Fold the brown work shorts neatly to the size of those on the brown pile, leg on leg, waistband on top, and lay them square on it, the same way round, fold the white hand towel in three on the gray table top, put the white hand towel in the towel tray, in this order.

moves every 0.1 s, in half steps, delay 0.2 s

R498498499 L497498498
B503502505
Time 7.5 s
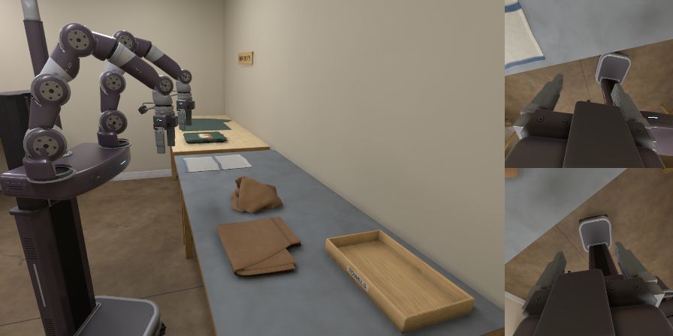C518 R422575517499600500492499400094e371484484 L422569602500600500492500400094e369479570

B509507517
B517514533
L506502505 B525521547
R506502505 B531526558
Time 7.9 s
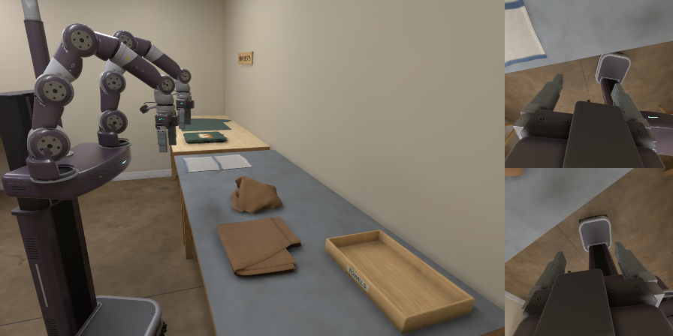C518 R423575522499600500496500400094e374484486 L420569606501600501495501400094e370479572

B534529565
B535529567
B534528565
B530526558
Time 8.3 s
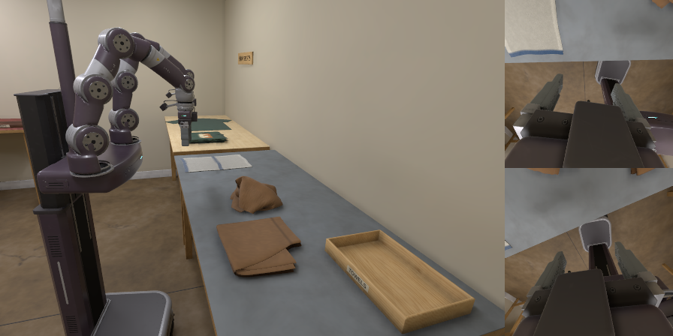C518 R436575549499600499514499401094e391484503 L418570632500600500513500401094e373479587

B524521546
B517514532
B508506516
hold
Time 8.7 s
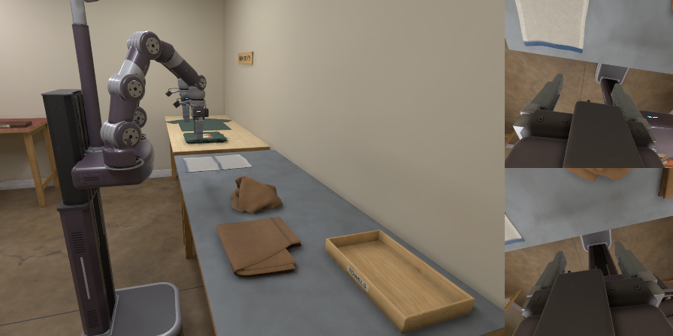C518 R442575576499600499530499405094e406484523 L411570654500600500529500404094e373479603

hold
hold
hold
hold
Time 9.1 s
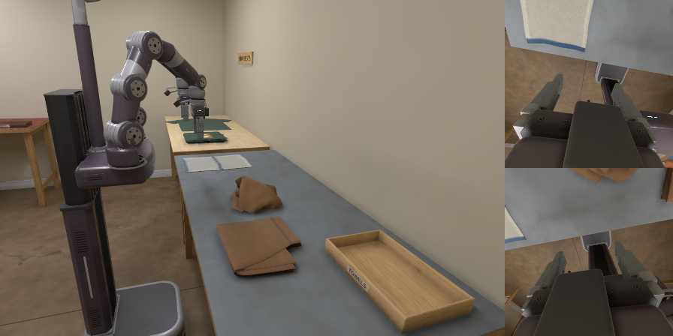C518 R441575576499600499531500405094e408483526 L409569654500600501531500405094e373479605

hold
hold
hold
E496500
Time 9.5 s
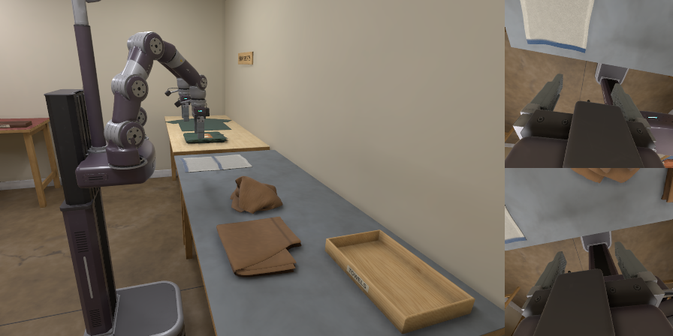C518 R442575577499600499531499405094e408484527 L410570656500600500531500405094e373479606

E477503
E446506
E413510
E389513
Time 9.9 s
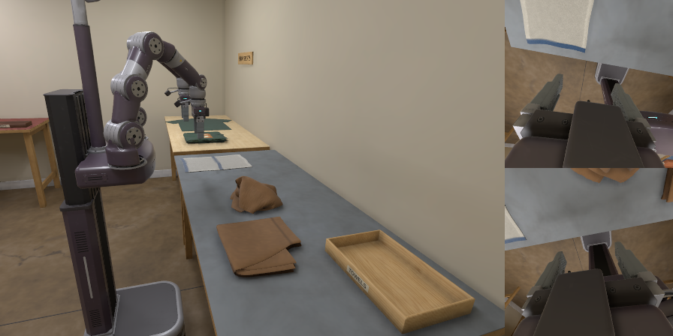C518 R442575577499600499531499405094e408484527 L409569655500600500531500405094e373479606

E382514
E393512
E421509
hold
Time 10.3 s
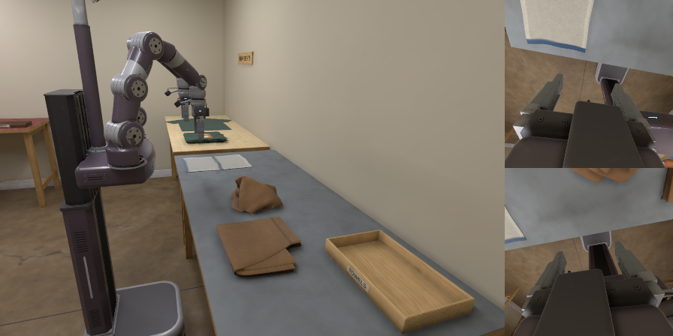C518 R442575577499600499531499405094e408484527 L409569655500600500531500405094e373479606

hold
hold
hold
hold
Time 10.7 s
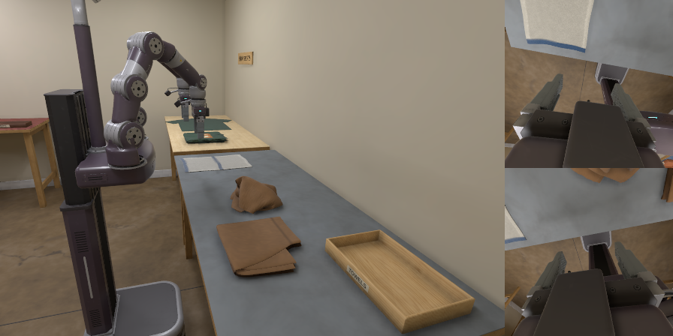C518 R442575577499600499531499405094e408484527 L409569655500600500531500405094e373479606

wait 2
R535520495
R572544492
R587554490
R586552488
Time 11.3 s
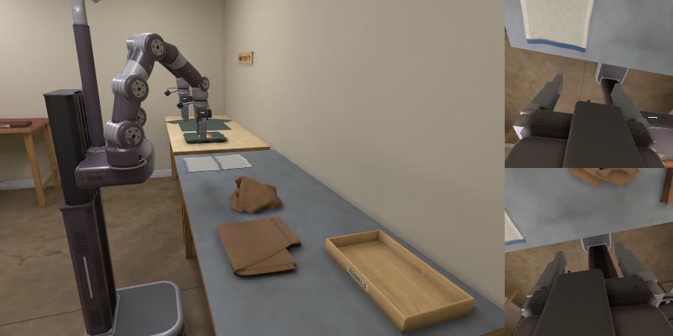C518 R447578577499600499531499405094e410485528 L409569655500600500531500405094e373479606

R586552488
R583552489
R583550489501498496500
R583550489
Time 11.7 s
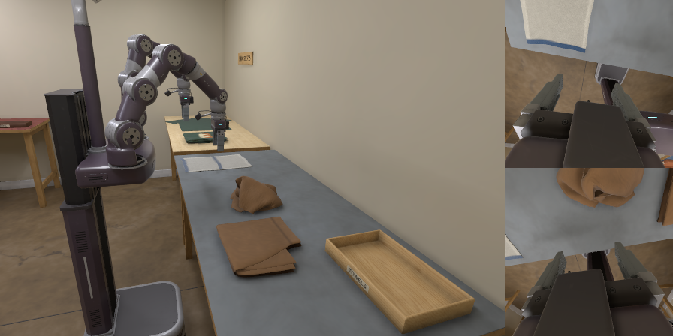C518 R466590575498600499531500405094e423492534 L410569655500600500531500405094e373479606

R585552490
R585550490
R585550490
R581548490
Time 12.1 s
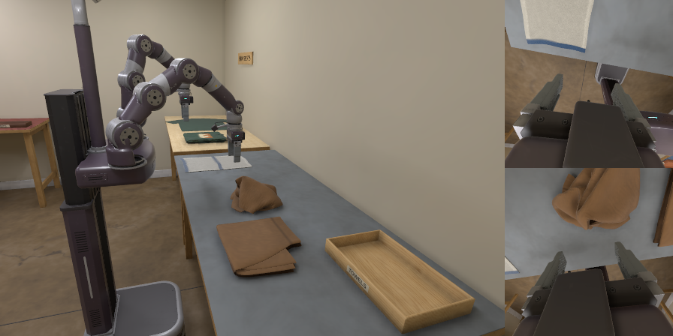C518 R484602573498600499532500405094e437504538 L409569655500600500531500405094e373479606

R549530493
R516508497
R501496498501500496500
hold
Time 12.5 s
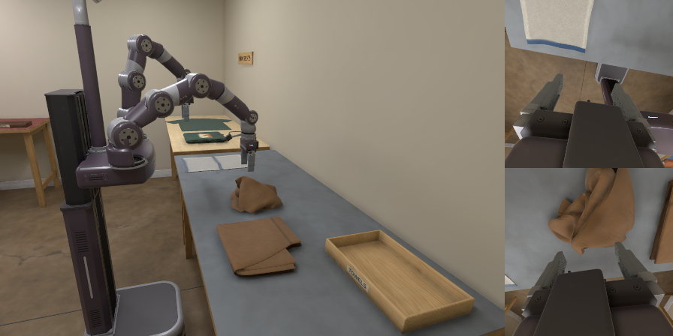C518 R497610572499600499532500405094e448516539 L410569655500600500531500405094e373479606

hold
hold
hold
R499498497
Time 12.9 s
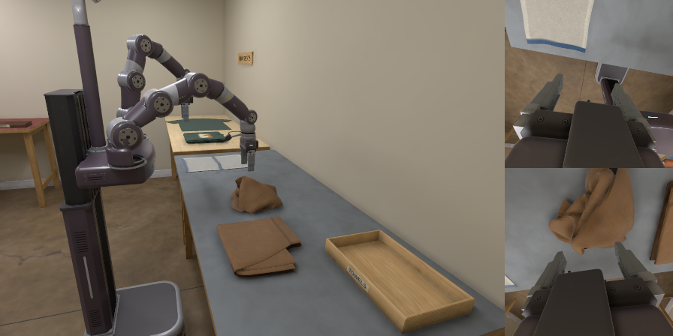C518 R497610572500600500532500405094e448516539 L409569655500600500531500405094e373479606

hold
hold
hold
R499498497
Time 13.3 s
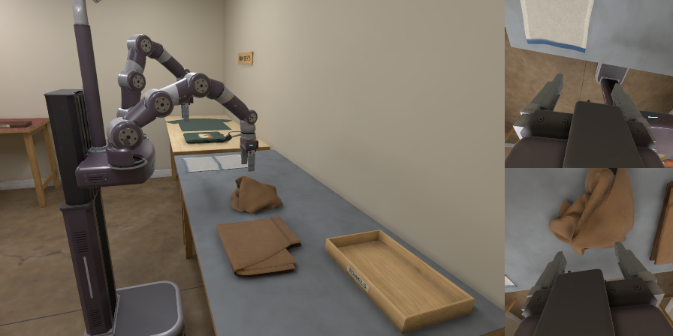C518 R497610572500600500532500405094e448516539 L409569655500600500531500405094e373479606

hold
R489508503500500500488
R470528514
R462544519500500500485
R467552517
R480558510
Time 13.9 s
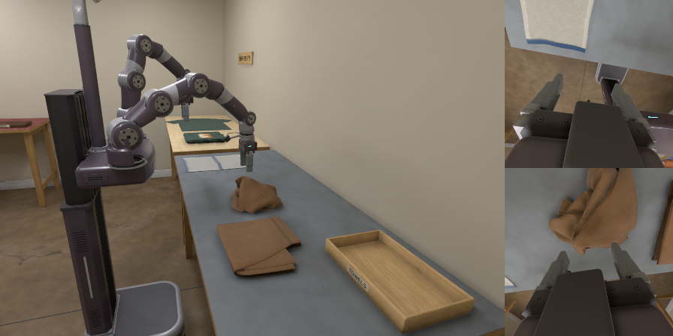C518 R495613573500600500532500405082e447516540 L409569655500600500531500405094e373479606

R493570502502500501500
R499574497
R501562496
R499540497
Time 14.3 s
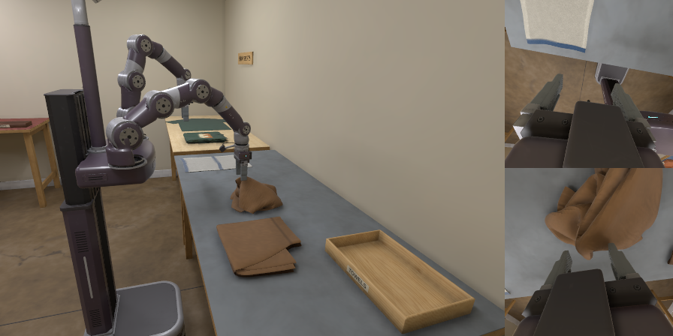C518 R490626576500600499532500405071e448523544 L409569655500600500531500405094e373479606

R499516497
R499502497
hold
R499498497500500500467
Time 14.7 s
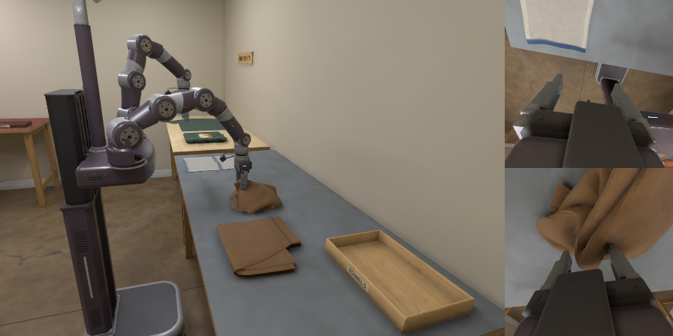C518 R490636576500600500532500405071e450530545 L409569655500600500531500405094e373479606

hold
hold
hold
hold
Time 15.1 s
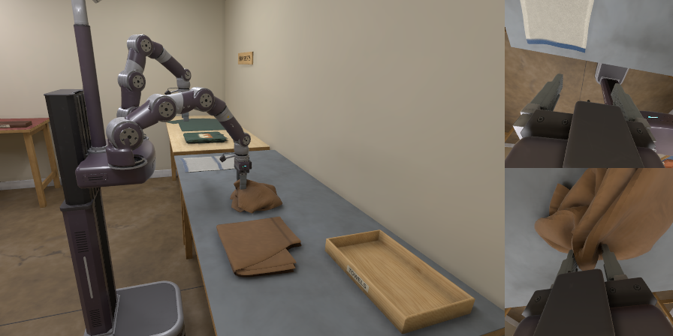C518 R490636576500600500532500405038e450530545 L409569655500600500531500405094e373479606

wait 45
R498498499500500500490
R498498499500500500490
R499498497500500500490
R499500497501500498490
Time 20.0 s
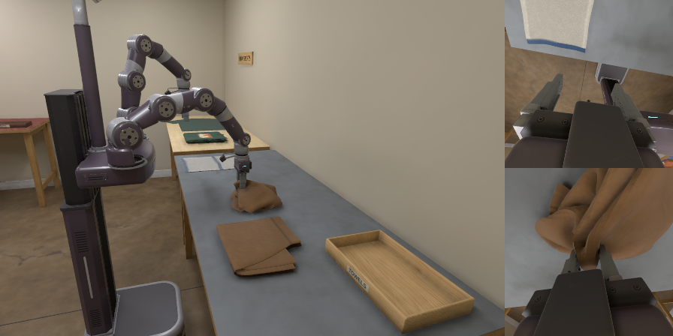C518 R490636576500600500532500405028e450530545 L409569655500600500531500405094e373479606

R499500497501500498490
R499498497502500501490
R499498497502500501490
R499498497500500500491
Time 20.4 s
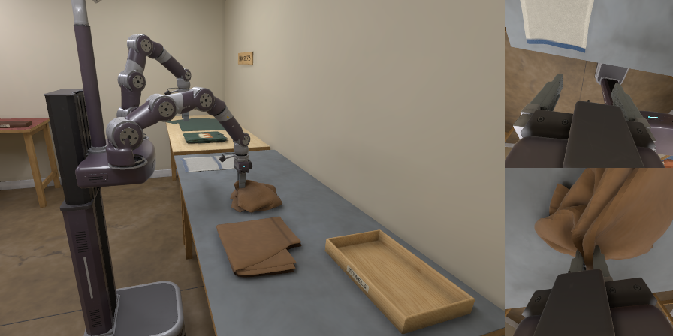C518 R490636576500600500532500405019e450530546 L409569655500600500531500405094e373479606

R498498499500500500495
R498498499500500500495
R499498497500500500495
R499498497500500500495
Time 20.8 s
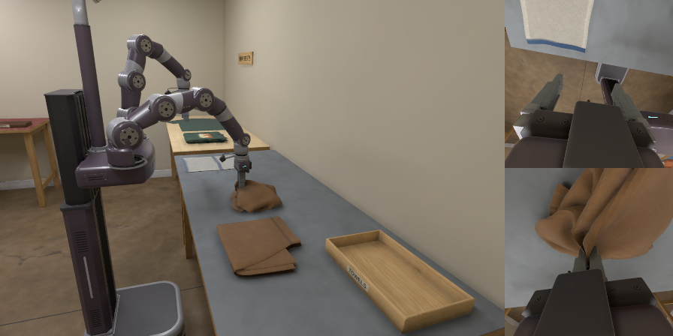C518 R490636576500600500532500405009e450529545 L409569655500600500531500405094e373479606

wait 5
R499456502502500492500
R499412504504500487500
R497396503505500485500
R497396503505500485500
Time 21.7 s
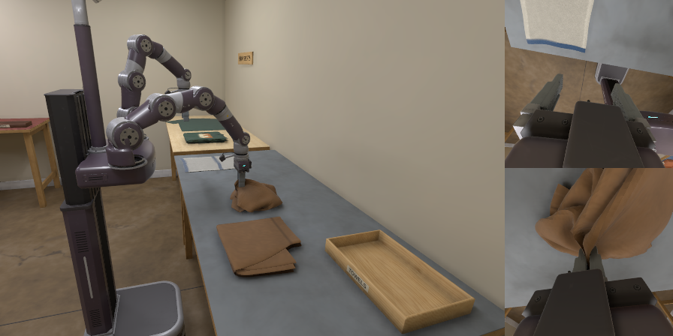C518 R490633576502600501532500405009e449526545 L410569655500600500531500405094e373479606

R499396504505500485500
R501394504505500485500
R499398504504500487500
R499396504505500485500
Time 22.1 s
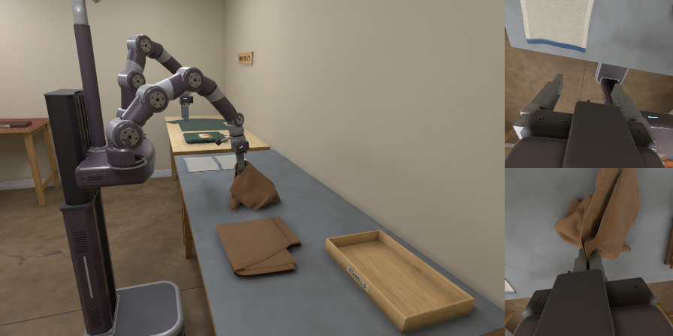C518 R490610578514599505532500405009e440509540 L409569655500600500531500405094e373479606

R499396504507500479500
R501396503509500473500
R501398503509500471500
R503396505509500471500
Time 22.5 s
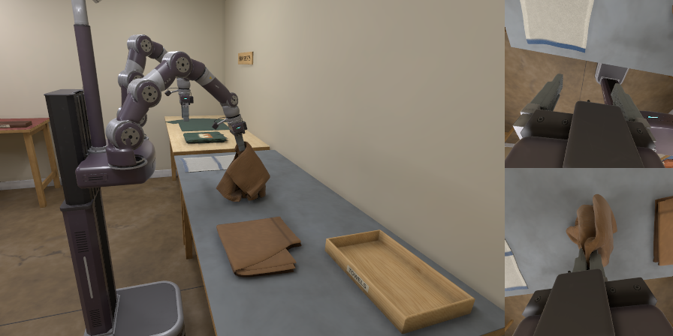C518 R490588579527596509532500405009e429496534 L410569655500600500531500405094e373479606

R503396503509500473500
R501396503509500473500
R501396503509500471500
R501396503509500471500
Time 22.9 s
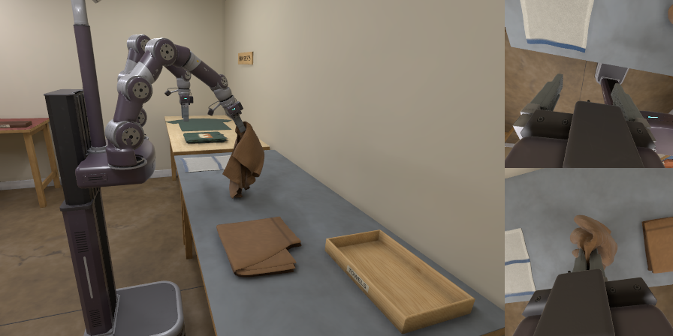C518 R491566580546587516532500405009e418487527 L409569655500600500531500405094e373479606

R501396503509500471500
R501394503512500470500
R499396502512500470500
R500396500509500471500
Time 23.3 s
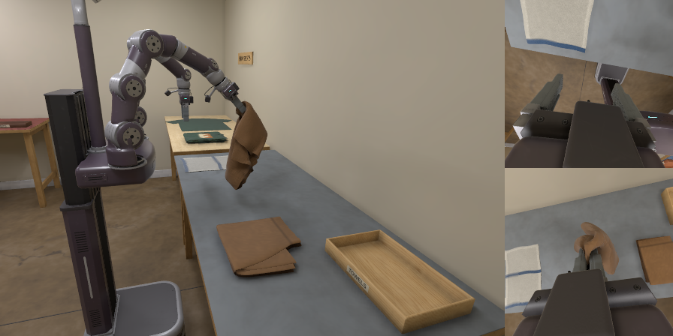C518 R492544582563575521532500405009e409482520 L409569655500600500531500405094e373479606

R499396502509500471500
R499396502509502471500
R500394500510502470500
R498402499509500471500
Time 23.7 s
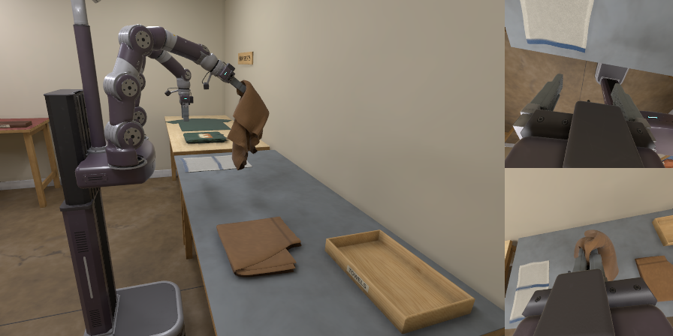C518 R492522583577558526532500405009e403480515 L409569655500600500531500405094e373479606

R498438499507500483500
R499478497
R499496497501500498500
hold
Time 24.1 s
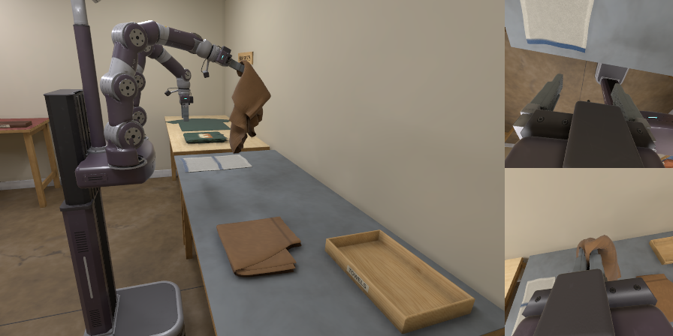C518 R492503583586542529532500405009e400479512 L409569655500600500531500405094e373479606

hold
hold
hold
R497496495
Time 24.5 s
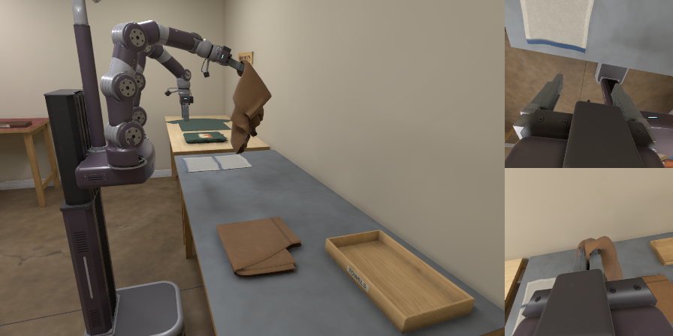C518 R493503584586541529532500405009e399479512 L409569655500600500531500405094e373479606

hold
hold
hold
hold
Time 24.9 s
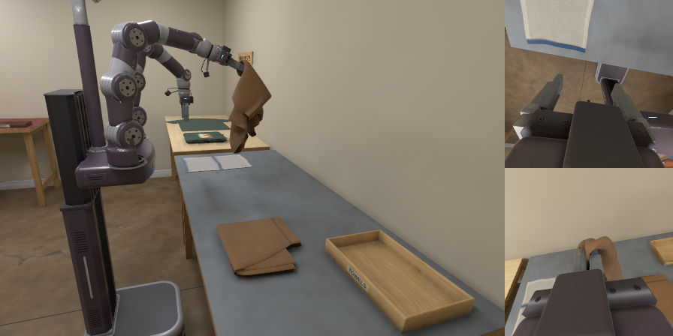C518 R493503583586541529532500405009e399479512 L409569655500600500531500405094e373479606

hold
hold
hold
hold
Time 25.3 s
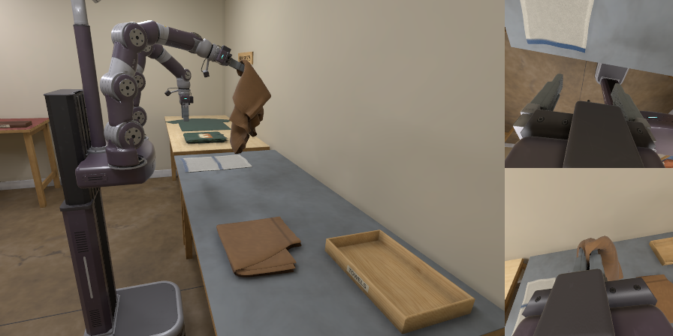C518 R493503583586541529532500405009e399479512 L409569655500600500531500405094e373479606

hold
hold
hold
hold
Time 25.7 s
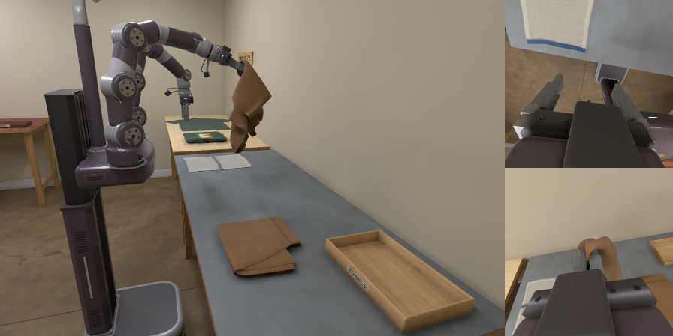C518 R493503583586541529532500405009e399479512 L409569655500600500531500405094e373479606

hold
hold
hold
hold
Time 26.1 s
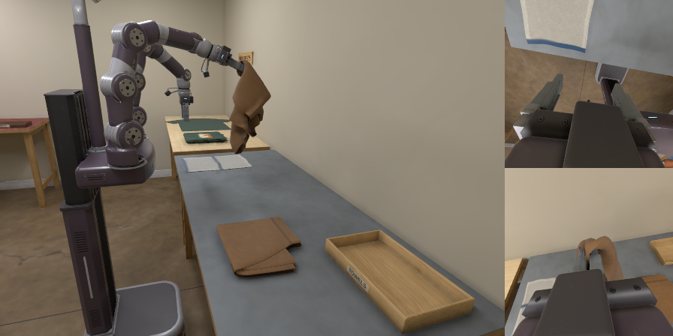C518 R493503583586541529532500405009e399479512 L409569655500600500531500405094e373479606

hold
hold
hold
hold
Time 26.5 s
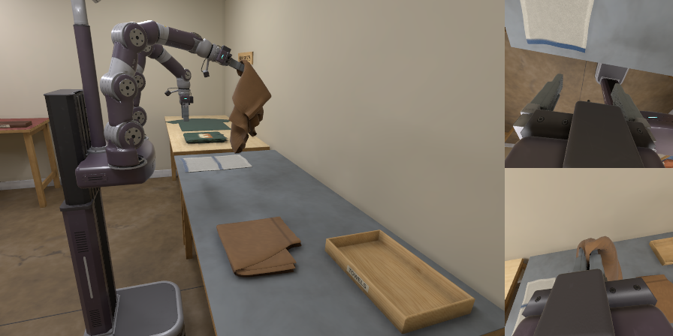C518 R493503583586541529532500405009e399479512 L409569655500600500531500405094e373479606

hold
hold
hold
hold
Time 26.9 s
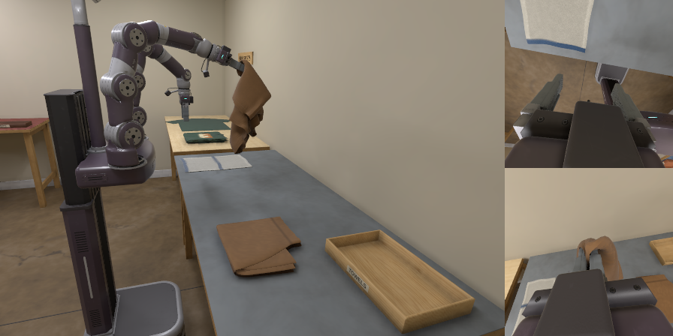C518 R493503583586541529532500405009e399479512 L409569655500600500531500405094e373479606

hold
hold
hold
hold
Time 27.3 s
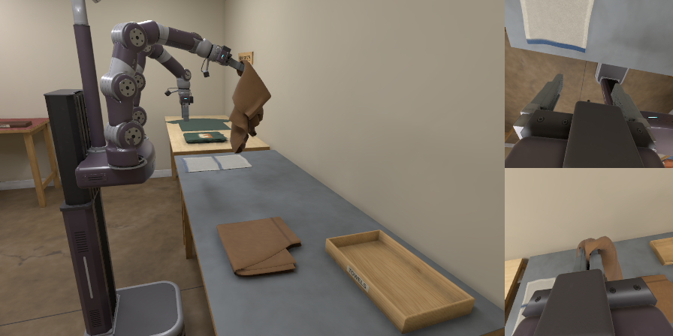C518 R493503583586541529532500405009e399479512 L409569655500600500531500405094e373479606

hold
hold
R497498497500498500500 L501498496501502498500
R496500494500488500500 L521494488500508487500
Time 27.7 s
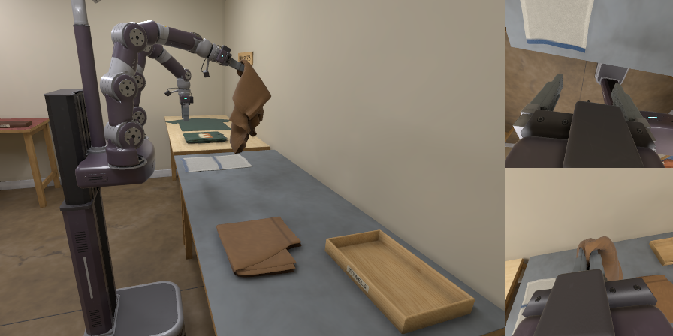C518 R493503583586541529532500405009e399479512 L409569655500600500531500405094e373479606

R494502492497478501500 L540488479499516479500
R493504489497474503500 L546484475498520474500
R491502489497474503500 L548484474499520472500
R493502489497474503500 L550486474499520470500
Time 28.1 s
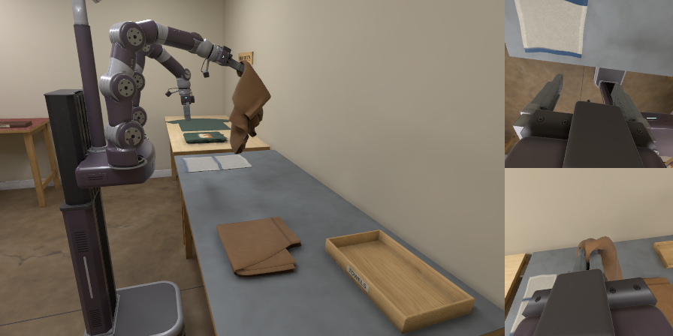C518 R492504583583542536540499408009e398478509 L414569653508600499525497403094e372479605

R492504491497474503500 L550486474499520470500
R492506491497474501500 L548484474499520472500
R492504491497474501500 L550484474497520472500
R492502491497474503500 L548484474497520472500
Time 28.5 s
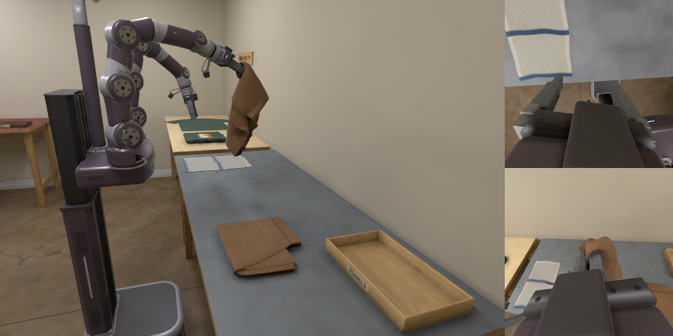C518 R491505581574546550557499418009e396477506 L425566648528596496509493401094e371478602

R492504493497474503500 L548484474499520470500
R492504493497474501500 L548482474499520470500
R490502492497474501500 L548482474497520472500
R490502492497474503500 L547482473497520472500
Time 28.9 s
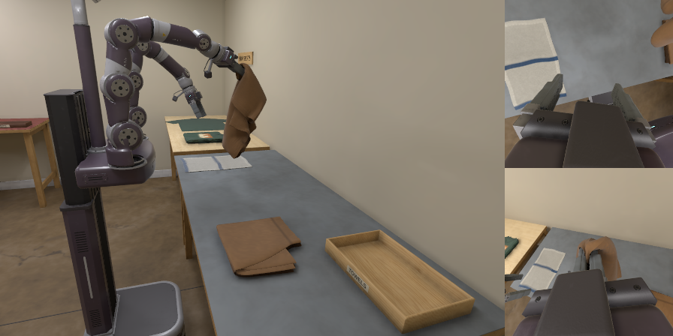C518 R490506579562549562571499430009e396477504 L436563643546588489492492401094e371479602

R490504492497472503500 L548482474499520470500
R490502491497472501500 L547482473499520470500
R491502489497474501500 L545482472497520472500
R491504489497474503500 L547482473497520470500
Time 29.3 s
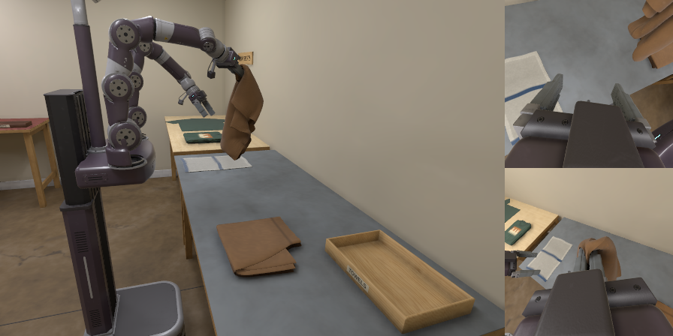C518 R488508578547551571584499445009e399477505 L447559637561577480475494403094e373480604

R490502491497476503500 L542484474499518472500
R494500494497484501500 L526488483499512483500
L506494494
hold
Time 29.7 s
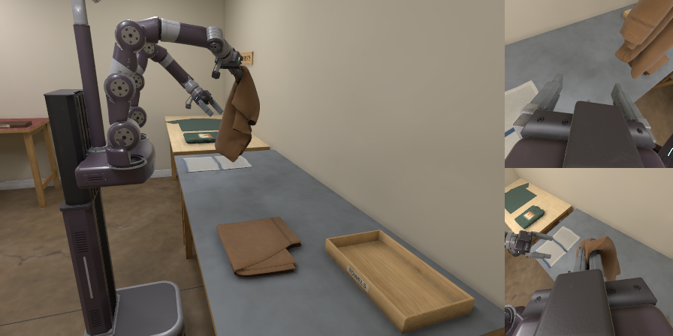C518 R487509576532554578593500462008e403478506 L457556632571563469460499408094e377481608

hold
hold
R499498497
L499498497
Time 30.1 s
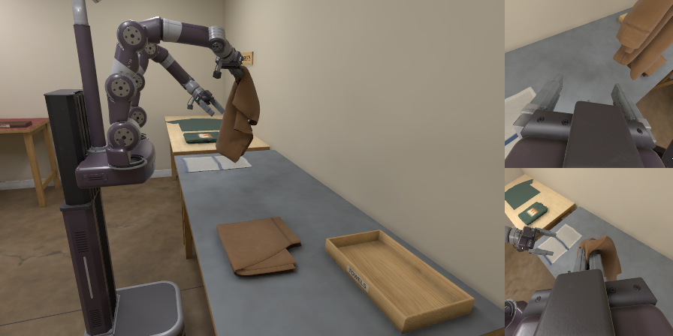C518 R487509576530554578593500464008e404478506 L458556631572561467459500409094e378482608

R498498499
R498498499 L497496497
hold
hold
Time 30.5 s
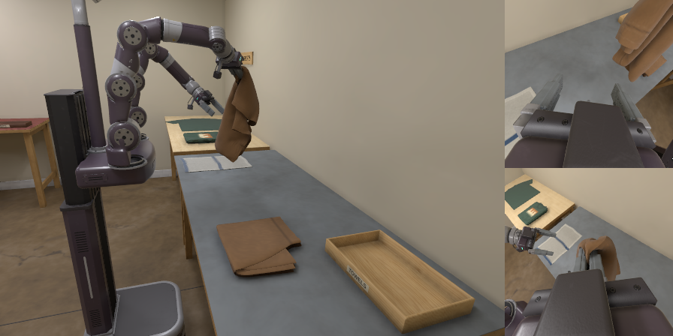C518 R487509576530554578593500464008e404478506 L458556631572561467459500409094e378482608

hold
hold
hold
hold
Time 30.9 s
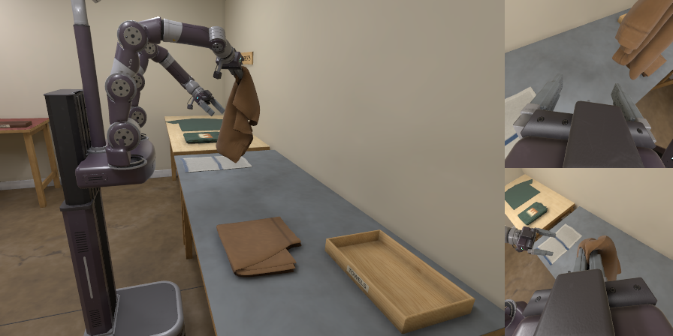C518 R487509576530554578593500464008e405478506 L458555631572561467459500409094e378482608

hold
hold
hold
hold
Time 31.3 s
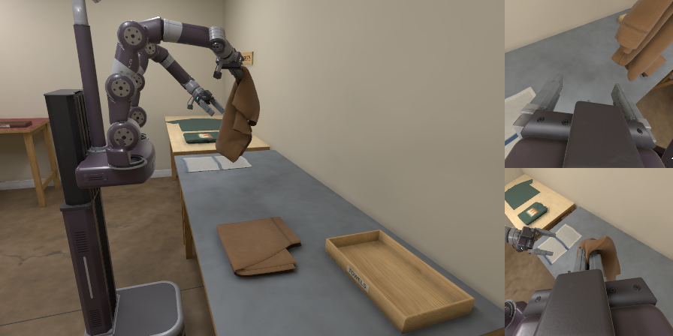C518 R487509576530554578593500464008e405478506 L458555631572561467459500409094e378482608

hold
hold
hold
hold
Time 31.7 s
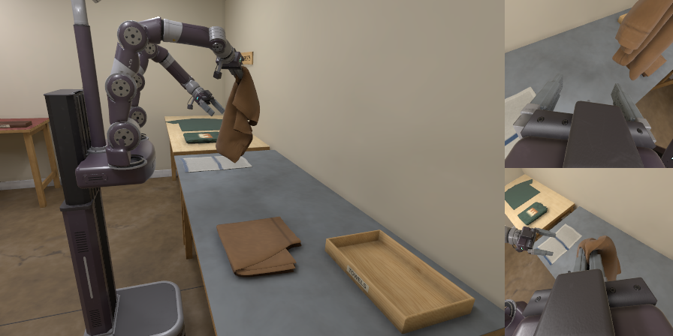C518 R487509576530554578593500464008e405478506 L458555631572561467459500409094e378482608

hold
hold
hold
hold
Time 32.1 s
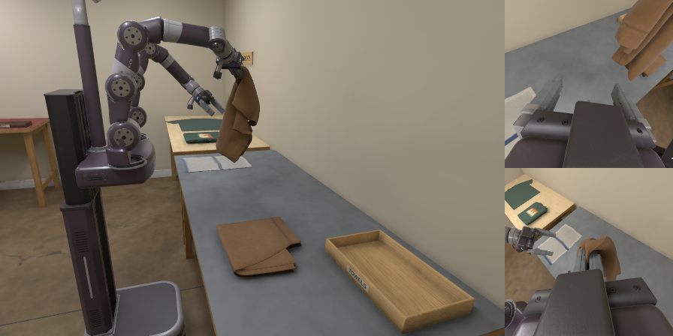C518 R487509576530554578593500464008e404478506 L458555631572561467459500409094e378482608

hold
hold
hold
hold
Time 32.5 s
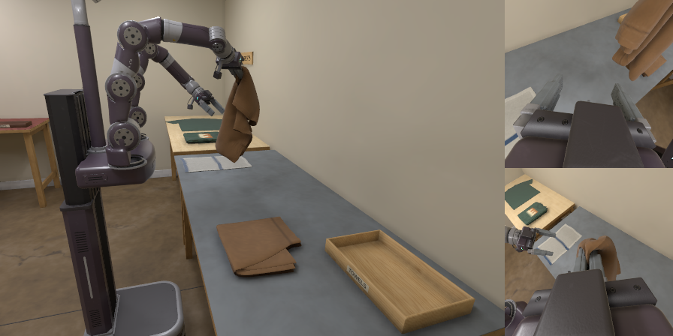C518 R487509576530554578593500464008e405478506 L458555631572561467459500409094e378482608

hold
hold
hold
hold
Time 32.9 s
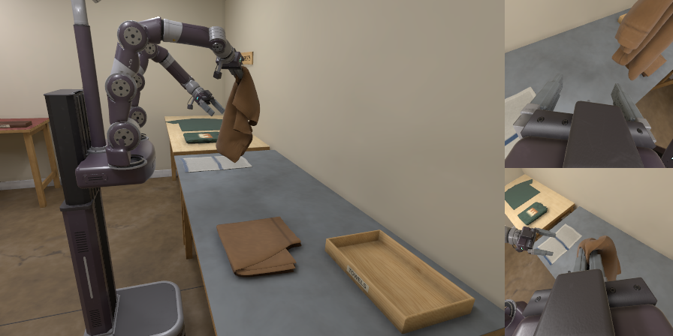C518 R487509576530554578593500464008e404478506 L458555631572561467459500409094e378482608

hold
hold
hold
hold
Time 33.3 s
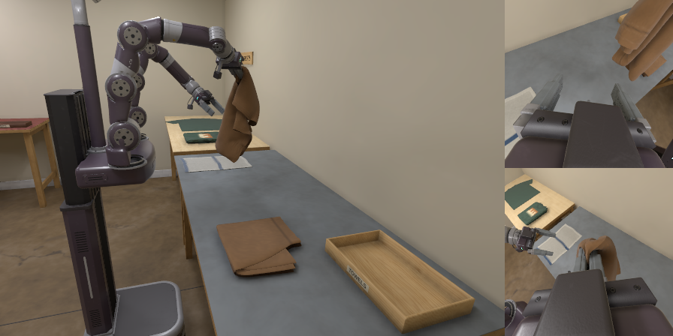C518 R487509576530554578593500464008e405478506 L458555631572561467459500409094e378482608

hold
L505494477
L514488456500498500500
L517486447500496500500
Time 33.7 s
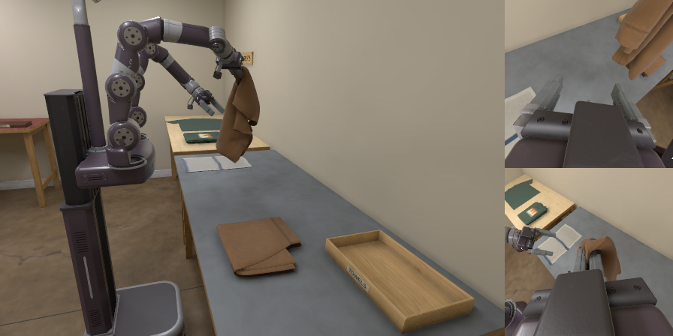C518 R487509576530554578593500464008e404478506 L458555631572561467459500409094e378482608

L517486447
L517486449500496500500
L516486451
L517486449501498498500
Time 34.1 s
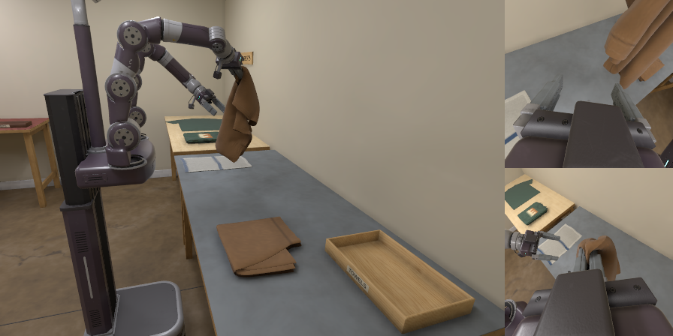C518 R487509576530554578593500464008e404478506 L463553619573561469461500408094e376480602

L515488452501498498500
L508490469498498499500
hold
hold
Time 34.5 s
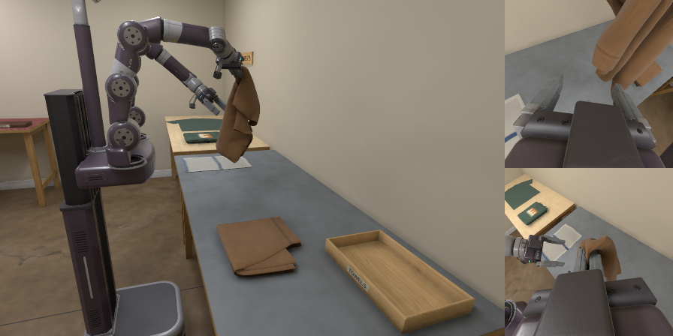C518 R487509576530554578593500464008e405478506 L467551609574561471463500407094e373479597

hold
hold
hold
L498498499
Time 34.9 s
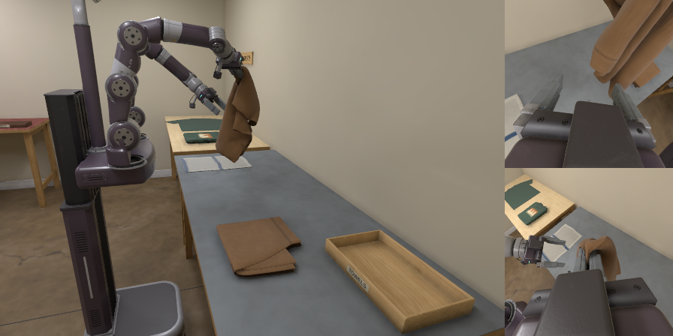C518 R487509576530554578593500464008e405478506 L467550609574560471463500407094e373479597

hold
hold
hold
hold
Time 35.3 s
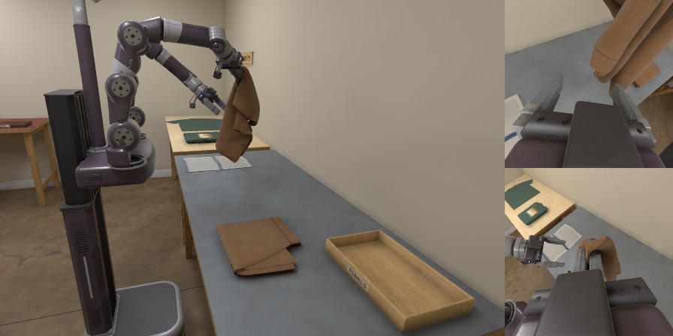C518 R487509576530554578593500464008e404478506 L467550609574560471463500407094e373479597

hold
hold
hold
hold
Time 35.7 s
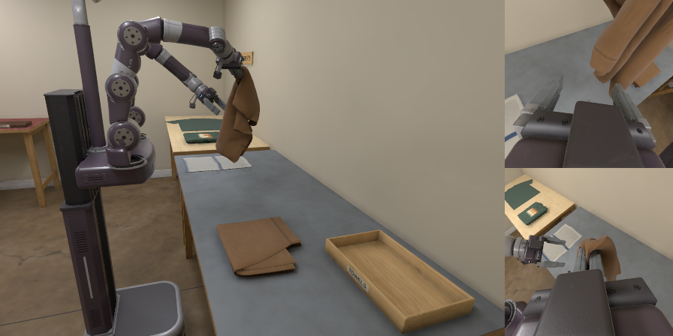C518 R487509576530554578593500464008e404478506 L467550609574560471463500407094e373479597

hold
hold
hold
hold
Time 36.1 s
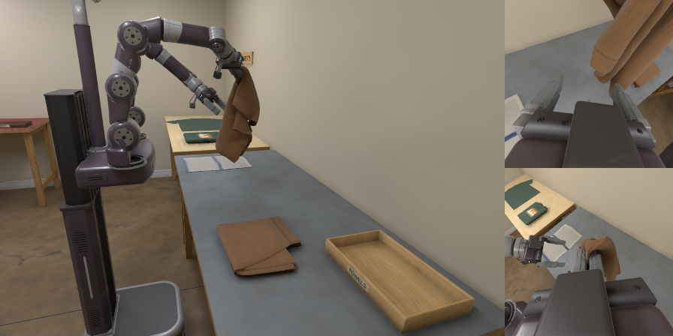C518 R487509576530554578593500464008e405478506 L467550609574560471463500407094e373479597

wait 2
L512498475502500501491
L530500453502500501481
L538500447
L538504454
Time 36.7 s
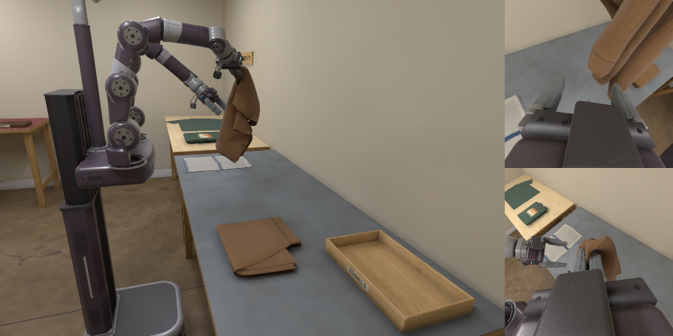C518 R487509576530554578593500464008e404478506 L469550606574561471463500407076e373479597

L543514464
L547526471
L545530479
L536528486
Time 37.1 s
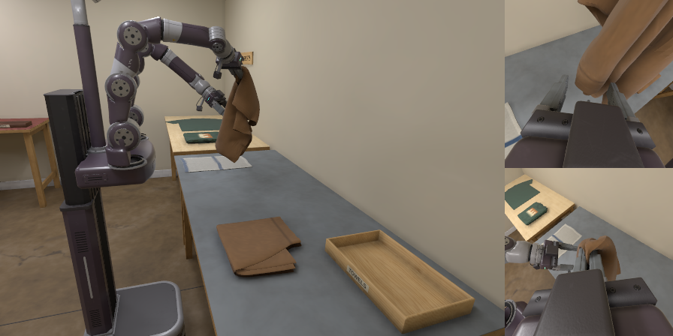C518 R487509576530554578593500464008e404478506 L479553597574561471463500407075e379480596

L520516492
hold
hold
L496498501501500498472
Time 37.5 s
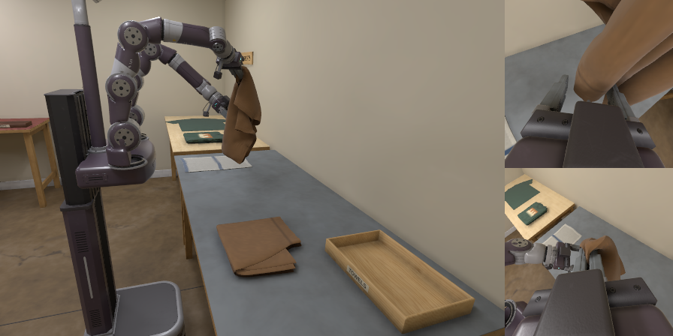C518 R487509576530554578593500464008e404478506 L486558594574561471463500407075e388483597

hold
L498500499500500500500
hold
hold
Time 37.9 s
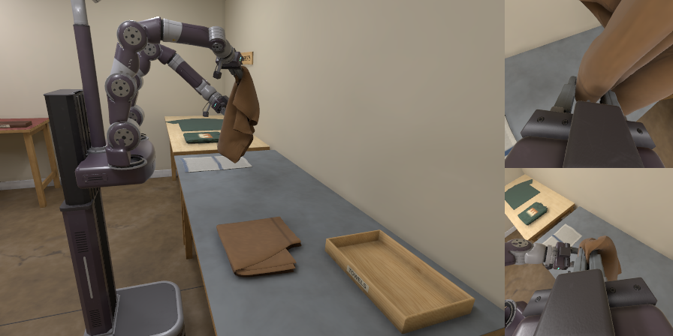C518 R487509576530554578593500464008e404478506 L486558594574560471463501407047e388484597

L498498499500500500490
L498496499500500500490
L498498499500500500490
L496498499500500500490
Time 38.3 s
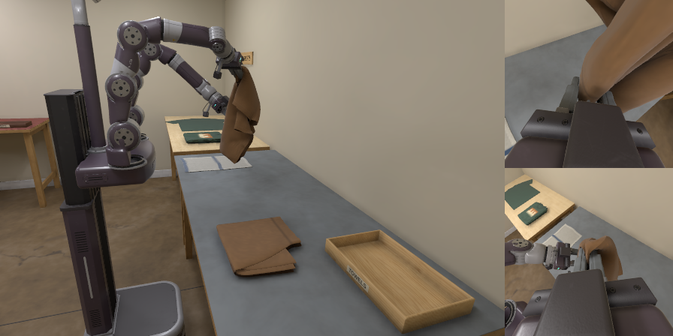C518 R487509576530554578593500464008e404478506 L486558594574561471463500407037e388484597

L496498499500500500490
hold
L498498499500500500491
L498498499500500500491
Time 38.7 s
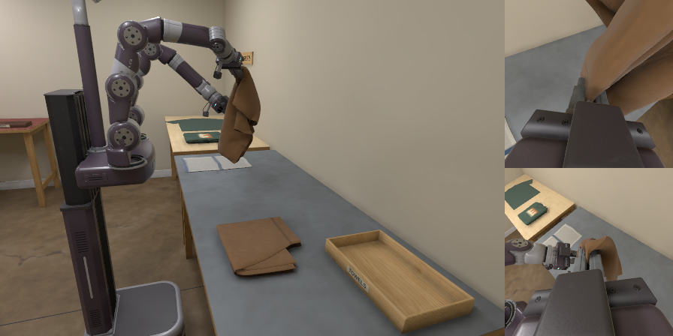C518 R487509576530554578593500464008e404478506 L486558594574561471463500407018e388483597

L498498499500500500494
L498498499500500500494
L498498499501500498495
L498498499501500498495
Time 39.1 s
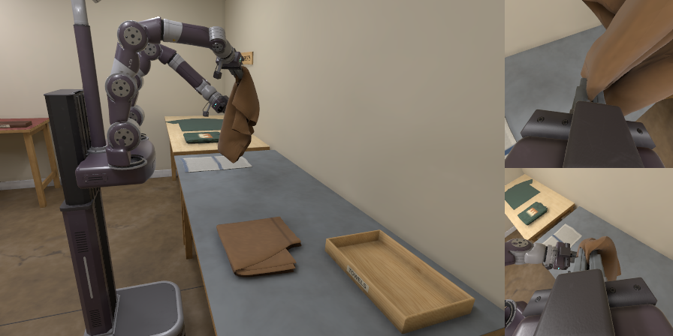C518 R487509576530554578593500464008e404478506 L486558594574561471463500407010e388483597

L496498499500500500495
hold
hold
hold
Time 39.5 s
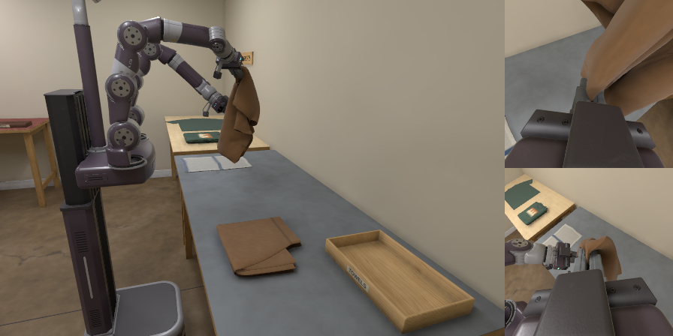C518 R487509576530554578593500464008e404478506 L486558594574561471463500407010e388483597

hold
hold
hold
hold
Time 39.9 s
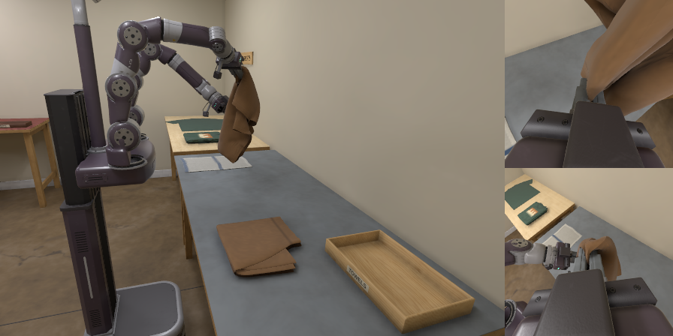C518 R487509576530554578593500464008e404478506 L486558594574561471463500407010e388483597

hold
hold
hold
hold
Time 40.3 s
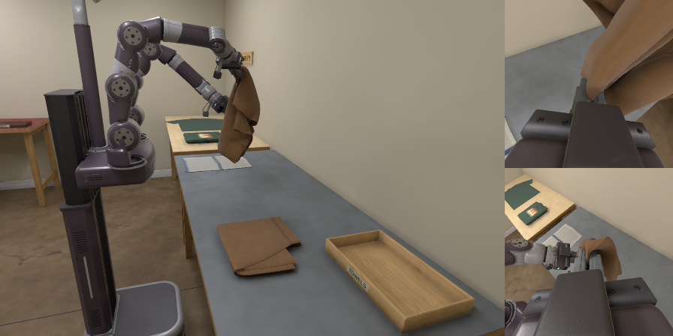C518 R487509576530554578593500464008e404478506 L486558594574561471463500407010e388483597

hold
hold
hold
hold
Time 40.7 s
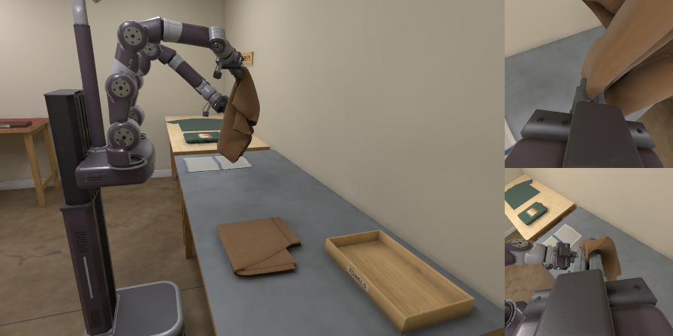C518 R487509576530554578593500464008e404478506 L486558594574561471463500407010e388483597

hold
hold
hold
hold
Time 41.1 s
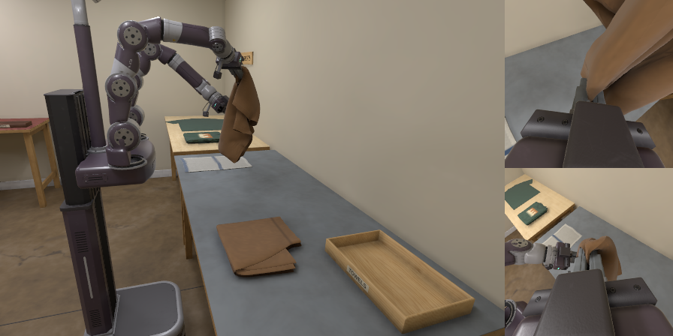C518 R487509576530554578593500464008e404478506 L486558594574561471463500407010e388483597

hold
hold
hold
hold
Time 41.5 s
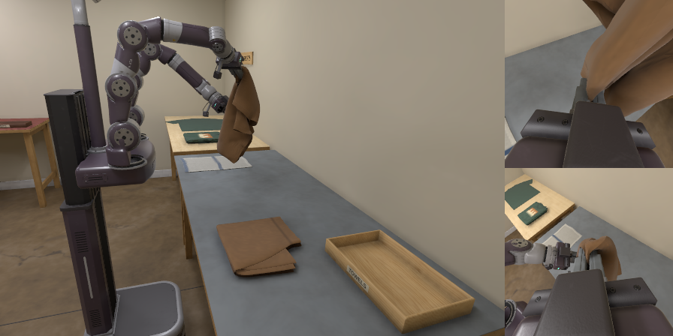C518 R487509576530554578593500464008e404478506 L486558594574561471463500407010e388483597

hold
hold
hold
hold
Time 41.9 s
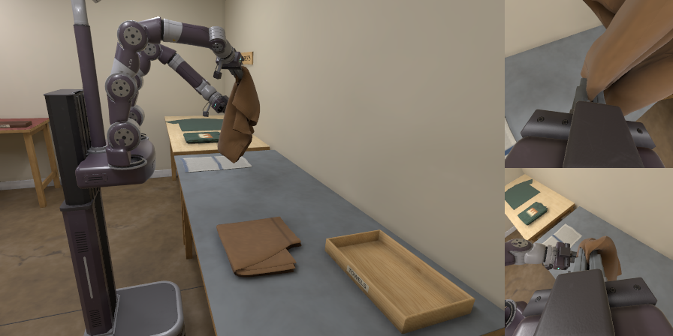C518 R487509576530554578593500464008e404478506 L486558594574561471463500407010e388483597

R497506495503504499500 L492472510499498497500
R501516490503506499500 L488444519499496497500
R500520487500506500500 L485432520499494497500
R499520489500506500500 L487432521499494496500
R501520490500506500500 L487434521499494496500
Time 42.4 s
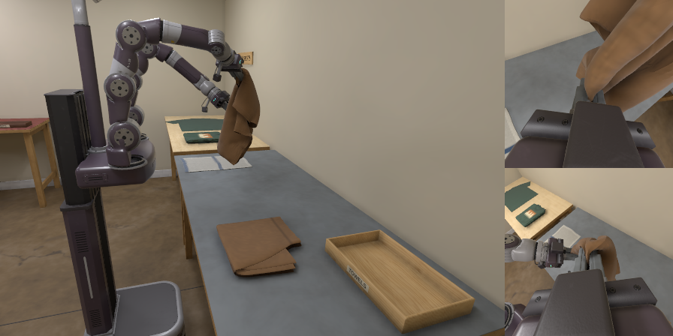C518 R488511574532553578592500462008e403478505 L484551597575560472465500406010e384482597

R503522490500506500500 L486434523499494497500
R503520490500508500500 L486434523499494497500
R502520488500508500500 L487434521499494497500
R500520487498506499500 L487432521499494496500
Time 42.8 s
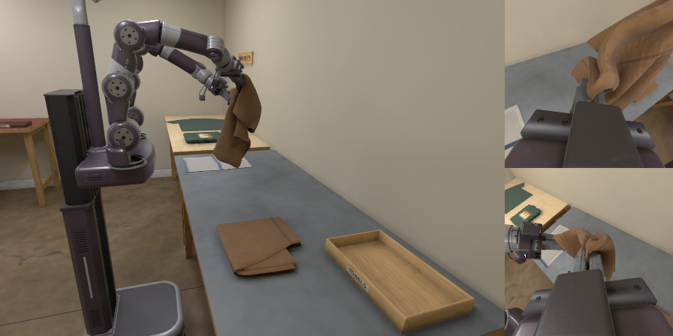C518 R489517572536554576590500457008e402478505 L481536602578558475469500405010e376479595

R499520489500506500500 L485434520499494496500
R501520490500508500500 L487434521499494497500
R502520488500508500500 L487434521499494497500
R502520488500506500500 L487434521499494496500
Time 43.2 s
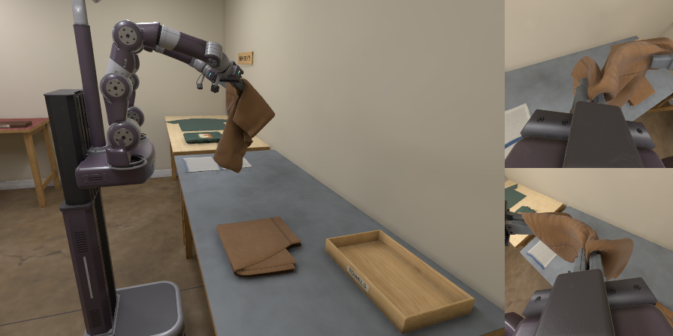C518 R489522570540554574588500452008e401478504 L479522607580556478474500404010e370477594

R501520490500506500500 L486438518
R500510494 L490462511501496498500
R499502496498502499500 L496486505
hold
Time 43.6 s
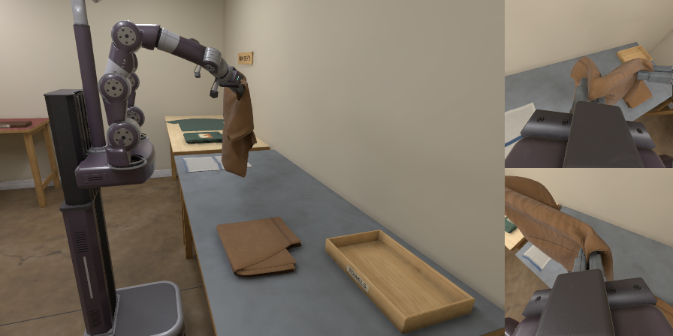C518 R490526568543554572586501448008e401479504 L476509611582554481477500403010e367477593

hold
L496496499
hold
hold
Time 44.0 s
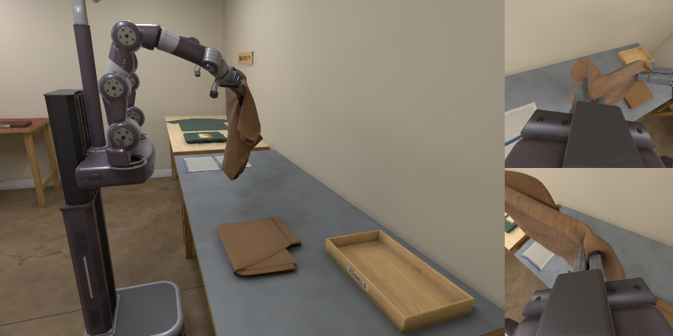C518 R490526568543554572586500448008e401479504 L477509611582554482478501402010e366477593

hold
hold
hold
hold
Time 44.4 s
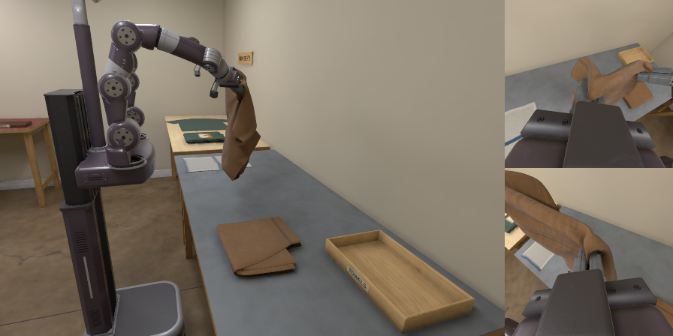C518 R490526568543554572586500448008e401479504 L476509611582554482478501402010e366477593

hold
hold
hold
hold
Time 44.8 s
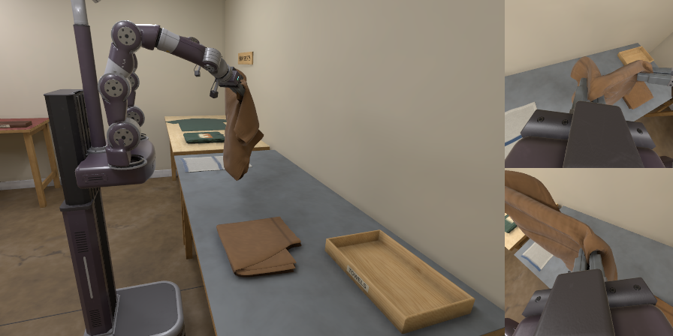C518 R490526568543554572586500448008e401479504 L476509611582554482478501402010e366477593

hold
hold
hold
hold
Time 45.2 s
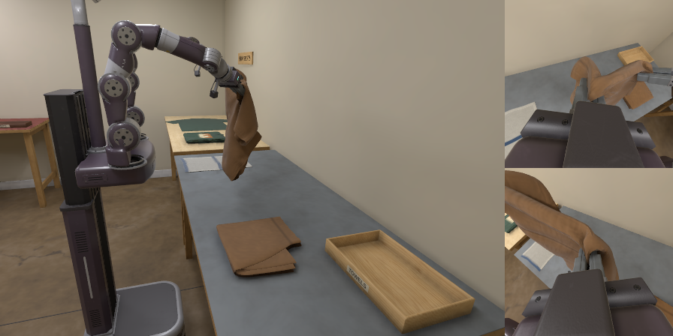C518 R490526568543554572586500448008e401479504 L476509611582554482478501402010e366477593

hold
hold
hold
hold
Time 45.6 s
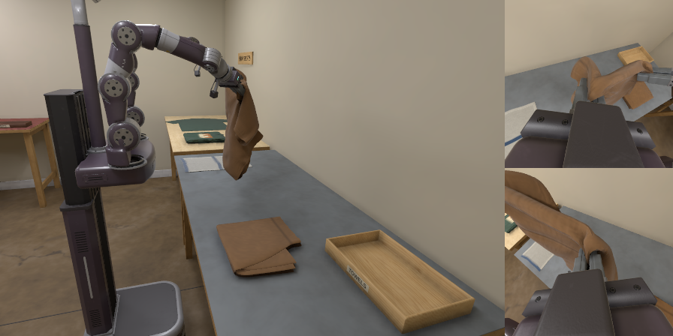C518 R490526568543554572586500448008e401479504 L476509611582554482478501402010e366477593

hold
hold
hold
hold
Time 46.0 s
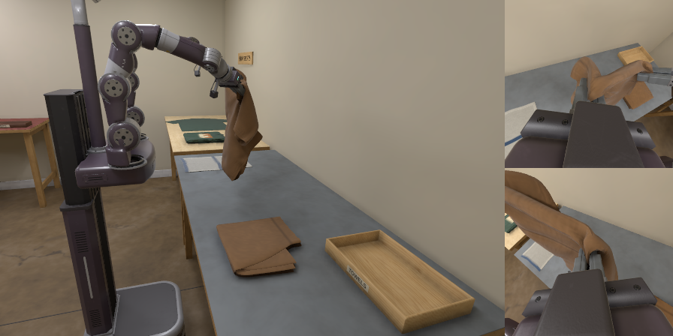C518 R490526568543554572586500448008e401479504 L476509611582554482478501402010e366477593

hold
hold
hold
hold
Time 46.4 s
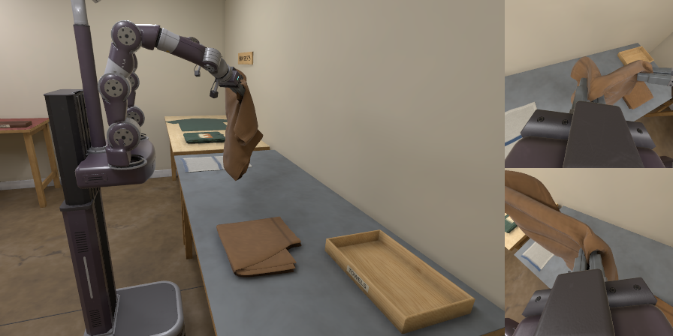C518 R490526568543554572586500448008e401479504 L476509611582554482478501402010e366477593

hold
hold
hold
hold
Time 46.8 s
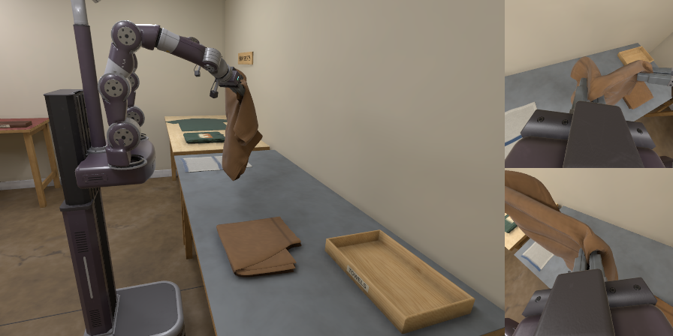C518 R490526568543554572586500448008e401479504 L476509611582554482478501402010e366477593

hold
hold
hold
hold
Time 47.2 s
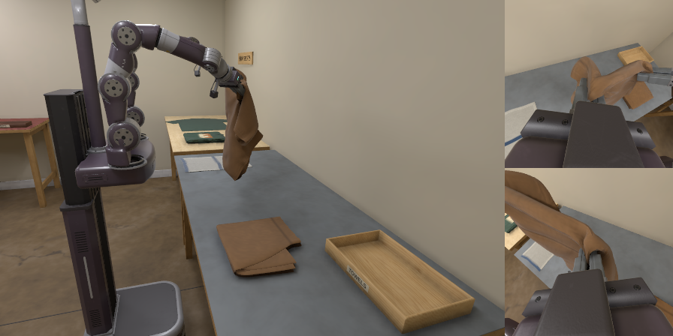C518 R490526568543554572586500448008e401479504 L476509611582554482478501402010e366477593

hold
hold
hold
R499502497500500500519
hold
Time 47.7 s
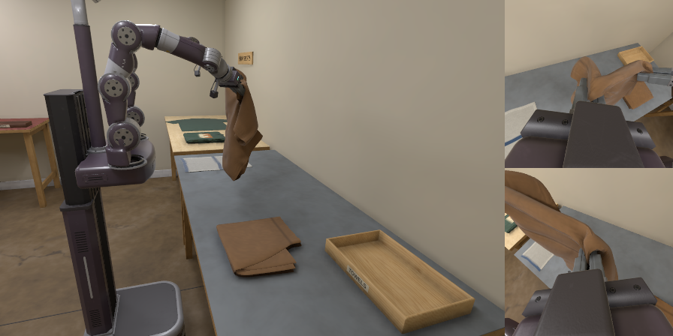C518 R490526568543554572586500448008e401479504 L476509611582554482478501402010e366477593

hold
hold
R496498499500500500529
hold
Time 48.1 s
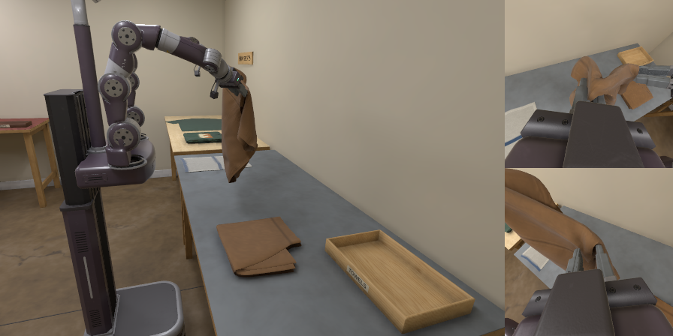C518 R490526568543554572586500448027e401479504 L476509611582554482478500402010e366477593

hold
hold
R494496492500500500518
R487488477
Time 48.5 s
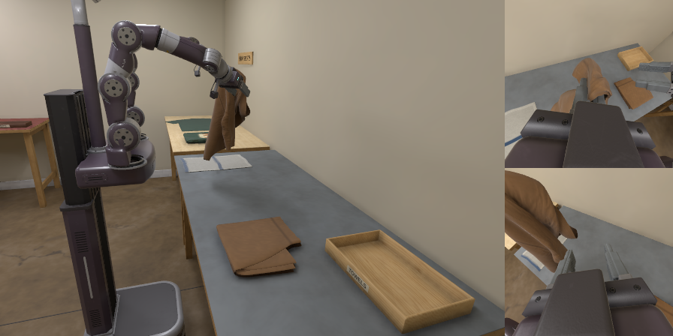C518 R490526568543554572586500448056e401479504 L476509612582554482478501402010e366477593

R477482461500500500519
R470480448 L497494497
R472486443e466490489 L497492495
R479496449e477490495 L498490493e500494500
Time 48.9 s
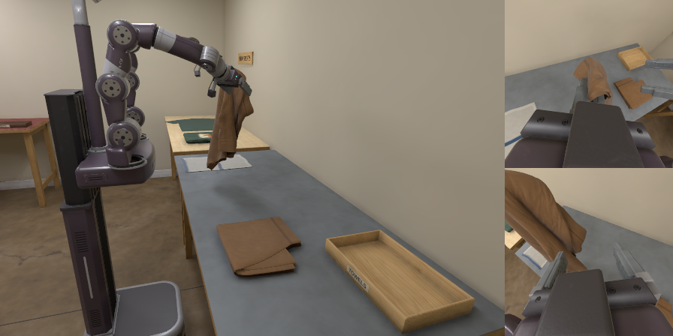C518 R488524564543554572586500448094e397478503 L476509611582554482478500402010e366477593

R485506455497498501500 L500488494e500504500
R488514458496498501500 L501486492
R490520459496498501500 L501482490498500499500
R491526461497496501500e506492500 L502480488e500502500
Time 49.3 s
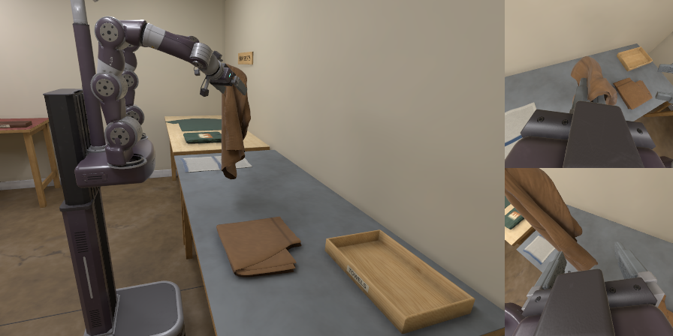C518 R483523552543554572586500449094e391477501 L477507610582554482478500402010e366476593

R491534461497496503500 L501480485e500500500
R495544463 L503476484
R499550464497498501500 L503474484
R502554467497498501500 L504474482
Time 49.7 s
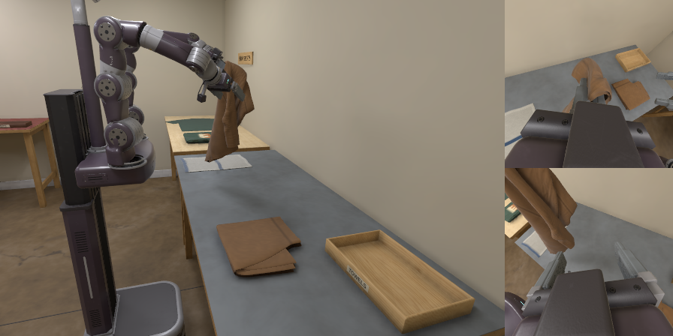C518 R481529544541556572587500451094e391476501 L477504608582554481478500402010e366477593

R502550473497498501500 L503478484
R501528485
hold
L496496501
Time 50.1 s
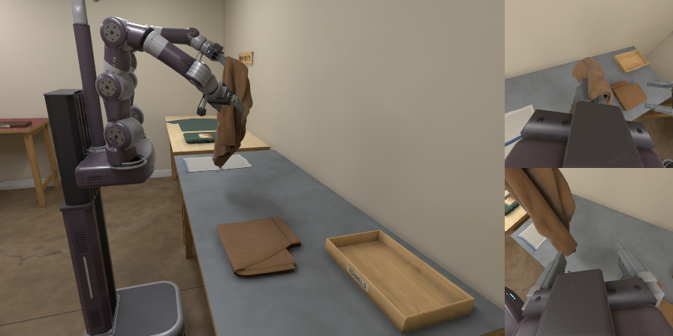C518 R482541537539557572588500452094e397477500 L479499604582554481478500402010e367476592

hold
hold
hold
hold
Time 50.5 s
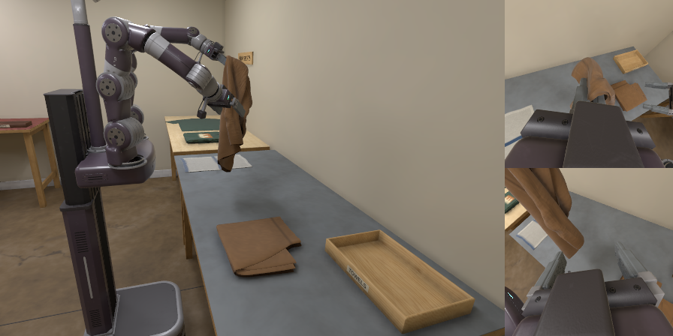C518 R482542536539558572588500452094e398477500 L479499604582554481478500402010e367476592

R497496501
hold
hold
hold
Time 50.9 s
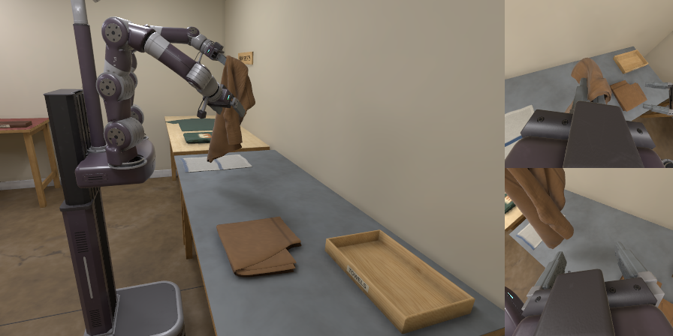C518 R482542536539558572588500452094e397477500 L479499604582554481478500402010e367476592

hold
hold
hold
hold
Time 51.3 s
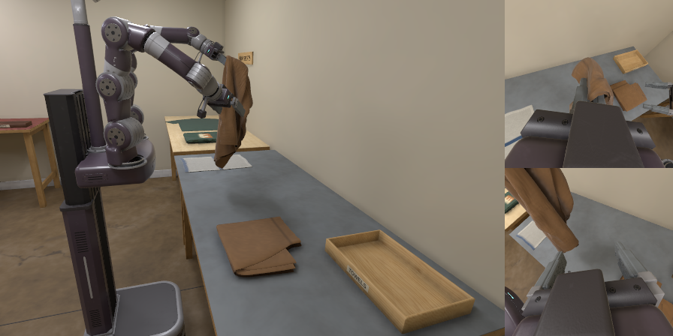C518 R482541537539558572588500452094e397477500 L479499604582554481478500402010e367476592

hold
hold
hold
hold
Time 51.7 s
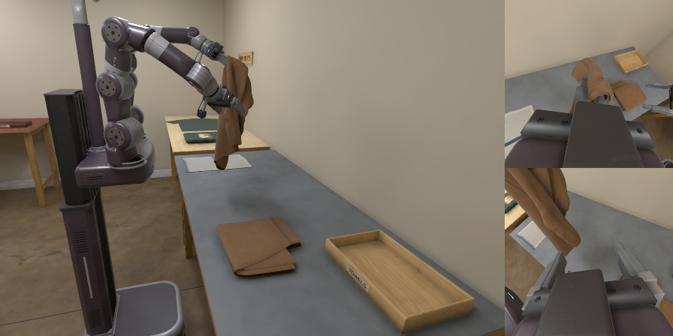C518 R482541537539558572588500452094e397477500 L479499604582554481478500402010e367476592

hold
hold
hold
hold
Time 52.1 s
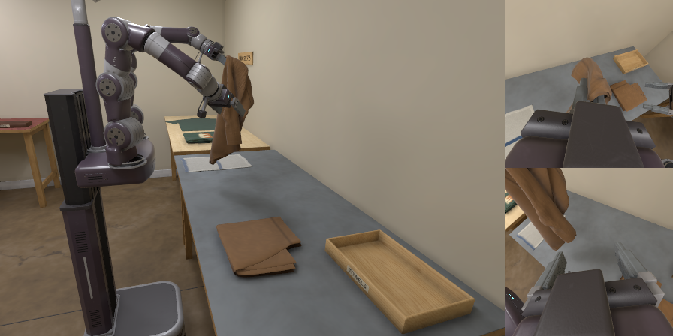C518 R482541537539558572588500452094e397477500 L479499604582554481478500402010e367476592

hold
hold
hold
hold
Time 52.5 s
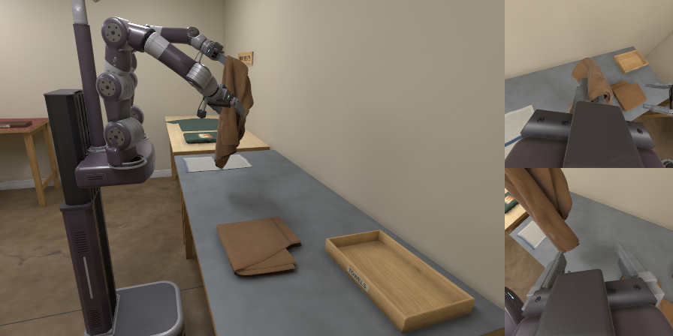C518 R482541537539558572588500452094e397477500 L479499604582554481478500402010e367476592

hold
hold
hold
hold
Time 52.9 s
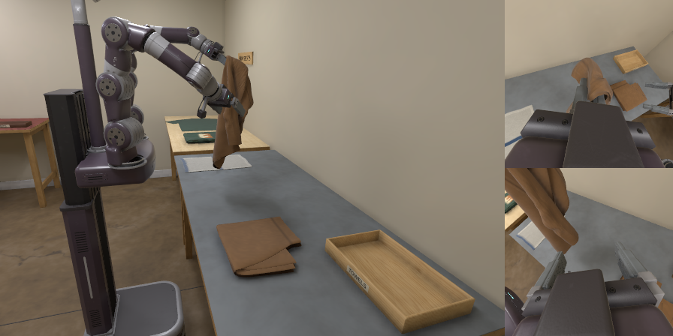C518 R482541537539558572588500452094e397477500 L479499604582554481478500402010e367476592

hold
hold
hold
hold
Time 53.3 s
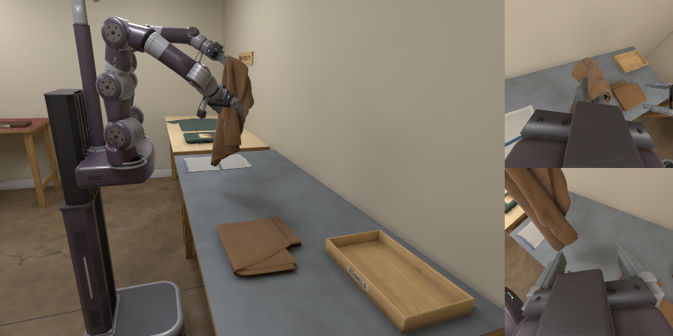C518 R482541537539558572588500452094e397477500 L479499604582554481478500402010e367476592

hold
hold
hold
hold
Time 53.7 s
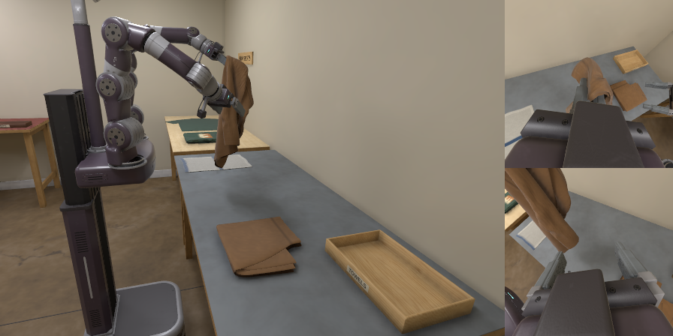C518 R482541537539558572588500452094e397477500 L479499604582554481478500402010e367476592

hold
hold
hold
hold
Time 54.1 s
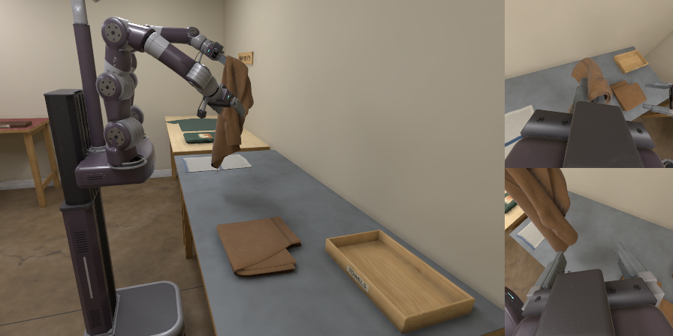C518 R482541537539558572588500452094e397477500 L479499604582554481478500402010e367476592

hold
hold
hold
hold
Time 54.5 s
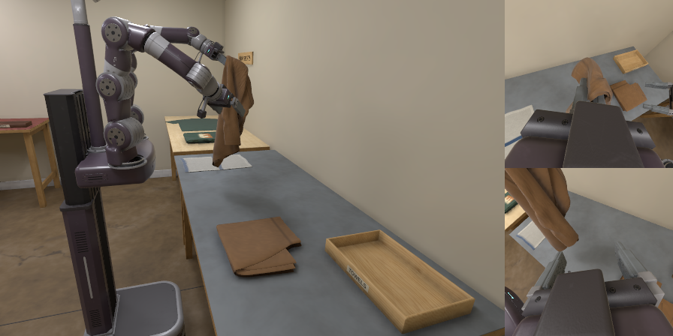C518 R482541537539558572588500452094e397477500 L479499604582554481478500402010e367476592

hold
hold
hold
hold
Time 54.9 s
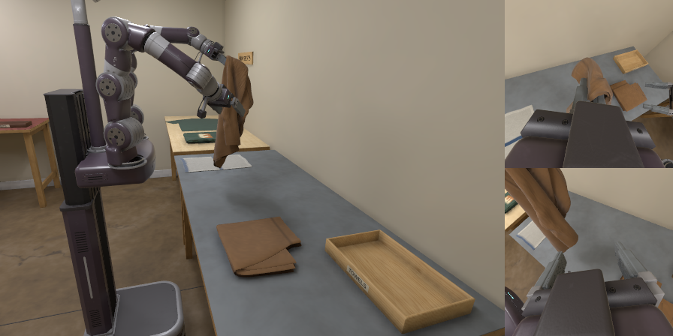C518 R482541537539558572588500452094e397477500 L479499604582554481478500402010e367476592

hold
hold
hold
hold
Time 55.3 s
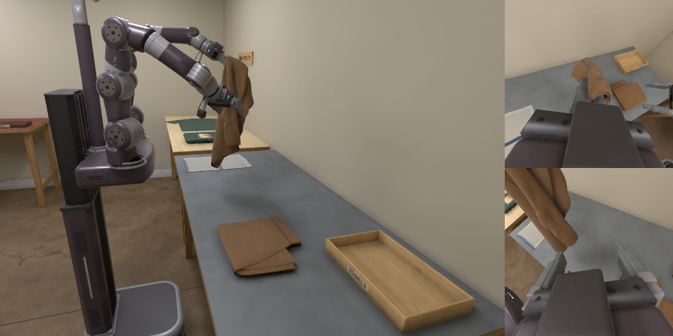C518 R482541537539558572588500452094e397477500 L479499604582554481478500402010e367476592

hold
hold
L498498499512508495500
L499498497525518493500
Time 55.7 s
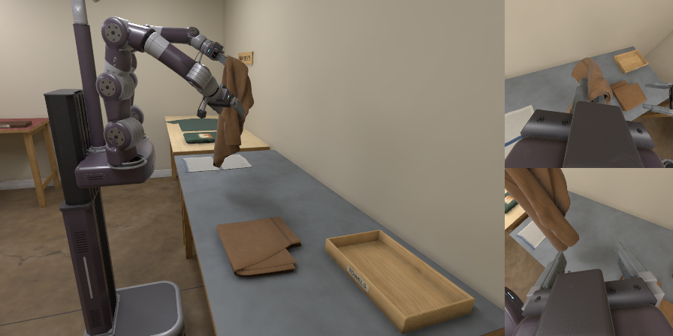C518 R482541537539558572588500452094e397477500 L479499604582554481478500402010e367476592

L497498497530520493500
L497496497532520493500
L499496496532520493500
L499496496530522491500
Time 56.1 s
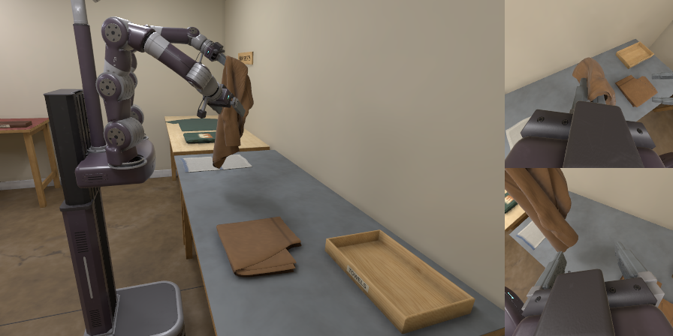C518 R482541537539558572588500452094e397477500 L479499604582554481468515406010e367476592

L499498497530522491500
L497498497530520493500
L497496495530520493500
L497496495530520493500
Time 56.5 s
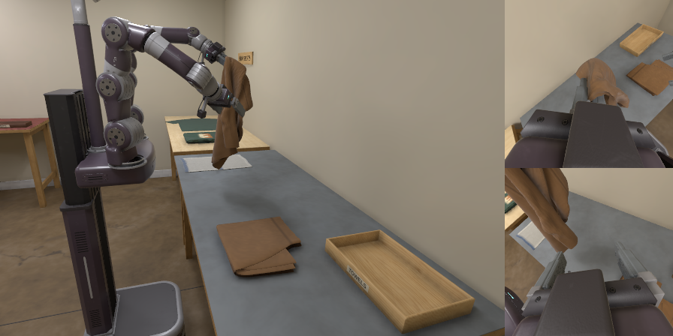C518 R482541537539558572588500452094e397477500 L479499603582554481456539419010e367477592

L499496497530520493500
L499498497530520493500
L497498497530520493500
L497498495530520491500
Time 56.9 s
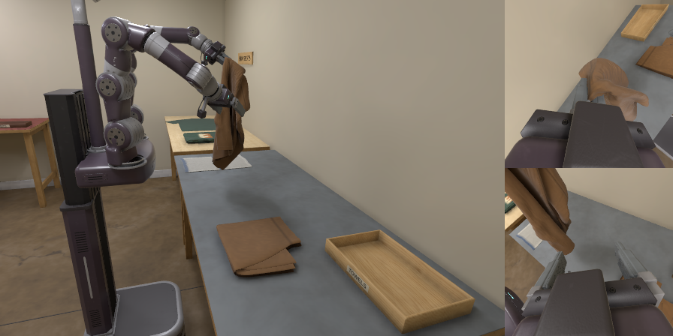C518 R482541537539558572588500452094e397477500 L479499602582554481447558438010e367477592

L499498496530520493500
L499496497530520493500
L499496497530520493500
L497496497530520493500
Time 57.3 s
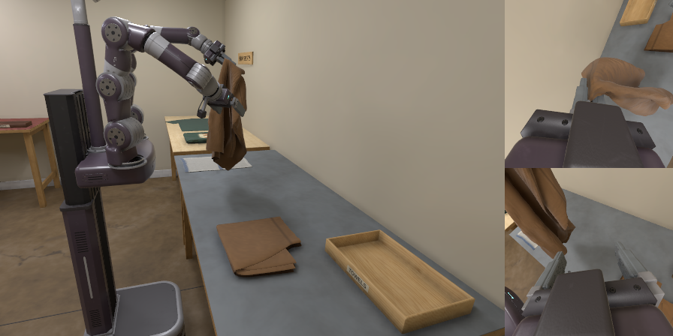C518 R482541537539558572588500452094e397477500 L480499602582554481443573462010e367477592

L497498497530520493500
L499498497530520493500
L499498497530520493500
L499498496530520493500
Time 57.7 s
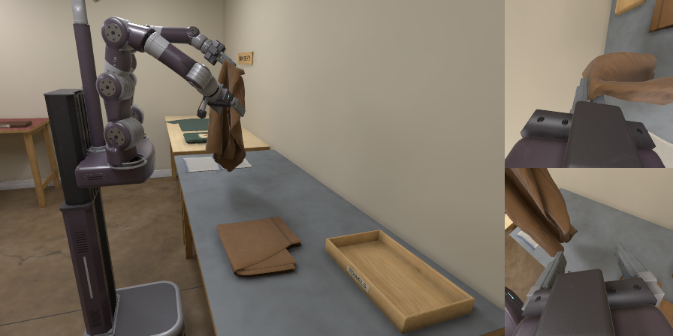C518 R482541537539558572588500452094e397477500 L480499601582554481443582488010e367477592

L497496495530520493500
L497496497530520493500
L497498497530520493500
L499498497530522493500
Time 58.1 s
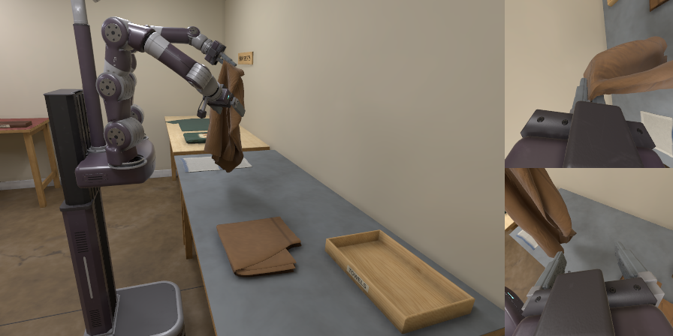C518 R482541537539558572588500452094e397477500 L480499600582554481448584516010e367477592

L499496497530522493500
L499498497528518492500
L497498497516510495500
hold
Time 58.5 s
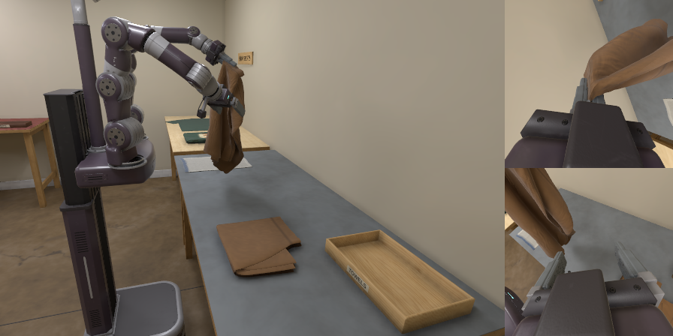C518 R482541537539558572588500452094e397477500 L480499600582554481458580543010e367477592

L496496499500502500500
hold
hold
hold
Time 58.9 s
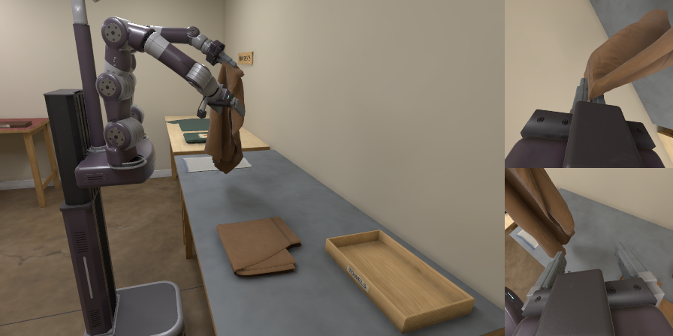C518 R482541536539558572588500452094e397477500 L480499599582554481462577551010e367477592

hold
hold
hold
L497498501502500501500
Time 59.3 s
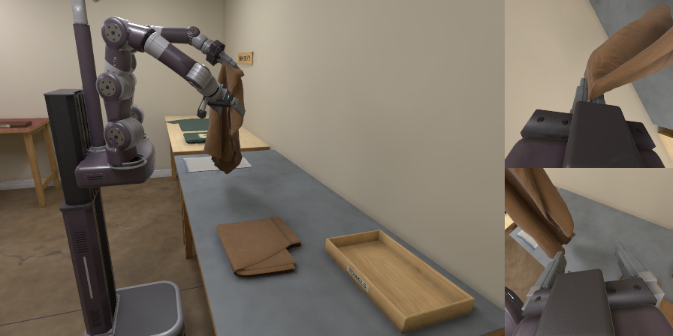C518 R482541537539558572588500452094e397477500 L480499599582554480462577551010e367477592

hold
hold
hold
hold
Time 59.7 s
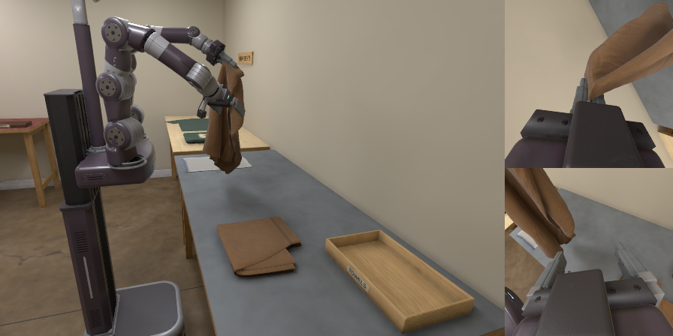C518 R482541537539558572588500452094e397477500 L480499600582554481461576552010e367477592

hold
hold
hold
hold
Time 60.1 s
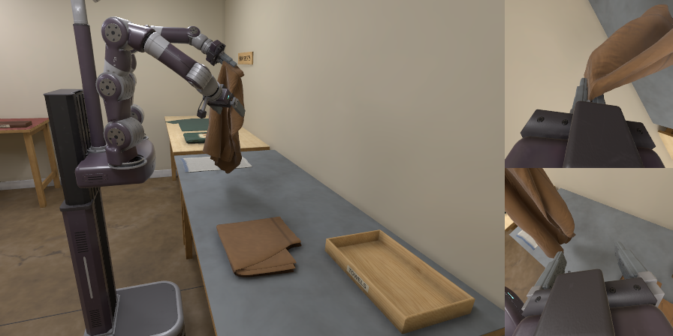C518 R482541537539558572588500452094e397477500 L480499600582554481461576552010e367477592

hold
hold
hold
hold
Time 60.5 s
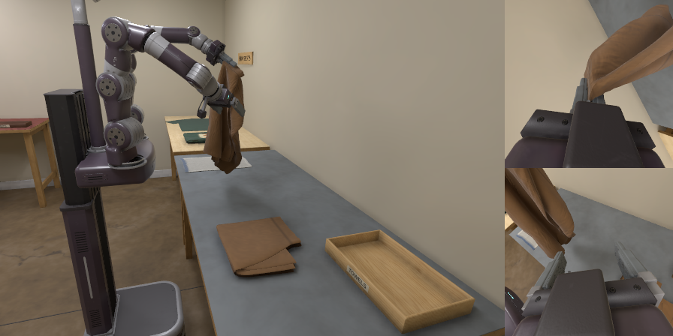C518 R482541537539558572588500452094e397477500 L480499600582554481461576552010e367477592

hold
hold
hold
hold
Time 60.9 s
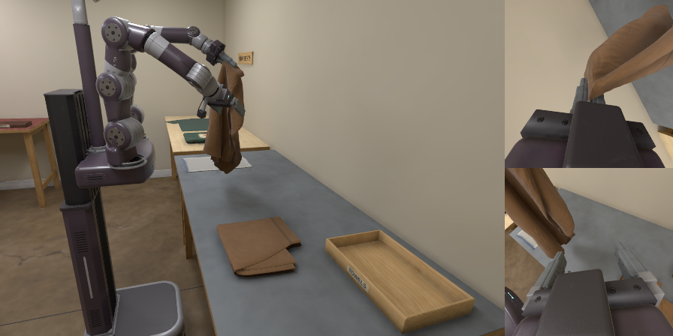C518 R482541537539558572588500452094e397477500 L480499600582554481461576552010e367477592

hold
hold
hold
hold
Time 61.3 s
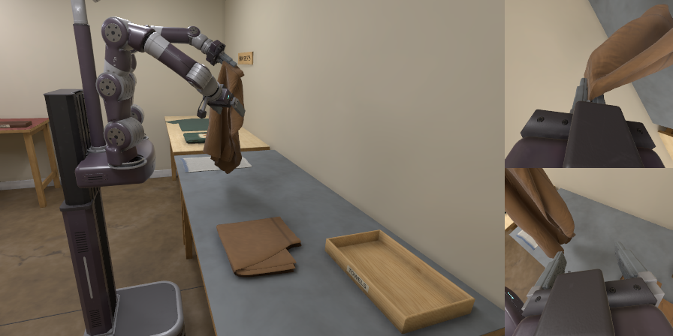C518 R482541537539558572588500452094e397477500 L480499600582554481461576552010e367477592

R500504494495504503500 L521504507499496497500
R502510486492508506500 L548512515497494497500
R504512482491508508500 L566518523496494494500
R504514480489508507500 L577518527496494494500
R502514480489510507500 L583518529496494494500
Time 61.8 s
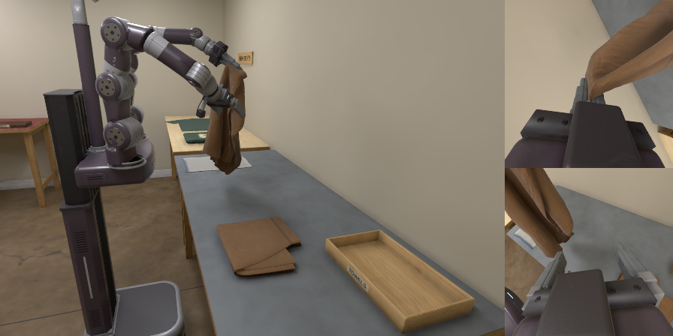C518 R482542535540561569586501450094e397477500 L485500601583553482461577550010e372478593

R502514480491510508500 L587516530496492492500
R501514477491510508500 L590518533498492493500
R502514475489510507500 L593520532498492493500
R504516476489508507500 L591522532496492492500
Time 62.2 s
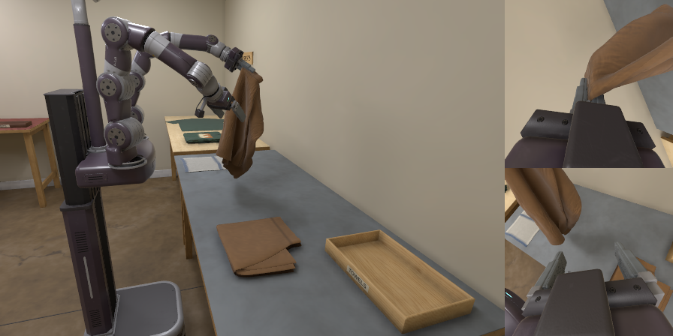C518 R483546531540568562583502444094e397477500 L504505607585550484461580546010e388482598

R504516476491508508500 L589524531496494492500
R502516475491508508500 L581524530496494492500
R500518475489510507500 L573526528496492492500
R500518475489510507500 L564528523496492492500
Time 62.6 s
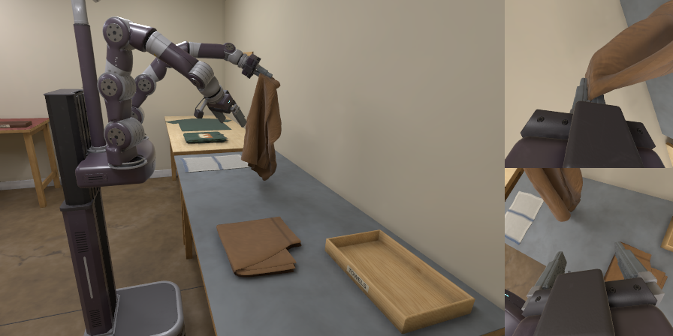C518 R485550525540574554579502438094e398477500 L525511614587547487462582542010e408492604

R500518475491508508500 L551530519496492492500
R501518477491508508500 L536534514496494494500
R501518477489510507500 L520536509497494495500
R499518479490510505500 L502546501498494499500
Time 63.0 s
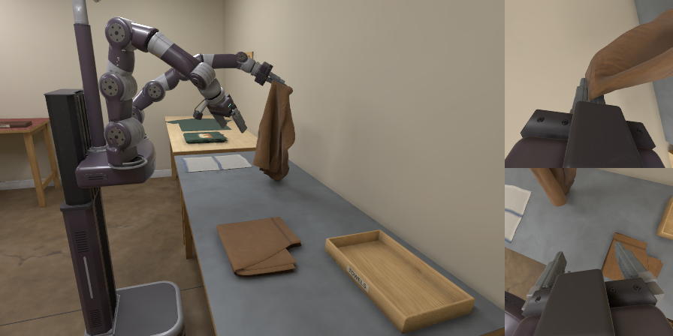C518 R485554520539580546574502433094e400477500 L539518620590543491463585537010e422506607

R497518482492508506500 L485556495496496505500
R497518484491508508500 L472568489495498509500
R496518486489510507500 L465578484497498510500
R497520489491508508500 L459584483497498510500
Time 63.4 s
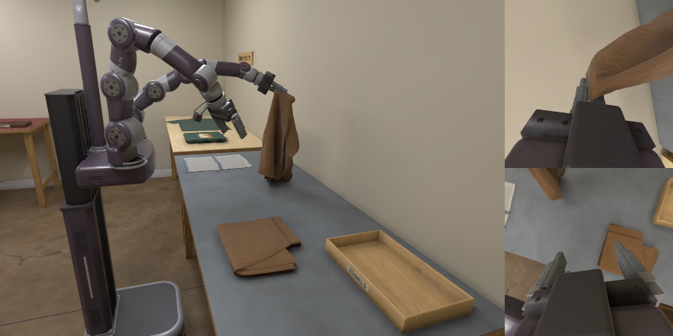C518 R486559516538585538569501428094e402477500 L542529620590543493462586534010e422507607

R495520490494506506500 L457580482496498511500
R494520492496506505500 L456576481496498513500
R494520492496506505500e508500501 L449574481497498516500e482506490
R494522492496504507500e508500501 L444572480496498518500e477512488
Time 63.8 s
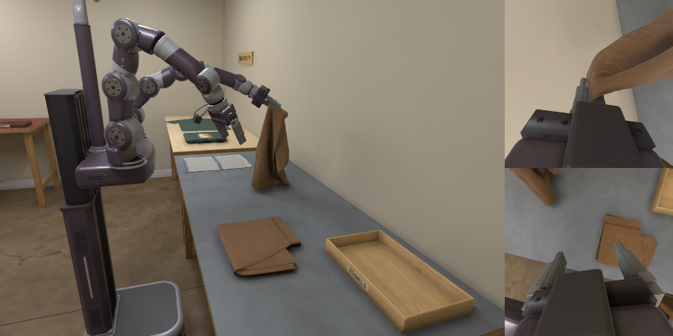C518 R486563513534589530565500424094e405478500 L534547617587549494455584531010e418504604

R494524492496504507500e519502500 L441570475496496518500e475510486
R494524492494506506500e521502500 L435572473498496520500e473510485
R492524491494506506500e516502501 L431570471498496520500e473506485
R492526493496506507500e516504501 L426572470496496518500e473500485
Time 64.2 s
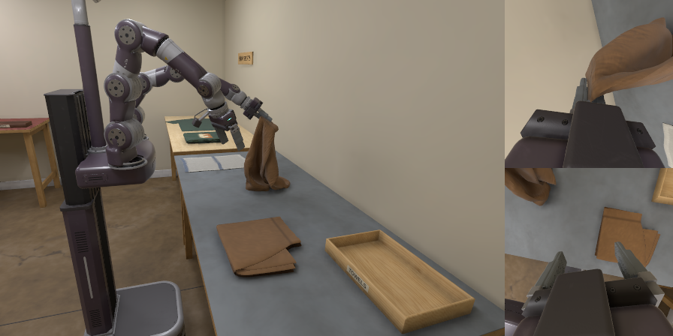C518 R485569511531591526562501422094e408478500 L523563612581559494445579528010e412506602

R494524492496506505500e518506502 L424570469496498518500e473500487
R494524492496504505500e518504502 L423566471496498520500e475500488
R492524493496504507500e518504502 L423564471496496520500e479496487
R492524493494506506500e516506501 L422564468498496518500e483492486
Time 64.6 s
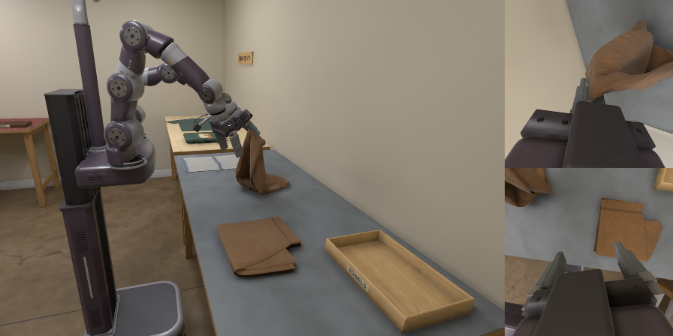C518 R484574509528594521558501419094e411479500 L508579606572569495434571525010e405507598

R494524494494506504500e516506503 L424562469498496518500
R494522494496504505500e516506501 L426558470496496520500
R494520494496504507500e518506502 L427556472496496520500
R494520494496506507500e516506503 L429552473497496516500
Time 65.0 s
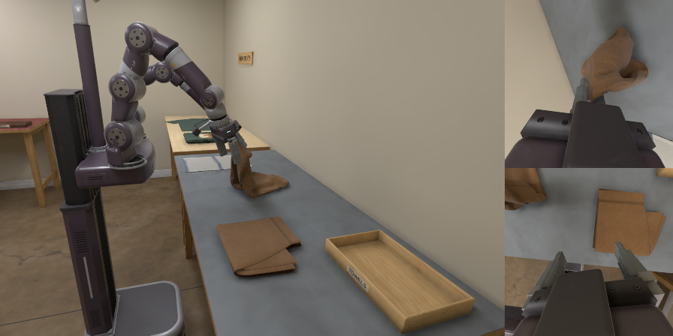C518 R483580508524596517555501417094e415480500 L492593599563577496425562521010e401506595

R493518496496506505500e516506503 L429550473499498515500
R493516496494506504500e512504502 L429548473499498515500
R493514496494506506500e512504502 L426548474499496515500
Re510504501 L426548474498496514500
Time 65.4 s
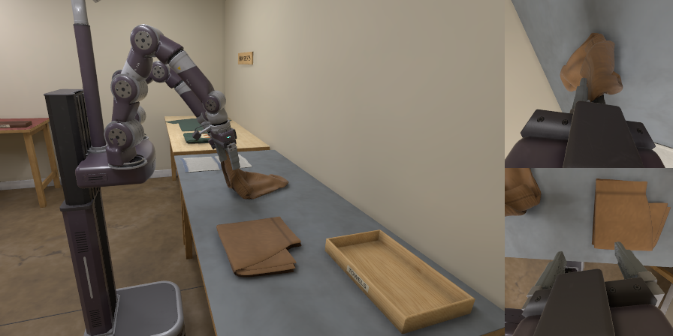C518 R482585506520597513552501415094e419482500 L477605593554584496417553518010e398506592

L429546473498498514500
R496498499 L427544472499498515500
L429540473499496515500
L428540475499496515500
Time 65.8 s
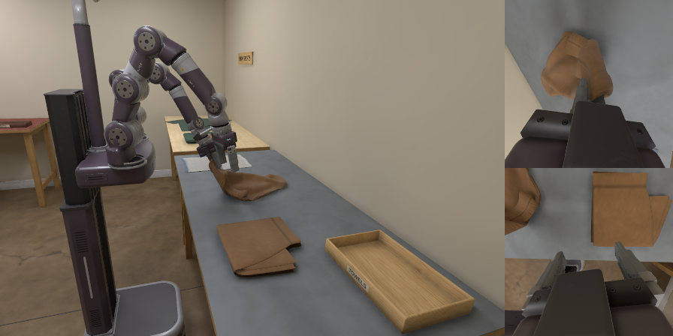C518 R481587506517598510550500413094e421482501 L461616587545589497412545516010e395508590

L434538477498498514500
L438534478498498514500
R497498501 L440532478499496515500
L445530480499496515500
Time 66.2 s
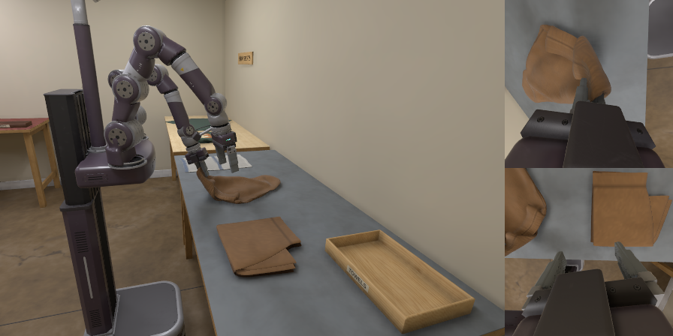C518 R481587506517598510550500413094e421482501 L447626581536593498408536513010e394510586

L453526483498496514500
L471514491
L488504498499500504500
hold
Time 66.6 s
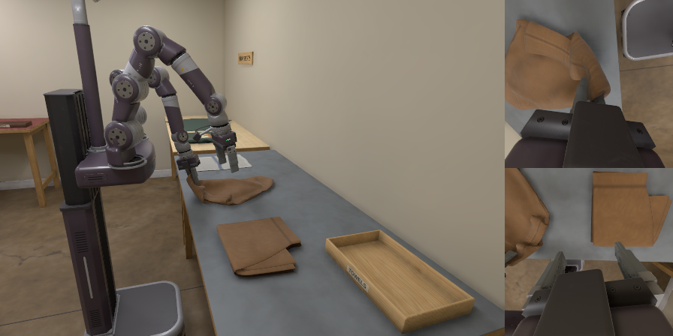C518 R481587506517598510550500413094e421482501 L435632576526597498404526510010e396512583

hold
hold
hold
hold
R498522533499508504500
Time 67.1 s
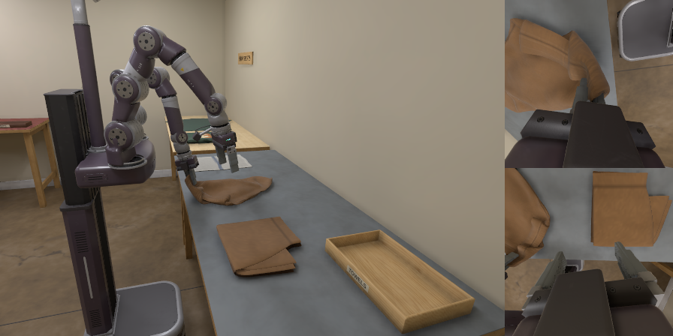C518 R481587506517598510550500413094e421482501 L434633576525597498404525510010e396512583

R497546566498518508500
R499556582499522508500
R499556582500522506500
R497556579499522508500
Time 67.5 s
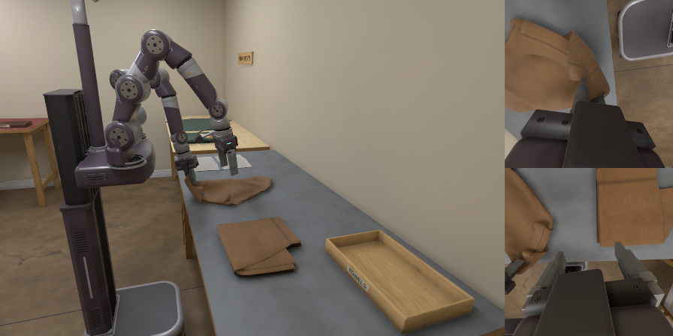C518 R481594515514599507542500409094e425484504 L434633576525597498404525510010e396512583

R497556579499522508500
R497556581499522508500
R497554579499522508500
R497556581499522508500
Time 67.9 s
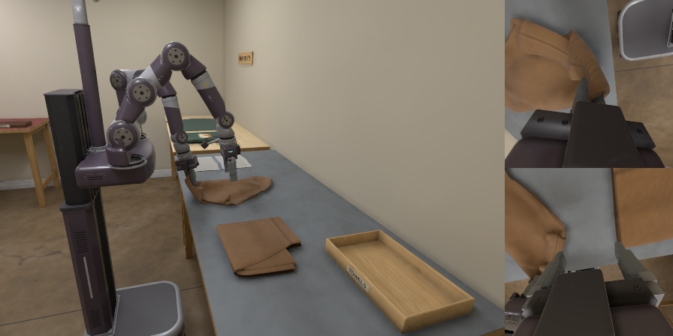C518 R481606532509600503526501404094e435492515 L434633576525597498404525510010e397512583

R497556581500522506500
R497556579500522506500
R497552575500520506500
R497532547501512504500 L498498499
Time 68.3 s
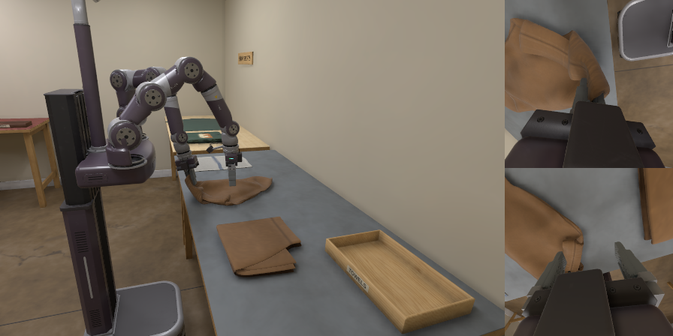C518 R481619549503600500510500400094e443502528 L434633576525597498404525510010e396512583

hold
hold
hold
R500498500
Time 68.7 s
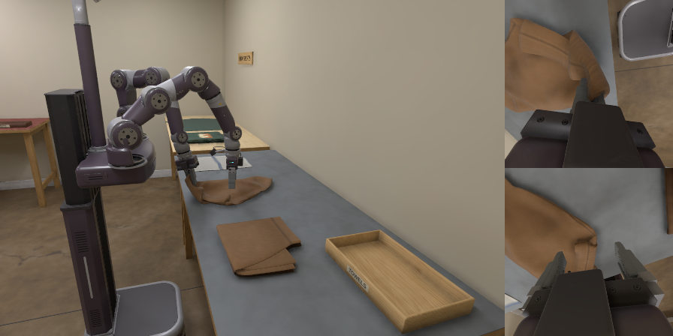C518 R481625557500600500502500400094e446510535 L434633576525597498404525510010e396512583

hold
R494504504494504500492
R486514512485510501500
R479522520478514503491
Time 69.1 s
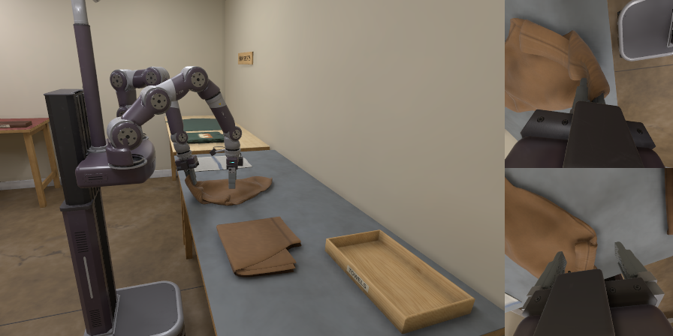C518 R481625557500600500502500400091e446510535 L434633576525597498404525510010e396512583

R475528526476516503500
R474530527474516502492
R473532525475516500500
R475532519477516501491
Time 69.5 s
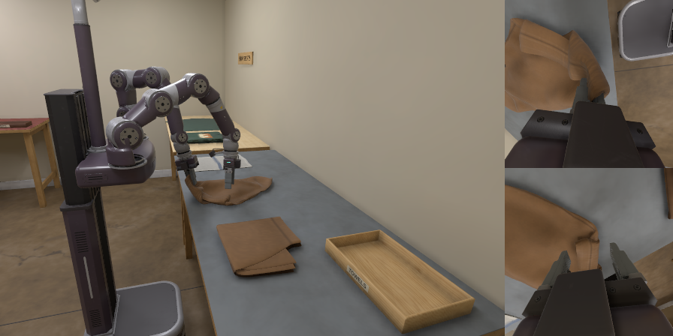C518 R477630561497598483492483402068e445516543 L434633576525597498404525510010e396512583

R479530512476516503500
R486530506482512503500
R492530498492506499500
R496528494
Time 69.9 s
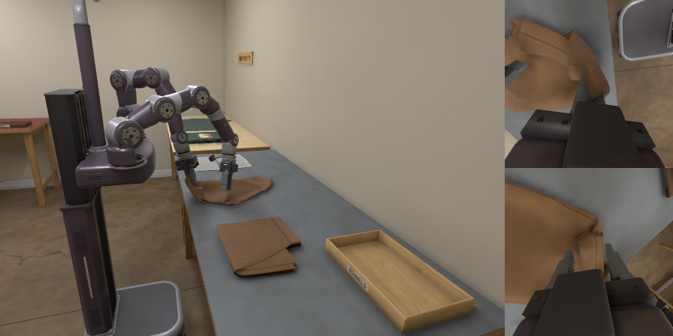C518 R472637565492593465481464409059e444528553 L434633576525597498404525510010e396512583

R498526493502500501500
R498518493
R499506496
hold
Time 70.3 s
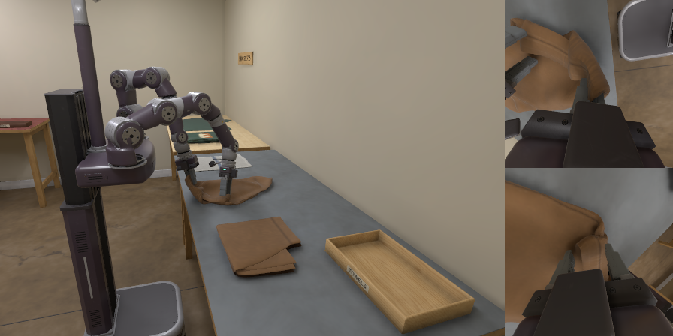C518 R471644564491593464479463410059e445535555 L434633576525597498404525510010e396512583

hold
R498500499500500500489
R498500499500500500478
R498500499
R498500499501500498490
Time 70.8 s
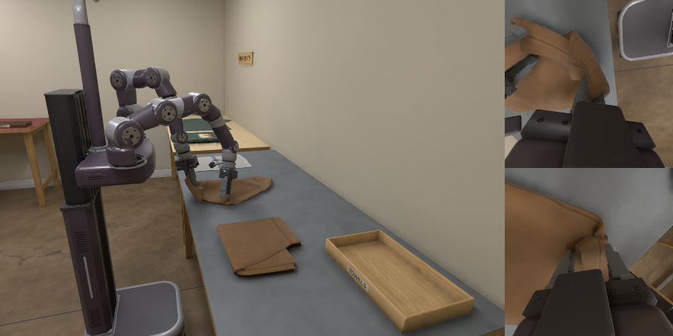C518 R471644564491593464479463409055e446536555 L434633576525597498404525510010e396512583

R498500499500500500490
R499498497500500500497
hold
hold
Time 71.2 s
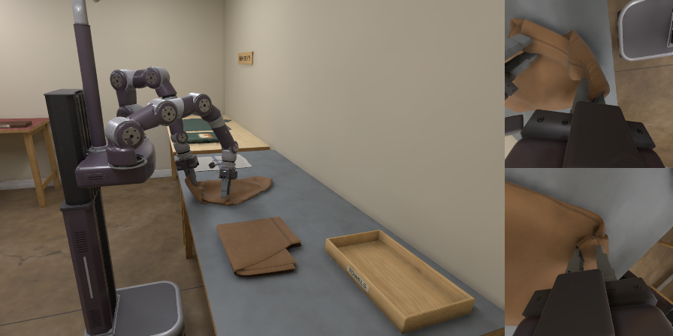C518 R471645564492593464479463409027e446536555 L434633576525597498404525510010e396512583

hold
R498498499500500500490
R498498499500500500490
R498498499500500500497
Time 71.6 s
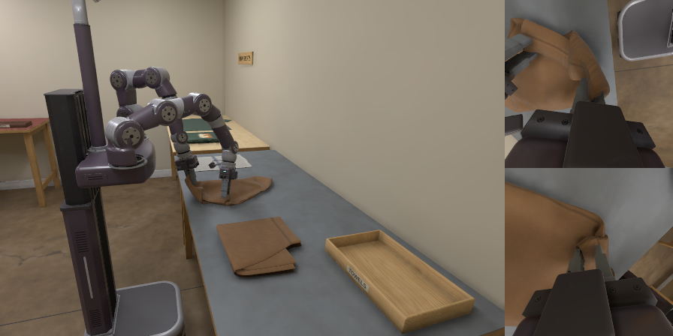C518 R471645564492593464479463409025e446536555 L434633576525597498404525510010e396512583

hold
R498500499500500500494
R498500499500500500494
R498498499500500500495
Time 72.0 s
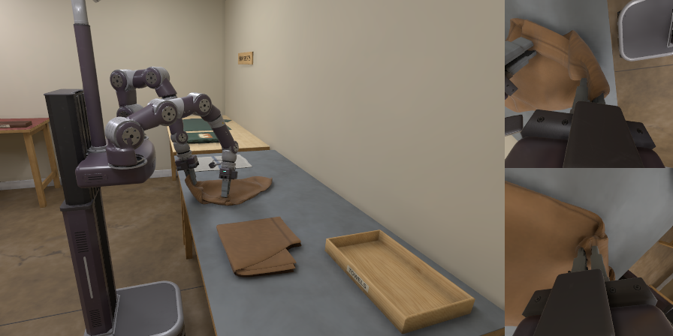C518 R471645564492593464479463410012e446536555 L434633576525597498404525510010e396512583

R499498497500500500495
R499498497500500500495
hold
hold
R503474499511504491500 L508478509501498498500
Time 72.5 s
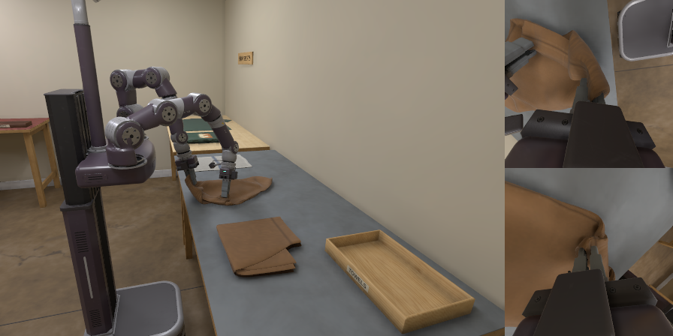C518 R471645564491593464479463410010e446536555 L434633576525597498404525510010e396512583

R505446497522510484500 L519456521500496494500
R504428493526512483500 L522444528501494492500
R505422491525512483500 L523440533501494492500
R507416492525510483500 L529434535501494492500
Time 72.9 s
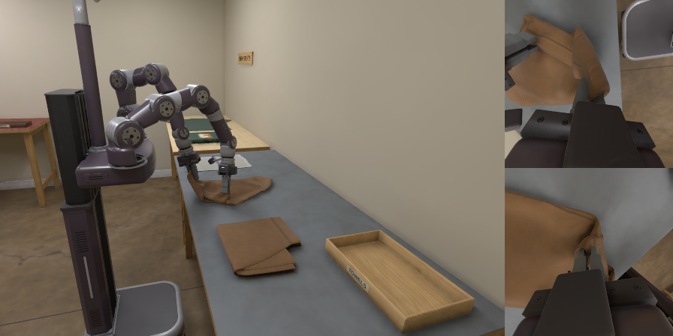C518 R472637564497597474473475407010e444527552 L437627580528596498404528508010e395508584

R507410492525510483500 L533430536501494492500
R507408492525512483500 L533428536500494494500
R506408494525512483500 L531428535502494494500
R508408496525512483500 L529426533502494492500
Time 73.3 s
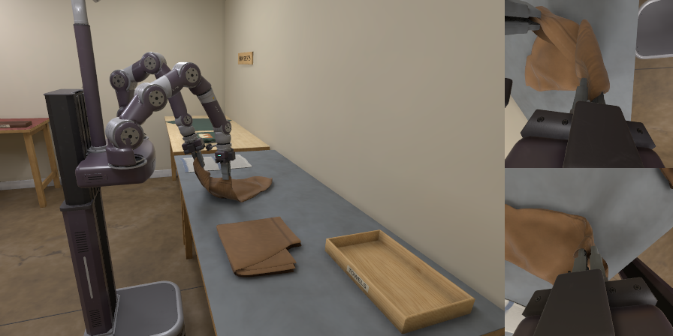C518 R474619562510599493463497407010e438507541 L444612587534594499406534504010e393498589

R504416499521510486500 L526430530501494492500
R504414501521510486500 L527426528501498490500
R503410503519512487500 L527422526502500486500
R507404504516514488500 L530414524501502484500
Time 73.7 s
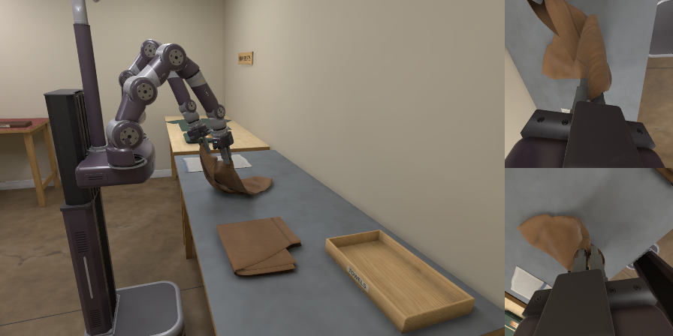C518 R476600562522597510456519412010e427492529 L450596595539592500408539501010e392485592

R509402505516514488500 L530408524503502484500
R509400505518514489500 L528404524503500484500
R513398504518512489500 L528402524504500482500
R515398505516512490500 L529400522504502482500
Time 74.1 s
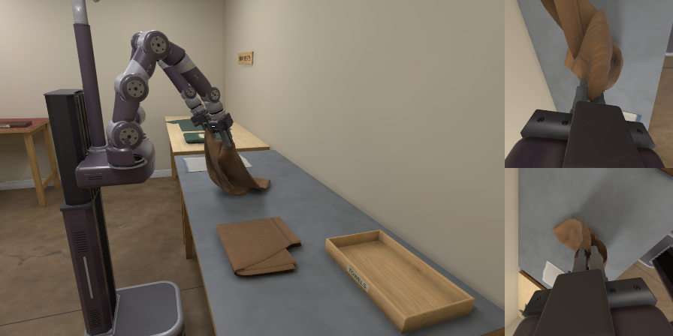C518 R478579563533592520450535421010e416483520 L456578600549587501413549503010e381478593

R515396505516514488500 L531398523501502484500
R517396507517514487500 L529398522501502484500
R517398507518512489500 L527400521503502484500
R517400506518512489500 L525400521503502484500
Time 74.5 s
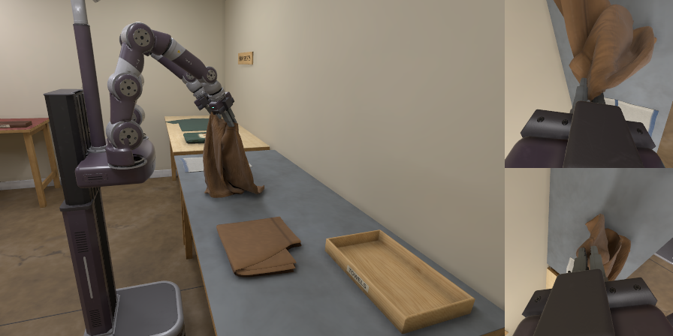C518 R482556565543586528446549432010e406479512 L463556605559580502420559505010e370476592

R518402504516514488500 L525402519502502482500
R517406506516514488500 L524406518502502482500
R515408505517514487500 L522408518501502484500
R515414505519514487500 L522414518503502484500
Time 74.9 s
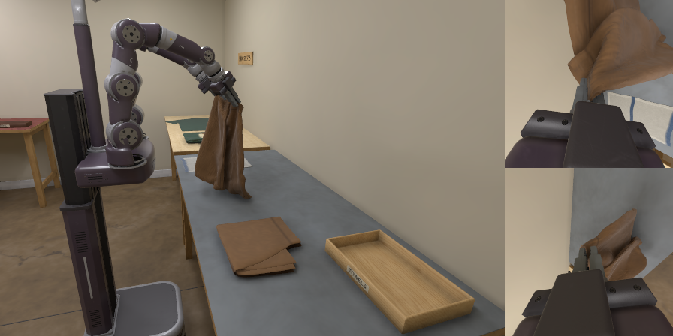C518 R486535566553578534444562445009e400477507 L469535610569572502428569508010e364476591

R513420504519512487500 L520420515504502482500
R512426502517512487500 L518424514502502482500
R510430501516512488500 L517432514501502484500
R506456500511508493500 L510458508502500488500
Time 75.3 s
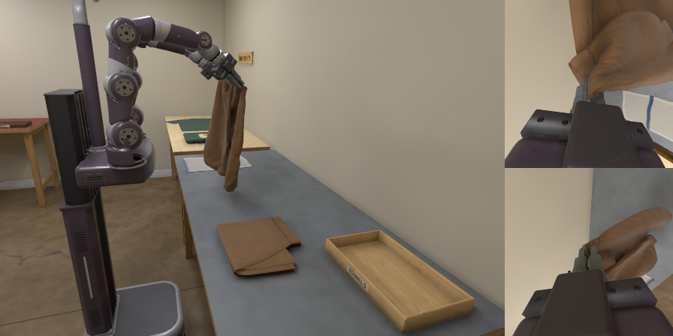C518 R490517568563568538446573459009e397476505 L474516614577563502437577510010e363476591

R503482499506504496500 L501482503
hold
hold
hold
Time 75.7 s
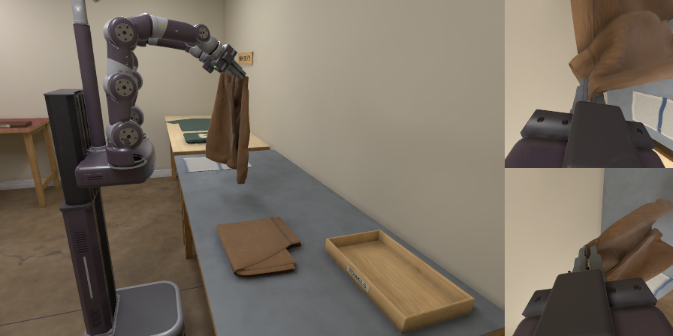C518 R491509568568562540447579468009e396476504 L476509615581558502442581511010e363476591

hold
hold
hold
hold
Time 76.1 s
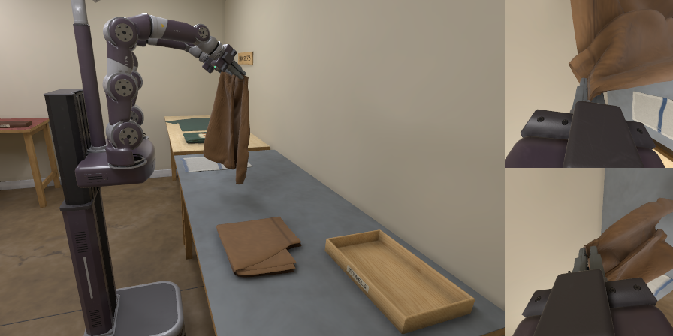C518 R491509568568562540447579468009e396476504 L476509615581558502442581511010e363476591

hold
hold
hold
hold
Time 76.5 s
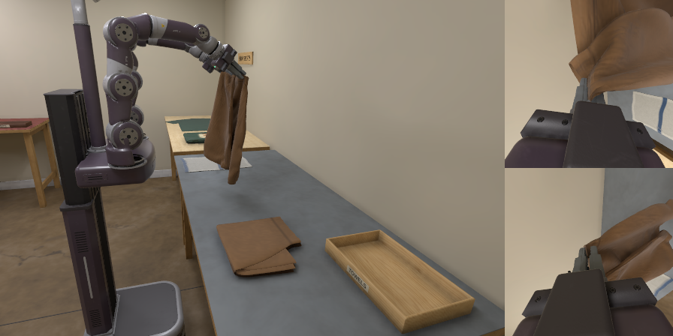C518 R491509568568562540447579468009e396476504 L476509615581558502442581511010e363476591

hold
hold
hold
hold
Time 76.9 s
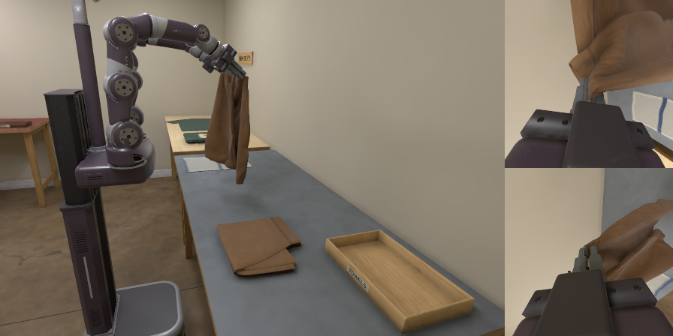C518 R491509568568562540447579468009e396476504 L476509615581558502442581511010e363476591

hold
hold
hold
hold
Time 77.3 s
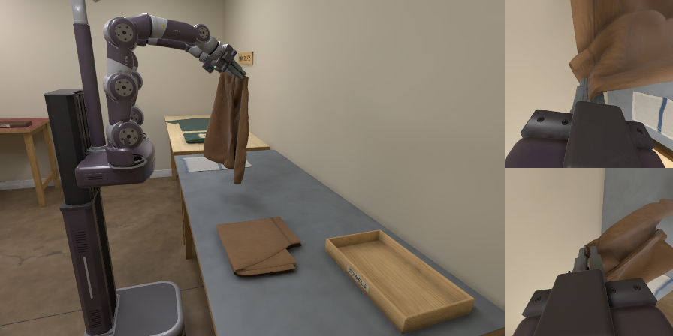C518 R491509568568562540447579468009e396476504 L476509615581558502442581511010e363476591

hold
hold
hold
hold
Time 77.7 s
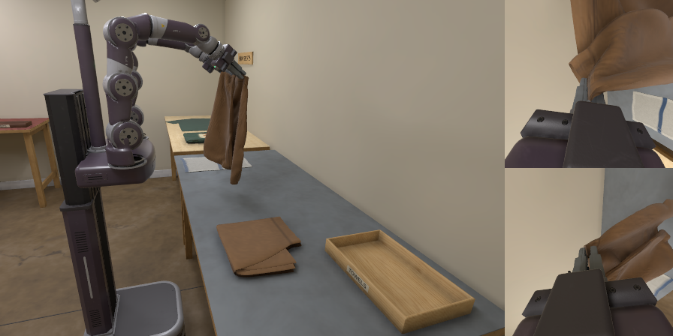C518 R491509568568562540447579468009e396476504 L476509615581558502442581511010e363476591

hold
hold
hold
hold
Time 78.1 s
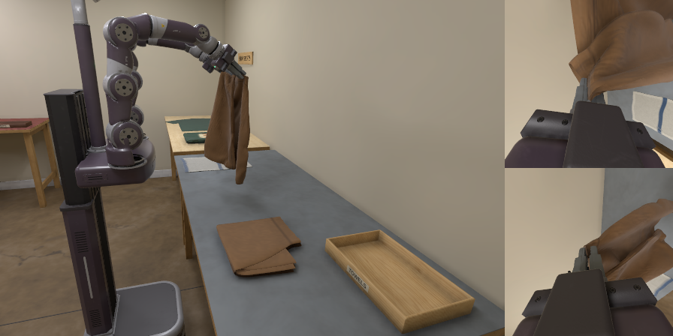C518 R491509568568562540447579468009e396476504 L476509615581558502442581511010e363476591

hold
hold
hold
hold
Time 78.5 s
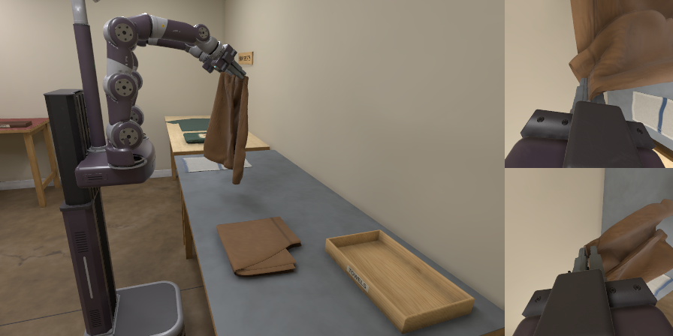C518 R491509568568562540447579468009e396476504 L476509615581558502442581511010e363476591

hold
hold
hold
hold
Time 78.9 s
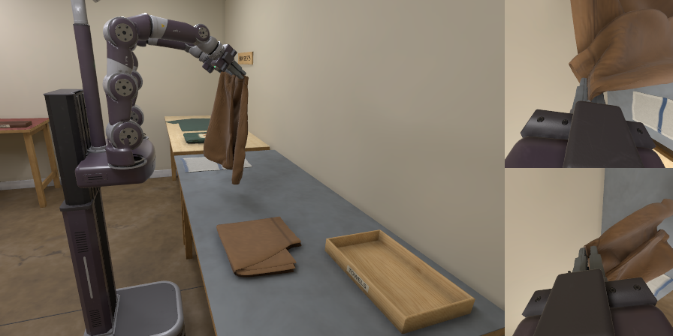C518 R491509568568562540447579468009e396476504 L476509615581558502442581511010e363476591

hold
hold
hold
hold
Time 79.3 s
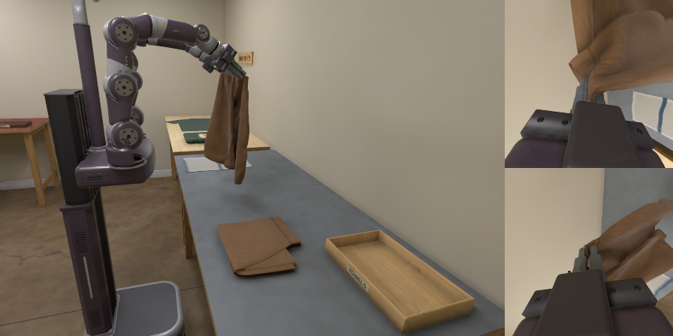C518 R491509568568562540447579468009e396476504 L476509615581558502442581511010e363476591

hold
hold
hold
hold
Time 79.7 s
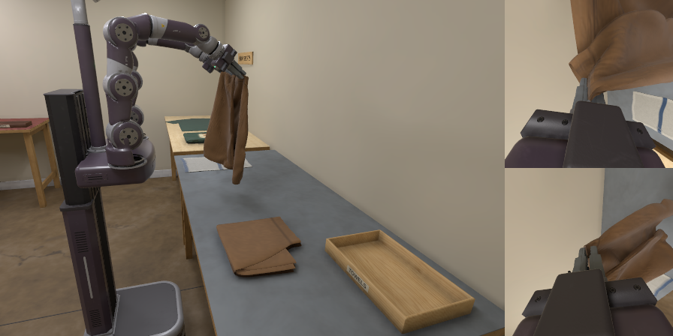C518 R491509568568562540447579468009e396476504 L476509615581558502442581511010e363476591

hold
hold
hold
hold
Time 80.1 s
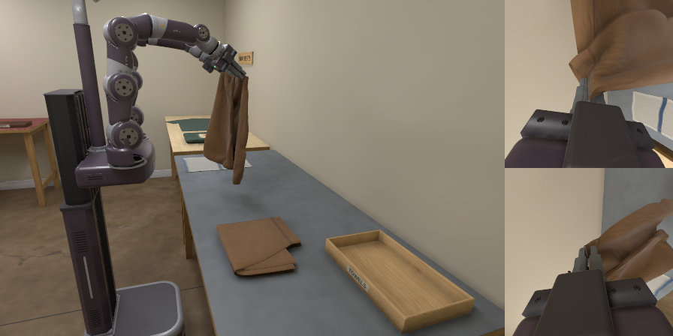C518 R491509568568562540447579468009e396476504 L476509615581558502442581511010e363476591

hold
hold
hold
R478508497497500503500 L477506501501498504500
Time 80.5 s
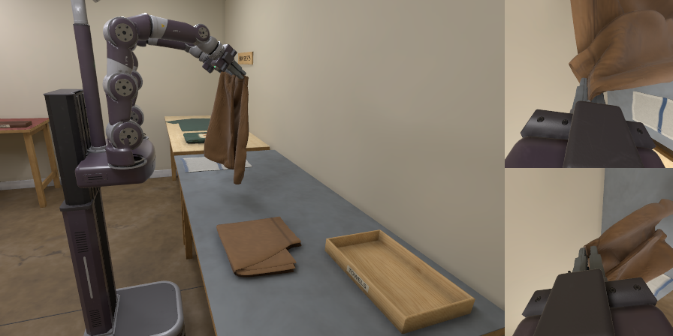C518 R491509568568562540447579468009e396476504 L476509615581558502442581511010e363476591

R455514496496500507500 L456514500501496511500
R439516495495500509500 L437516499503496511500
R430516494497500510500 L429516498503496511500
R426518495497498510500 L423518498502496513500
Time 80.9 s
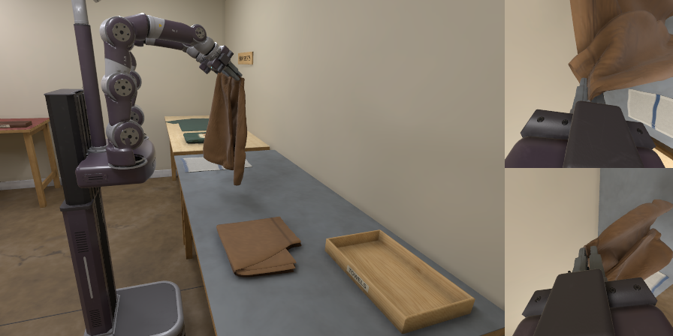C518 R486511568566564539445577466009e393476503 L470511615579561503439578511010e360476590

R424522494495498509500 L423520498502496513500
R427524493495498509500 L425522499504496514500
R430524494496500511500 L429524498504496514500
R437526494496500511500 L437526501502494513500
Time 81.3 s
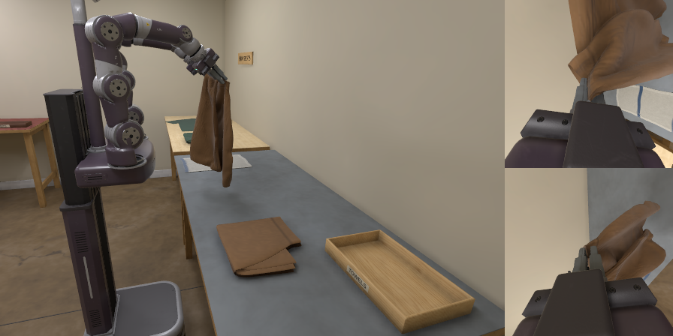C518 R470515568562569537441572464009e387476496 L454515615574567506433573511010e349477586

R447528495495498509500 L445530501501494515500
R461530496495498509500 L458532501501496515500
R475534498497500510500 L472532501502496513500
R490540499498500508500 L489538503
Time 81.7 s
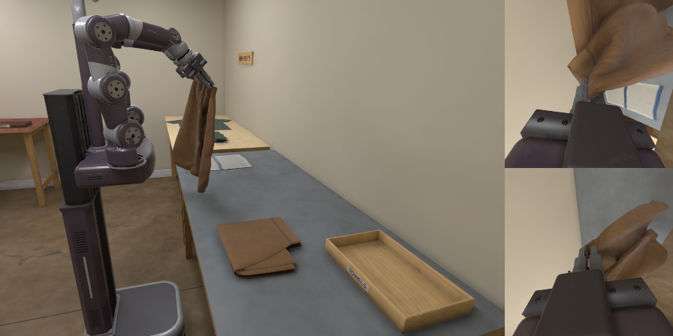C518 R457520567557574536437568462009e383477490 L441521614567573509426567510010e341479581

R501546498 L499546504
R508552501 L505552504501498503500
R512556502 L509556505
R516556503498500499500 L515556507
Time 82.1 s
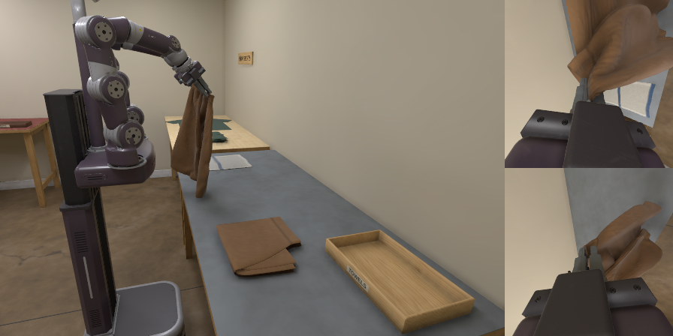C518 R455529567554576535434565462009e383477490 L439529615564576510423563509010e340480581

R522558505 L520558509
R533558509497500501500 L532558512501500503500
R544562512497500501500 L541562515
R554562515496500501500e547496557 L551562519499500502500
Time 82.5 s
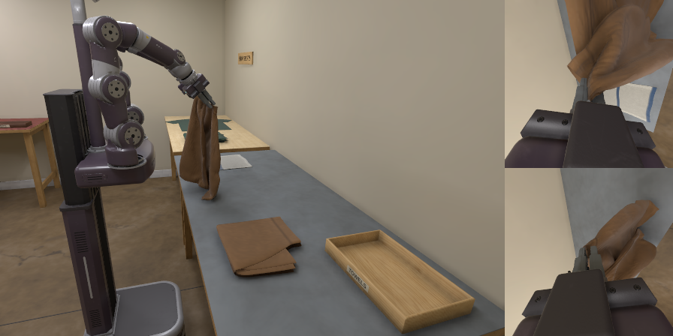C518 R459541568554576535434564461009e386477495 L444542616563577511423563509010e345478583

R562564516e556500562 L558562521
R566562517e560508561 L562562522499498502500
R569560520498502499500e565518559 L566562523501498503500
R572560519e569524558 L568560522
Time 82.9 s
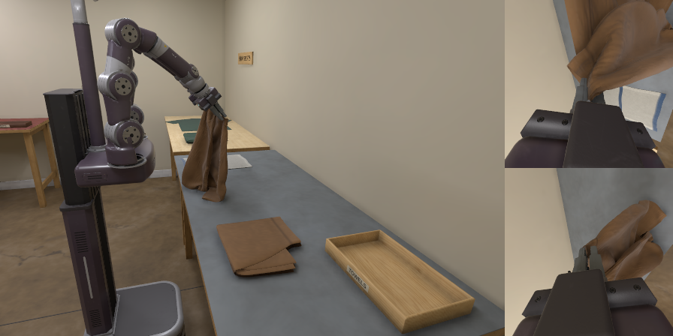C518 R472555572553578533433563460009e397476507 L456555620562578510422561509010e362475591

R572558519497500501500e573530553 L570558523
R570554518e570532550 L568556522500500500500
R568552518498500499500e567534545 L565552521
R564548517 L560548522501498503500
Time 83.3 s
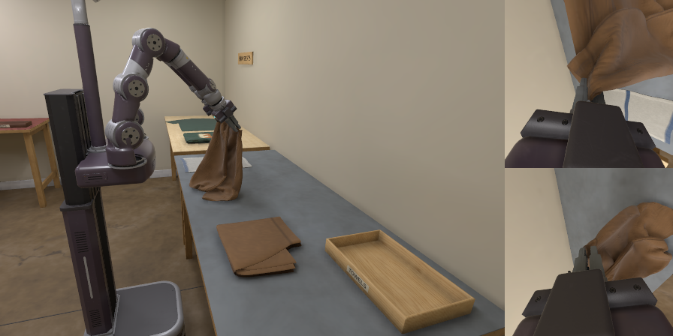C518 R487568578552579532432561459009e412481520 L472568626561579510421560509010e383479599

R561544513498500499500 L555544520
R553540513 L549542516
R543534510498502499500e529522516 L540536513500500500500e541542515
R525520502 L521520507
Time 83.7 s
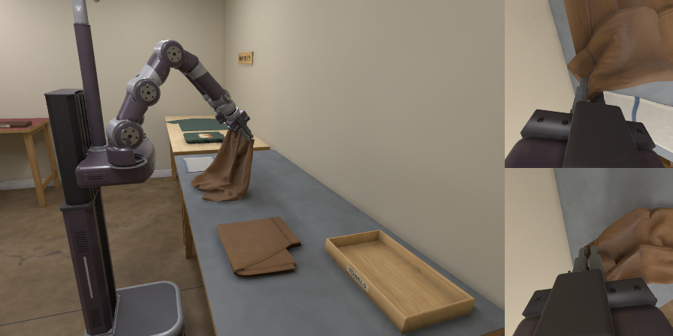C518 R501579582552580531432561459009e426489529 L485579630560580510420559509010e400487605

hold
hold
L494500498
hold
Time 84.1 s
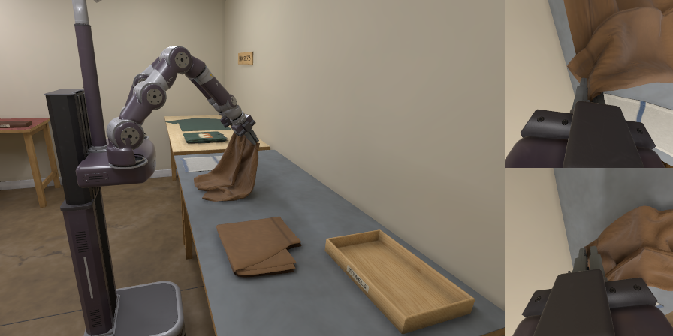C518 R506583584553579531432561459009e431494532 L490583632560580509420559509010e405493607

hold
hold
hold
B503500500
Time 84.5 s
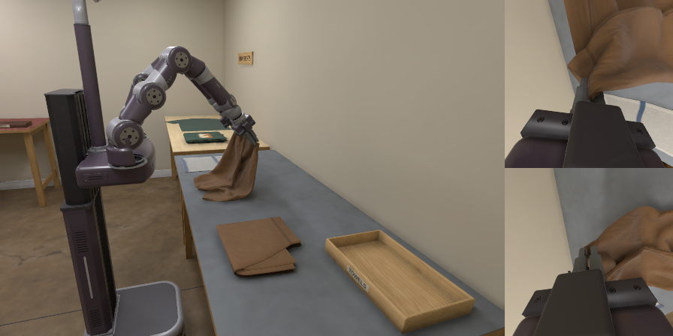C518 R506583584553579530432561459009e431494532 L490583632560580509420559509010e405493607

B514500500
B528500500
B537500500
B538500500
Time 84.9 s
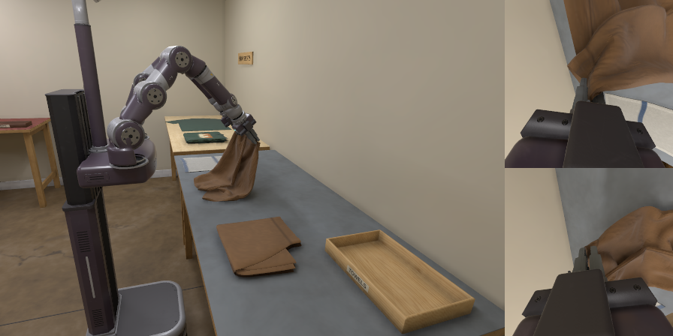C518 R508582584553579531432561459009e434494533 L492582633560579510420560509010e407493608

B530500499
B516500499
hold
hold
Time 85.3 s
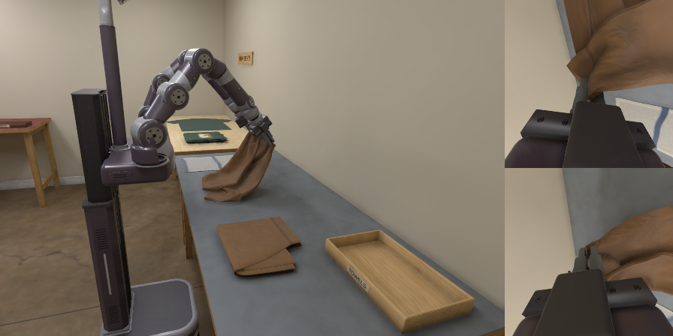C518 R526584590552580530431560459009e448494538 L510584638559580509419558509010e422493613

hold
hold
hold
hold
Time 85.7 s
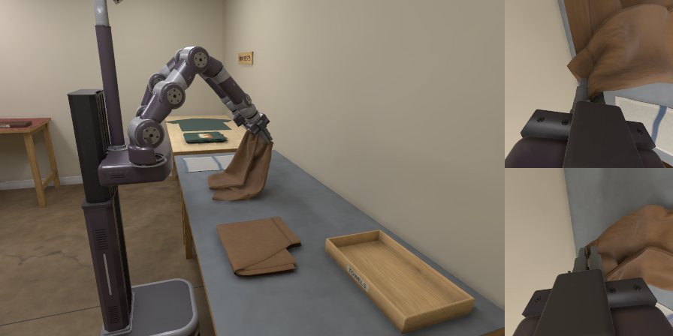C518 R522582589553579531432561459009e448494537 L506582637560579510420560509010e422492613

hold
hold
hold
R498500499500500500500 L498498499500500500500
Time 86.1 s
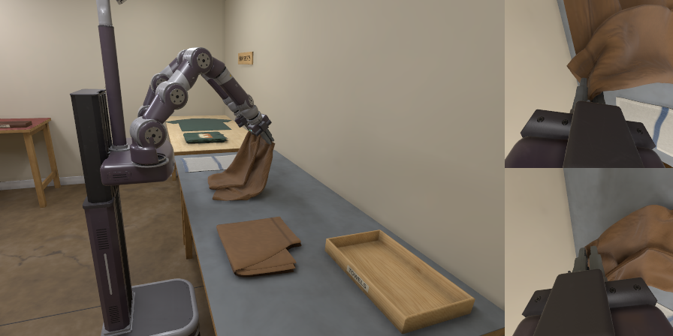C518 R524583589553579530432561459009e449494538 L508583637560580509420559509010e423493613

hold
R508514501 L506514502
R523540505501500498500 L521540507
R537560510e523526514 L536560514501498498500e540562513
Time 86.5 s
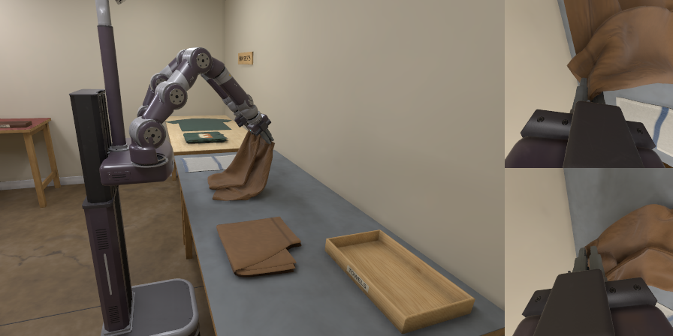C518 R524583590553579531432561459009e449494538 L508583637560579509420559509009e423493613

R544568512501500498500e548556526 L541568515501496496500e538574512
R546568513501500498500e546562525 L539566515e537576510
R544566512501500496500e546568521 L540566513503498499500e537578510
R544564512 L540564513503496497500
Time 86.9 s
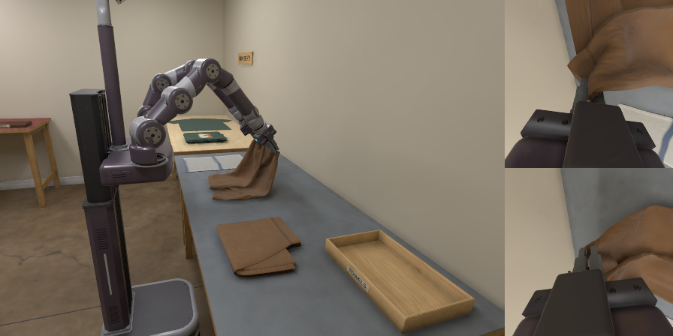C518 R532597593553579531432561460009e457503542 L516596640561579510421560508009e430504615

R544566512501500496500 L540566513
R544566512 L539566515501498496500
R544566512 L539568515501498496500e530588510
R544566512501500496500 L539566515
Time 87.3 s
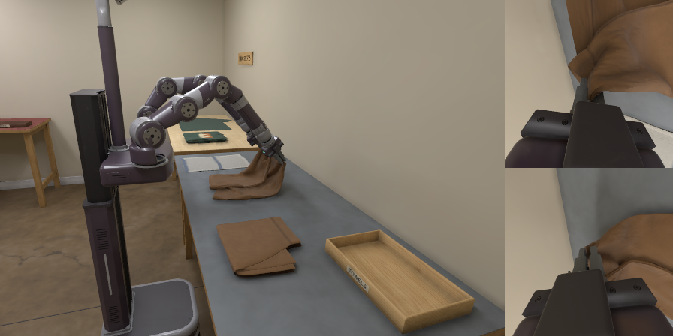C518 R541612596554578532433563460009e466518547 L526611644562578512421561508009e438520618

R544566512 L540566513501496496500
R545570510 L538570512
R547566511501500498500 L540564513503498497500
R542560512 L538560512503498497500
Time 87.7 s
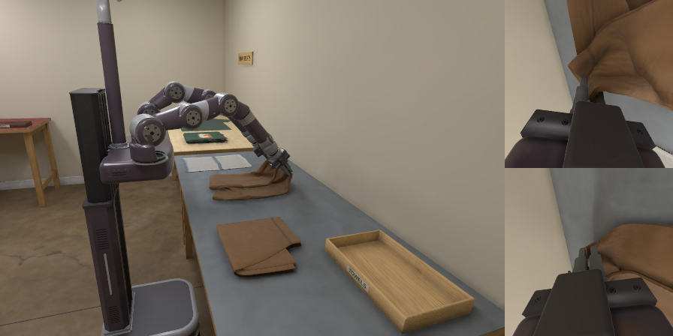C518 R551627599556576532435565461009e473535550 L535626647563577512422562506009e446537621

R529552507501498498500 L529550509
R525538506e500600494 L520536509501498498500
R522536505501500496500e491626489 L517534507501498498500
R513524500e489610488 L511524504501498498500
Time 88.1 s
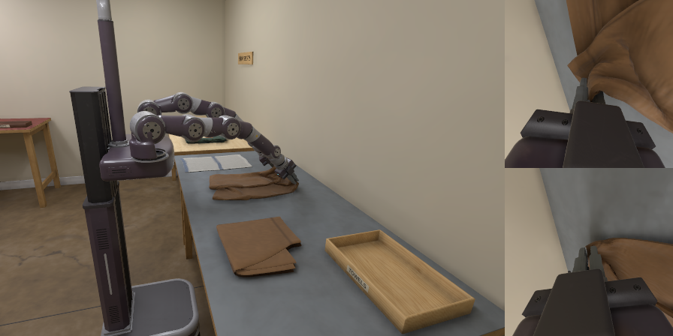C518 R559639602556576532435565460009e476558550 L544638650563576514423563507009e453552623

R503506497e490556491 L504506501
Re496516494
R494500494500500500500
hold
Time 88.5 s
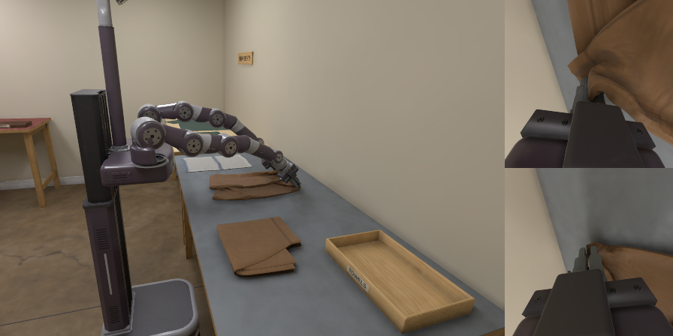C518 R562644603557575533436566461009e474576549 L546642651564575514423564506009e454560623

hold
hold
R495496496500500500510 L494498500500500500510
R495496496500500500508
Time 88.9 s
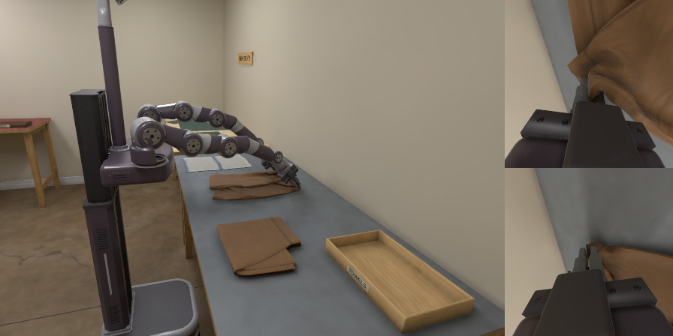C518 R562644603557575533436566461009e474577548 L546642651564575514423564506009e454561623

hold
L497498497502498501497
hold
L497498497501500498500
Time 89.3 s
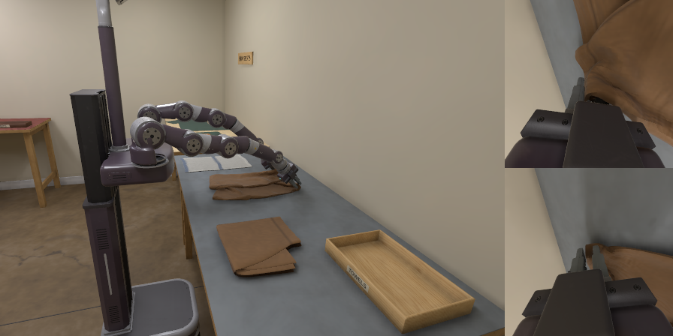C518 R562644603557575533436566461017e474577548 L546643651564575514423564506019e454561623

R495498496500500500516 L494498498501500498521
L496496499500500500500
R495496496
hold
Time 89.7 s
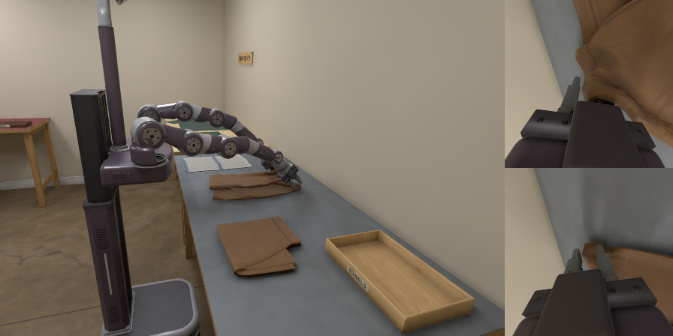C518 R562644603557575533436566461033e474578548 L546643651564575515424564506038e454560623

R496494494e502484501 L495496503
R499488485e513448500 L488492517
R501478471e520424496 L480488536
R501466458 L472484548
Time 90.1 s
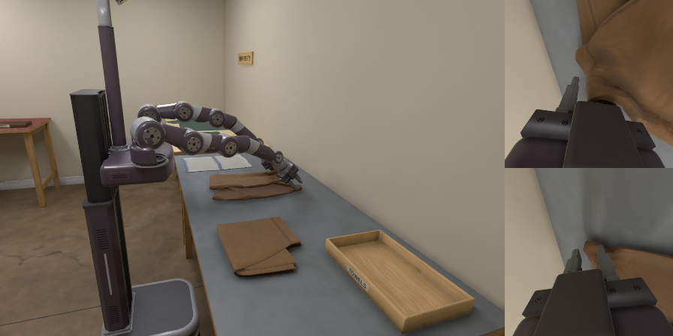C518 R563644603557575533436566461033e474576548 L546643652564575515423564506038e454560623

R499458451498498499508 L468478553498498499506
R492454447491496503500 L465472543491490501500
R482452446483492507508 L465466531485480501510
R470446442479490508500 L459458523480476502500
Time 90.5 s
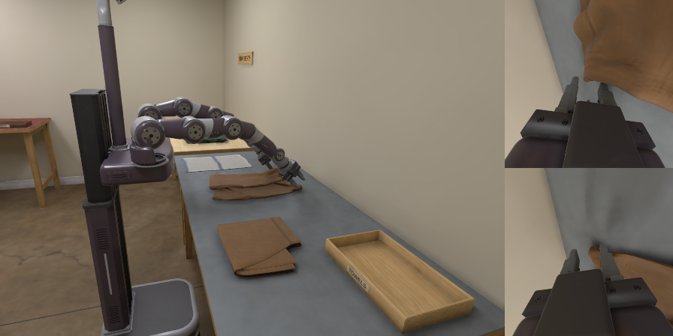C518 R563636594557575533436566459041e478557546 L541639663564575515423564504044e451559628

R459440438477488507509 L454448519480476502506
R447438437477488507500 L450444513480474502500
R441440437477490507508 L448440511479474501505
R439450441479490508500 L449442509480476502500
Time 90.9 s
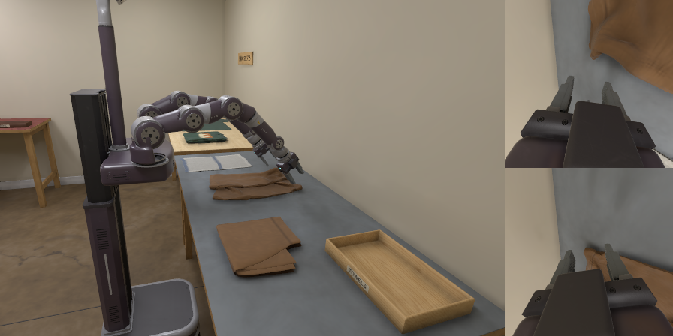C518 R557624581551582525438556445058e478536542 L532630668560578515424562481055e447547632

R440460445479488508500 L453446508480476504506
R439468449479480508500 L458452507480474504500
R436476452482472509503 L465458505480476502500
R431480455484468510500 L479476501489486503500
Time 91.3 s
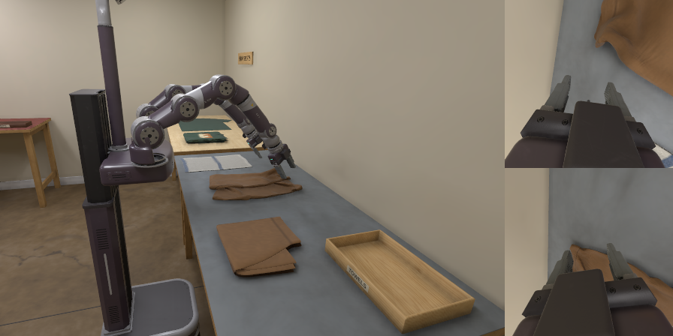C518 R543614569546587517442544431066e472517537 L522618671557581514429557458066e442531633

R428480456484468510500
R426482455484468512500 L497498497500500500500
R422484454484468512500
R420486455484468510500
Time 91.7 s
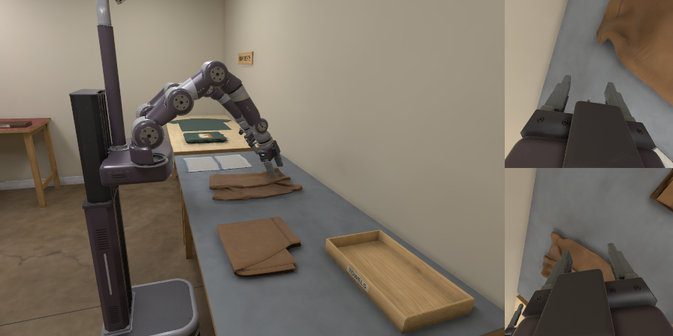C518 R528609559537592516458532415069e465505532 L519614671555583513433552448066e439525634

R418486455484468510504
R422488456484468510500
R425488459484468510500
R429490460484468510500
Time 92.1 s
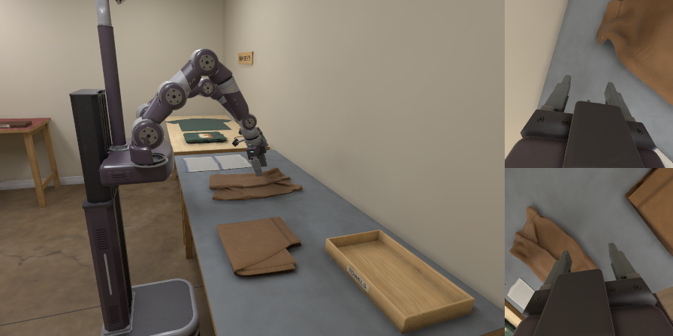C518 R511606550528595513478520404073e457496526 L519614671555583513433553448066e439524634

R434490462484468510500 L498498499
R441490466484468512500
R448490471486470510503
R470494482491482508500
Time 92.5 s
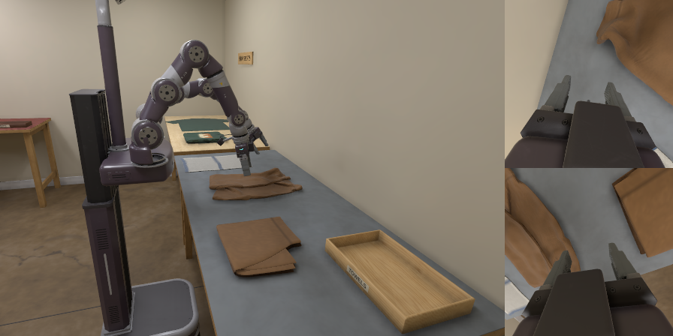C518 R496603541519598508501508400073e449489523 L519614671555583513433553448066e439525634

hold
hold
R500500500500500500500
hold
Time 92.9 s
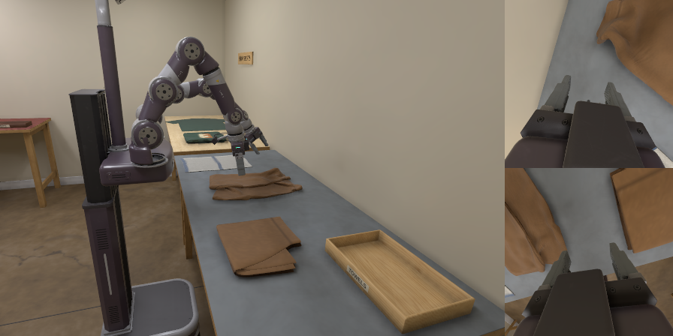C518 R491602538514599505512503401076e446487521 L519614671555583513433553448066e439525634

hold
R487508508498484499500 L507502485492490498500
R477516520496468499497 L517506472487480496500
R474518521494464500500 L521508469484476497500
R474518521496464501500 L521506467484476497500
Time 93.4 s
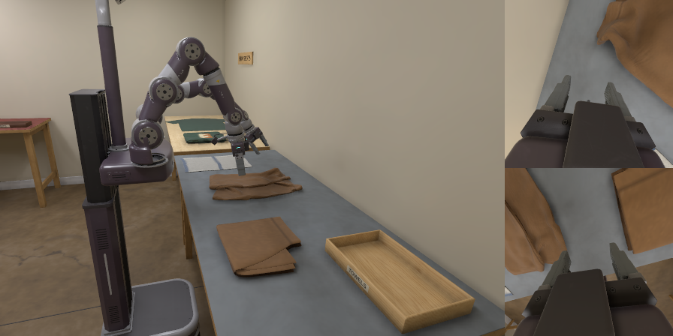C518 R490603539514599505517502401076e446488522 L519614670555582512435552445066e440525633

R474520523496464499500 L521506467485476495500
R474520523496464499500 L521506467485476495500
R472518522496464501500 L519508468485478495500
R472520522496464501497 L521506467485478495500
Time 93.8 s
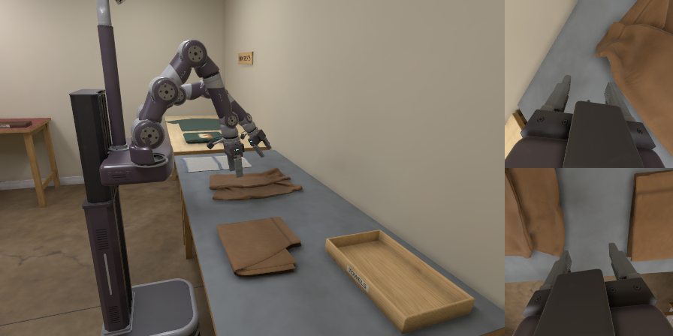C518 R485608544513599505543498410073e447489526 L525616663555582513448546428066e443526630

R472520521496464499500 L521506469484476497500
R474518521496464499500 L519506468484476497500
R474518523496464501500 L519506468485476495500
R474520523496464501500 L521506467485476495500
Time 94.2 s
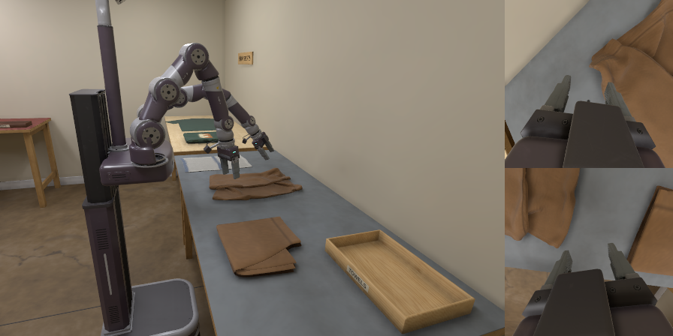C518 R479612549512599505566495425070e447491531 L529618656555582513463538415066e447528626

R474520521496464499500 L521506469485478495500
R472520522496464499497 L521508467483476494500
R472520522496464499500 L521508467483476494500
R474518521496464499500 L521504469485478495500
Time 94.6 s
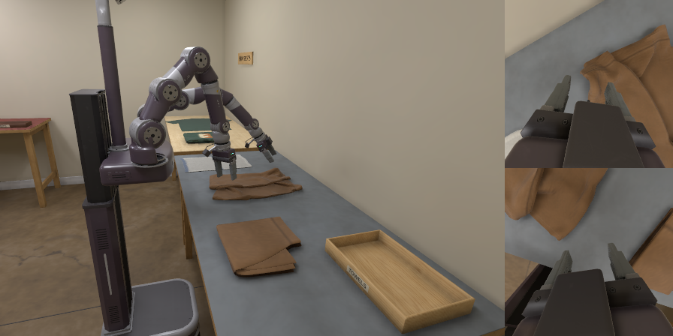C518 R474617554511599504584493447070e447494536 L534620650556582513480528406066e450530623

R472520521496464501500 L519506468485476495500
R472520521496464501500 L521506467485476495500
R474520521496466499500 L521506469485476495500
R472518521496468499500 L518506470484478497500
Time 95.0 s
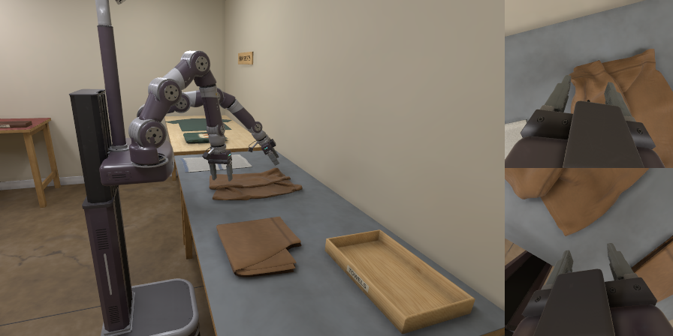C518 R469621560510599503596491473067e446497542 L539622643556582513499516401066e453534619

R482510511498480499500 L510502482490486497500
R493504502500492500500 L502500492
hold
hold
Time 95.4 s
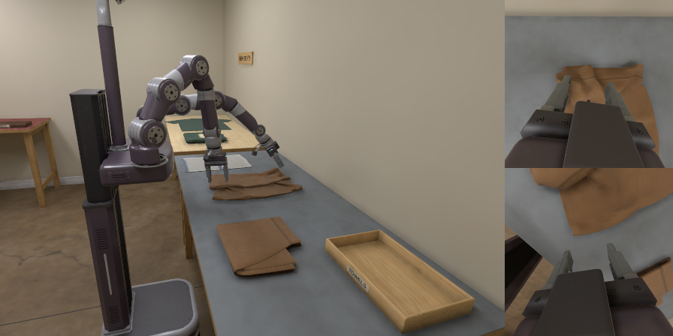C518 R464625564510599503599490495067e444500547 L543624637556582513514506401066e455537615

hold
hold
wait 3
B504497500
B513490500
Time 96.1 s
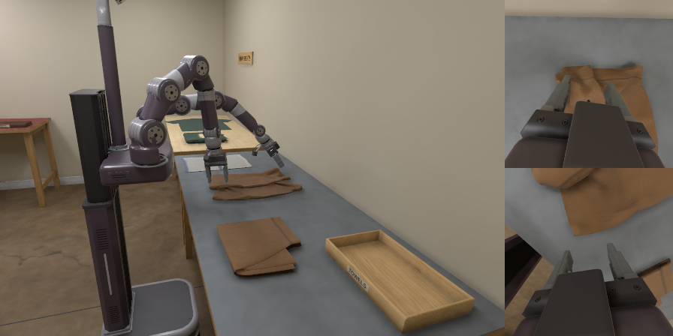C518 R464625564509600503599491495067e445500547 L543624637557581513514506401066e455537615

B524482500
B529477500
B526479500
B516488500
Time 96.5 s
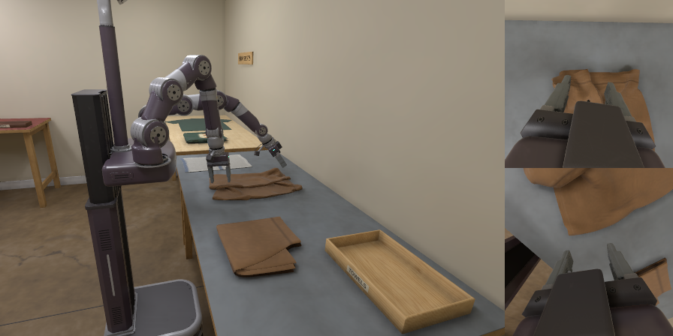C518 R469625562510599503599490495067e451501545 L548623636557581513514505401066e461537613

hold
hold
hold
hold
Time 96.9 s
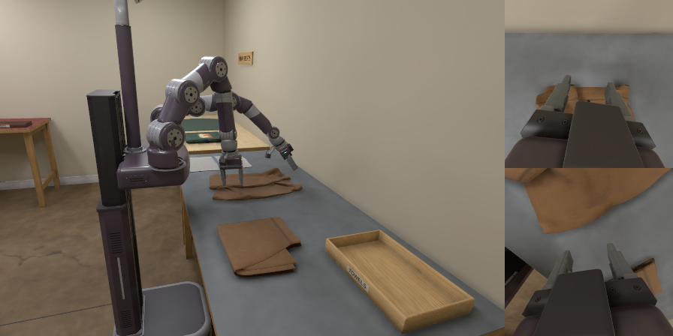C518 R481625557509600503600491495067e460500541 L560624631556582513514506401066e470536610

hold
hold
hold
hold
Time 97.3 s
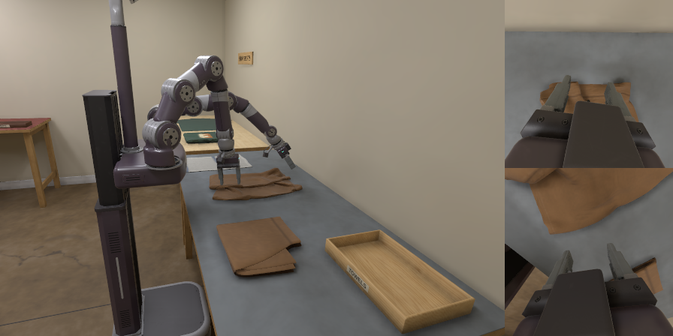C518 R479625558509600503599491495067e460501541 L558624632557581513514506401066e470537610

hold
R494502504500500500496 L498500499
R480510529503494499500 L496510507497498501500
R462520559506490496496 L491520516495496503500
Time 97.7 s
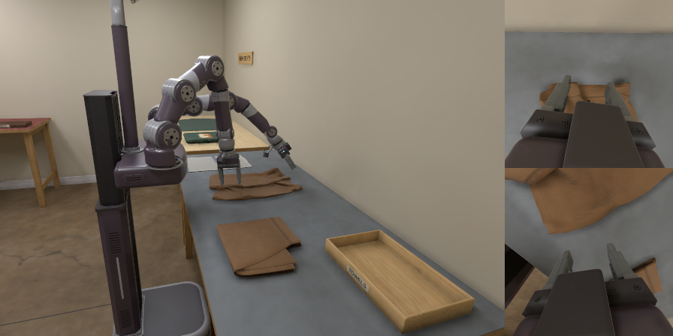C518 R479625558510599503599491495067e460500541 L558623632557581513514506401066e470537610

R451522574506488494500 L486524518495496503500
R449522574508488494500 L486522518496496501500
R449524574508488496500 L488522519496496501500
R451524573508486496495 L488524517497496503500
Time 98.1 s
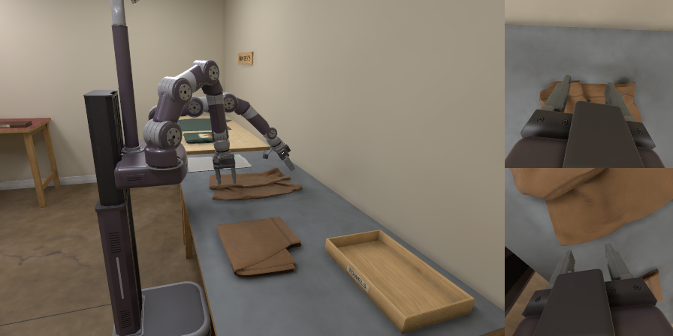C518 R473629569512599506599488501060e453505546 L557628635555583512516503401066e470540612

R453524573508486496500 L489524515497498503500
R451522574508488494497 L488524517495496503500
R448522576508488494500 L486524518495496503500
R453520569508488496500 L489520515495496503500
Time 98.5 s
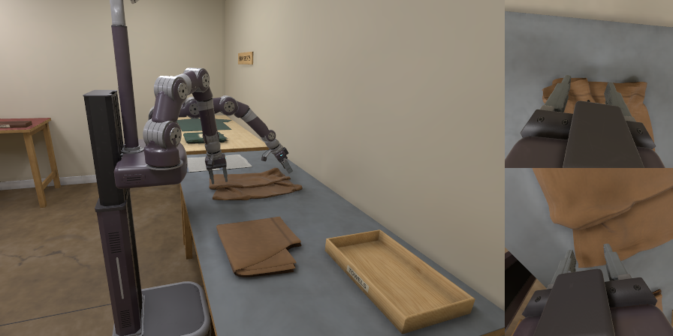C518 R463634585515598512598484510055e444513553 L555633639553584511519500402066e470544615

R472512541507492498500 L493512508
R492504512
R498498499
hold
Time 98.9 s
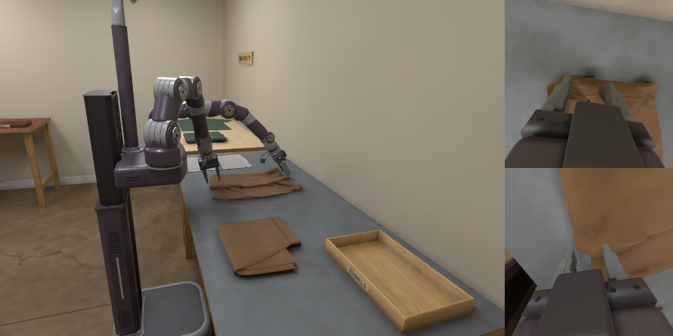C518 R454639599517597517596480517052e437520558 L553638643551585509522497402066e470548618

hold
hold
hold
hold
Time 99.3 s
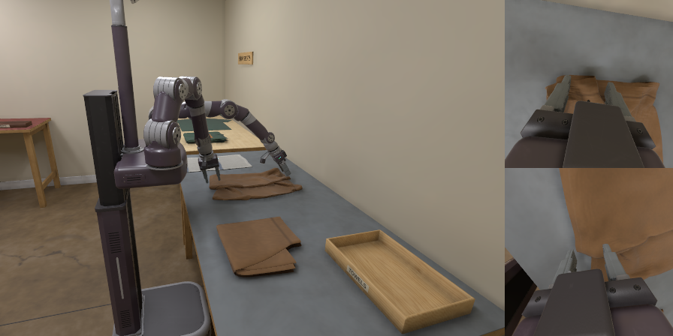C518 R454639599517597518597480517052e436520558 L553638642551585509522497402066e470548618

hold
R494510513500496500497 L501504498
R490520526500494500500 L503512499
R494514519
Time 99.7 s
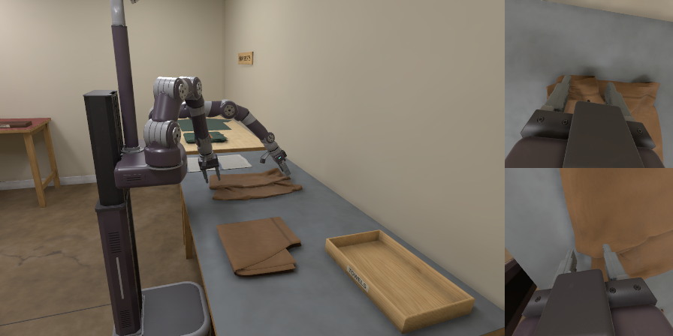C518 R454639600517597518596480517050e436520558 L553638643551585509522497402066e470548618

Re499512491 Le497516501
Re497514478 L499496497e500502500
hold
R495504503500498500500 L501502498500500500497
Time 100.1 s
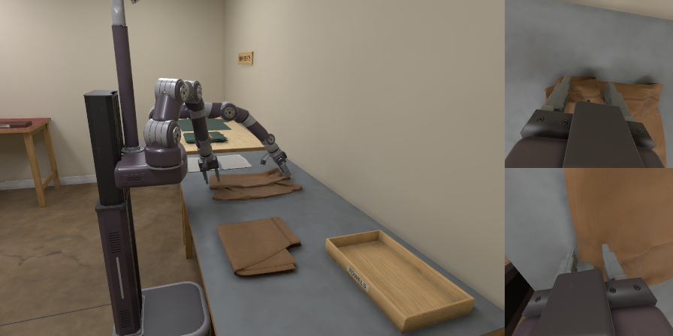C518 R453642604517597519596480519049e436524560 L553640643551585509522497402066e470551618

R493518517500496500500 L504510499500500500497
R494526519500496500500 L504518501
R497526510 L503520499
R499498497500500500500 L499496497
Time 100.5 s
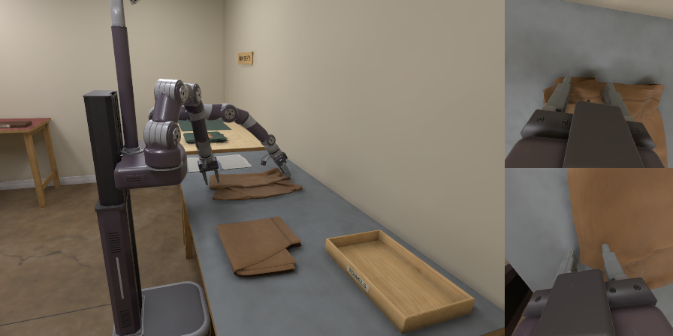C518 R452644605516597518596480521049e435527560 L554642643551586509522497402063e470553618

hold
hold
hold
R498496499
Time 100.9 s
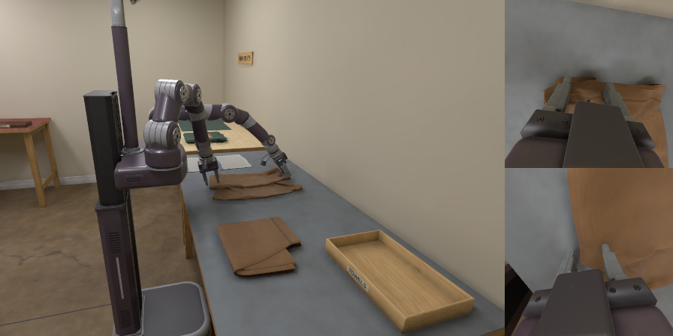C518 R452644605516597518596480521049e436527560 L554641643551585509522497402063e470553618

R499498497
R501504498
R501510498502498501500
R501512496
R501510496
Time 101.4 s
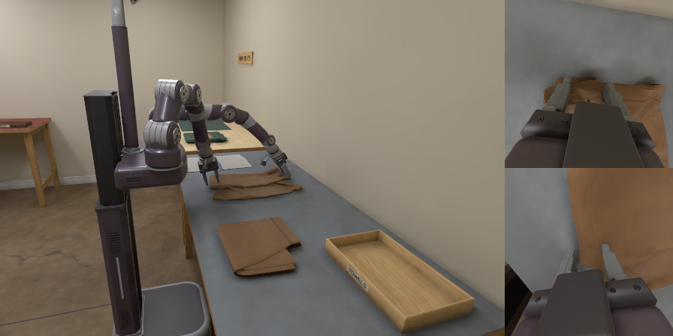C518 R452645605516597518596480521049e436528560 L554641643551585509522497402063e470553618

R499504497
hold
hold
R499502497
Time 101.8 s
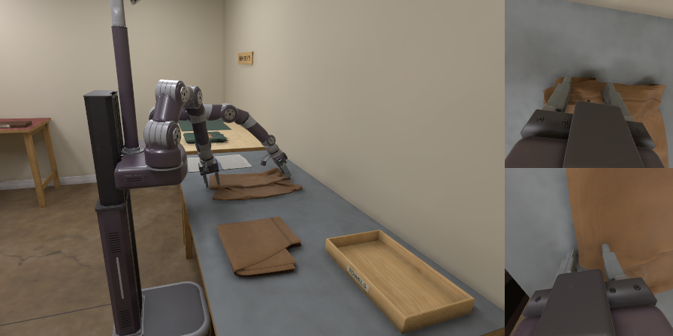C518 R452647605515597519596480521049e436530561 L554641643551585509522497402063e470553618

R499504497
hold
hold
hold
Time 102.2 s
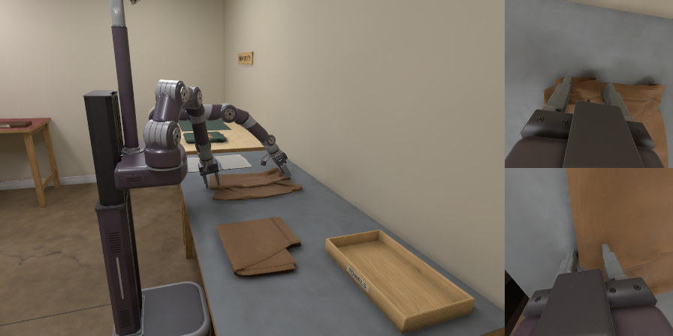C518 R452648605516597519596480522049e436530561 L554641643551585509522497402063e470553618

R499502497
R499504497
hold
R501500498501500498497
hold
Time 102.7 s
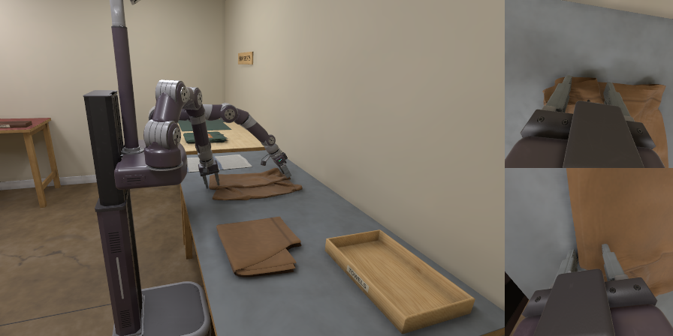C518 R452648605516597519596480522049e436531561 L554641643551585509522497402063e470553618

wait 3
R499502497
R497504497
hold
R499504497500500500503
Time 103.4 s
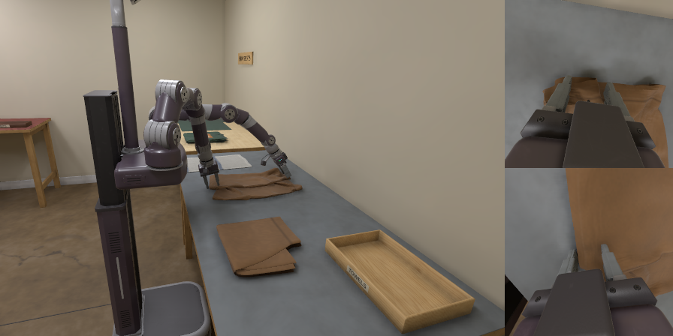C518 R453649605516597519596480522045e436531560 L554641643551585509522497402063e470553618

hold
hold
hold
hold
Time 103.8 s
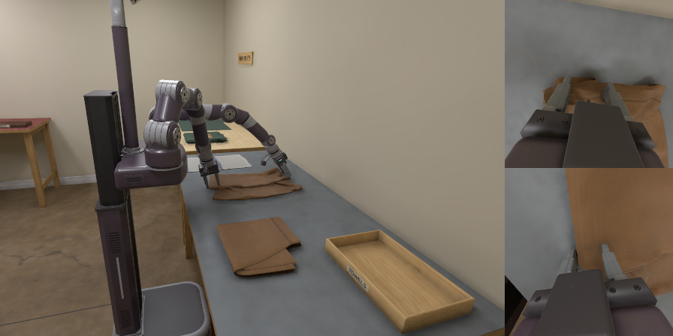C518 R453649605516597519596480522047e436531561 L554641643551585509522497402063e470553618

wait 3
R497502497 L499506497
L503516497
Re499504502 L505520497e497540497
R497500497 L503516497
L499508497
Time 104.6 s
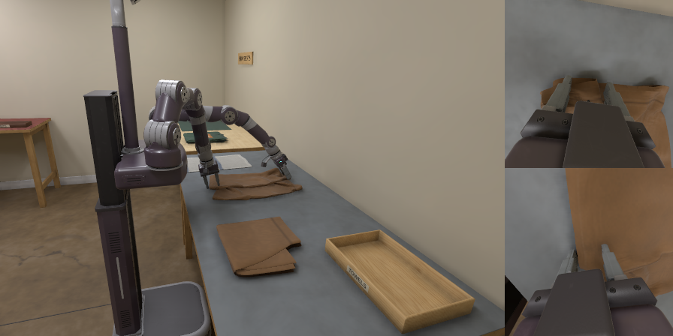C518 R453649605516597519596480522047e436531561 L555644643551585509522497402063e470556618

L499502497
hold
R499500497502500501488 L499500497500500500490
R499502497 L499500497500500500490
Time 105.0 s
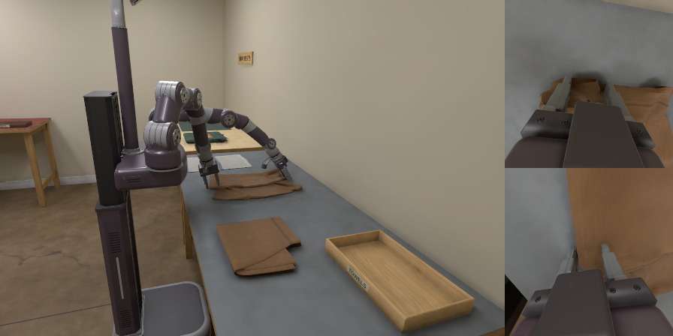C518 R452649605516597519595480522047e436531561 L555646643551585509522497402063e470560618

L499498497500500500493
R500500500500500500500
hold
R498500499500500500497
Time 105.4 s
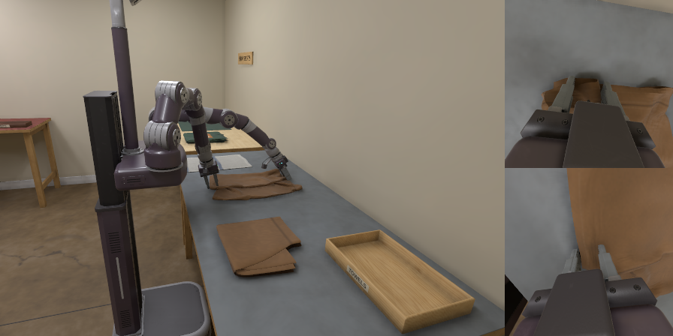C518 R452649605516597520596480522035e436532560 L555646643551585509522498402046e470560617

R498500499500500500509
hold
hold
R499500497501500498490 L499498497500500500490
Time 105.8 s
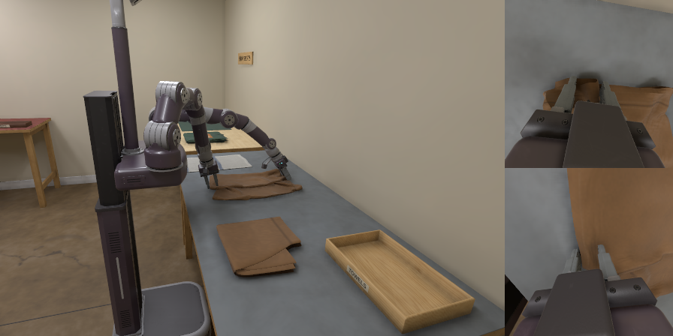C518 R452649605516597519596480522034e436531561 L555646643551585509522497402046e470560617

L499500497500500500490
R501500498502500501495 L499500497500500500493
hold
hold
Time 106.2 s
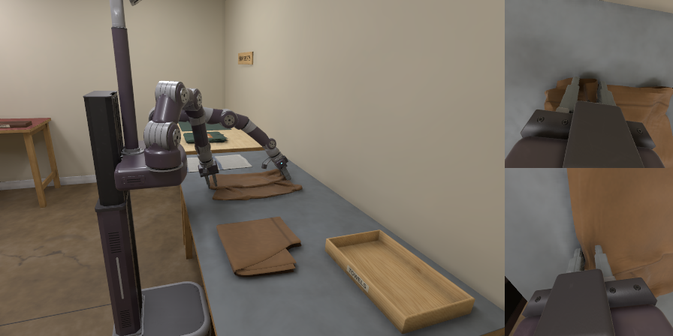C518 R452649605516597519595480522022e436532561 L555646643551585509522498402037e470560617

hold
R499500497500500500490 L497498497500500500490
L499498497500500500490
R499500497500500500497 L499498497500500500494
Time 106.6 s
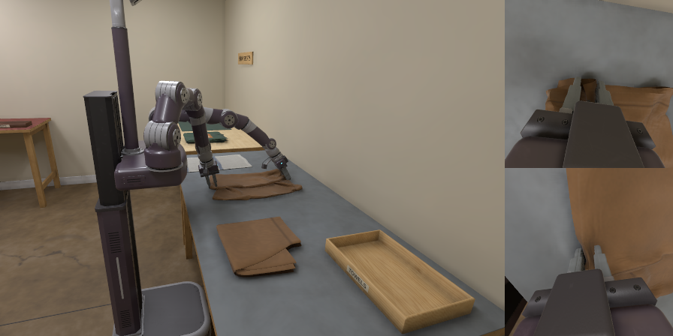C518 R452649605516597520596480522013e436532561 L555646643551585509522498402021e470560617

hold
hold
R497500497500500500495 L499498497501500498492
R499500497500500500495 L499498497501500498492
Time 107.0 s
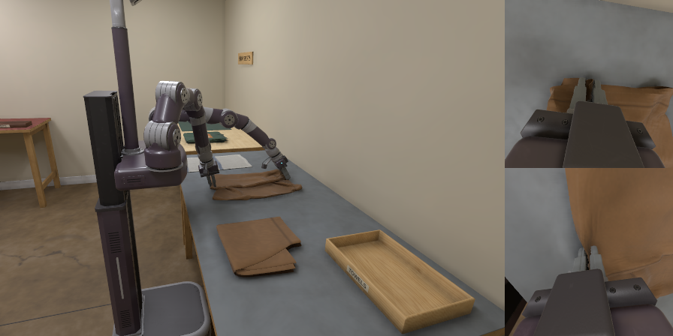C518 R452649605516597520596480522010e436532561 L555646643551585509522498402015e470560617

R499500497
hold
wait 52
R500484494 L499482496
R499466489 L501464492
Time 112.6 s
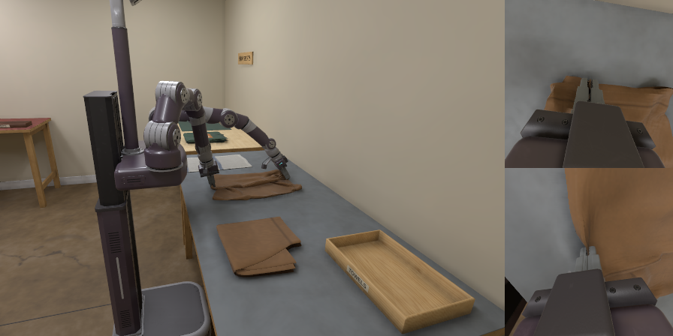C518 R452649605516597520595480522004e436532561 L555646643552585510522498402008e470560617

R499458489 L504456489
R500460485 L503458484
R504468476495500503500 L506466475498500499500
R507476466491502503500 L509478465497502497500
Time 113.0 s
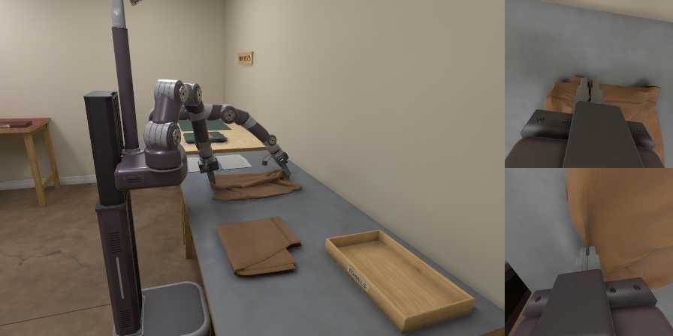C518 R453643603516597520596480522004e436527559 L556639641552585510522498402007e470554617

R510482457490502505500 L514484456497502495500
R512484451490502505500 L516486451499500496500
R510486451490502505500 L517486449499500496500
R508490456490500505500 L512490456499500496500
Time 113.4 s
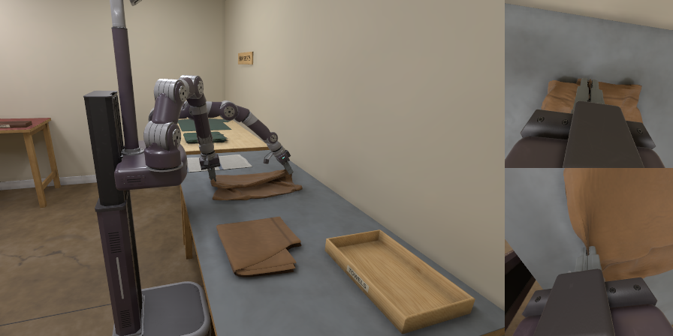C518 R455638596513598514596484522004e438519557 L558635634554584508521496402007e471549613

R504494474 L506494475
L501496492499502497500
L499496497
hold
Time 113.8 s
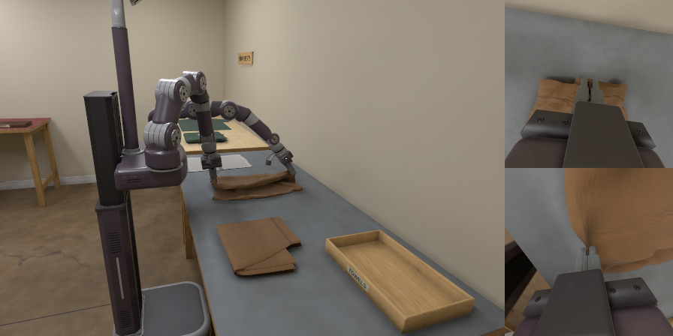C518 R456636589510599509597488522004e441515556 L561634626556583508521495402007e472548609

hold
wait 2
L499496496
hold
hold
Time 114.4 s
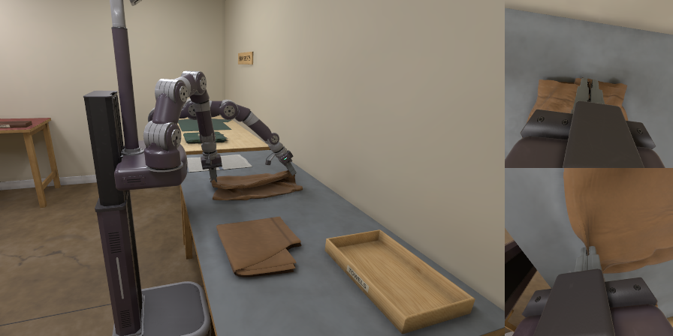C518 R456636589510599509597488522004e441515556 L561633626556582507520494402007e471548609

hold
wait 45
R502502482497500501500 L507500479499500496500
R505504464494500504500 L514504458499500491500
R509506452494502504500 L516506444499500489500
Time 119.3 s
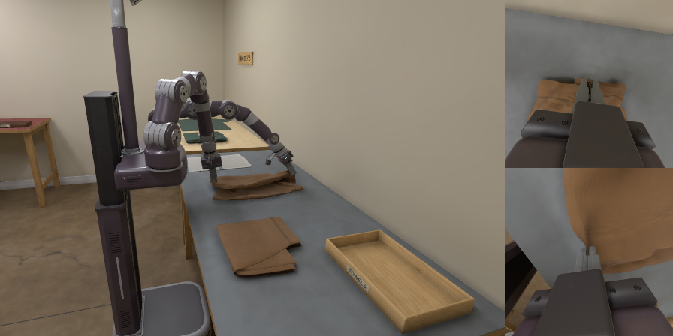C518 R456636589510599508597488522004e441515556 L561633626556582507520494402007e471548609

R508508450494502504500 L518508438499500489500
R506510454494500506500 L516508444500500487500
R506514462494500504500 L515510454499502489500
R503520472 L510518468498502493500
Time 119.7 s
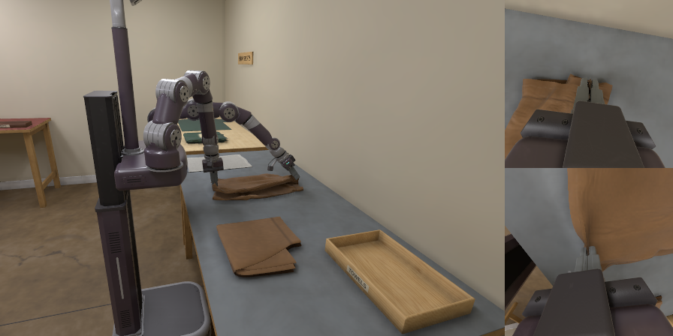C518 R458638579507600504597493522004e445514555 L565635614563578506520492402007e473549603

R501524477497500501500 L507522477
R501526484 L506522483
R502526488 L504522487
R501516492 L501514492
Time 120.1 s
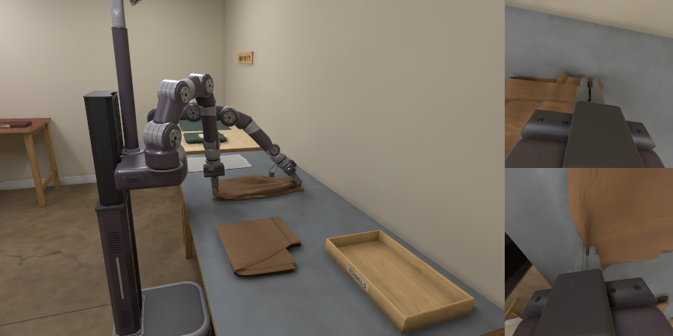C518 R460642573505600502597495522004e448517555 L567640608566575505519490402007e473554599

hold
R496498499
hold
hold
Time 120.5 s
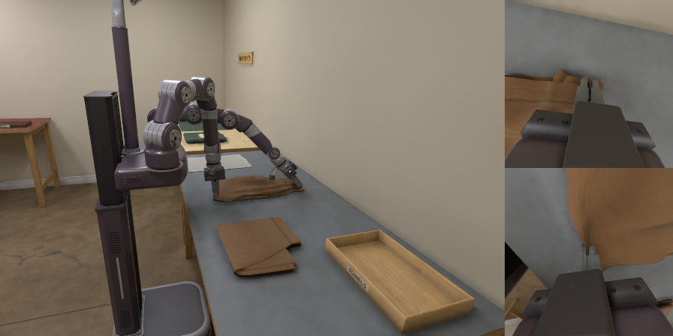C518 R460645572505600502597495522004e449520555 L567643606566575505518490402007e474557598

R498500499500500500513 L501498498500500500514
hold
hold
R499498497500500500497
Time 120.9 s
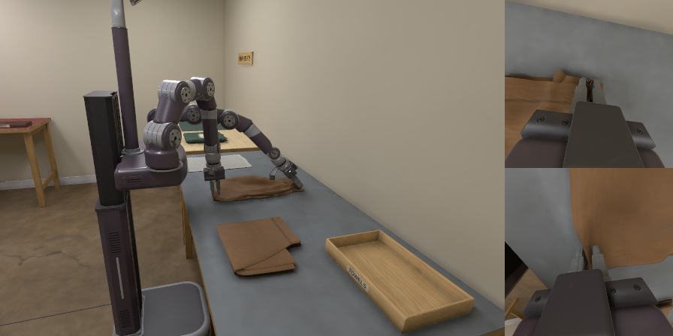C518 R460646572505600502597495522017e449520555 L568642606566575505518490402022e474558598

hold
hold
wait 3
R498500499501500498503
hold
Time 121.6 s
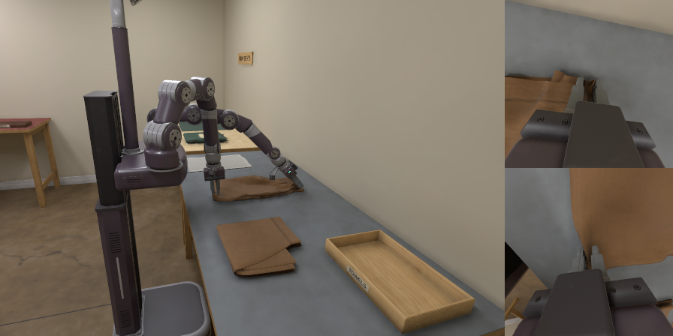C518 R460645572505600502597495522014e449520555 L568643606566575505518490402021e474558598

R497498497500500500500
R499498497500500500497
hold
hold
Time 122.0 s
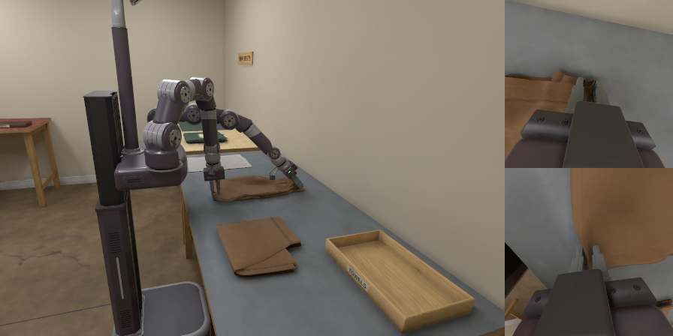C518 R460645572505600502597495522017e449520555 L568643606566575505518490402022e474558598

hold
hold
hold
R496500499500500500503
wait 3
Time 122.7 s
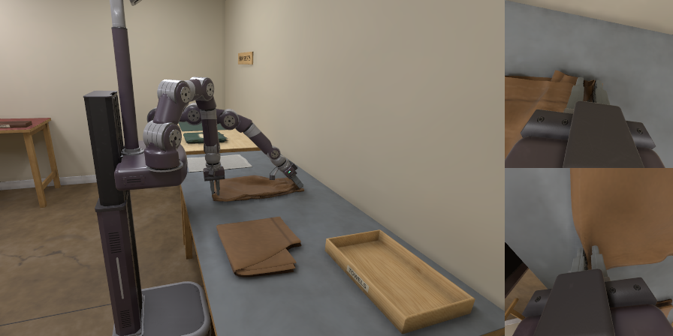C518 R460646572505600502597495522014e449520555 L568643606566575505518490402021e474558598

hold
R501498498500500500497
hold
hold
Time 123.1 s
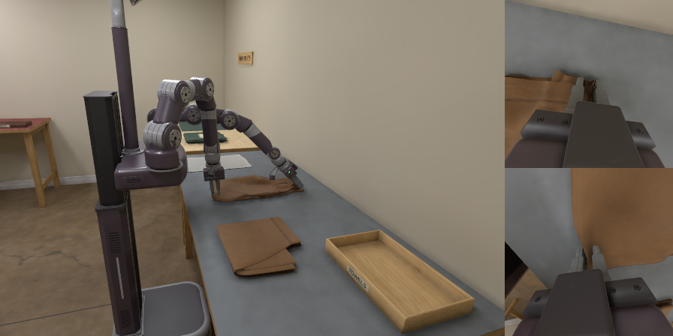C518 R460646572505600502597495522017e449520555 L568643606566575505518490402021e474558598

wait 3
R496498499500500500503
hold
hold
R499500497500500500497
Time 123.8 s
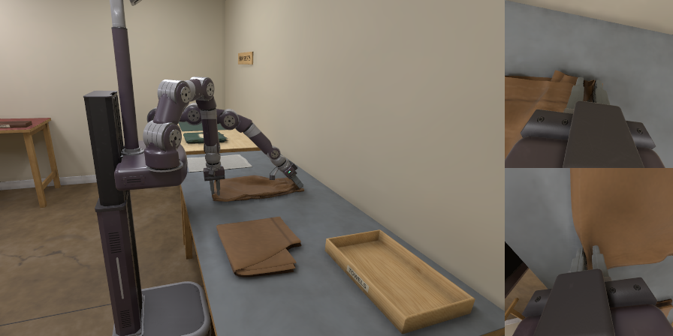C518 R460645572505600502597495522017e449520555 L568643606566575505518490402021e474558598

hold
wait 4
R498498499500500500503
hold
hold
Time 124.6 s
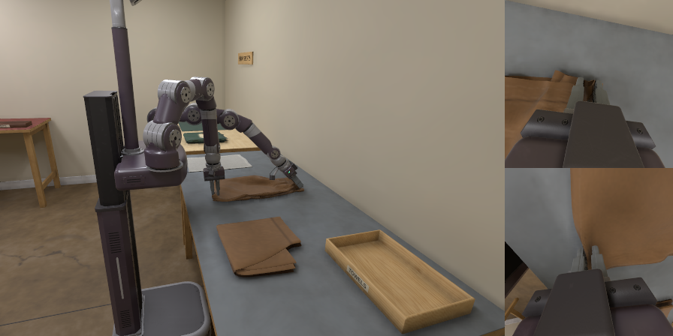C518 R460646572505600501597495522014e449520555 L568643606566575505518490402021e474558598

hold
R499500497500500500497
hold
R498498499
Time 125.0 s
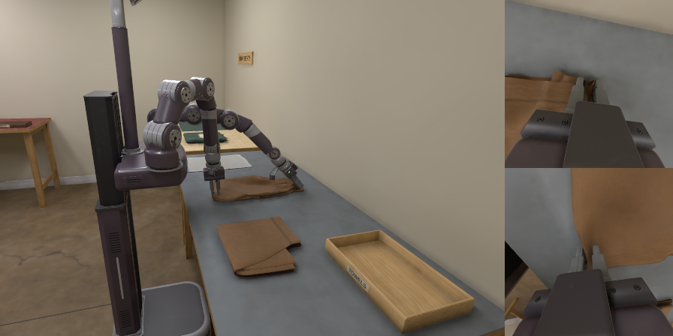C518 R460646572505600501597495522017e449520555 L568643606566575505518490402021e474558598

hold
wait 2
R501500498503500499503
hold
R498498499500500500518 L498498499500500500521
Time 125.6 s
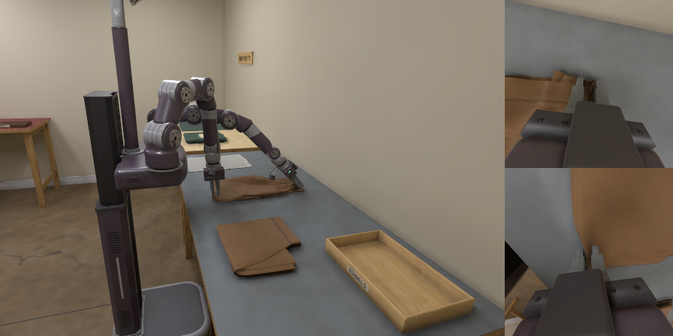C518 R460646572505600501597495522014e449520555 L568643606566575505518490402021e474558598

hold
hold
hold
R497490495 L496488499
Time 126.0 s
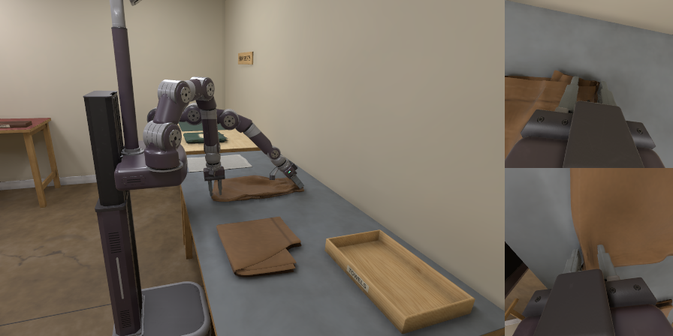C518 R460645572505600502597495522033e449520555 L568643606566575505518490402042e474558598

R499468491 L492468499
R500444487500500500504 L485448501500500500505
R501432484 L480434504
R503432478500502500504 L475434507502502501500
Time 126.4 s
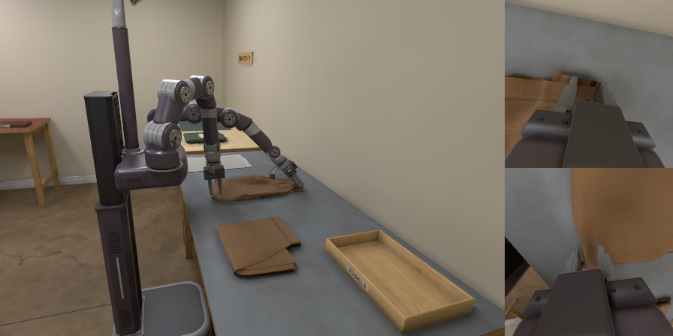C518 R460642572505600502597495522033e449517554 L567640606566575505518490402042e474554598

R508448475499504502500 L470450514506506506500
R513462473497508501503 L463464524511510512504
R519468468497510501500 L456470538511512512500
R522470465499508502504 L450472551511514510503
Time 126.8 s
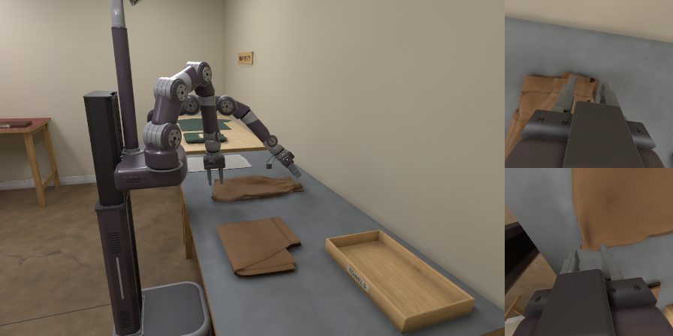C518 R461629568504600502598495521041e448505546 L562627608565576505517493402047e471540599

R527472462499508502500 L441472561511514512500
R531476457500510500504 L436474568511512512500
R533476456500510500500 L432478575513512513500
R534478454497508501503 L431480578513514513504
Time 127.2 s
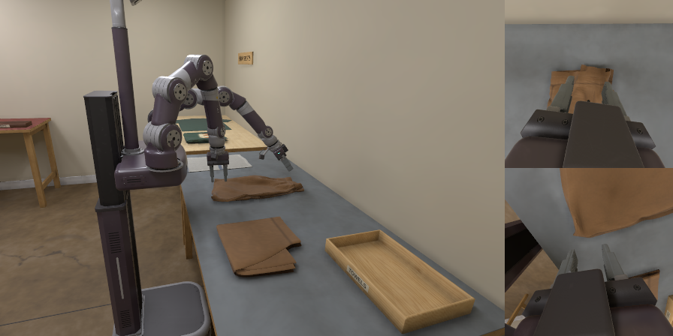C518 R466623560503600502599497514048e450499539 L552621618559581506507502400054e465530605

R536480453497508501500 L427480584511514512500
R536482455498510499504 L427482582511512512503
R536482455498510499500 L429484582513512513500
R535482457500508500503 L432484579513512513500
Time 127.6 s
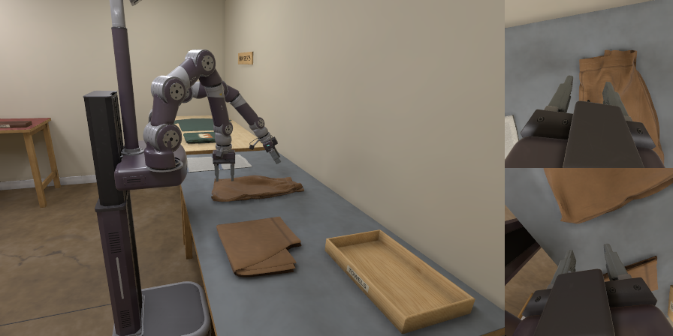C518 R474618551502600501600498507055e453496531 L537617635553585508497511401058e457523613

R532484460499508502500 L439486573511512512500
R529484461497508501504 L442486568513512513504
R526486466498510499500 L449486559513512513500
R521488475498508499500 L458488545510510509500
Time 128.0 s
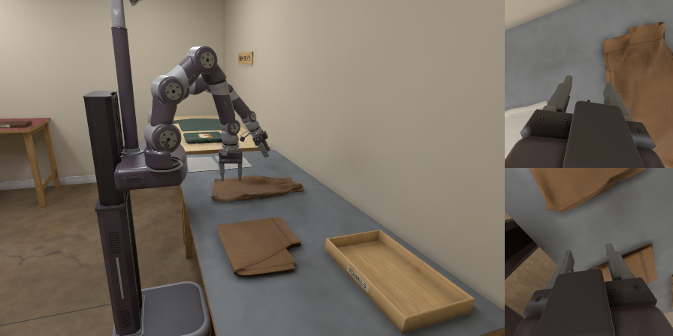C518 R481614542501600502600499501062e456494523 L523613652546588511486519403061e449518621

R509492486 L478492522506506506500
R502498494
hold
hold
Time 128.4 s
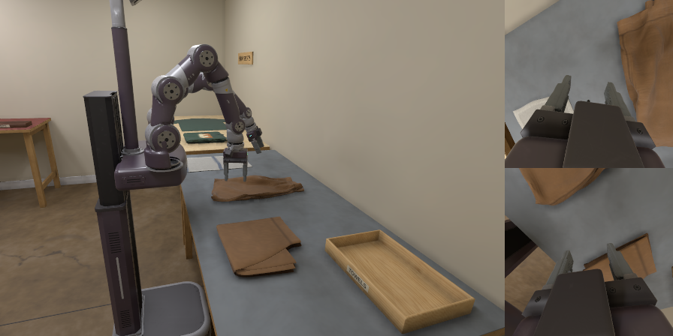C518 R485612537500600501600500496066e457492520 L515611662541590514478524406065e446516624

L484506484499514504500
L469516471499528510500
L465518466498532512500
L467518466498532512500
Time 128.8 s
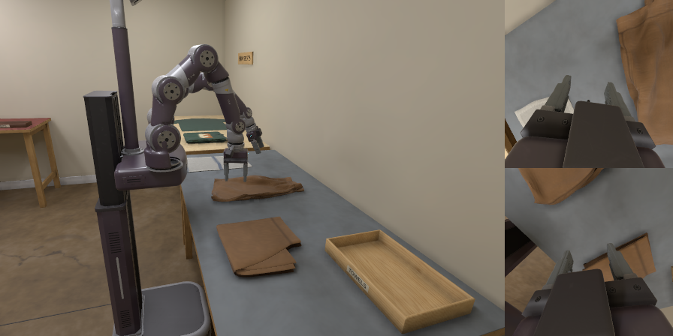C518 R486612537500600500600500496066e457493520 L514612661540591512474524407065e446516624

L467518466498534514500
L465520466498534514500
L464518467498532512500
L464518467498532512500
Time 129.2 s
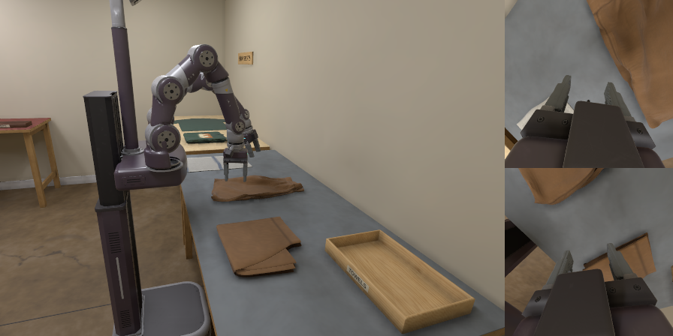C518 R486612537500600500600500496066e457493520 L507617654533594502449519416065e445516624

L464518467498532514500
L466518468498532514500
L466518468498532514500
L466518468498532512500
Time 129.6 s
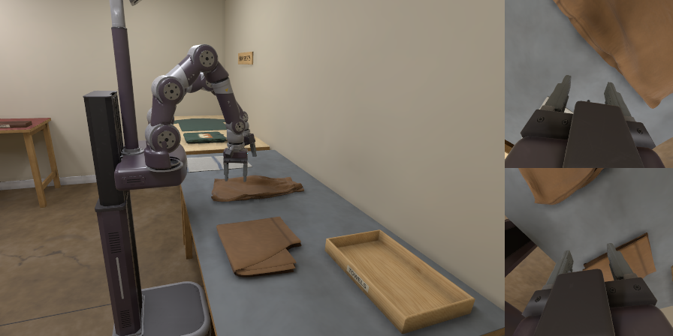C518 R486612537500600500600500496066e457493520 L499621647523597493428512431065e445517623

L466518468498532512500
L466516470498532512500
L478508483498518508500
L492502493
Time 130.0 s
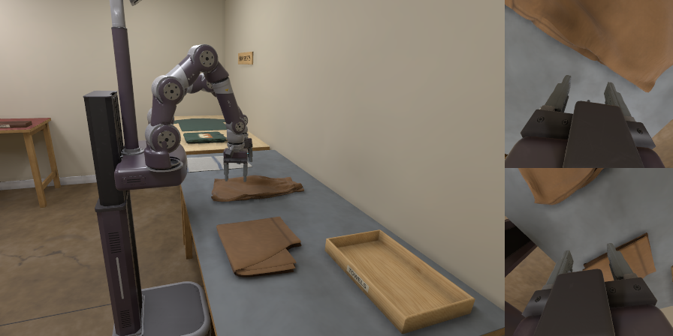C518 R486612537500600500600500496066e457493520 L492626640511599488413504451065e446518622

L499498497500500500500
L498498499
R499500502 L499498497500500500503
R508510521500496500500 L501504492502504501500
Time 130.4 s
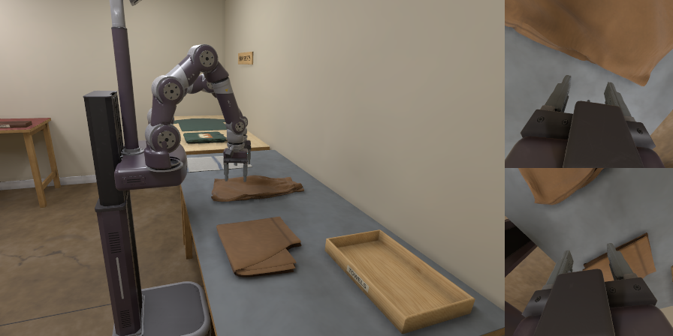C518 R486612537500600500600500496066e457493520 L490627638506599486409500459065e446518622

R519522544500492500503 L504508487506508502500
R531532560502490501500 L507512483508510502500
R535536572502488501500 L509512480506510502500
R538538577501488498500 L507512477506508502500
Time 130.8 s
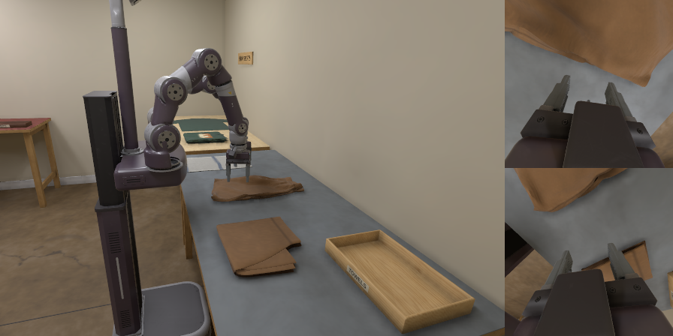C518 R489616543500600500600500500069e460495524 L490628636505599489407500462068e447519621

R539540582501490498503 L508514475506510502504
R537542581503490499500 L507516477506510502500
R536544579503488499500 L507516477508510502500
R534542570503488499500 L507516479508510501500
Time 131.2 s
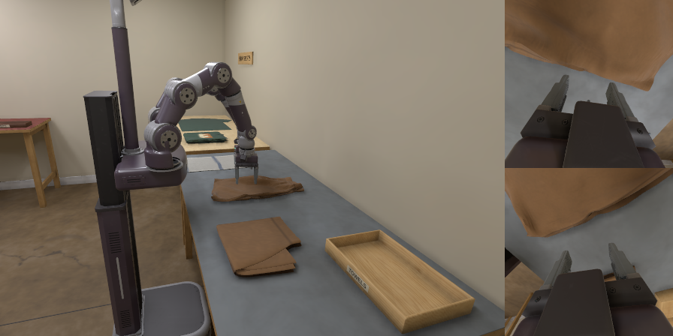C518 R497625560500600500600500508072e468506536 L493632631502600493405500470072e450521617

R528540557503490499503 L506516483506510500503
R520538542503490499500 L502518486506510502500
R513536525503490499500 L502520492506508502500
R506532513503492499500 L502522494
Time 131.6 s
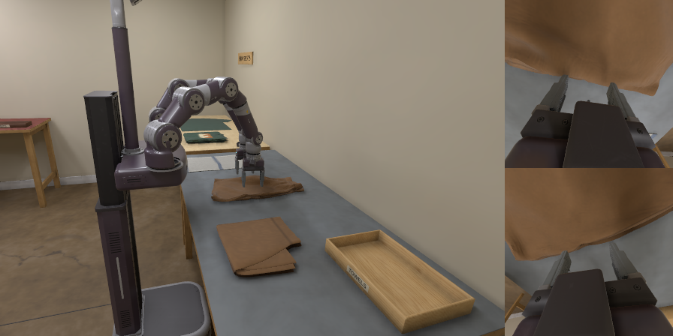C518 R504635575499600500599501516075e473519546 L494636627501600498403500477075e453523613

R501530504 L497524497
R498530499 L496526499
R498528499 L498528499
R499524497 L499526497
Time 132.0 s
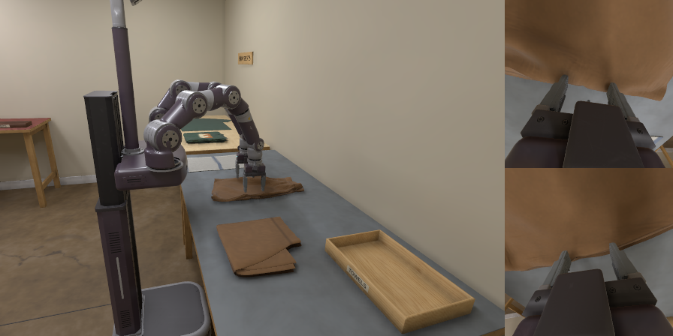C518 R505642577500600501598500521075e475527549 L495642627500600500402500480075e456527613

R501520498 L499522497
L499512497
R499502497 L498504499
hold
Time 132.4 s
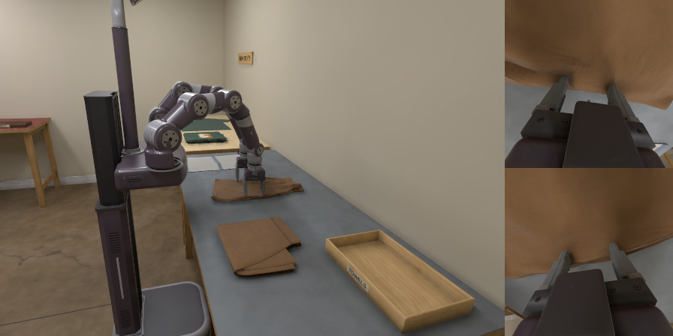C518 R506647577500600501598500520075e477531550 L495647627500600500402500479075e457532613

hold
R498498499
R498500499 L499502497
R498508499 L499508497
R498510499 L498510499
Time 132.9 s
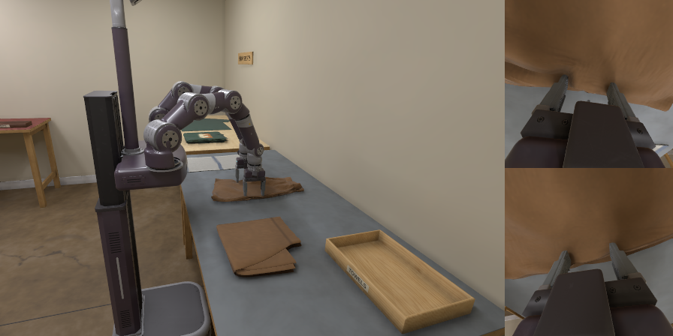C518 R505648577500600501598500520075e477531550 L495648627500600500402500479075e458532613

L498508499
R501500498
hold
R500500500
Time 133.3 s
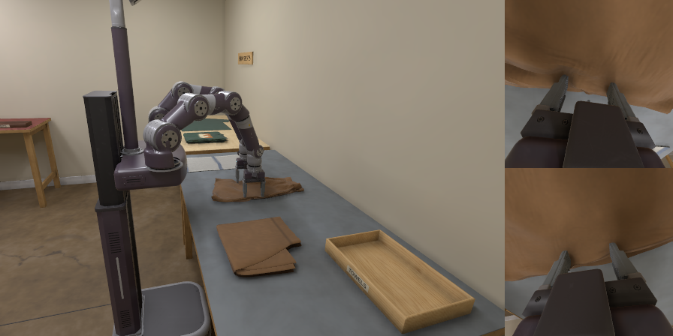C518 R505649577500600501598500520075e477533551 L495648627501600500402501479075e458533614

hold
hold
R502500501
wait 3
R500502500
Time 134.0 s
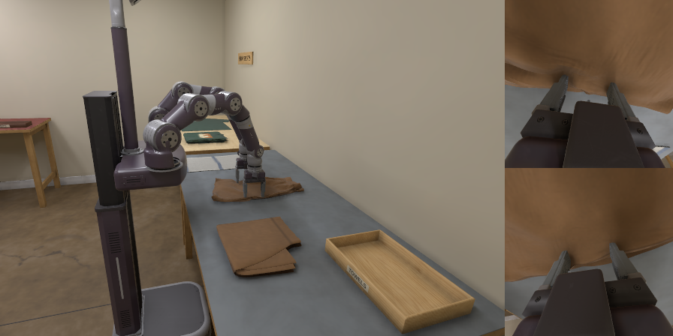C518 R506649577500600501598500520075e477533551 L495648627501600500402501479075e458533614

R500504500
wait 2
R500502500500500500494 L496506499499500502494
R500502500500500500490 L496504499499500502490
R500502500501500498490 L496504499501502503490
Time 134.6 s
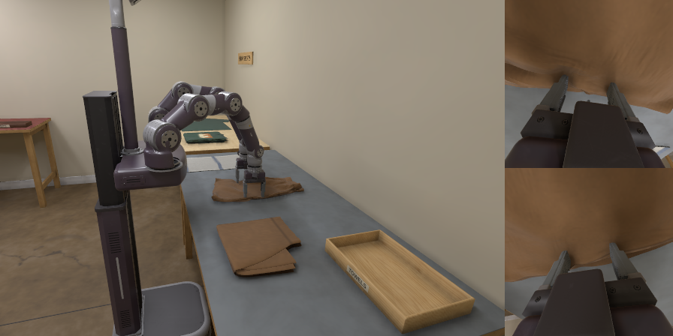C518 R506650577500600501598500520075e477534551 L495648627501600500402501479075e458533614

R498502499 L496504499
L494504498499500502497
hold
hold
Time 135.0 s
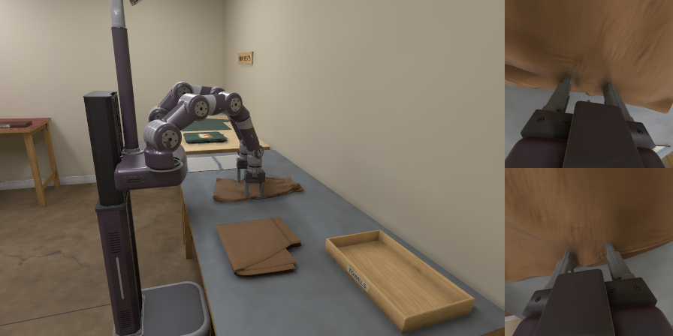C518 R506650577500600501598500520062e477533551 L495648627501600500402501480060e458533613

hold
R499502497500500500490 L494504498501500503490
L496504499501500503490
hold
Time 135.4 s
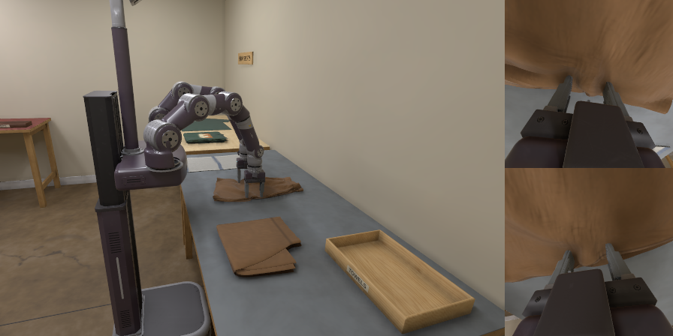C518 R506650577500600501598500520062e477533551 L495648627501600500402501479051e458533614

hold
hold
hold
R498502499 L494504498500500500503
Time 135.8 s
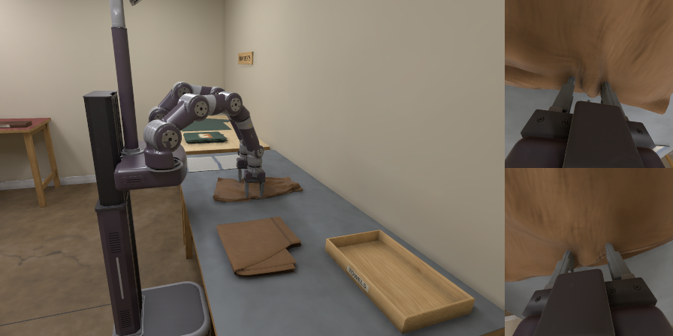C518 R506650577500600501598500520057e477534551 L495648627500600500402500479050e458533613

hold
R498502499500500500490 L496504499499500502490
R498502499500500500490
hold
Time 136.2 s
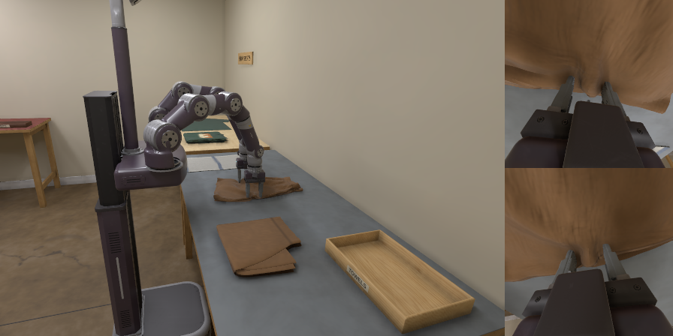C518 R506650577500600501598500520043e477534551 L495648627501600500402501479053e458533614

hold
R499502497500500500490 L496504499502502501490
R499502497500500500490 L496504499502502501490
L497506497499500502500
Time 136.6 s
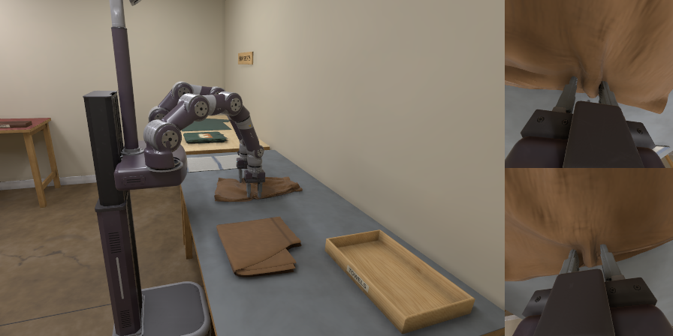C518 R506650577500600501598500520033e477534551 L495648627501600500402501479035e458533614

hold
R499502497500500500490 L496504499500500500490
R499502497500500500490 L496506499500500500490
hold
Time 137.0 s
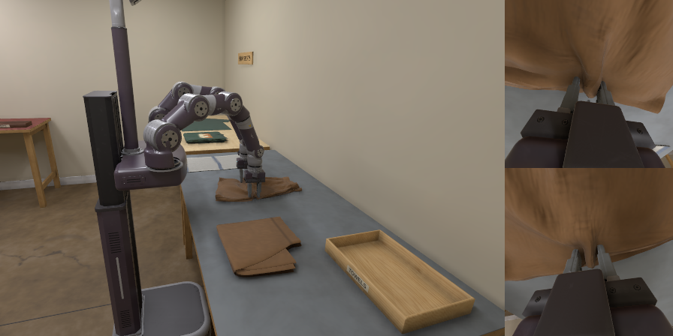C518 R506650578500600501598500520024e477534551 L495648627501600500402500480034e458533614

hold
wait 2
R500498500500500500503 L500498500500500500500
hold
R499500497
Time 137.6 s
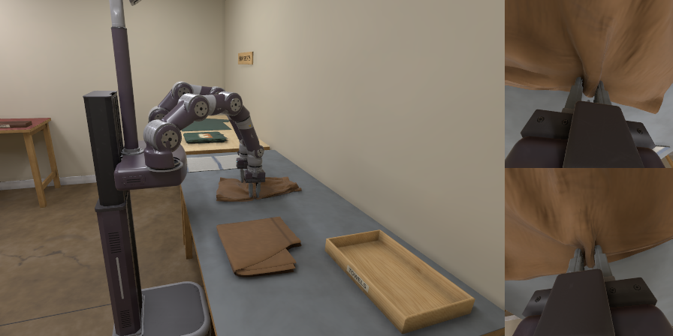C518 R506650577500600501598500520024e477534551 L495648627501600500402501479025e458533614

hold
hold
R498500499500500500497
R498500499500500500490 L499500497500500500492
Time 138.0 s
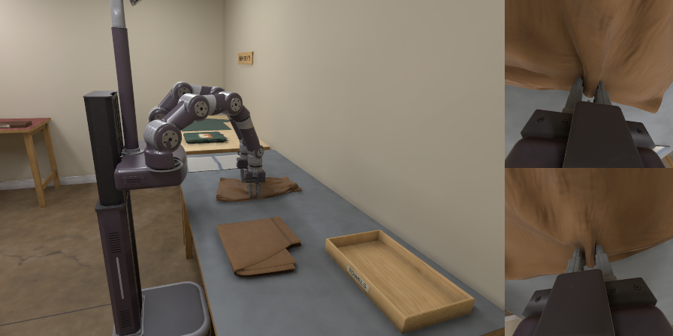C518 R506649577500600501598500520027e477533551 L495648627501600499402501479025e458533614

L499502497
R499504497 L498504499
L498504499
hold
R498504499500500500493 L499504497502500501491
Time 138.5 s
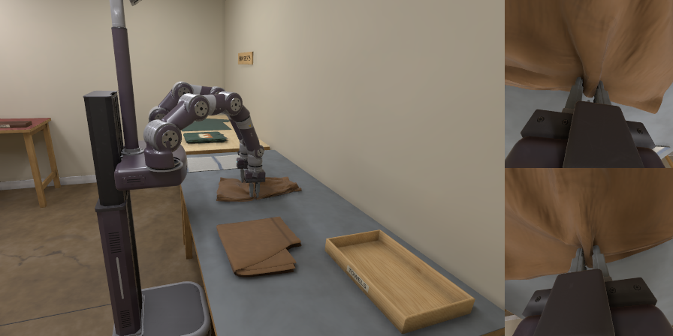C518 R506650578500600501598500520018e477534551 L495648627501600499402501479025e458533614

hold
L498506499
R499504497500500500493 L498506499500500500493
L498506499500500500493
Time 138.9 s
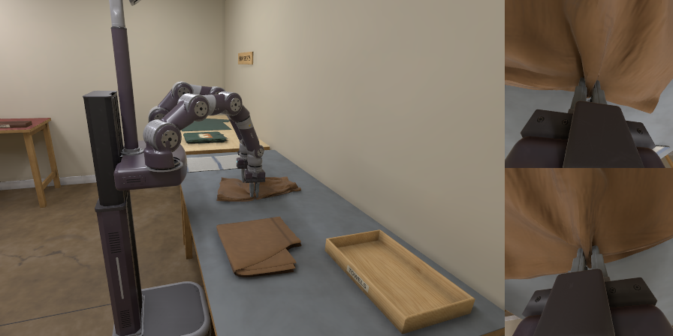C518 R506649578500600501598500520014e477534551 L495648627501600500402501479013e458533614

R498506499500500500494 L496506499500500500495
R500506500500500500494 L496506499500500500495
L498506499
hold
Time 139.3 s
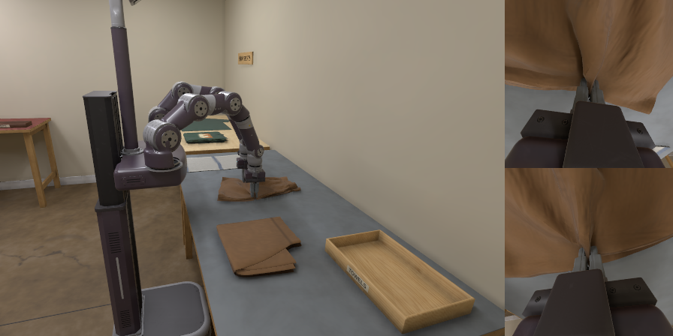C518 R506649578500600501598500520008e477533551 L495648627501600500402501479009e458533614

R499506497
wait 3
R501486498501498498500 L496484499501500498500
R501462498502496494500 L496462499501500496500
R501442498502496492500 L498442499504498495500
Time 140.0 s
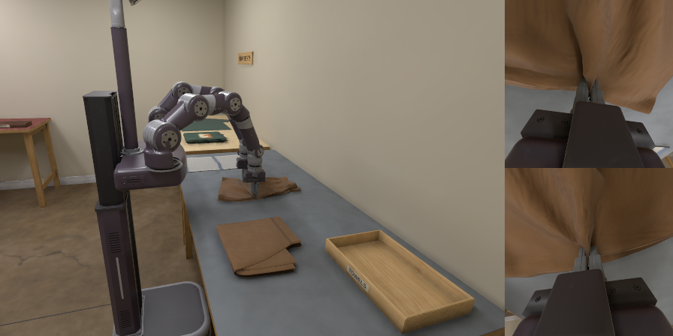C518 R506649577500600501598500520008e477533551 L495648627501600500402501479009e458533614

R499432497501498492500 L496432499504498495500
R499426496500498494500 L494428498502498494500
R501424496502498494500 L496426499502498494500
R501426496502498494500 L498426499502496494500
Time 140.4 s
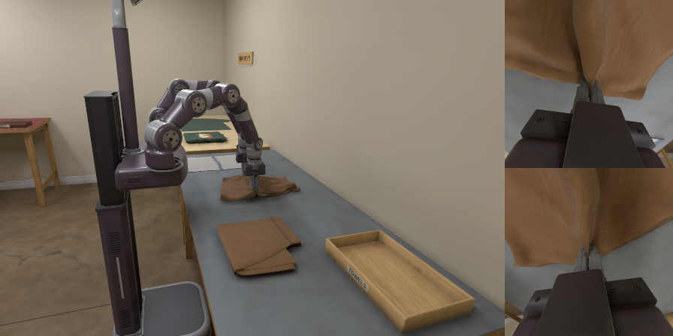C518 R506638577505600502597495522007e474524548 L495637627505600502403505478008e453523612

R501428496500496494500 L501428498502496494500
R503428497501496490500 L501428498502498492500
R505428497504498489500 L501428498504498489500
R505426497504498487500 L501428498504496487500
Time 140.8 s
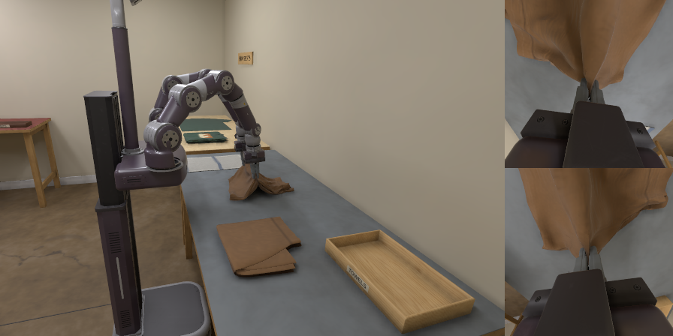C518 R507622577509600503597490524007e468512544 L495621627510599503404510476008e446512610

R506424496502498486500 L503426499504496487500
R508422496502496486500 L505422497504498487500
R509422499505496485500 L505422497505498485500
R509422497505498485500 L503422497503498484500
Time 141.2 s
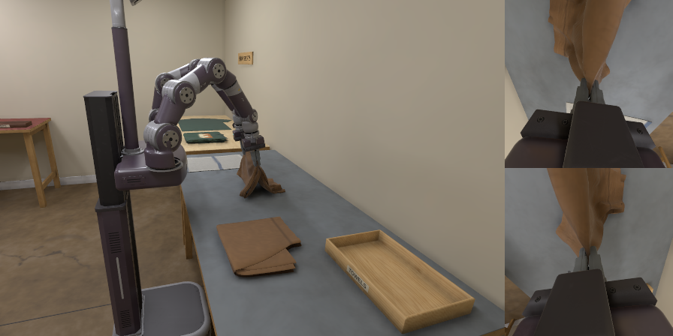C518 R508606577519598506595480525007e461501538 L495606627519598507406520474008e436501606

R509424497502498486500 L501424496502496486500
R509426497502498486500 L503426497504496487500
R509430497503496484500 L505430497504498487500
R509432497503496484500 L503434497505498485500
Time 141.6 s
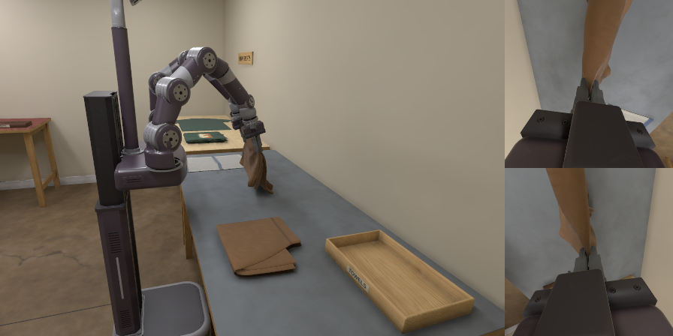C518 R511590577529595510591469527007e454493531 L496589627530595510409531473008e426493602

R508436496504498487500 L503436499505496485500
R508442496505498485500 L503442499503496484500
R507452498502498486500e487494487 L503452499502498486500e475478492
R503470499501498492500e487494489 L501470498
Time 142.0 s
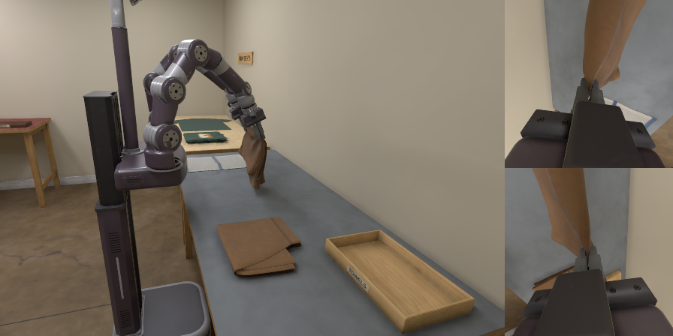C518 R513575577539591513587458528007e448488525 L497574626540591514414542472008e417488598

R501490498501500496500e495496496
Re498498499
hold
hold
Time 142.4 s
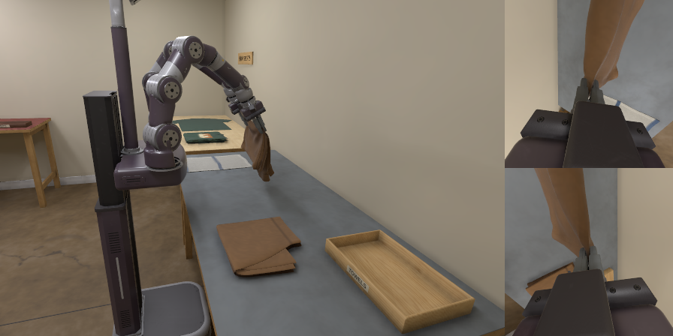C518 R514569576545588515583452528007e445486523 L497568626545588515416547472008e413485597

hold
R497496497 L496496499
R497496497
R497496497
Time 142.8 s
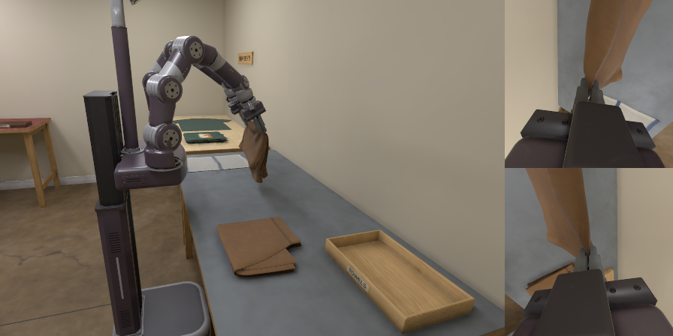C518 R514569576545588515583452528007e445486523 L497568626545588515416547472008e413485597

hold
hold
hold
hold
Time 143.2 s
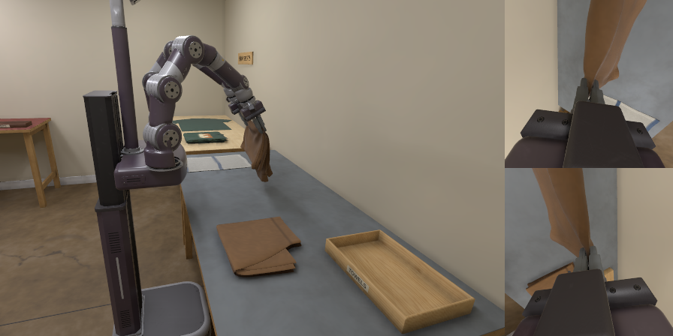C518 R514568576545588515583452528007e444486523 L497568626545588515416547472008e413485597

hold
hold
hold
hold
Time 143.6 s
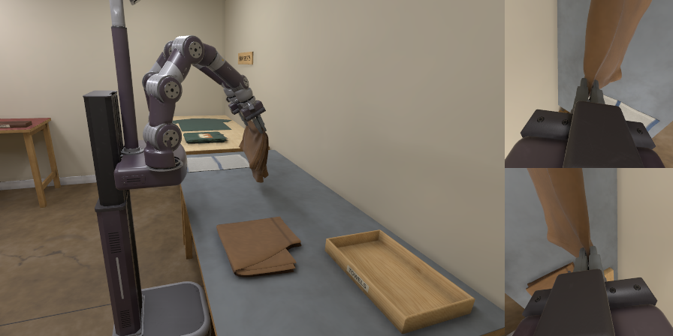C518 R514568576545588515583452528007e444486523 L497568626545588515416547472008e413485597

hold
B497496500
B493488500
R496496492 L496496494503500499500 B488480500
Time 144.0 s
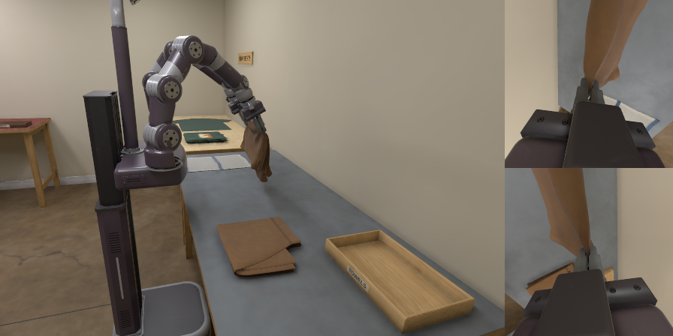C518 R514568576545588515583452528007e444486523 L497568626545588515416547472008e413485597

B484473501
B480467501
B476460501
B473455500
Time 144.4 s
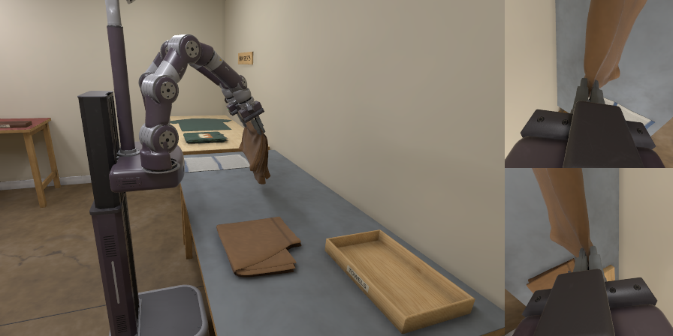C518 R512568568545588515583452528007e442486513 L495568618545588515417548472008e410485588

B471451500
B468447501
B465443501
B465442501
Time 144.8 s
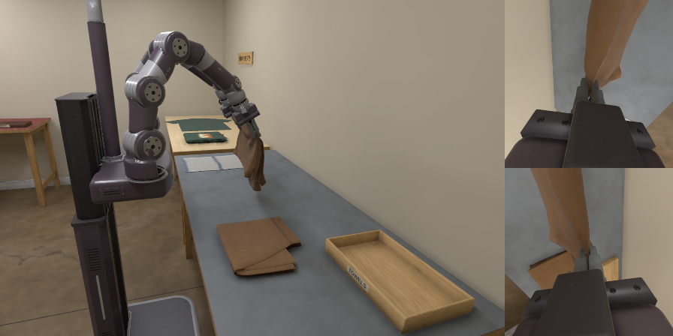C518 R507568546545588515583452528007e437486492 L490568596545588515417548472008e406485567

B465441501
B465441501
B465442501
B466444501
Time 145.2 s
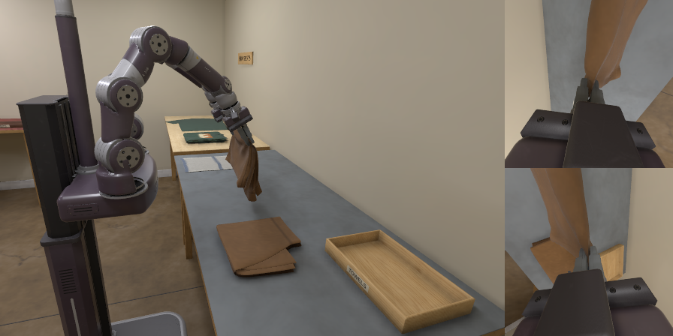C518 R500568517545588516583452528007e431486463 L483568567545588516417548472008e399485538

B469448501
B471452501
B474457500
B477462500
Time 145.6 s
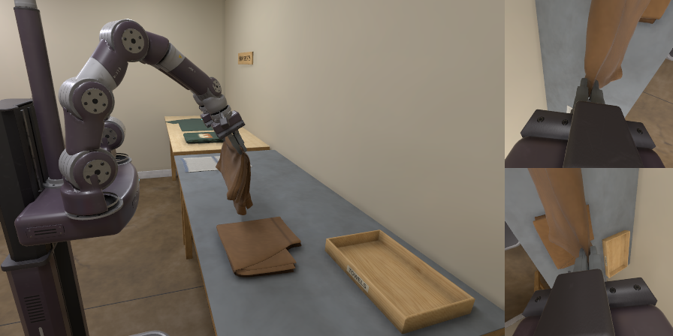C518 R494568489545588516583452529007e424486435 L476568539545588516417548472008e392485510

B481469501
B485476501
B490483500
B495490500
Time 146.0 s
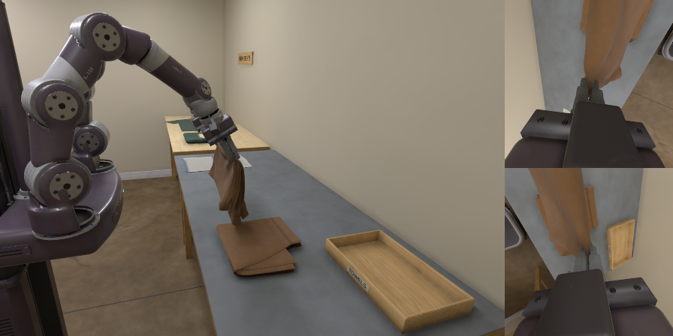C518 R489568470545588516583452529007e420486416 L472568519545588516417548472008e388485490

hold
hold
hold
hold
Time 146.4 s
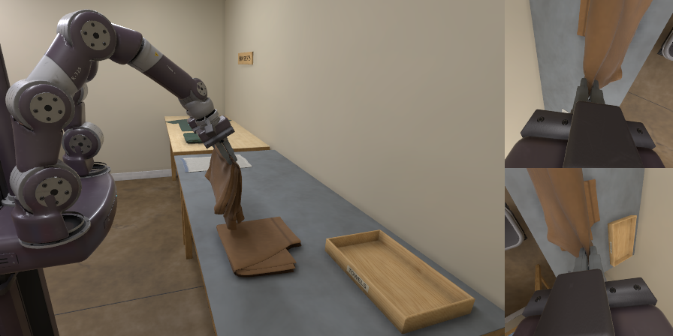C518 R488568464545588516583452529007e419486410 L471568514545588516417548472008e387485485

hold
hold
hold
hold
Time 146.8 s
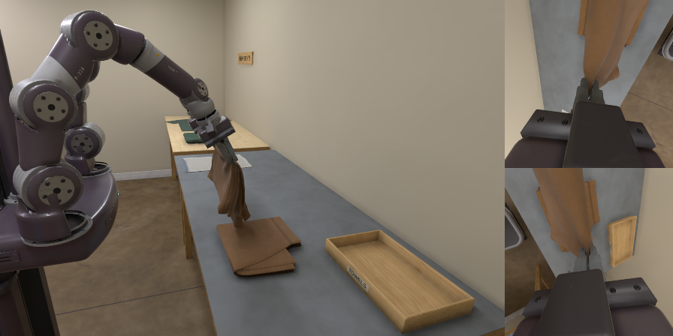C518 R488568465545588516583452529007e419486411 L471568515545588516417548472008e387485485

hold
hold
hold
R537502498502500494500 L536502499502500494500
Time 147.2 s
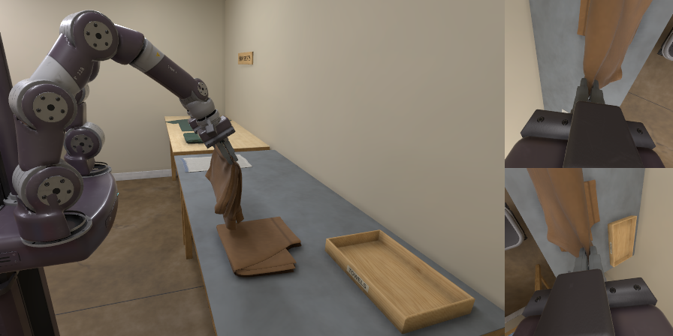C518 R488568465545588516583452529007e419486411 L471568515545588516417548472008e387485485

R577506498503500491500 L576506500503500491500
R596508498504500489500 L593510499504500489500
R596508496504500489500 L594508502504500487500
R592506495504500487500 L590506501504500487500
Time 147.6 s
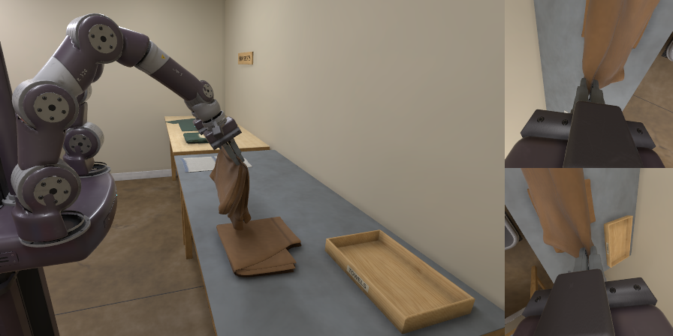C518 R496569465548586517581449528007e423488413 L478569515547587517418550472008e393487486

R588502496504502487500 L587504499504500487500
R590502496503502486500 L587504499504500487500
R592504497503500486500 L588506502504500487500
R592506497504500487500 L592506501504500487500
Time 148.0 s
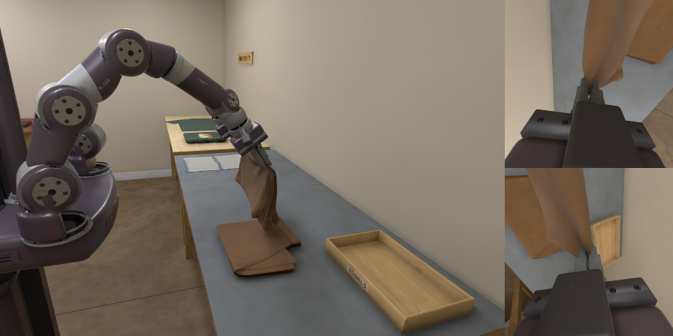C518 R517572465554582519578443527007e434494416 L499571515554582519422557473008e407493488

R592504495504502487500 L592506501505500485500
R592504495504502487500 L588506502505500485500
R592504495504500487500 L588506502504500487500
R590504496504500487500 L588504502506500487500
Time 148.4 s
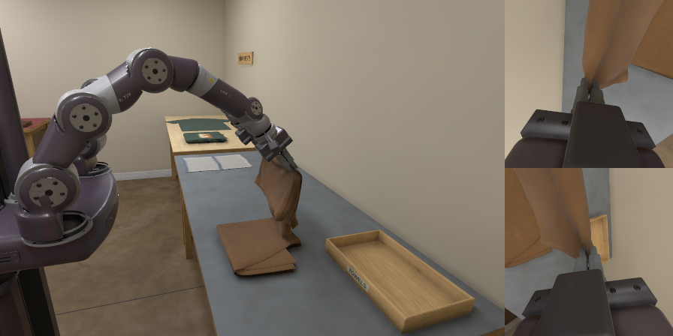C518 R537574465560577521573436525007e446503419 L519573516560577521427564475008e421503490

R584504494504502487500 L582504502506500487500
R553500494 L550502502503500491500
hold
R497492497501500496500
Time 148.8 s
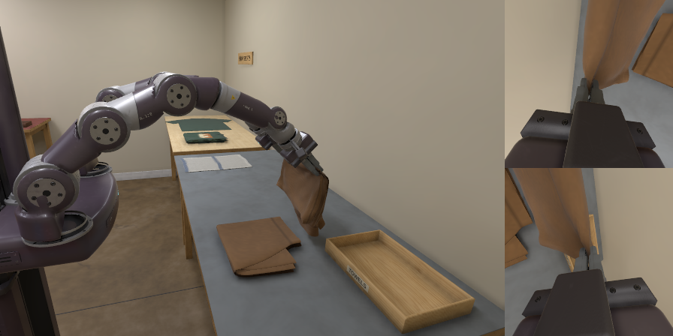C518 R556576465566571523568430523007e458515420 L538575516566571523433570477008e433516490

hold
hold
hold
hold
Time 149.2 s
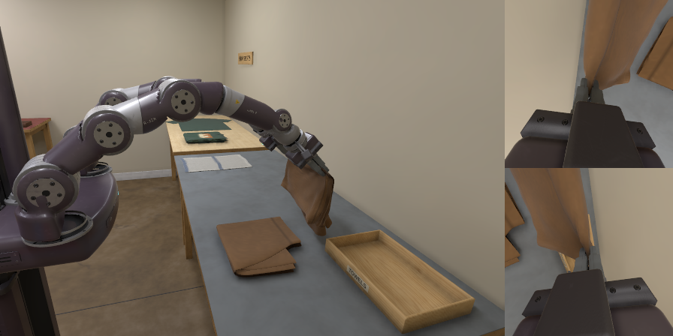C518 R558575465567570524566429523007e459517420 L540575516568570523434572477008e434518490

hold
hold
hold
hold
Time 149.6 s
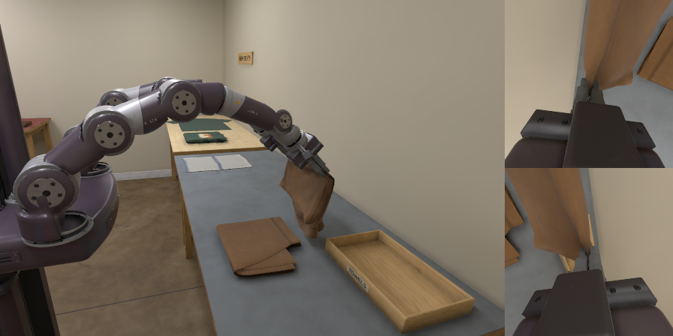C518 R559576465567570524566429523007e459517420 L541575516568570523434571477008e435518490

hold
hold
hold
hold
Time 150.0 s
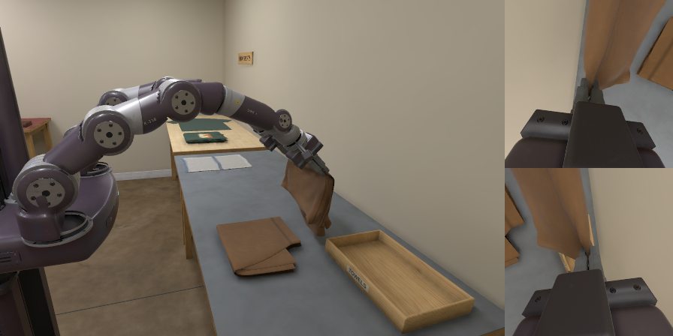C518 R559576465567570524566428523007e459517420 L541575516568570523434571477008e435518490

hold
hold
hold
hold
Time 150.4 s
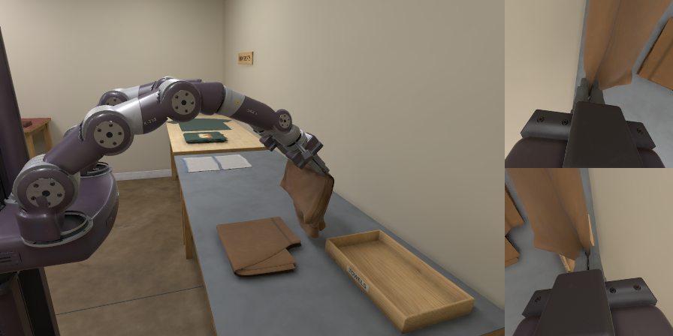C518 R559576465567570524566428523007e459517420 L541575516568570523434571477008e435518490

hold
hold
hold
hold
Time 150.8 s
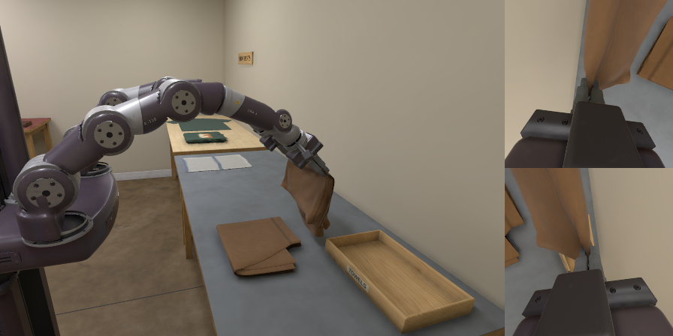C518 R559576465567570524566428523007e459517420 L541575516568570523434571477008e435518490

hold
hold
hold
hold
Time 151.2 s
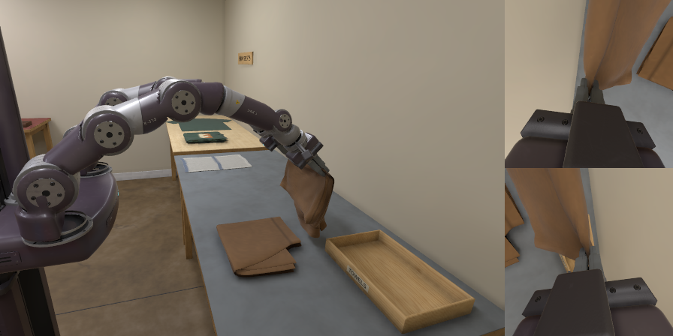C518 R559576465567570524566428523007e459517420 L541575516568570523434571477008e435518490

hold
hold
hold
hold
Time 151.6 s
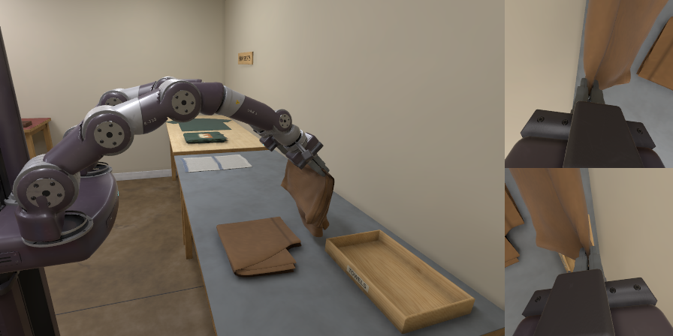C518 R559576465567570524566428523007e459517420 L541575516568570523434571477008e435518490

hold
hold
hold
hold
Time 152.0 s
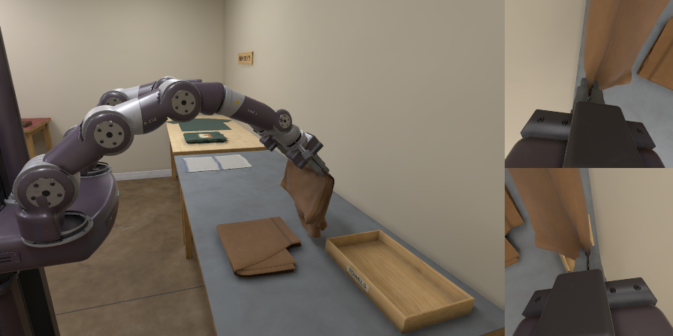C518 R559576465567570524566428523007e459517420 L541575516568570523434571477008e435518490

hold
hold
hold
hold
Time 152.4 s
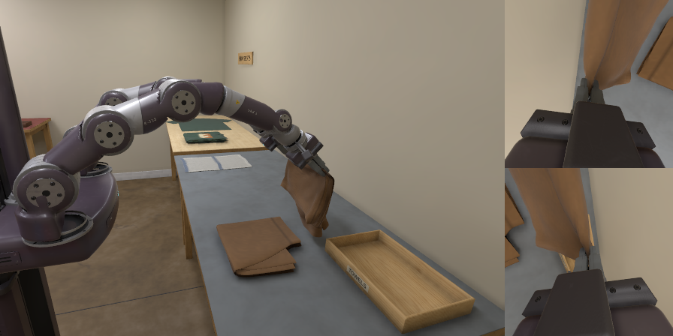C518 R559576465567570524566428523007e459517420 L541575516568570523434571477008e435518490

hold
hold
hold
hold
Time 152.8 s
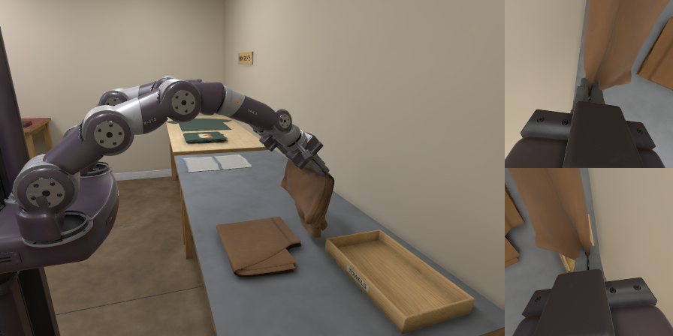C518 R559576465567570524566428523007e459517420 L541575516568570523434571477008e435518490

hold
hold
hold
hold
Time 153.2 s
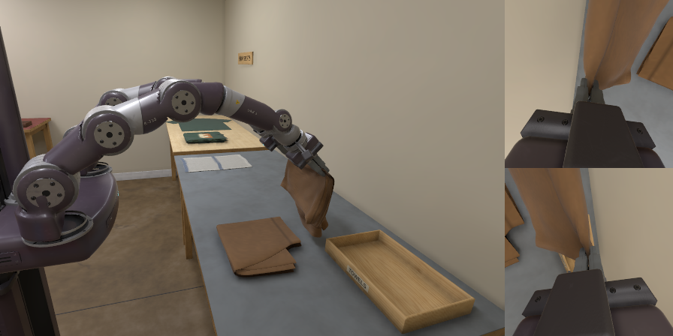C518 R559576465567570524566428523007e459517420 L541575516568570523434571477008e435518490

hold
hold
hold
hold
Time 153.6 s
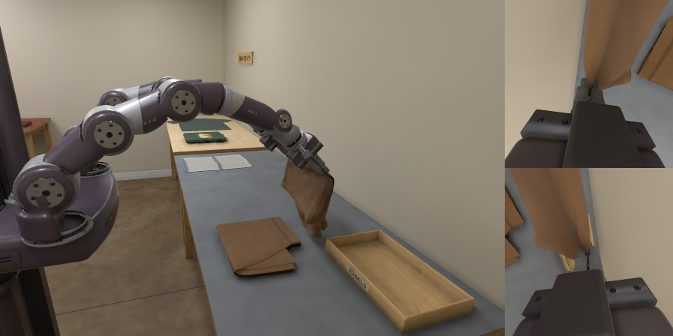C518 R559576465567570524566428523007e459517420 L541575516568570523434571477008e435518490

R493508496 L492508499
R485520493497502501500 L486520497499500502500
R482530490497502503500 L482530496501500504500
R480532489499500504500 L480534497501500504500
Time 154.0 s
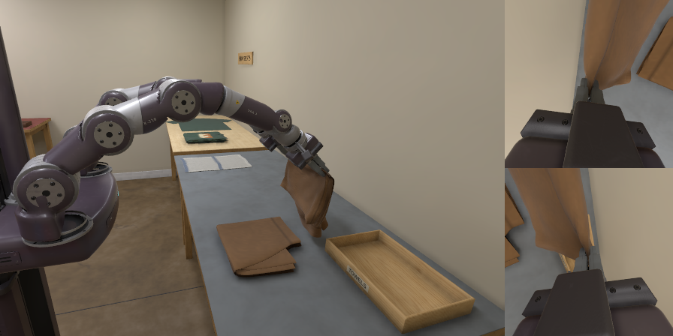C518 R559576465568570524566428523007e459517420 L540576516568570523434571477008e434518490

R479536489499500504500 L477534494499500504500
R476538490499500504500 L475536494499498504500
R474538489499500504500 L472540495501498504500
R472540489499502504500 L468542494501500504500
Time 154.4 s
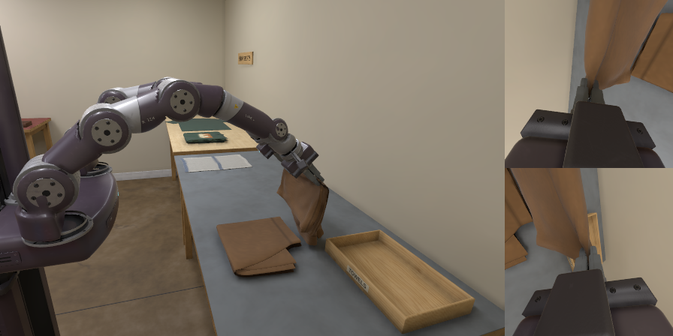C518 R555584463565572523568431524007e458517420 L537583515566572522432569477008e434519490

R468544487497502503500 L467542491499500504500
R465546486497500503500 L463546490498500506500
R463548484498500506500 L461546489498500506500
R463546484 L460548489
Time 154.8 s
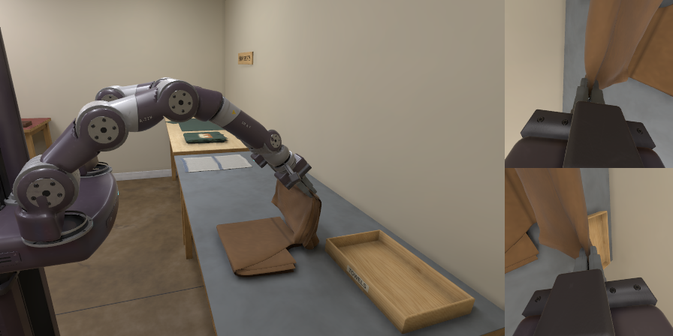C518 R549593461563574522570433524007e457517420 L531593513563574521430567476008e433519489

R461546483499502504500 L458546488501498504500
R459546484498502506500 L456546487500498506500
R459546484496500507500 L456544487497500508500
R457544484496500507500 L454544487497500508500
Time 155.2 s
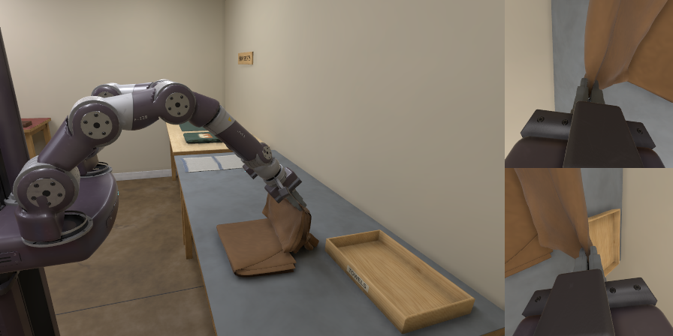C518 R541604458561577521573436525007e456518419 L524603510561576521428564475008e431521488

R455542483497502508500 L451544488497500509500
R453542482497502508500 L450542485499500510500
R451542482495500509500 L450542485499500510500
R451540482495500509500 L452540486497500508500
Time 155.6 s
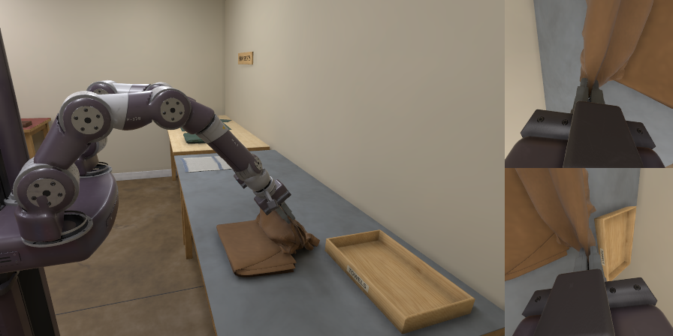C518 R532613456557580520576440526007e453521419 L515613507557580519424560474008e428523488

R453538482497500509500 L450538485497498509500
R455534483497500508500 L452534486499498510500
R456532481497502508500 L454530487499500508500
R457530484 L454528487498500506500
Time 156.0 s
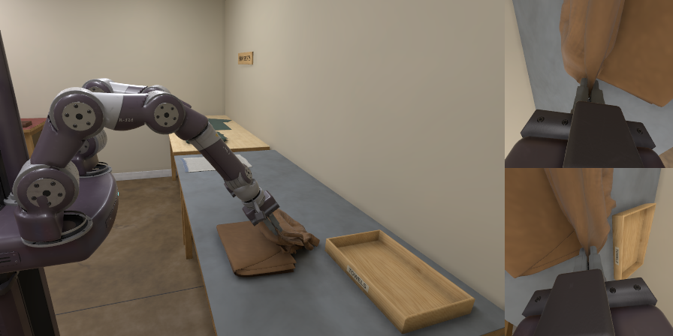C518 R523622452551584518579445528007e450524418 L505622504552584517421555473008e425525486

R457528484496500505500 L454528487498500506500
R457524484496500505500 L456526487498500506500
R461524485498502506500 L458524488498500506500
R463524485498502506500 L460522489500500506500
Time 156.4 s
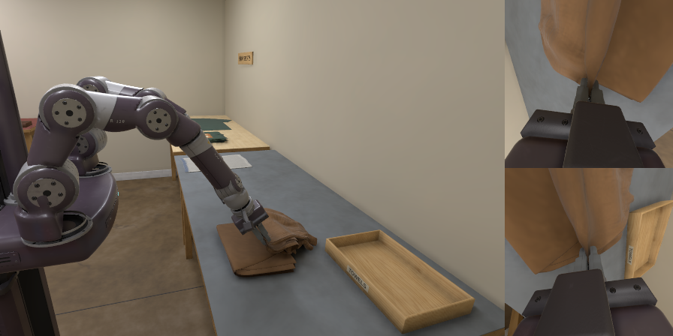C518 R514629449548586517581449528007e446526416 L496628501548586516419551472008e421527485

R465520486 L463520490500500506500
R470516488499500504500 L469516492
R482508492 L479508495499500504500
hold
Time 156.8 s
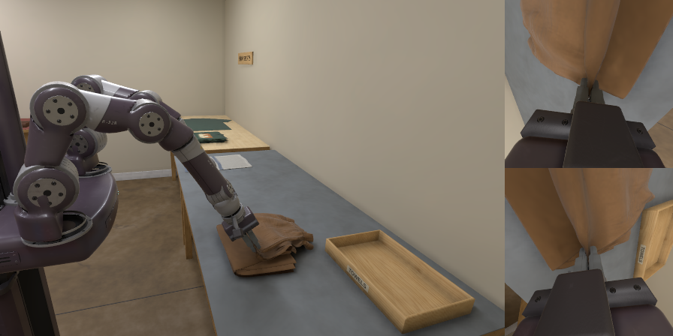C518 R506634447545588516583452528007e442529415 L489633498545588515417548472008e418529484

R497500497497500501500
hold
hold
R497500497
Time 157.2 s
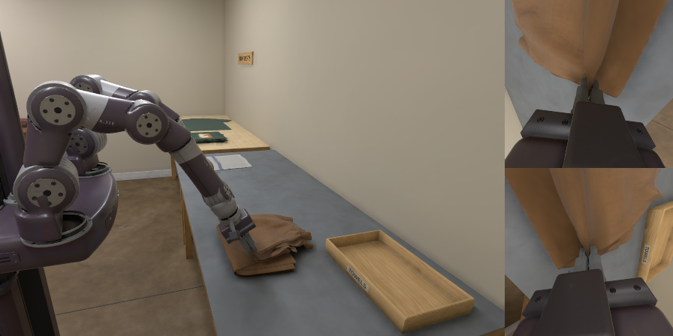C518 R504635446544588516584453529007e441529415 L487634497544589515416546471008e417529484

hold
hold
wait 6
R487502496 L485502501
R476504496 L474506502
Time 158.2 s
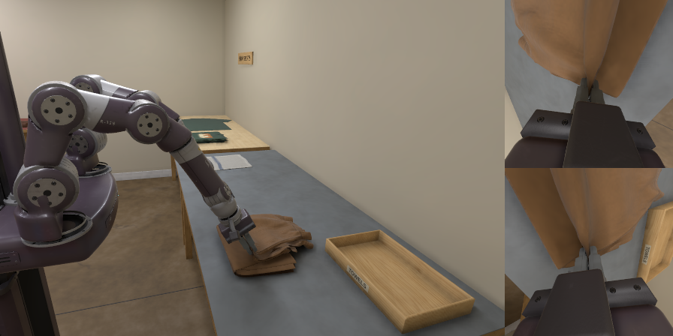C518 R504635446544589515584454529007e442529415 L487634497544589515416546471008e417529484

R470506496499502502500 L466506501501498503500
R468506496 L464508501501498504500
R470508494497500501500 L466508499
R475508494497500501500 L470508501
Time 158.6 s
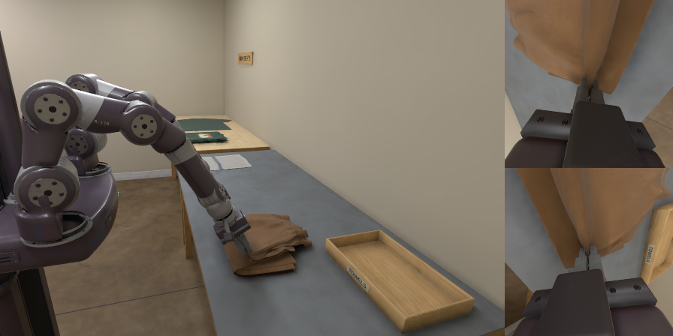C518 R500636446543589515584454528007e439529414 L482635497544589515416546471008e414530484

R477510492 L473510499499500504500
R482508492499500504500 L478510497
R486508491 L482510496
R488508492 L484508499
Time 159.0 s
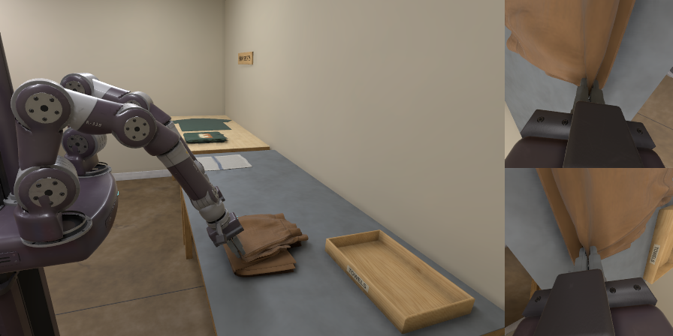C518 R495638445543589515584455529007e435531413 L477637497543589514416545471008e411530484

L484506499501500504500
hold
hold
L491506501
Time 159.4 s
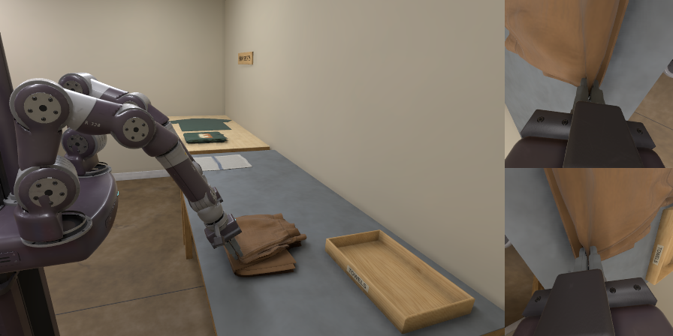C518 R493639444542590515585456529007e434531413 L476638496543589514416545471008e409531483

R496500494
R493500489 L489500494
R491498484497502501507 L487496489501500504510
R492496487 L488496492501500503506
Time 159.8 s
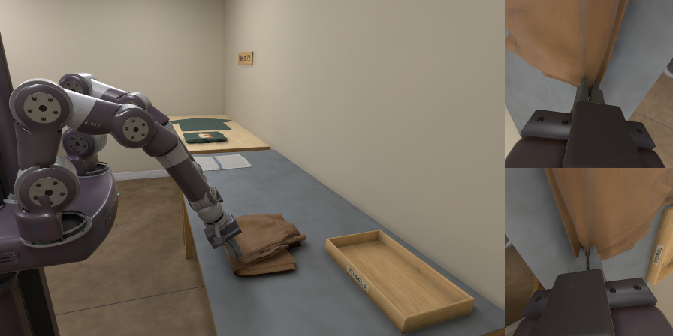C518 R493639444542590515585456529007e434531413 L476638496543589514415545471008e409531483

R494494494500502500514 L493496496500500500510e505492497
L494496498
R496494499 L496494499
R492490497 L492490497
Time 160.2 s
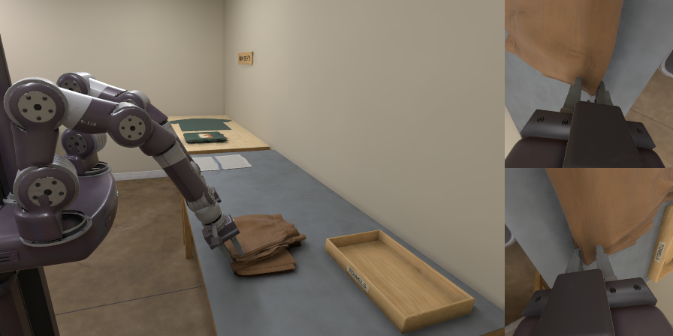C518 R492638442541590514585456529028e433530411 L474637495542590514415544471029e409530482

R489482496 L489480496
R484472492 L484470497
R482464492500500500503 L482464496
R485460493 L484462497
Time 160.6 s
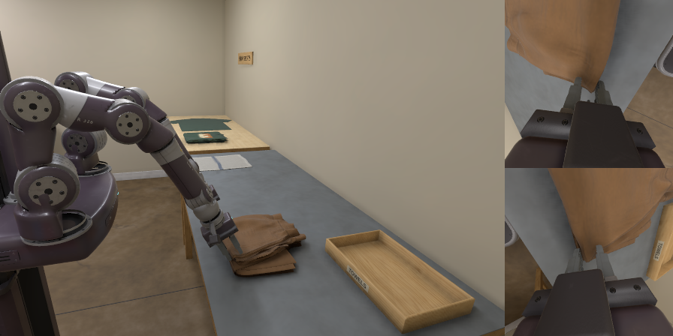C518 R490636442541590514585456529028e432528411 L473634494542590514415544471029e408527482

R492460493499502502506 L487462500499498502509
R501460490503512505500 L494458511495488503500
R513458487508522509507 L501458523490478505509
R526454479509526511500 L505456542488472504500
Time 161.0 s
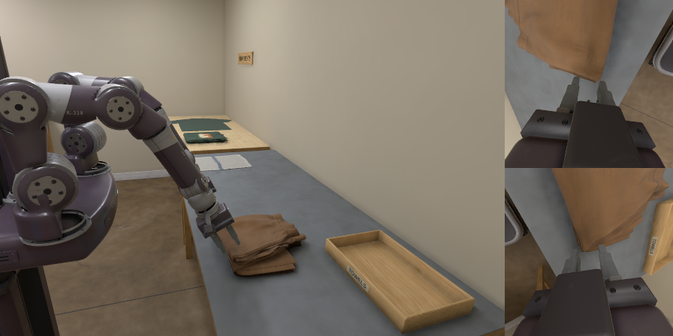C518 R488627440541590514586457527037e429520409 L470626494541590514415544469038e405519482

R536450474507526511507 L509454556488472504507
R536458474505524510500 L509458556489476503500
R533462477504520508500 L508464553491480503500
R533462477504518506507 L508466553493482502507
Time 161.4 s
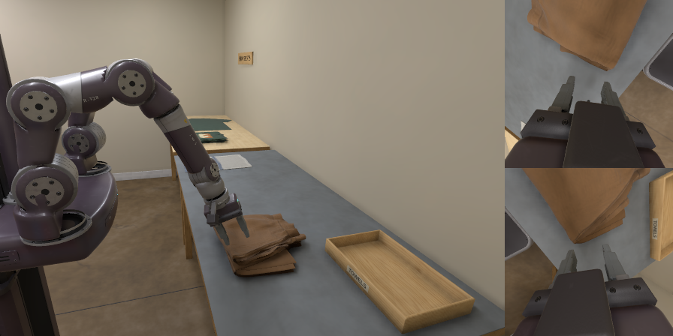C518 R494617435536592512592463508051e437507410 L471616504536593513422537449052e412506487

R539458473506520506500 L508464559493480502500
R544454468508524509508 L511456567491476503507
R543454472508526509500 L512456565487474502500
R536458474508526509500 L509460560487472502500
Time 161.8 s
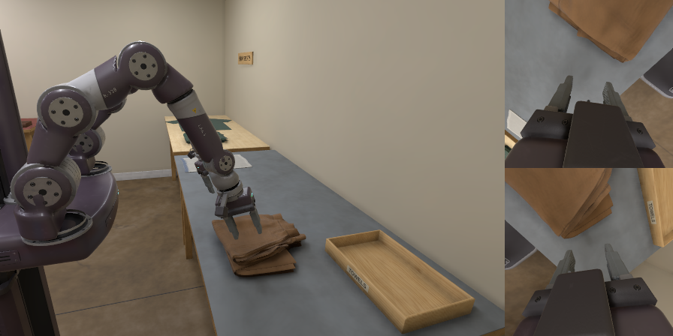C518 R502609430532594510595468492066e444499409 L473609517531594512430532436066e418497495

R523472482506520506500 L504474539492480504500
R509486492
L499496502
L499496497501500498500
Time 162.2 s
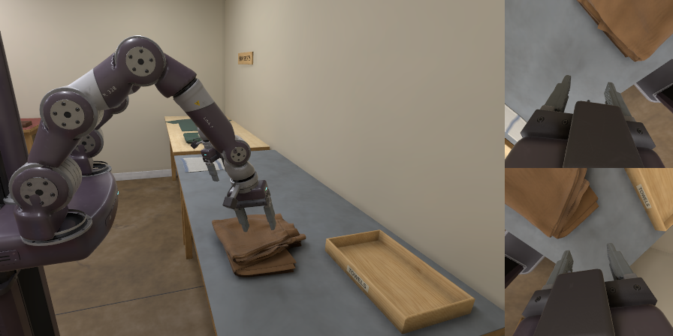C518 R509602425528595510593475475066e446497404 L474602527527596509441524423066e416496501

hold
L498498499
hold
hold
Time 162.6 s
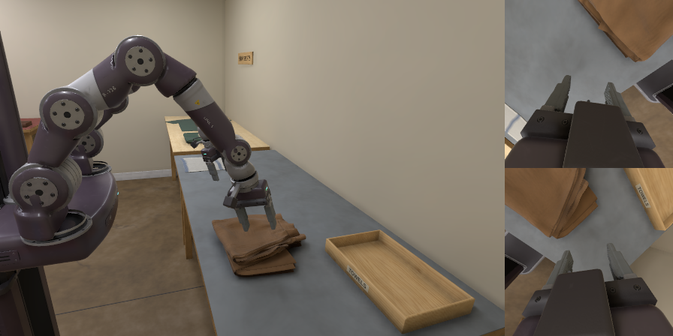C518 R509602425528595510593475475066e446497404 L474602527528596510442525423066e416496501

R500500500 L500500500
hold
L500498500
hold
R498498499 L498498499
hold
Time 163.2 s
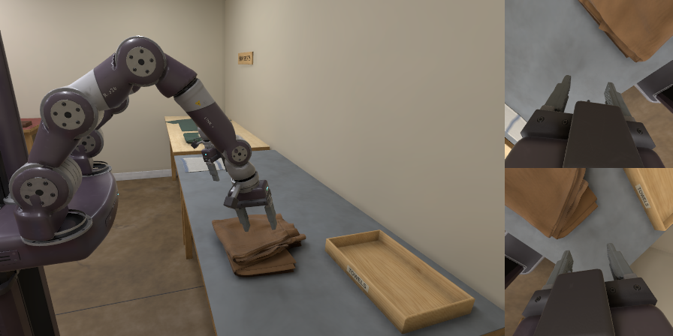C518 R510602425528595510593475475066e446497404 L475602527528596510442525423066e416496501

hold
B500503500
B501508500
B502513500
B503518500
R498498506 B503522500
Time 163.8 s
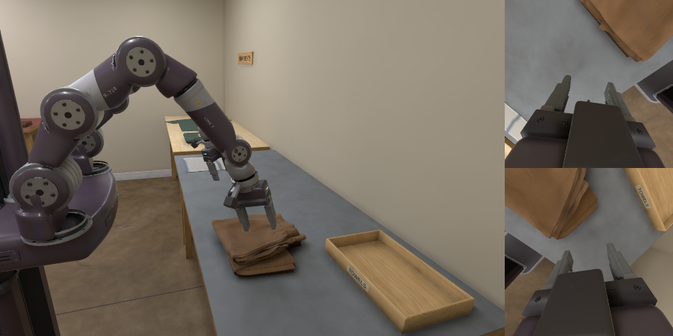C518 R509602426528595510593475475066e446497406 L475602528528595510442525423066e416496503

B504527500
B505531500
B505535500
B505539500
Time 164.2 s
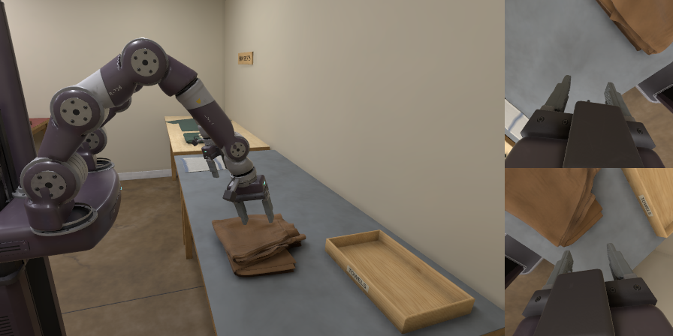C518 R508602436528595510593475475066e444497416 L473602538528596510442525423066e414496512

B506544501
B507548501
B508551500
B508554500
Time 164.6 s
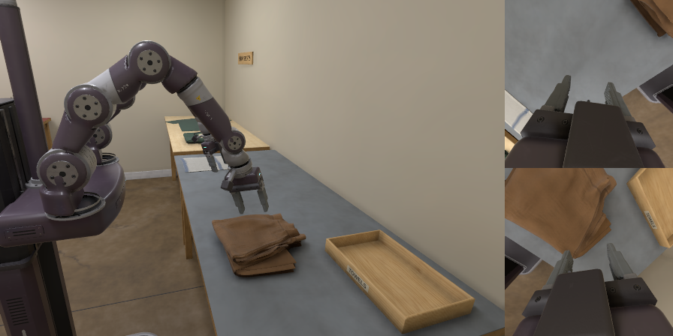C518 R505602453528595510593475475066e441497433 L470602555528595510442525423066e411496529

B508558500
B509560500
B510562500
B510566501
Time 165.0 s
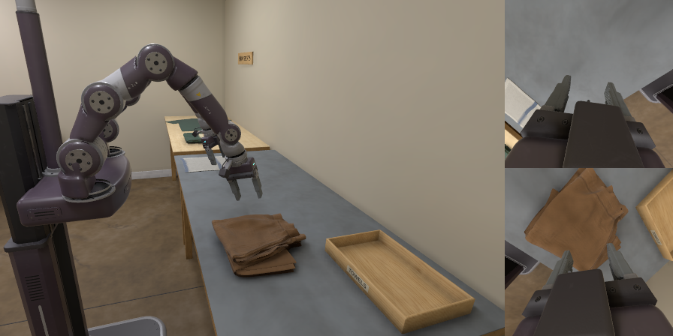C518 R500602477528595510593475475066e437497456 L465602579528596510442525423066e406496553

B509567501
B510568500
B510571500
B510573500
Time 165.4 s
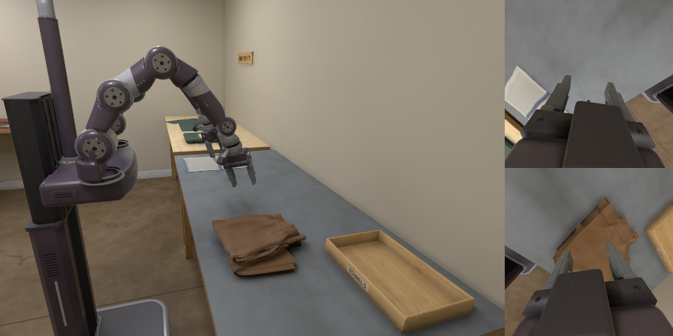C518 R495602506528595510593475475066e432497485 L460602608528596510442525423066e401496581

B511574501
B511572501
B511573500
B510573500
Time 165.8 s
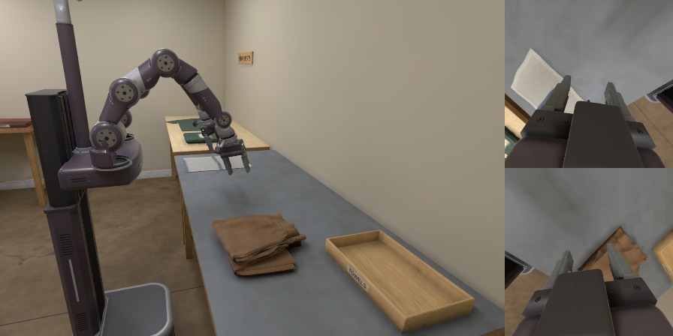C518 R489602538528595510593475475066e426497516 L454602639528595510442525423066e395496613

B510574500
B511572500
B511571501
B510570501
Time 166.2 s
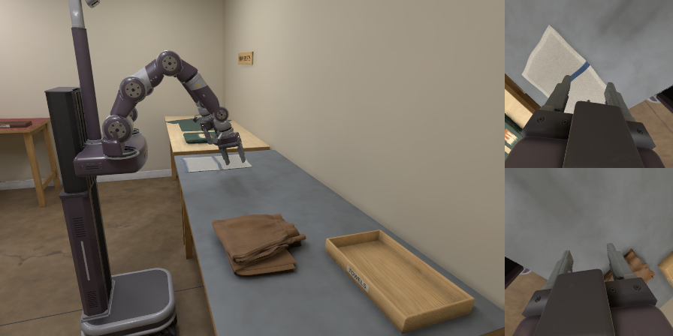C518 R483602570528595510594475475066e420497548 L448602671528596510442525423066e389496645

B510567500
B510566500
B509564500
B508561500
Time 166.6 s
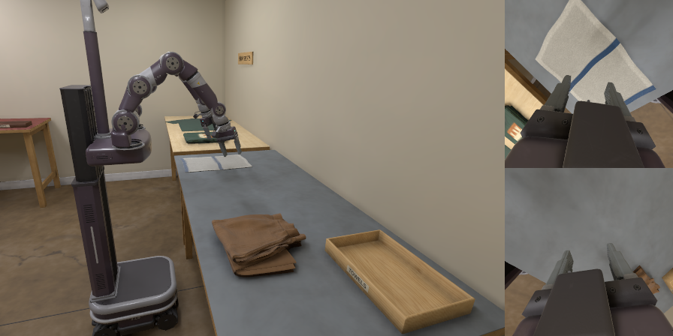C518 R478602601528595510594475475066e415497579 L442602702528596510442525422066e384496676

B508558500
B508556501
B508553501
B507547500
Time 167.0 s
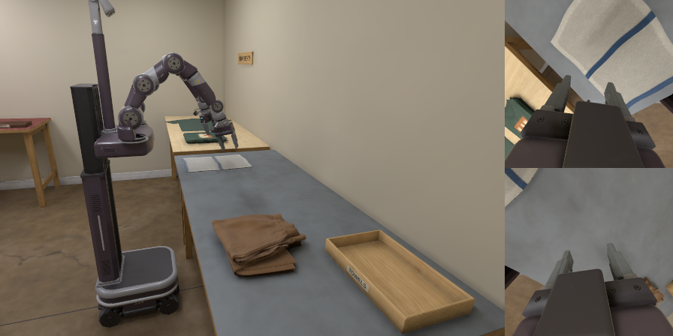C518 R473602627528595510594475475066e409497606 L437602729528595510442525422066e378496702

B507543500
B506540500
B505536500
B504532500
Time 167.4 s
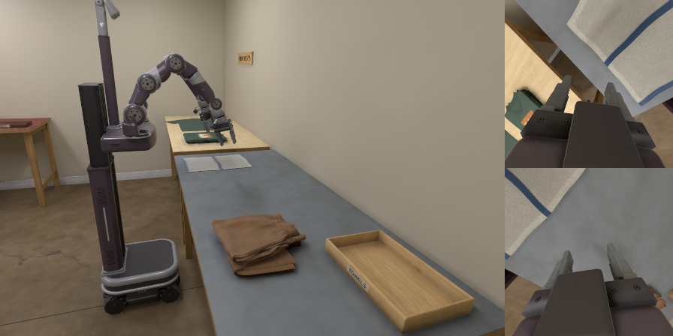C518 R469602649528595510594475476066e406497627 L433602751528596510442525422066e374496724

B504526500
B504522500
B503518500
B502513500
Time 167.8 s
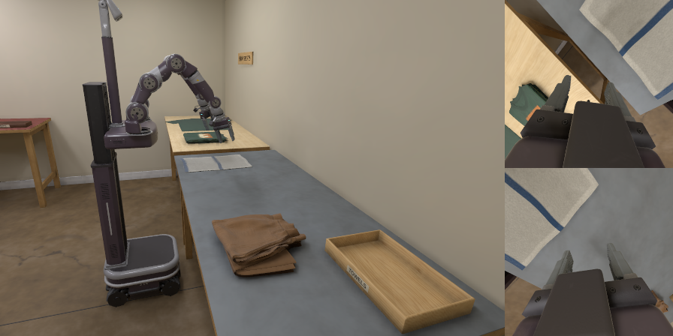C518 R466602663529595510594475476066e403497641 L430602765528595510442525422066e372496738

B501508500
B500503500
hold
hold
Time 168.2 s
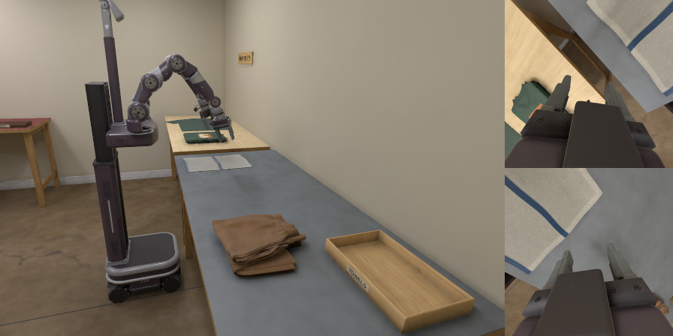C518 R465602669528595510594475475066e402497647 L429602771528596510442525422066e371496744

hold
hold
hold
hold
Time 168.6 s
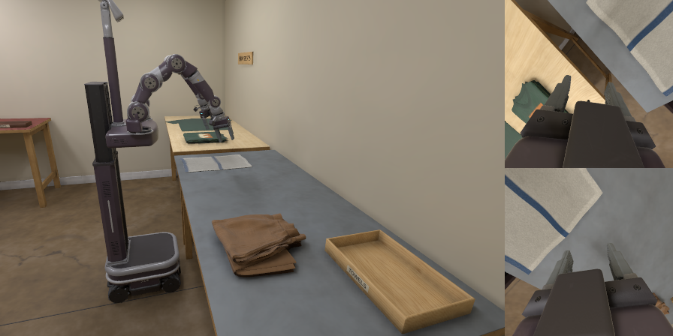C518 R465602669528595510594475475066e402497648 L429602770528595510442525422066e371496744

hold
R472520497497492503497 L477518475501508504497
R442540495496484507496 L457538452499516508500
R434546494496482507500 L450546443499518508500
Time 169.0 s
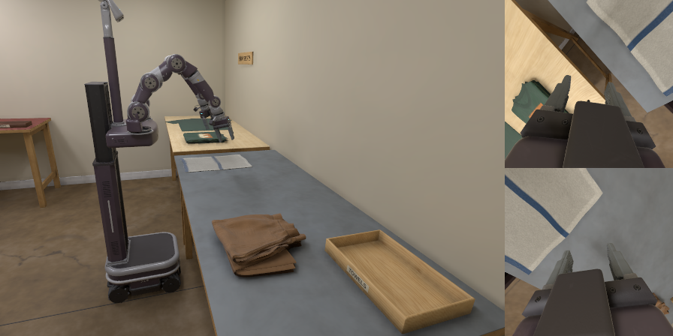C518 R465602669528595510594475475066e402497648 L429602771528596510442525422066e371496744

R432546494494482506500 L449546440499518508497
R432548496493482508500 L450544443499518510500
R434546496495480509496 L450544443499518510500
R436546495495480509500 L452544443499518510500
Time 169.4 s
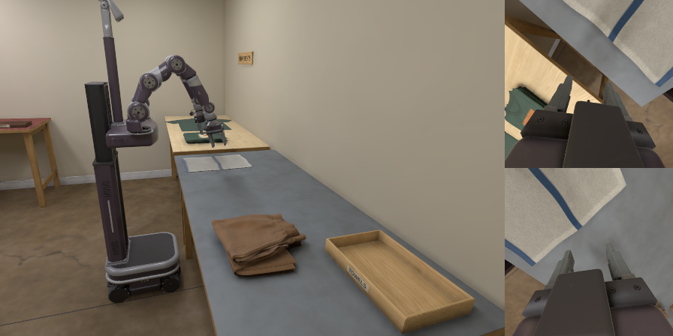C518 R452612668523597509597478489062e401498649 L420612759523597507431521430060e372497741

R434548494495482509500 L450546443501520511496
R432546494495482509500 L450544443501520509500
R434546494494482506496 L450544443499518508500
R434546494494482506500 L449544445499518510500
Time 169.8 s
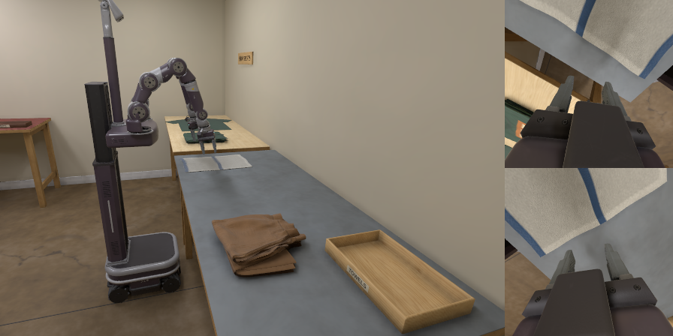C518 R438623667515599508599484504058e402502652 L409622747516599504421515441056e377500737

R432546496495482509500 L449544445497518509496
R434546496495482509500 L452542443497518509500
R434546496495480509496 L452544443499518510500
R434546496495480509500 L450546443499520508500
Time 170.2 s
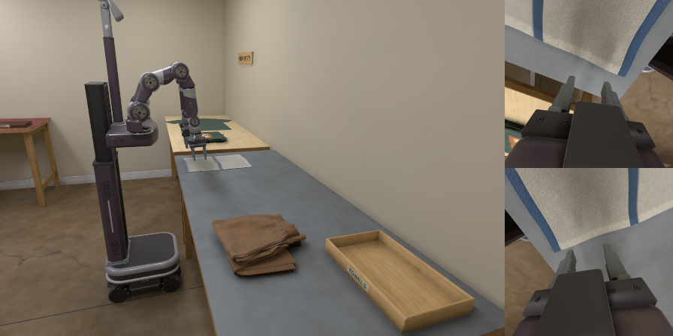C518 R423633666509600504598491518054e403508656 L398633735510600502412509453052e382507731

R440540496496484507500 L454540448499518508500
R463524498497490503500 L471524469
R486506497499496502500 L491506490499502502497
Re465504478 L498498499498500499497e436502501
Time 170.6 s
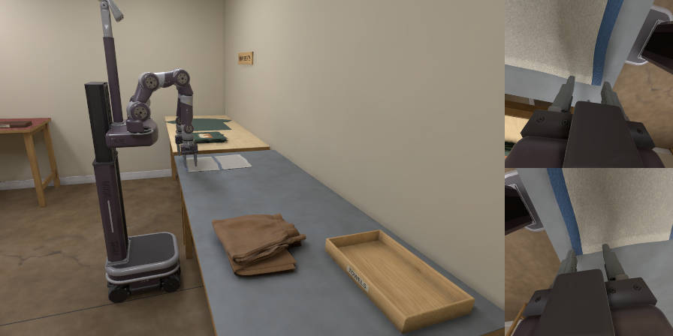C518 R409643665503600501595497532050e403516661 L388643722503600501406503466052e387516722

R500498500e467504478 Le415502502
Re472504484 L494498500500500500500e449504501
Le477504500
Le492502499
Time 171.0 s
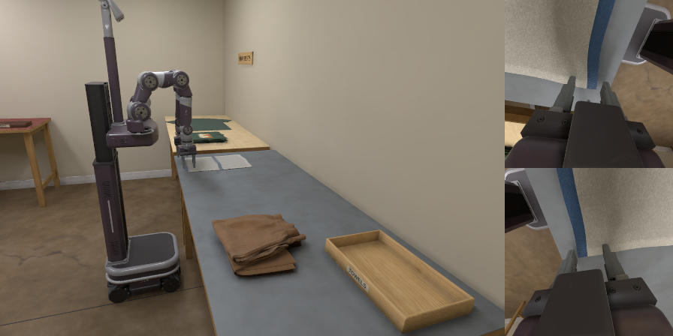C518 R408644665502600501594498534050e400517660 L388644721502600500406502466049e380517721

Le494502500
Le494500500
Le494500500
Le494500500
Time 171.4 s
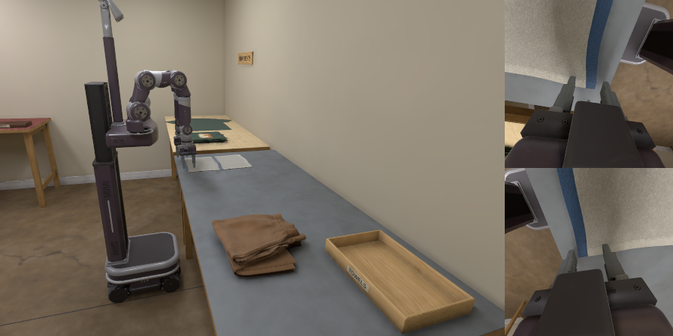C518 R408644665501600501594498533050e399517659 L387644721502600500406502466049e377517721

Le494502500
Le494502500
Re494502498 Le496500501
Le494500500
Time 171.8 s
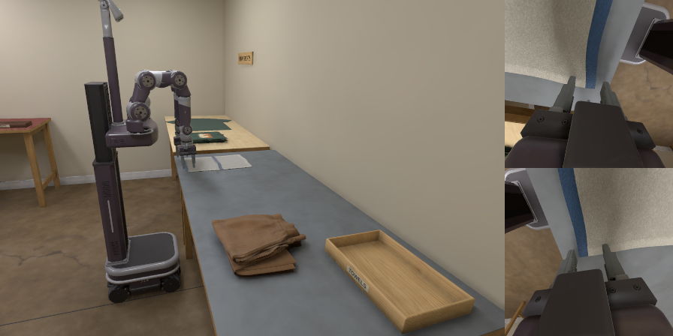C518 R408644665502600501594498534050e399517659 L387644721502600500406502466049e377517721

Le494500500
Le494502500
Le494502500
Le494502500
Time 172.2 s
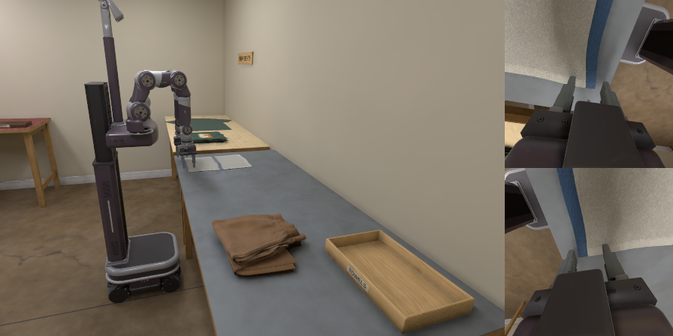C518 R408644665502600501594498533050e399517659 L387644721502600500406502466049e377517721

Le494500500
Le494500500
hold
hold
R496510501 L498508499
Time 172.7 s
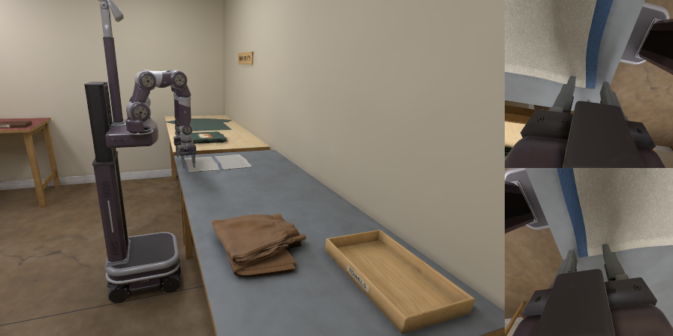C518 R408644665502600501594498534050e399517659 L387644721502600500406502466049e377517721

R496520501 L498520499
R494522500e513522511 L498524499
R494520500e515518512 L501520498
R496512501 L498512499
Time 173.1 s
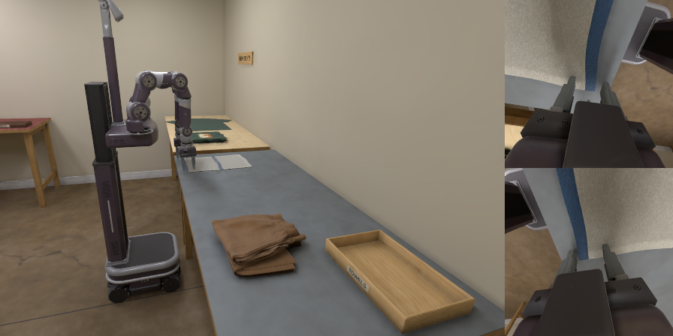C518 R407647665502600501594498534050e400520660 L387647721502600501406502466049e379519721

hold
hold
hold
R498504499500500500497 L498504499
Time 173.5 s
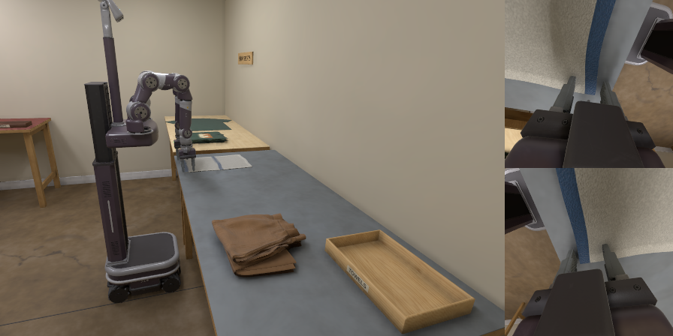C518 R407649665502600501594498533050e402522662 L387649721502600501406502466049e380522720

R498506499500500500490 L498506499
L498506499
R496504499499500502509
hold
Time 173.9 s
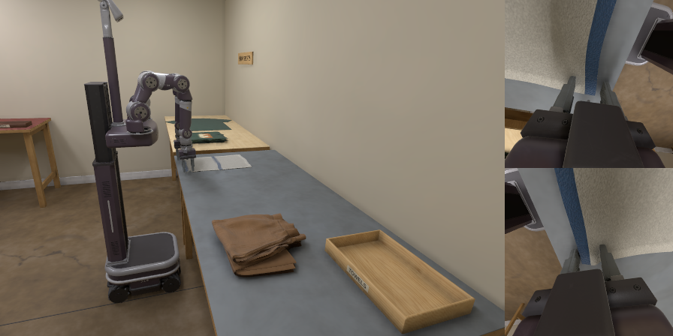C518 R407650665503600501594497533040e402522662 L387649721503600501406503466049e380522720

hold
hold
hold
R502504501500500500492 L500506500499500502495
R502504501500500500490 L500506500499500502489
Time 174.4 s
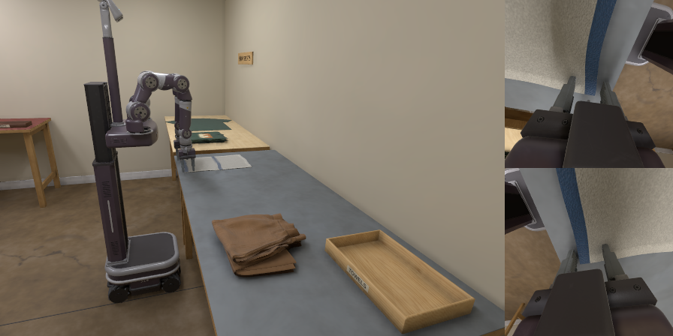C518 R407650665502600501594498533049e402523662 L387649721503600501406503466049e381522720

R500504500499500502494 L500506500
R500504500499500502490 L497506501499502504490
R500504500 L499506502499502504490
R500504500499500504493 L497506501499500504495
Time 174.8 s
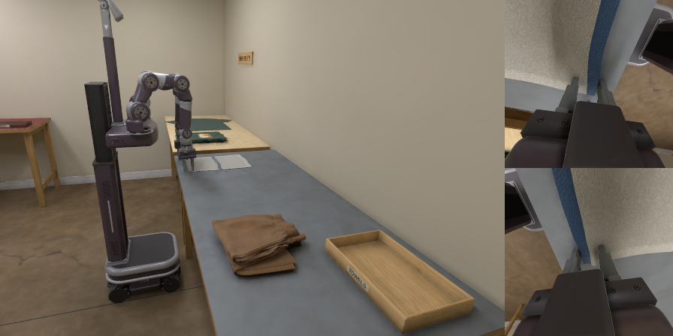C518 R408650665503600501594497533030e402523662 L388649721504600501406504466029e381522720

R503504499 L499506502
R501504498499500502494 L497506501499500502493
R502504501 L499506502
R500504500499500502492 L497506501501500503493
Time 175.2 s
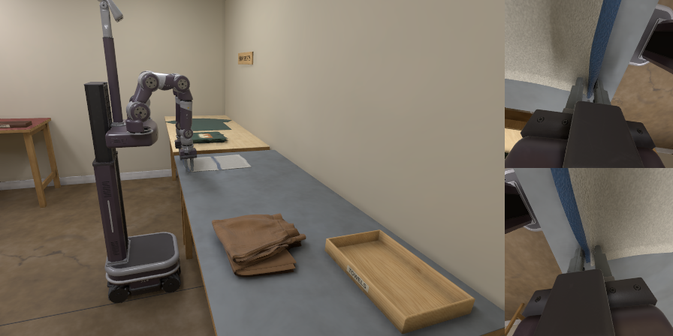C518 R409650665502600501594497534018e402522662 L389649721503600501406503467018e381523721

R502506501 L499506502
R502506501498500499493 L499506502499500504496
hold
R502504501 L501506503
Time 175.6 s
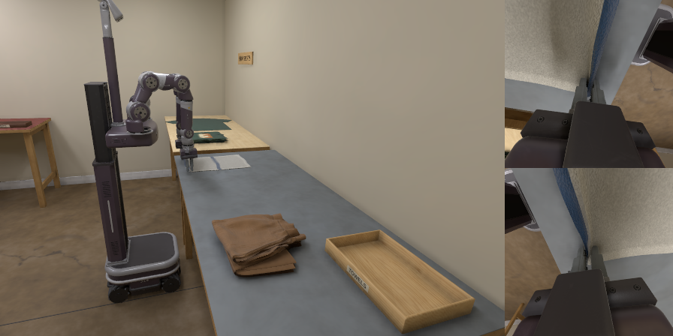C518 R409650666502600501594498534007e403523662 L390649722503600501406503467009e382522721

R504504501499500502500
R504506501 L503506503
hold
hold
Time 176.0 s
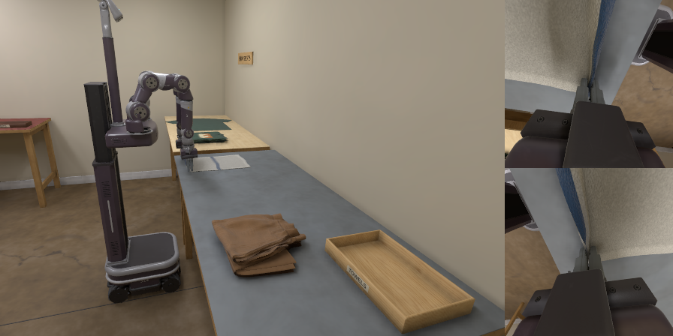C518 R410650666502600501594498534007e403523662 L390649722502600500406502467009e381523722

hold
R508488501 L505490504
R512472502499500502500 L511472506499498502500
R514460503 L513460506
R514454503499500502500 L513454506499500502500
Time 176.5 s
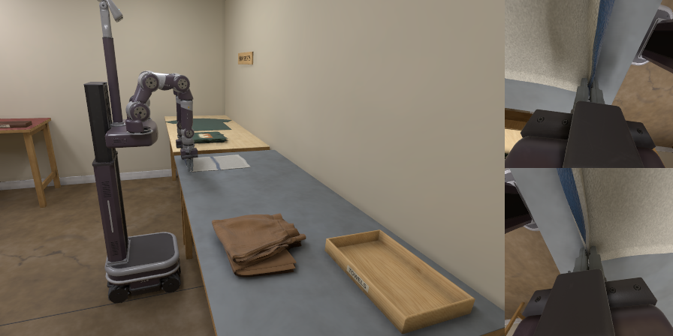C518 R410649666502600501594498534007e403522661 L390648722502600500406502467007e380522722

R521454505 L521454507
R533456509 L530456510
R542462512 L539464516
R545468516 L547470516
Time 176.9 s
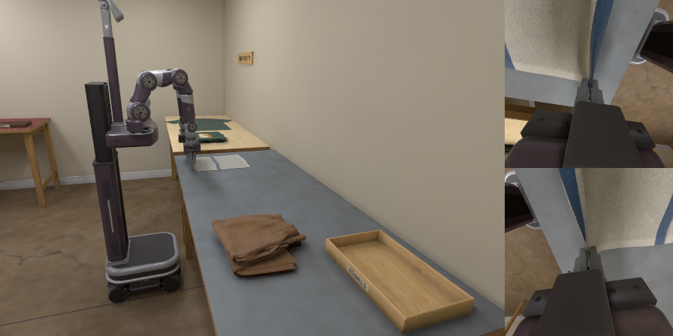C518 R414639667500600501594500534007e400514659 L395639724501600499406501467007e378514723

R550476515 L549476517
R552484516 L551484518502500501500
R552488516 L552490516
R554494516 L554496516
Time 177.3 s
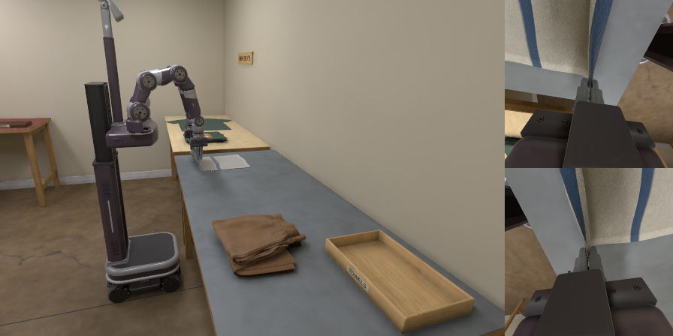C518 R425633671500600501594500534007e401510657 L405632727500600499406500466007e377510725

R556504515 L557504518
R560512516 L559514518
R557522518 L557524519
R552528516 L549528517
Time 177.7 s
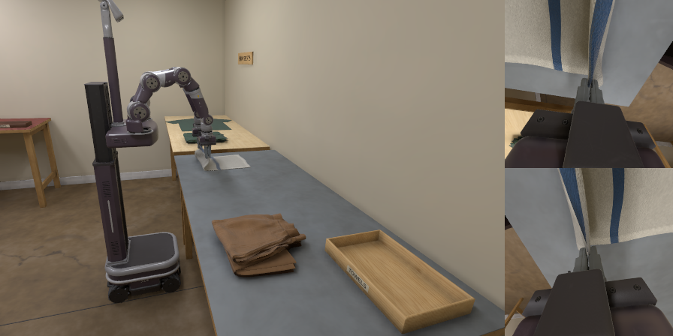C518 R437632674500600501594500534007e406513658 L417631731500600500406500467007e382514727

R542530512 L540530514
R531528508 L532530511
R525528508 L525530508
R523530508 L521530507
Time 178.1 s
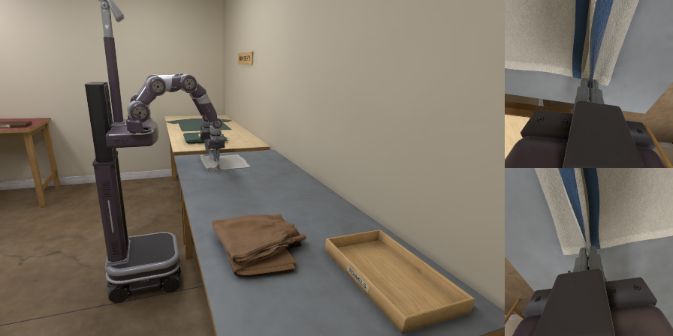C518 R449638678499600500594501534007e413522660 L428637735499600500406499467007e389523729

R519528506 L519528506
R515522505 L515522505
R508512503 L508512503
hold
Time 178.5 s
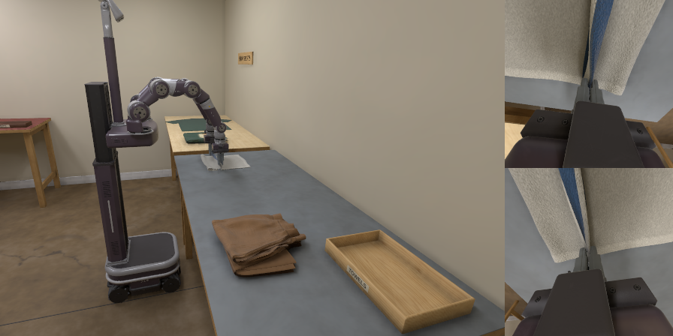C518 R454644680499600500594500534007e417530662 L434644736500600500406500467007e393530730

hold
hold
R504506499 L501508503
R508512501500500500506 L505512504500500500507
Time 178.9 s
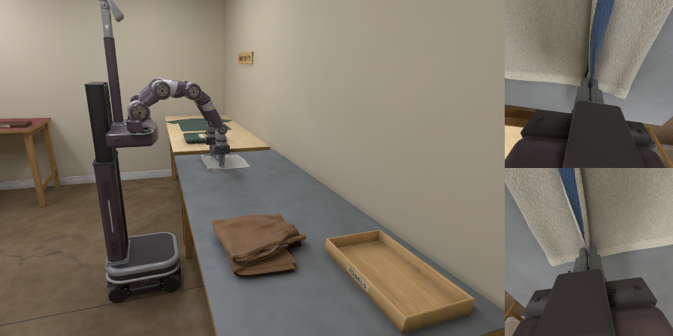C518 R455646680500600501594500534007e417532662 L435645737500600500406500467007e393532730

R509508503 L509508503
R509502503498502499514 L511502504500500500520
R509498503 L511500504
R509498503500500500513 L509500503500500500513
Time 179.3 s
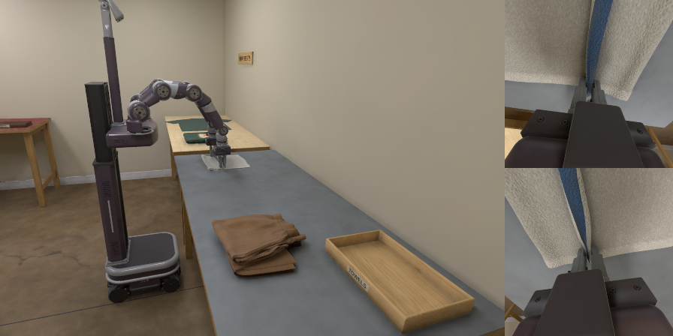C518 R457648681500600501594500534013e418534662 L436647737500600500406500466014e394535731

R511498504 L511498504
R511498504 L511498504
hold
R500498500
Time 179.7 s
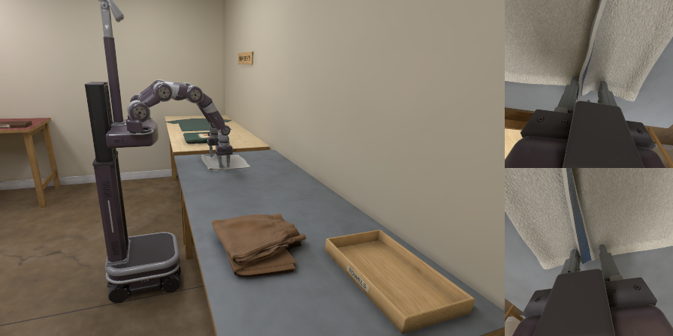C518 R459648681500600500594500533039e419536662 L439647738499600500406499466040e395536731

hold
hold
hold
R509492505500500500505 L509494503501500498505
R518486508500500500511 L518488508501500498510
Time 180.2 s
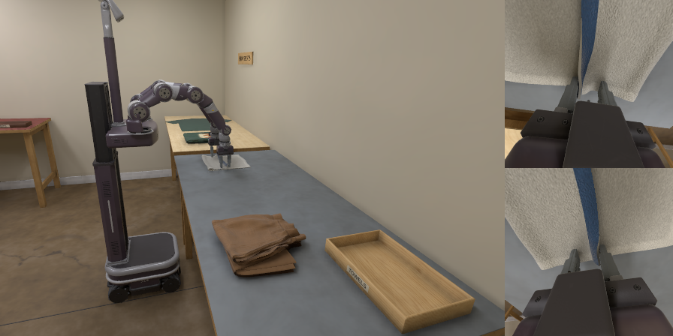C518 R460648682500600500594500533039e420536662 L440647738500600500406500466040e395537732

R522482510 L521482512500500500500
R519478513 L519476513
R510466520 L511466518
R499456527 L501456528
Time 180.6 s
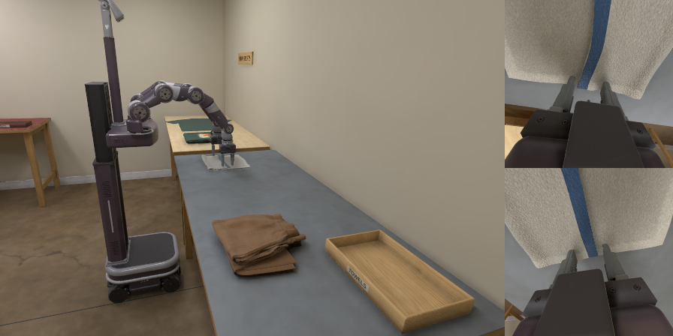C518 R465645684499600500594501533050e420537663 L444644740500600500406500467050e396537732

R491452539 L491454539
R483458549 L483460549
R477470560 L479470561
R474482569 L475482567
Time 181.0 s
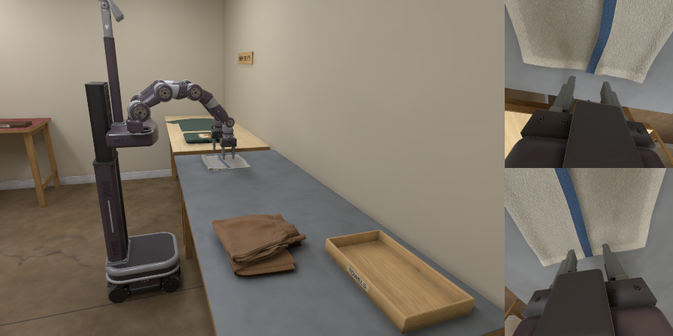C518 R465636691500600500594500533050e419533665 L444636747500600500406500467050e394532735

R470488574 L470490574
R468490580 L469492578
R470492574 L470492574
R472494562 L474492563
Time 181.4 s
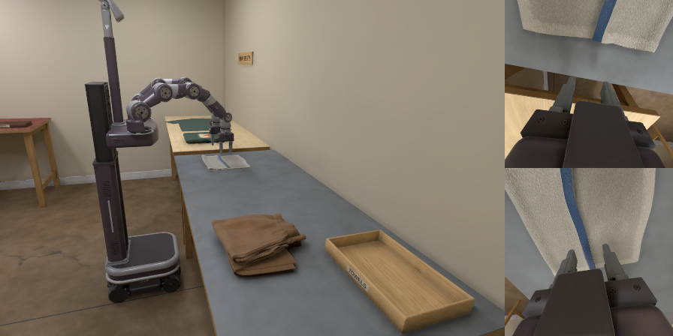C518 R459633706500600499594500533050e414532673 L439632763500600500406500467050e390528744

R483496537 L484494535
hold
L499498497
hold
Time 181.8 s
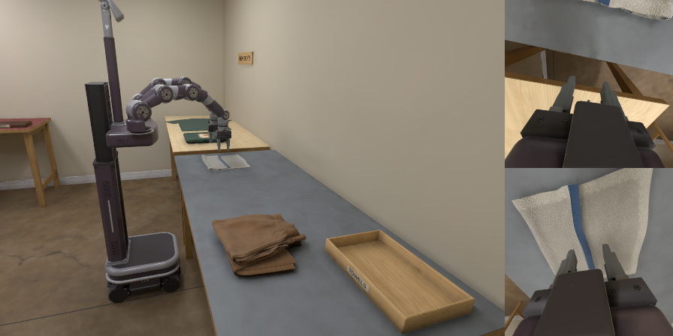C518 R455632718500600499594500533050e411535680 L434631774500600500406500467050e387528751

hold
hold
B501496500
B503485500
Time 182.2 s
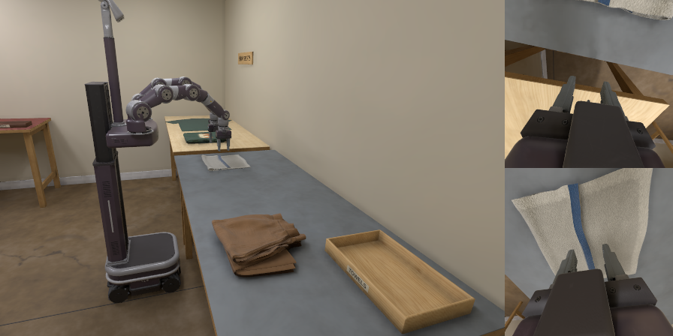C518 R455632718500600500594500533050e411535680 L435631774500600500406500467050e387528751

B506470500
B509457500
B511449500
B511449500
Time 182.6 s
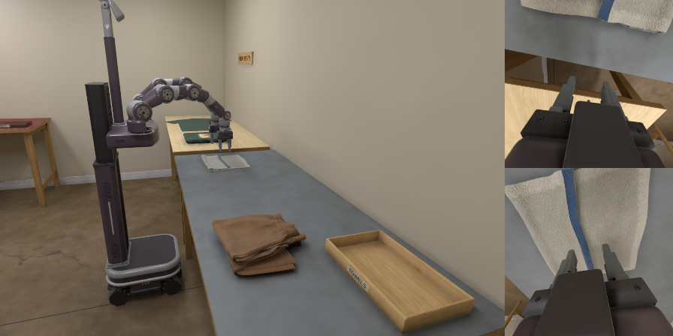C518 R459632711500600499594500533050e414535674 L439632767500600500406500466050e391528745

B509456500
B506469500
B503483500
B506495500
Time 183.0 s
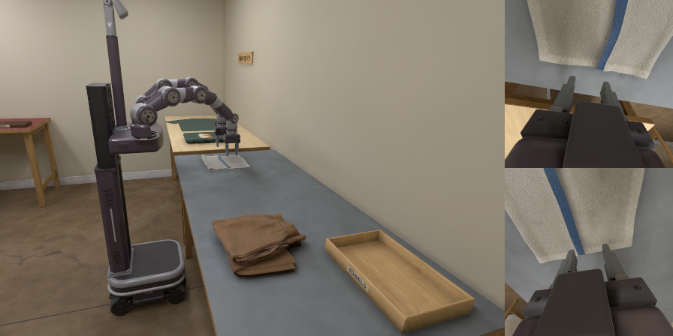C518 R471632691499600500594501533050e425535656 L451631747500600501406500467050e402528727

B516500500
B529500501
B539499501
B545498500
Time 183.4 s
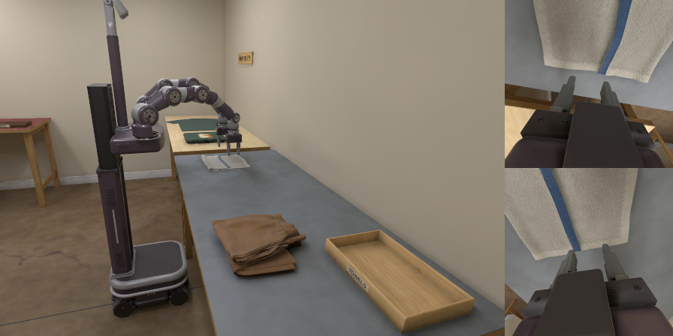C518 R474631691500600500594500534050e430535653 L454631748501600500406501466050e407528724

B542498500
B534499500
B521499500
hold
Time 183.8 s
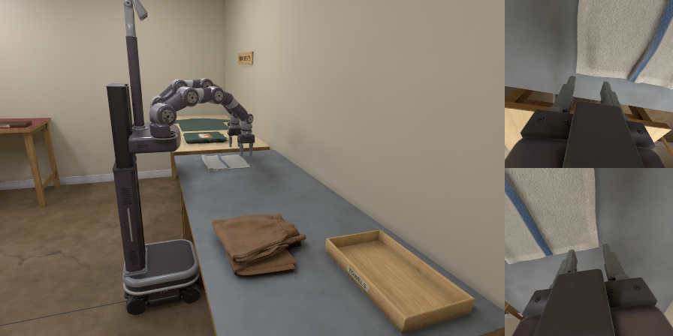C518 R494633697499600500594501534050e447536658 L474632753500600500406500466050e424528729

hold
hold
hold
hold
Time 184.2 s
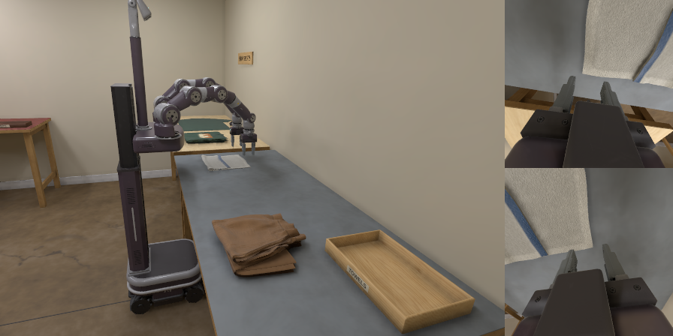C518 R496631697500600500594500534050e452534660 L475631754500600500406500466050e428527731

hold
hold
hold
hold
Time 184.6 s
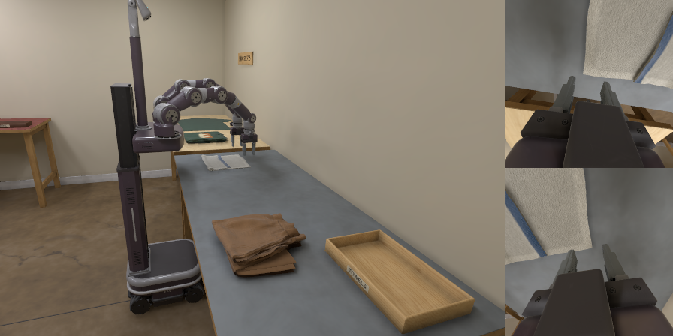C518 R497632697500600500594501534050e452535660 L476632754500600500406500466050e429528731

hold
R498522495 L499520496
R494544492 L498542493499500502500
R493552491499500502500 L497552490
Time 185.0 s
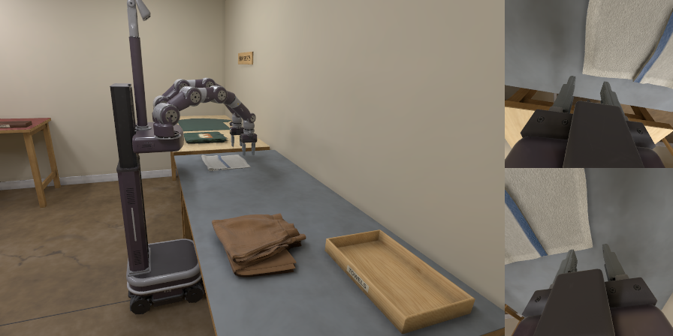C518 R496632697500600500594500534050e452535660 L476632754500600500406500466050e429528731

R492550493 L499550491
R492548493 L499548491500500500500
R492544493502500501500 L497544490499500502500
R494528494 L498526495
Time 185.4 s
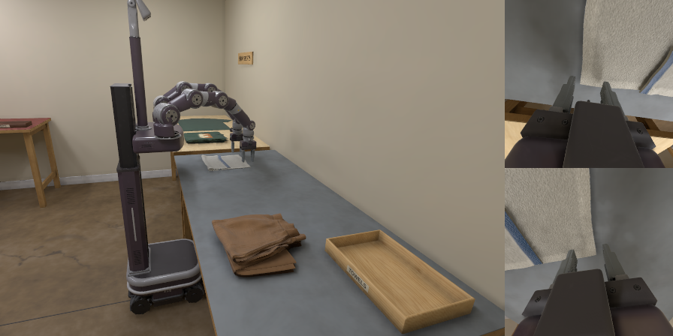C518 R495644696499600499594502534050e454542660 L476643752499600500406499466050e431536731

R497508497500500500500 L499508497
hold
hold
R501502498 L499504497
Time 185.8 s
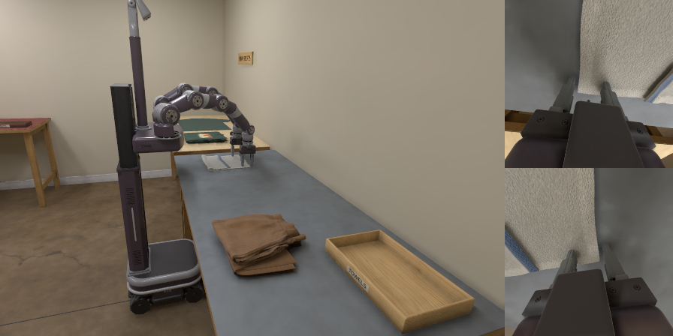C518 R494649695498600499594502533050e454547661 L476649752498600499406498466050e433541731

R501506498 L499506497
R499504497 L499506497
hold
hold
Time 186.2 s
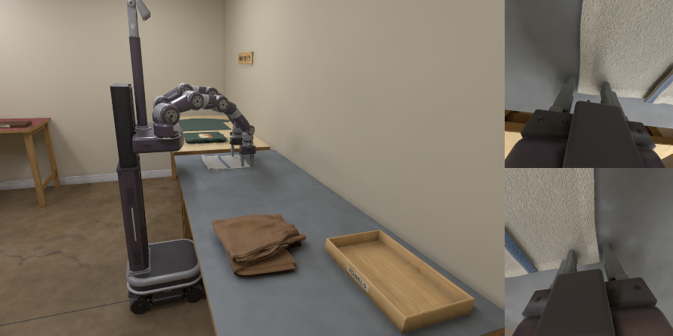C518 R494650695498600499594502533050e454547661 L476649752498600499406498466050e433541731

hold
R499502497
R499502497500500500494 L499504497501500498494
R497502497 L497504497
R495502496500500500489 L494506498501500498490
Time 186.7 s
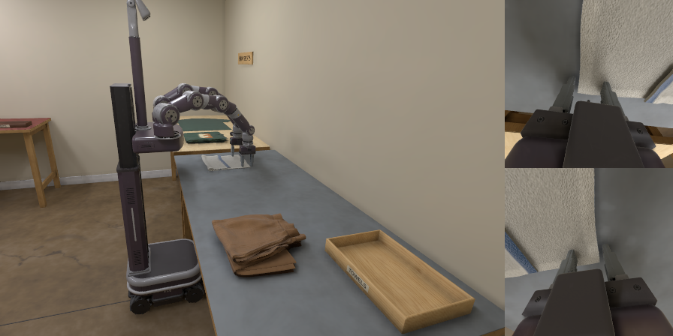C518 R494650695498600499594502533050e454548661 L476649752498600499406497466048e433542732

R494502498 L493506495500500500490
R494502498500500500491 L493506495500500500495
R493502495 L491506497
R493502495501500498495 L492506497501500498493
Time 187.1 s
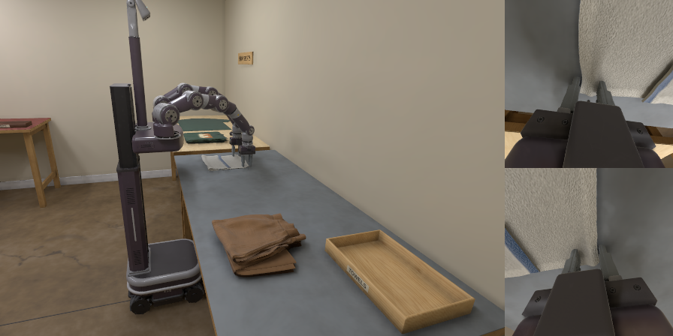C518 R493650695498600499594502533029e454547661 L475649751497600499406497466031e433541731

R491502495 L491506497
R492504497500500500494 L491506495500500500494
R492502497 L491506495
R492502497500500500493 L492506497500500500493
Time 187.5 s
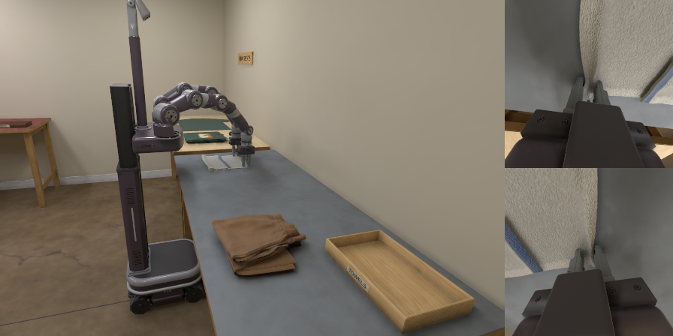C518 R492650694498600499594502533017e454546661 L474649751498600500406498466018e432540731

R493502495 L489506496
R493502495500500500495 L489506496500500500493
R491502495 L489506494
R491504497 L489510494499500502495
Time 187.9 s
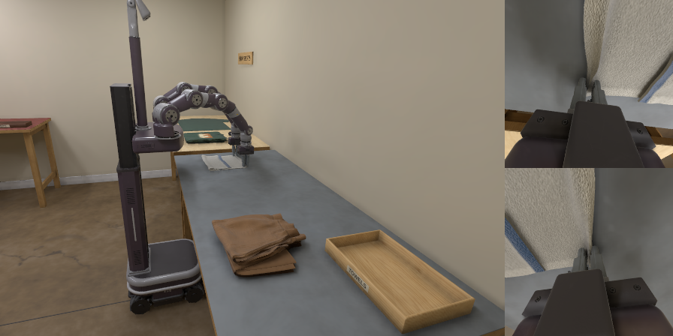C518 R491650694498600499594502534007e453545661 L473648751499600500406499466012e432539731

R492504497 L489510496
R493502495 L487510495
hold
hold
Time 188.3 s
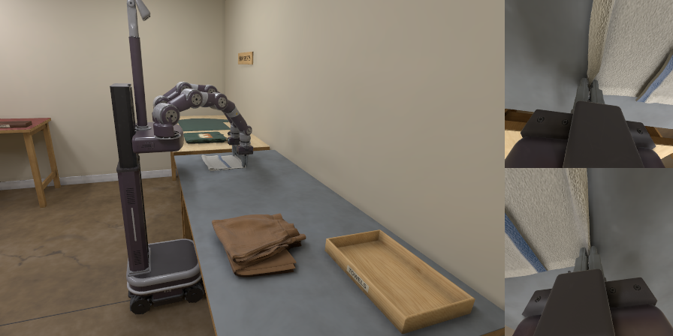C518 R490650694498600499594502534006e453544661 L472648750499600500406499466008e432539731

hold
R495486496 L489492494
R491468495501500498500 L486474493500500500500
R489456494501500496500 L487460495
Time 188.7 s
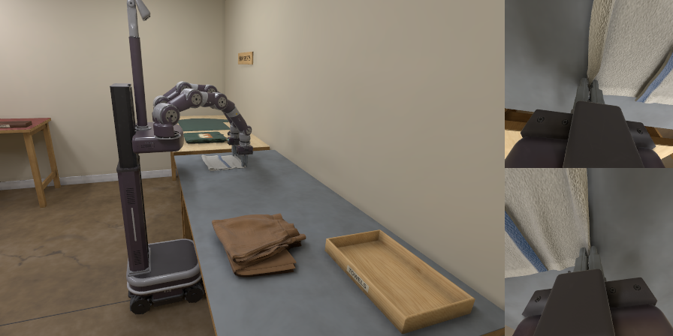C518 R490650693498600499594502534006e453544661 L472648750499600499406499466008e431538731

R486452493 L483452494501500498500
R480454491 L478456490
R472460488500500500500 L472460488
R467468486 L467466486
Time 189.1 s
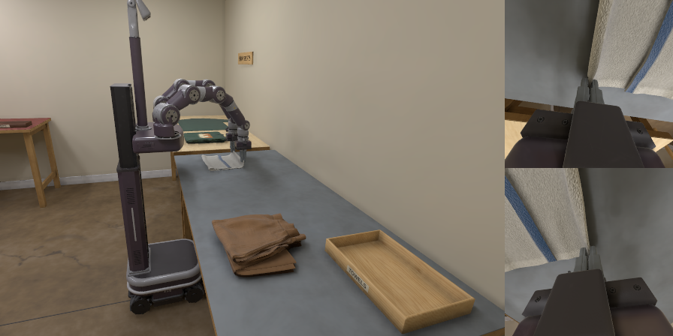C518 R487641693500600500594500534006e450535659 L469640749500600500406500466007e429530730

R461472484 L461470484
R458476481 L460476482
R456482481 L458480481
R457488483 L455488482
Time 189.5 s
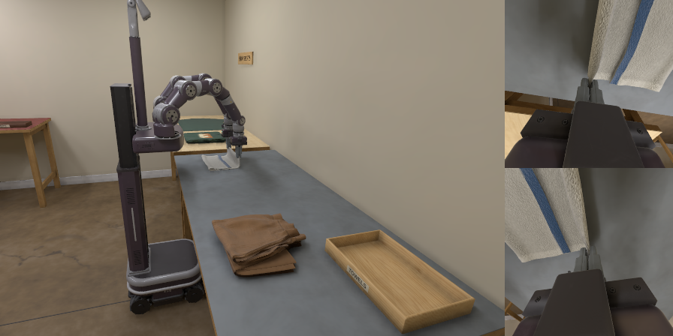C518 R480634690500600500594500534006e446525658 L461633746500600500406500466007e424521728

R453492482 L453492482
R451502481 L452500479
R451512481 L452510479
R453518482 L453518482
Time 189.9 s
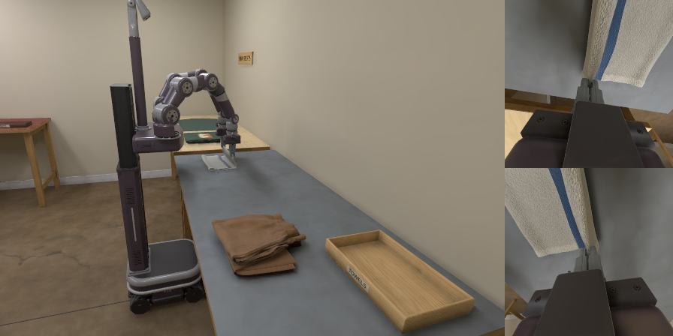C518 R470632686500600500594500534006e441519656 L452631742500600500406500466007e419515726

R457522483 L455522482
R463524485 L463522485
R467526486 L469524487
R472526488 L472526488
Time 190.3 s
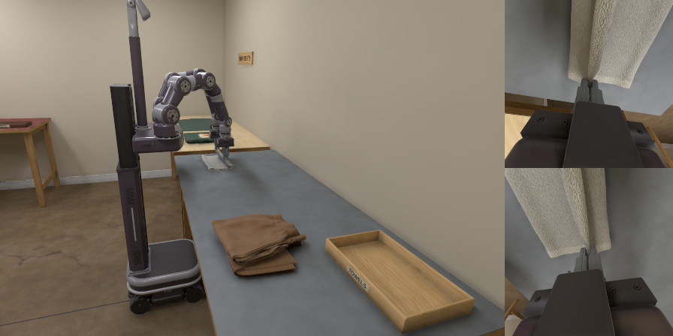C518 R460636683500600500594500533006e437518656 L442635739500600500406500466007e417514726

R476526490 L474524489
R480522491 L478522490
R482518492 L484518492
R489510494 L489508494
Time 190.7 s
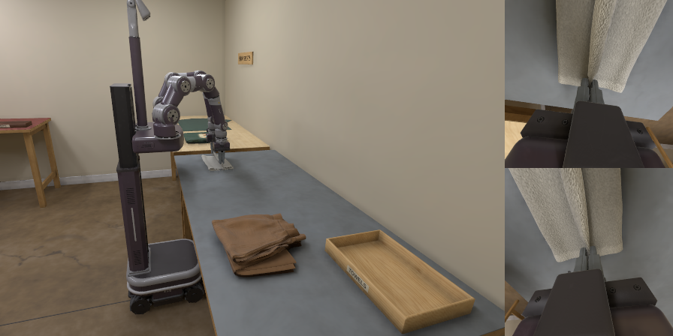C518 R455642680500600500594500533006e436520658 L436641736500600499406499466007e417517727

hold
R498498499
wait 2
R499498497
R495500496 L496502499
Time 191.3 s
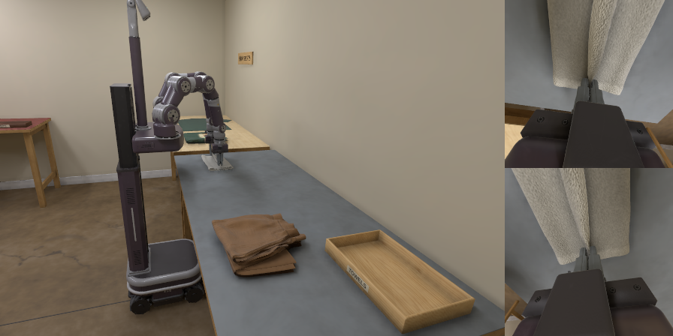C518 R453644680500600500594500534006e435522659 L435643736500600500406499466007e417519727

R491506495 L492506497
R487508494 L489506496
R484510492 L487506495
R484506492500500500510 L487506495501500498509
R486502493 L486502493
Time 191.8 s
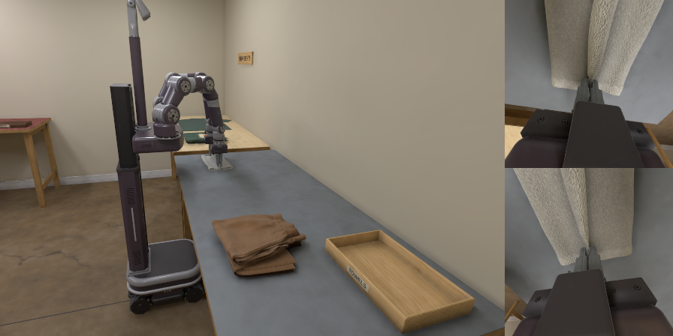C518 R451645679500600500594500533006e435522659 L433644736500600499406500466007e417520727

R486498493502500501516 L484498492502500501522
R486496493 L486496493
R486496493500500500515 L486496493500500500516
R486498493 L485498495
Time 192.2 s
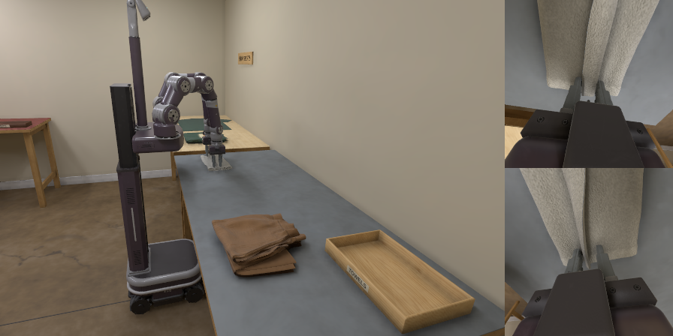C518 R448646678500600500594500534031e434522659 L431645735500600500406500466031e417520727

R484494492500500500506 L483494494500500500505
R482488492 L478488490
R479484493500500500506e496492499 L476484490500500500506e478486490
R479482493e486482497 L474482489e470486490
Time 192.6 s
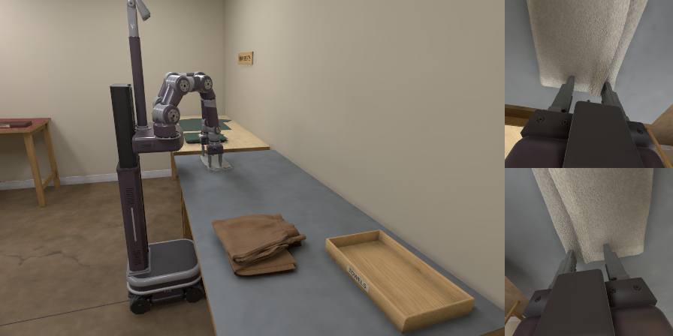C518 R445646677500600500594500534052e432521659 L427644734500600500406500466052e416519727

R484484492e487486494 L482486492
L491492495
hold
hold
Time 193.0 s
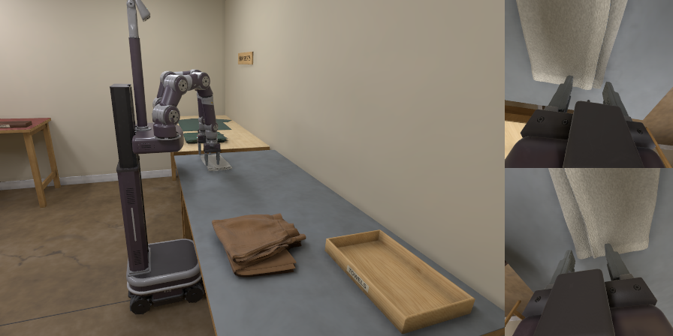C518 R441642675500600500594500534058e429518658 L423641732500600500406501466058e411516725

hold
R509502503499500502491 L503502499499500502491
R520504509499500502483 L504508499498500506483
R524506510499500504500 L508510501497500508500
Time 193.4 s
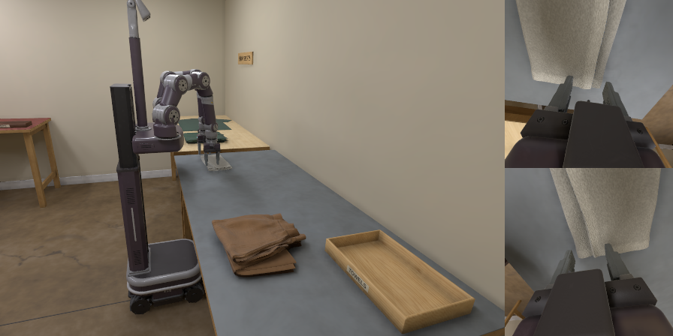C518 R441642675500600500594500533058e429518658 L423641732500600500406500466058e411515725

R521510507499500504500 L506510500498500506500
R511514504 L503512499
R502516501 L499514497
R497516497 L498514499
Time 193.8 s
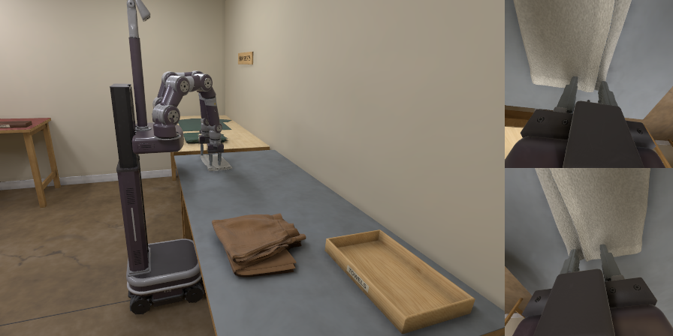C518 R446644677497600499594503534041e433521659 L424644732496600498406495466041e414518726

R499516497 L498512499
L498506499
hold
L499502497
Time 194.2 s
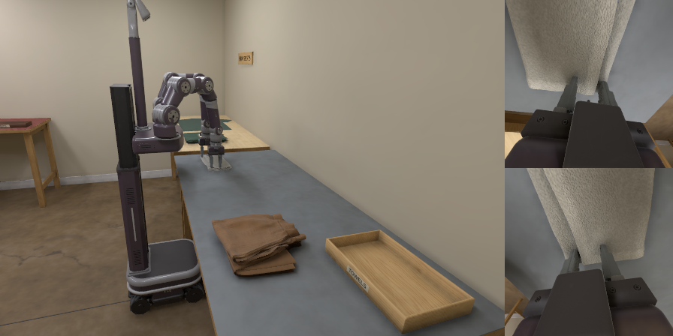C518 R447648678497600499594503534041e434524660 L424647732496600498406495466041e415521727

hold
R499502497500500500490 L500502500499500502490
R501502498500500500490 L502500501499500502490
R504502501500500500490 L503502499500500500490
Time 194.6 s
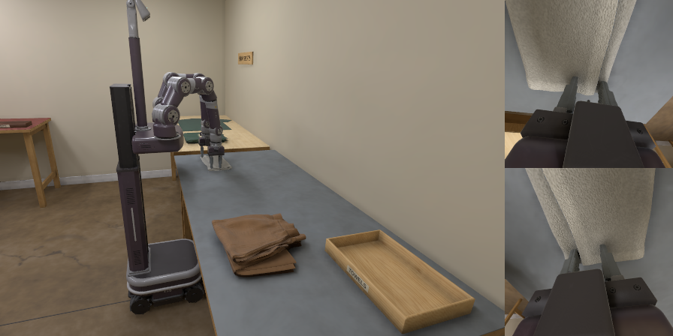C518 R447648678497600499594503534041e434524660 L424647732496600498406496466041e415521727

R504502499499500502495 L503502499
R504500499500500500490 L504500501500500500491
R504502499500500500500 L506502500
R504502501500500500492 L504502499499500502494
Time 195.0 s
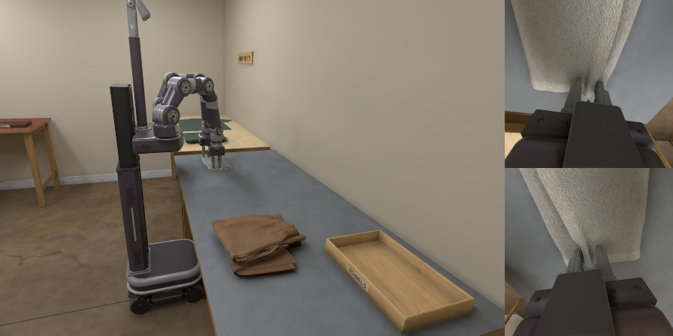C518 R447648678497600499594503534026e435524660 L425647732496600498406495466027e416521727

R506500502 L504502501
R506502500500500500495 L504502501500500500494
R506502500 L506502500
R506502500 L508502501500500500495
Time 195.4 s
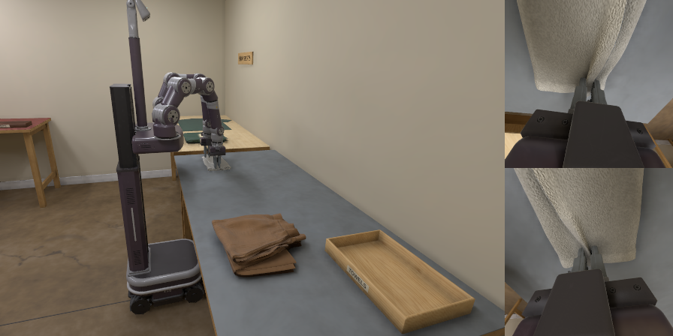C518 R449648678498600499594503533012e435525660 L426647733495600498406494466013e416522727

R506502500 L508502503500500500495
R506502502 L508502503
hold
hold
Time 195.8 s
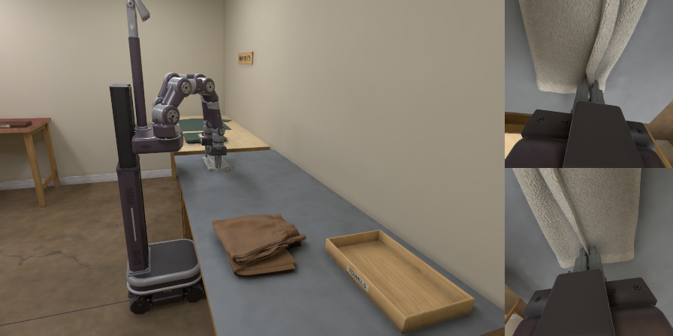C518 R450648679497600499594503533007e436525660 L427647733495600498406494467008e417522727

hold
R499490497501500498500
R497480497502500494500
R491484495
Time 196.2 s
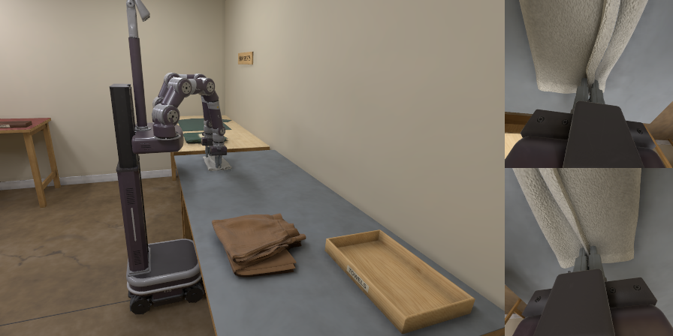C518 R450648679498600499594503533007e436525660 L428647733495600498406494466008e417522727

R485492495
R481496493
R480496491
R481498489
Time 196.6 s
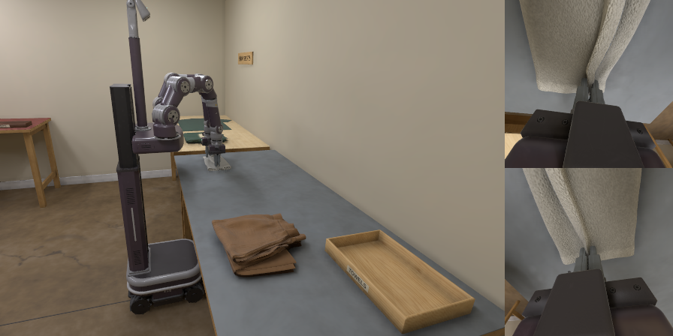C518 R448645678500600500594500533006e434522660 L428647733495600498406494466008e417522727

R484498492
R489498496
hold
hold
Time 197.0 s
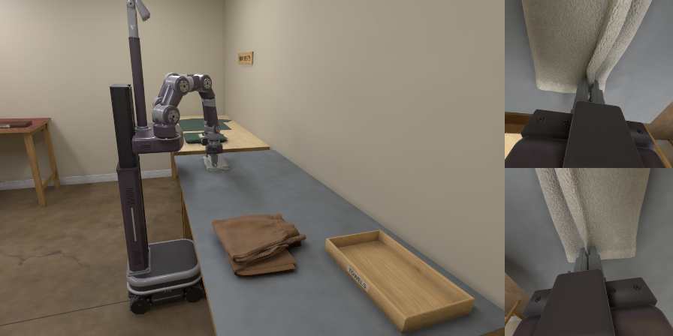C518 R445645677500600500594500533006e432521659 L428647733495600498406494466008e417522727

hold
R501506498
R499514497500500500504 L499502497503500499510
R494510498 L497502497
R491502497502500501510 L492502497500500500503
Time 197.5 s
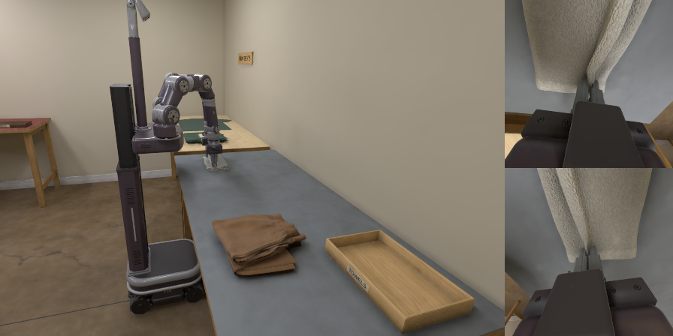C518 R445646677500600500594500533006e432521660 L428647733495600498406494466008e417522727

R489498494 L489500496
R489498494500500500511 L487500494500500500510
R489500496 L487502494
R489500496500500500510 L487502494500500500511
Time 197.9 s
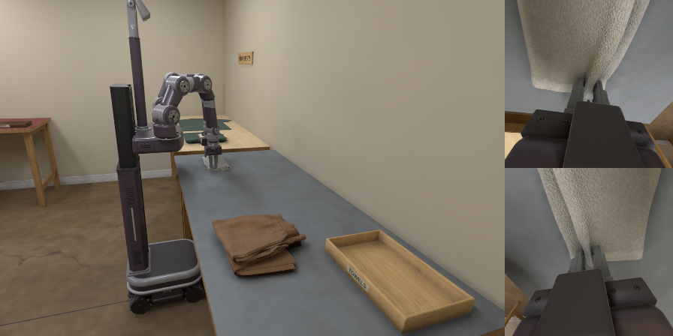C518 R443647676500600500594500533020e432522660 L427647733495600498406495466021e416522727

R491498495 L486502493
R491498495500500500510 L487502495499500502510
R489500496 L487502495
R489498496500500500507 L489498494500500500506
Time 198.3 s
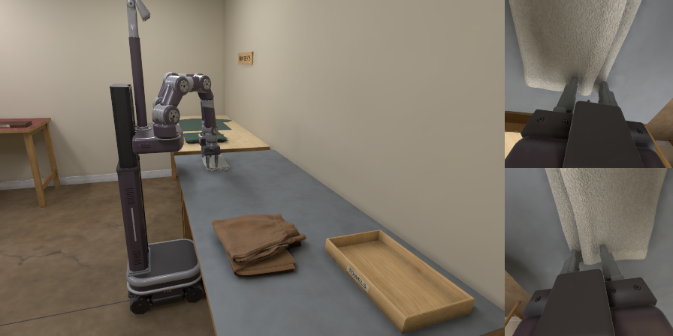C518 R441647675500600500594500533041e431522660 L425647732496600499406496466042e416521727

R493486495 L489484494501500498500
R495472496500500500506 L489470496501500496506
R497466497 L491462497502500494500
R496468499 L493462495502500494500
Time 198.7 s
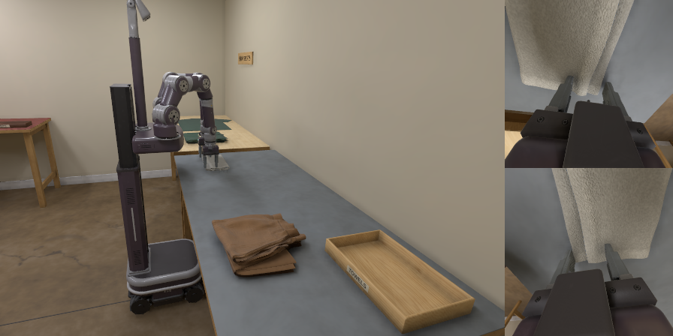C518 R439646675500600500594500533058e429520660 L423646732497600499406496467058e414520726

R497480497 L495476496
hold
hold
hold
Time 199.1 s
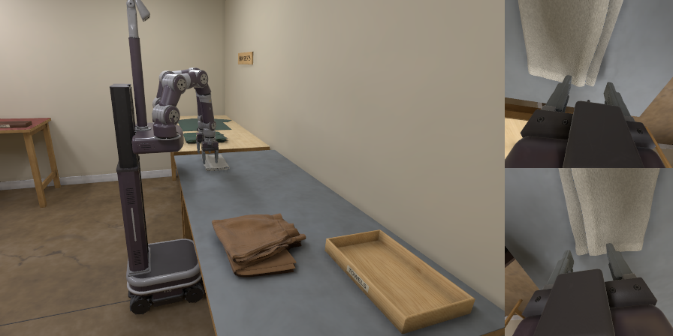C518 R439640674500600500594500534064e427515658 L422639731500600500406500467064e410513725

hold
hold
hold
hold
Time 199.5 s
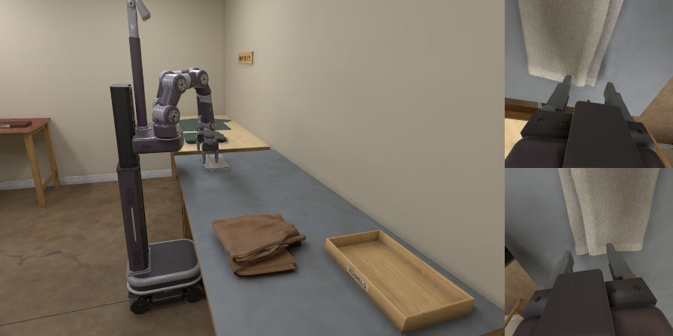C518 R439640675500600500594501533064e428515658 L422639731500600500406500467064e410513725

hold
hold
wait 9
R498510499502504494500 L501508498501502496500
R497520501503506491503 L503520497503506491500
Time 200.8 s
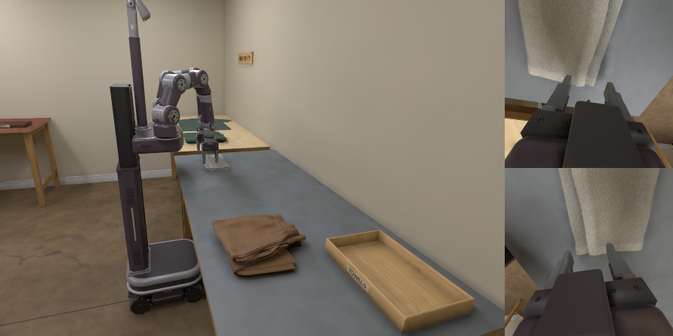C518 R439640674500600500594500533064e428515658 L422639731500600500406500467064e410513725

R495524502503506491500 L505524498504508489500
R495524502504508489504 L505524498502508488503
R495524502504508489500 L503524497501508490500
R496520501503506491500 L503522497503506491500
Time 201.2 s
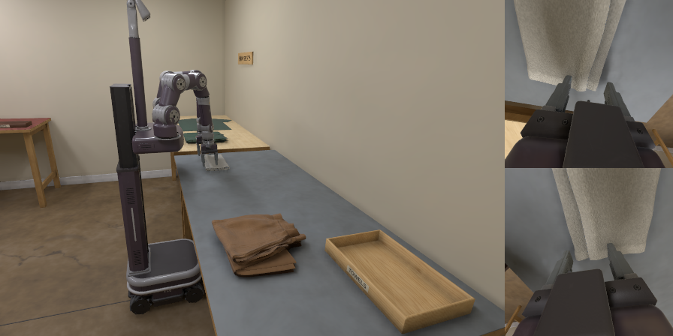C518 R438644675506600501595494530069e425519658 L423643731506600502405506471064e411516725

R496512499502504494500 L501512498503504492500e379542435
Le379532435
Le379530435
Le379530435
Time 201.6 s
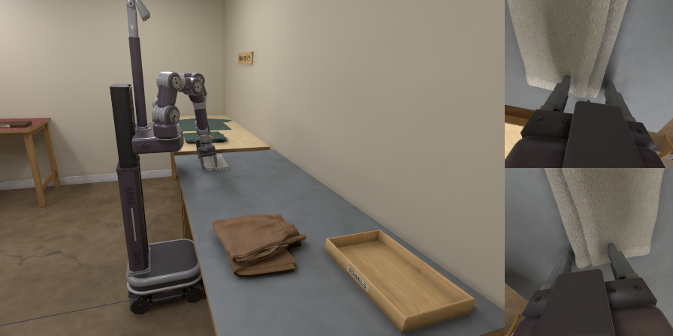C518 R438648676512599503596488526069e420525653 L423647731511599503404512474067e412521726

Le379530435
Le379530435
Le379530435
Le379530435
Le379530435
Le379530435
Le379530435
Le379530435
Le379530435
Le379530435
Le379530435
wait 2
L499500497
hold
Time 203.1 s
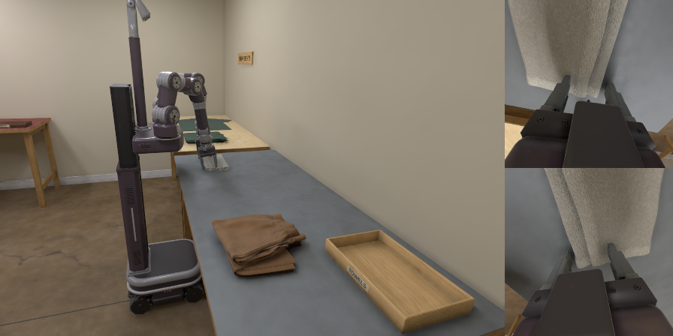C518 R438648676512599503596488526069e419525653 L423647731512599503404512475067e412521726

R499500497 L499500497
R499504497 L498502499
R499506497 L498506499
R499506497 L499506497
R499504497 L499506497
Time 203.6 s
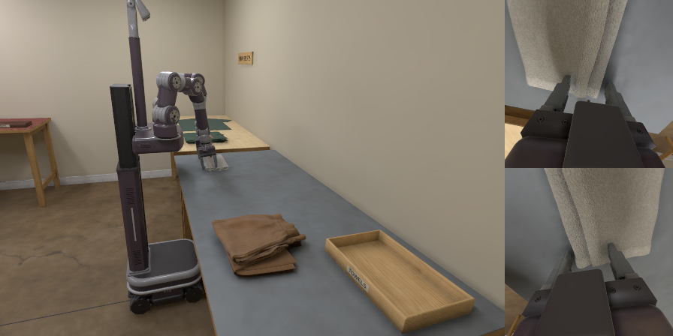C518 R438649676512599503596488526069e419526653 L423648731512599503404512475067e412521727

hold
R499504497
hold
hold
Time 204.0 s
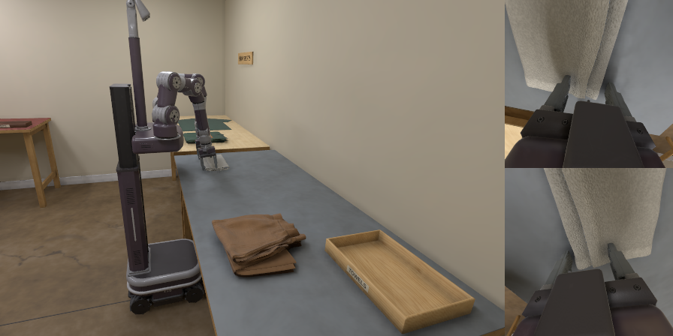C518 R438649676512599503596488526069e419526653 L423648731512599503404513475067e413522727

R503504499500500500493 L503502499500500500492
R504504499501500498486 L504502499500500500486
R508502501 L504504499500500500500
R506502500501500498490 L504502499500500500490
R508502501501500498490 L506502500501500498490
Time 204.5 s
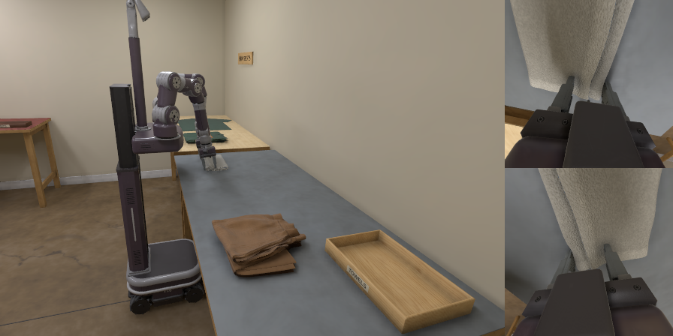C518 R438649676512599503596487526055e419527653 L424648731513599504404513475053e413522727

R506502500501500498494 L504504499501500498495
R506502500501500498500 L506502500
R506502500501500498493 L506502500500500500492
R508502501501500498500 L508504501
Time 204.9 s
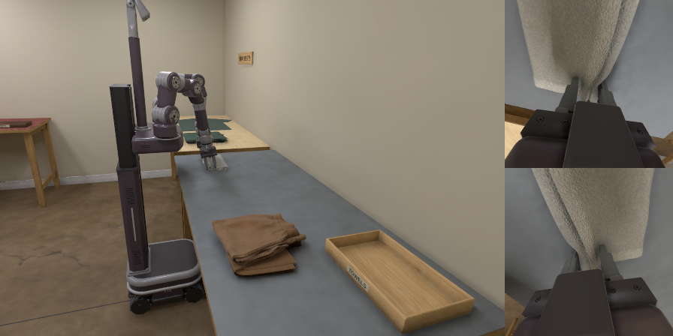C518 R440649676514599504596485525039e419527652 L425648731515599504404515475038e413522727

R506502500501500498492 L506504500501500498494
R506502500 L508504501
R506504500501500498491 L506504500499500497493
R508504501 L508504501
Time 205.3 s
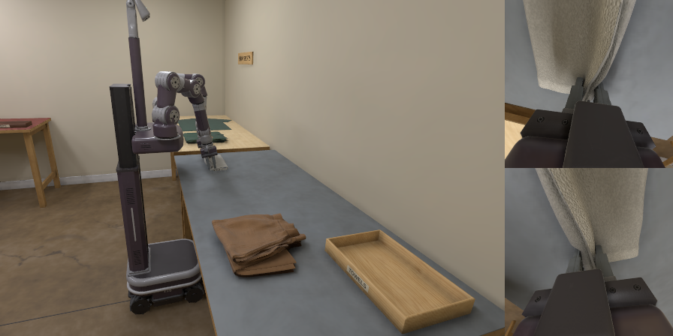C518 R441649676516599504595483525026e419528651 L427648732516599505405517475024e413522726

R508502501501500498491 L506504502500500500491
R508504501 L508504503
R509504499499500497492 L508504501501500498493
R509504499 L509504503
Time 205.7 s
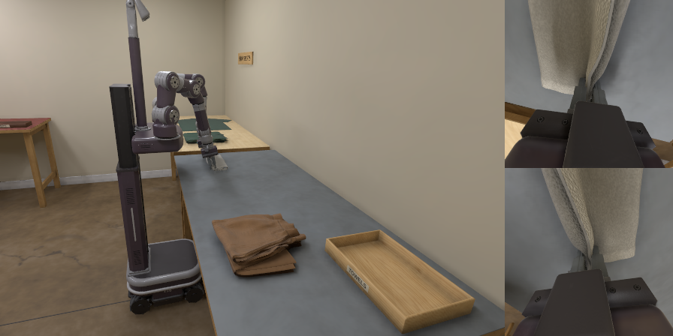C518 R443649677518598505595482525015e419528650 L428648732518598504405518475015e413522727

R506506500501502498494 L509504503501500498494
R506506500501502498494 L508504503501500498494
R504504499500500500494 L504506501500500500494
R503504499
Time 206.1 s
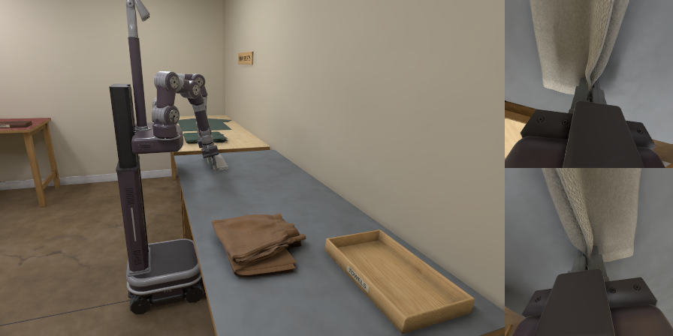C518 R444649677519598505595480525012e418529649 L429648732519598505405520475012e413522727

hold
hold
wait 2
R507490498 L508490503
R513474500 L513474505
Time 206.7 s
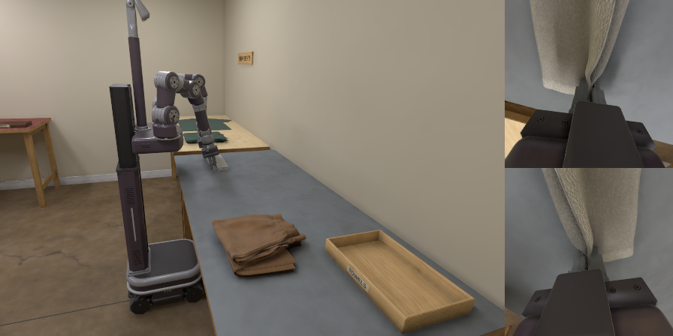C518 R444649677519598506595480525012e418529649 L429648732519598505405520475012e413522727

R516464503 L516464503500500500495
R518456502498500499500 L518456504502500501495
R524450504499498497500 L521450505503498499495
R530448506499498496500 L528448505501498496500
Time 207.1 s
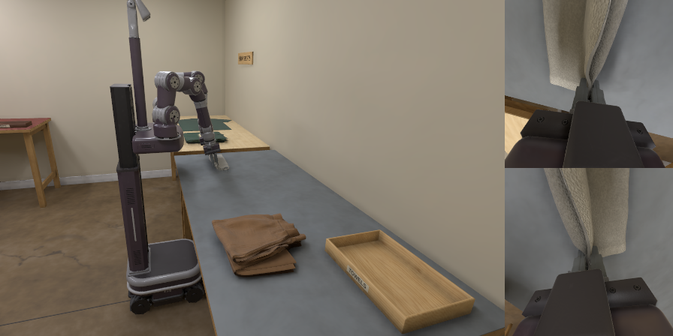C518 R447643678519598506595481525012e420524649 L432642733519598505405520475010e412518726

R538444507502500494500 L535444508502498494500
R542444506502500494500 L539444509
R546444507500498494500 L544446509501498496500
R549448506500498494500 L546450507502498494500
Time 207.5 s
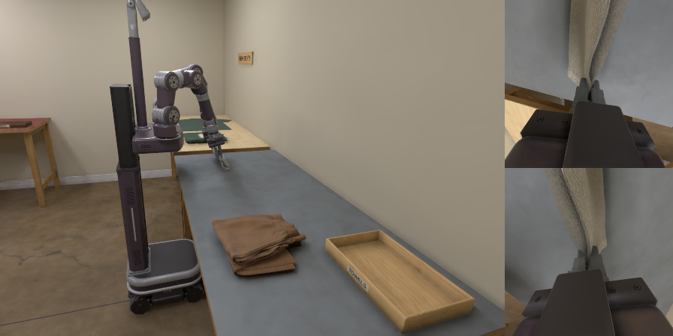C518 R454631680521598507594478526012e421516648 L439630735522597506406522474010e411509723

R554452502501498492500 L549450504501498490500
R556454496502498488500 L551452499502498488500
R561454489505498485500 L558454491505498487500
R563458482505500485500 L562458485505498487500
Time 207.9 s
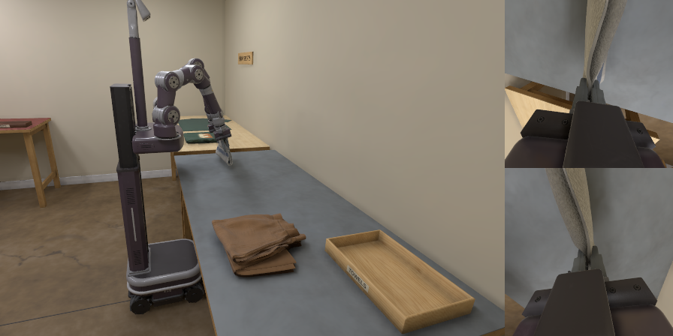C518 R466621681525596508592474528012e424509645 L449620736526596507408527473010e413500722

R570458475503500484500 L567458479505498487500
R575460473503498486500 L572460476505498485500
R575466473503498486500 L572464476505498485500
R575468473503498484500 L572468474505498485500
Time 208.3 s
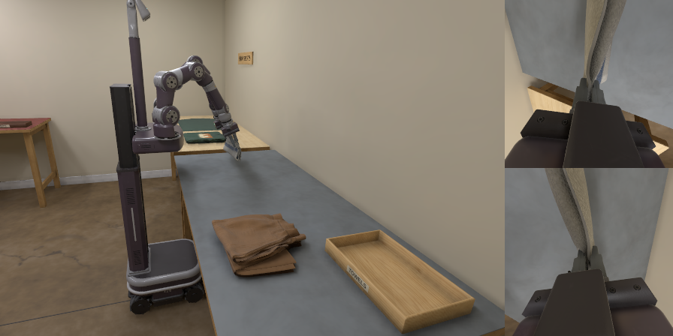C518 R480612678534593511589464528012e426506640 L463611732534593511411536473010e412496717

R578470470503500484500 L575470473505498485500
R583474467503500484500 L579472472505498485500
R590476466503498484500 L587476469505498485500
R595476463503498484500 L593476464505498485500
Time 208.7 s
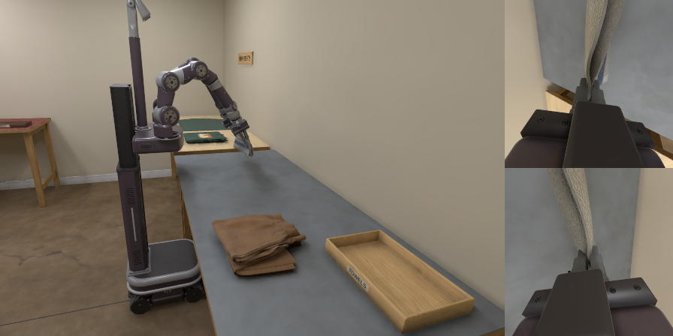C518 R497606672543589515585455527012e431504636 L479605726543589514415546473010e412499710

R597478459504500482500 L593478462505498485500
R595478459504500482500 L590478461505498485500
R583478463505500485500 L578480465503498484500
R570480469504500489500 L567484472503500486500
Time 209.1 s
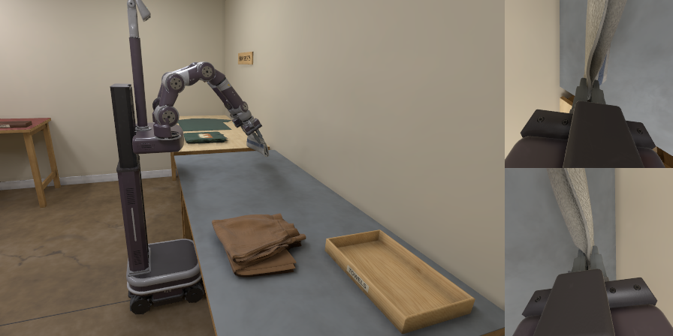C518 R517602664552584518579445527011e440505633 L500601718551584518420554473010e417505705

R564484473502498488500 L559486476504500489500
R555486475504498489500 L549488481504498489500
R548486478506498489500 L542488483504498489500
R538486481505498491500e487552476 L535490485504500489500e512528489
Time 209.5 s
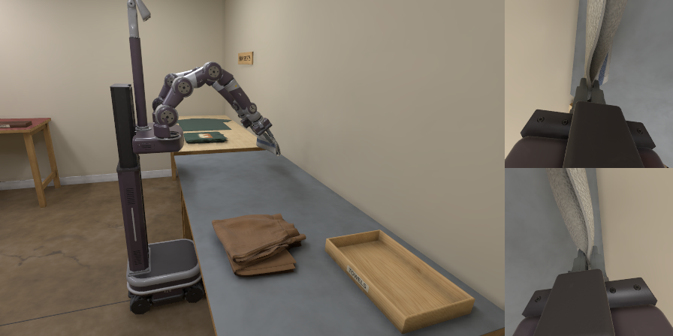C518 R532599659558579520574439526011e449505630 L514598712558579520425561474010e423512700

R524490487 L520494492
R505490493503498499500e472546482 Le501514498
Re467548486
Re460560486
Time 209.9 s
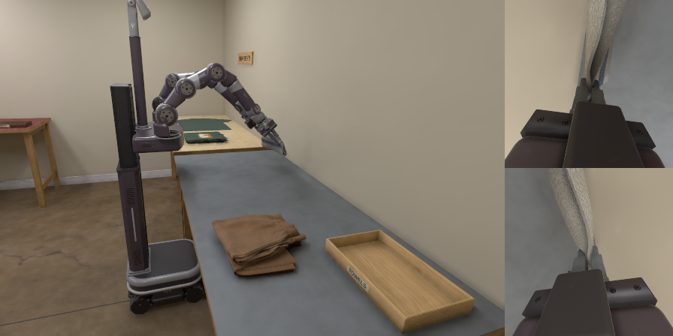C518 R539597655562575522571434525011e454506629 L520596709562575521429566475010e425516698

Re460556486 L499498504
R500496500e460556486
Re503502499
hold
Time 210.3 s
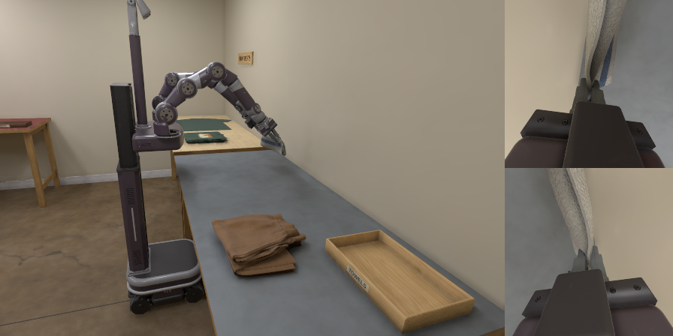C518 R539598656562575522571434525011e455505628 L521596709562575521429566475010e425516698

hold
hold
hold
hold
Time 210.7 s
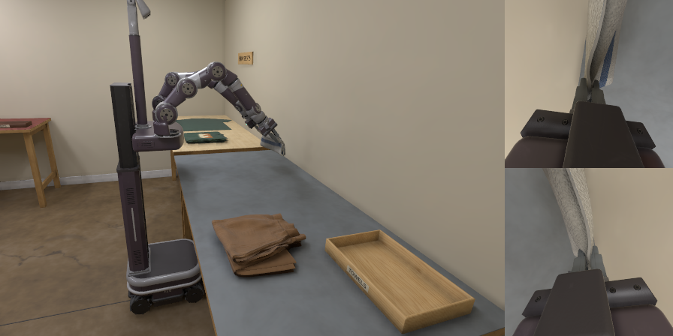C518 R539598656562575523571434525011e455505628 L521596709562575521429566475010e425516698

hold
hold
B500499500
B500496500
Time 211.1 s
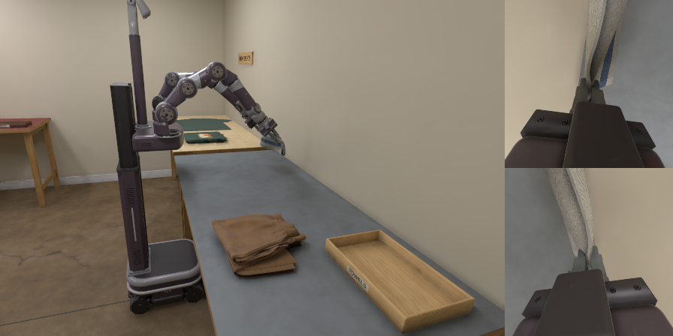C518 R539598656562575523571434525011e455505628 L521596709562575521429566475010e425516698

B500491500
B501486500
B501481500
B501476500
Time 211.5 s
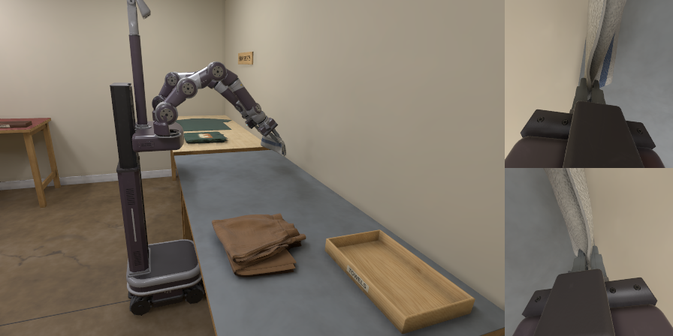C518 R540597654562575522571434526011e455505627 L521596707562575521429566475010e426516696

B501471500
B501468500
B501463500
B501459500
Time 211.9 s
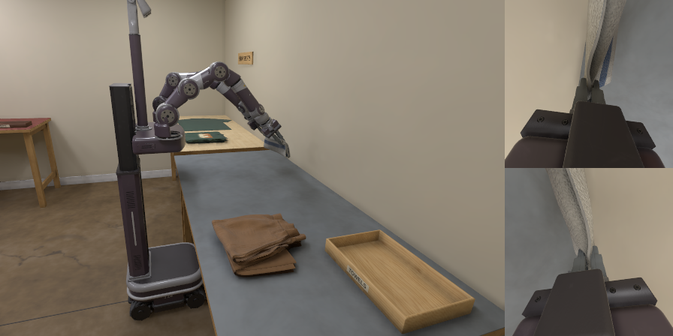C518 R544597643562575522571434525011e459505617 L525596696562575521429566475010e430516687

B502455500
B502452500
B502447500
B502444500
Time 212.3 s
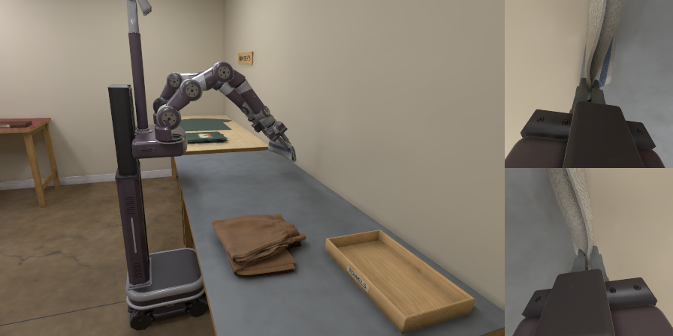C518 R551597626562575522571434525011e465505601 L532596679562575521429566475010e436516671

B502441500
B502439500
B502437500
B503433500
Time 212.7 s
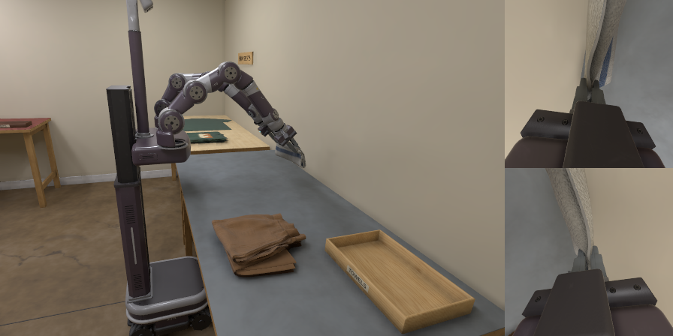C518 R560598602562575523571434525011e474505578 L541596655562575521429566475010e445516648

B503432500
B502431500
B502428500
B503427500
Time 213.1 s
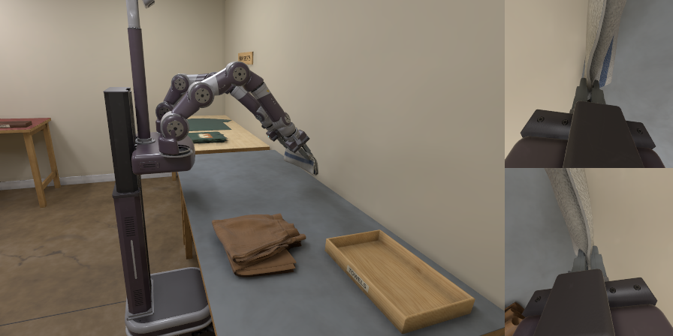C518 R570598575562575523571434525011e485505551 L552596628562575521429566475010e455516621

B503425500
B502426499
B502425499
B503426500
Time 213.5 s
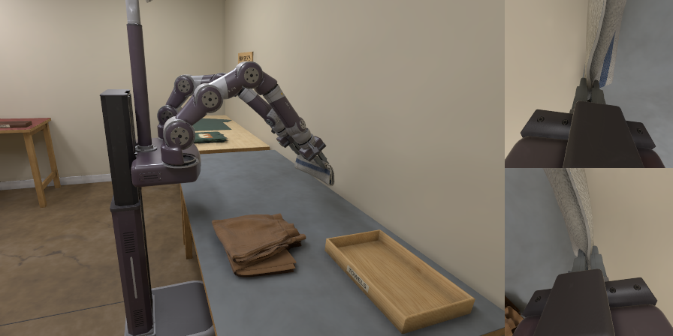C518 R582598544562575523571434525011e496505521 L564596598562575521429566475010e467516591

B503427500
B503428500
B503429500
B503429500
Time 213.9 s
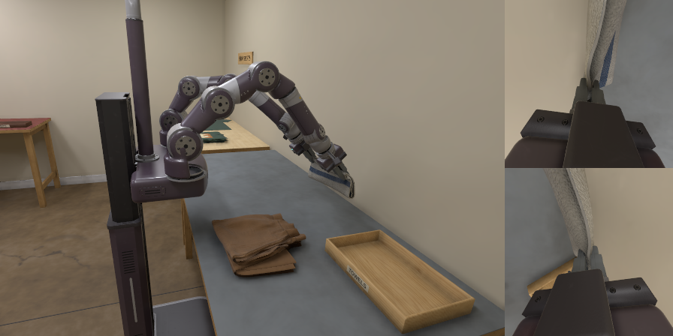C518 R594598513562575523571434525011e508505490 L575596567562575521429566475010e479516560

B502432500
B502433500
B502436500
B502439500
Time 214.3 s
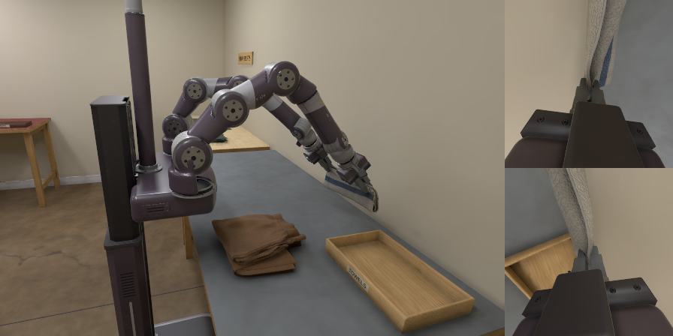C518 R605598485562575523571434525011e519505461 L587596538562575521429566475010e490516531

B502441500
B502443500
B502448500
B502451500
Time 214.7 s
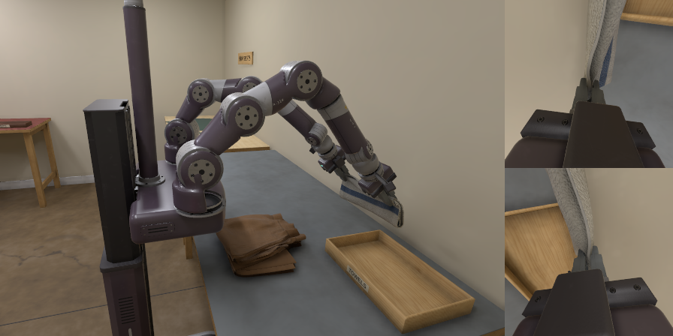C518 R614598460562575523571434525011e529505436 L596596513562575521429566475010e500516506

B502455500
B502459500
B501463500
B501467500
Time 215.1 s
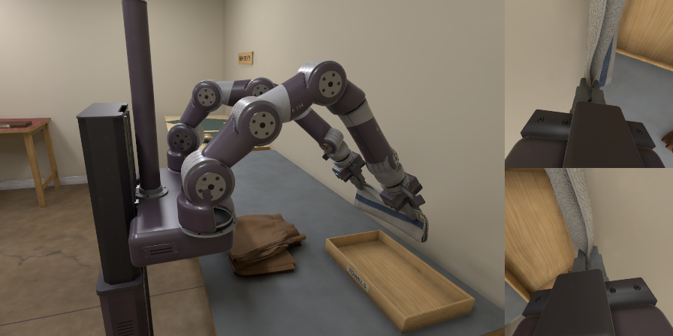C518 R622598440562575523571434525011e537505415 L604596493562575521429566475010e507516485

B501472500
R497496501 B501476500
B501481500
B501486500
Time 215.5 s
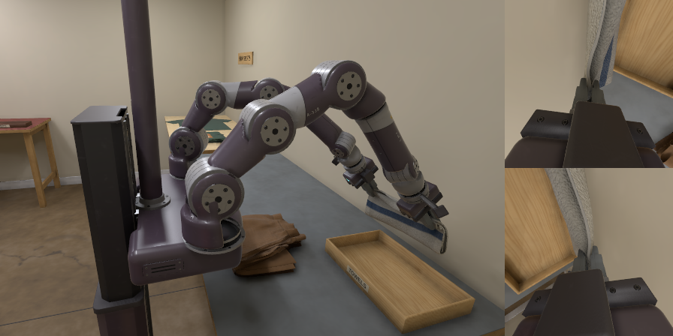C518 R627598427562575523571434525011e542505401 L609596480562575521429566475010e513516471

B500490500
hold
hold
hold
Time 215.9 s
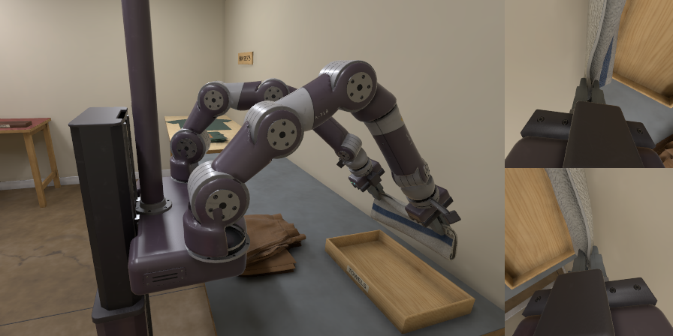C518 R629598422562575523571434525011e545505395 L611596475562576521429566475010e515516465

hold
hold
hold
hold
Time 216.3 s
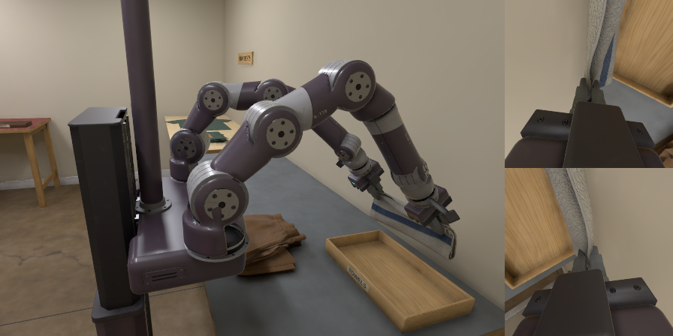C518 R629597422562575522571434525011e545505395 L611596476562575521429566475010e515516465

hold
R496498501 L497498501500500500500
hold
hold
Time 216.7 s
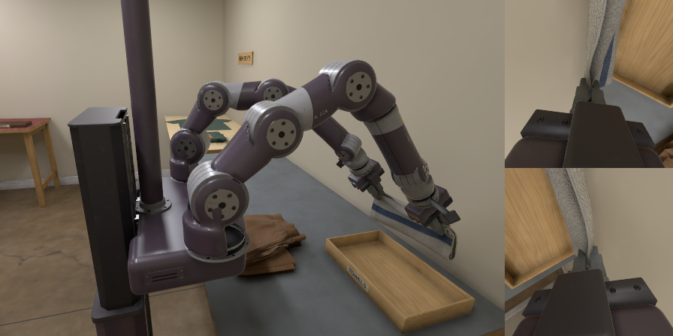C518 R629598422562575523571434525011e545505395 L611596475562576521429566475010e515516465

hold
hold
hold
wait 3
R500496500
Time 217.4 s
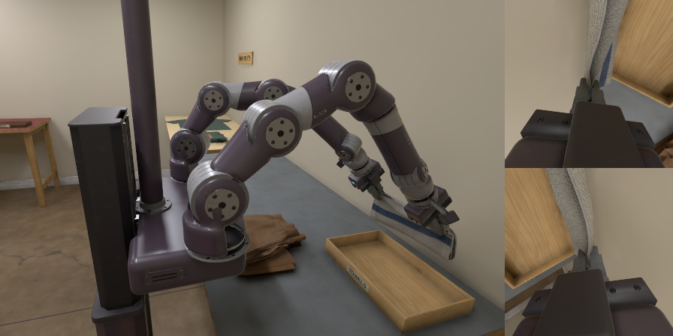C518 R629598422562575522571434525011e545505395 L611596475562576521428565475010e515516465

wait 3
R507512498496500501500 L504514501500500500500
R514528496491502501500 L510530501499500502500
R520538496492502499500 L516540501
R520540496492502499500 L516546501501500503500
R516544495490502503500 L516548501501500503500
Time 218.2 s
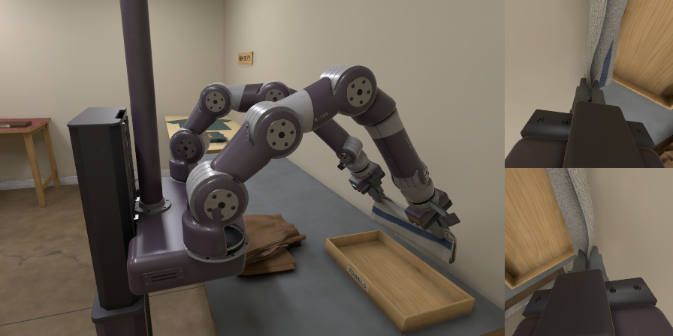C518 R630601422561577520572436527011e546508396 L612600475561577520428564475010e518519465

R514548496492502506500 L515552501499500502500
R516552497492502506500e528550510 L515554501499500502500
R516552497491502508500e526552511 L514554503499500504500
R513546498491500508500e524548510 L512548502499500504500
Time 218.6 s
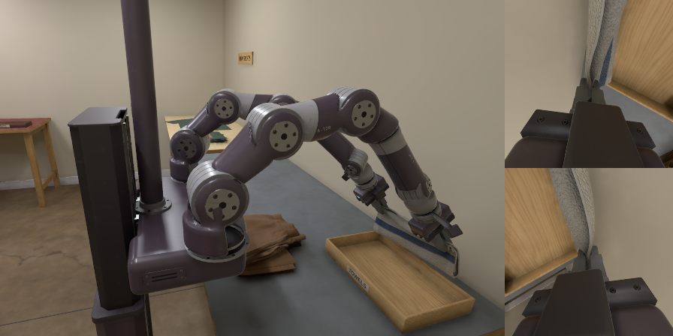C518 R634612422559580515574440530011e550518398 L616611475559578520426562475010e523528465

R510538497491500508500 L508540501499500502500
R503524497 L501524503
L497506503500500500500
L495498502
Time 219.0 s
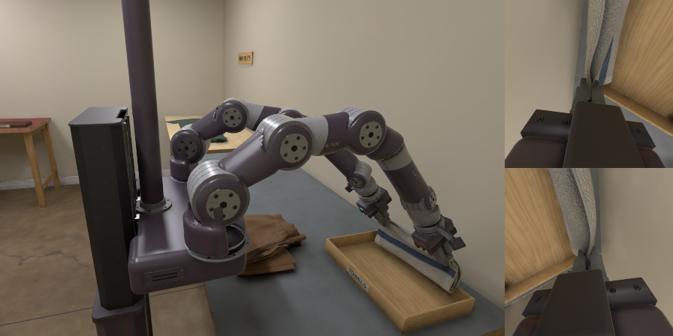C518 R637623421554584509578446533011e555528400 L620622475557580519424560474010e528537465

hold
hold
hold
hold
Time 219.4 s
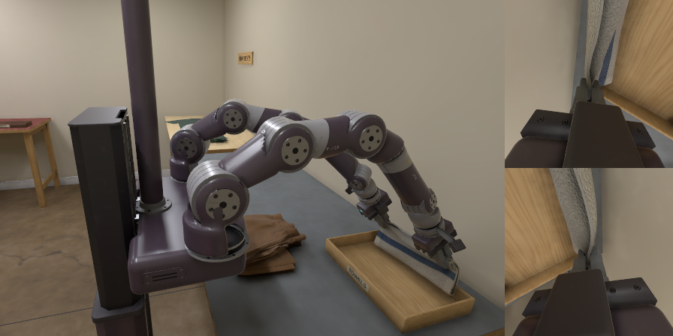C518 R637624421554584509578447533011e556529400 L620623475557580519424560474010e528538465

hold
hold
hold
R499500497 L497500503
R504516499 L501504503
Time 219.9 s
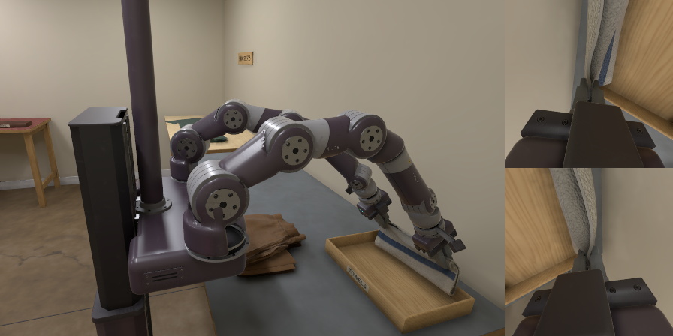C518 R637624421554584509578447533011e556529400 L620623475557580519424560474010e528538465

R508532501500500500500 L505510504
R511540499 L507514504
R507538498 L505514504
R495526496501502503500 L494510500499500502500
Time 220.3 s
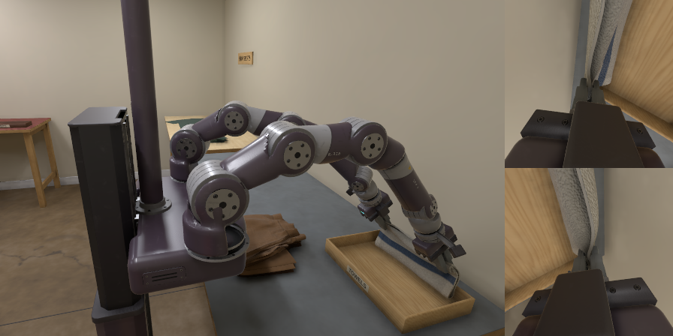C518 R639629422553584509578447533011e557533400 L621624475557580519424560474010e529540465

R484512492 L482508498499500504500
R474508489501500503500 L472506495499500504500
R470508488501500504500 L467510493500500506500
R470510488500500506500 L467510493499498508500
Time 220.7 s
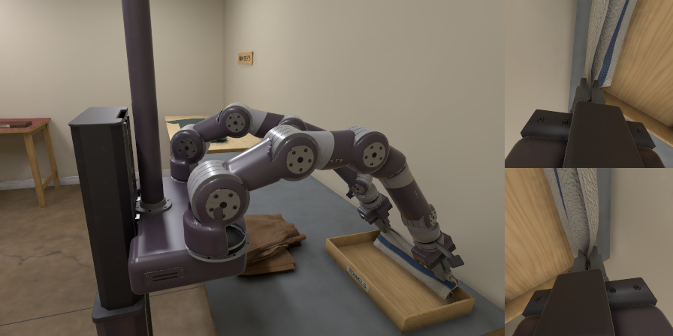C518 R638634421553584510579447532011e558537400 L620627474555581518423558474010e530542465

R470512488497500508500 L467514493497498509500
R470510490497502509500 L468516493496500511500
R470510490499502510500 L466518495498500512500
R470512490499502510500 L467518493498500512500
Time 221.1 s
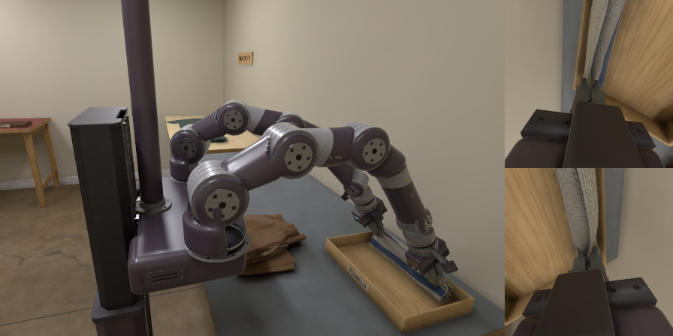C518 R632637419549587511581451532011e558535399 L614630472551584517420554472010e529539464

R468514487499500510500 L467520491495500513500
R472510488499500510500 L468522493495500513500
R472512488499502510500 L468522493496500511500
R474512491499502510500 L468522493496500511500
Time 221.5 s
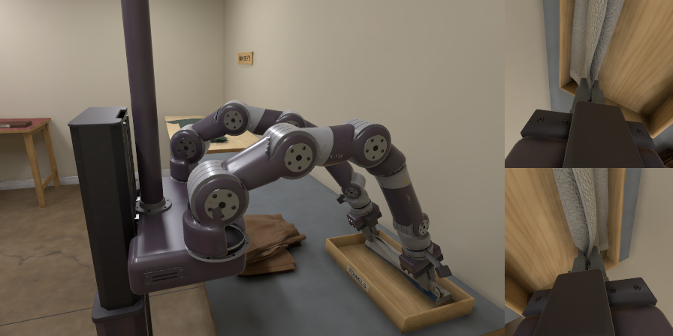C518 R626640417543590510584456532011e558533399 L608635470544589514416546471010e529538464

R474510491499500510500 L470520494495500513500
R477508492499500510500 L474518495497498514500
R479508493499502510500 L476518496498500512500
R482506492499502510500 L480514497497500509500
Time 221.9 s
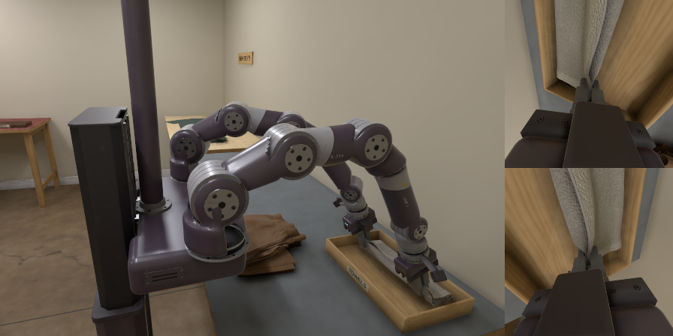C518 R620642415536593510587463531011e558533398 L602639468536592512412538470010e529539464

R484504492499500508500 L482512498497500508500
R485502495500500506500 L484510499497500508500
R487502495500500506500 L486508497497500508500
L489504501
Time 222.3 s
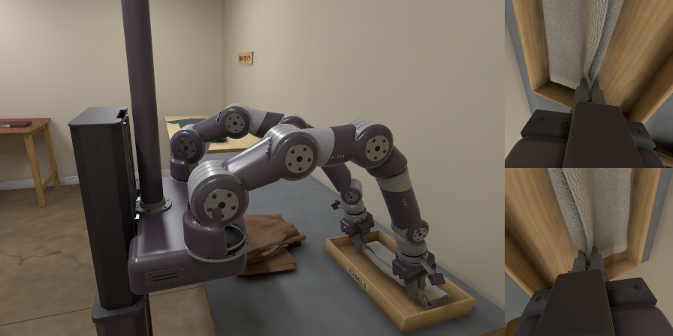C518 R617644414531595510589468531011e559533397 L599643467531595510410533470010e530540463

hold
hold
R496504499498502506500 L495506502500498506500
R494510498497502509500 L495512502499498510510
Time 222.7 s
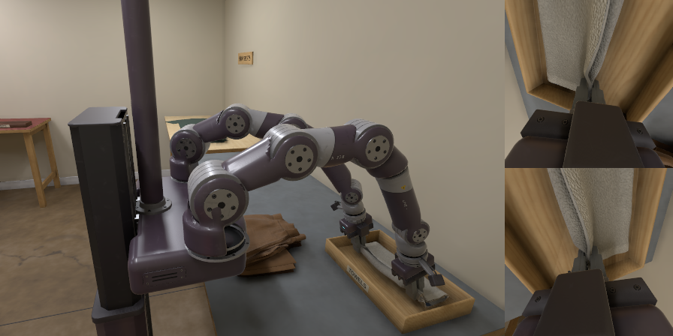C518 R616644414529595510590469531011e559533397 L598643467529595509410530470010e530541464

R492508497497500509500 L491510501497500509500
R491504497497500508510 L490502499497500508500
R487500495497500508500 L486500497497500508500
R489498496497500508511 L486500497498500506513
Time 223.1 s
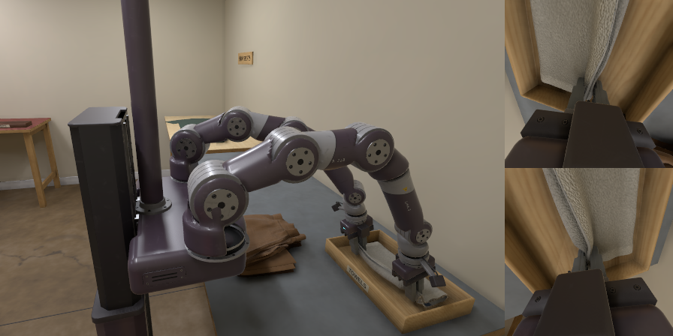C518 R616646413524597508592475531013e560535397 L598645467524597508408525469020e531543464

R488498498498500506500 L488500498498500506500
R488498498498500506511 L489498496498500506511
R488498498496500505500 L488498498498500506500
R489498496496500505511 L488498498498500506510
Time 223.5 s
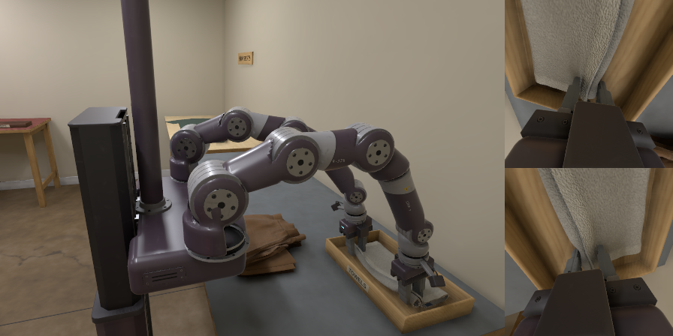C518 R613646412519598507593480532043e560535397 L595645466519598506407520468044e531543464

R488498498498500506500 L488500498497500508500
R490498499498500506511 L489500496498500506511
R489498496498500506500 L487500495498500506500
R489498496498500506500 L488498498498500506500
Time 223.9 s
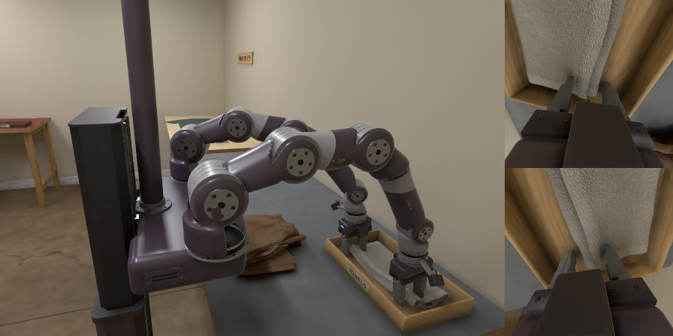C518 R611646412515599505593484532065e560535397 L593645466514599505406515468065e532543464

L492498499
L496498501499500502500
hold
hold
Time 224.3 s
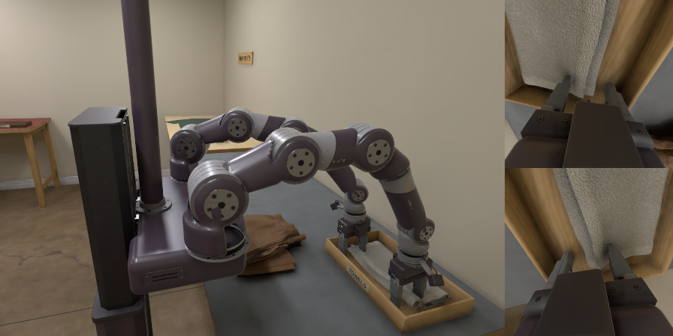C518 R610646411512599504594488532066e560535397 L592645465512599504406512468066e532543464

hold
hold
R497498501
L495500502
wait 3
R497478501 L497480501
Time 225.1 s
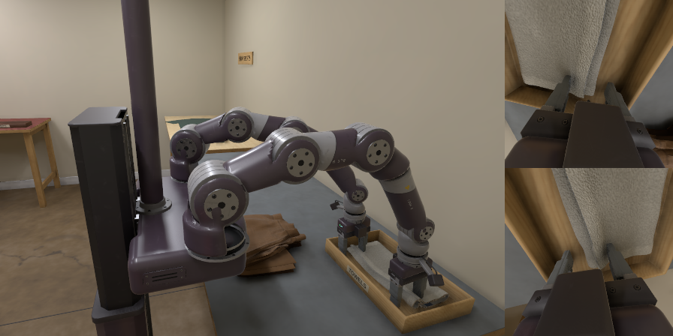C518 R610646411512599504594488532066e560535397 L592645465512599504406512468066e532543464

R497458501 L497460501
R497450501 L499450502
R496454501 L498454499
R497472501 L498472499
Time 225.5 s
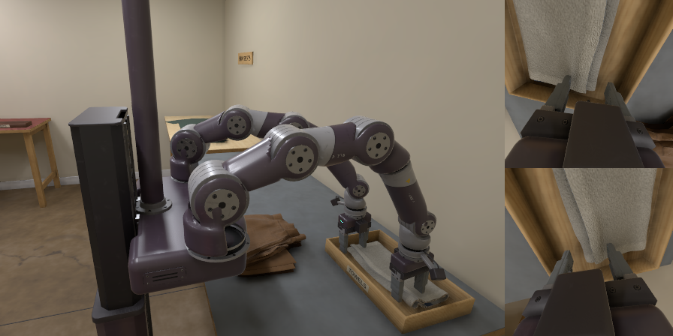C518 R610641411512599504594487532066e559531397 L592640465511599504406512468066e531540465

hold
R500498500 L499498502
hold
hold
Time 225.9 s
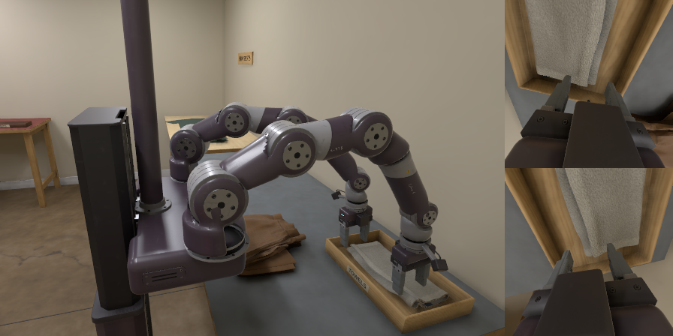C518 R610636411512599504594488532066e557527397 L592635465511599504406512468066e530535465

hold
R522500510 L490470503
R547504518 L484440505
R549508519 L480428508
R542508514 L473426510
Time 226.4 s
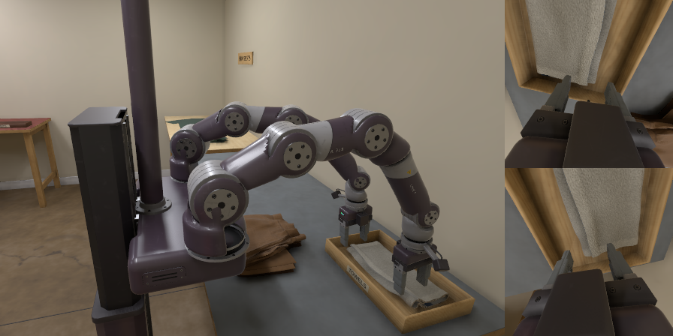C518 R612636412512599504594488532066e558529397 L591633465511599504406512468066e529533465

R525508508 L465432515500500500500
R507508504 L456442523501500498500e459448514
R499510502 L445448530501500496500e451446515
R497512501 L437448535501500496500e448442516
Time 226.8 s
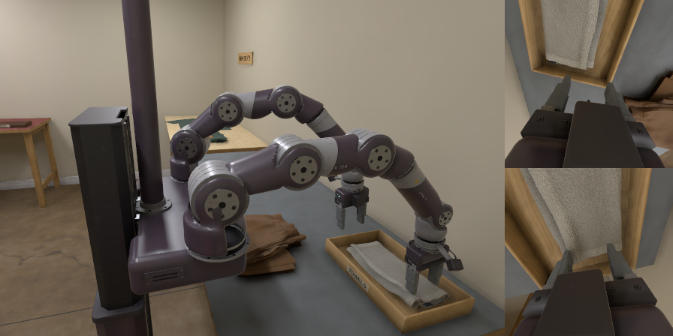C518 R621639415511599504594488532066e561538398 L586618468512599504406513468066e523519466

R499510502 L431450540e445440517
R497514501 L426456544503500499500e443444518
R498512499 L426460542503500497500e441450518
R498510499 L429462541e442456516
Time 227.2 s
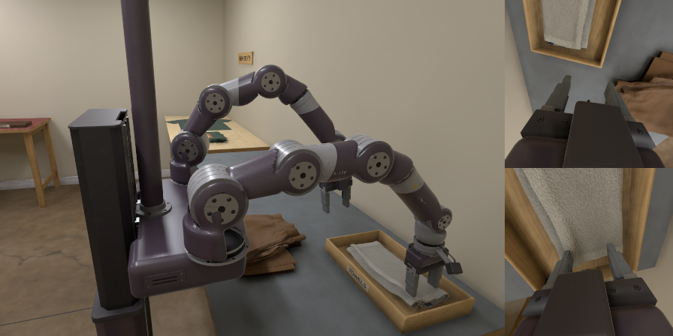C518 R621642415511599504594488532066e561542399 L573607475516599505407516468066e511506470

R498510499 L436466537501498498500e447464513
R498508499 L447470530501498498500e456470510
L469482517e475484504
Le496498501
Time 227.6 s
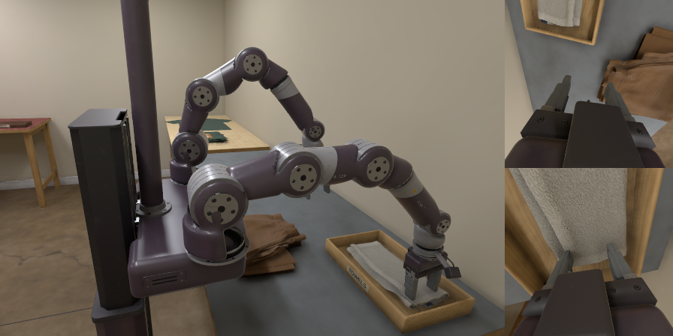C518 R622645415511599504594488532066e562544399 L559599483518598506407519468066e498495473

L497500501
hold
R497496501
R497480501
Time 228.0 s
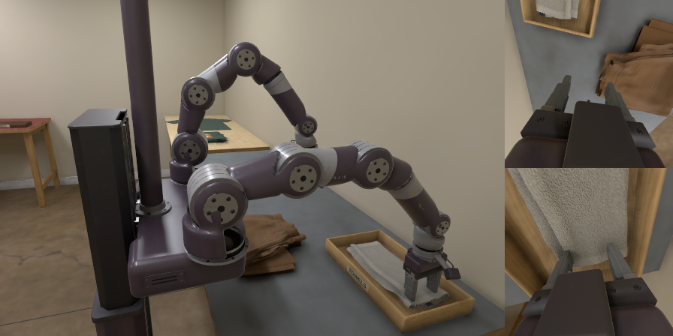C518 R622645415511599504594488532066e562545399 L555597486519598506407520468066e494493474

R496460499
R496446499
R494438498
R486428493
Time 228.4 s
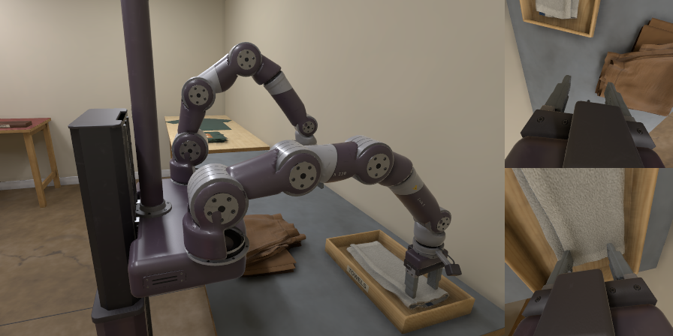C518 R621641415512599504594488532066e561541398 L555597486518598506407519468066e494493474

R473420486
R462418481
R456420474
R451430470500500500500
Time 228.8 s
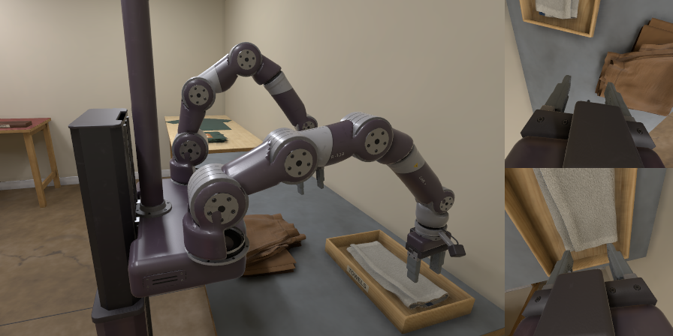C518 R619626414512599504594487532066e557527397 L555597486518598506407519468066e494493474

R450442468501500498500
R445448462501500496500
R442452461501500496500
R440456458501500498500 L498498499501500498500
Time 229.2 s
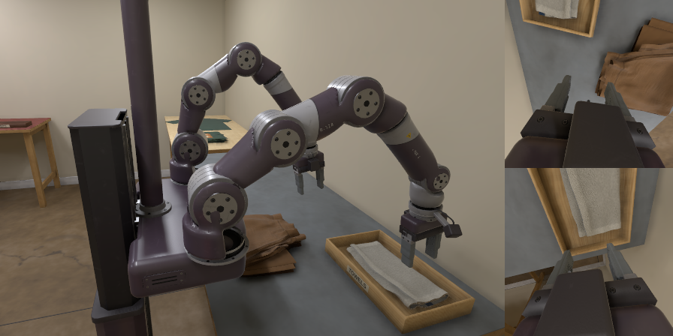C518 R609611408514599505594486532066e548510393 L555597486518598506407519468066e494493474

R442458459501500498500
R449464463501500496500
R457470470501500496500
R472482482
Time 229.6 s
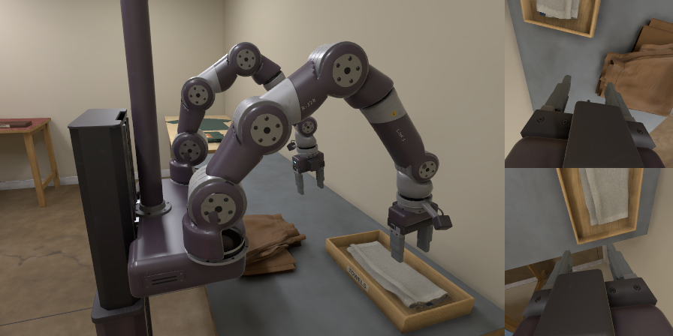C518 R597601399517598506593482532066e536497387 L555597486519598506407520468066e494493474

hold
hold
hold
hold
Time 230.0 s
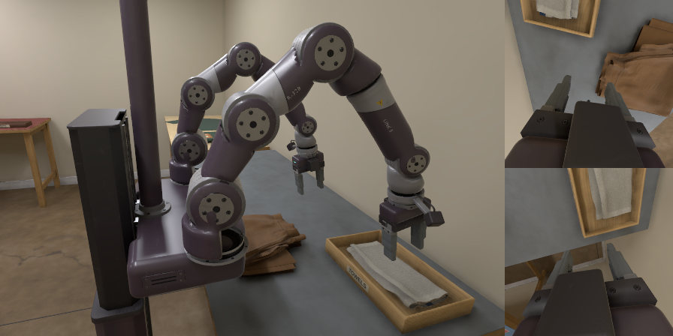C518 R591597395519598507593480532066e530492384 L555597486519598506407520468066e494493474

hold
hold
hold
hold
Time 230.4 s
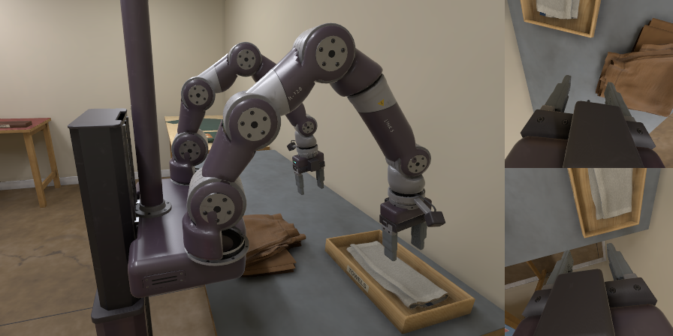C518 R591597395519598506593480532066e530492384 L555597486519598506407520468066e494493474

hold
hold
hold
hold
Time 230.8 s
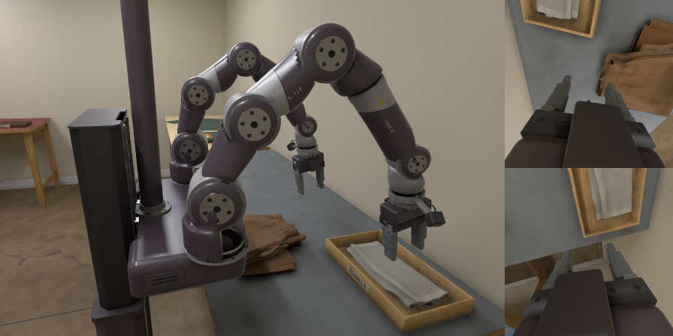C518 R591597395519598506593480532066e530492384 L555597486519598506407520468066e494493474

hold
hold
hold
hold
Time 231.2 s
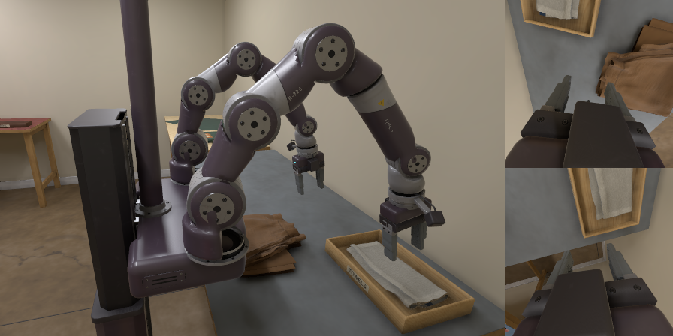C518 R591597395519598506593480532066e530492384 L555597486519598506407520468066e494493474

done
